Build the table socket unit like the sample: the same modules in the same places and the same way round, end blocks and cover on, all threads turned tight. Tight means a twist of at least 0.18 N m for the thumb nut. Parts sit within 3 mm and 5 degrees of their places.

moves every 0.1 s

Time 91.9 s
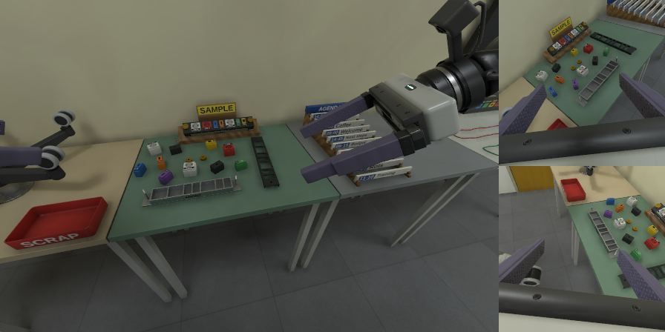C541 R524551317421560513520504598128e615560267 L409542312541554573586505449128e367568224 E507540

hold
R500497500 L500497500
R500491500e500491500 L500491500e500491500
R500483500e500483500 L500483500e500483500
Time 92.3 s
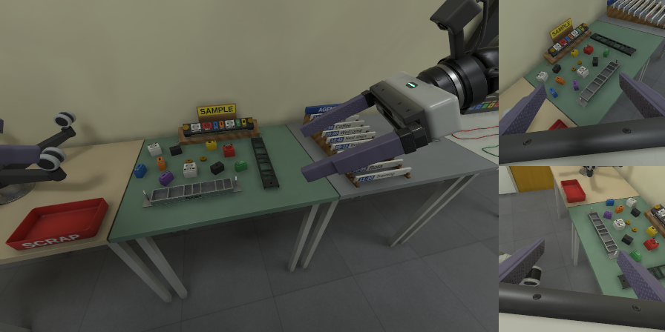C541 R524550317421560513520504598128e615561267 L409541312541554573586505449128e367569224 E507540

R500477500e500478501 L500477500e499478501
R500476500e499478502 L500476500e499477502
R500477500e499478501 L500477500e499478501
R500480500e500480500 L500480500e500480500
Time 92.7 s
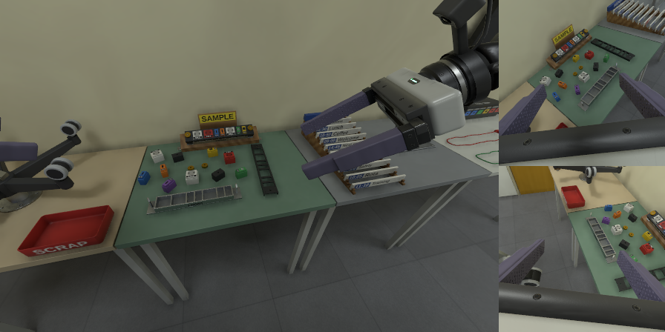C541 R524549317421560513520504598128e615560267 L409540312541554573586505449128e367568225 E507540

R500482500e501481499 L500482500e500482499
R500483500e501482499 L500483500e501483499
R500487500e501485497 L500488500e502486496
hold
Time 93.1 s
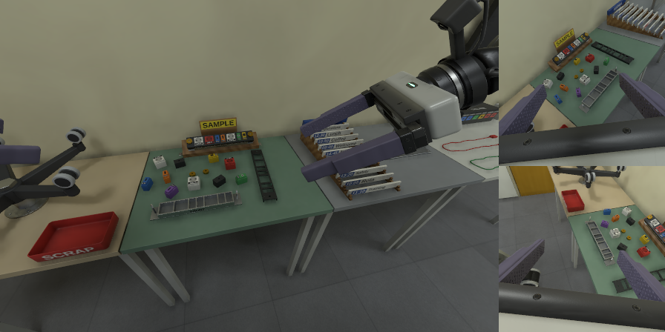C541 R524550317421560513520504598128e615561267 L409542312541554573586505449128e367568224 E507540

hold
hold
hold
hold
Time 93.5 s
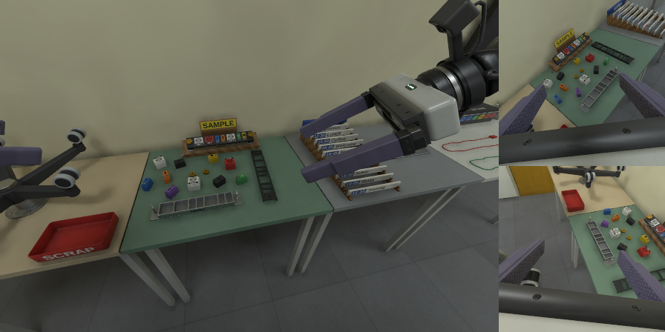C541 R524551317421560513520504598128e615560267 L409542312541554573586505449128e367568224 E507540

R503504501499504499472
R506509501499508499500
R510513501499511498500
R513516502498515497500
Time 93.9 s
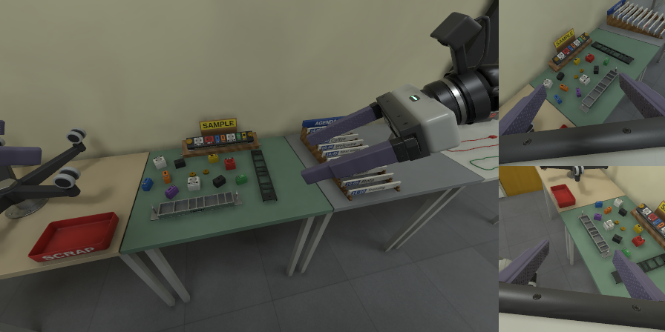C541 R527555318425562523533505594102e618561263 L409542312541554573586505449128e367568224 E507540

R515520503497518497500
R518523503497520497500
R520526503497522496500
R521527503496523495500
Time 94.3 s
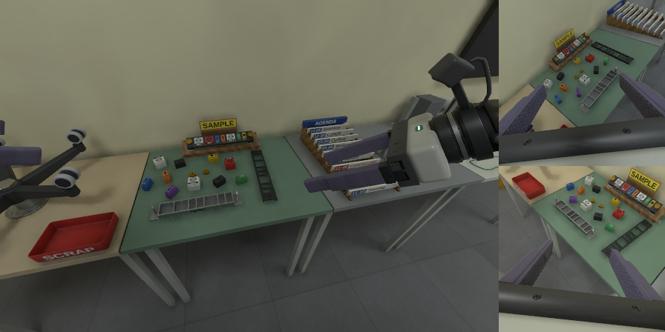C541 R535566319439567542561507579100e625561252 L409542312541554573586505448128e367568224 E507540

R522528503496524495500
R523528502496525496500
R523528501496524496500
R523527501497524495500
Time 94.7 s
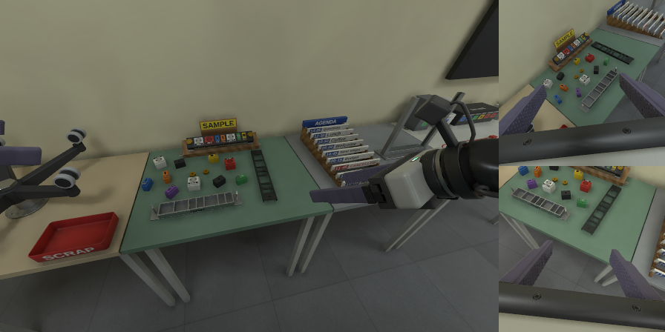C541 R545578320462573556586505551100e628560246 L409542312541554573586505449128e367568224 E507540

R521525501497523496500
R520523501497521496500
R518520500497519497500
R516518499497517497500
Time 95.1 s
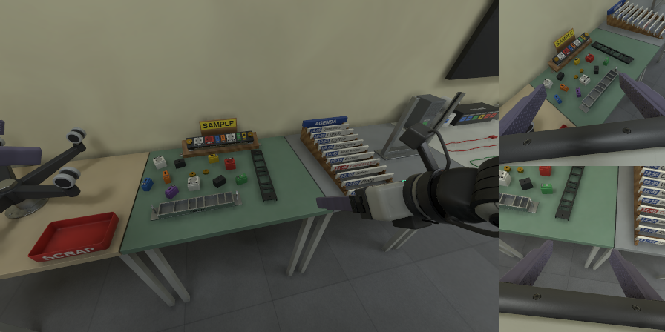C541 R554588320485577562598502521100e627563247 L409542312541554573586505449128e367568224 E507540

R512515499498513497500
R509511500498509498500
R505506500499505499500
hold
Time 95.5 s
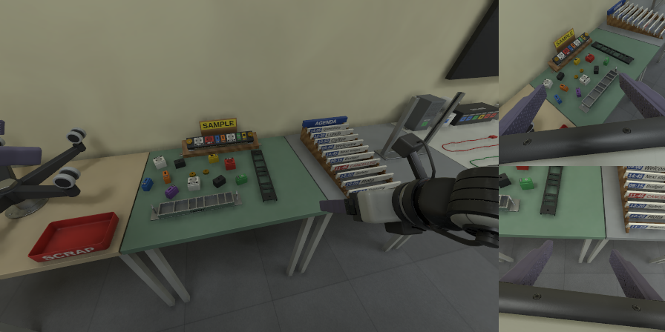C541 R557592320494579562600500510100e625566249 L409542312541554573586505449128e367568224 E507540

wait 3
L501501501
L502502502499500499500
L503504503e501502504
L504505504498499498500e501504506
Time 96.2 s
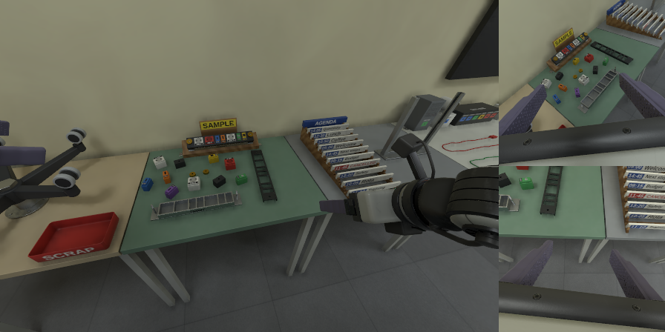C541 R557592320494579562600500510100e625566249 L410543313542555573586504448128e367568225 E507540

L505507505498499498500e502504508
L506508507497499498500e501503507
L508509508497499497500e501503508
L510511509496499497500e501504509
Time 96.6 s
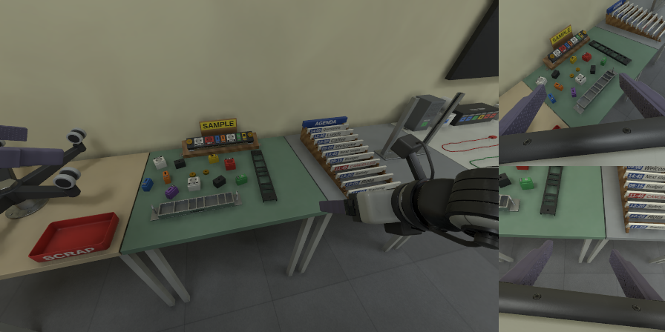C541 R557592320494579562600500510100e625566249 L413546316542556571587498450128e368570228 E507540

L511512509496500497500e502505511
L513513510496500497500e502505512
L515514510495499497500e502505513
L517514510495499497500e503504515
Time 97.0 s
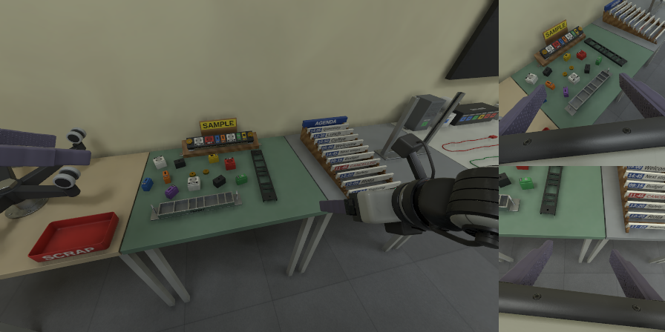C541 R557592320494579562600500510100e625566249 L419552320545559567587490451128e369572233 E507540

L519514510495499497500e504504517
L520515511495499497500e504504516
L522515511495499498500e503503517
L524515509495500498500e504502518
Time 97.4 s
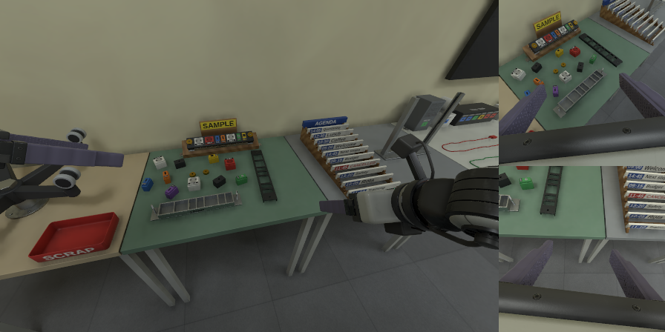C541 R557592320494579562600500510100e625566249 L428559325546562563587483453128e370573241 E507540

L524514509495500499500e504501519
L525515508495500500500e504501519
L526515507496499500500e505500519
L526515506496499500500e505499519
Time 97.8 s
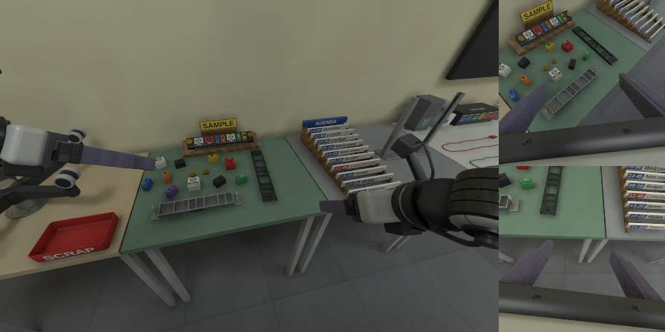C541 R557592320494579562600500510100e625566249 L439565328546567559587479455128e372573249 E507540

L526514505496500501500e505497520
L525514504496500502500e504496519
L524514503497499502500e505495518
L523515502498499502500e506495517
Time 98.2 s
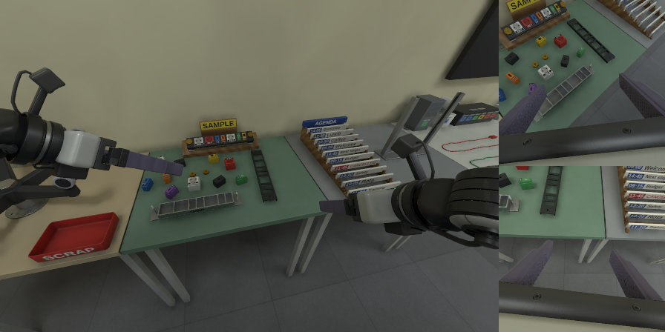C541 R557592320494579562600500510100e625566249 L450572330543571555588479458128e374571258 E507540

L521514501498499503500e505493517
L520514501498499503500e505491517
L518514500498499503500e504491515
L515513499499499504500e503489514
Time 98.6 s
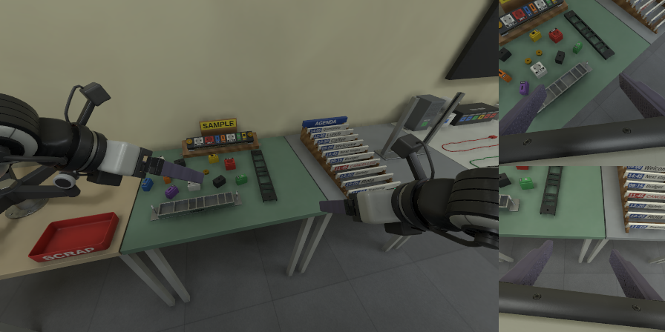C541 R557592320494579562600500510100e625566249 L459578331538575554590482460128e376567265 E507540

L513512499500499504500e502487512
L511512499500499504500e502488511
L509512499500498504500e503489511
L507511499500498504500e502488510
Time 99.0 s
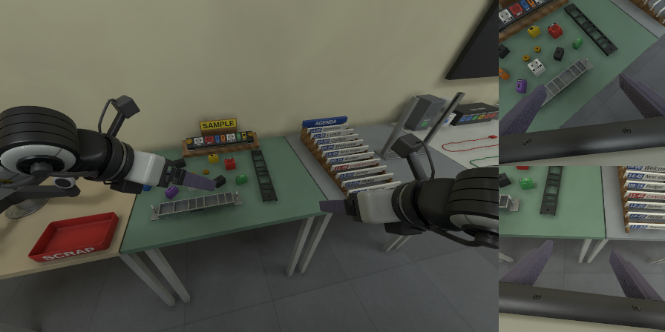C541 R557592320494579562600500510100e625566249 L464583331532577555592488463128e378562271 E507540

L505510499500498503500e502489508
L503510499501498503500e501489506
L502509499501499503500e501489505
L501508500501499503500e502490505
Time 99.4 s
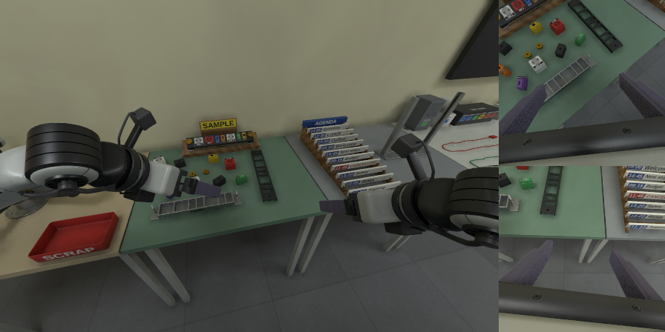C541 R557592320494579562600500510100e625566249 L465588330526578556594494465128e378557274 E507540

L501507500501498503500e502492506
L500506500500498503500e502493506
L499505500500499502500e501493503
L499505500501499502500e499493502
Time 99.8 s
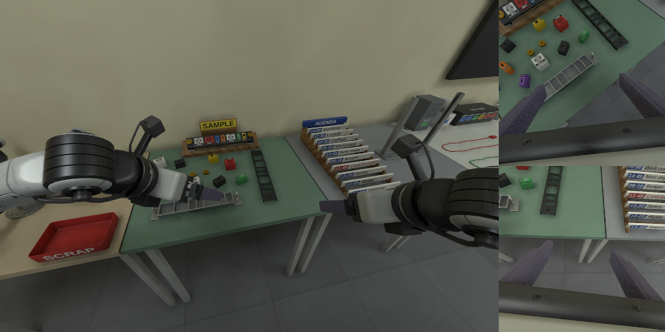C541 R557592320494579562600500510100e625566249 L465591330522579557595498467128e379554276 E507540

L499504499e500496501
L500502500e501496501
L499502500
L499501500500500501500
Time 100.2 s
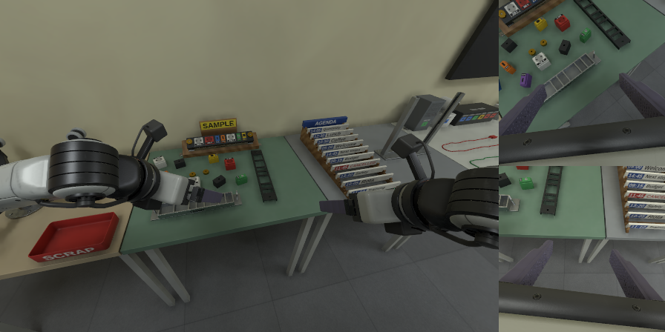C541 R557592320494579562600500510100e625566249 L465592330520579558595499468128e379552277 E507540

hold
hold
hold
B500500503
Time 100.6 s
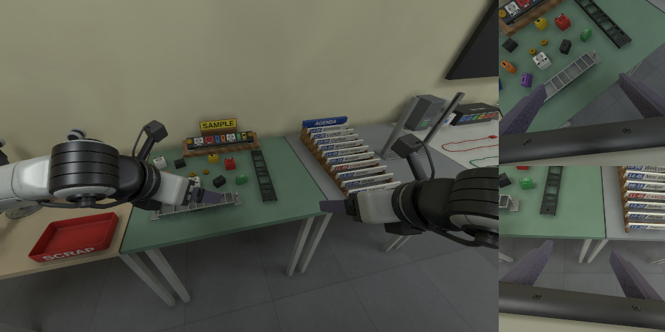C541 R557592320494579562600500510100e625566249 L465592330519579558595500468128e379552277 E507540

B500500513
B500500527
L499500500 B500500541
R499500500 B500500553
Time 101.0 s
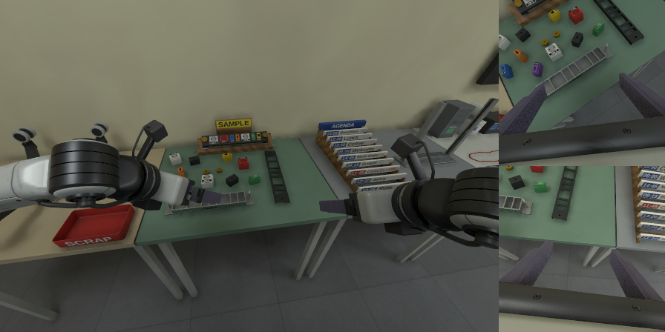C541 R557592320494579562600500510100e626566247 L465592330519579558595500468128e380552279 E506540

L499500499500499500500 B500500563
R499500501 B500500569
B500500571
B500500570
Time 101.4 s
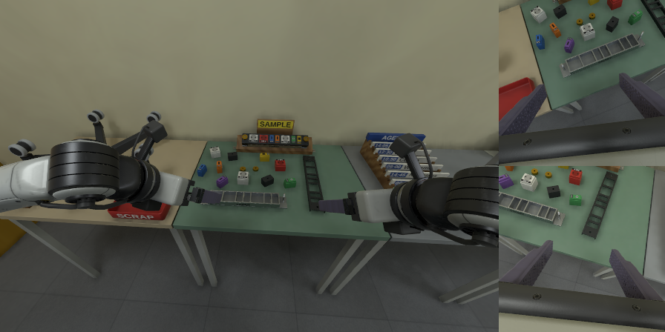C541 R557592320494579561600500510100e626566246 L465592330519579559595500469128e381552280 E507540

B500500566
B500500558
B500500547
R501500499 B500500534
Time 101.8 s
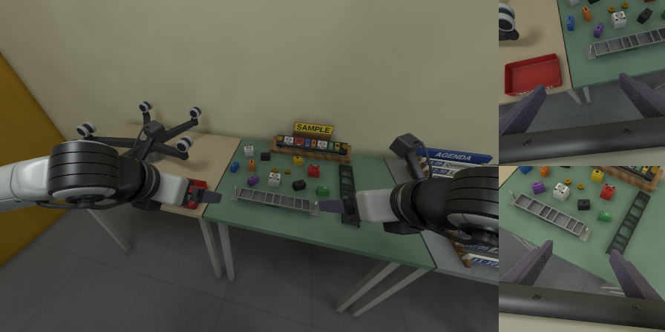C541 R557592320494579561600500510100e625566248 L465592330519579559595500469128e380552279 E507540

L501500501 B500500520
B502500506
R501500500 L501500500500501500500 B510500496
B522500490
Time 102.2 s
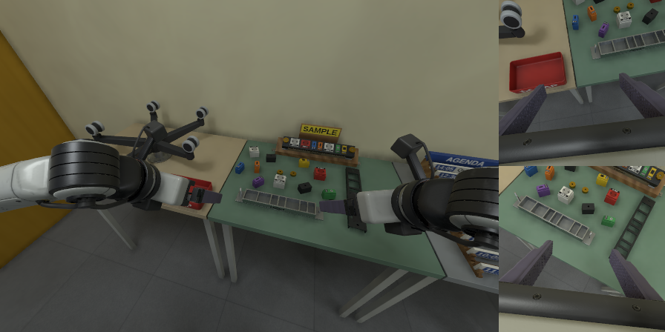C540 R557592320494578562600500510100e625566249 L465592330520579559595500468128e379553276 E507540

B536500486
B547499482
B555499479
R501501500 L501500501 B559499477
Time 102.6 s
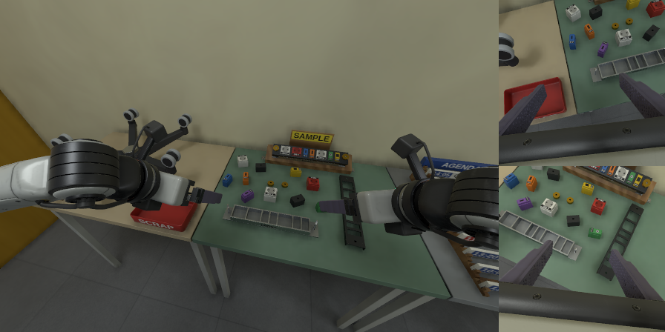C541 R557592320494579562600500510100e624566247 L465592330520579558595500468128e378552273 E507540

B561499476
B560498477
B556498478
B549499481
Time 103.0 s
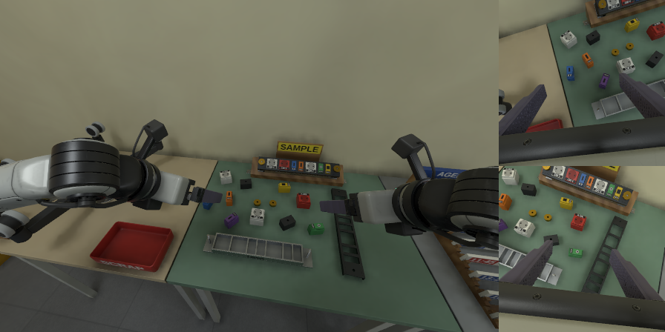C541 R557592320494579561600500510100e624566247 L465592330520579558595500468128e378552273 E507540

B539500485
B527500489
B514500494
R500499499
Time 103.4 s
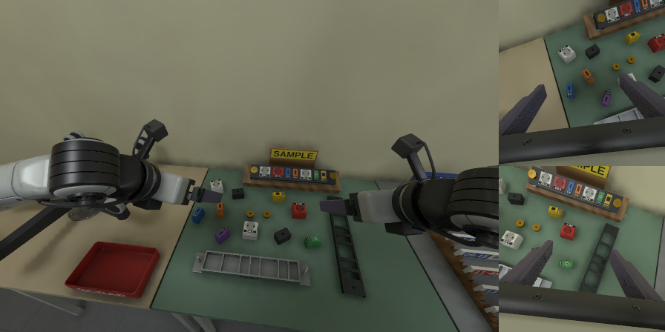C541 R557592320494579561600500510100e625566249 L465592330519579558595500468128e379552277 E507540

hold
hold
hold
hold
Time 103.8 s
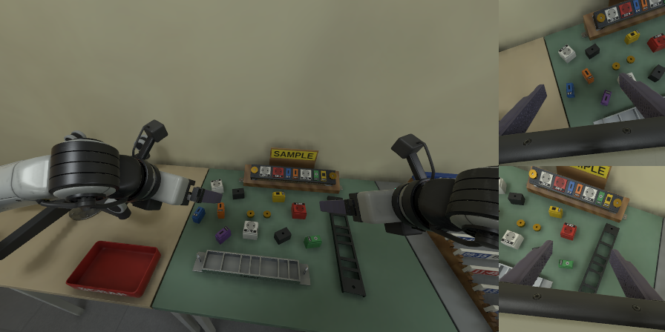C541 R557592320494579562600500510100e625566249 L465592330520579558595500468128e379552277 E507540

hold
E499502
E494518
E485545
E478568
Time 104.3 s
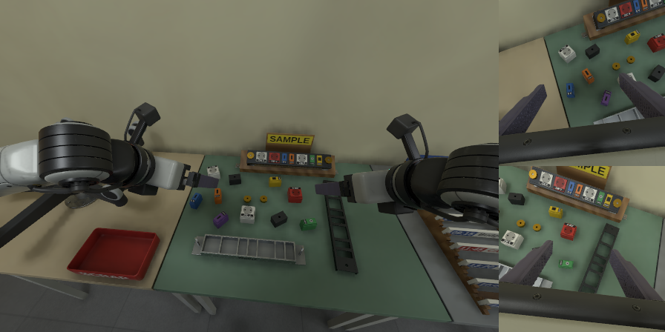C547 R554590323492579561599500513100e624563255 L461589330517579559596500471128e378550274 E504546

E476574
E482556
hold
hold
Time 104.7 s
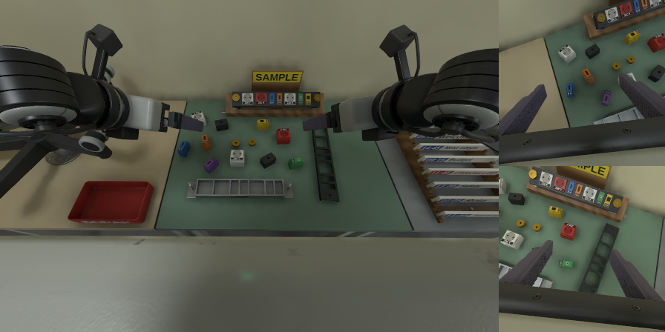C560 R547585329487579560598500521100e622559267 L454585330513579560598500478128e375546268 E500560

hold
hold
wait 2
L503510506499496500460
L506523514498491500460
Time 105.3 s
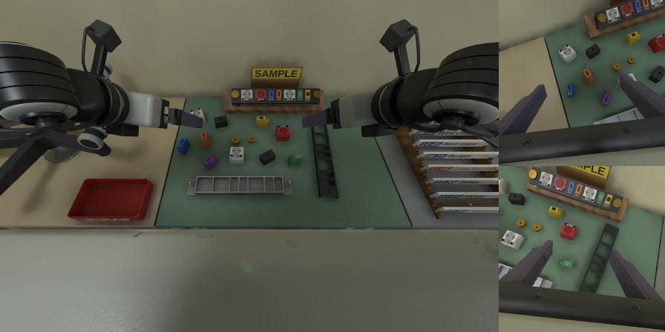C560 R547585330487579561598500521100e622559267 L454586331512579560598500481128e376547269 E500560

L509537522497487500460
L511546527496483500500
L512549529496481500460
L512548528496482500460
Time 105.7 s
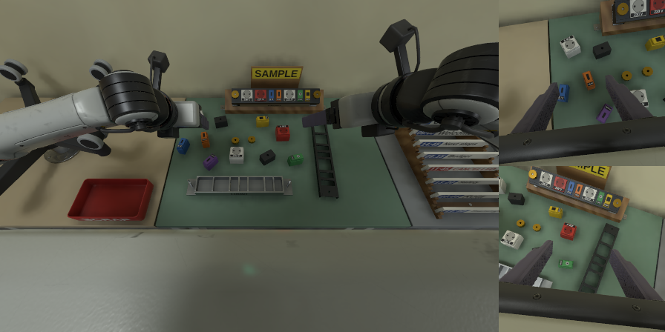C560 R547585330487579560598500521100e622559267 L459605342497583556600500505074e389558281 E500560

L510538522497486500475e531517518
L506525514498490500500
L503512508
hold
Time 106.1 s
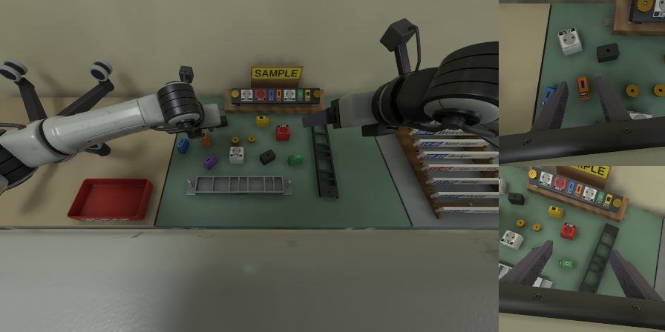C560 R547585330487579560598500521100e622559267 L462617349489585552598500521049e399563287 E500560

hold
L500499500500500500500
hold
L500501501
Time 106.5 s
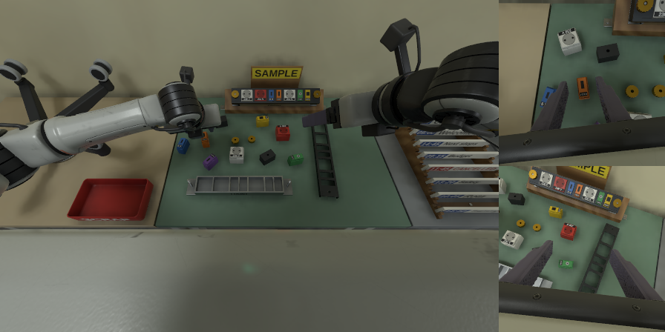C560 R547585330487579560598500521100e622559267 L462617349489585552598500521049e400563287 E500560

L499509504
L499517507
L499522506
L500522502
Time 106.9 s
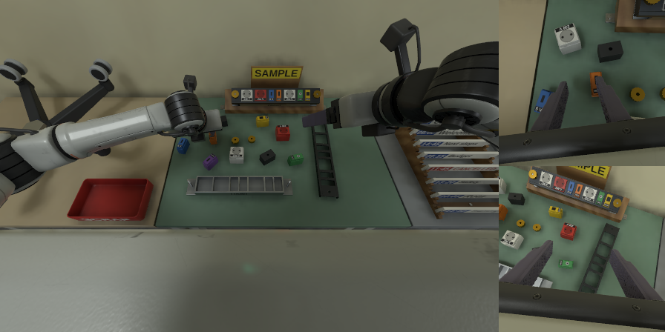C560 R547585330487579560598500521100e622559267 L462624352489585552598500521049e400565286 E500560

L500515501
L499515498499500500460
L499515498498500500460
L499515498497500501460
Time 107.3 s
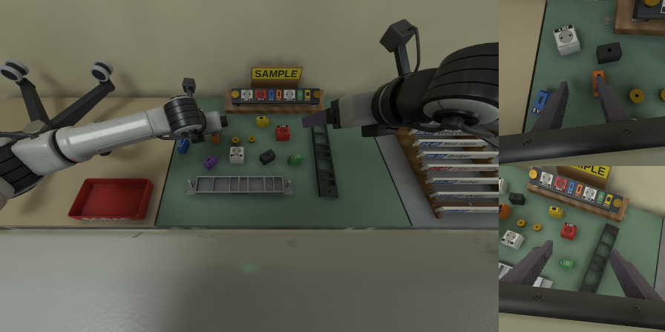C560 R547585330487578561598500521100e622559268 L462624352491584554598497521048e400567285 E500560

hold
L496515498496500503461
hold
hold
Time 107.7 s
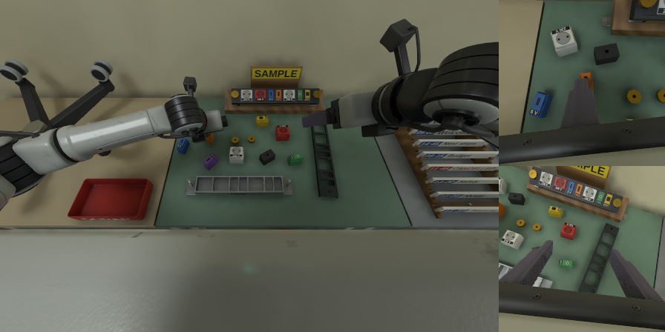C560 R547585330487578561598500521100e622559268 L463624353491584554598497520000e400566286 E500560

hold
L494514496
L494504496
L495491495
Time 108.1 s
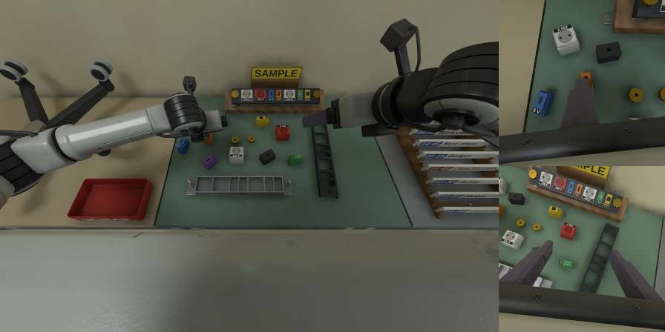C560 R547585330487579560598500521100e622559267 L462624351490585552598499520000e400566285 E500560

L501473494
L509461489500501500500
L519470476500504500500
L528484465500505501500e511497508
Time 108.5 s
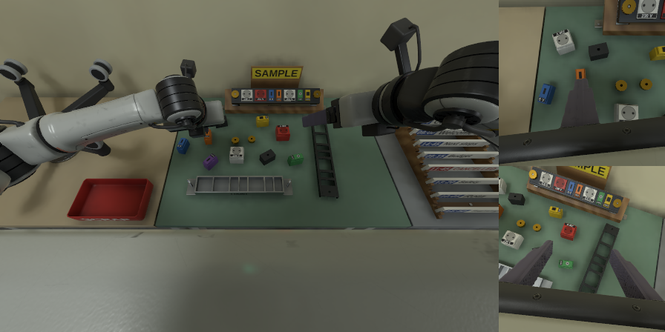C560 R547585330487579560598500521100e622559267 L467611344492585552599499516000e400562288 E500560

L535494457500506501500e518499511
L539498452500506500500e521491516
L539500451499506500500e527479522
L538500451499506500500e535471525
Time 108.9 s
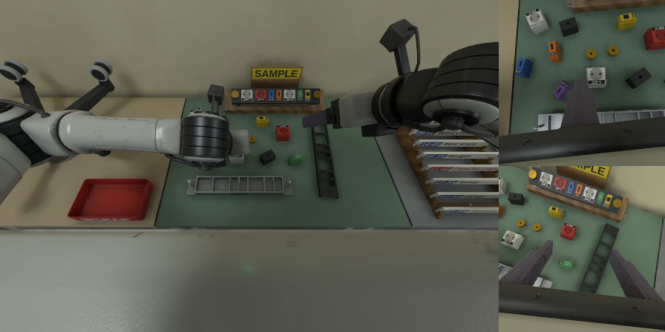C560 R547585330487579560598500521100e622559267 L484610323497585553600500507000e410558295 E500560

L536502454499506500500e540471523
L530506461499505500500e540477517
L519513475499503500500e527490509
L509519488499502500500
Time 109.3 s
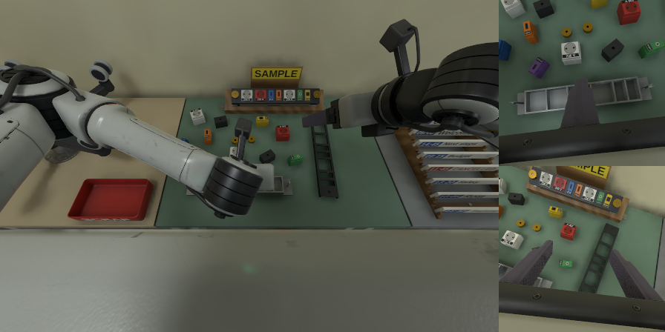C560 R547585330487579560598500521100e622559267 L495614309499584554600500501000e426549302 E500560

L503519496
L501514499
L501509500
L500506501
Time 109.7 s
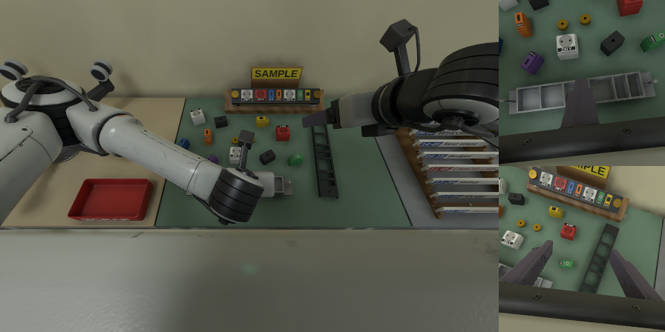C560 R547585330487579560598500521100e622559267 L496619308500585553600500500000e427552301 E500560

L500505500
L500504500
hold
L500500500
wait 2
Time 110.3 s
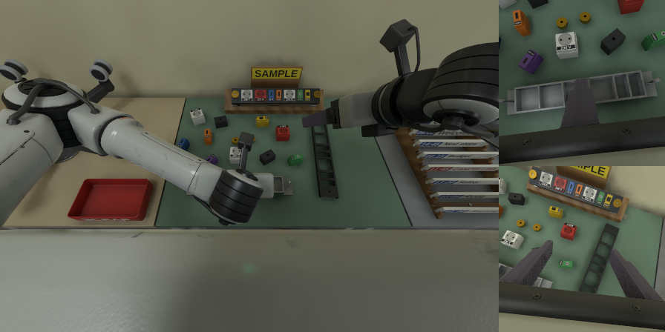C560 R547585330487579560598500521100e622559267 L496621308500585553600500500000e427553301 E500560

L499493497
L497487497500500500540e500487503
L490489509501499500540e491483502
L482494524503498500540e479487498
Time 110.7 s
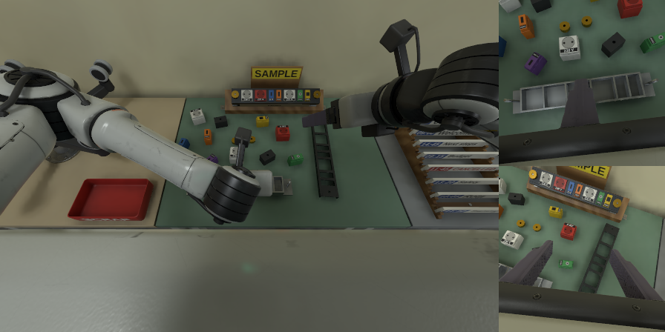C560 R547585330487579561598500521100e622559267 L494617309500584554600500501000e425549302 E500560

L473496538503497500540e467487494
L467496548504497500540e461487490
L464498553505497500520e462486488
L463500553505496500500
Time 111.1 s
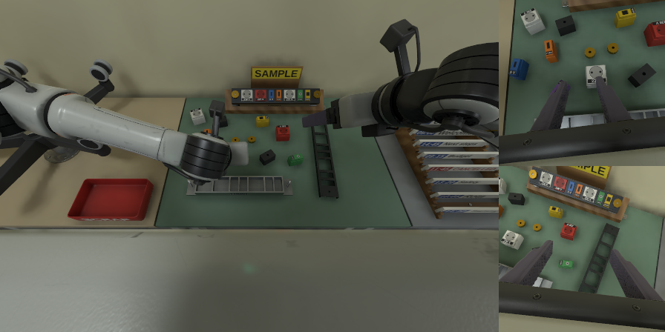C560 R547585330487579560598500521100e622559267 L480615329497581558600500505049e410543298 E500560

L464502552505496501500
L467503548504497501500
L475503537504498500500
L483502525503498500500
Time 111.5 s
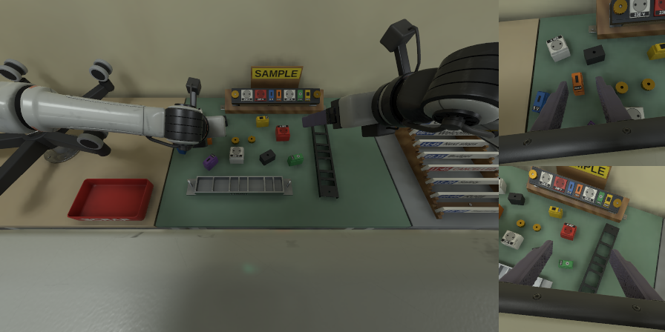C560 R547585330487579560598500521100e622559267 L466616349494577563599500510049e400542293 E500560

L491501512
hold
L500500500
hold
hold
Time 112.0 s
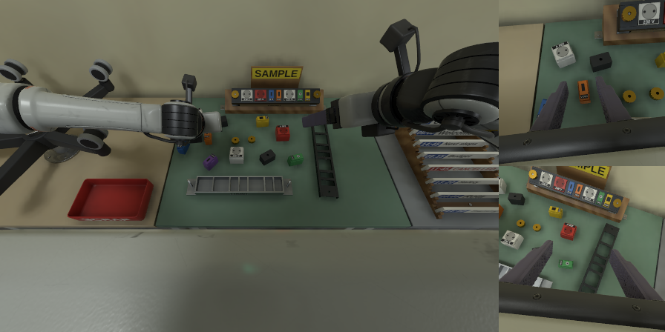C560 R547585330487579560598500521100e622559267 L464617352493577564599500511049e399542293 E500560

hold
L501500499
hold
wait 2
L499509504e501500501
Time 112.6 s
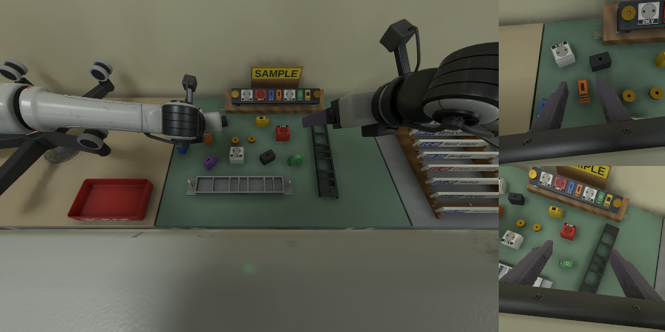C560 R547585330487579560598500521100e622559267 L464617352493577564599500511049e399542293 E500560

L499519508500501500500
L500523507
L500523503
L500516501
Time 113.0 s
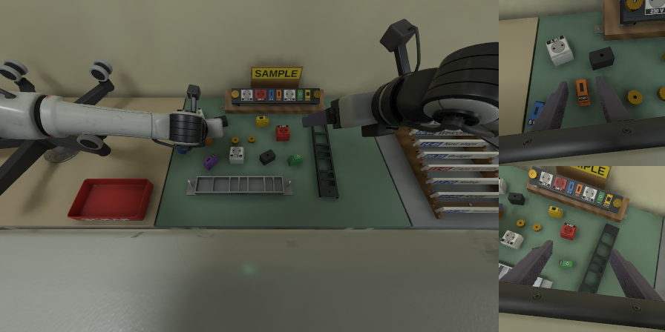C560 R547585330487579560598500521100e622559267 L464626355493577564599500511049e401546293 E500560

L500508500500500500460
L500503500500500500460
L500501500500500500460
hold
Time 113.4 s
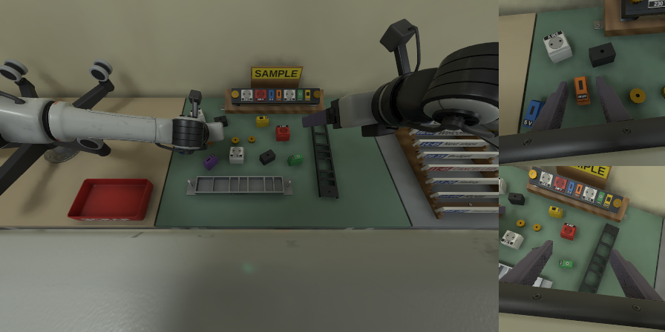C560 R547585330487579560598500521100e622559267 L464628355493577564599500510047e401547293 E500560

L500500500500500500460
L500500500500500500476
L500498500
L500489500
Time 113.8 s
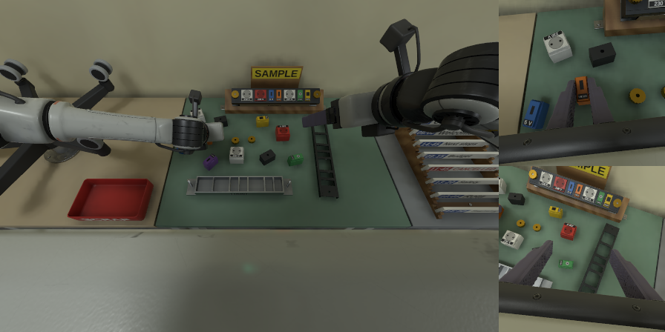C560 R547585330487579560598500521100e622559267 L464628355493577564599500510021e401547293 E500560

L500478500
L502468497e494481500
L505463492e496478501
L513470482500501500500
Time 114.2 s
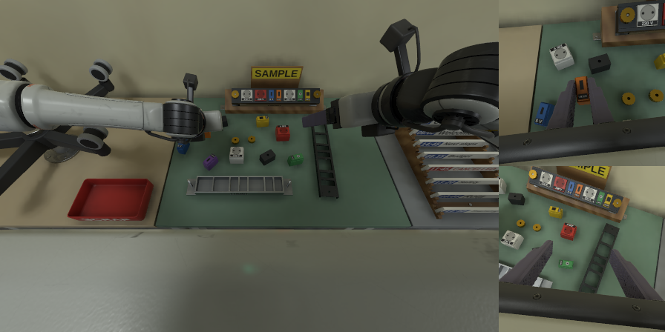C560 R547585330487579560598500521100e622559267 L465615353494577564599500510021e399540293 E500560

L521481471500502500500
L527491461501503500500
L531497455500503501500e524506512
L533500453500503500500e530506514
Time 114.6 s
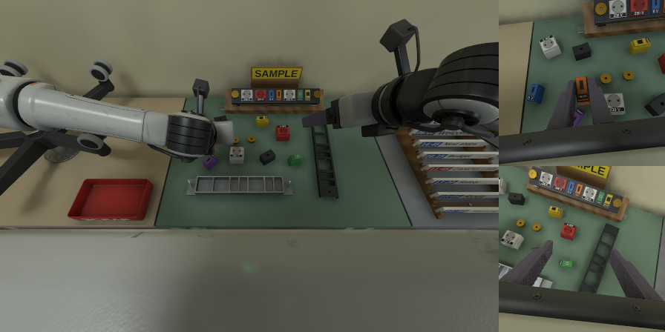C560 R547585330487579560598500521100e622559267 L476610337496576565600500506021e406541297 E500560

L533501452499503500500e535508514
L532501453499503500500e540509513
L532501455500503500500e549501513
L526505462500502500500e548492511
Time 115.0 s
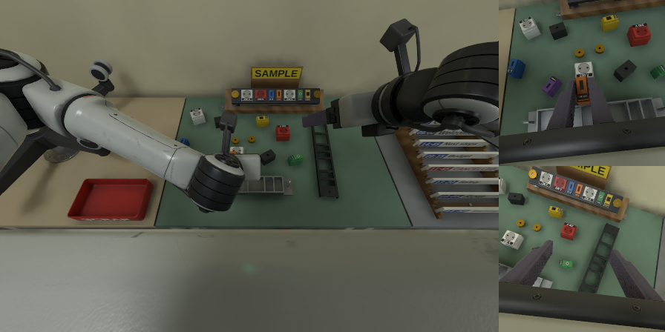C560 R547585330487579560598500521100e622559267 L490610316499576565600500501021e424543303 E500560

L519509472500502500500e542487507
L510515485499501500500e528490503
L504519495e513499501
L500517499
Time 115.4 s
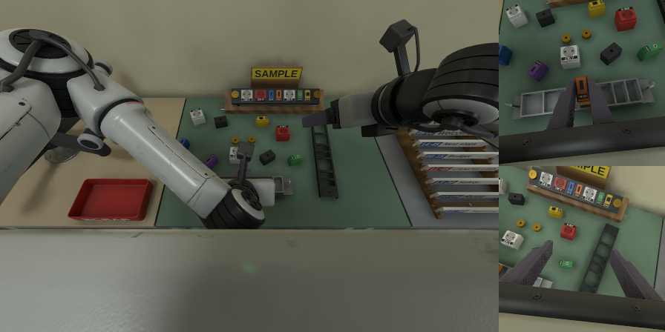C560 R547585330487579561598500521100e622559267 L496616308500576565600500500021e437540305 E500560

L500511500
L500507500
L500504500
L500503500
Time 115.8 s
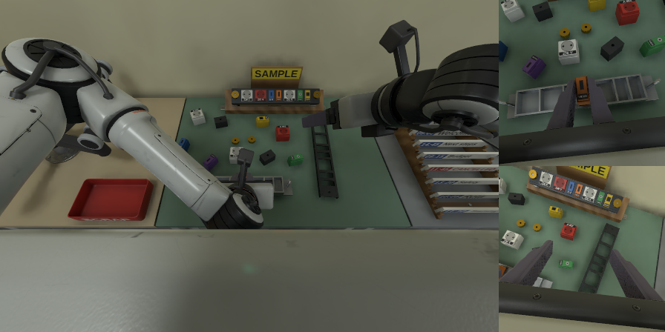C560 R547585330487579560598500521100e622559267 L496620308500576564600500500021e437542304 E500560

L500503500
hold
hold
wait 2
L500501500
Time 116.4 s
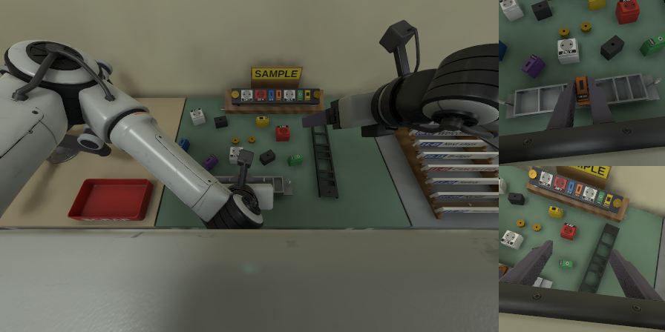C560 R547585330487579560598500521100e622559267 L496621308500577564600500500021e437543304 E500560

L499502501
L499504500
L500505500
L501505500
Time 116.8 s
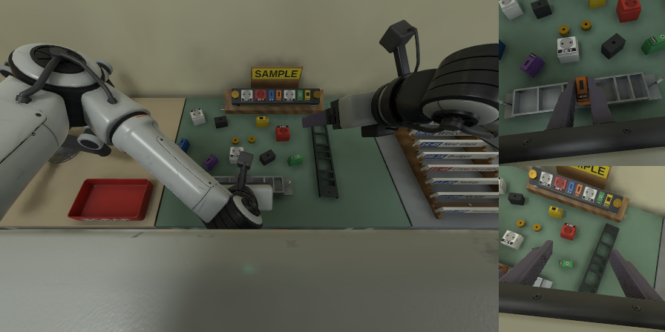C560 R547585330487579560598500521100e622559267 L495623308500577564600500500021e437544304 E500560

L500505500
L500505500
L500505500
L500505500
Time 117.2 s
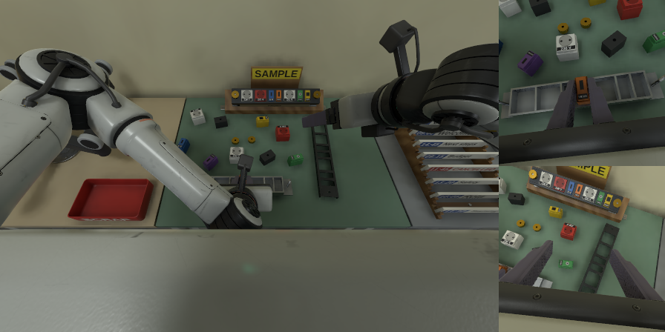C560 R547585330487579560598500521100e622559267 L495625309500577564600500500021e437545304 E500560

L500505500
L500505500
L500504500
hold
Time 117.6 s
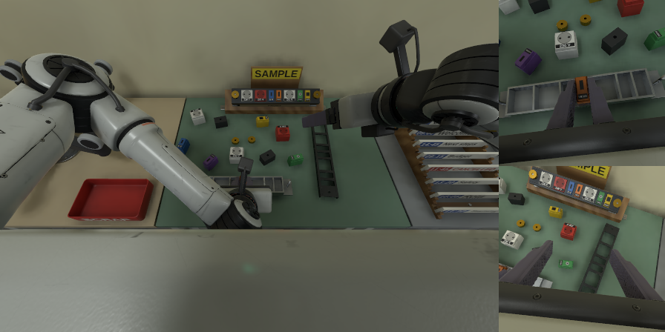C560 R547585330487579560598500521100e622559267 L495627309500577564600500500021e438546304 E500560

hold
L500500500500500501512
hold
hold
hold
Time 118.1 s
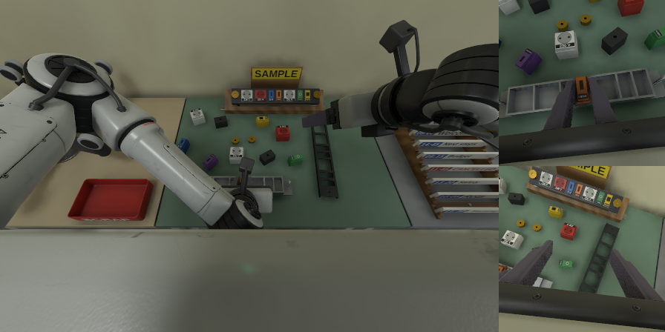C560 R547585330487579560598500521100e622559267 L495627308499577564600501500034e438546304 E500560

hold
hold
R502500500 L500499500
R511499502500501500500 L500490498
R522498503500502500500 L500480496
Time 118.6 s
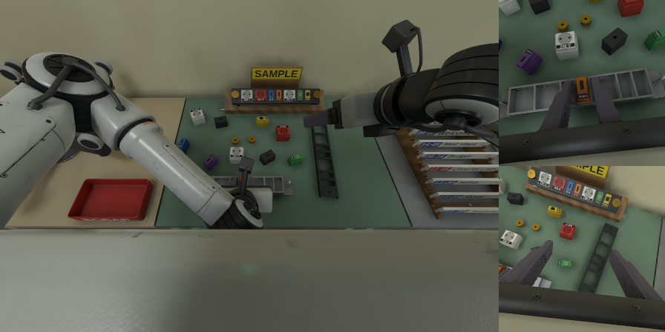C560 R549585330488579560598500520100e623558265 L495625308500577564600501500033e438546304 E500560

R536496505500504500500 L502474500499499500500e499484502
R547495507500505500500 L504474508499499500538e497481502
R552494508500505500500 L507482523498498500500e494482501
R550495508500505500500 L510491538497497500500
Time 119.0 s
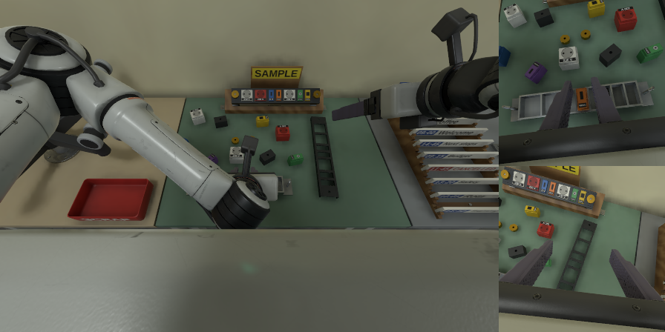C560 R567583333491579561599500514100e633549250 L497615312498578563600501502033e436538305 E500560

R539496506500505500500 L513496548497497500500
R526498504 L514498553497497500500
R513499502 L514500555497497499500
R504499501500501500500 L514502555497498499500e508498501
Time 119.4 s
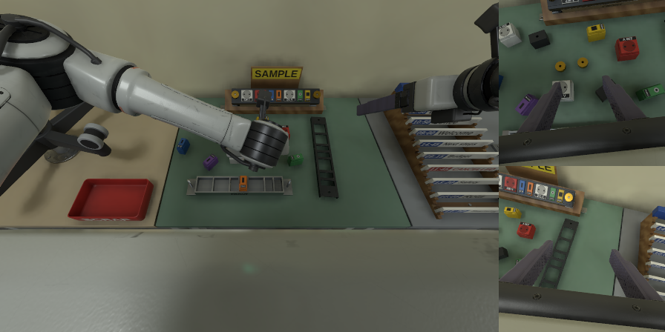C560 R580582335494579561600500509100e636542241 L503614335495581559600501507071e435536305 E500560

Re500502501 L515504554497498499500
L515505554497497499500
L514506552498497499500
L512508547498498500500
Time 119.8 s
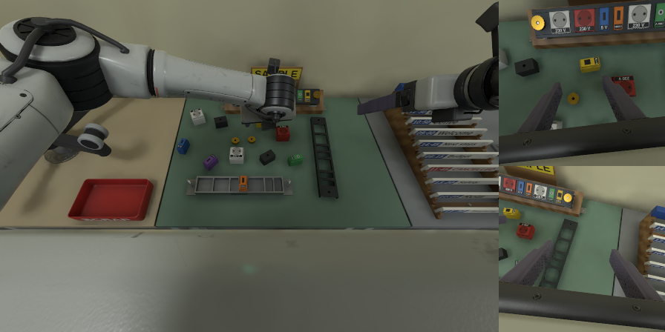C560 R580582335495579561600500508100e636542242 L509616359493584554599501512071e444537305 E500560

L510505536498499500500
L507503524499499499500
L504502512
hold
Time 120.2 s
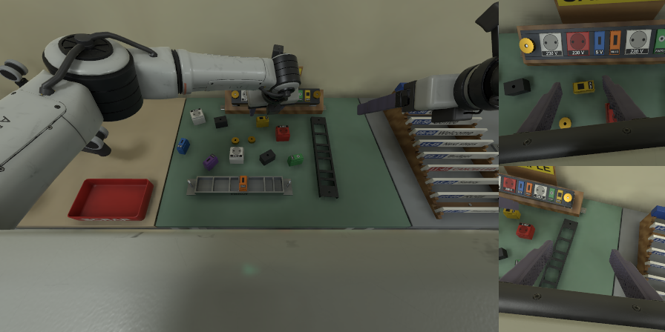C560 R580582335495579561600500508100e636542242 L512617370493585551599500514071e452540304 E500560

hold
hold
L499509504
L499519508501501500500
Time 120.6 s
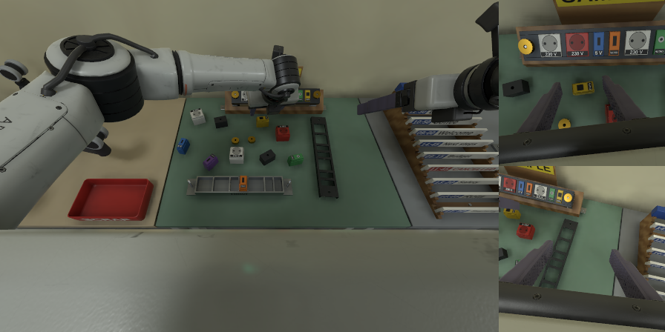C560 R580581335494579561600500508100e636542242 L512619371493585552599500513071e452541304 E500560

L500524506
L500522503
L499516501
L500508500500500500460
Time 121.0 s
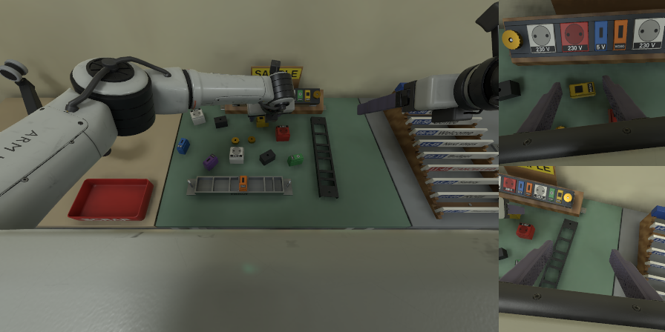C560 R580582335494579561600500508100e636542242 L512628373493585553599500513071e454547302 E500560

L500503500500500500460
L500500500500500500460
hold
hold
hold
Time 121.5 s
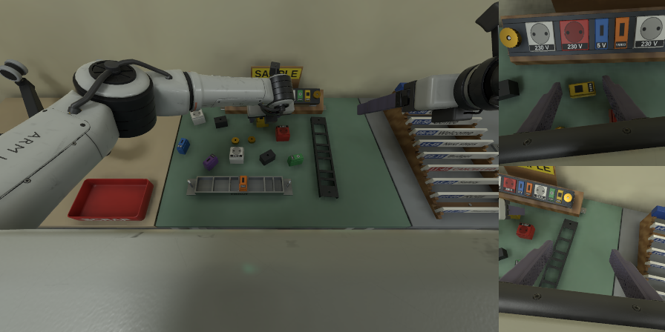C560 R580582335494579561600500508100e636542242 L512628373493585553599500513071e454547302 E500560

hold
L500500500500500500460
L500500500500500500460
L500500500500500500490
L500498500500500500490
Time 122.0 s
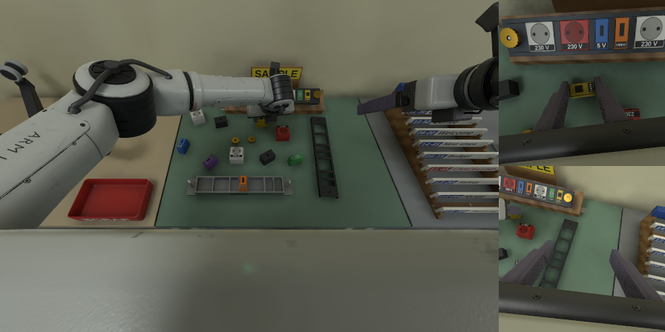C560 R580582335494579561600500508100e636542241 L512628373493585553599500513044e454547302 E500560

L500488500500500500490
L501476499500501500500
L502466494500505500500
L502462488500510500500
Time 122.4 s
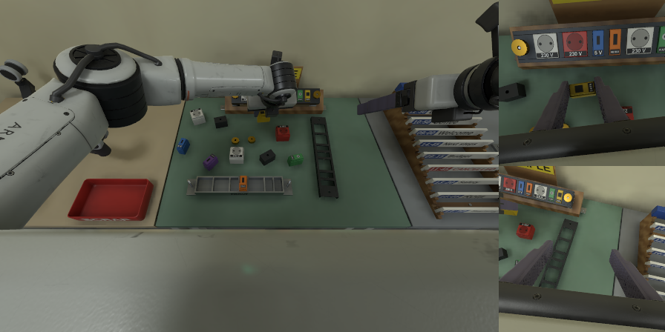C560 R580582335494579561600500508100e636542241 L512619371495585553600500509044e451542304 E500560

L506471475500520500500
L509484460500531500500
L511494449500539500500
L512499442499544500500
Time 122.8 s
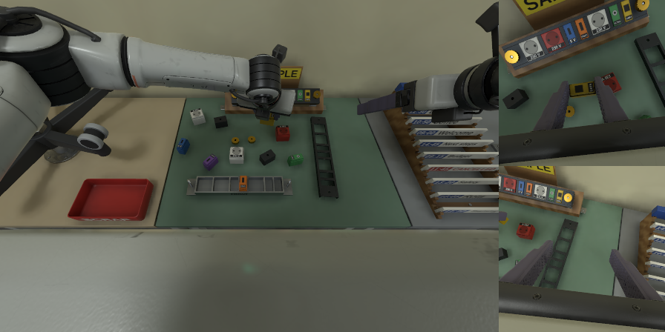C560 R580582335494579561600501509100e636542241 L516610356518584551594500467044e433534305 E500560

Re500501500 L512502439499546501500e461492494
L511502438499546500500e469492493
Re500500501 L511501437499545500500e475492494
L510501437499545500500
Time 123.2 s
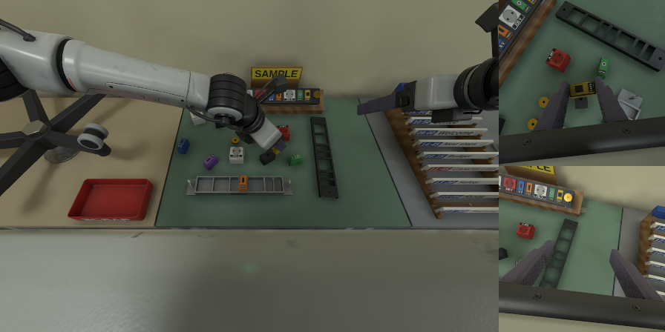C560 R580581335494579561600500509100e636542242 L521610329545584529552501415044e419531302 E500560

R500500500 L508503442499542500500
L507505451499536500500
L504513467499523500500
L502520484499511500500
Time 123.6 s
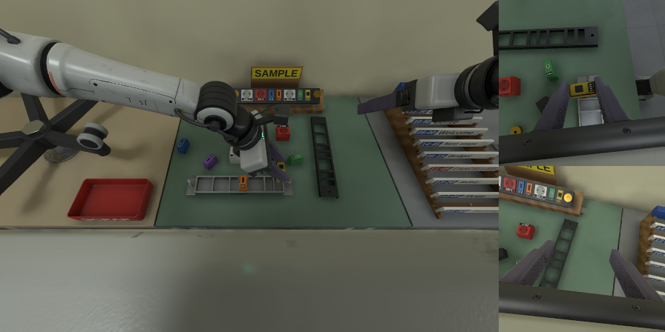C560 R580581335494579561600500508100e636542242 L523613308553585502504500400044e416531301 E500560

L501519495
L500514499500501500500
L500509500
L500506500
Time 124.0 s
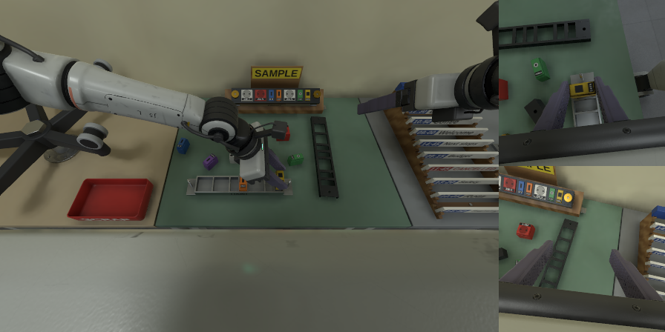C560 R580581335494579561600500508100e636542242 L523619306553585500500500400044e417536301 E500560

L500504501
L500503501
L500502500
hold
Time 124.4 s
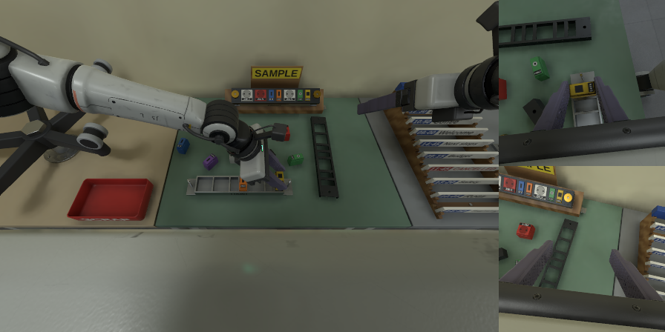C560 R580581335494579561600500508100e636542242 L523620307553585500500500400044e417537302 E500560

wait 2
L500500499
L500501499
L500503500
L500505500e503499501
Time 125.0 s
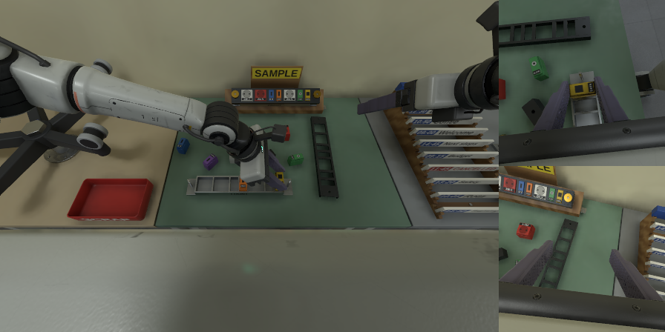C560 R580581335494579561600500508100e636542242 L523621307553585500500500400044e418537302 E500560

Re500499500 L500506500
L500505500
L500505500
L500505500
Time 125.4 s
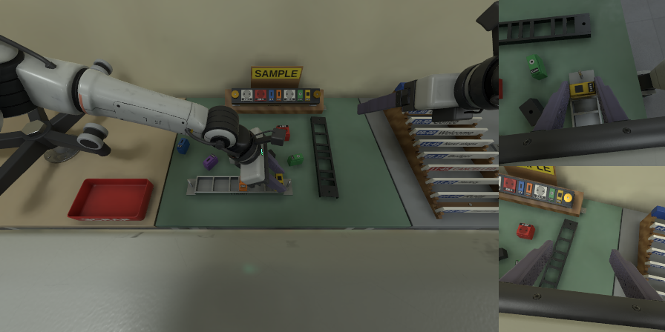C560 R580581335494579561600500508100e636541242 L524624307553585500500500400044e419537302 E500560

L500505500
L500505500
L500505500
L500505500
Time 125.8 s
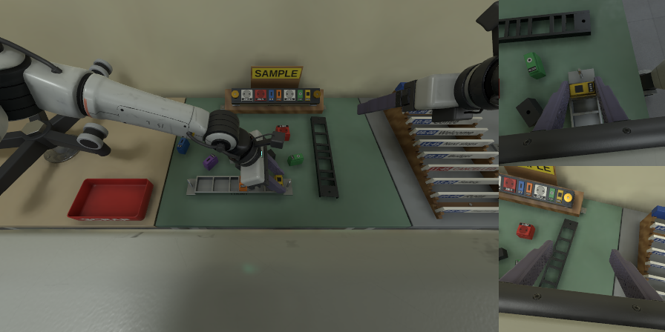C560 R580581335494579561600500508100e636541242 L523626307553585500500500400044e419539302 E500560

hold
hold
L500501500500500500512
hold
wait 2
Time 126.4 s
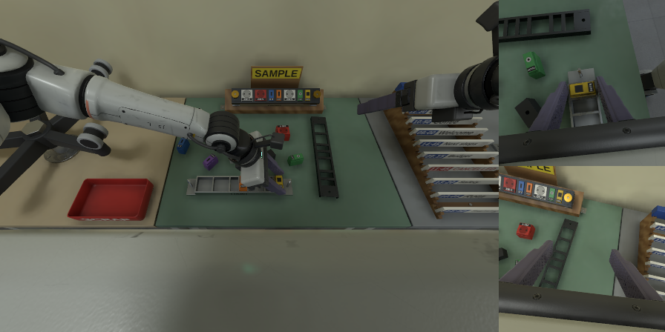C560 R580581335494579561600500508100e636541242 L524627307553585500500500400056e419539302 E500560

R499500501500501500471 L500498500
R494501509499506500500 L499489500
R487502518497513500500 L498479500
R477505527496522500500e464530573 L498469501
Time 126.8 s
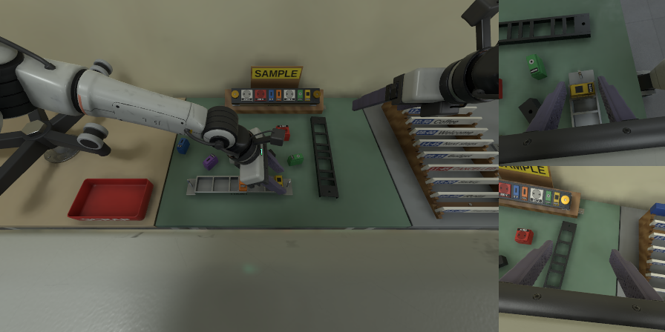C560 R577582339500580560600501499098e632549252 L523622307553584500500500400056e418536302 E500560

R469507533495530500500e452511584 L498462500
R463511534495535500500e441494583 L497458500
R459516531495538501500e433484573 L495458500499499500500
R457523525495540502500e429479560 L492457502499497500500
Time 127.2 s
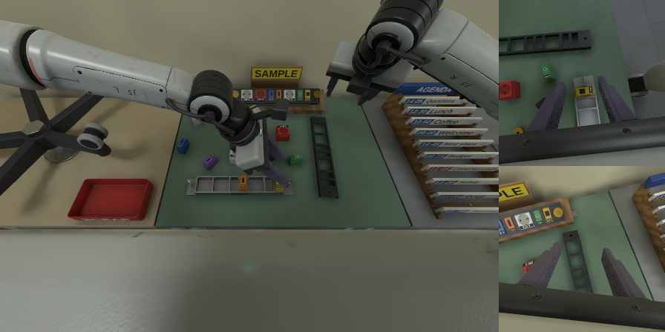C560 R562587353527585546587500450071e607549287 L522604306553585500501500400056e414526300 E500560

R456530519496540503500e428479546 L487457504500495500500
R456536512497539504500e429485533 L478460506500492500500
R457540506498538506500e433490522 L469463509500488499500
R459543501499536506500e436505512 L462472511500484499500
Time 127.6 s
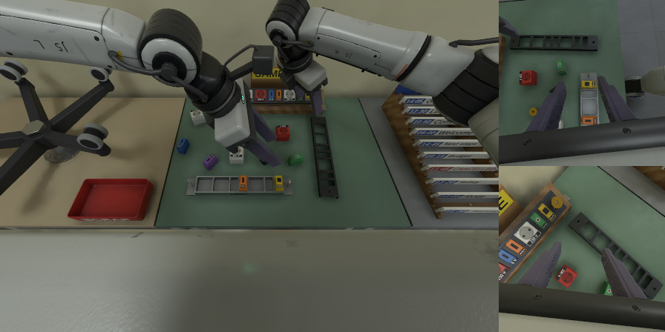C560 R543602359542588519543499410071e576542303 L512586309553584507514500401056e403516293 E500560

R462542497499532506500e442517504 L459481512500482499500
R470536494499524505500 L465490510500485499500
R480526494500516504500 L474496508500489499500
R490515497501508503500 L476499508500489500500
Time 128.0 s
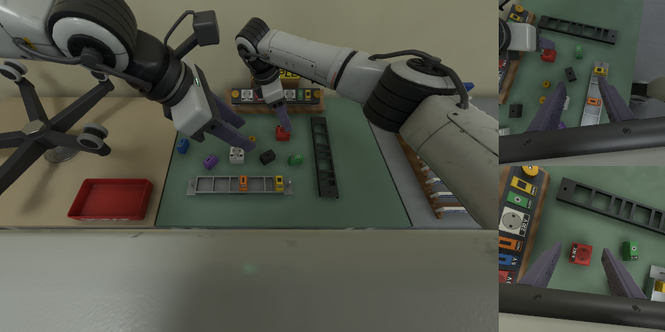C560 R530616357542591502506499400071e555548303 L497580314552583520536500407056e390514283 E500560

L472500509500487500500
L460499512500483499500
L449499515501479499500
L443499517501476499500e470508461
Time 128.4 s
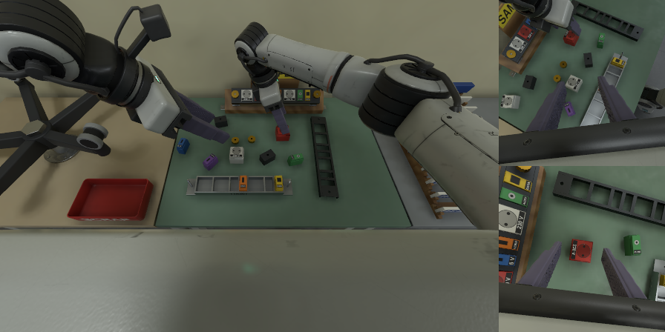C560 R529617357540591502504500400071e555548303 L480580319546582533558500419056e378517271 E500560

L442500517501475499500e473509460
L441501517501475499500e478514462
L440502517501475500500e482514465
L440502516501475500500
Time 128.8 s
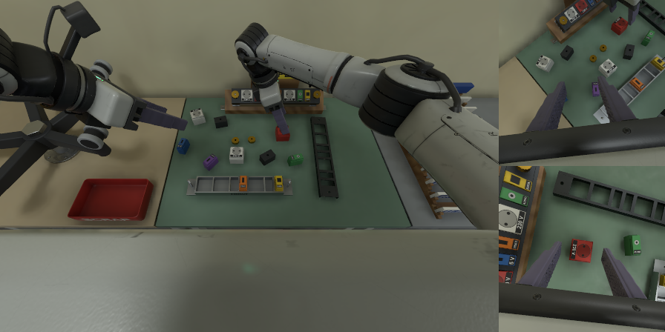C560 R529618357540592502504500400071e555549303 L454581327532581550584499446056e368523254 E500560

L441502516501475500500
L442502515501476500500
L446502514502478501500
L458501511502482501500
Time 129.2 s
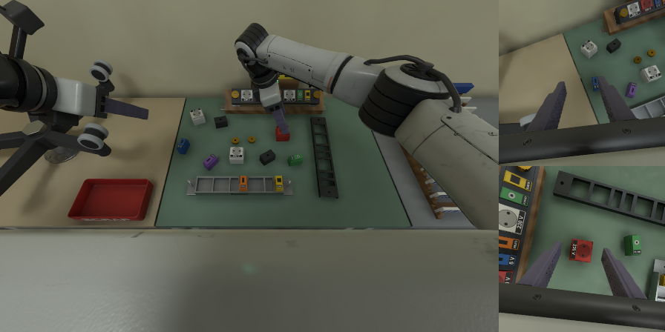C560 R529618357540592502504500400071e555549303 L428582333513579559598499480056e364529243 E500560

L472501507501488500500
L485501503500494500500
hold
hold
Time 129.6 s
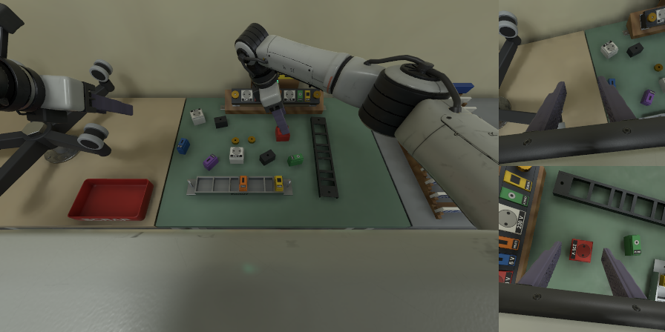C560 R529618357540592502504500400071e555549303 L420582335506579561600499491056e363530240 E500560

hold
hold
R503509500
R507518501500501499500
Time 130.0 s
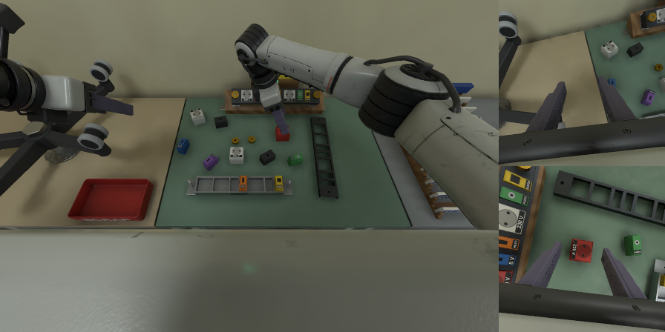C560 R529619357540592502504500400071e555549303 L421582335506579561600499491056e363530240 E500560

R506523501
R502522500
R500515500
R500508500500500500460
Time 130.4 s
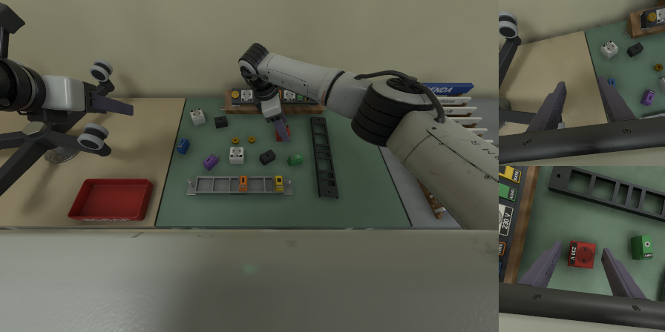C560 R531628357541591501503500400071e553553302 L421582335506579561600499491056e363530240 E500560

R500503500500500500460
R500501500500500500460
R500500500500500500460
R500499500500500500460
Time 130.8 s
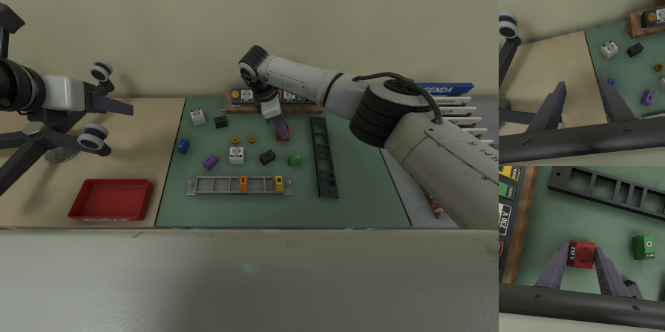C560 R531629357541591501503500400044e553554302 L421582335506579561600499491056e363530240 E500560

R500499500500500500490
R500498500500500500490
R500489500500500500490
R499477500500499500500
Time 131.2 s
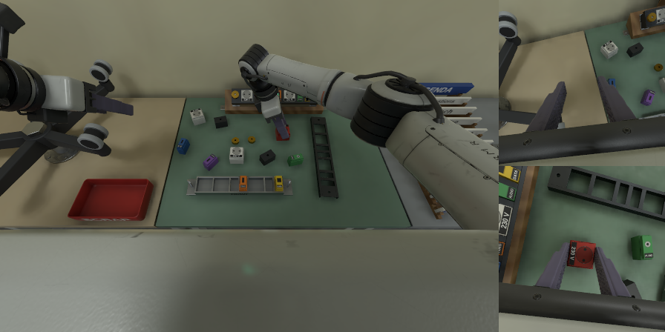C560 R531627357541591501503500400044e554553302 L421582335506579561600499491056e363530240 E500560

R498467499500497500500
R496463496500492500500
R491470492500483500500
R487482488499475500500
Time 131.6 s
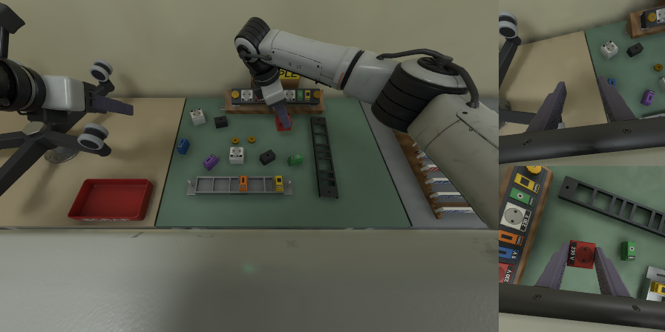C560 R529613355540591508518501402044e560546304 L421582335506579561600499491056e363530240 E500560

R482492485499466500500
R477497482500460500500
R474500480500458500500
R474501479499458500500
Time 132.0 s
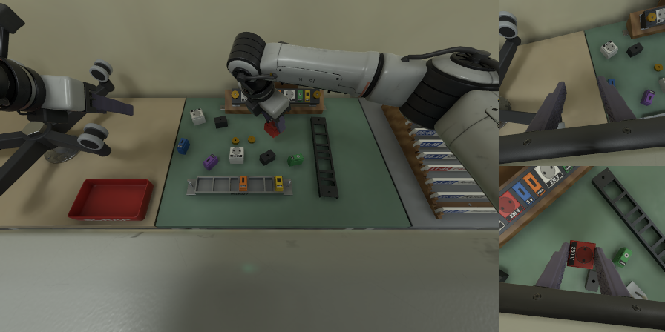C560 R519611348530591529569500427044e570545303 L421582335506579561600499491056e363530240 E500560

R474500479499458500500
R473500478499458500500
R472500478499458500500
R472500477500457500500
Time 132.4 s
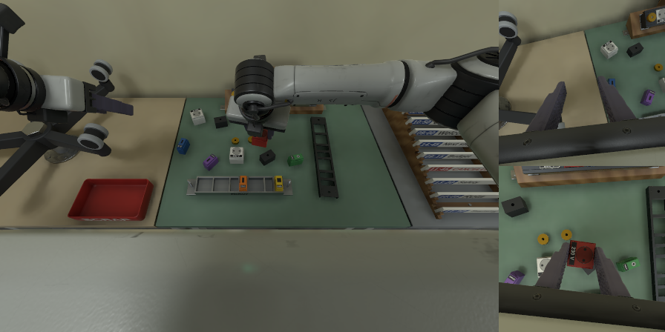C560 R508611338507591540599499484044e577544302 L421582335506579561600499491056e363530240 E500560

R473500476500457500500
R473500475499458500500
R473500475499458500500
R473500474500457500500
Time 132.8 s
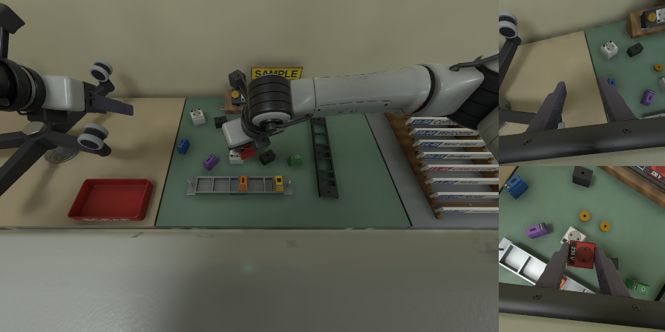C560 R496611327482591536588499547044e583543301 L421582335506579561600499491056e363530240 E500560

R474500473500457500500e506494499
R475500472499457500500
R475500472499457500500
R477500473500459501500
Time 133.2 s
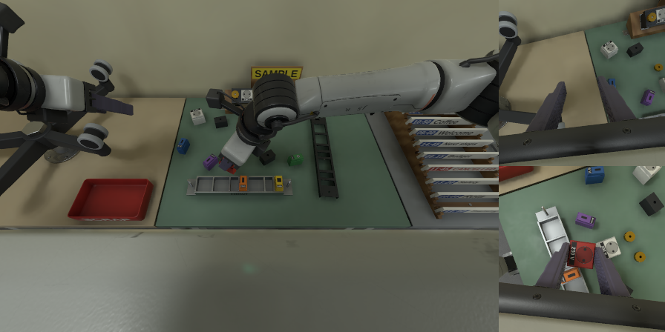C560 R484611315463592517542500591044e584541301 L421582335506579561600499491056e363530240 E500560

R481502477500465501500
R486506482500473500500
R492514489500484500500
R497520496500493500500
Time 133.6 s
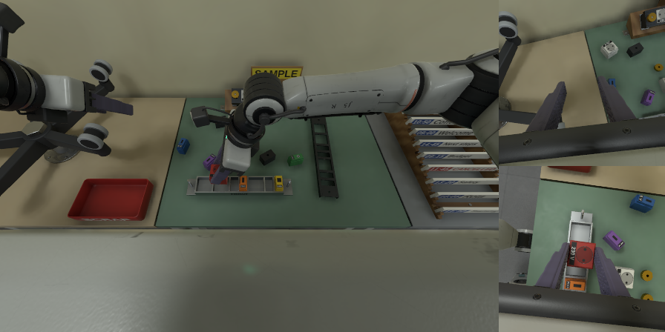C560 R478614307459591501502500600044e580543302 L421582335506579561600499491056e363530240 E500560

R499518499
R500512500
R500507500
R500505500
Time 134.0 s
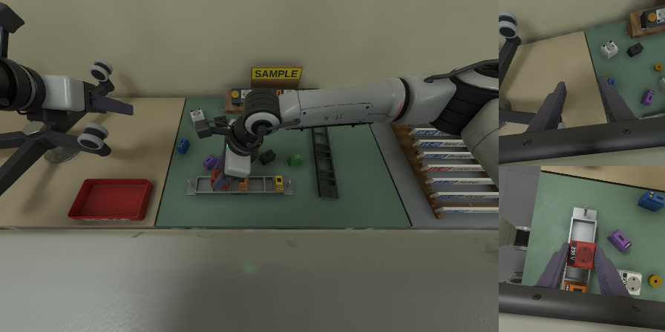C560 R478620307459591500500500600044e579547301 L421582335506579561600499491056e363530240 E500560

R500503500
R500502501
hold
R501501500
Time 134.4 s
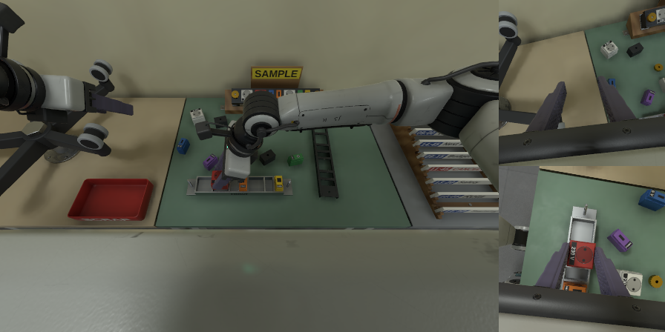C560 R478621307459591500500500600044e579547301 L421582335506579561600499491056e363530240 E500560

hold
hold
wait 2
R500500499
R499501498
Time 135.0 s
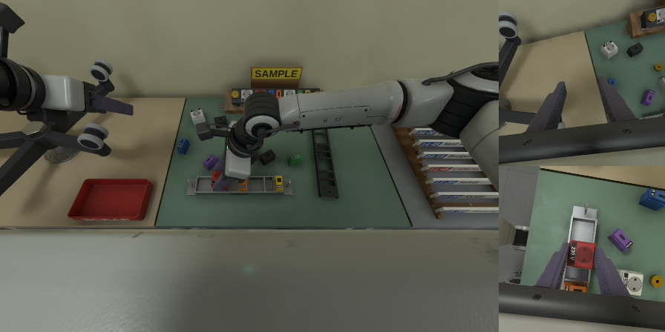C560 R478621307459591500500500600044e579547301 L421582335506579561600499491056e363530240 E500560

R499502498500500499500
R500504499
R500505500
R500505500
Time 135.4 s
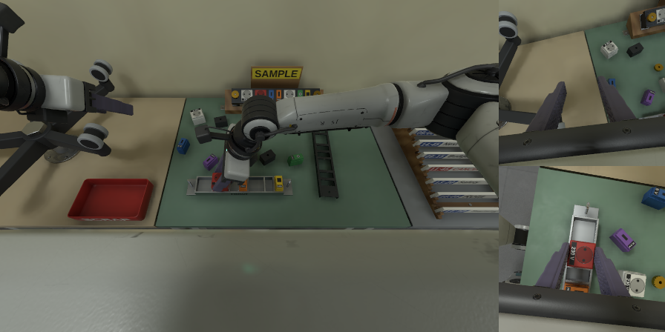C560 R478623306460592500500500600044e578548301 L421582335506579561600499491056e363530240 E500560

R500505500
R500507500
R500506500
R500505500
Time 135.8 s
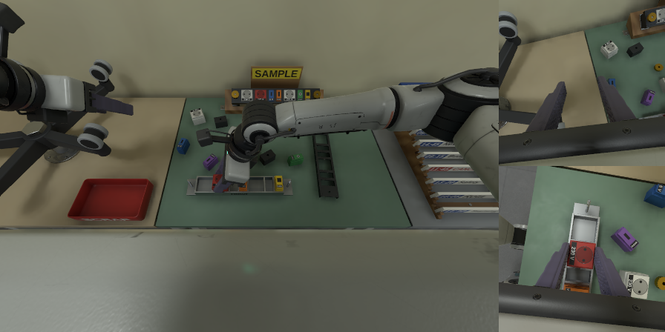C560 R478625306460592500500500600044e578549301 L421582335506579561600499491056e363530240 E500560

R500505500
R500505500
R500504500
hold
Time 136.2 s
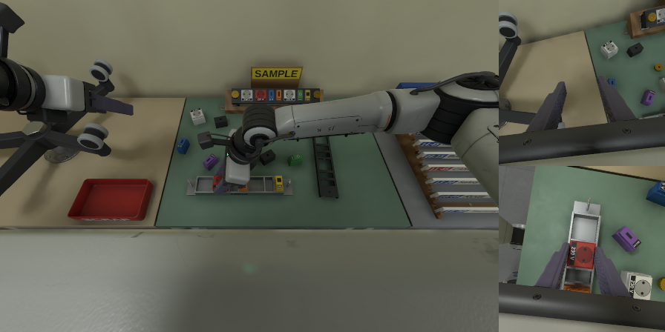C560 R478627306460592500500500600044e578551301 L421582335506579561600499491056e363530240 E500560

hold
R500500500500500500512
hold
hold
hold
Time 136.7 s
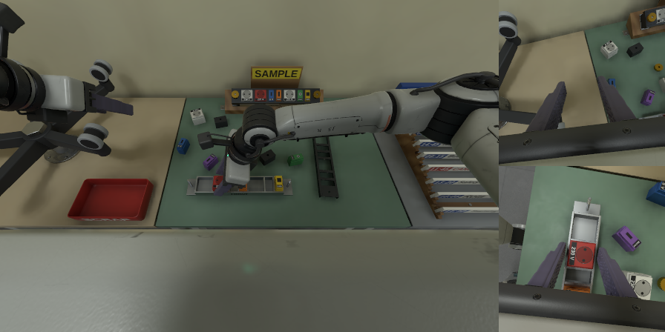C560 R478627306460592500500500600056e578551301 L421582335506579561600499491056e363530240 E500560

R500498500
R502489500e502489502
R502478501e504486502
R497472507500501502500e502486502
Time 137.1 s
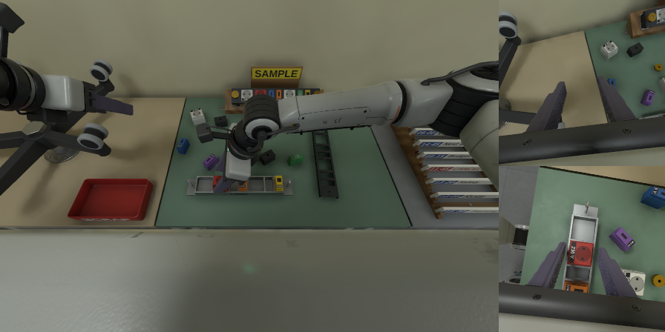C560 R478621307459591500500500600056e579547301 L421582335506579561600499491056e363530240 E500560

R489473515500502504515
R477481528500504507500
R465490537501506510500
R458497543501507512500
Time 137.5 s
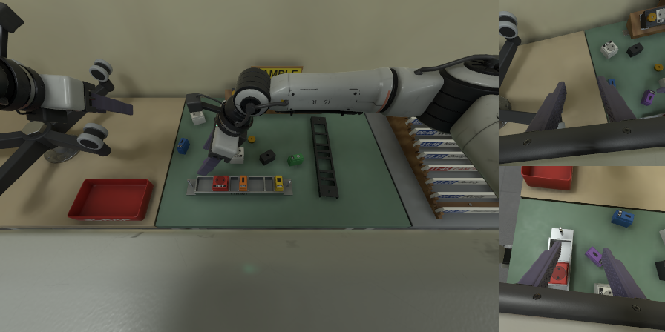C560 R466613320449586504508500600071e575546302 L421582335506579561600499491056e363530240 E500560

R457502546501508513500
R458506545502508512500
R461507542503507511500
R470507532503505509500
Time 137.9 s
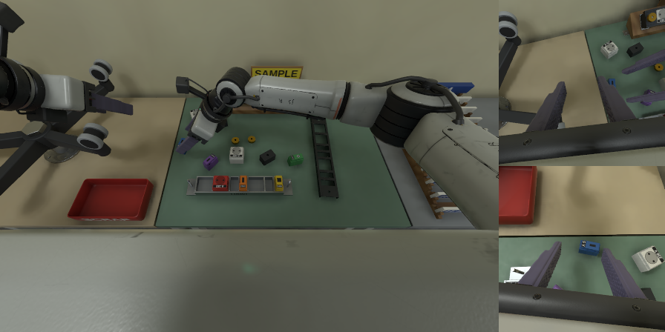C560 R449616339436576511518500598071e562554302 L421582335506579561600499491056e363530240 E500560

R480506522502504506500
R490503511
R497501504501501502500
hold
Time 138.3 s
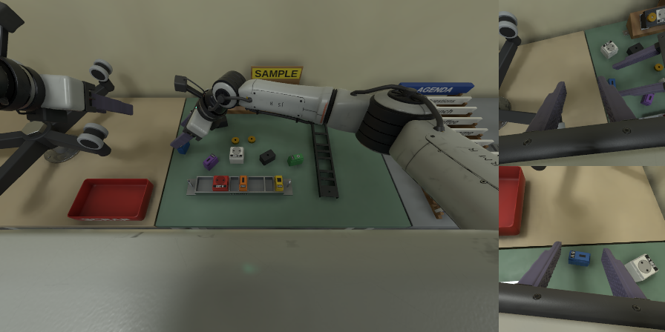C560 R445617343433573514520500598071e557557301 L421582335506579561600499491056e363530240 E500560

hold
R495508500500501500500
R490517501500502500500
R491523501
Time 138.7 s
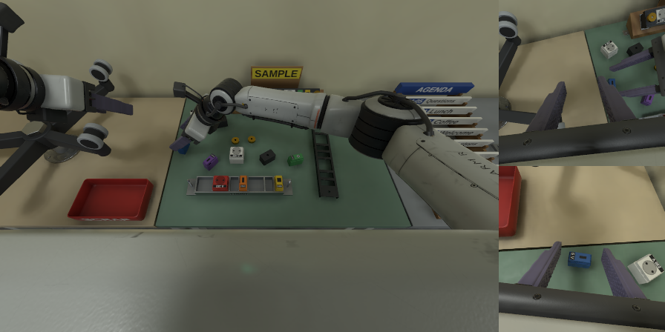C560 R442621343433573515522500598071e555559300 L421582335506579561600499491056e363530240 E500560

R496523500
R499516500500501500500
R500508500500501500460
R500503500500500499460
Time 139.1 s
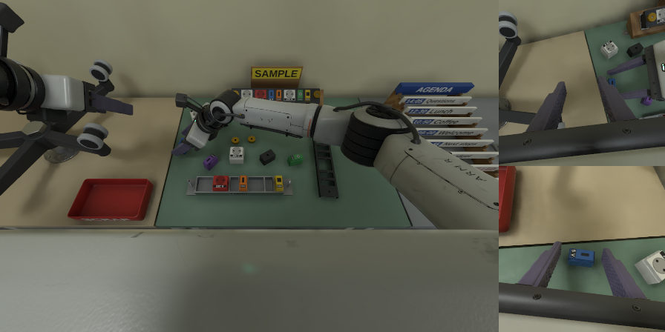C560 R442628343433573516523500597071e552563298 L421582335506579561600499491056e363530240 E500560

R500501500500500500460
hold
R501500500500500500500
R500499500500500500460
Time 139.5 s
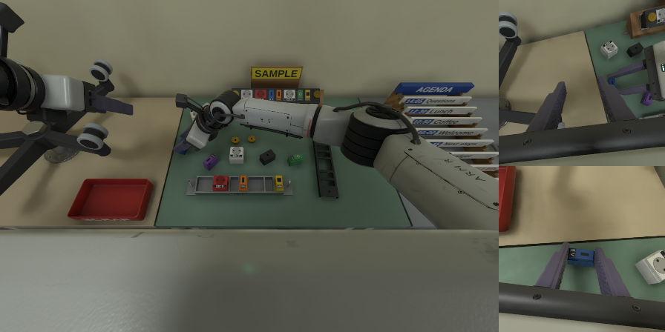C560 R442628343433573515523500597044e552563298 L421582335506579561600499491056e363530240 E500560

R500500500500500500490
R500500500500500500490
R500498500500500500490
R500489500
R501478500
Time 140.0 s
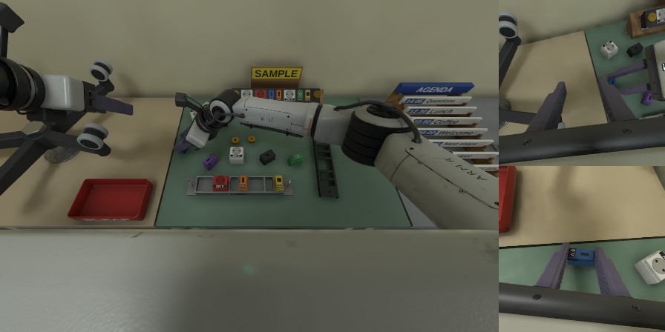C560 R442626343433573516523500597044e552562299 L421582335506579561600499491056e363530240 E500560

R503468498
R507463493500498500500
R518470485500497500500
R529481476500496500500
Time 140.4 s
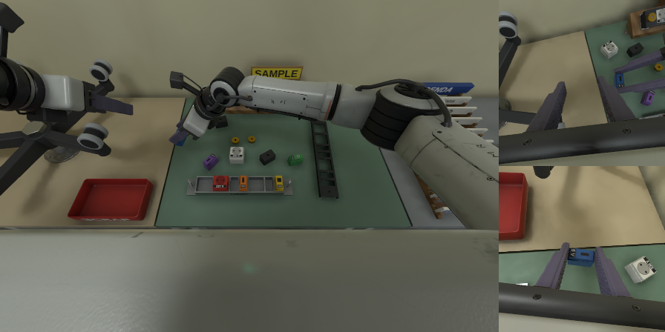C560 R446612340433573515521499598044e560555302 L421582335506579561600499491056e363530240 E500560

R538492469500494500500
R543498464499493500500
R545501462499493500500e551498489
R546502461499492499500e549496486
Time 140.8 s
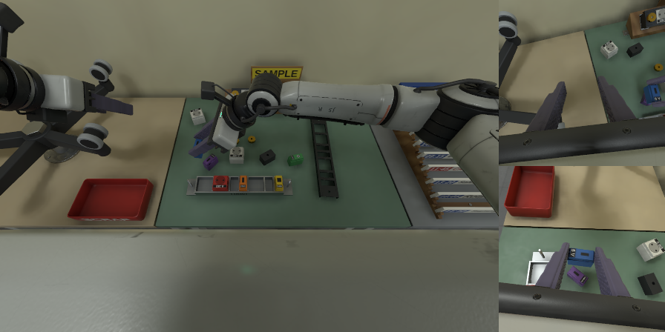C560 R464609325432573509513499599044e582553299 L421582335506579561600499491056e363530240 E500560

R545501461499492499500e546496483
R544502463499493500500e545497479
R537506469499494500500
R528510476499495500500
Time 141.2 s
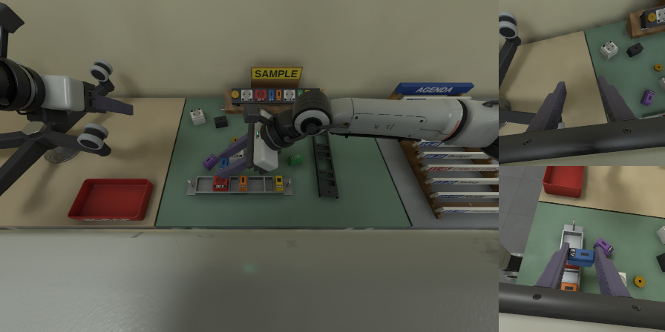C560 R483610310432573503503499600044e601552291 L421582335506579561600499491056e363530240 E500560

R515516486
R506519494
R501517499
R500512500
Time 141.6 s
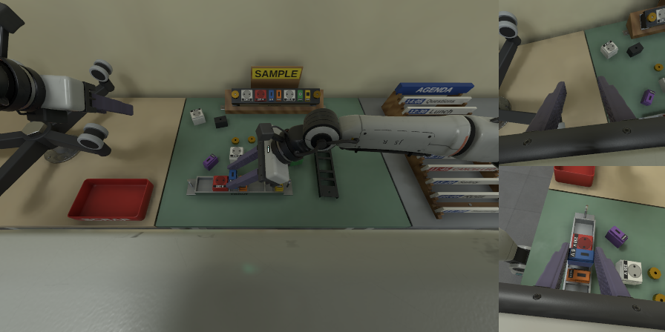C560 R487617306432573500500500600044e604555287 L421582335506579561600499491056e363530240 E500560

R500508500
R500505501
R500503501
R500502500
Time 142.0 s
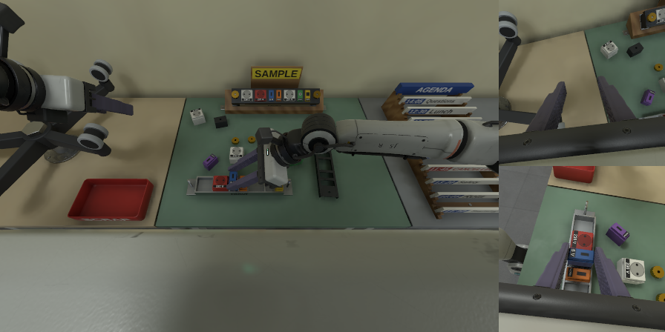C560 R487620306432573500500500600044e604556287 L421582335506579561600499491056e363530240 E500560

hold
hold
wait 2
R500501499
R500503500
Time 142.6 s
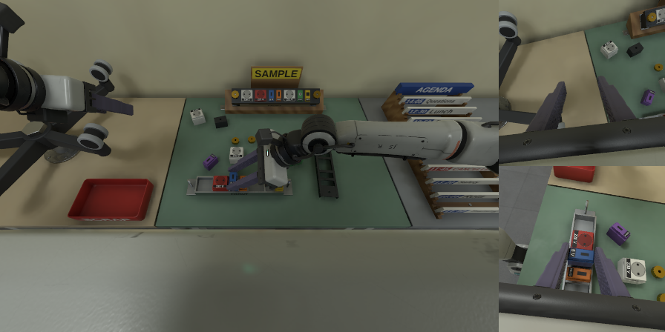C560 R487620306432573500500500600044e604557287 L421582335506579561600499491056e363530240 E500560

R500504500
R500505500
R500506500
R500506500
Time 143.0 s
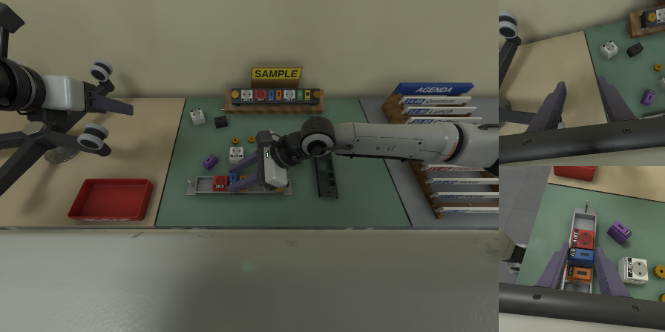C560 R487622306432573500500500600044e604558287 L421582335506579561600499491056e363530241 E500560

R500508500500500499500
R500506500
R500505500
R500505500
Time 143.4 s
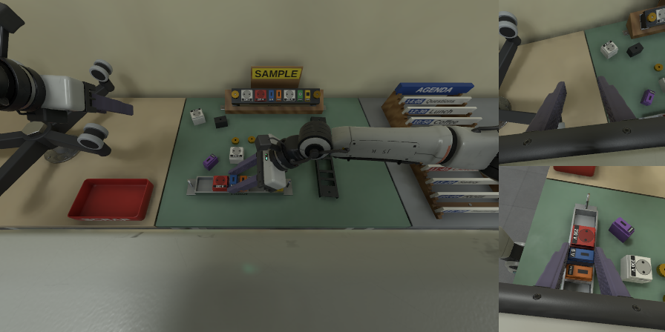C560 R487625306432573500500500600044e603559287 L421582335506579561600499491056e363530240 E500560

R500505499
R500504499
hold
hold
R500501500500499500512
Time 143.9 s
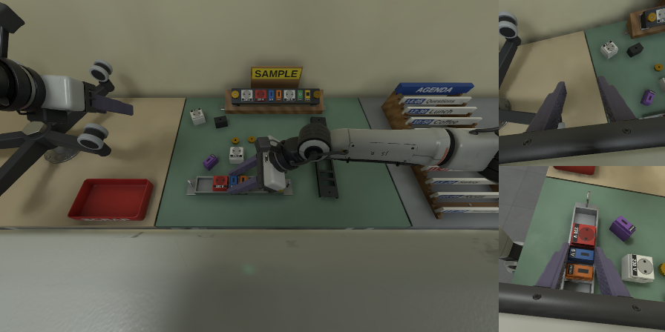C560 R487626306432573501500500600044e603560286 L421582335506579561600499491056e363530240 E500560

hold
hold
R500500500
R502495500
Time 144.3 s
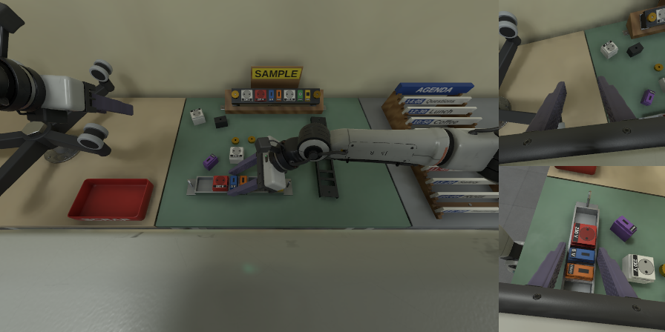C560 R487626306432573500499500600056e603560286 L421582335506579561600499491056e363530240 E500560

R504486500
R509477502500503499500
R516472505499508499500
R525475511499516498515
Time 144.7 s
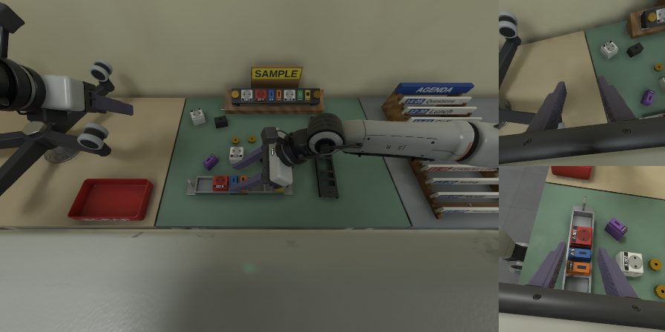C560 R491618307433574504505500600056e608555285 L421582335506579561600499491056e363530240 E500560

R534485517499525496500
R541494521498533495500e523496480
R546499523497537496500e519499480
R549502524497539496500e514503483
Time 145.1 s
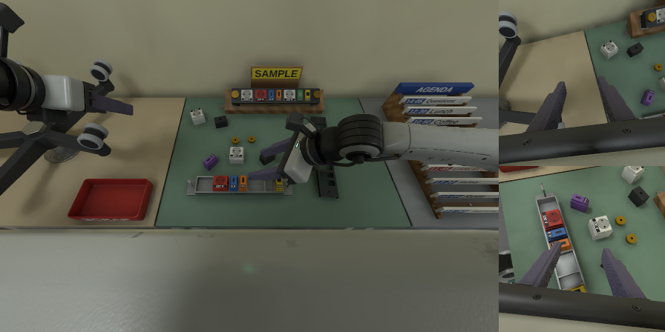C560 R508613316446578530549501587071e617552276 L421582335506579561600499491056e363530240 E500560

R550505524496540496500e508506488
R549507522496539496500e503505494
R547508520496537496500
R539507516496531498500
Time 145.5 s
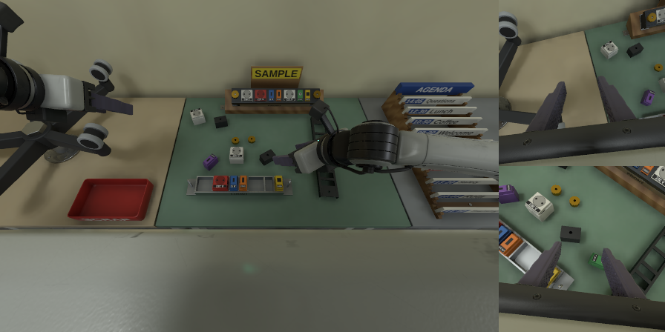C560 R530616325474583550589500545071e620555273 L421582335506579561600499491056e363530240 E500560

R527506510497522499500
R516503506498513499500
R507502502
hold
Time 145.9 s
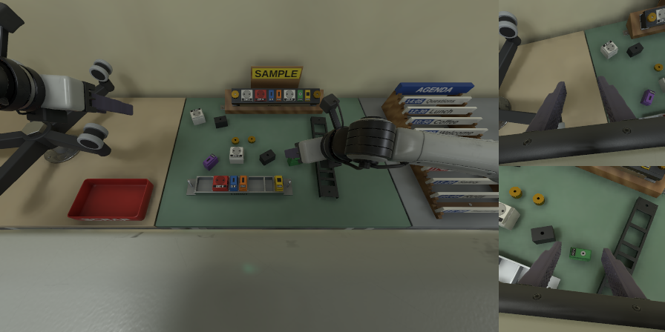C560 R538617328486585551597501524071e619556273 L421582335506579561600499491056e363530240 E500560

hold
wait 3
R499500499
hold
hold
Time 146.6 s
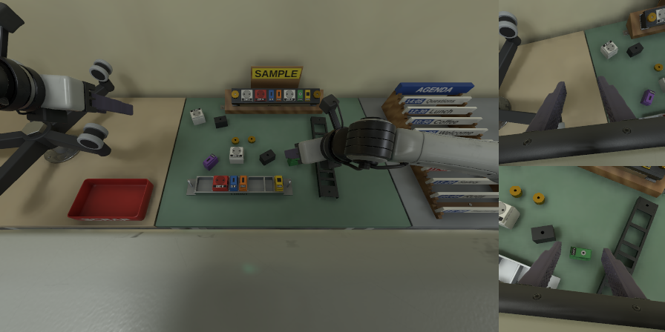C560 R538617328486585551597501525071e619556273 L421582335506579561600499491056e363530240 E500560

hold
R499509504500501500500
R498518508
R498522507500501500500
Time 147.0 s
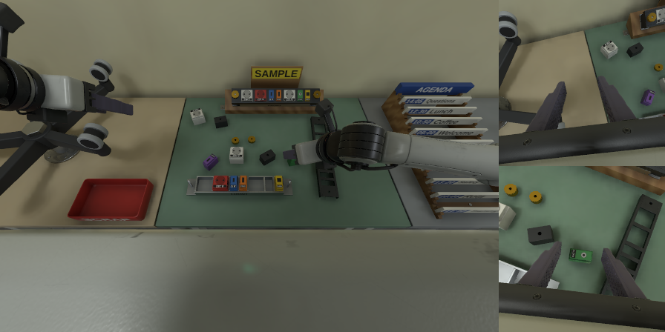C560 R537623330487585551597500524071e618558273 L421582335506579561600499491056e363530240 E500560

R499522504
R500515501
R500507500500500499460
R500502500500500499460
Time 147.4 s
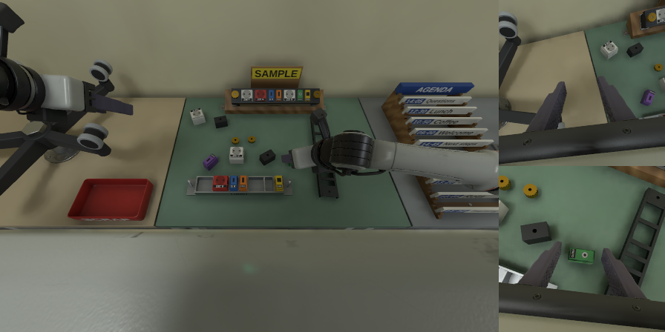C560 R537628331488585551597500523071e616561273 L421582335506579561600499491056e363530240 E500560

R500501500500500500460
hold
R500500500500500500460
R500500500500500500460
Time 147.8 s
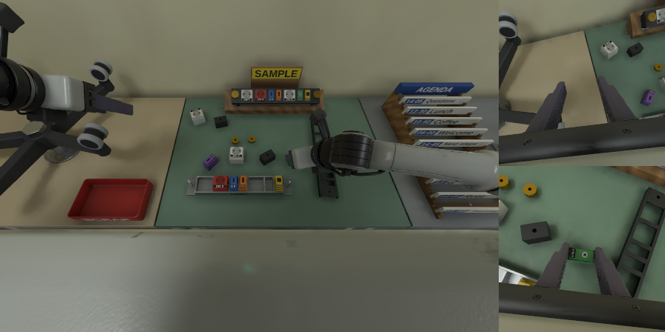C560 R537628331488585551597500523044e616561273 L421582335506579561600499491056e363530240 E500560

R500498500500500500490
R500489500500500500490
R500478500501500500490e501489504
R498468499500497500500
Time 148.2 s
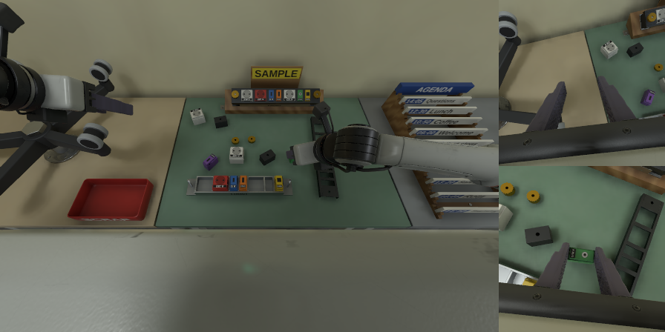C560 R537622331488585552597500524044e617559274 L421582335506579561600499491056e363530240 E500560

R495464496500493500500
R490470491500485500500
R484481486500477500500
R478490482500468500500
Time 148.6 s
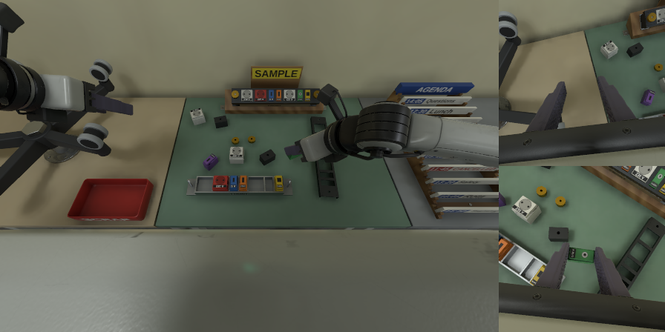C560 R532610326474585546587500549044e620552273 L421582335506579561600499491056e363530240 E500560

R475497477500462500500
R474500474500459500500e506489496
R474500473500459500500e501491502
R475500474500460500500e496494508
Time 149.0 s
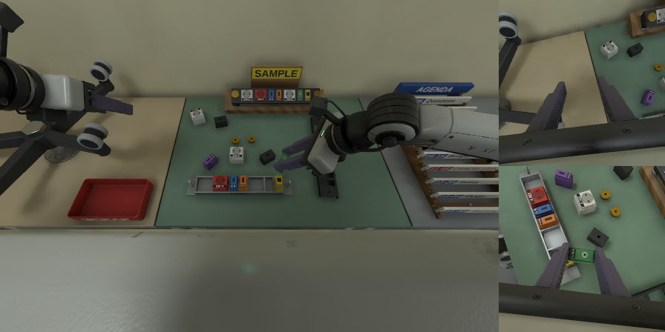C560 R520610315453585523543499590044e622548271 L421582335506579561600499491056e363530240 E500560

R477501475500461500500
R482504479500468500500
R488508484500477500500
R494515491499488500500
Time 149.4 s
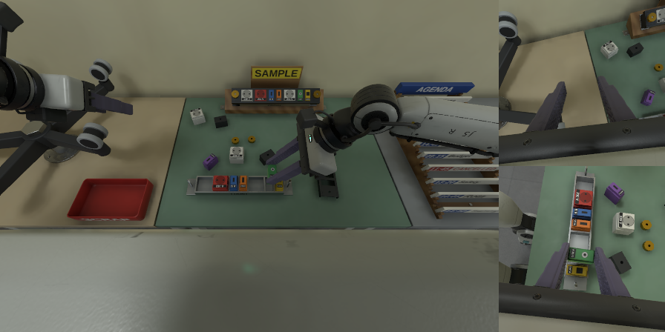C560 R513613307447585501502500600044e618548277 L421582335506579561600499491056e363530240 E500560

R498520497500496500500
R500517499500499500500
R500511500
R500507500
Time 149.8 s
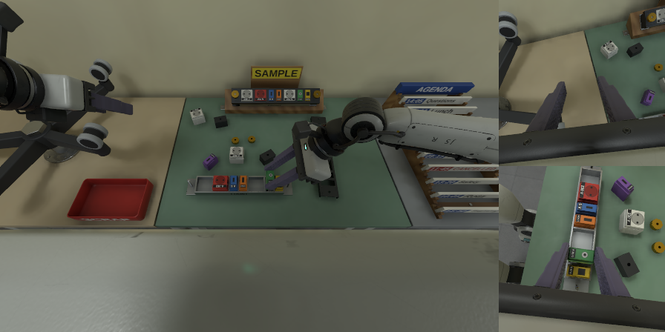C560 R513619306447585500500500600044e617551277 L421582335506579561600499491056e363530240 E500560

R500505500
R500503500
R500502500
hold
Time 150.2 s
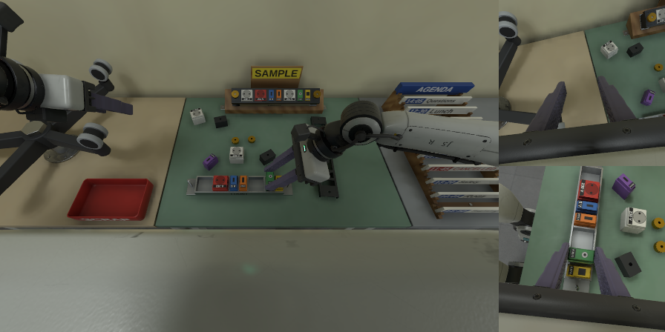C560 R513620306447585500500500600044e617552277 L421582335506579561600499491056e363530240 E500560

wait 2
R500500500
R501501501
R501502501
R500504500500500501500
R500505500
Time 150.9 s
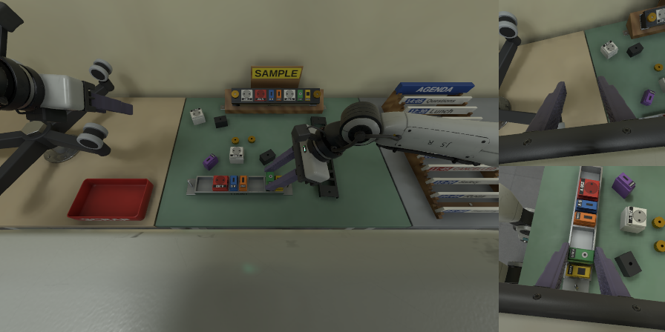C560 R513621306447585500500500600044e617553276 L421582335506579561600499491056e363530240 E500560

R500505500
R500505500
R500506500
R500506500
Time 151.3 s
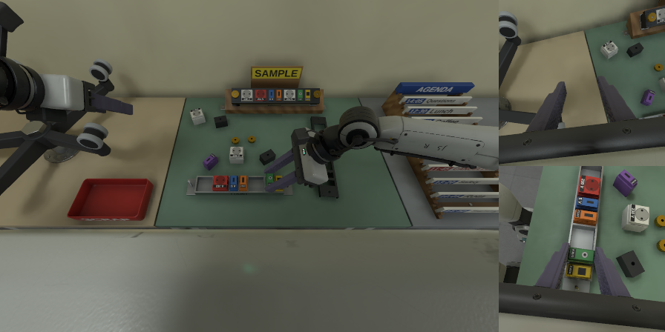C560 R513624306446584500500500600044e617554276 L421582335506579561600499491056e363530240 E500560

R500505500
R500505500
R500505500
R500504500
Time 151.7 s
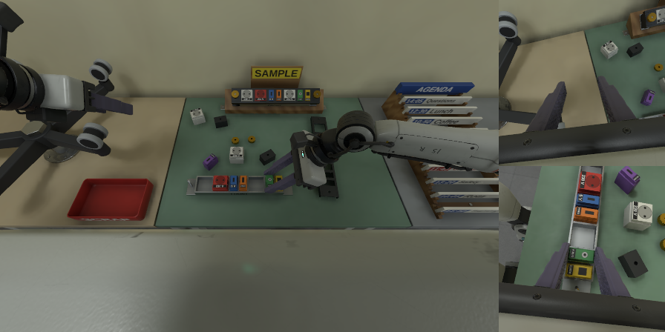C560 R513626306446584500500500600044e617555276 L421582335506579561600499491056e363530240 E500560

hold
hold
R500501500500500500512
hold
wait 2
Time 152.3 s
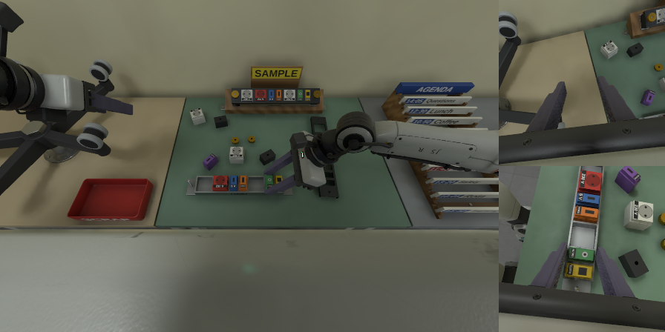C560 R513627306446584500500500600056e617555276 L421582335506579561600499491056e363530240 E500560

R500500500
hold
R502493500
R504482500
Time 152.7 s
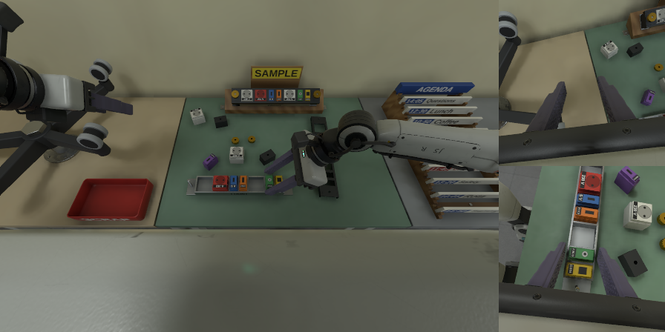C560 R514624306446584500500500600056e617554276 L421582335506579561600499491056e363530240 E500560

R501474504500500500515
R495471511500500501500e498487507
R483476523500500504500e489491515
R470487535500501506500e478502522
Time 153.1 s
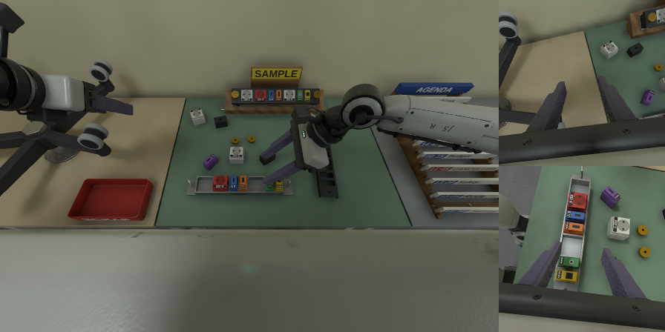C560 R509614314443582501501500600071e616550279 L421582335506579561600499491056e363530241 E500560

R462498542500501507500
R460506543500501508500
R466509537501501507500
R476508527501501505500
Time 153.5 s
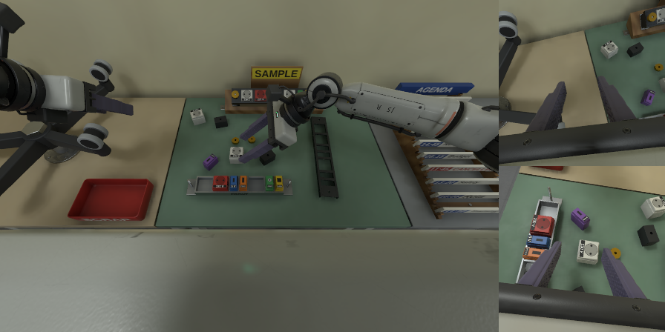C560 R494616330435576501501500600071e601556289 L421582335506579561600499491056e363530240 E500560

R486505517501501503500
R494503507
hold
hold
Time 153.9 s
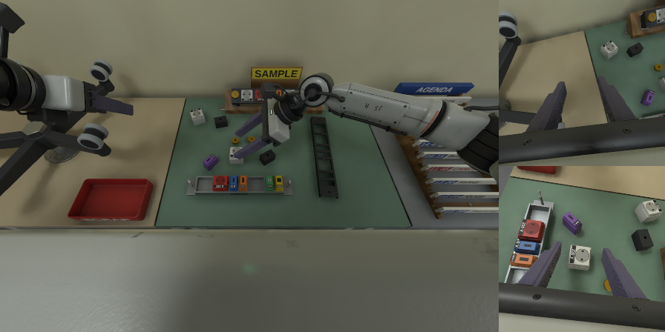C560 R491617333434575502502500600071e597558291 L421582335506579561600499491056e363530240 E500560

hold
hold
R495509500
R490518500
R492522500
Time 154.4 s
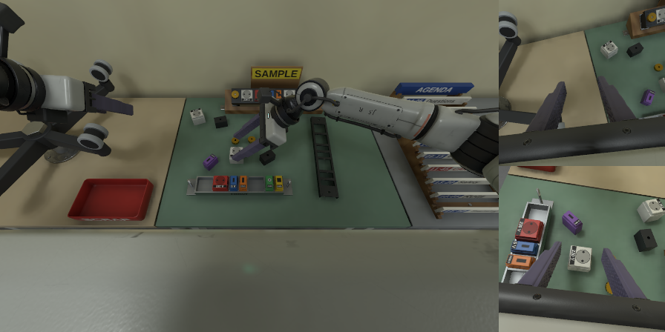C560 R489621333434575502502500600071e595560291 L421582335506579561600499491056e363530240 E500560

R497522500500500501500
R499517500
R499508500500500500460
R500502500500500499460
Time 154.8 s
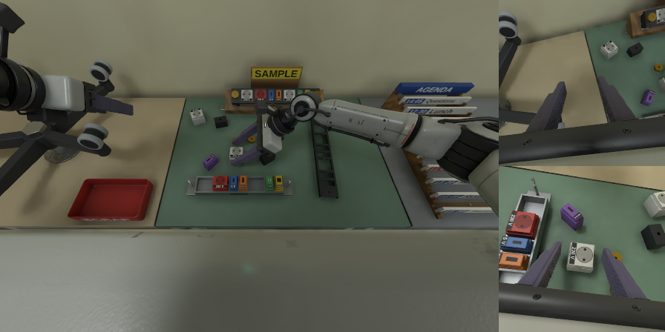C560 R488628333433574501502500600071e593564290 L421582335506579561600499491056e363530240 E500560

R500501500500500500460
R500500500
R500500500500500500460
R500499500500500500460
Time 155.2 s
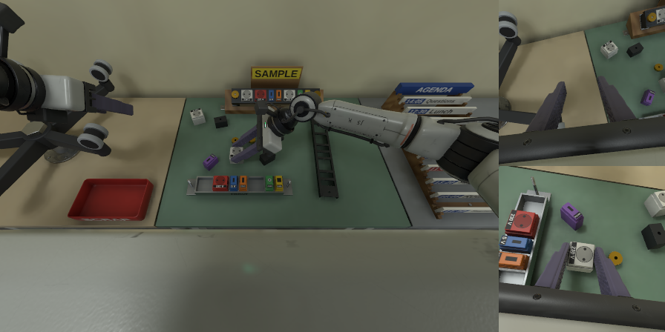C560 R488628333433575501502500600044e593564290 L421582335506579561600499491056e363530240 E500560

R500497500500500500490
R500488500500500500490
R500478499500500500490
R497467497
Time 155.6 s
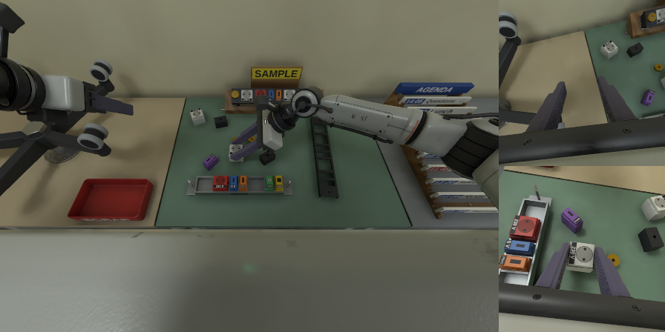C560 R488623333433575502502500600044e594561291 L421582335506579561600499491056e363530240 E500560

R493463492
R483470480
R473482469500499500500
R466492460e486494509
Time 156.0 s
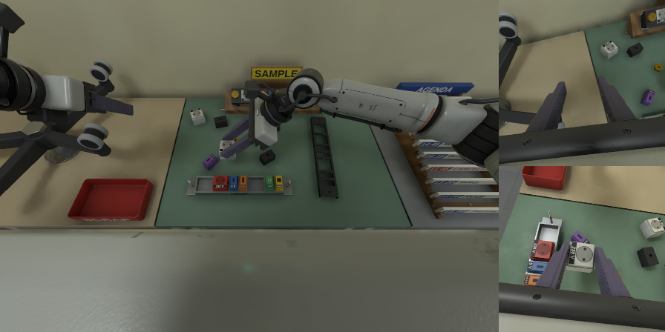C560 R481610325434575501502499600044e594556293 L421582335506579561600499491056e363530240 E500560

R464498457499499501500
R467502460
R473507468500499500500
R484514481500499500500
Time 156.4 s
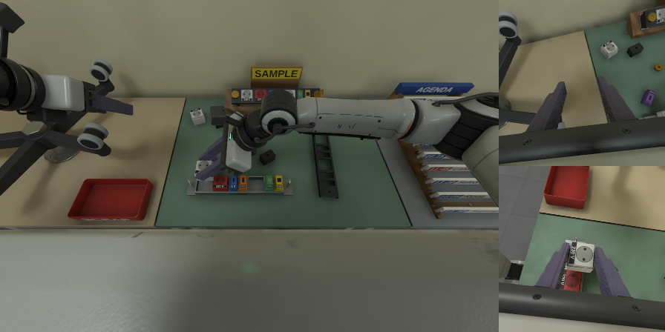C560 R467611308434575501501500600044e586557297 L421582335506579561600499491056e363530240 E500560

R494519492
R499517498
R500512500
R500508500
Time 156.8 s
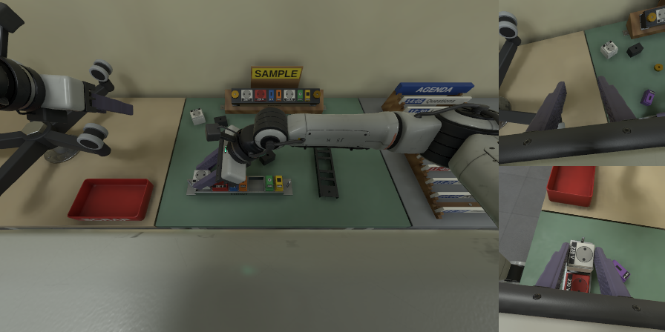C560 R465618306433575500500500600044e584561296 L421582335506579561600499491056e363530240 E500560

R500505500
R500504500
R500503500
hold
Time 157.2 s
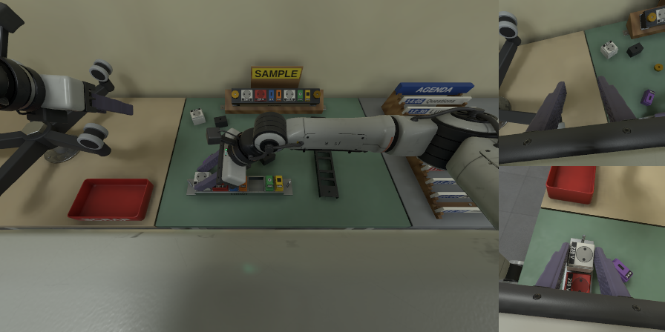C560 R465620306433575500500500600044e584562295 L421582335506579561600499491056e363530240 E500560

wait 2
R500500501
R500501501
R500503500
R500505500
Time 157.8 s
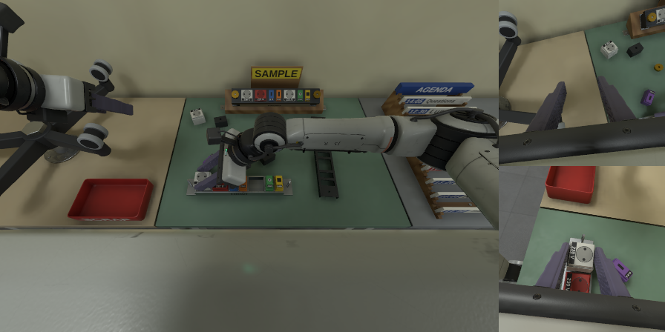C560 R465621306433575500500500600044e584562295 L421582335506579561600499491056e363530240 E500560

R500505500
R500505500
R500506500
R500506500
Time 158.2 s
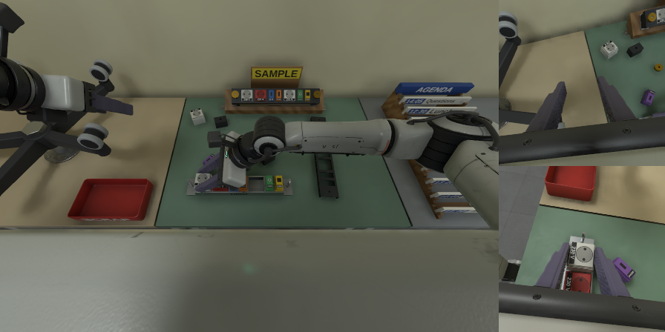C560 R465623306433575500500500600044e583563295 L421582335506579561600499491056e363530240 E500560

R500505500
R500504500
R500505500
R500505500
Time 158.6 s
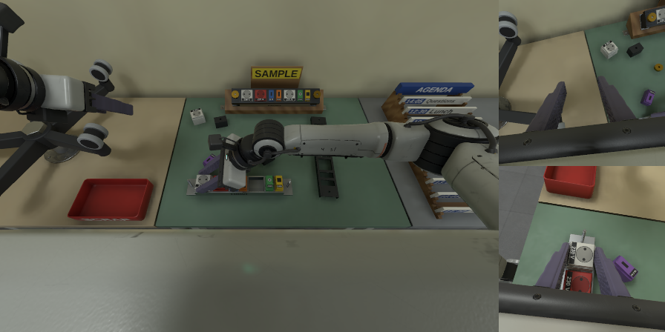C560 R465626306433575500500500600044e583565294 L421582335506579561600499491056e363530240 E500560

R500503500
hold
hold
R500500500500501500512
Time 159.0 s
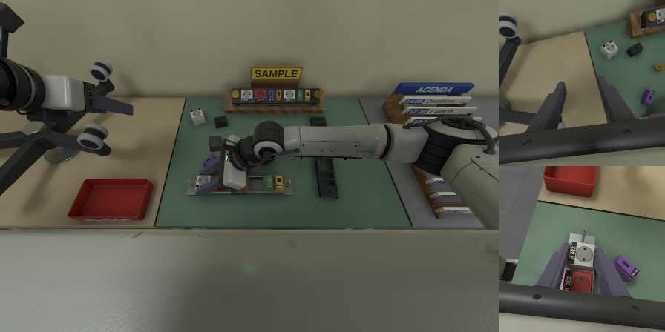C560 R465626306433575500500500600044e583565294 L421582335506579561600499491056e363530240 E500560

hold
hold
hold
hold
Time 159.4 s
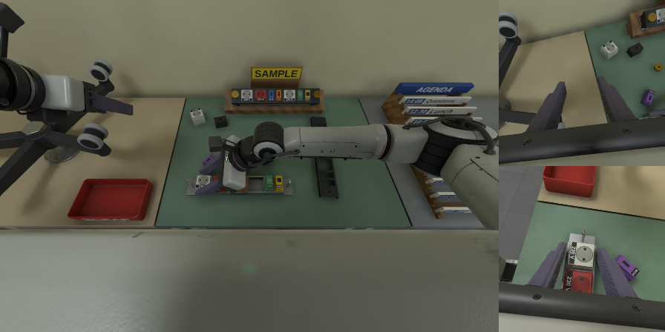C560 R465626306433575501501500600056e583565294 L421582335506579561600499491056e363530240 E500560

hold
R501494500 L502500505500499500515
R502484500 L506500515500497501500
R502473500e504483506 L511502527499495501500e511482538
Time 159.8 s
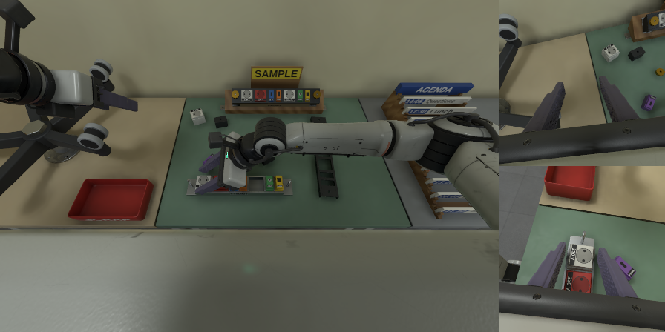C560 R465622306433575501501500600056e584564295 L422582339504579561600500494071e364528245 E500560

R503464501 L516504538498493500500
R505458501 L520507546498491500500
R509456502500502499500 L524513547498490500500
R516458505500505499500 L526519545498489500500
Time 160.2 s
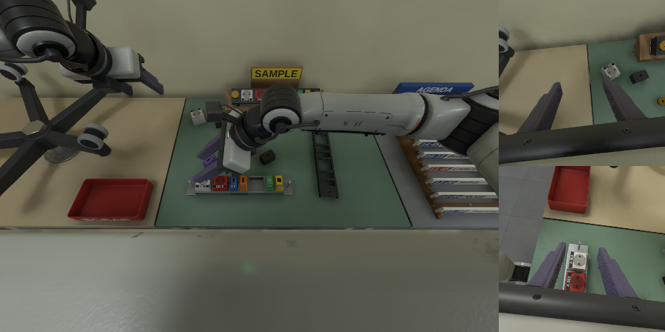C560 R469603307434575503503499600056e587554297 L432586359495582558600500508071e376521269 E500560

R525461508500509500500 L527526541498488500500e544499553
R535468512500514500500 L528532535498488500500e546504547
R545477516500519500500 L529538528498488499500
R551486519499522500500 L527543520499489499500
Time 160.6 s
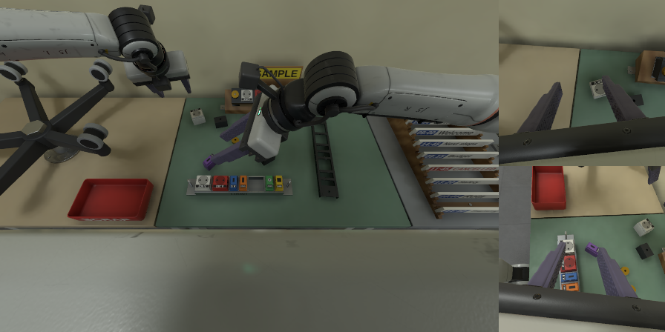C560 R486591313437575519527499596056e600546292 L444601373486584553597500526071e395523290 E500560

R555494521499524499500e540492473 L524545514499490499500
R557498521500524499500e538492470 L519540508499492500500
R558500522500525499500e534494469 L514529503499494500500
R558501521499525499500 L508517501500496499500
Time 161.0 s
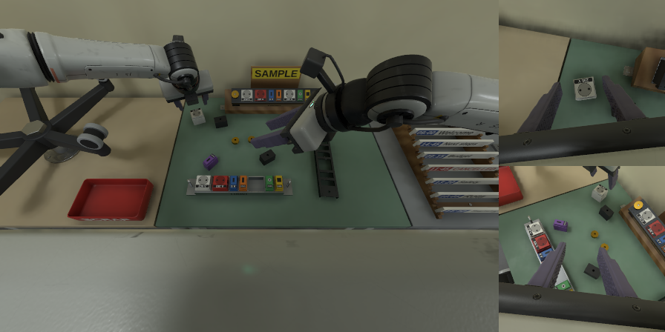C560 R511590322448576540561500579056e617543279 L452616376480585549593501537071e410532299 E500560

R558501520499525499500
R559502520500525499500 L500502500
R560503520500525499500
R559502520499524499500
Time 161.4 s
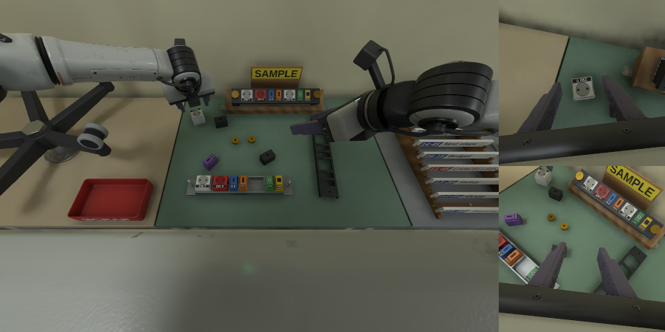C560 R537590331467576556586500551056e627542265 L452617377480585549593500537071e410533299 E500560

R556503518499523499500e513492478
R547503515500520500500
R534502511500515500500
R520501506500509499500
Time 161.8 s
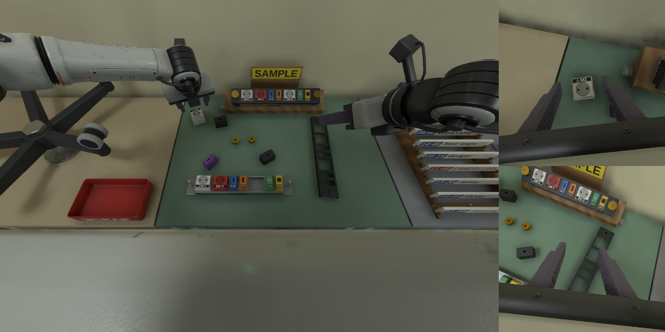C560 R555591337483577562596500526056e632540257 L452617377480585549593500537071e410533299 E500560

R508500502500503499500
hold
hold
L498509504
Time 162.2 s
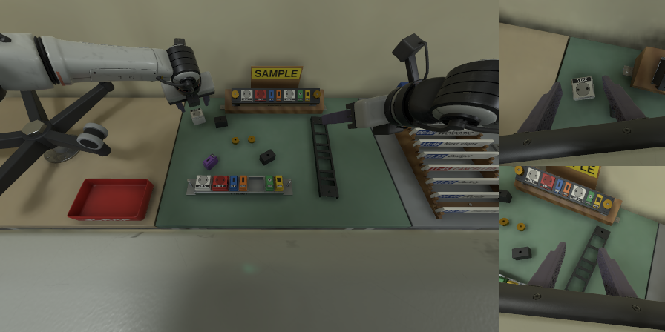C560 R557591337484577562597500525056e632540257 L452617377480585550593500537071e410533299 E500560

L497518507499500500500
L498524505
L500523502
L500516501
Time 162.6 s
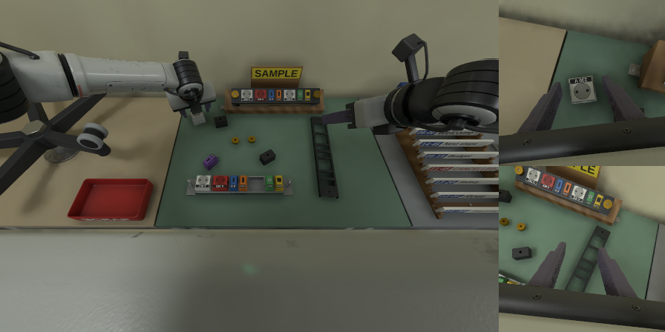C560 R556591337484577562597500525056e632540257 L451627379480585548593500537071e413539300 E500560

L500507501501500500460
L500503500500500500460
L500501499500501500460
L500500500500500500460
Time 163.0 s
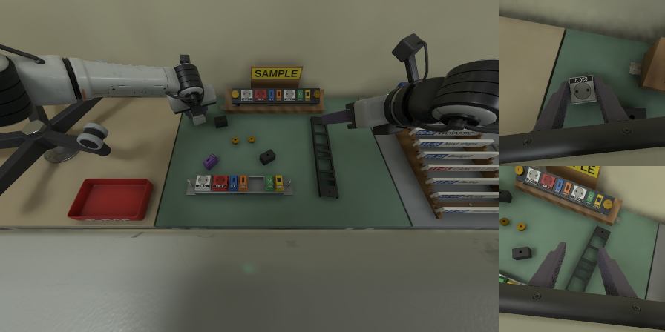C560 R556591337484577562597500525056e632540257 L451628379481585549593500537044e413540300 E500560

L499500500500500500460
L500499500500500500490
L500497500500500500490
L500488500500500500490
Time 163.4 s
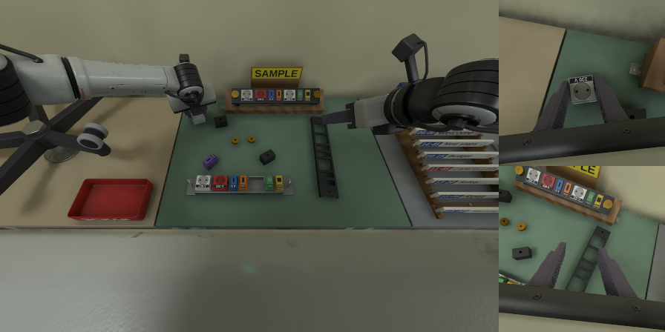C560 R556591337484577562597500525056e632540257 L451627379480585549593500537044e413540300 E500560

L500477499500501500500
R500500500 L500469493500505500500e486478496
L500467484500510500500
L499478468500520500500
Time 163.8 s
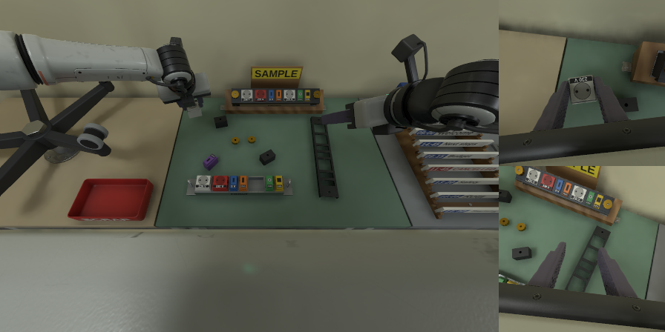C560 R556591337484577562597500525056e632540257 L451614374486585551597500526044e406532297 E500560

L499491454499529500500
L500498445499534500500
L501502444499534500500e455495461
L501512454500528500500e469500469
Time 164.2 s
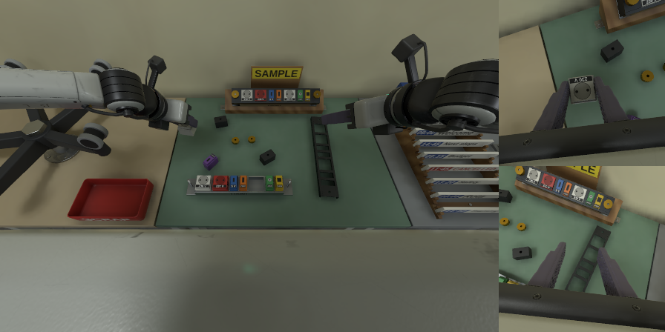C560 R556591337484577562597500525056e632540257 L451614351512585552597500478044e385528282 E500560

L501520470500519500500
L500524485499509500500
L500524495499503500500
L500520500
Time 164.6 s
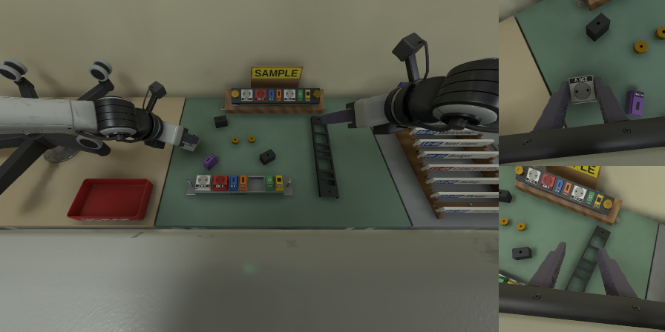C560 R556591337484577562597500525056e632540257 L451624345518585549594500465044e381532278 E500560

L500514500
L500508500
L500505500
L500504500
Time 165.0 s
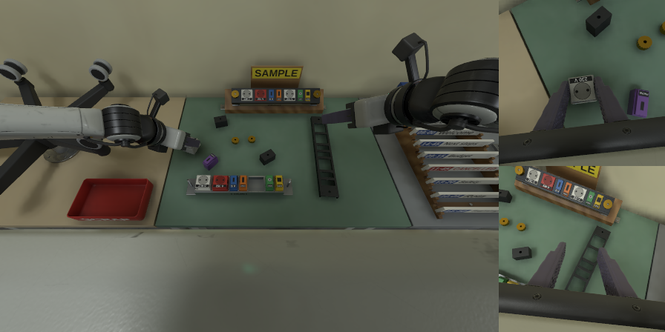C560 R556591337484577562597500525056e632540257 L451627345518585550594500465044e381534278 E500560

L500503500
hold
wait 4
L499499500
hold
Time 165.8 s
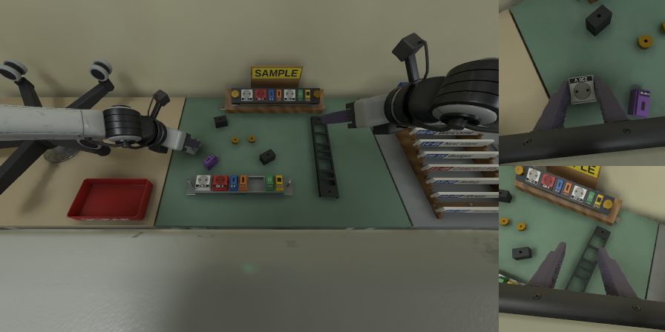C560 R556591337484577562597500525056e632540257 L451628345518585550594500465044e381535278 E500560

hold
hold
L500500500500500500512
hold
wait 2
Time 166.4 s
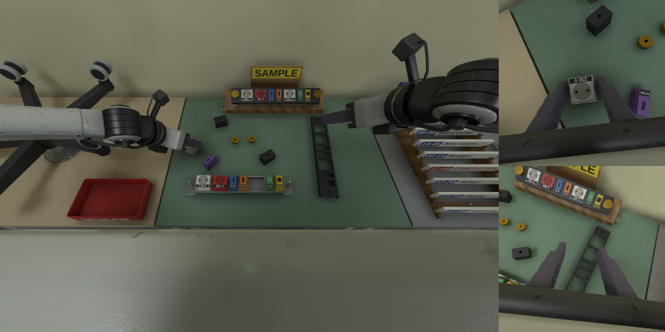C560 R556591337484577562597500525056e632540257 L451628345518585550594500465056e381535278 E500560

hold
hold
L500494499
L499482497
L498474496500496500500e495487494
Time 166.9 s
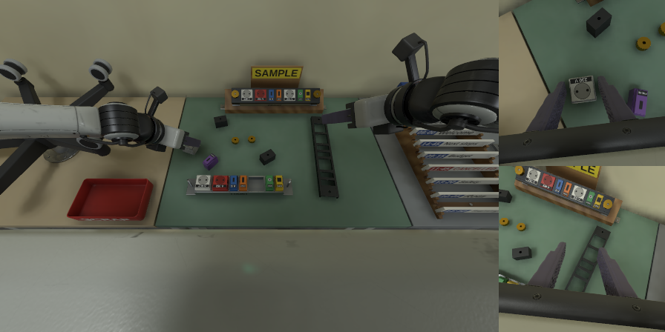C560 R556591337484577562597500525056e632540257 L450624344518585550594500465056e380533277 E500560

L498474496501490500500e497488497
L500481499502481500515e508496509
L500492502502470499500e519505521
L501499503503461500500e531511533
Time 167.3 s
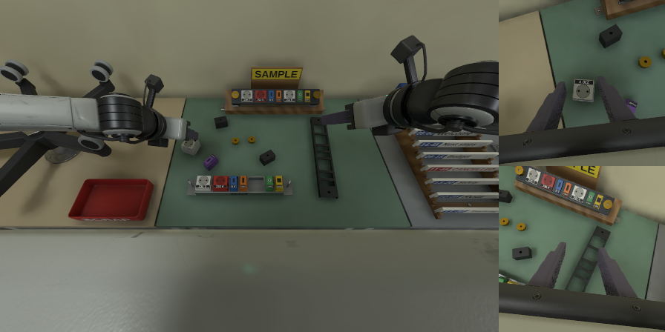C560 R556592337484577562597500525056e632540257 L450617344504584555600500494057e383532281 E500560

L501501503504457501500
L500501502504455501500e550513537
L500501501504454502500
L501500499504455503500
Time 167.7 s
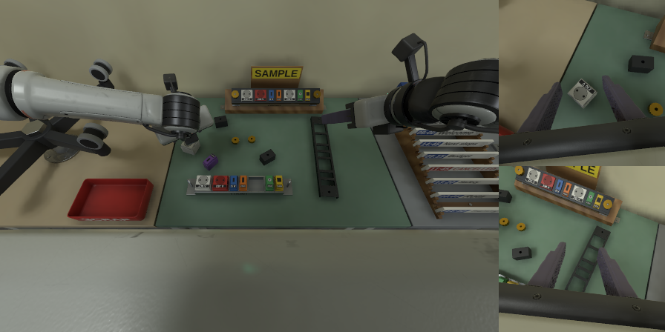C560 R556591337484577562597499525056e632540257 L450617345466580549582500557071e404538296 E500560

L501501497503456503500
L501501496502463503500
L501500497501473502500e531505508
L501500498501484501500
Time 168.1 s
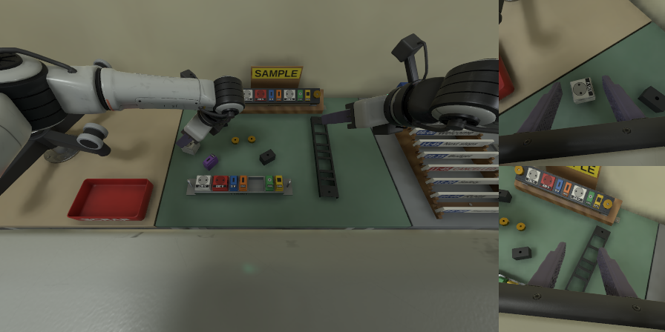C560 R556591337484577562597500525056e632540257 L451617343442577524539501592071e423544302 E500560

hold
hold
hold
L494508503
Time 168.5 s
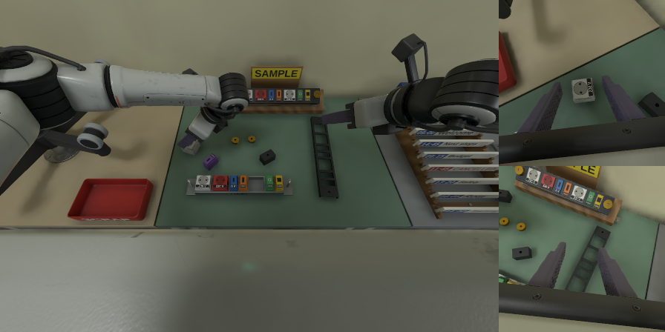C560 R556591337484577562597500525056e632540257 L451617343440577522534500594071e424544303 E500560

L490517504
L492523503
L496523502
L500516501
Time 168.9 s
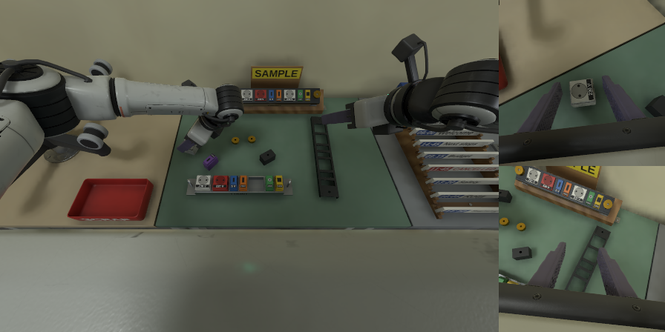C560 R556591337484577562597500525056e632540257 L448626344440577522534500594071e424548302 E500560

L500508500500500500460
L500503500500500500460
L500501500500500500460
hold
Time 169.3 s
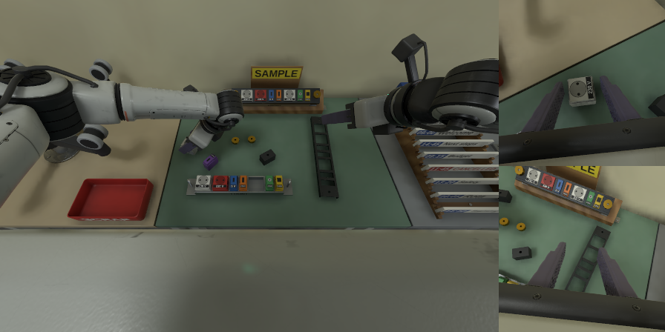C560 R556591337484577562597500525056e632540257 L448628344440577522534500594053e424549302 E500560

L500499500500500500460
L500499500500500500490
L500498500500500500490
L500488500501500500490e497490501
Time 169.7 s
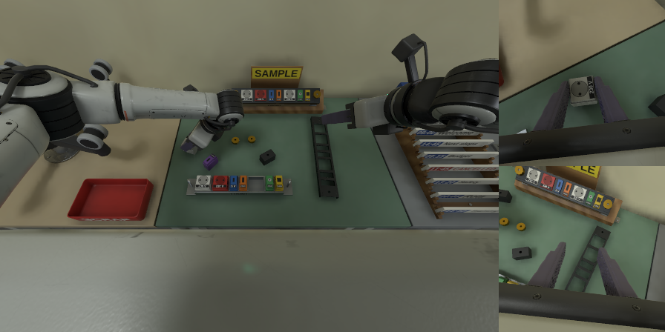C560 R556591337484577562597500525056e632540257 L448627344440577522534500594044e424549302 E500560

L500476500
L500465500500501500500
L502459502499503500500e494470502
L508458506499510500500e496463502
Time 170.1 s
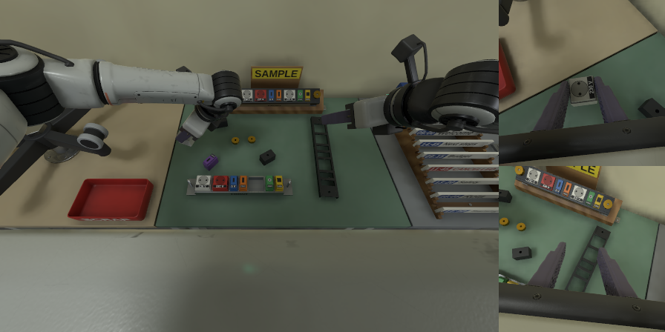C560 R556591337484577562597500525056e632540257 L449614345441577524537499593044e422539302 E500560

L513462511500519501500e496469500
L520475516500529500500e490477497
L527486520500537500500
L531494521500542500500
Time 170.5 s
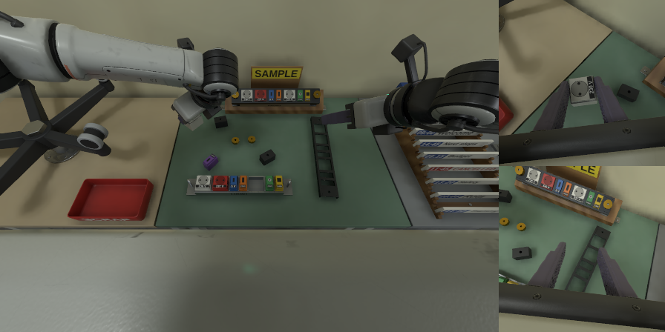C560 R556591337484577562597500525056e632540257 L457602351455577546571500570044e418528302 E500560

L533496519500543500500e477497492
L534498513500544500500e474498490
L535499505500544499500
L535499494500544499500
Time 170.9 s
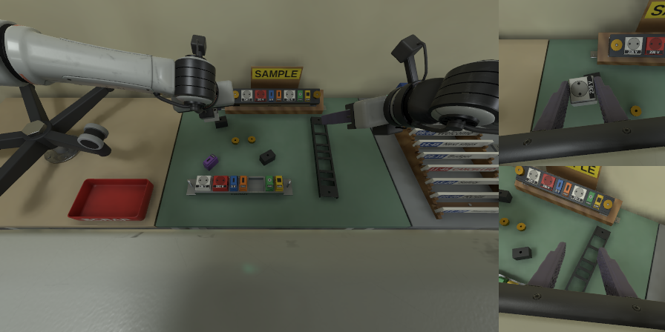C560 R556592337484577562597500525056e632540257 L472601357493577563599500511044e407527297 E500560

L534499484500544500500
L534500474500544500500e474495484
L534501465499544500500e478491485
L533502454499544500500e484488487
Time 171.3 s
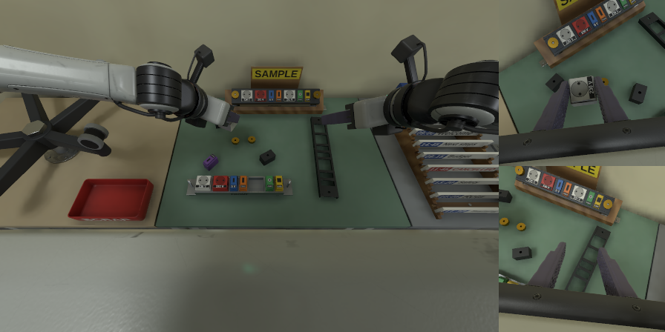C560 R556592337484577562597500525056e632540257 L487601346534577554585500447044e396525291 E500560

L531502447500543499500e490486490
L529502445500540499500
L526503446499538500500
L524506449499536501500
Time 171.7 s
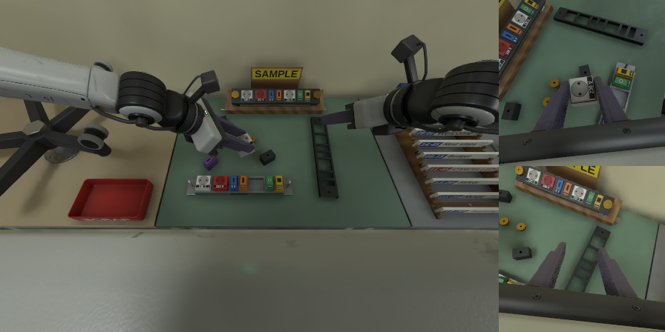C560 R556592337484577562597500525056e632540257 L500602323559577524538500408044e394518288 E500560

L522510452500534500500
L516516462500526500500
L509523478500515500500
L504526490500507500500
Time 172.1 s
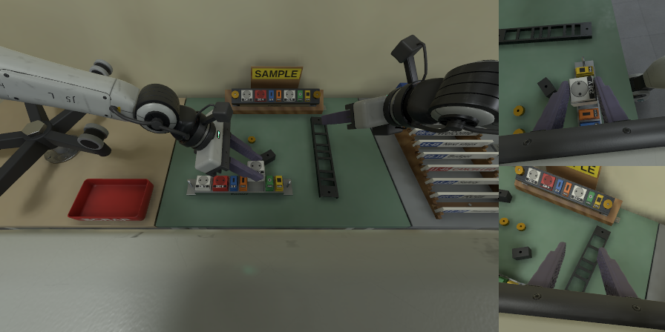C560 R556592337484577562597500525056e632540257 L507609307564577501501500400044e399522292 E500560

L501526496
L499521500
L500515500e504506503
L500510500e505502503
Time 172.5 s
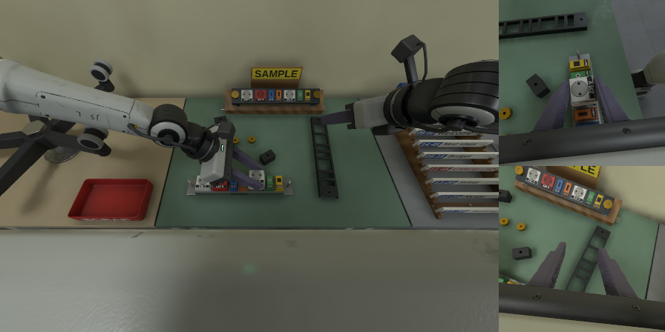C560 R556591337484577562597500525056e632540257 L507618306564577499499500400044e401528294 E500560

L500506501e501502501
L499503501e502500501
L499503500e500502500
Le500501500
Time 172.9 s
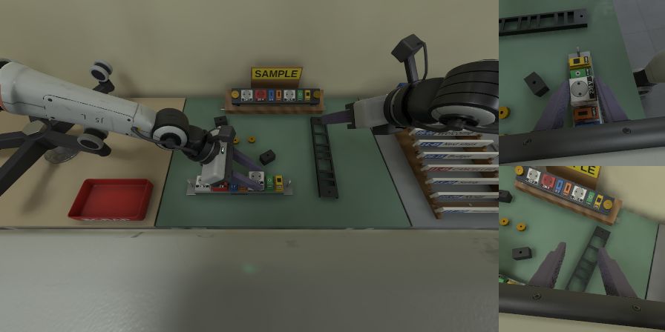C560 R556591337484577562597500525056e632540257 L507620306564577500499500400044e401528295 E500560

hold
hold
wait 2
L501501500
L501502500
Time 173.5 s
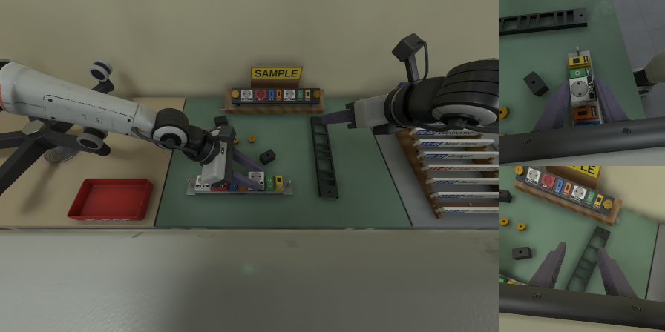C560 R556591337484577562597500525056e632540257 L507620306564577500499500400044e402528295 E500560

L501504500
L500505501
L500505501500499500500
L500505500
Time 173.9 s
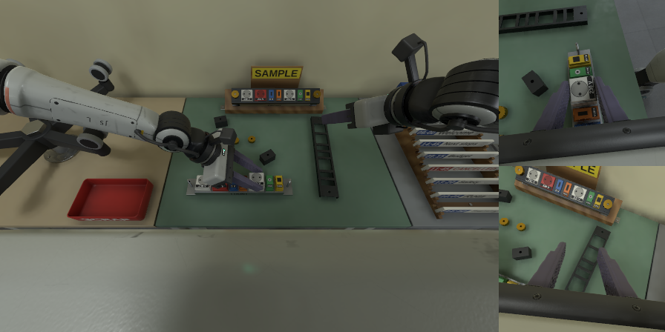C560 R556591337484577562597500525056e632540257 L507622307564577500500500400044e402529295 E500560

L500506500
L500506500
L500505500
L500505499e497509499
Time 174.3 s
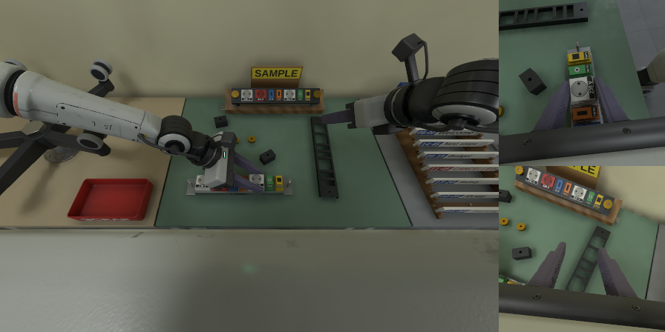C560 R556591337484577562597500525056e632540257 L507624307564577500500500400044e403531296 E500560

L500505499e496513497
L500505500
L500503500
hold
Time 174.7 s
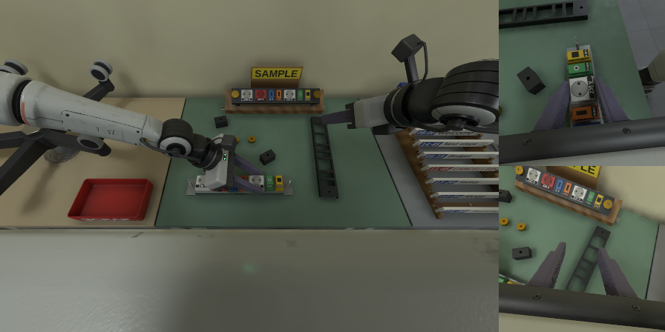C560 R556591337484577562597500525056e632540257 L507626307564577500500500400044e402534295 E500560

hold
L500500500
hold
hold
hold
L500500500500500500512
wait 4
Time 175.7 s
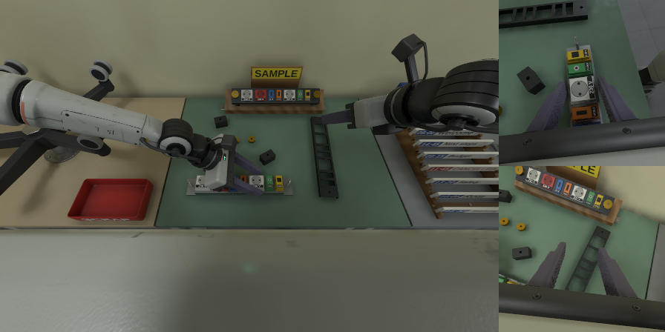C560 R556591337484577562597500525056e632540257 L507626307564577500500500400056e402534295 E500560

hold
L500499500
L498491500
L495481500
L490475507500494500500
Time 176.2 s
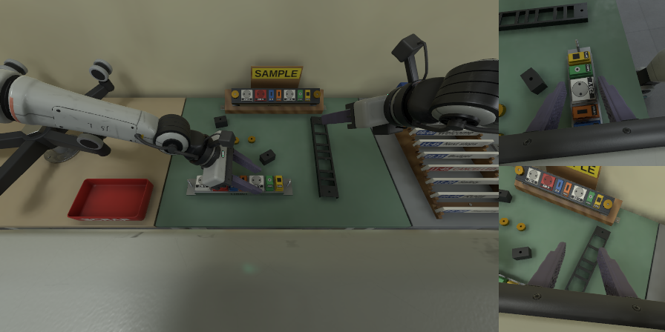C560 R556591337484577562597500525056e632540257 L506622307564577500500500400056e400532294 E500560

L487473517500487501515
L486481527499479502500e486498490
L485491537499471502500e484519490
Re500500500 L480498546499464502500e489526493
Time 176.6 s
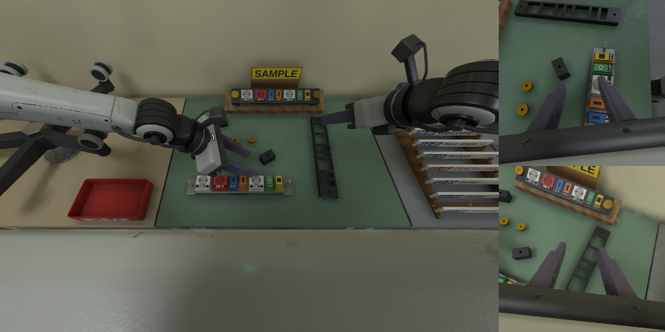C560 R556591337484577562597500525056e632540257 L500614318559579519530500405057e393531289 E500560

L477498553499460502500e500520499
L476499555498457502500e509515506
L475502554498456502500e518513512
L474504552498456502500e526512516
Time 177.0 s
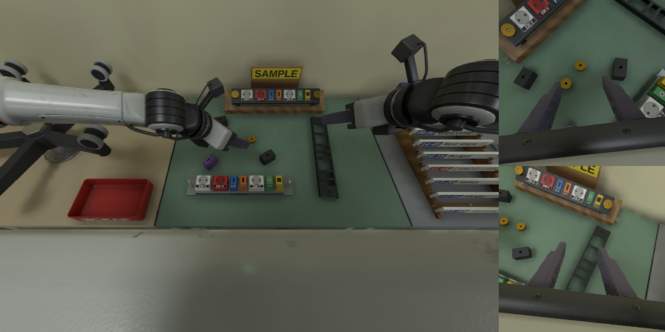C560 R556591337484577562597500525056e632540257 L489614341535581547581499441071e396538291 E500560

L474505551497457502500e532510518
L475506549497458501500e536509518
L476507545498459500500e538506517
L480506536498466500500e533505513
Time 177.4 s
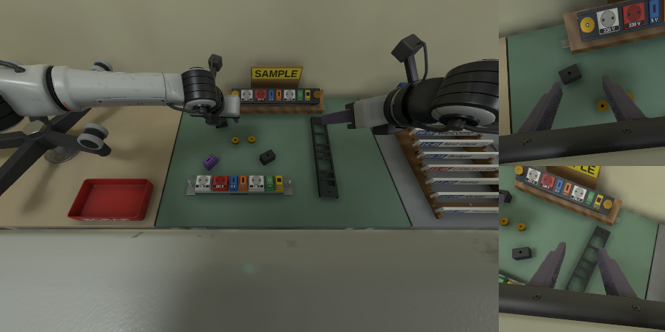C560 R556591337484577562597500525056e632540257 L478616363500584554600499501071e410542299 E500560

L486505524498476500500
L492503513499487500500
L498501505500495500500
hold
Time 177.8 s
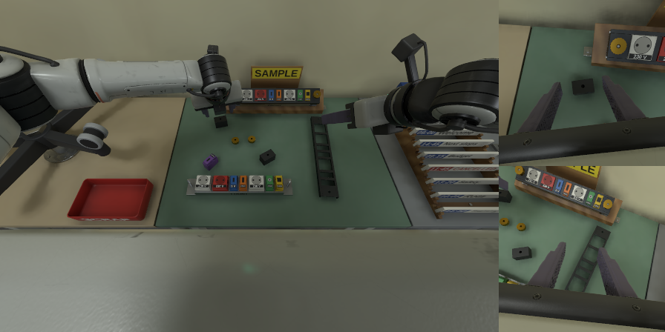C560 R556591337484577562597500525056e632540257 L474617370487585551597499525071e418543301 E500560

hold
hold
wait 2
L500500501
hold
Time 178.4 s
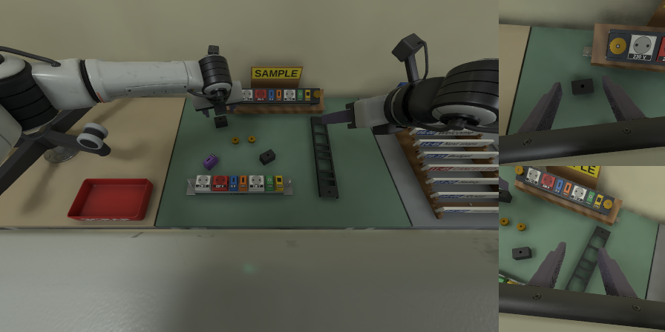C560 R556591337484577562597500525056e632540257 L474617370487585551597499525071e418543301 E500560

hold
L500502501
L499510505
L498519507500500501500
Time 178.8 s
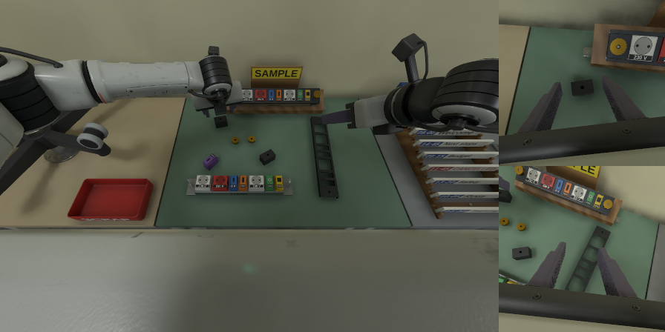C560 R556591337484577562597500525056e632540257 L474619371487585551597499525071e418544301 E500560

L499523506
L500524503
L500517501501500500500
L499509500501500500460
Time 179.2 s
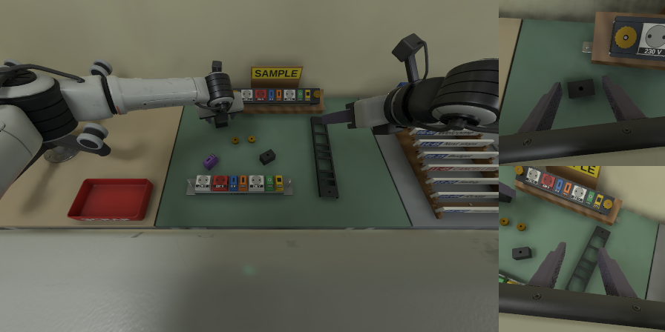C560 R556591337484577562597500525056e632540257 L474629372486585551597500525071e421549301 E500560

L500502500500500500460
L500501500500500500460
hold
L500500500500500500460
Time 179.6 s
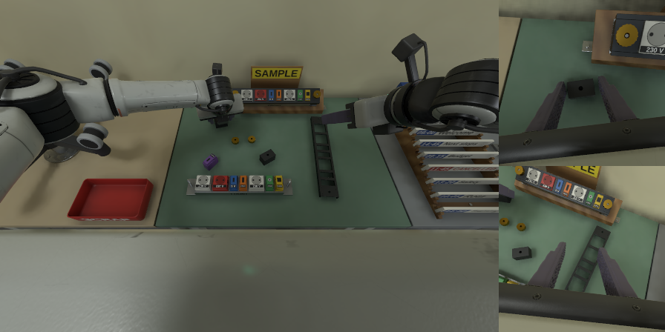C560 R556591337484577562597500525056e632540257 L474629373486585552597500525046e421550301 E500560

L500500500500500500460
L500498500500500500490
L500488500500500500490
L500477500500500500490
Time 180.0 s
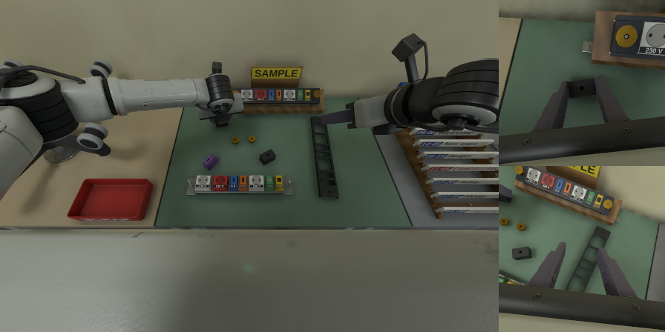C560 R556591337484577562597500525056e632540257 L474627372487585552597500525045e421549301 E500560

L499466498500501500500
L499459494500505500500
L496461486500513500500
L494470475499522500500e459478486
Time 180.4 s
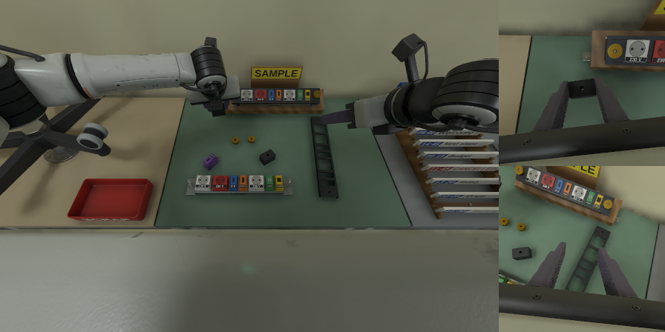C560 R556591337484577562597500525056e632540257 L473611369492584553599500515045e413541300 E500560

L491483463499532500500
L490494453499539500500
L489500448500542500500
L489501447500543500500
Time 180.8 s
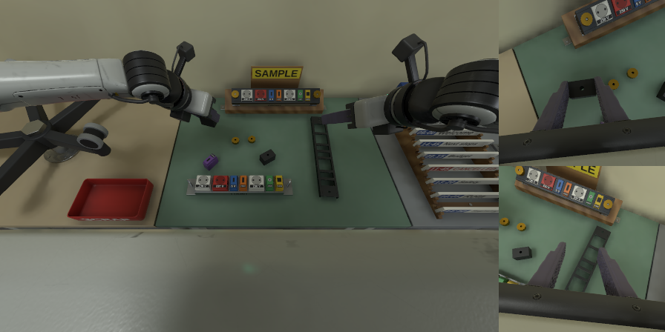C560 R556591337484577562597500526056e632540257 L469607350520584550592501462045e388536285 E500560

L490501448499541500500e459490457
L489501451499539500500e469488462
L489501452499538500500e475493465
L488501451499538500500
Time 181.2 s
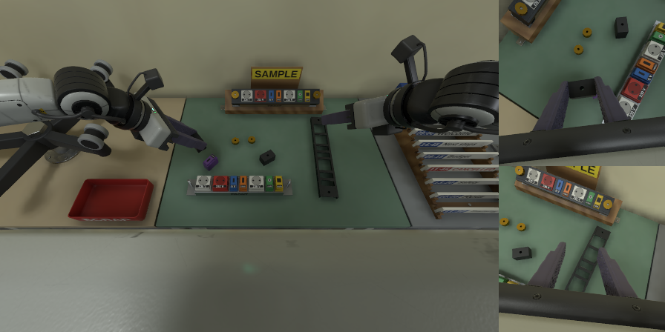C560 R556592337484577562597500525056e632540257 L464607329544585530555501416045e373533267 E500560

L488501452499537500500
L488502455499535500500
L489505463499529500500
L493512477499518500500
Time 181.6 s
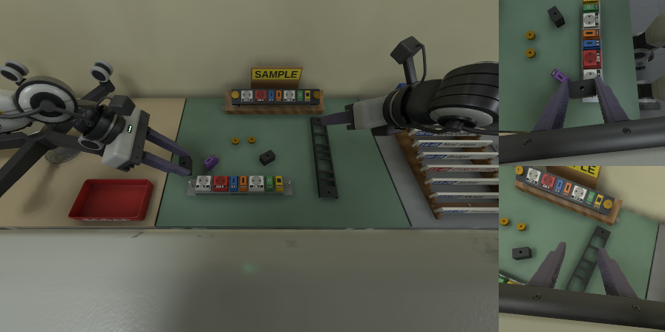C560 R556592337484577562597500525056e632540257 L459608310553585505507501400045e368535258 E500560

L497516490500508500500
L499514496500503500500
L499510499
L500507500
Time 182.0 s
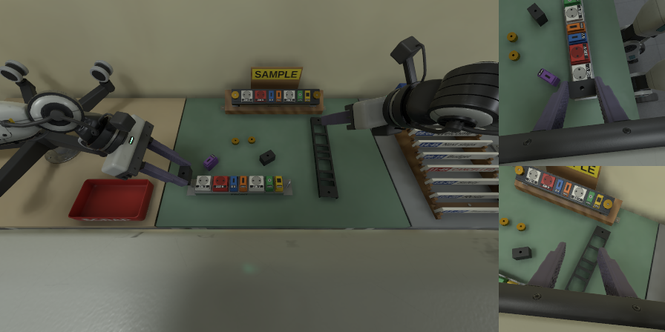C560 R556592337484577562597500525056e632540257 L458614307553585500500500400045e368536258 E500560

L500505500
L500503501
hold
L500501500
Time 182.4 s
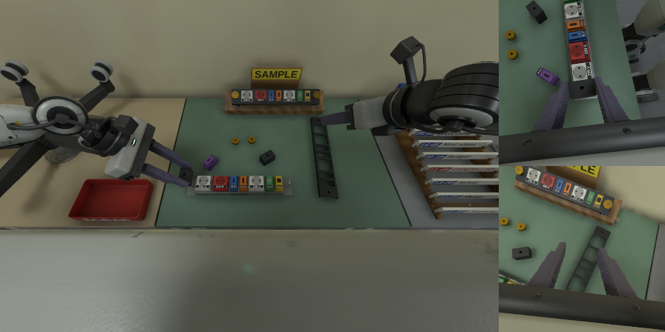C560 R556592337484577562597500525056e632540257 L458615307553585500500500400045e369537258 E500560

hold
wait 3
L500500500
L500502499
L500504499
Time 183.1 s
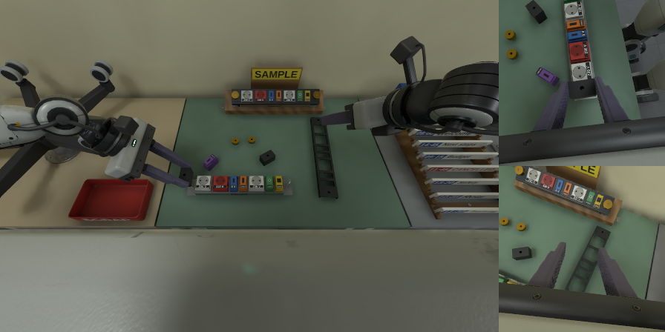C560 R556592337484577562597500525056e632540257 L458616307553585500500500400045e369537258 E500560

L500505500
L500505500
L500505500
L500505500
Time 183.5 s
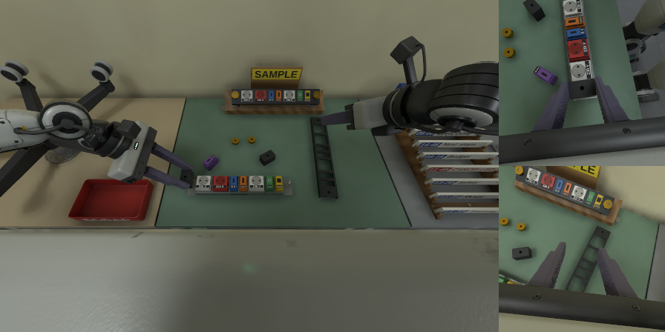C560 R556592337484577562597500525056e632540257 L458618307553585500500500400045e369538259 E500560

L500505500
L500505500
L500505500
L500504500
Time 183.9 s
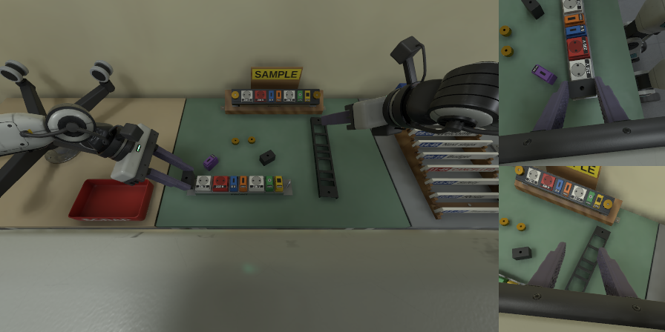C560 R556592337484577562597500525056e632540257 L458620307553585500500500400045e369538259 E500560

L500503500
L500503500
L500503500
L500504500
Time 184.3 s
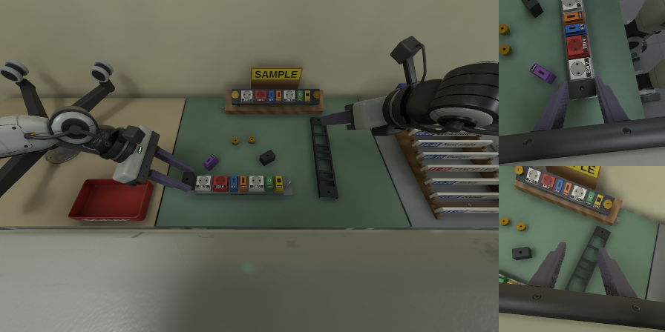C560 R556592337484577562597500525056e632540257 L458622307553585500500500400045e369539259 E500560

L499505500
L500505500
L500505500
L500505500
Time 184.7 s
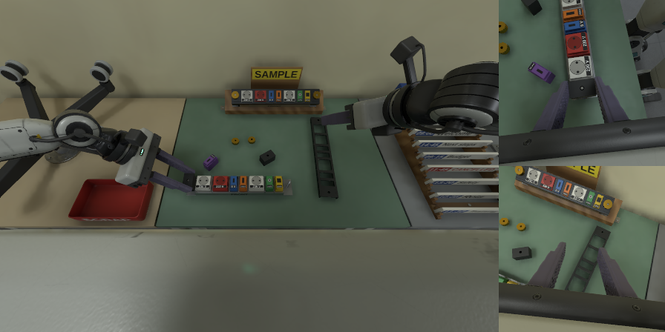C560 R556592337484577562597500525056e632540257 L458624307553585500500500400045e370540260 E500560

L500505500
L500505500
L500505500
L500505500
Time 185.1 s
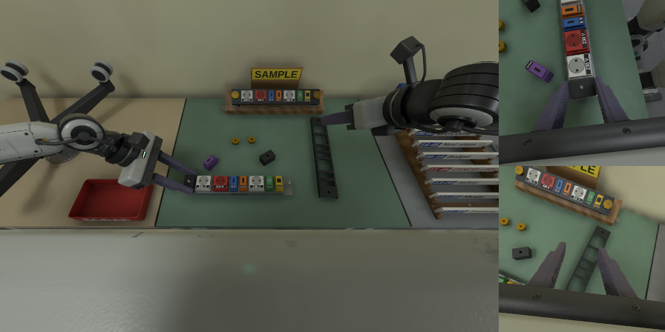C560 R556592337484577562597500525056e632540257 L458626307553585500500500400045e370541260 E500560

L500505500
L499505500e501498503
L499504500
L500502500
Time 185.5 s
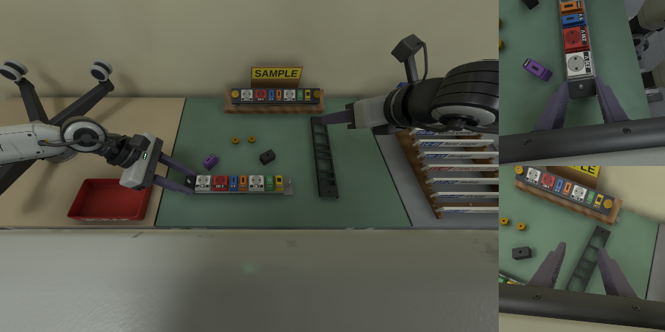C560 R556591337484577562597500525056e632540257 L458628307554584500500500400045e370539261 E500560

L500501500500500500500
hold
hold
L500501500500500500512
hold
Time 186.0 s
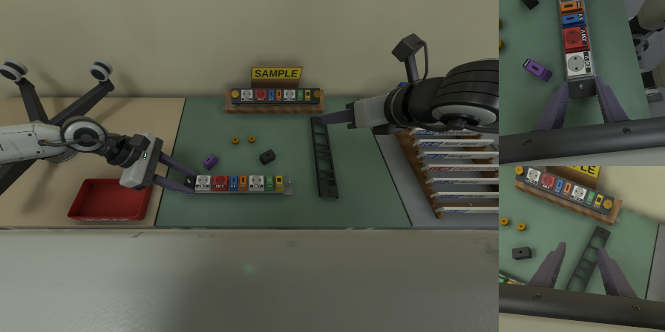C560 R556591337484577562597500525056e632540257 L458628307554584500500500400045e370540261 E500560

hold
hold
hold
hold
R496503499499499500515 L500495500
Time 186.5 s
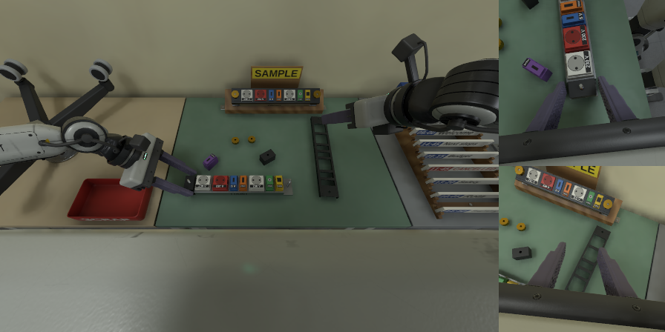C560 R556591337484577562597500525056e632540257 L458628307554584500500500400057e370540261 E500560

R487508498499497500500 L499484500
R475516496498495499500 L498473500
R463524494496492499500 L497464500
R454529493496490499500 L497457501499499500500
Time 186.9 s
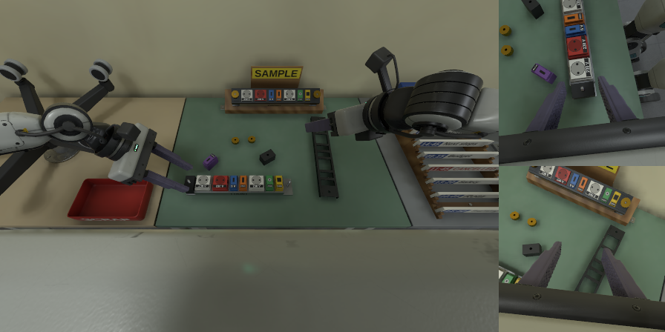C560 R546598336480579558594500533071e627543265 L457617307554584501500501400057e368537258 E500560

R450531493496490498500 L496455503499496500500
R450531492496489498500e470518534 L495456508500490499500
R453530492496489498500e469515530 L494460515500482498500
R460526493496491499500e472513524 L492468523500474497500
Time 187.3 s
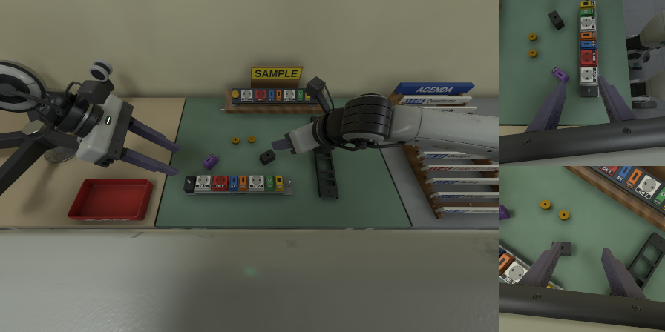C560 R524612332474583549588499548071e614552280 L455598310554584509516500401057e366532251 E500560

R471519495497494499500 L490480530501466496500
R482511497499496499500 L489489533502461496500
L489495533502460497500
R499501500 L488498532503461497500
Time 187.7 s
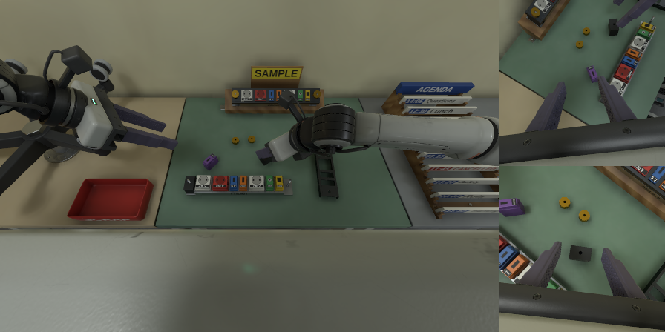C560 R516617331472585545585499553071e608555285 L450592324544581539566500425057e365532247 E500560

L488500531503461497500e505497516
L487499529503463497500e507497523
L490498522503472498500e508497522
L493499514502482499500
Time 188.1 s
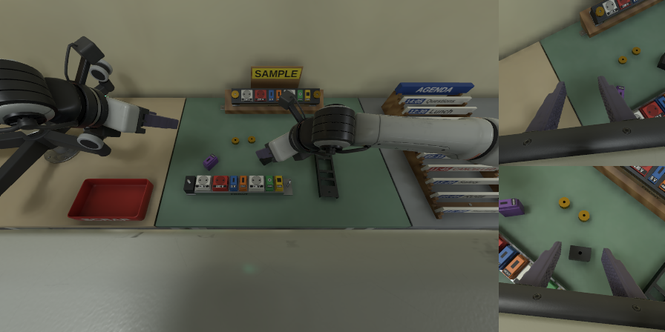C560 R516617331472585545585500553071e608555285 L445592336522578559594500466057e367531255 E500560

L496499507502491500500
hold
hold
hold
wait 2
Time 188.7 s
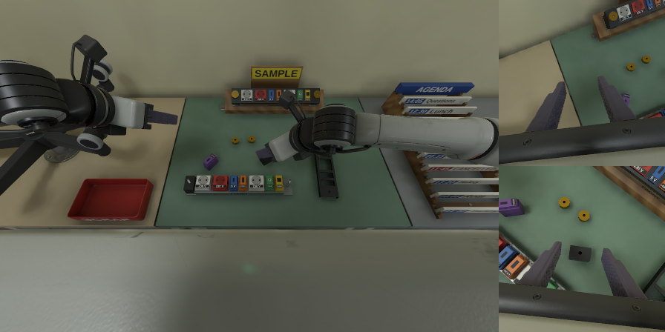C560 R516617331472585545585500553071e608555285 L444591337517576562597500474057e368531258 E500560

R501499501
hold
R500500501
hold
hold
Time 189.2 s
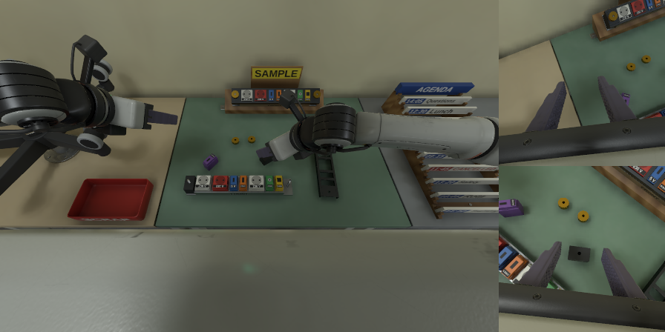C560 R516617331472585545585500553071e608555285 L444591337517576562597500474057e368531258 E500560

R497510502
R495520504500499501500
R496526504
R498525502
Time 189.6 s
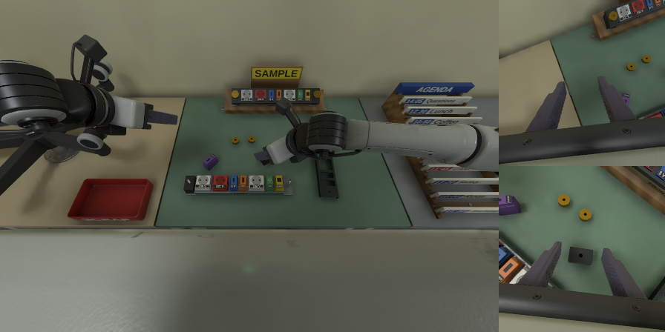C560 R514624333471585545584500554071e606559284 L444591337517576562597500474057e368531258 E500560

R499518500
R500508500500500500460
R500503500500500500460
R500501500500500500460
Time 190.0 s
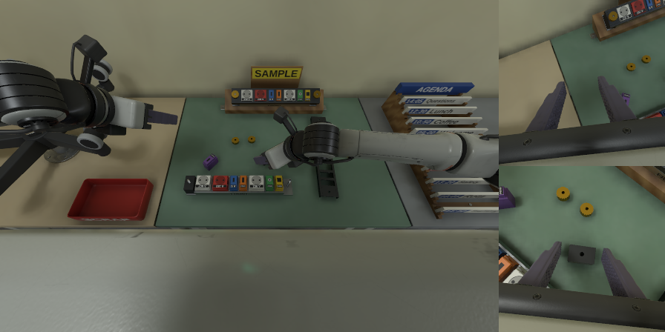C560 R514629333471585545584500554071e606561284 L444591337517576562597500474057e368531258 E500560

hold
R500499500500500500460
R500499500500500500460
R500498500500500500490
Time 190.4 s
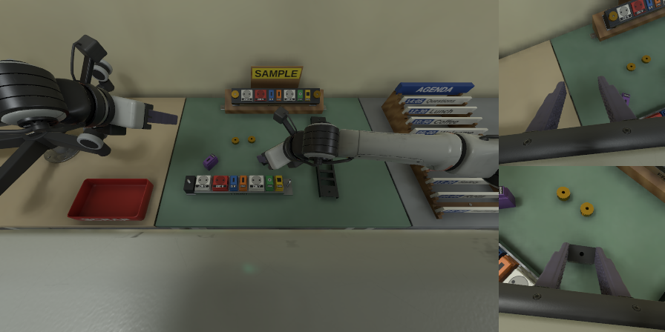C560 R514629333471585545584500554045e605561284 L444591337517576562597500474057e368531258 E500560

R500488500500500500490
R500475500500500500490e503486504
R501463498499498500500e505478505
R503457494499494500500e510475501
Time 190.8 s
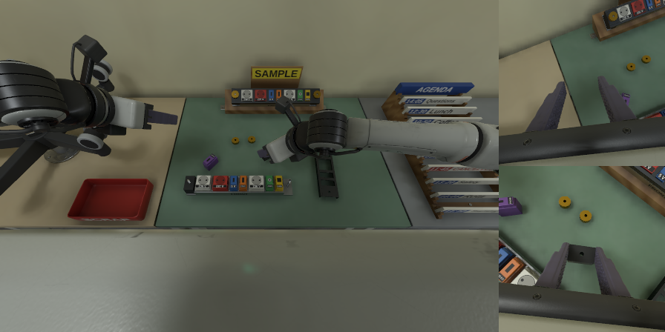C560 R514619332470585544583501555045e607556285 L444591337517576562597500474057e368531258 E500560

R507462486500484500500e522474490
R511473477500474500500
R515486469500466500500e532478472
R517496465499462500500e529480471
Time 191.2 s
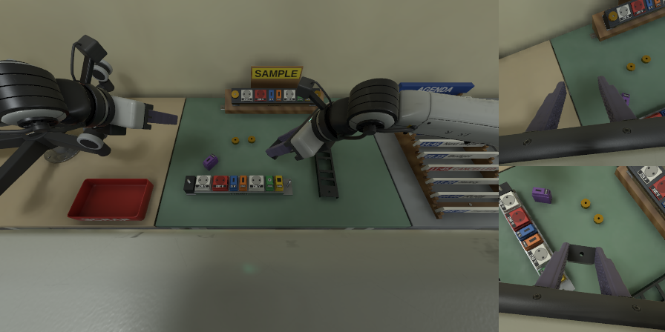C560 R519607323457585531559500581045e618545277 L444591337517576562597500474057e368531258 E500560

R518500464499461500500
R518500465500462500500
R515505472500469500500
R510512482499480500500
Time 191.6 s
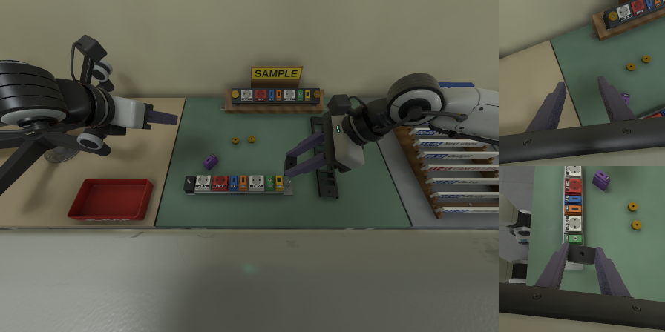C560 R526607309447585505509500600045e626542268 L444591338517576562597500474057e368531258 E500560

R505515491499490500500
R502514497
R500511499
R500507500
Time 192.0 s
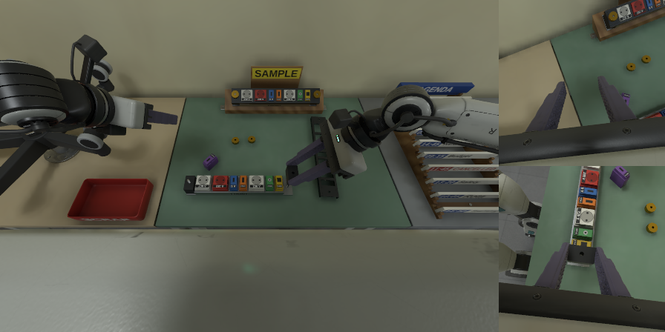C560 R528613306447585499500501600045e626544267 L444591337517576562597500474057e368531258 E500560

R500505500
R500504500
hold
hold
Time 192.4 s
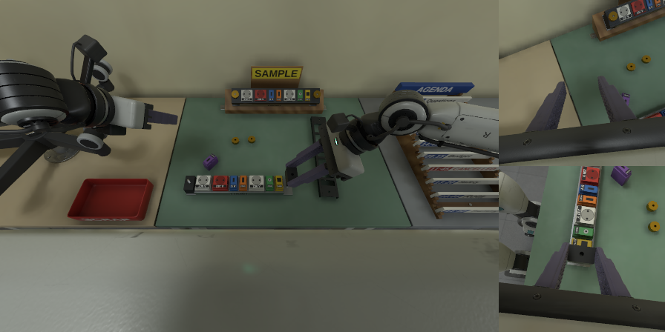C560 R528615306447585499500501600045e626544267 L444591337517576562597500474057e368531258 E500560

hold
R500500500501499500500
R501501500
R501503500
R501504500
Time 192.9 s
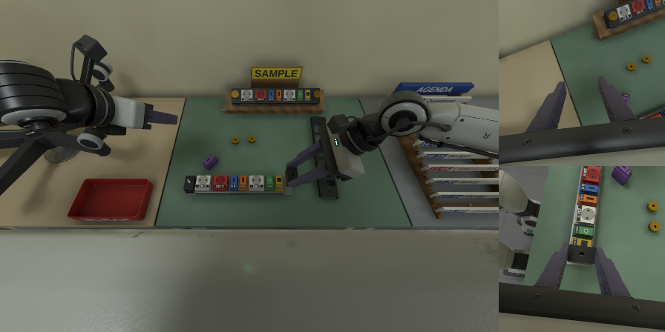C560 R528615306447585500500500600045e626545267 L444591337517576562597500474057e368531258 E500560

R500505500
R500505500
R500506500
R500505500
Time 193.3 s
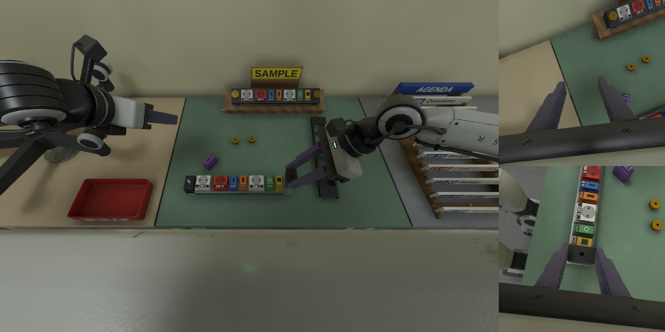C560 R528618306447585500500500600045e626546267 L444591337517576562597500474057e368531258 E500560

R500505500
R500505500
R500504500
R500503500
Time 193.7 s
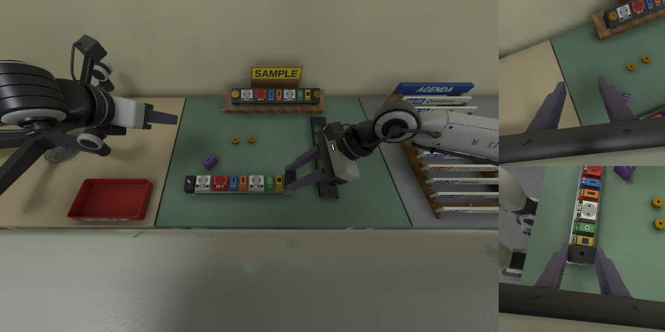C560 R528620306447585500500500600045e626546267 L444591337517576562597500474057e368531258 E500560

R500503500
R500503500
R500504500
R500505500
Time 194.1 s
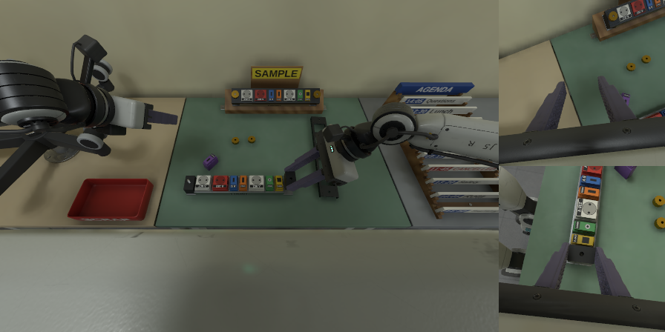C560 R528621306447585500500500600045e625547267 L444591337517576562597500474057e368531258 E500560

R500505500
R501505500
R501505500
R500505500
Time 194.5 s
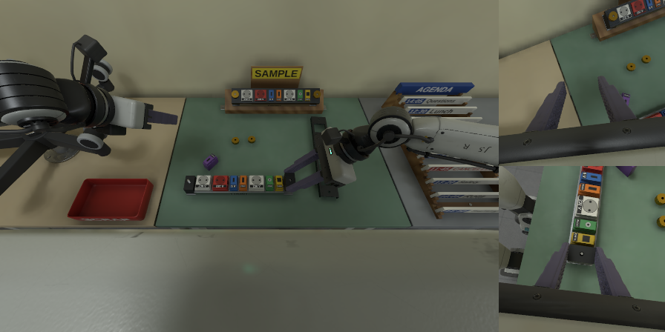C560 R528623306447585500500500600045e625548267 L444591337517576562597500474057e368531258 E500560

R500505500
R500505500
R500505500
R500505500
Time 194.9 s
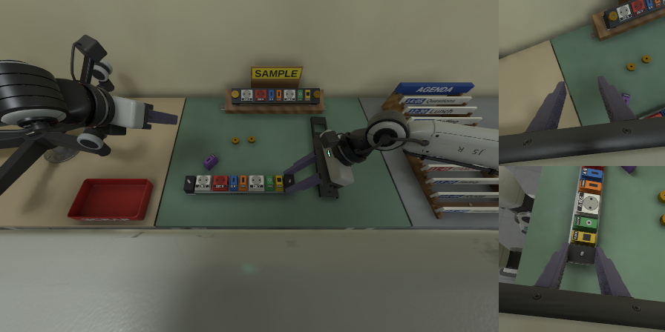C560 R528626306447585500500500600045e625549268 L444591337517576562597500474057e368531258 E500560

R500505500
R500505500
R500504500
hold
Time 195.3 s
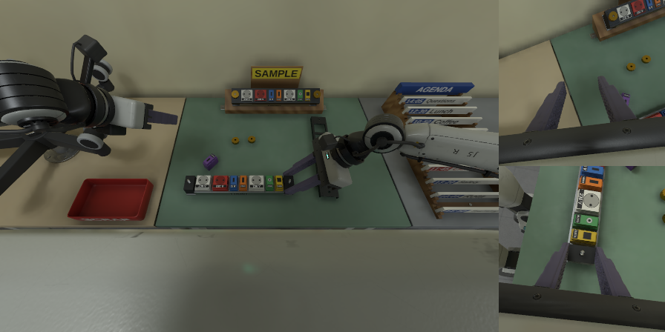C560 R528628306447585500500500600045e624550268 L444591337517576562597500474057e368531258 E500560

hold
R500501500500500500512
hold
hold
hold
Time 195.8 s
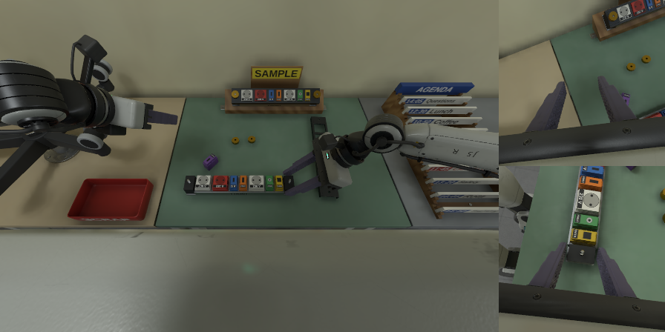C560 R528628306447585499500500600057e624550268 L444591337517576562597500474057e368531258 E500560

R500500500
hold
R501497500
R503488500
R505479501501502500500
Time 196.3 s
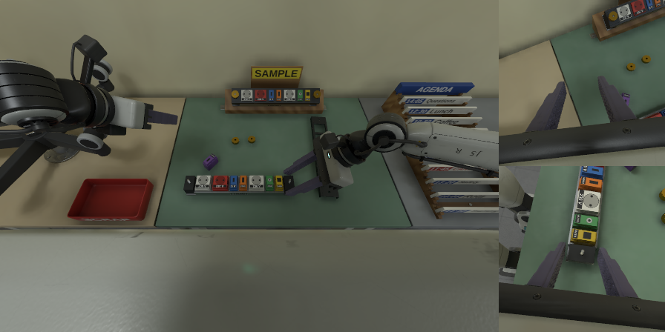C560 R528626306447585500500500600057e625549267 L444591337517576562597500474057e368531258 E500560

R509473505500506500500
R512473510500513500523e510483488
R516483516500522500500e511487484
R520492521500530500500
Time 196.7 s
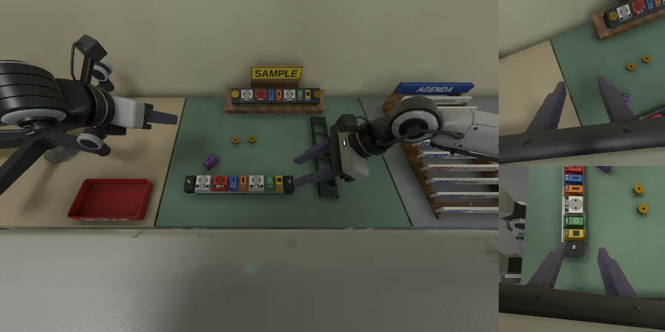C560 R534616311448585511520499598057e629543262 L444591337517576562597500474057e368531258 E500560

R524496525500536500500
R526497527500539500500 L500500500
R526500527500541500500
R527502526500541500500
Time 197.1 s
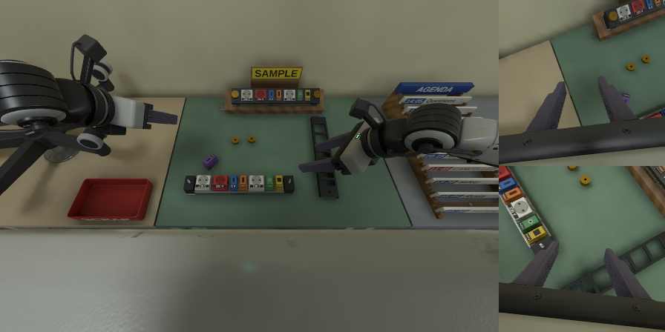C560 R545615322463585537570499571080e632543256 L444591337517576562597500474057e368531258 E500560

R528503526500541500500
R528504525500540500500e492508515
R528504524500539500500e490507519
R525504520500534500500
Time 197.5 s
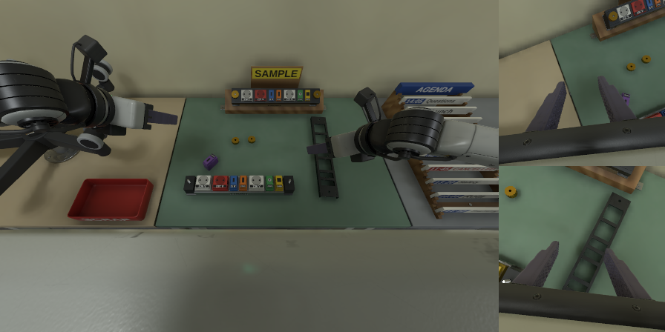C560 R557616333490585552598500519080e628546262 L444591337517576562597500474057e368531258 E500560

R518504514500526500500
R512503508500517500500
hold
R501500501
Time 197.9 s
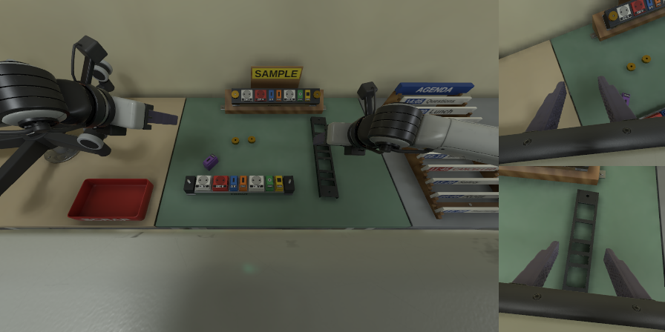C560 R563617337504585552600500492080e625549267 L444592337517576562597500474057e368531258 E500560

hold
hold
R500508503
R500516506501500500500
R500523506
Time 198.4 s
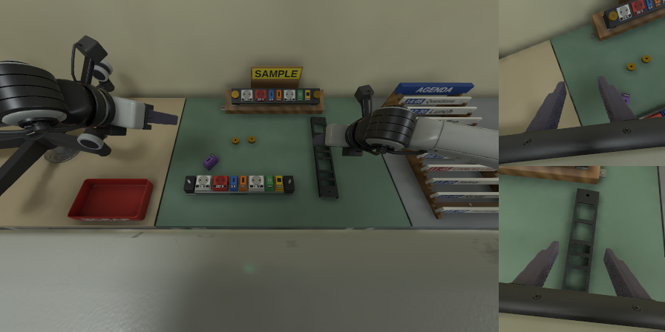C560 R563621338504585553600500492080e625551267 L444592337517576562597500474057e368531258 E500560

R500525504
R500523502
R500519501
R499513500
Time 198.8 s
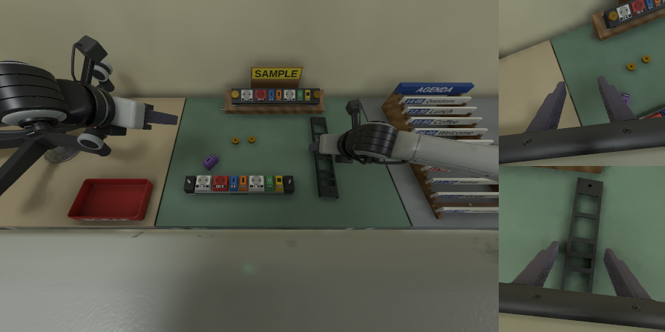C560 R563631340504585553600500492080e623555268 L444592337517576562597500474057e368531258 E500560

R500506500500500500460
R500502500500501500460
R500500500500501500460
R500500500500500500460
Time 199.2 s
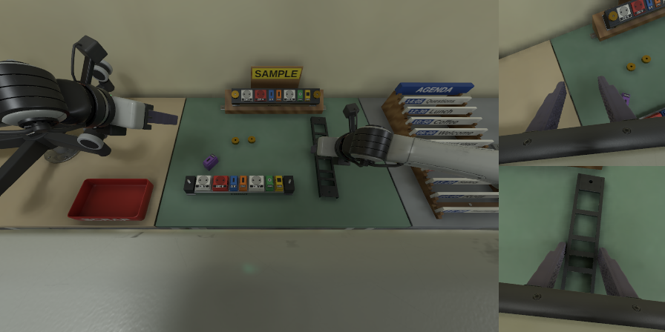C560 R563633340505585553600500492053e622556268 L444592337517576562597500474057e368531258 E500560

R500499500500499500490
R500499500500500500490
R500498500500500500490
R500489500e502492501
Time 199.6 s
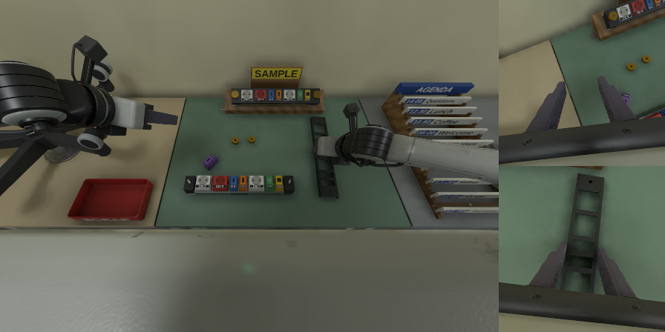C560 R563632339505585553600500492054e623556268 L444592337517576562597500474057e368531258 E500560

R500478500
R497467498500498500500
R491461497500495500500
R479466492500487500500
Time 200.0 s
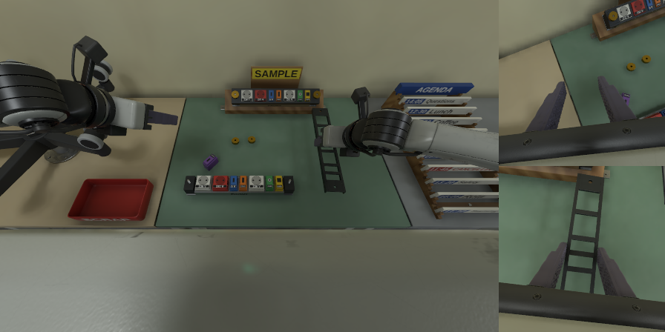C560 R561619339502585553600500496054e624550268 L444592337517576562597500474057e368531258 E500560

R465476487500478500500
R453487481500470500500e499494504
R444496477500464500500e496496508
R441499475500462500500e493498512
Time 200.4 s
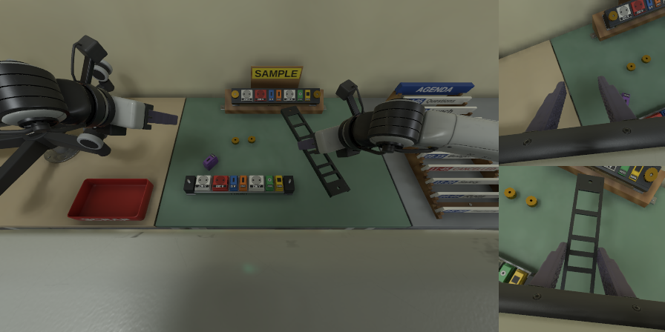C560 R541612331480585549592499538054e624547269 L444591337517576562597500474057e368531258 E500560

R441500473500462501500e488498516
R441500472499461501500e485501519
R442499473500461500500e480501524
R443500472500462500500e474501528
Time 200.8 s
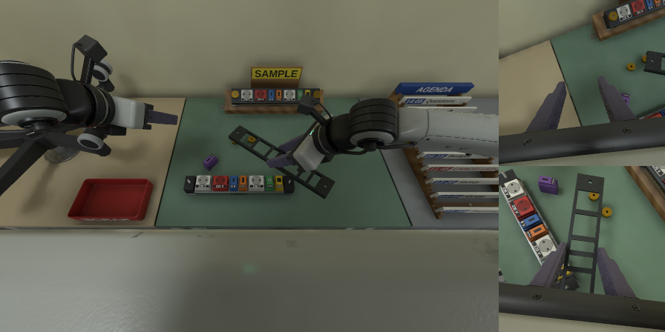C560 R515612319456585530555500583054e617547278 L444591337517576562597500474057e368531258 E500560

R445500472500463500500e469499530
R451500474500466501500e469499527
R461502479500472501500
R476508487500482500500
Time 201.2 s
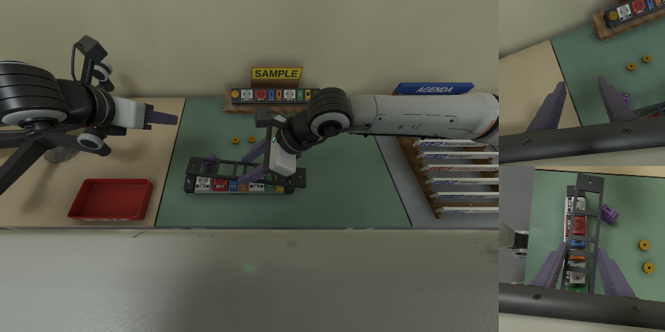C560 R494613308447585504508500600054e603547290 L444592337517577562597500474057e368531258 E500560

R489514494500491500500
R496514497
R499511499
R500507500
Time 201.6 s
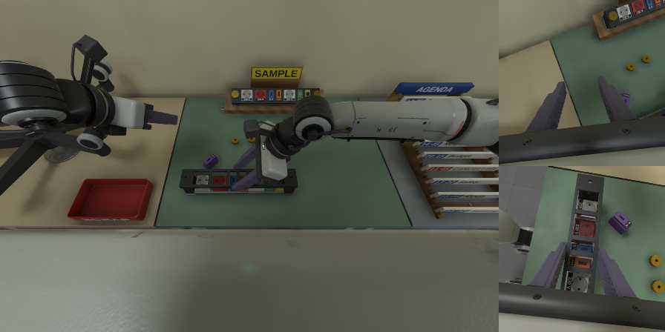C560 R491618306447585500500500600054e600551292 L444591337517576562597500474057e368531258 E500560

R501504500
R501503501
R500503500
R500501500
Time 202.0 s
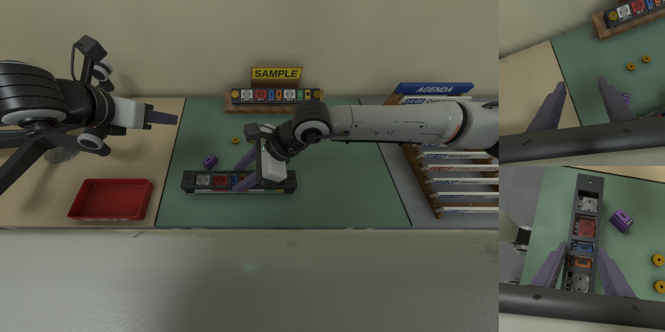C560 R491620306447585500500500600054e600551291 L444591337517576562597500474057e368531258 E500560

hold
hold
R500500500
R500501501
R500502500501501500500
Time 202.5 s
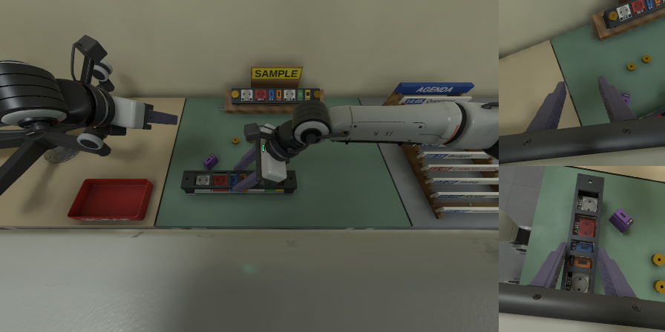C560 R491621306447585500501500600054e600552291 L444591337517576562597500474057e368531258 E500560

R500504500
R500505500
R500505500
R500504500
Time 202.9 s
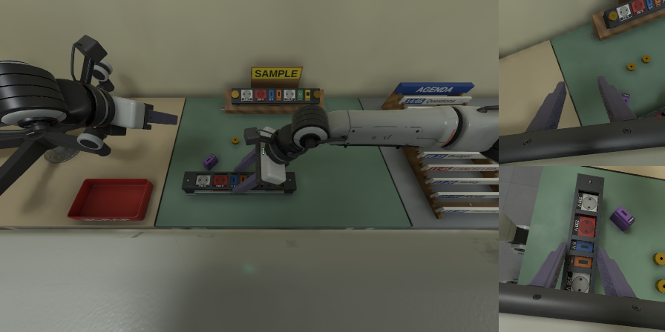C560 R491623306447585501501499600054e600553291 L444591337517576562597500474057e368531258 E500560

R500504500
R500504500
R500504500
R500505500
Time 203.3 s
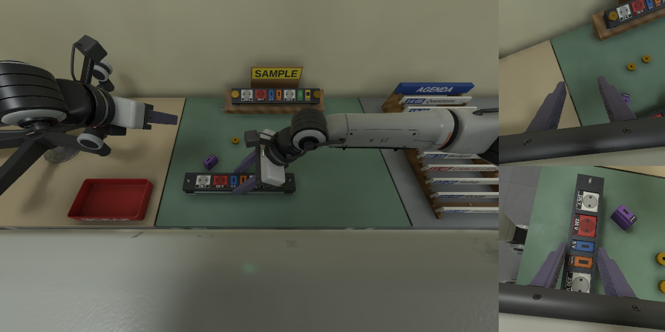C560 R491625306447585501501499600054e599554291 L444591337517576562597500474057e368531258 E500560

R500505500
R500504500
hold
hold
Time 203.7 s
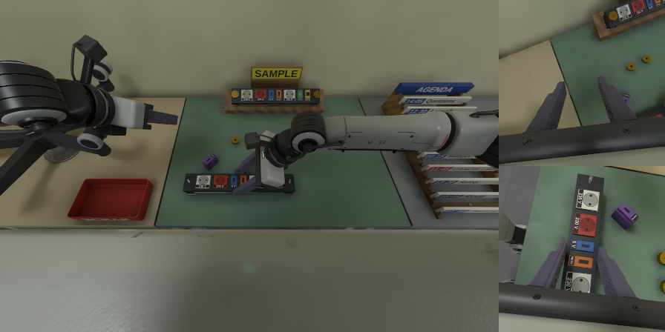C560 R491626306446584501501499600054e599555291 L444591337517576562597500474057e368531258 E500560

hold
R500500500500500500511
hold
hold
hold
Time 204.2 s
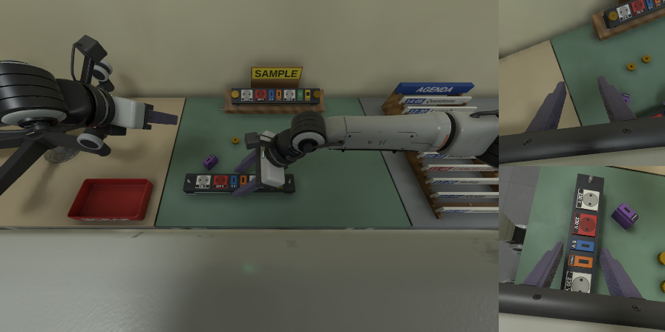C560 R491626306446584501501499600065e599555291 L444591337517576562597500474057e368531258 E500560

R500498500
R502489500
R505480501500500499500
R507474508499499497500
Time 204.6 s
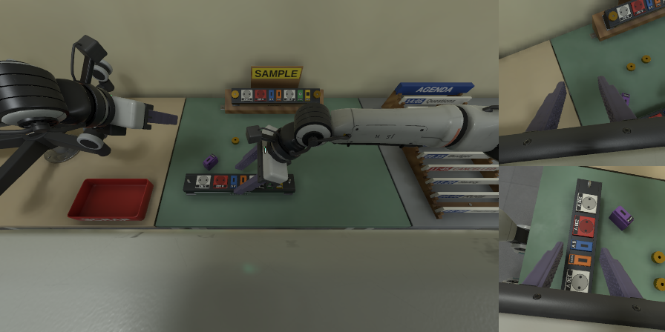C560 R492620307447585501501499600065e601552291 L444591337517576562597500474057e368531258 E500560

R508474518499499493488
R509482534500499488500
R510492547500499483500
R511501555500499480500e454480523
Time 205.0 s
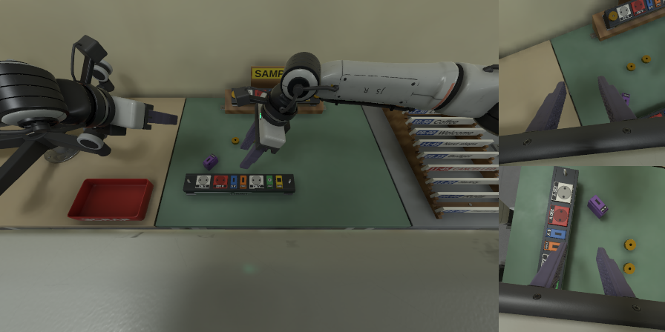C560 R497614323466594499499500600053e593543297 L444591337517576562597500474057e368531258 E500560

R511506557500499479500e447481521
R511510555501499479500e443490516
R510511551501499481500e443497510
R508510539501499486500e454499505
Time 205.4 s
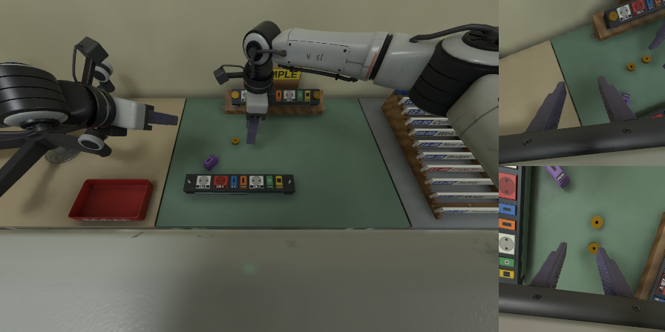C560 R501618346494600498498502600053e568539304 L444592337517576562597500474057e368531258 E500560

R506508527502500490500
R504504514
hold
R501501501501500499500
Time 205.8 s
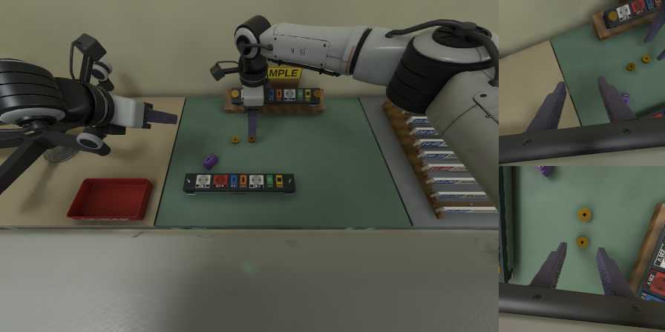C560 R502618351500600500498500600053e560538305 L444591337517576562597500474057e368531258 E500560

hold
hold
R500512500500500501500
R500525499
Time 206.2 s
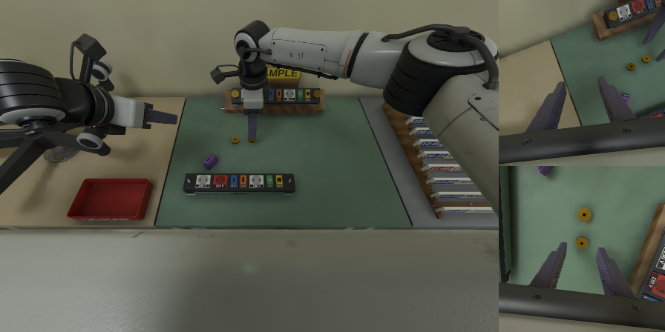C560 R502622351500600500498500600053e559539305 L444591337517576562597500474057e368531258 E500560

R500531499
R499529500
R499520500
R500511500501500500460
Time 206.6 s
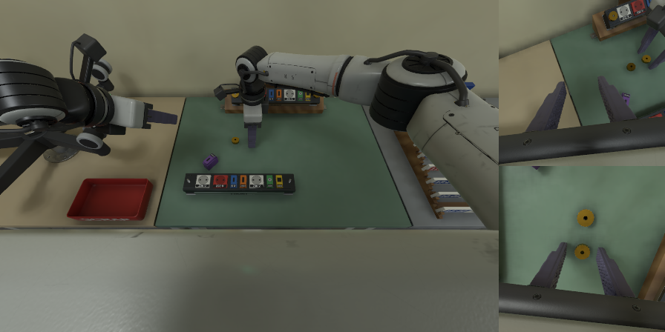C560 R502632351500600500498500600053e557546304 L444591337517576562597500474057e368531258 E500560

R501504500501500500460
R500501500500500500460
hold
hold
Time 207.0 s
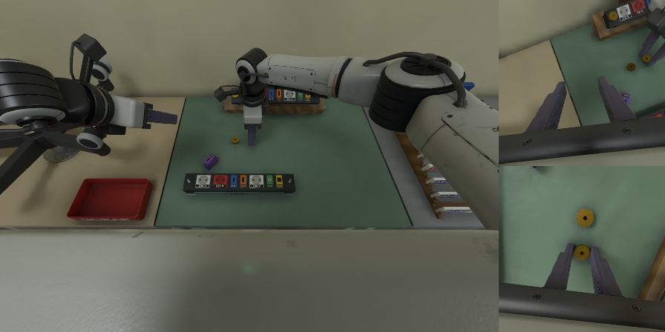C560 R502633351500600500498500600025e557546304 L444591337517576562597500474057e368531258 E500560

R500500499500500500470
hold
hold
R500498501
R500488501
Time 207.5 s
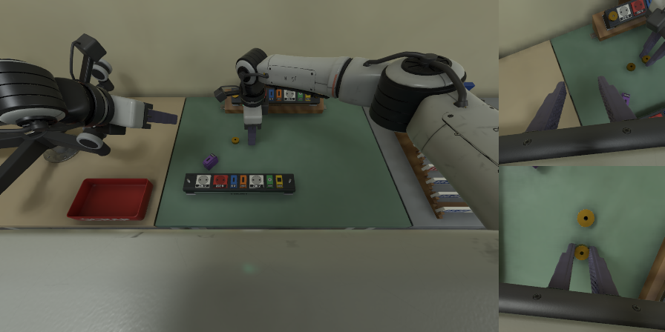C560 R502633351500600500498500600024e557546304 L444591337517576562597500474057e368531258 E500560

R500476500
R502464498500498500500
R503458495500494500500
R507462489500485500500
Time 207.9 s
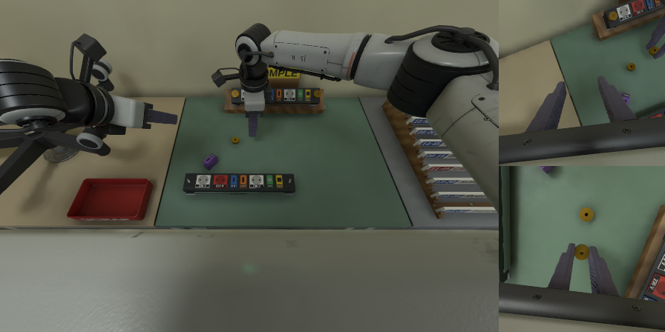C560 R503618350500600501493499600024e562538305 L444591337517576562597500474057e368531258 E500560

R512472480499476500500
R517484472499467500500
R520494467499459500500
R521499465499456500500
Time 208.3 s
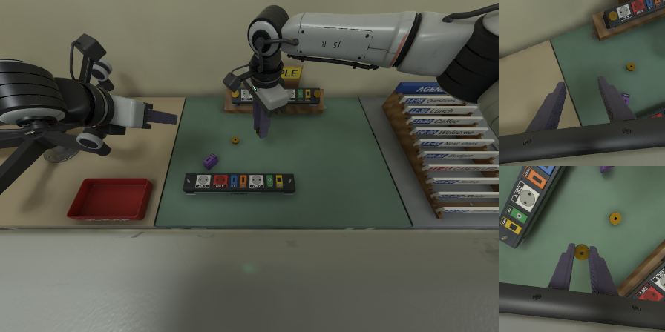C560 R510610339499600501448499585024e576533303 L444591337517576562597500474057e368531258 E500560

R521500465499456500500
R521501464499455499500
R522501464500455499500
R522501464499456500500
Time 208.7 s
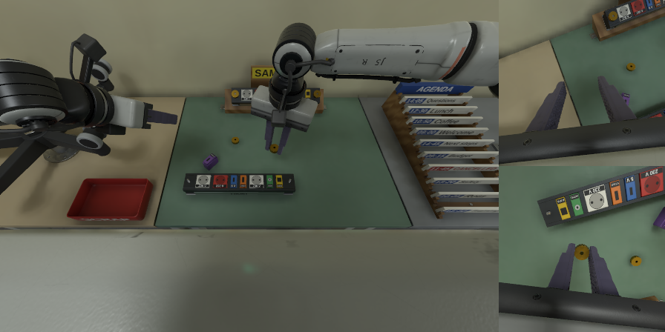C560 R519610323500600501406499533024e590532299 L444591337517576562597500474057e368531257 E500560

R521500465499456500500e525495488
R520501468499459499500
R517502472499465499500
R512507480499476499500
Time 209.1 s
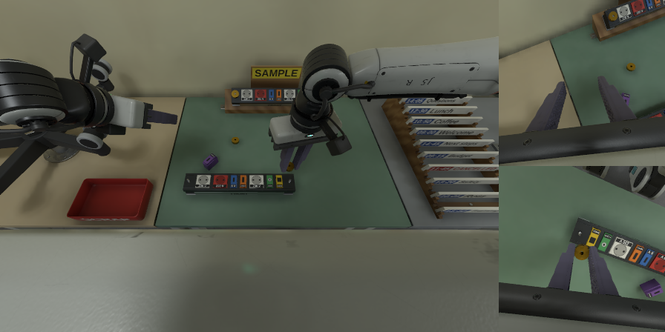C560 R528611309500600500404500473024e600531294 L444591337517576562597500474057e368531258 E500560

R507513488500486500500
R503515495500494500500
R500512499
R499508501
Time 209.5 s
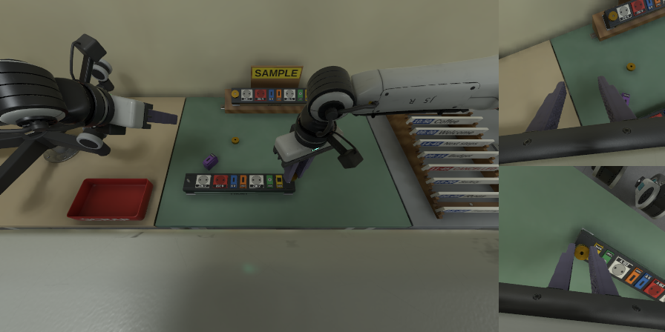C560 R529616306500600500408500461024e602534293 L444591337517576562597500474057e368531258 E500560

R500506500
R500504500
R500503500
hold
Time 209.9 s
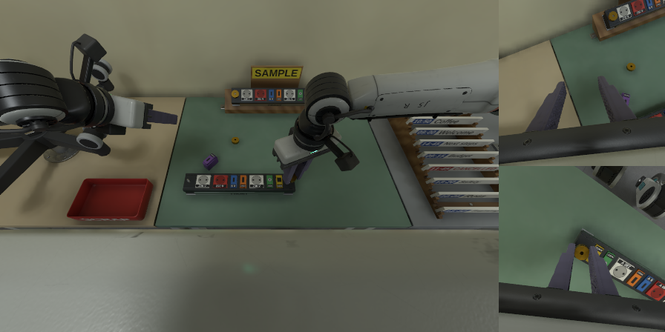C560 R529618306500600500408500461024e602535293 L444591337517576562597500474057e368531258 E500560

hold
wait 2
R500501501
R500502501
R500504500
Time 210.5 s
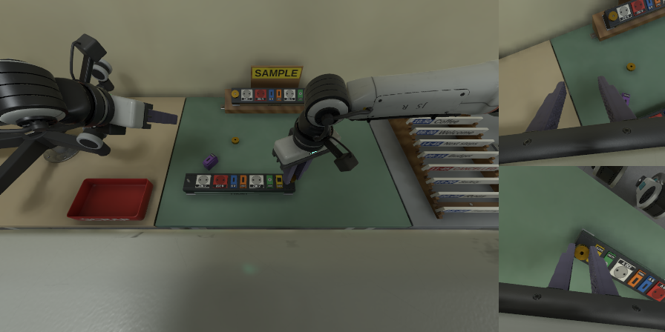C560 R529619306500600500408500461024e602535293 L444591337517576562597500474057e368531258 E500560

R500505500
R500505500
R500505500
R500505500
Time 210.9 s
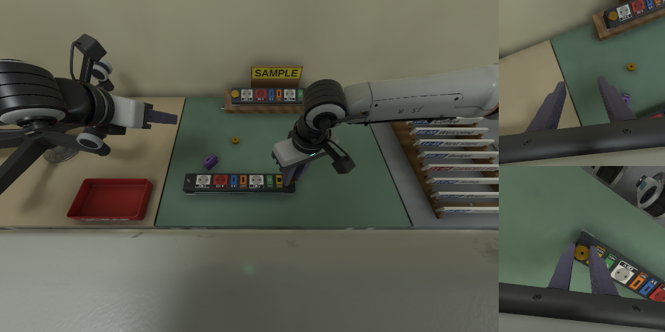C560 R529621306500600500408500461024e601536293 L444591337517576562597500474057e368531258 E500560

R500504500
hold
hold
L508505502496499501496
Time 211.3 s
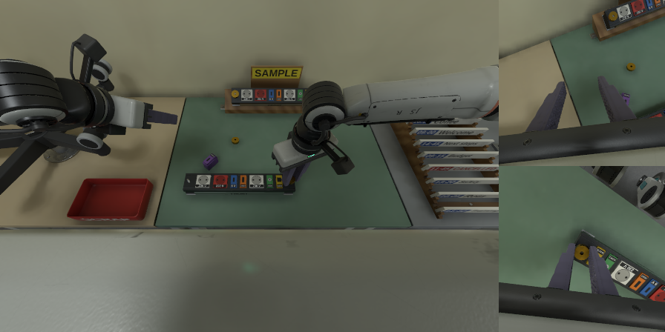C560 R529622306500600500408500461024e601537293 L444591338516577562597500474057e368531258 E500560

L517511505492498502500
L527518509488498503500
L535524512484497504500
L541527513482496504500
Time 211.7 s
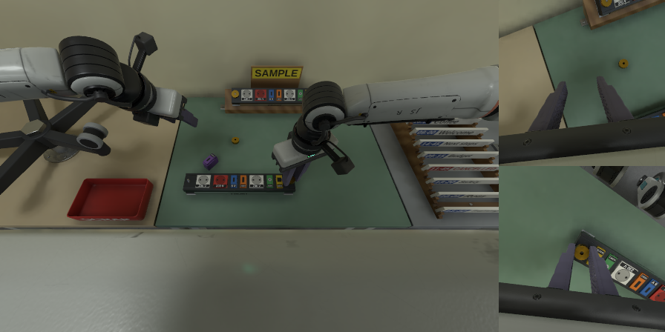C560 R529622306500600500408500461024e601537293 L457600342510589545598500478053e380529277 E500560

L543528512481496504500e557499553
L544527512480496504500
L544526513481496504500
L542525512482496503500
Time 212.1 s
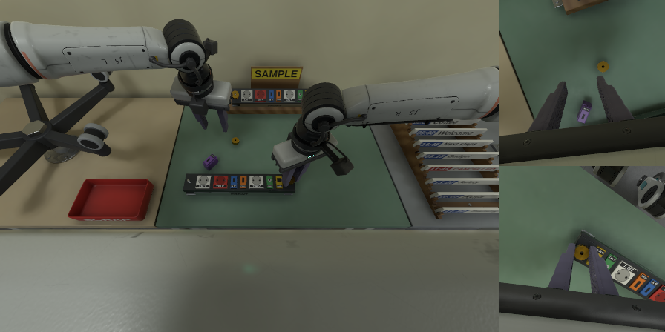C560 R529622306500600500408500461024e601537293 L477613347502599517599500484053e407532298 E500560

L538522511484496502500
L529516508488498501500
L519510506493499501500
L508505504497499500500
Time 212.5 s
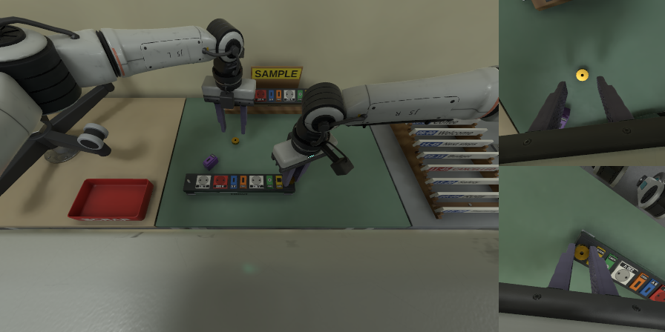C560 R529622306500600500408500461024e601537293 L488619350500600499599500487053e429538304 E500560

hold
hold
hold
L500512502501500500500
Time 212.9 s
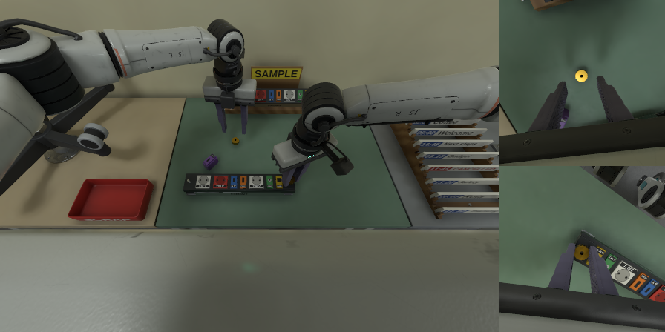C560 R529622306500600500408500461024e601537293 L488619350500600500599500488053e430538304 E500560

L500525503
L500531502
L500528501501500500500
L500520500
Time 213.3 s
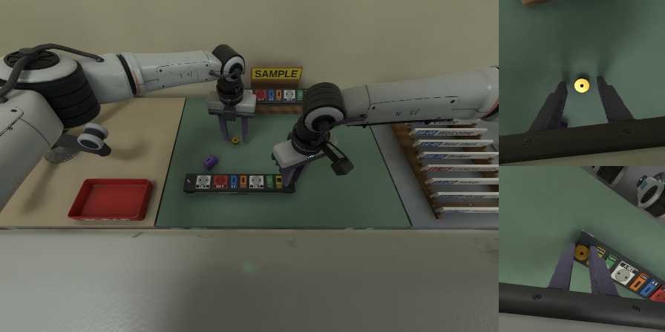C560 R529622306500600500408500461024e601537293 L488632351500600500599500488053e432545304 E500560

L500511500501500500460
L500504501500500500460
L500501500500500500460
hold
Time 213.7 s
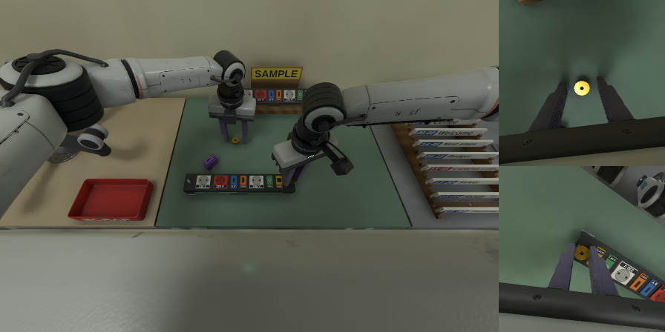C560 R529622306500600500408500461024e601537293 L488634351500600501599500488053e433546304 E500560

hold
L500500501500500500460
L500500501500500500475
L500500500
L500498500
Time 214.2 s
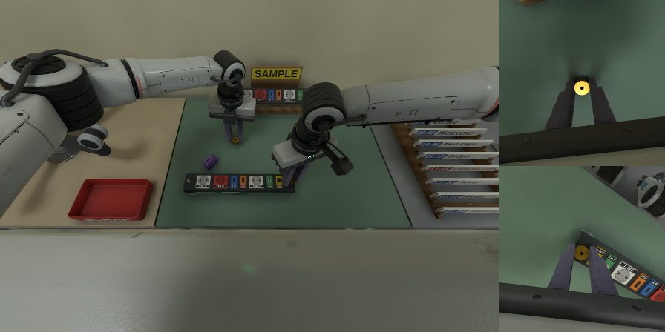C560 R529622306500600500408500461024e601537293 L488634351500600501599500488025e433546304 E500560

L500488500
L500475500
L498463497499499500500
L495458493499496500500
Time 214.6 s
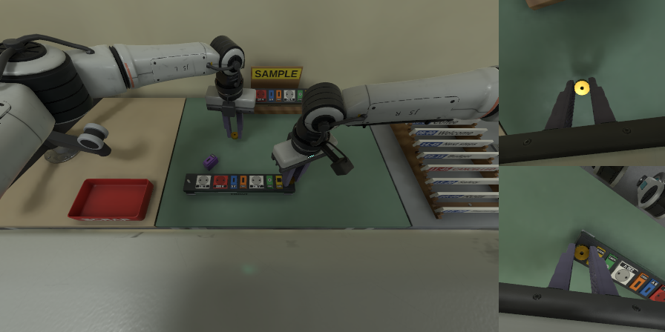C560 R529622306500600500408500461024e601537293 L488624350500600501599500488025e430541304 E500560

L487462482500489501500
L478472470500483501500
L470485459499477500500
Re500499500 L466495452498473499500e451491482
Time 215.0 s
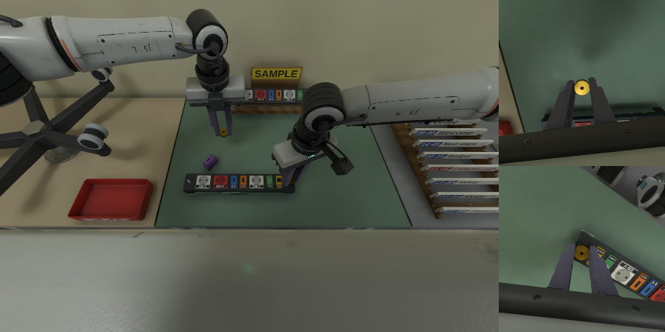C560 R529622306500600500408500461024e601537293 L479611338500600502599500513025e414533301 E500560

L464500448498471500500
L463501448499470500500
L465502450499472500500
L469503455498475500500
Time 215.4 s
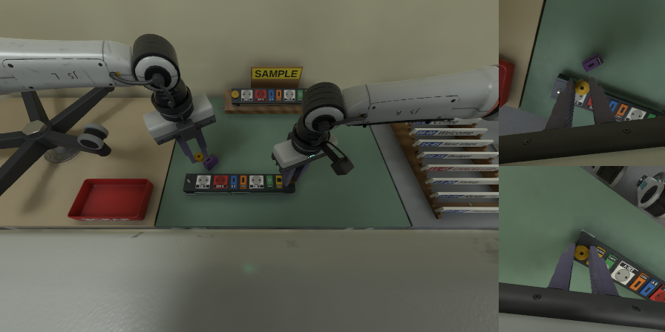C560 R529622306500600500408500461024e601537293 L463611316500600502585499553025e394531290 E500560

L478507468498482501500
L487513481499489501500
L494515492
L498514498
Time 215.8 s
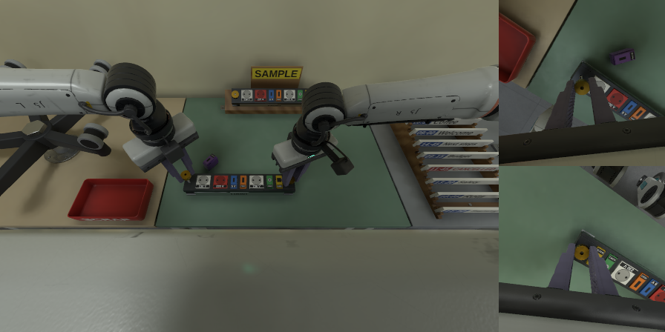C560 R529622306500600500408500461024e601537293 L457615306499600501573500568025e387533284 E500560

L500510501
L501506500
L500504500
L500503500
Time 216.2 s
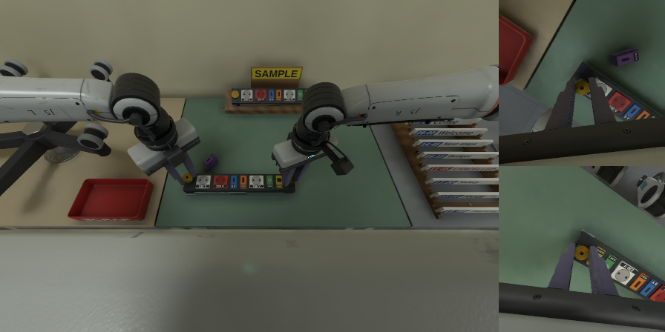C560 R529622306500600500408500461024e601537293 L457618306499600500574500568025e387535284 E500560

hold
hold
hold
L499500501
L497501502
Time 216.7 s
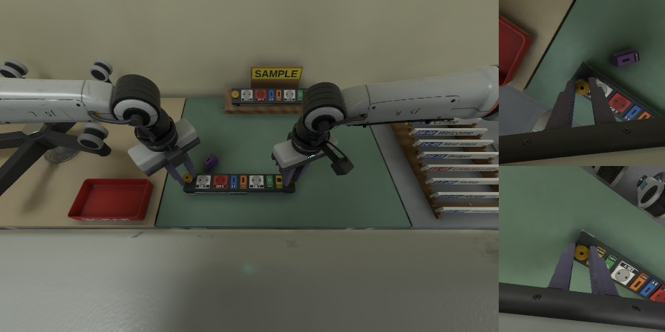C560 R529622306500600500408500461024e601537293 L456619307499600500574500568025e387535284 E500560

L497503502
L499504501
L500505500e501500501
L500506500e501500501
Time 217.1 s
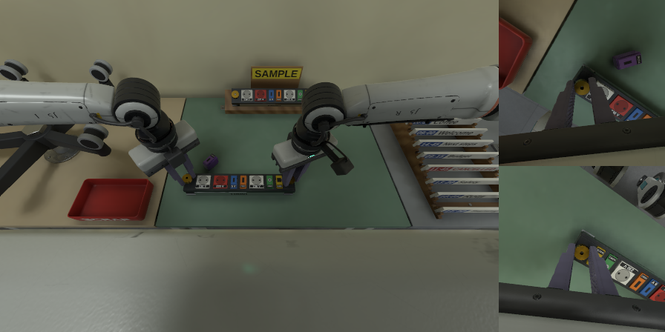C560 R529622306500600500408500461024e601537293 L456621307499600500574500568025e387535284 E500560

L500505500
L500505500
L500504500
hold
hold
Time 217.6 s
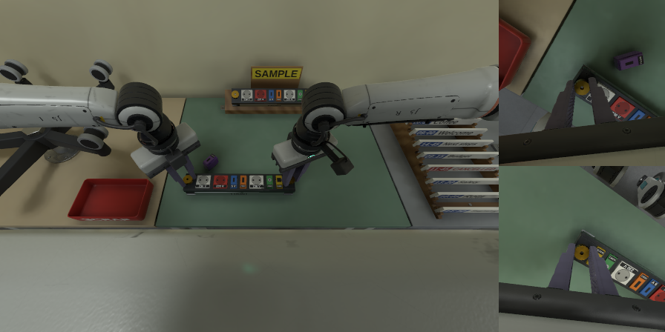C560 R529622306500600500408500461024e601537293 L456622307499600500574500568025e387536284 E500560

R500501500500513500500 L500501500500513500500
R500501500500529500500 L500501500500528500500
R500501500500543500500 L500502500499542500500
R500501500500553500500 L500502500499553500500e500494501
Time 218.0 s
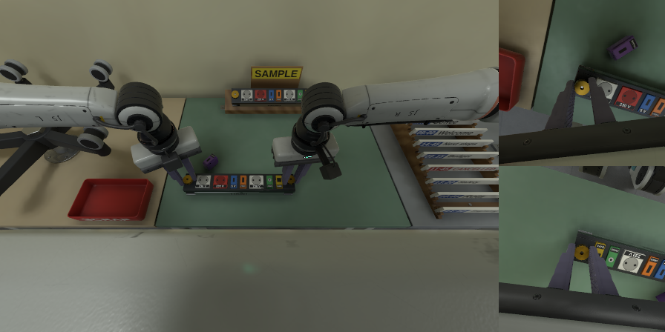C560 R529622306500600500400500498024e601538293 L456622307500600500594500535025e387536284 E500560

R500501500500558500500 L499502500500558500500
R501501500500559500500 L499502500500558500500
R501501500500559500500 L498502500500558500500
R501501499500559500500e503505498 L498502500500558501500e500495502
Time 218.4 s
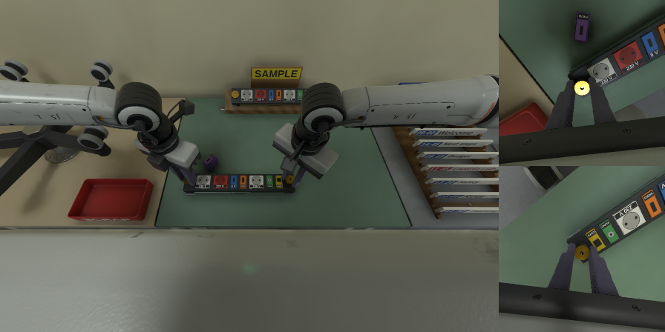C560 R529622306500600500435500576024e602541292 L456623307501600500587500451025e387534285 E500560

R500501499500559500500 L498502500500558501500
R500501499500559500500 L497502500500559501500
R500501499500558501500e502505498 L497502501500559501500e501495502
R500501499500558501500 L497502501500558501500
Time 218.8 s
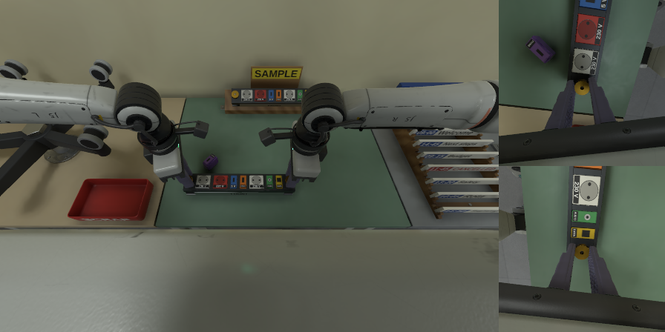C560 R529622307500600501518499598023e602543292 L457622307501600500516500401025e388532285 E500560

R500501499499559500500 L497502502501558501500
R500501499499559500500 L496502502501558501500
R500501499499558500500 L497502502501558501500e501494501
R500501499499558500500 L499502502500558500500
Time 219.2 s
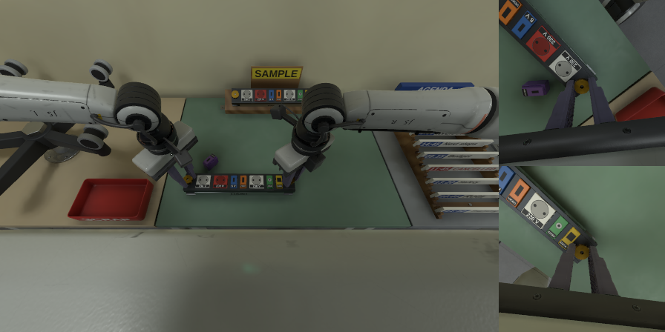C560 R529622306500600500588500548023e602546291 L456622307501600500434500424023e388530285 E500560

R500501499500559500500e502506498 L499502502500558500500
R500501499500559500500 L498502502501559500500
R500501499500558500500 L498502502501559500500
R500501499499558501500 L499502502501558500500e501495501
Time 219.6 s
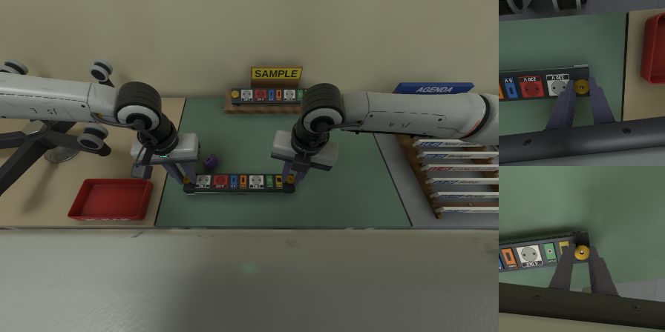C560 R529622306500600501593500462023e602550291 L456623307501600499400501503023e389529286 E500560

R501501499499559501500 L499502502501558500500
R501501499500557500500e501506498 L499502502501556500500
R501501499500547499500 L498501502501547500500
R501501499499535500514 L498502502501535500514
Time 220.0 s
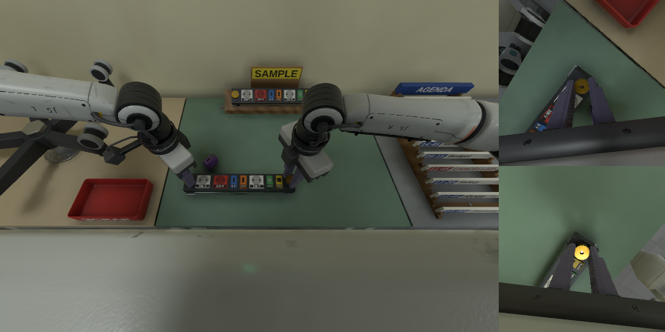C560 R529622306500600501536501407023e602552290 L456622307501600499433501575023e389528286 E500560

R501501499499520500500 L498502502501520501500
hold
hold
hold
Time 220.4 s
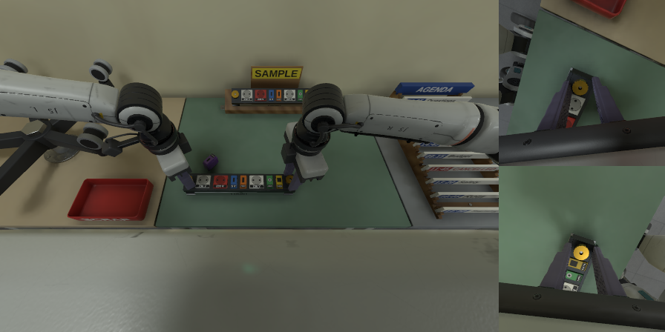C560 R529623306500600500518500402037e603554289 L456623307500600500448500585037e390528286 E500560

hold
R500500501500498500500 L500500500500498500500
R500500501500487500500 L500500500500487500500
R500500500500474500500 L500499500500474500500e500499500
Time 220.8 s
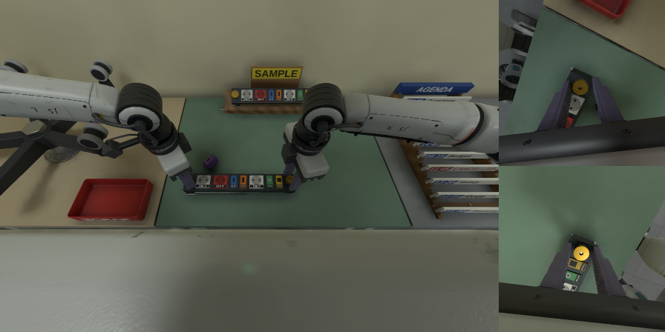C560 R530623306500600500527500404037e603553289 L456623307500600500441500581037e389528286 E500560

R499499500500460500500 L500499500500460500500
R499499500501449500500 L501500500500450499500
R500500500501445500500 L500501500500445499500e499501499
R500500500500445500500 L500500500500444500500
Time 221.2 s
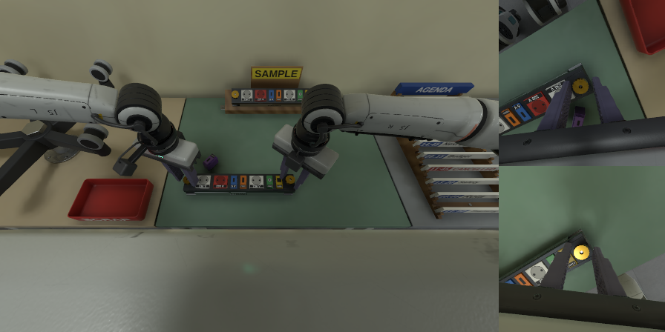C560 R529623306500600500583500444037e603551290 L456623307500600500403500523037e389529286 E500560

R500500500500445500500 L501499500500444500500
R500500500500444500500 L500500500500445500500
R500500500500444500500e500490503 L499501500500445500500
R500500500500445500500 L500500500500444500500e499503499
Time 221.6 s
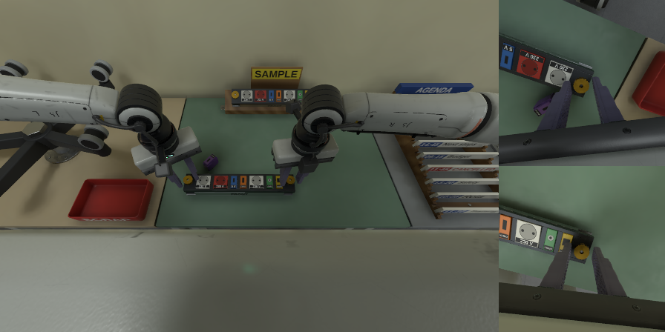C560 R529623306500600500597500525037e602547291 L456623307500600500418500443037e388531285 E500560

R500500500500445500500 L500500500500444500500
R500500500500444500500 L501500500500445500500
R500500500500444500500 L500500500500445499500e499501499
R500500500500445500500 L500500500500444500500
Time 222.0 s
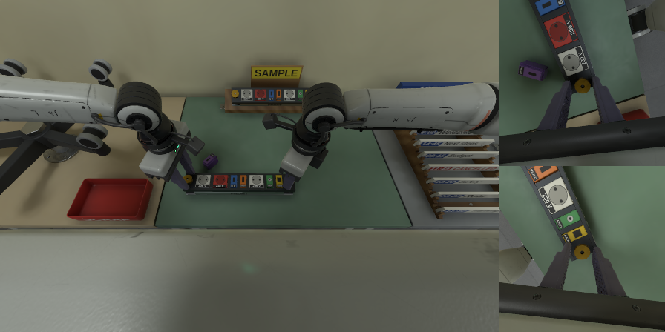C560 R529623306500600500546500589037e602544292 L456623307500600500488500401037e388531285 E500560

R500500500500445500500 L500500500500444500500
R500501500500444500500 L500501500500445500500
R500500500500444500500 L500500500500445500500e499504500
R500500500500445500500 L500500500501444500500
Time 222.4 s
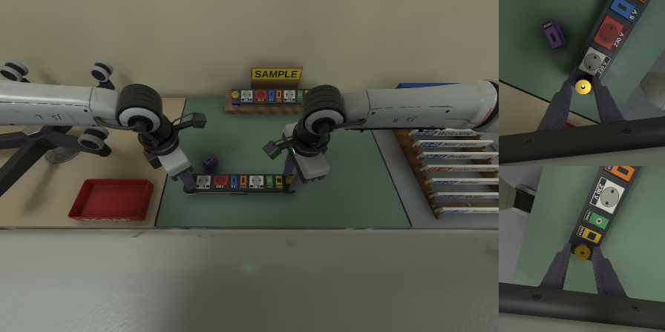C560 R530623306500600500464500593037e602542292 L456623307500600500567500425037e388534285 E500560

R500500500500445500500 L500500500501444500500e498501499
R500499500500444500500e498491502 L500500500500445500500
R500500500500444499500 L500500500500445500500
R500500500500445500500 L500500500500444500500
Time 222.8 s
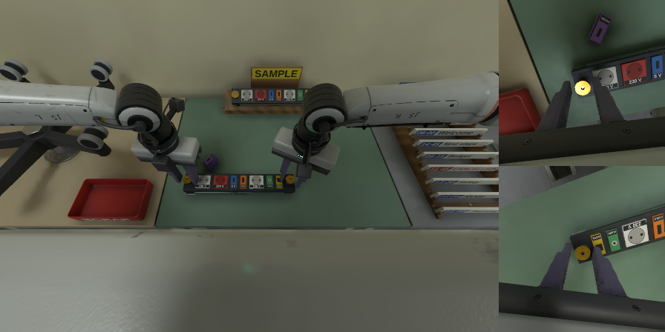C560 R529623306500600500406500535037e601539293 L456623307500600500600500500037e387535285 E500560

R500500500500445500500 L500500500500444500500
R500500500500446500500 L500500500500446500500e500502500
R500500500500455500500 L499500500500455500500
R500500500500466500463 L500500500500467500463
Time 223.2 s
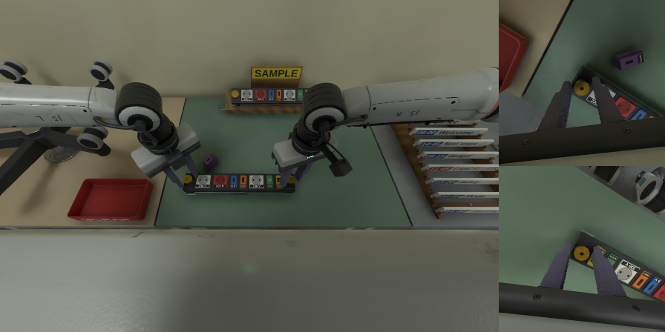C560 R529622306500600500408500460037e601537293 L456623307500600500571500570037e387536284 E500560

R500500500500481499500 L500500500500482500500
L500500500500494500500
R500500500500500500500
hold
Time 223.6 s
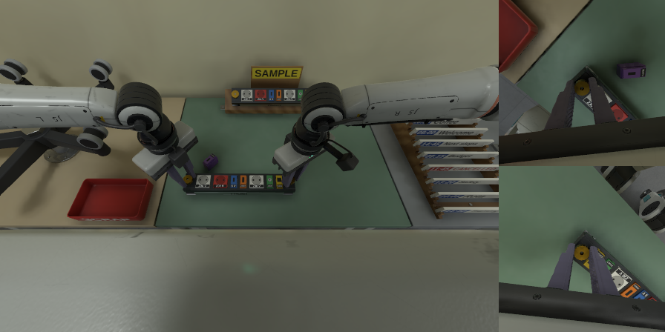C560 R529622306500600500417500445025e601537293 L456623307499600500558500581025e387536284 E500560

hold
hold
hold
R500500500500513500500 L501500500500513500500
R500500500500527500500e500500500 L501500500500528500500
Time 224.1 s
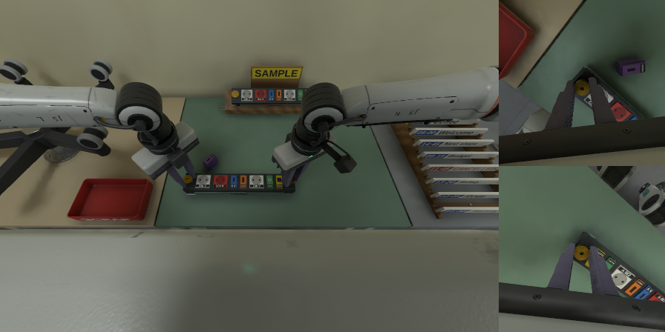C560 R529622306500600500410500457025e601537293 L456623307499600500569500572025e387536284 E500560

R500500500500541500500 L500500500500541500500
R500500500500551500500 L500500500500550500500
R500500500500554500500 L500500500500554500500e501495501
R501500500500555500500 L500500500500555500500
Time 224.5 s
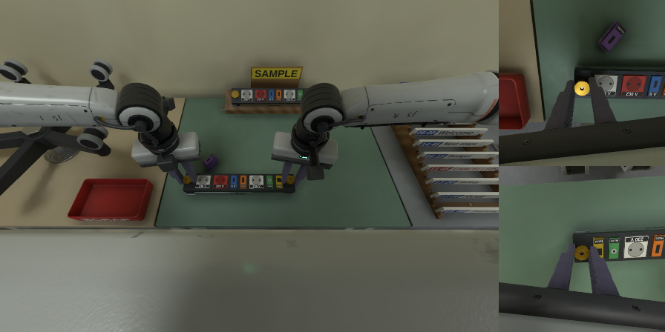C560 R529623306500600500405500530025e601539293 L456623307500600500600500505025e387535285 E500560

R501500500500556500500e501503499 L499500499500556500500
R501500500500556500500 L499500499500556500500
R501500500500556500500 L498500499500555500500e499495500
R501500500500555500500 L497500500500555501500
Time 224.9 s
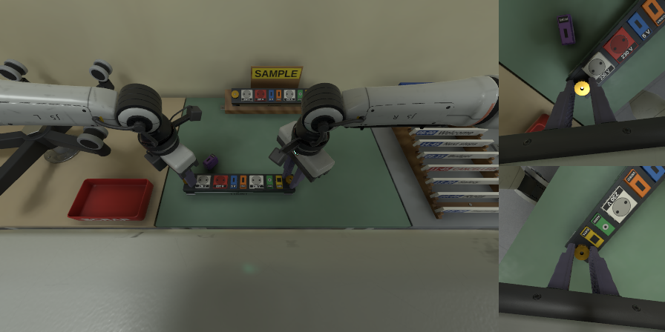C560 R529623306500600500460500592025e602541292 L457623307501600501570500429025e388534285 E500560

R501500500500555500500 L497500500500556501500
R501500499500556500500 L497500500500556501500e502494501
R501500499500556500500 L496500501500555501500
R501500500500556499500 L496500501500555501500
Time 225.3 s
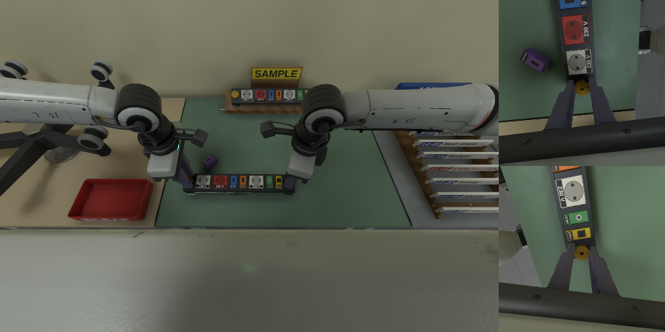C560 R529623306499600500542500591025e602544291 L457623307502600500494500400025e388532285 E500560

R501500500500556499500e500503500 L496500501501555501500
R501500500500555500500 L497500501501556501500
R501500500500555500500 L497500502501556501500e503494502
R501500500499556500500 L497500502501555501500
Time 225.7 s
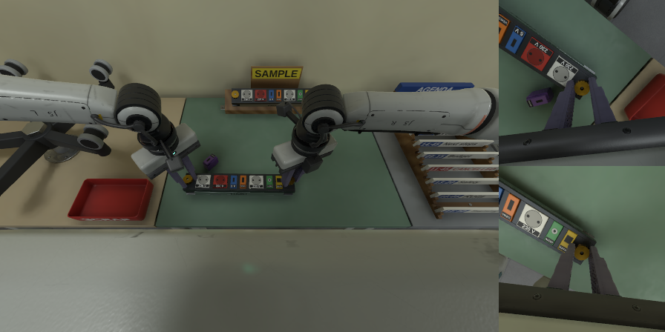C560 R529623306500600501595500530025e602546291 L456623307501600499421501439025e388530285 E500560

R501500500499556500500 L497500502501555501500
R501500500500556500500 L498500502501555501500
R501500500500556500500 L498500502501555501500e503496502
R501500500499555500500 L499500502501556500500
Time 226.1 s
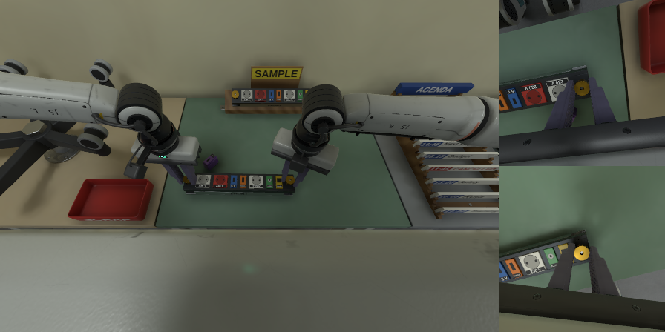C560 R529623306500600500585500448025e603550290 L456623307500600499402501518025e389529286 E500560

R501500500499555500500e499505499 L499500502501556500500
R501500500500554499500 L500500502501554500500
R501500500500545499500 L500500502501545500500
R501500500500534500512 L500500501501533500512e502496501
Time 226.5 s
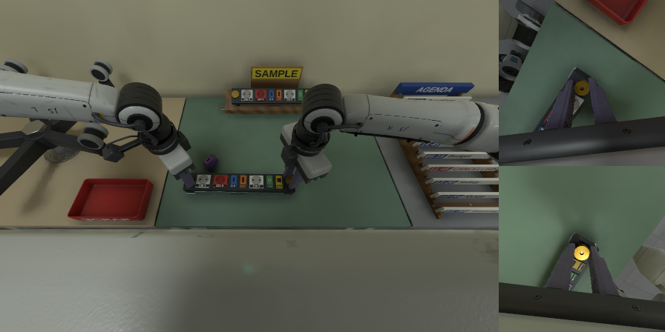C560 R529623306500600500529500404025e603553289 L456623307500600499439501579025e389528286 E500560

R501500500500519500500 L501500501501518500500
L501500501500506500500
L501500501500501500500
hold
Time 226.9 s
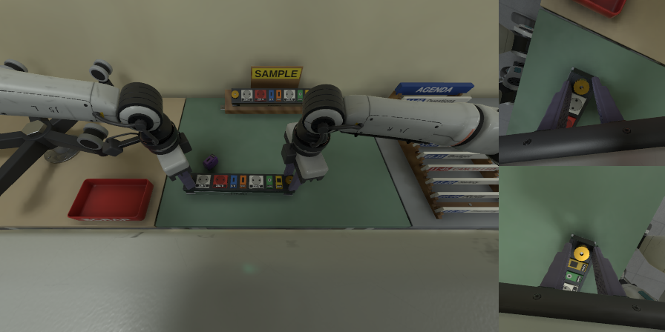C560 R530623306500600500519500402037e603554289 L456623307500600499448500585037e390527286 E500560

hold
R499500500500498500500 L499500499500498500500
R499500500500487500500 L500500499500487500500
R500500500500474500500 L500500500500474500500
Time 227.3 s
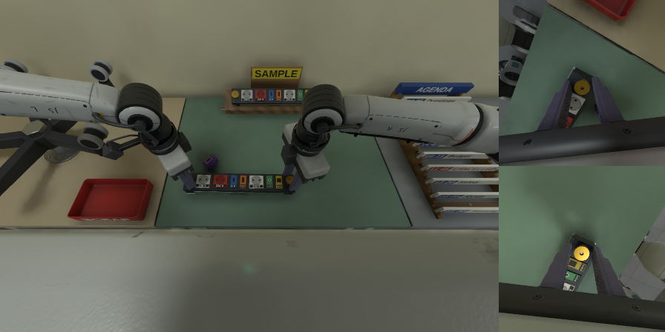C560 R530623306500600500532500405037e603553289 L456623307500600500436500577037e390527286 E500560

R500500500500460500500 L500500500500460500500
R500499500500449500500 L500499500500449500500e499501499
R499499500500445500500e501489503 L500499500500445500500
R500499500500445500500 L500499500500445500500
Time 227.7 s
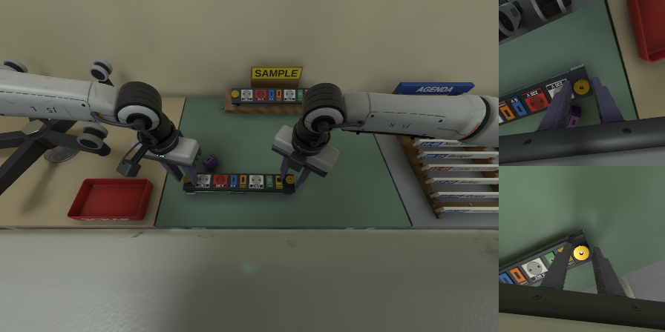C560 R529623306500600500588500453037e603550290 L456623307500600500401500512037e389528286 E500560

R500500500500445500500 L500500500500445500500
R500501500500444500500 L500500500500444500500
R500500500500444500500 L500500500500444500500e499502499
R500499500500445500500e500491502 L500500500500445500500
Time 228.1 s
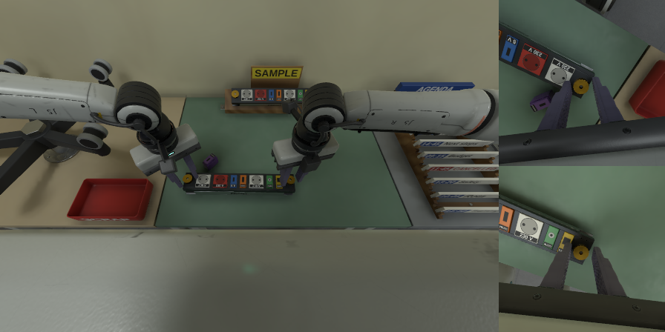C560 R529622306500600500594500535037e603547291 L456622307500600500425500434037e389529286 E500560

R500500500500445500500 L500500500500445500500
R500500500500444500500 L500500500500444500500
R500501499500444500500 L500501500500444500500
R499499500500444500500 L500500501501445500500
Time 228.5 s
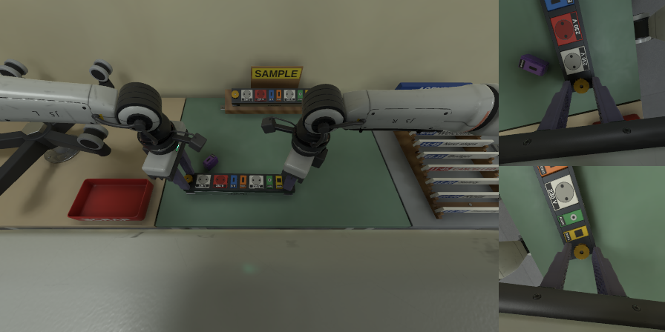C560 R530623306500600500536500593037e602544291 L456623307500600500499500400037e388531285 E500560

R500499500500445500500 L500500500501445500500e499503499
R500500500500445500500e499491502 L500500500500444500500
R500500500500444500500 L500499500500444500500
R500500500500444500500 L500500500500445500500
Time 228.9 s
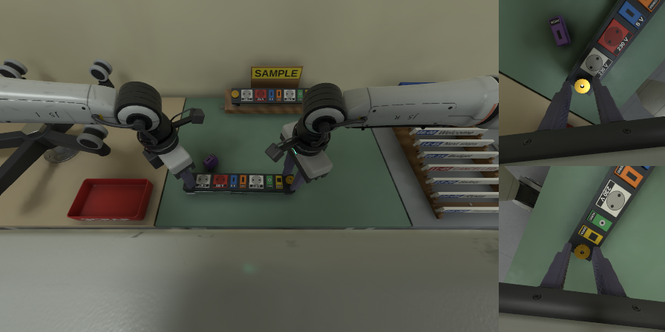C560 R529622306500600500454500589037e602541292 L456622307500600500574500433037e388532285 E500560

R500500500500445500500 L500500500500445500500e499502500
R500500500500445500500 L500500500500444500500
R500500500500444500500 L500500500501444500500
R500500500500444500500 L500500500500444500500
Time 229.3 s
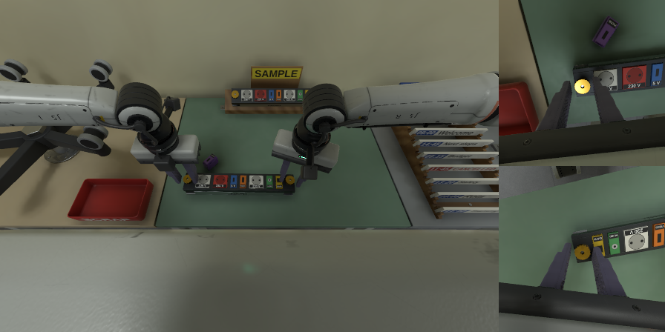C560 R529623306499600500403499525037e602539292 L456623307500600500599500511037e387535285 E500560

R500500500500445499500 L500500500500445500500e498502499
R500500500500447499500 L500500500500447500500
R500500500500455500500 L500500500500455500500
R500500500500466500463 L500500500500466500463
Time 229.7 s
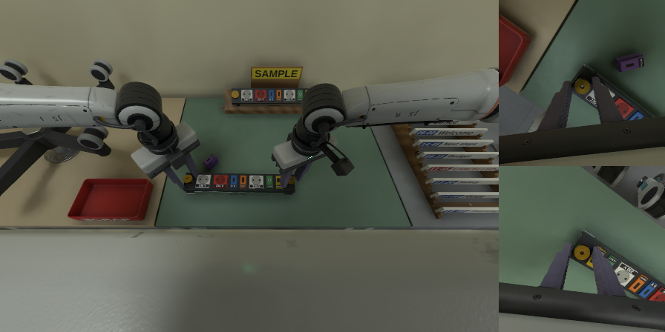C560 R529623306500600500411500454037e601537293 L456623307500600500567500575037e387536284 E500560

R501500500500482500500 L500500500500481500500
R500500500500494500500 L500500500
Re499495501
hold
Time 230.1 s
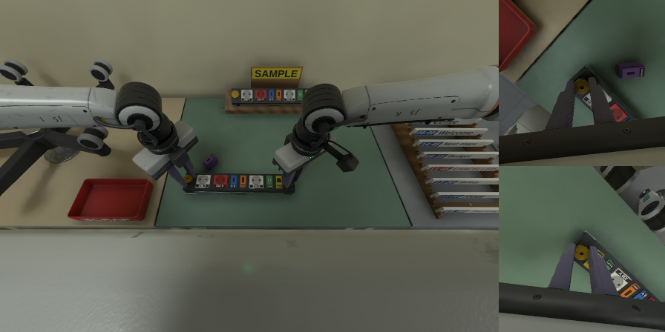C560 R529623306500600500417500445023e601536293 L456623307500600500558500581024e387537284 E500560

hold
hold
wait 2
R501500501500513500500 L500500500500513500500e501497501
R501500501500528500500 L500500500500528500500
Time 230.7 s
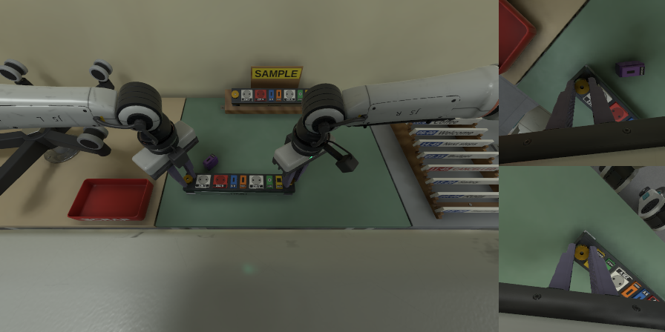C560 R529623306500600500413500451023e601536293 L456623307500600500565500576023e387536284 E500560

R501500501500541500500 L500500500500541500500
R501500501500551500500 L499500500500550500500e501494501
R501500501500555500500 L499500499500554500500
R501500501500556500500 L499500499500555500500
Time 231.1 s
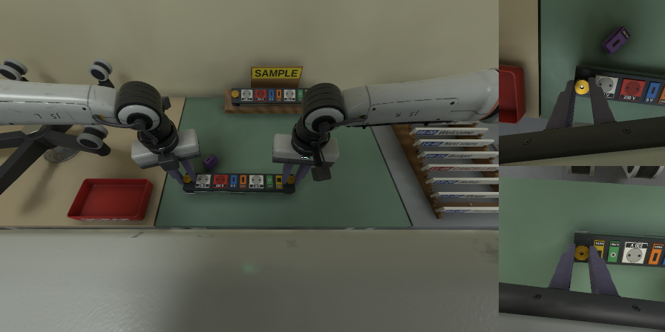C560 R529622306500600500402500520023e601538293 L456622307500600500599500516023e387534285 E500560

R501500501500556500500 L499500499500556500500
R501500501500556500500e501503499 L499500499500556500500e501494501
R501500501500557500500 L499500499500555500500
R501500501500557500500 L499500500500555501500
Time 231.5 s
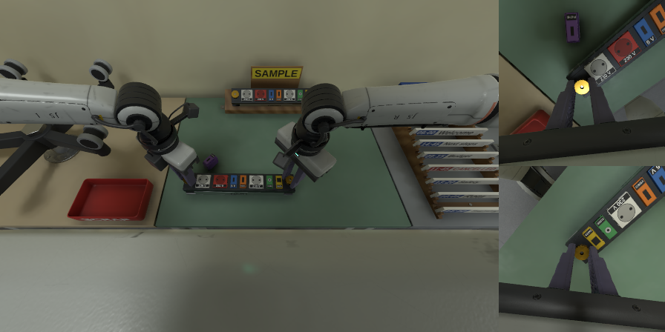C560 R529623306500600500450500586023e602541292 L456623307501600500577500437023e388533285 E500560

R502500500500556500500 L498500500500556501500
R502500500500556500500 L498500500500556500500e501496500
R502500500500556500500 L498501500500555500500
R502500500499556500500e499504499 L498501500501555501500
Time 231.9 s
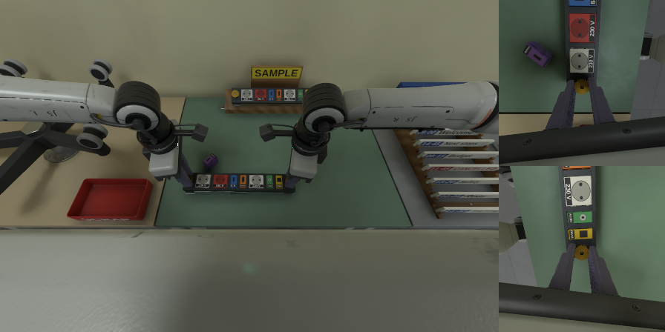C560 R529622306499600501531500595023e602544292 L456622307501600500504500400023e388531285 E500560

R502500500499557500500 L498501500501555501500
R501500500499557499500 L498501500500556501500
R501500500499556499500 L498501501500556501500e501496501
R501500499500556500500 L498501501500555500500
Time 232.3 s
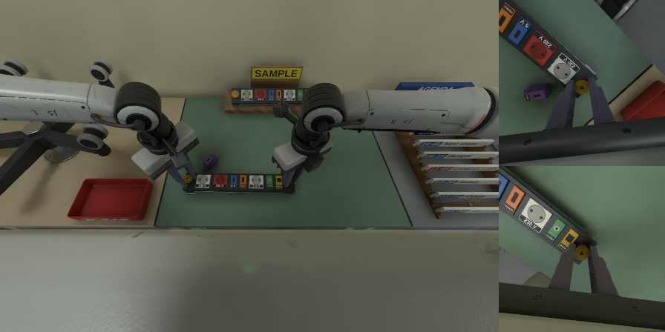C560 R529622306500600500592500539023e602546291 L456622307501600500428500431023e388530285 E500560

R501500499500556500500e501505498 L498501501501555500500e502495501
R501500500500556500500 L499501501501556500500
R501500500499555500500 L499501501501556501500
R501500500499555500500 L499501501501555501500
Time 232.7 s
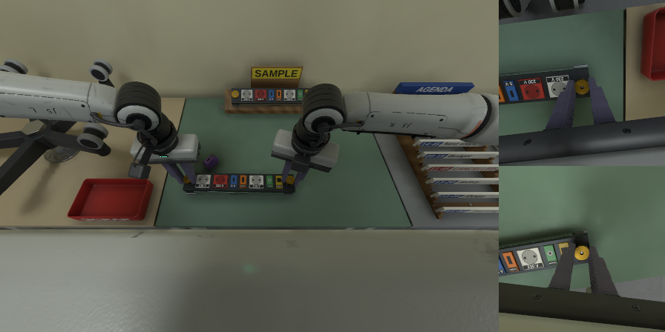C560 R529623306500600500591500458023e603550290 L456623307501600499400501507023e389528286 E500560

R501500500500556500500 L499501501500555500500e501495501
R501500500500554499500 L499501501500554500500
R500500500500545499500 L499501501501545500500
R500500500500534500514 L499501501501533500514
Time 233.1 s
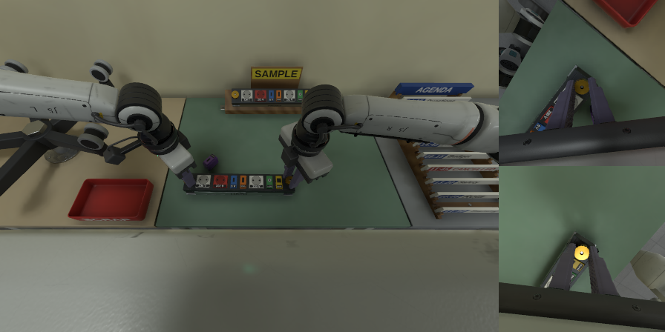C560 R529623306500600500535500406023e602553289 L456623307500600499434501575023e389528286 E500560

R500500500500518500500 L499501501500519501500
R500500500500506500500
hold
L500500500
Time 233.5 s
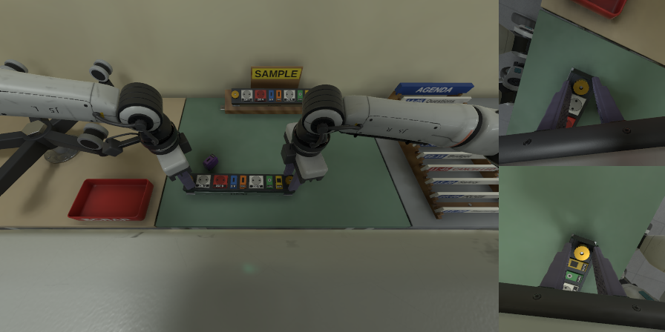C560 R529623306500600500518500402037e603554289 L456623307499600499447500585037e390527286 E500560

R500500500
R500500500500497500500 L501499500500498500500
R500500500500487500500e500494502 L501500500500487500500
R500500500500474500500 L500500500501474500500
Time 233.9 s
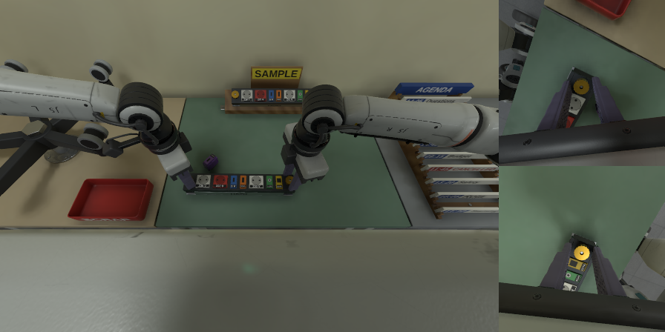C560 R529623306500600500527500404037e603553289 L456623307499600499440500580037e390527286 E500560

R500499500500460500500 L500500500501460500500e499501499
R500499500500450500500 L500500500500450499500
R500500500500446499500 L500499500500446499500
R500500500500445499500 L500499500500445500500e500502500
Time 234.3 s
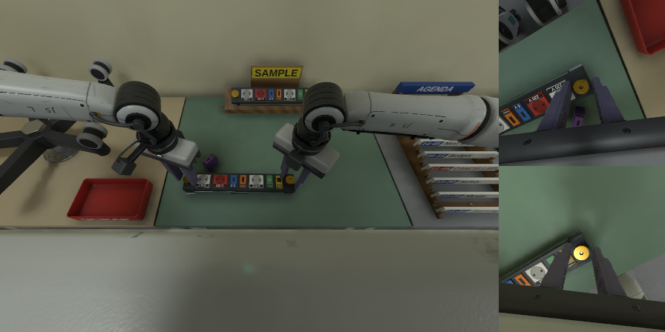C560 R529622306500600500583500444037e602550290 L456622307500600500403500523037e389528286 E500560

R500500500500445500500 L500500500500444500500
R500500500500445501500 L500500500500444500500
R500500500500444500500 L500500500500445500500e498502499
R500499500500444500500 L500500500500445499500
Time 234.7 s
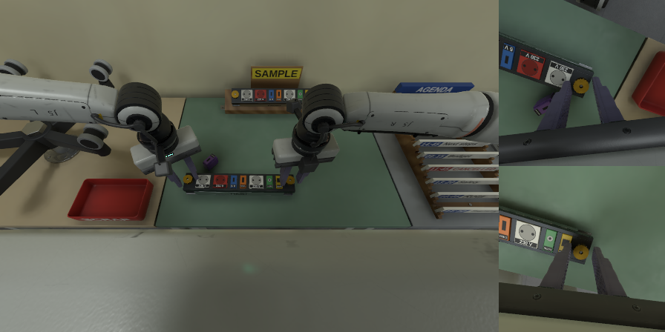C560 R530623306500600500597500524037e603547291 L456623307500600500418500443037e389530285 E500560

R500500500500445500500e500490502 L500500500500445499500
R500500500500445500500 L500500500500445500500
R499500500500445500500 L501500500500445500500e501500501
R500500500500445500500 L501500500500445500500
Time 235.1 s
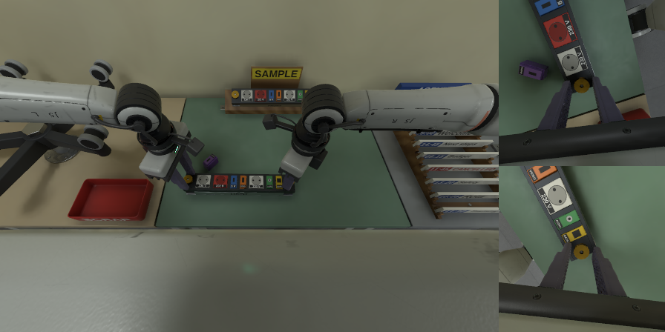C560 R529623306500600500547500588037e602544292 L456623307500600500488500401037e388531285 E500560

R500500500500445500500 L500500500500445500500
R500500500500445500500 L500501500500444500500
R500500500500444500500 L499500500500444500500e500501499
R500500500500444500500 L500500500500445500500
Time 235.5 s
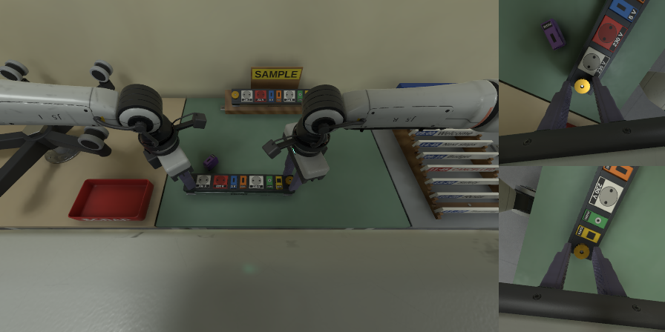C560 R530623306500600500466500594037e602542292 L456623307500600500566500425037e388533285 E500560

R500500500500445500500 L500500500500445500500
R500500500500445500500 L500500500500445500500
R500500500500445500500e498491502 L500500500500445500500
R500500500500445499500 L500500500500445500500
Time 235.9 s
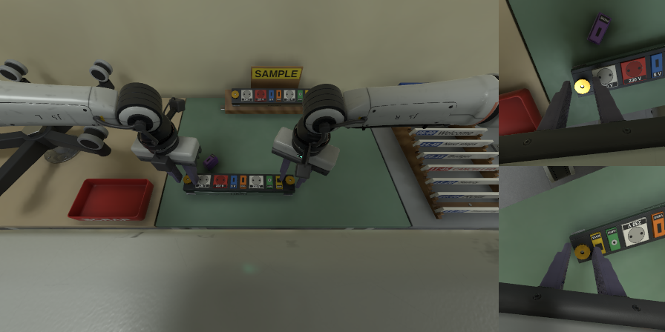C560 R530623306500600500407500537037e602539293 L456623307500600500600500499037e387535285 E500560

R500499500500445500500 L500500500500445500500e500501500
R500500500500445500500 L500500500501444500500
R501500500500445500500 L500500500500444500500
R500500500500446500500 L499500500500447500500
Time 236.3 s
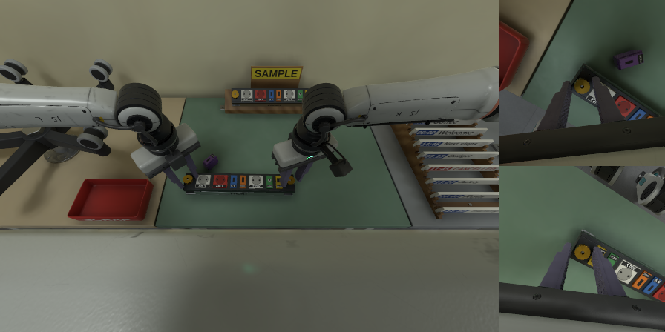C560 R529623306500600500410500456037e601537293 L456623307500600500567500574037e387536284 E500560

R500500500500455500500 L500500500500456500500e500501500
R500500500500467500463 L501500500500467500463
R500500500500482500500 L500500500500481500500
R500500500500494499500 L500500500
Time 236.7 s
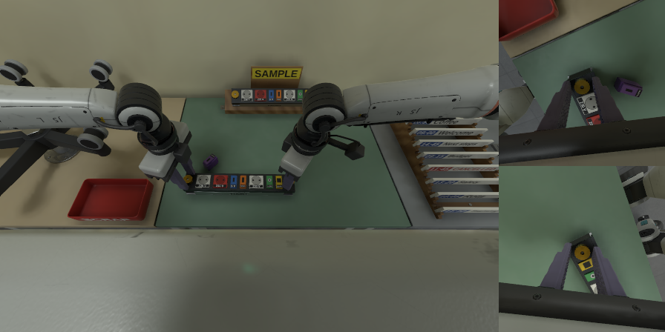C560 R529623306500600500443499418028e601536293 L456623307500600500523500597037e387537284 E500560

hold
hold
hold
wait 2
R500500501501513500500 L500500500500513500500
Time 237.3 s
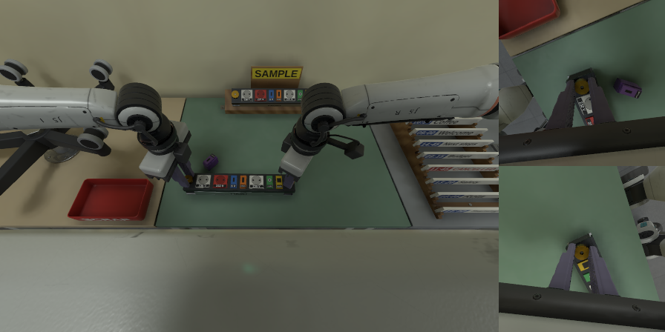C560 R529623306500600499444500417023e601536293 L456623307500600500522500597023e387537284 E500560

R500500501501527500500 L500500500500528500500
R500500501500540500500e500500500 L500500500500541500500
R500500501500551500500 L500500500500550500500
R500500501500555500500 L500500499500554501500
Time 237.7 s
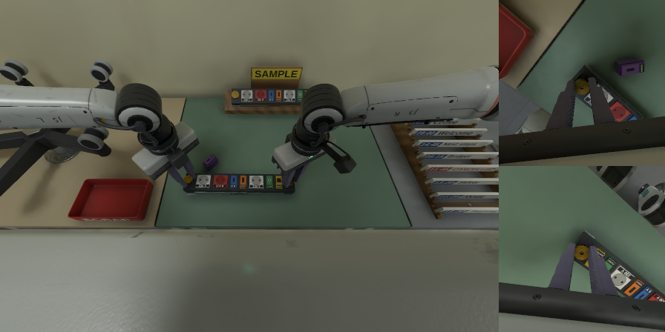C560 R529623306500600499408500461023e601537293 L456623307500600500572500569023e387536284 E500560

R501500500500555500500 L500500499500555501500e501493502
R501500500500555500500 L500500499500555500500
R501500500500556500500 L499500499500555500500
R501500500500556500500 L499500499500556501500
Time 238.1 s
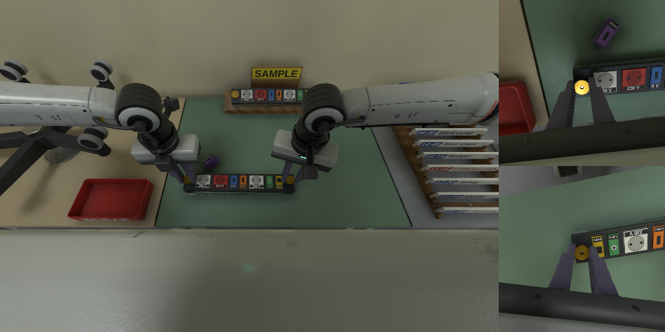C560 R529623306500600500409500542023e602540292 L456623307500600501600500493023e387534285 E500560

R501500500500555500500e501503499 L499500499500556501500e501495501
R501500500500555500500 L499500499500555501500
R501500500500555500500 L498500499500555501500
R501500500500556500500 L498500500500555501500
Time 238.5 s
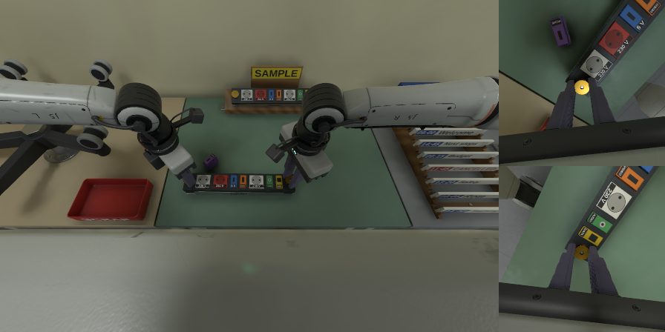C560 R529623306499600500471500596023e602542292 L456623307501600501561500421023e388533285 E500560

R501500500500556500500 L498500500500555501500e501493501
R502500500499555500500 L498500500500555501500
R502500500499555500500 L498500500500556501500
R501500499500556499500e500504500 L498500501501556501500
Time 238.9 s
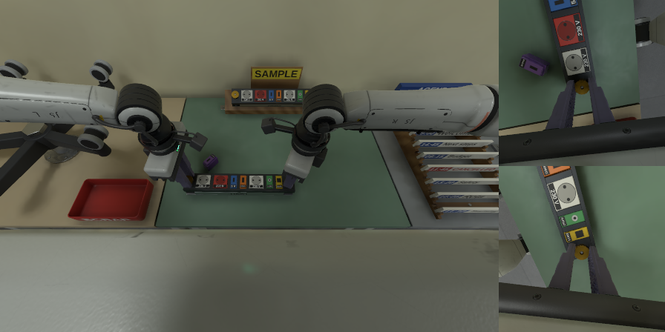C560 R529623306499600500552500585023e603545291 L457623307501600500482500402023e388531285 E500560

R501500499500556499500 L498500501501555501500
R501500499499555499500 L498500501501555501500e501493501
R501500499499555500500 L498500501501555500500
R501500500500555500500 L498500502500555500500
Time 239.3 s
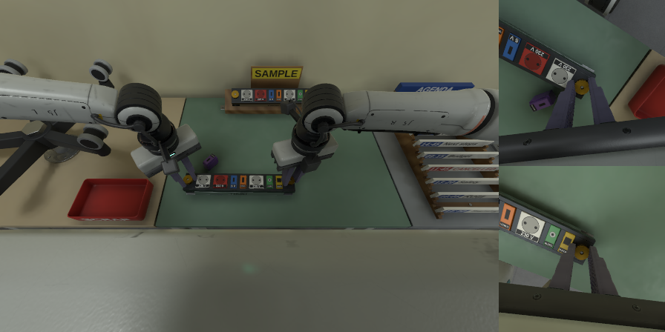C560 R529623306500600500598500518023e602547291 L456623307501600500415500448023e389529286 E500560

R501500500500555500500 L498500502500555500500
R501500499499555500500e500505499 L498500502501555500500e502496502
R501500499499555500500 L499500502501555500500
R501500499500556500500 L499500502501556500500
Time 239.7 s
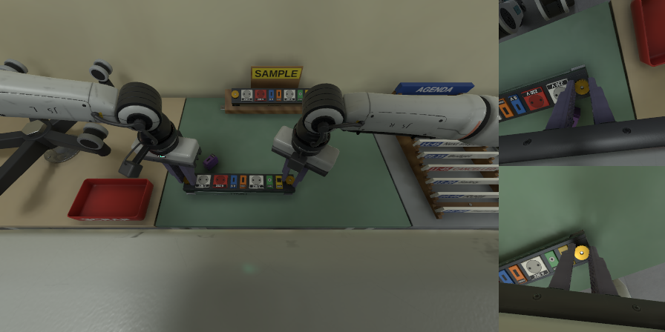C560 R529623306500600500579500439023e603550290 L456623307500600499404501528023e389528286 E500560

R500500500500554499500 L499500502501554500500
R500500500499545500500 L499500502501545500500e502496501
R500500500500533500514 L500500501501533500514
R500500500500518500500 L500500501501518500500
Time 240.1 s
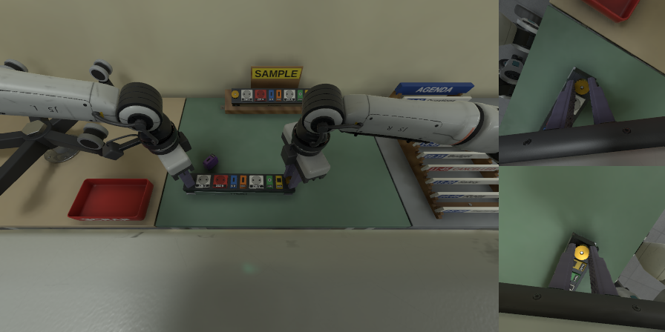C560 R529623306500600500524500403023e602554289 L456623307500600499443501582023e390527286 E500560

R500500500500506500500
hold
R500500500500498500500 L500500500500498500500
R500500500500487500500 L500500500500487500500
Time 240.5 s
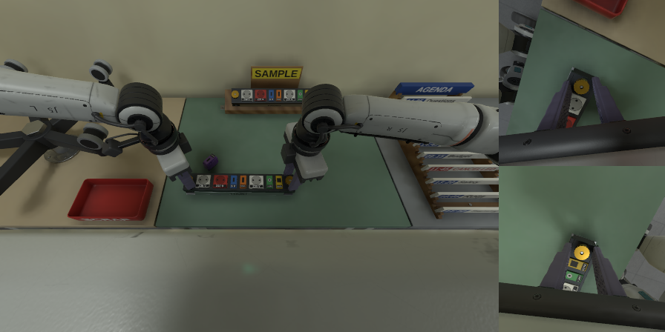C560 R529623306500600500519500402037e603554289 L456623307500600499446500584037e390527286 E500560

R500500500500474500500 L500500500500474500500
R500500500500460500500e499491503 L500500500500460500500
R500500500500450500500 L500500500500450500500
R500499500500446500500 L500499500500446500500e499501499
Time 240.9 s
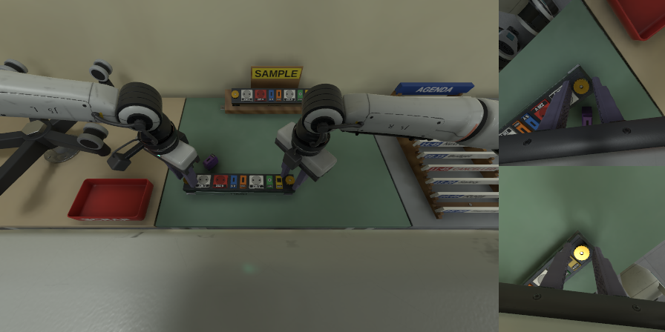C560 R529623306500600500569500427037e603551290 L456623307500600499410500543037e389528286 E500560

R500499499500445500500 L500499500500445500500
R500499500500444500500 L500499500500445500500
R500500500500444500500 L500500500500445500500e498501499
R500500500500445500500 L500500500500444500500
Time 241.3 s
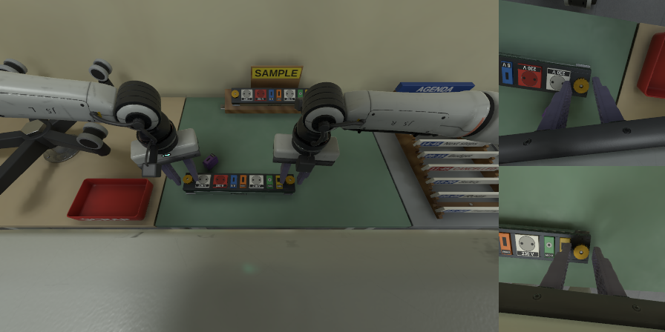C560 R530622306500600500600500503037e603548291 L456622307500600500408500462037e389529286 E500560

R500500500500445500500 L500500500500444500500
R500500500500445500500e500491502 L500501500500445500500
R500500500500445500500 L500500500500445500500
R499500500500445500500 L500500500500445500500e498500499
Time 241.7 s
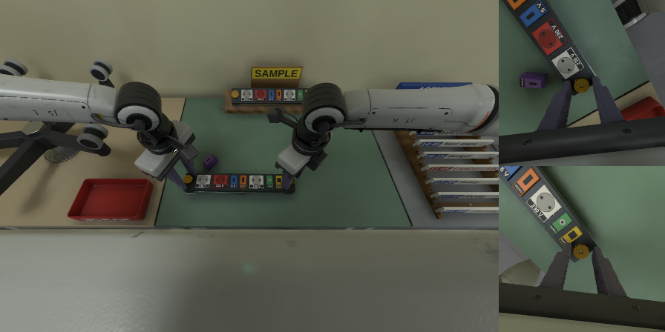C560 R530622306500600500565500576037e602544291 L456623307500600500467500406037e388531285 E500560

R500500500500445500500 L500500500500445500500
R500500500500444500500 L500500500501445500500
R500500500500444500500 L500500500500445500500
R500500500500445500500 L500500500500445500500e500501500
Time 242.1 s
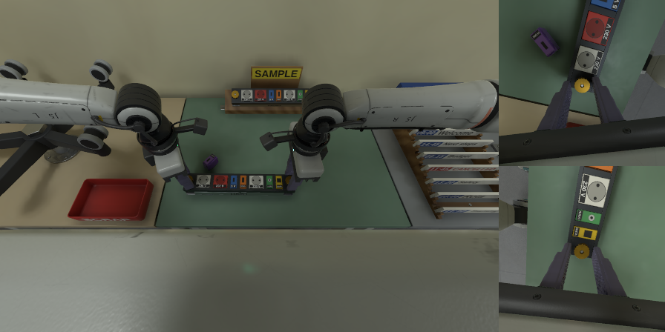C560 R529623306500600500486500599037e602542292 L456623307500600500548500412037e388532285 E500560

R500500500500445500500 L500500500500444500500
R500500500500445500500e498492502 L501500500500445500500
R499500500500445500500 L500500500500445500500
R500500500500445500500 L500500500500445500500
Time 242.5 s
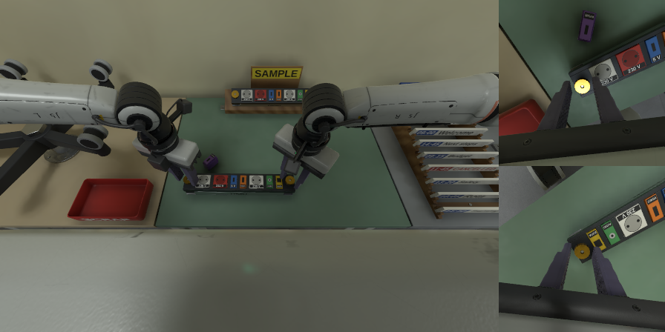C560 R529623306500600500417500556037e602539293 L456623307500600500597500477037e388533285 E500560

R500500500500445500500 L500500500500445500500
R500500500500444500500 L500500500500444500500e500501500
R500500500500444500500 L499500500500444500500
R501500500500445499500 L500500500500445500500
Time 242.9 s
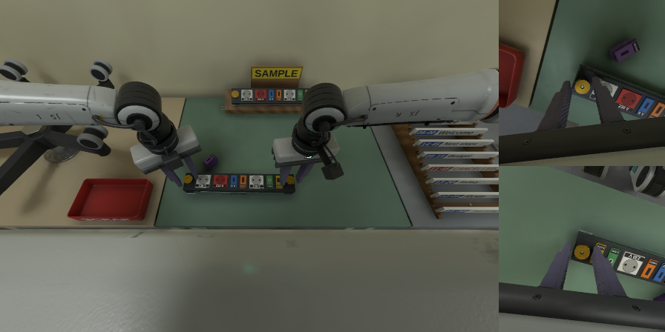C560 R529623306500600500403499475037e601538293 L456622307500600500582500558037e387535284 E500560

R500500500500447499500e496492503 L500500500500447500500
R500500500500455500500 L500500500500455501500
R500500500500467500463 L500500500500467500463
R501500500500482500500 L501500500500482500500
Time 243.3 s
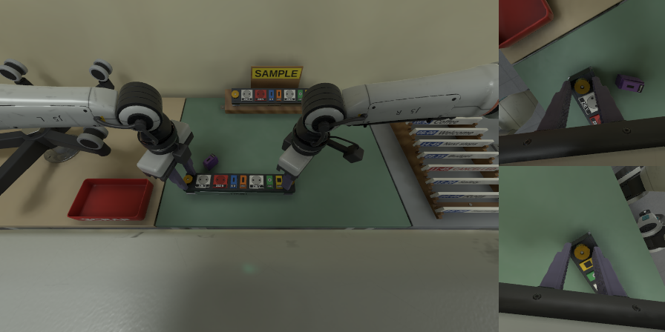C560 R529623306500600500439500420037e601535293 L456622307500600500528500596037e387537284 E500560

R500499500500494500500 L500500500500494500500
hold
hold
hold
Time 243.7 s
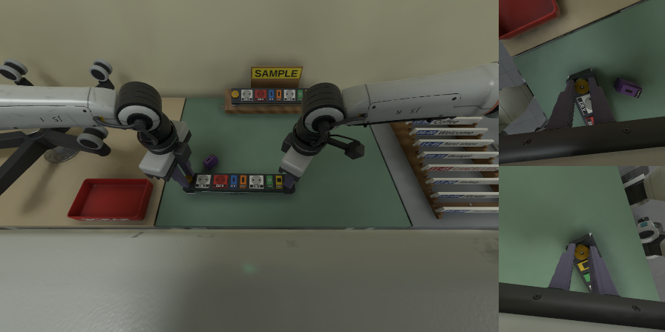C560 R529622306500600500444500417023e601535293 L456622307500600500523500597023e387537284 E500560

hold
hold
R500500500500512500500 L500500500500512500500
R500500500500527500500 L500500500500527500500e501496501
R500500500500539500500 L500500500500540500500
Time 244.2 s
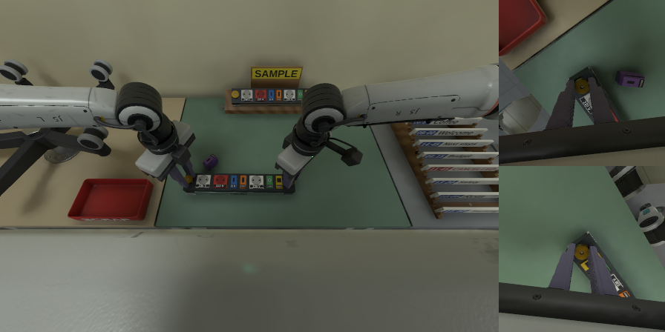C560 R529623306500600500424500435023e601536293 L456623307500600500549500587023e387537284 E500560

R500500500500548500500 L500500500500548500500
R500500501500553500500 L500500500500552500500e500494501
R500500501500554500500 L500500500500554500500
R501500501500553500500e501503499 L499500500500554500500
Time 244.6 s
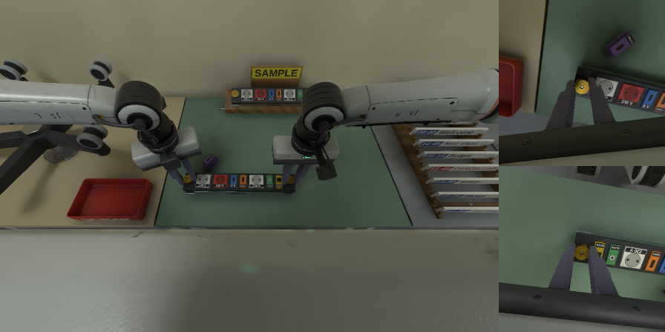C560 R529622306500600500400500509023e601538293 L456622307500600500596500527023e387534285 E500560

R501500501500553500500 L499500499500554500500
R501500500500554500500 L499500499500554500500
R501500500500554500500 L499500499500554500500e499496500
R501500500500554500500 L499500499500553500500
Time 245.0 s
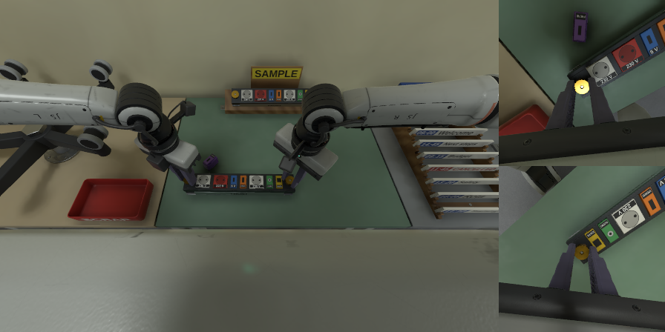C560 R529623306499600500438500578023e602541292 L456623307500600500585500448023e388534285 E500560

R501500500500554500500 L498500500500553501500
R501500500500553499500 L498500500500554501500e500495500
R501500500500553499500e500503500 L498500500500554501500
R501500500500554500500 L498500500500554501500
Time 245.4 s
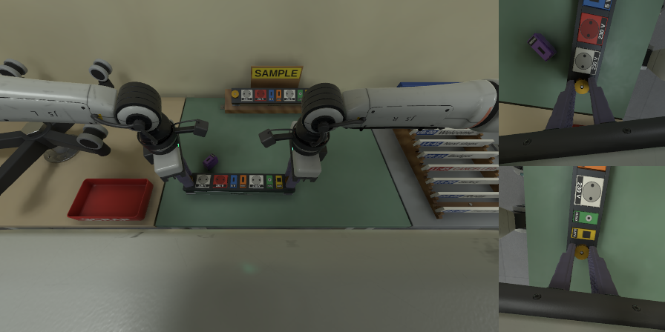C560 R529623306500600500514500599023e602543292 L456623307501600500521500402023e388531285 E500560

R502500500500554500500 L498500500500554501500
R501500499500553500500 L498500500501554501500
R501500499499553500500e500504499 L498500501501553500500e501495500
R501500499499553500500 L498501501500553500500
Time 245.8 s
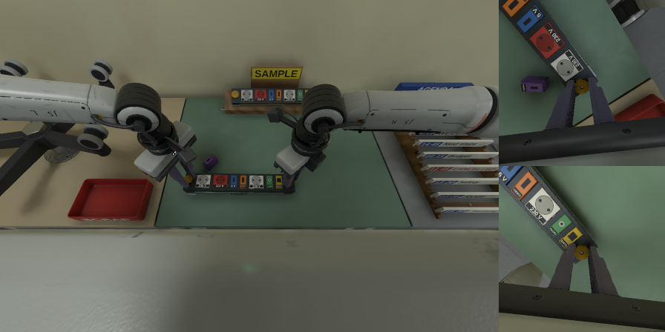C560 R529623306500600500581500558023e602545291 L456623307501600500443500418023e388530285 E500560

R501500499499554500500 L498501501501554501500
R501500499499554500500 L498501501501554501500
R501500499499553500500 L498501501500553501500
R501500499500550500500 L498501501500550501500e503495502
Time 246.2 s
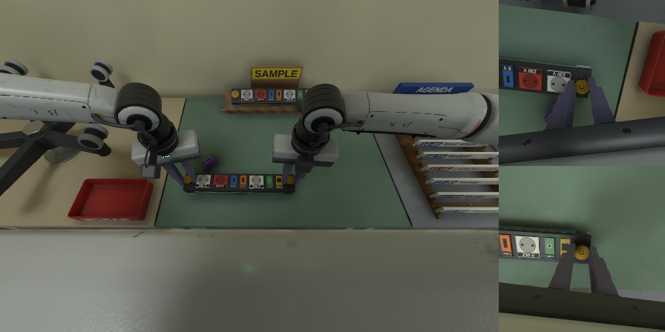C560 R529623306500600500598500482023e603549290 L456623307501600499401501484023e389529286 E500560

R501500499500547500500e500504499 L498501501501547500500
R501500499499542500500 L499501501501542500500
R501501500499537500500 L499501501500537501500
R500501501500531499500 L499500500500531501500
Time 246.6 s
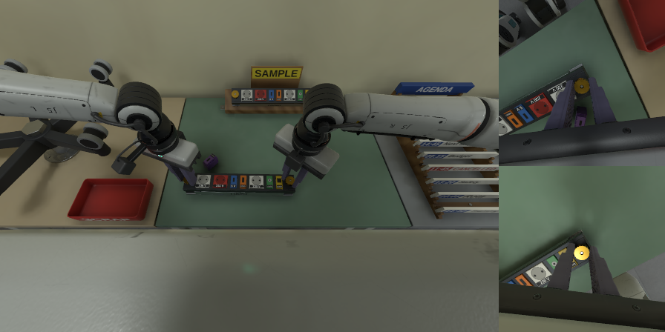C560 R529623306500600500571500430026e603551290 L456623307500600499409501542025e389528286 E500560

R500500500500526499500 L499500500500525500500
R499500500500519500500 L499500501500519500500
R499500500500513501500 L499500501500514501500
R499500500500507500500
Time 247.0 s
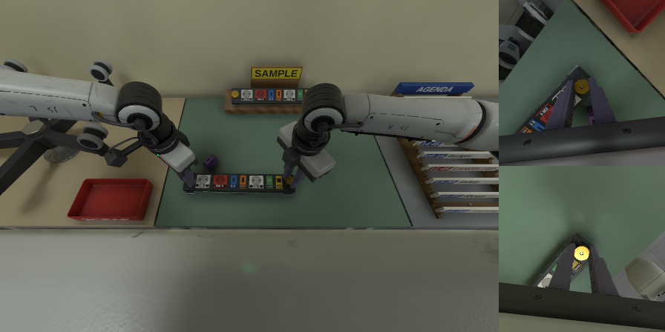C560 R530623306500600500551500414024e603552290 L456623307500600499423500564025e389528286 E500560

L499500501501502500500
hold
hold
R499500500500508501500
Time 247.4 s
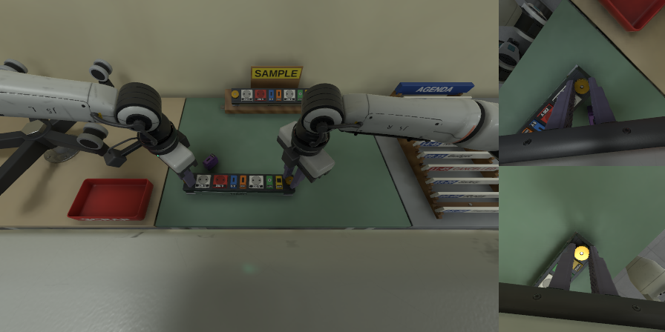C560 R530623306501600500549500413023e602552290 L456623307500600500424500565024e389528286 E500560

R499500500500516501500
R500500501500520500500
R500500501500521500500e499500500
R500500501500514500500
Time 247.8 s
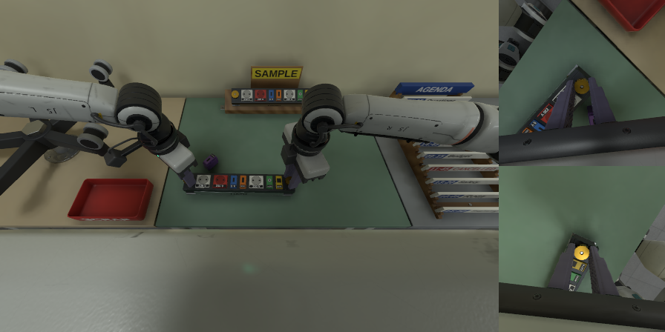C560 R529623306500600500523500403025e602553289 L456623307500600500424500565024e389528286 E500560

hold
hold
R500500501500500500512 L499500500500499500513
hold
hold
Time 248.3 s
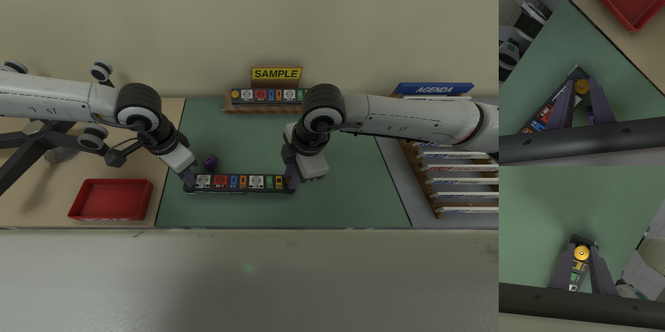C560 R529623306500600499522500402025e602553289 L456623307500600500424500565029e389528286 E500560

hold
hold
hold
R500498500 L501498500
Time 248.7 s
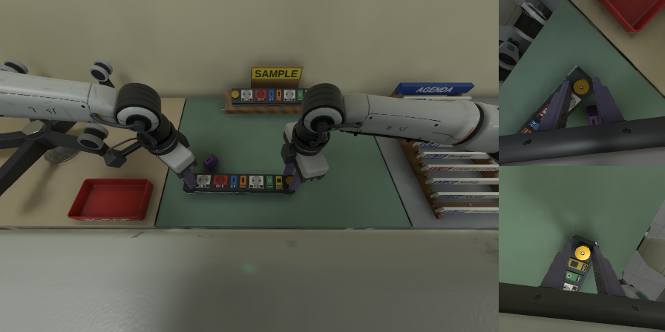C560 R530623306500600500522500402037e603553289 L456623307500600500423500564037e389528286 E500560

R500489499 L500489500
R500478499 L500478500
R501466500 L500467500
R501458502501499499500 L500460501500499501500e499480495
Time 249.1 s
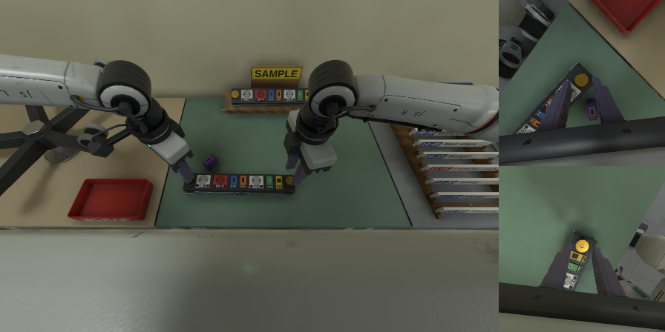C560 R530611306500600500522500402037e603549290 L456612307500600500423500564037e388524284 E500560

R504455504501494497500 L499457502499494502500e500477495
R509457507501487495533 L498459502498489502500e502480496
R514465512503480492500e497468505 L497467504496480502500e503484498
R517476516504476490500e498467503 L496477505494472502533e505489501
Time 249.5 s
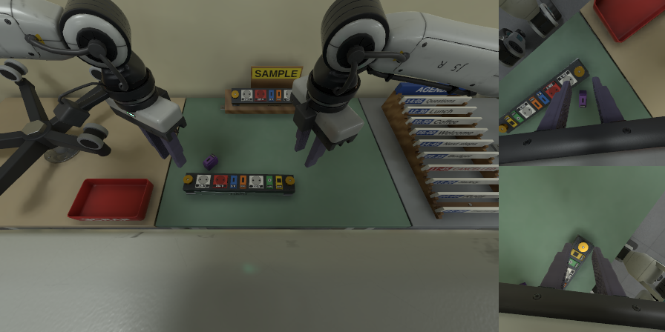C560 R534594310509599505544501410038e602537293 L455595309498600496410500544037e388515282 E500560

R515487514504479491500e499480501 L496488506493465502500e506494503
R512495511504484494500e501490499 L496496507493461502500e504499503
R512498513505482494500e504486497 L496499508492459501500e501501501
R515498516507477493500e508484494 L496500508492459500500e497502498
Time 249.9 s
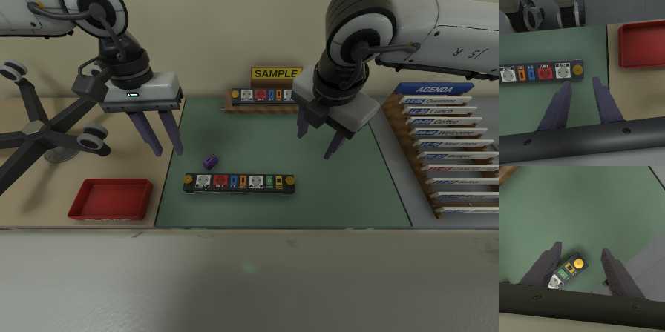C560 R540591316516597516569501427070e602530292 L453593312502599483401500486037e389513283 E500560

R519498521510470491500e515490489 L497500509492459498500e493503495
R522499526513464491500e526496481 L498500509493459497500
R522500528516461493500e534503471 L499500510494459496500
R521500528517460495500e543513459 L499499510494459495500
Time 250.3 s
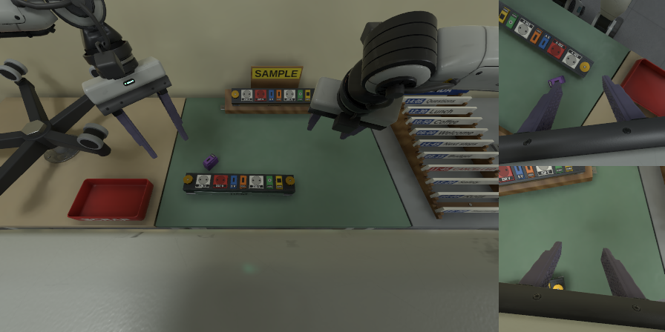C560 R549591328510589544597502474070e613528284 L452593316520596480428500430070e386515280 E500560

R519500526517462497500 L499499511495459494500
R517500523516465499500 L499499512496459493500
R512500517512472500500 L498499513497459492500
R507500512508481500500 L498499514498459492500
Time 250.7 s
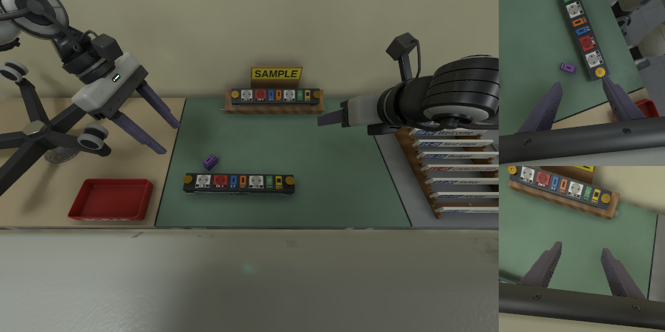C560 R556592337487578561598501521070e630533262 L451593321540592493483500401070e377519271 E500560

R503500507504491500500 L497500515500459492500e482503472
R501500502 L496499516501459492500
L495498516502459492500
R500500500500500500500 L494499516503459493500
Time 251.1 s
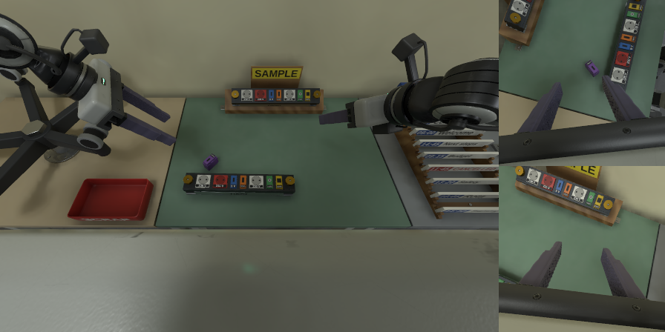C560 R556591338483577562597500526070e632534258 L450592328546586522544500410070e370521259 E500560

R500500500 L494499515504461494500
L494499514504463494500e493510487
L492499514505464495500e496516495
L491499514506464496500e500514504
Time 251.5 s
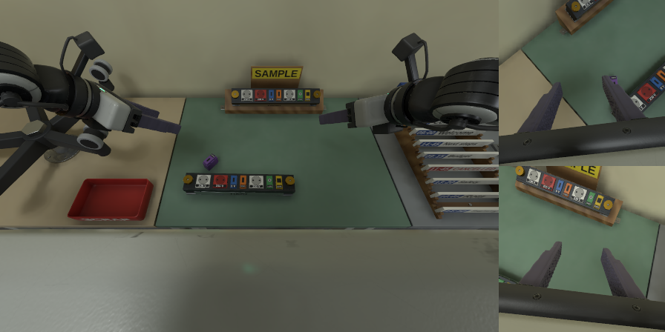C560 R556591338483577562597500526070e632534257 L446592334531580551585500447070e367525254 E500560

L492498512506469497500
L494498510505477498500
L496499506503487499500
L498499502501495499500
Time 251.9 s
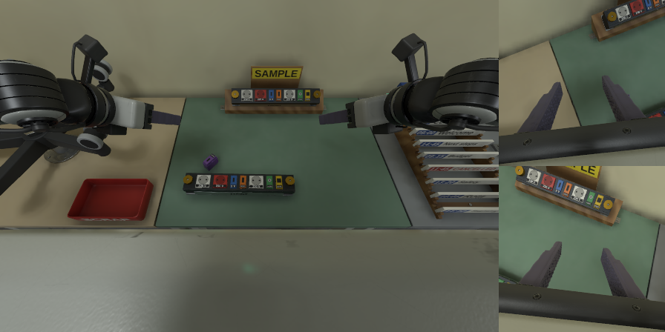C560 R556591338483577562597500526070e632534257 L444591338517576562597500474070e369527258 E500560

L499500500
hold
hold
hold
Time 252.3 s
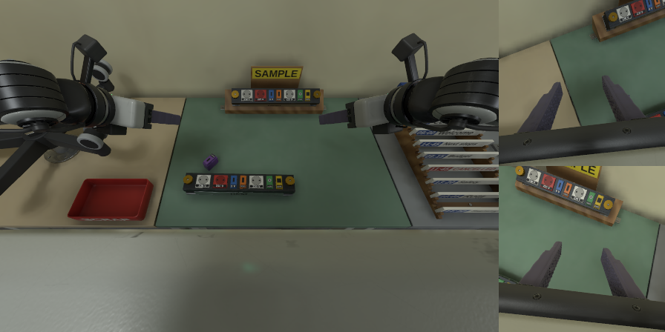C560 R556591338483577562597500526070e632534258 L444591338517576562597499474070e369527258 E500560

hold
hold
hold
hold
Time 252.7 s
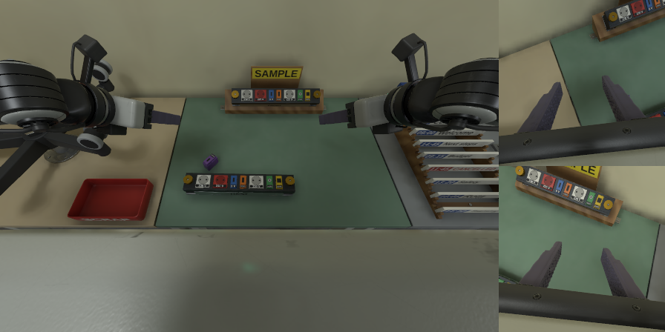C560 R556591338483577562597500526070e632534258 L444591338517576562597499474070e369527258 E500560

done
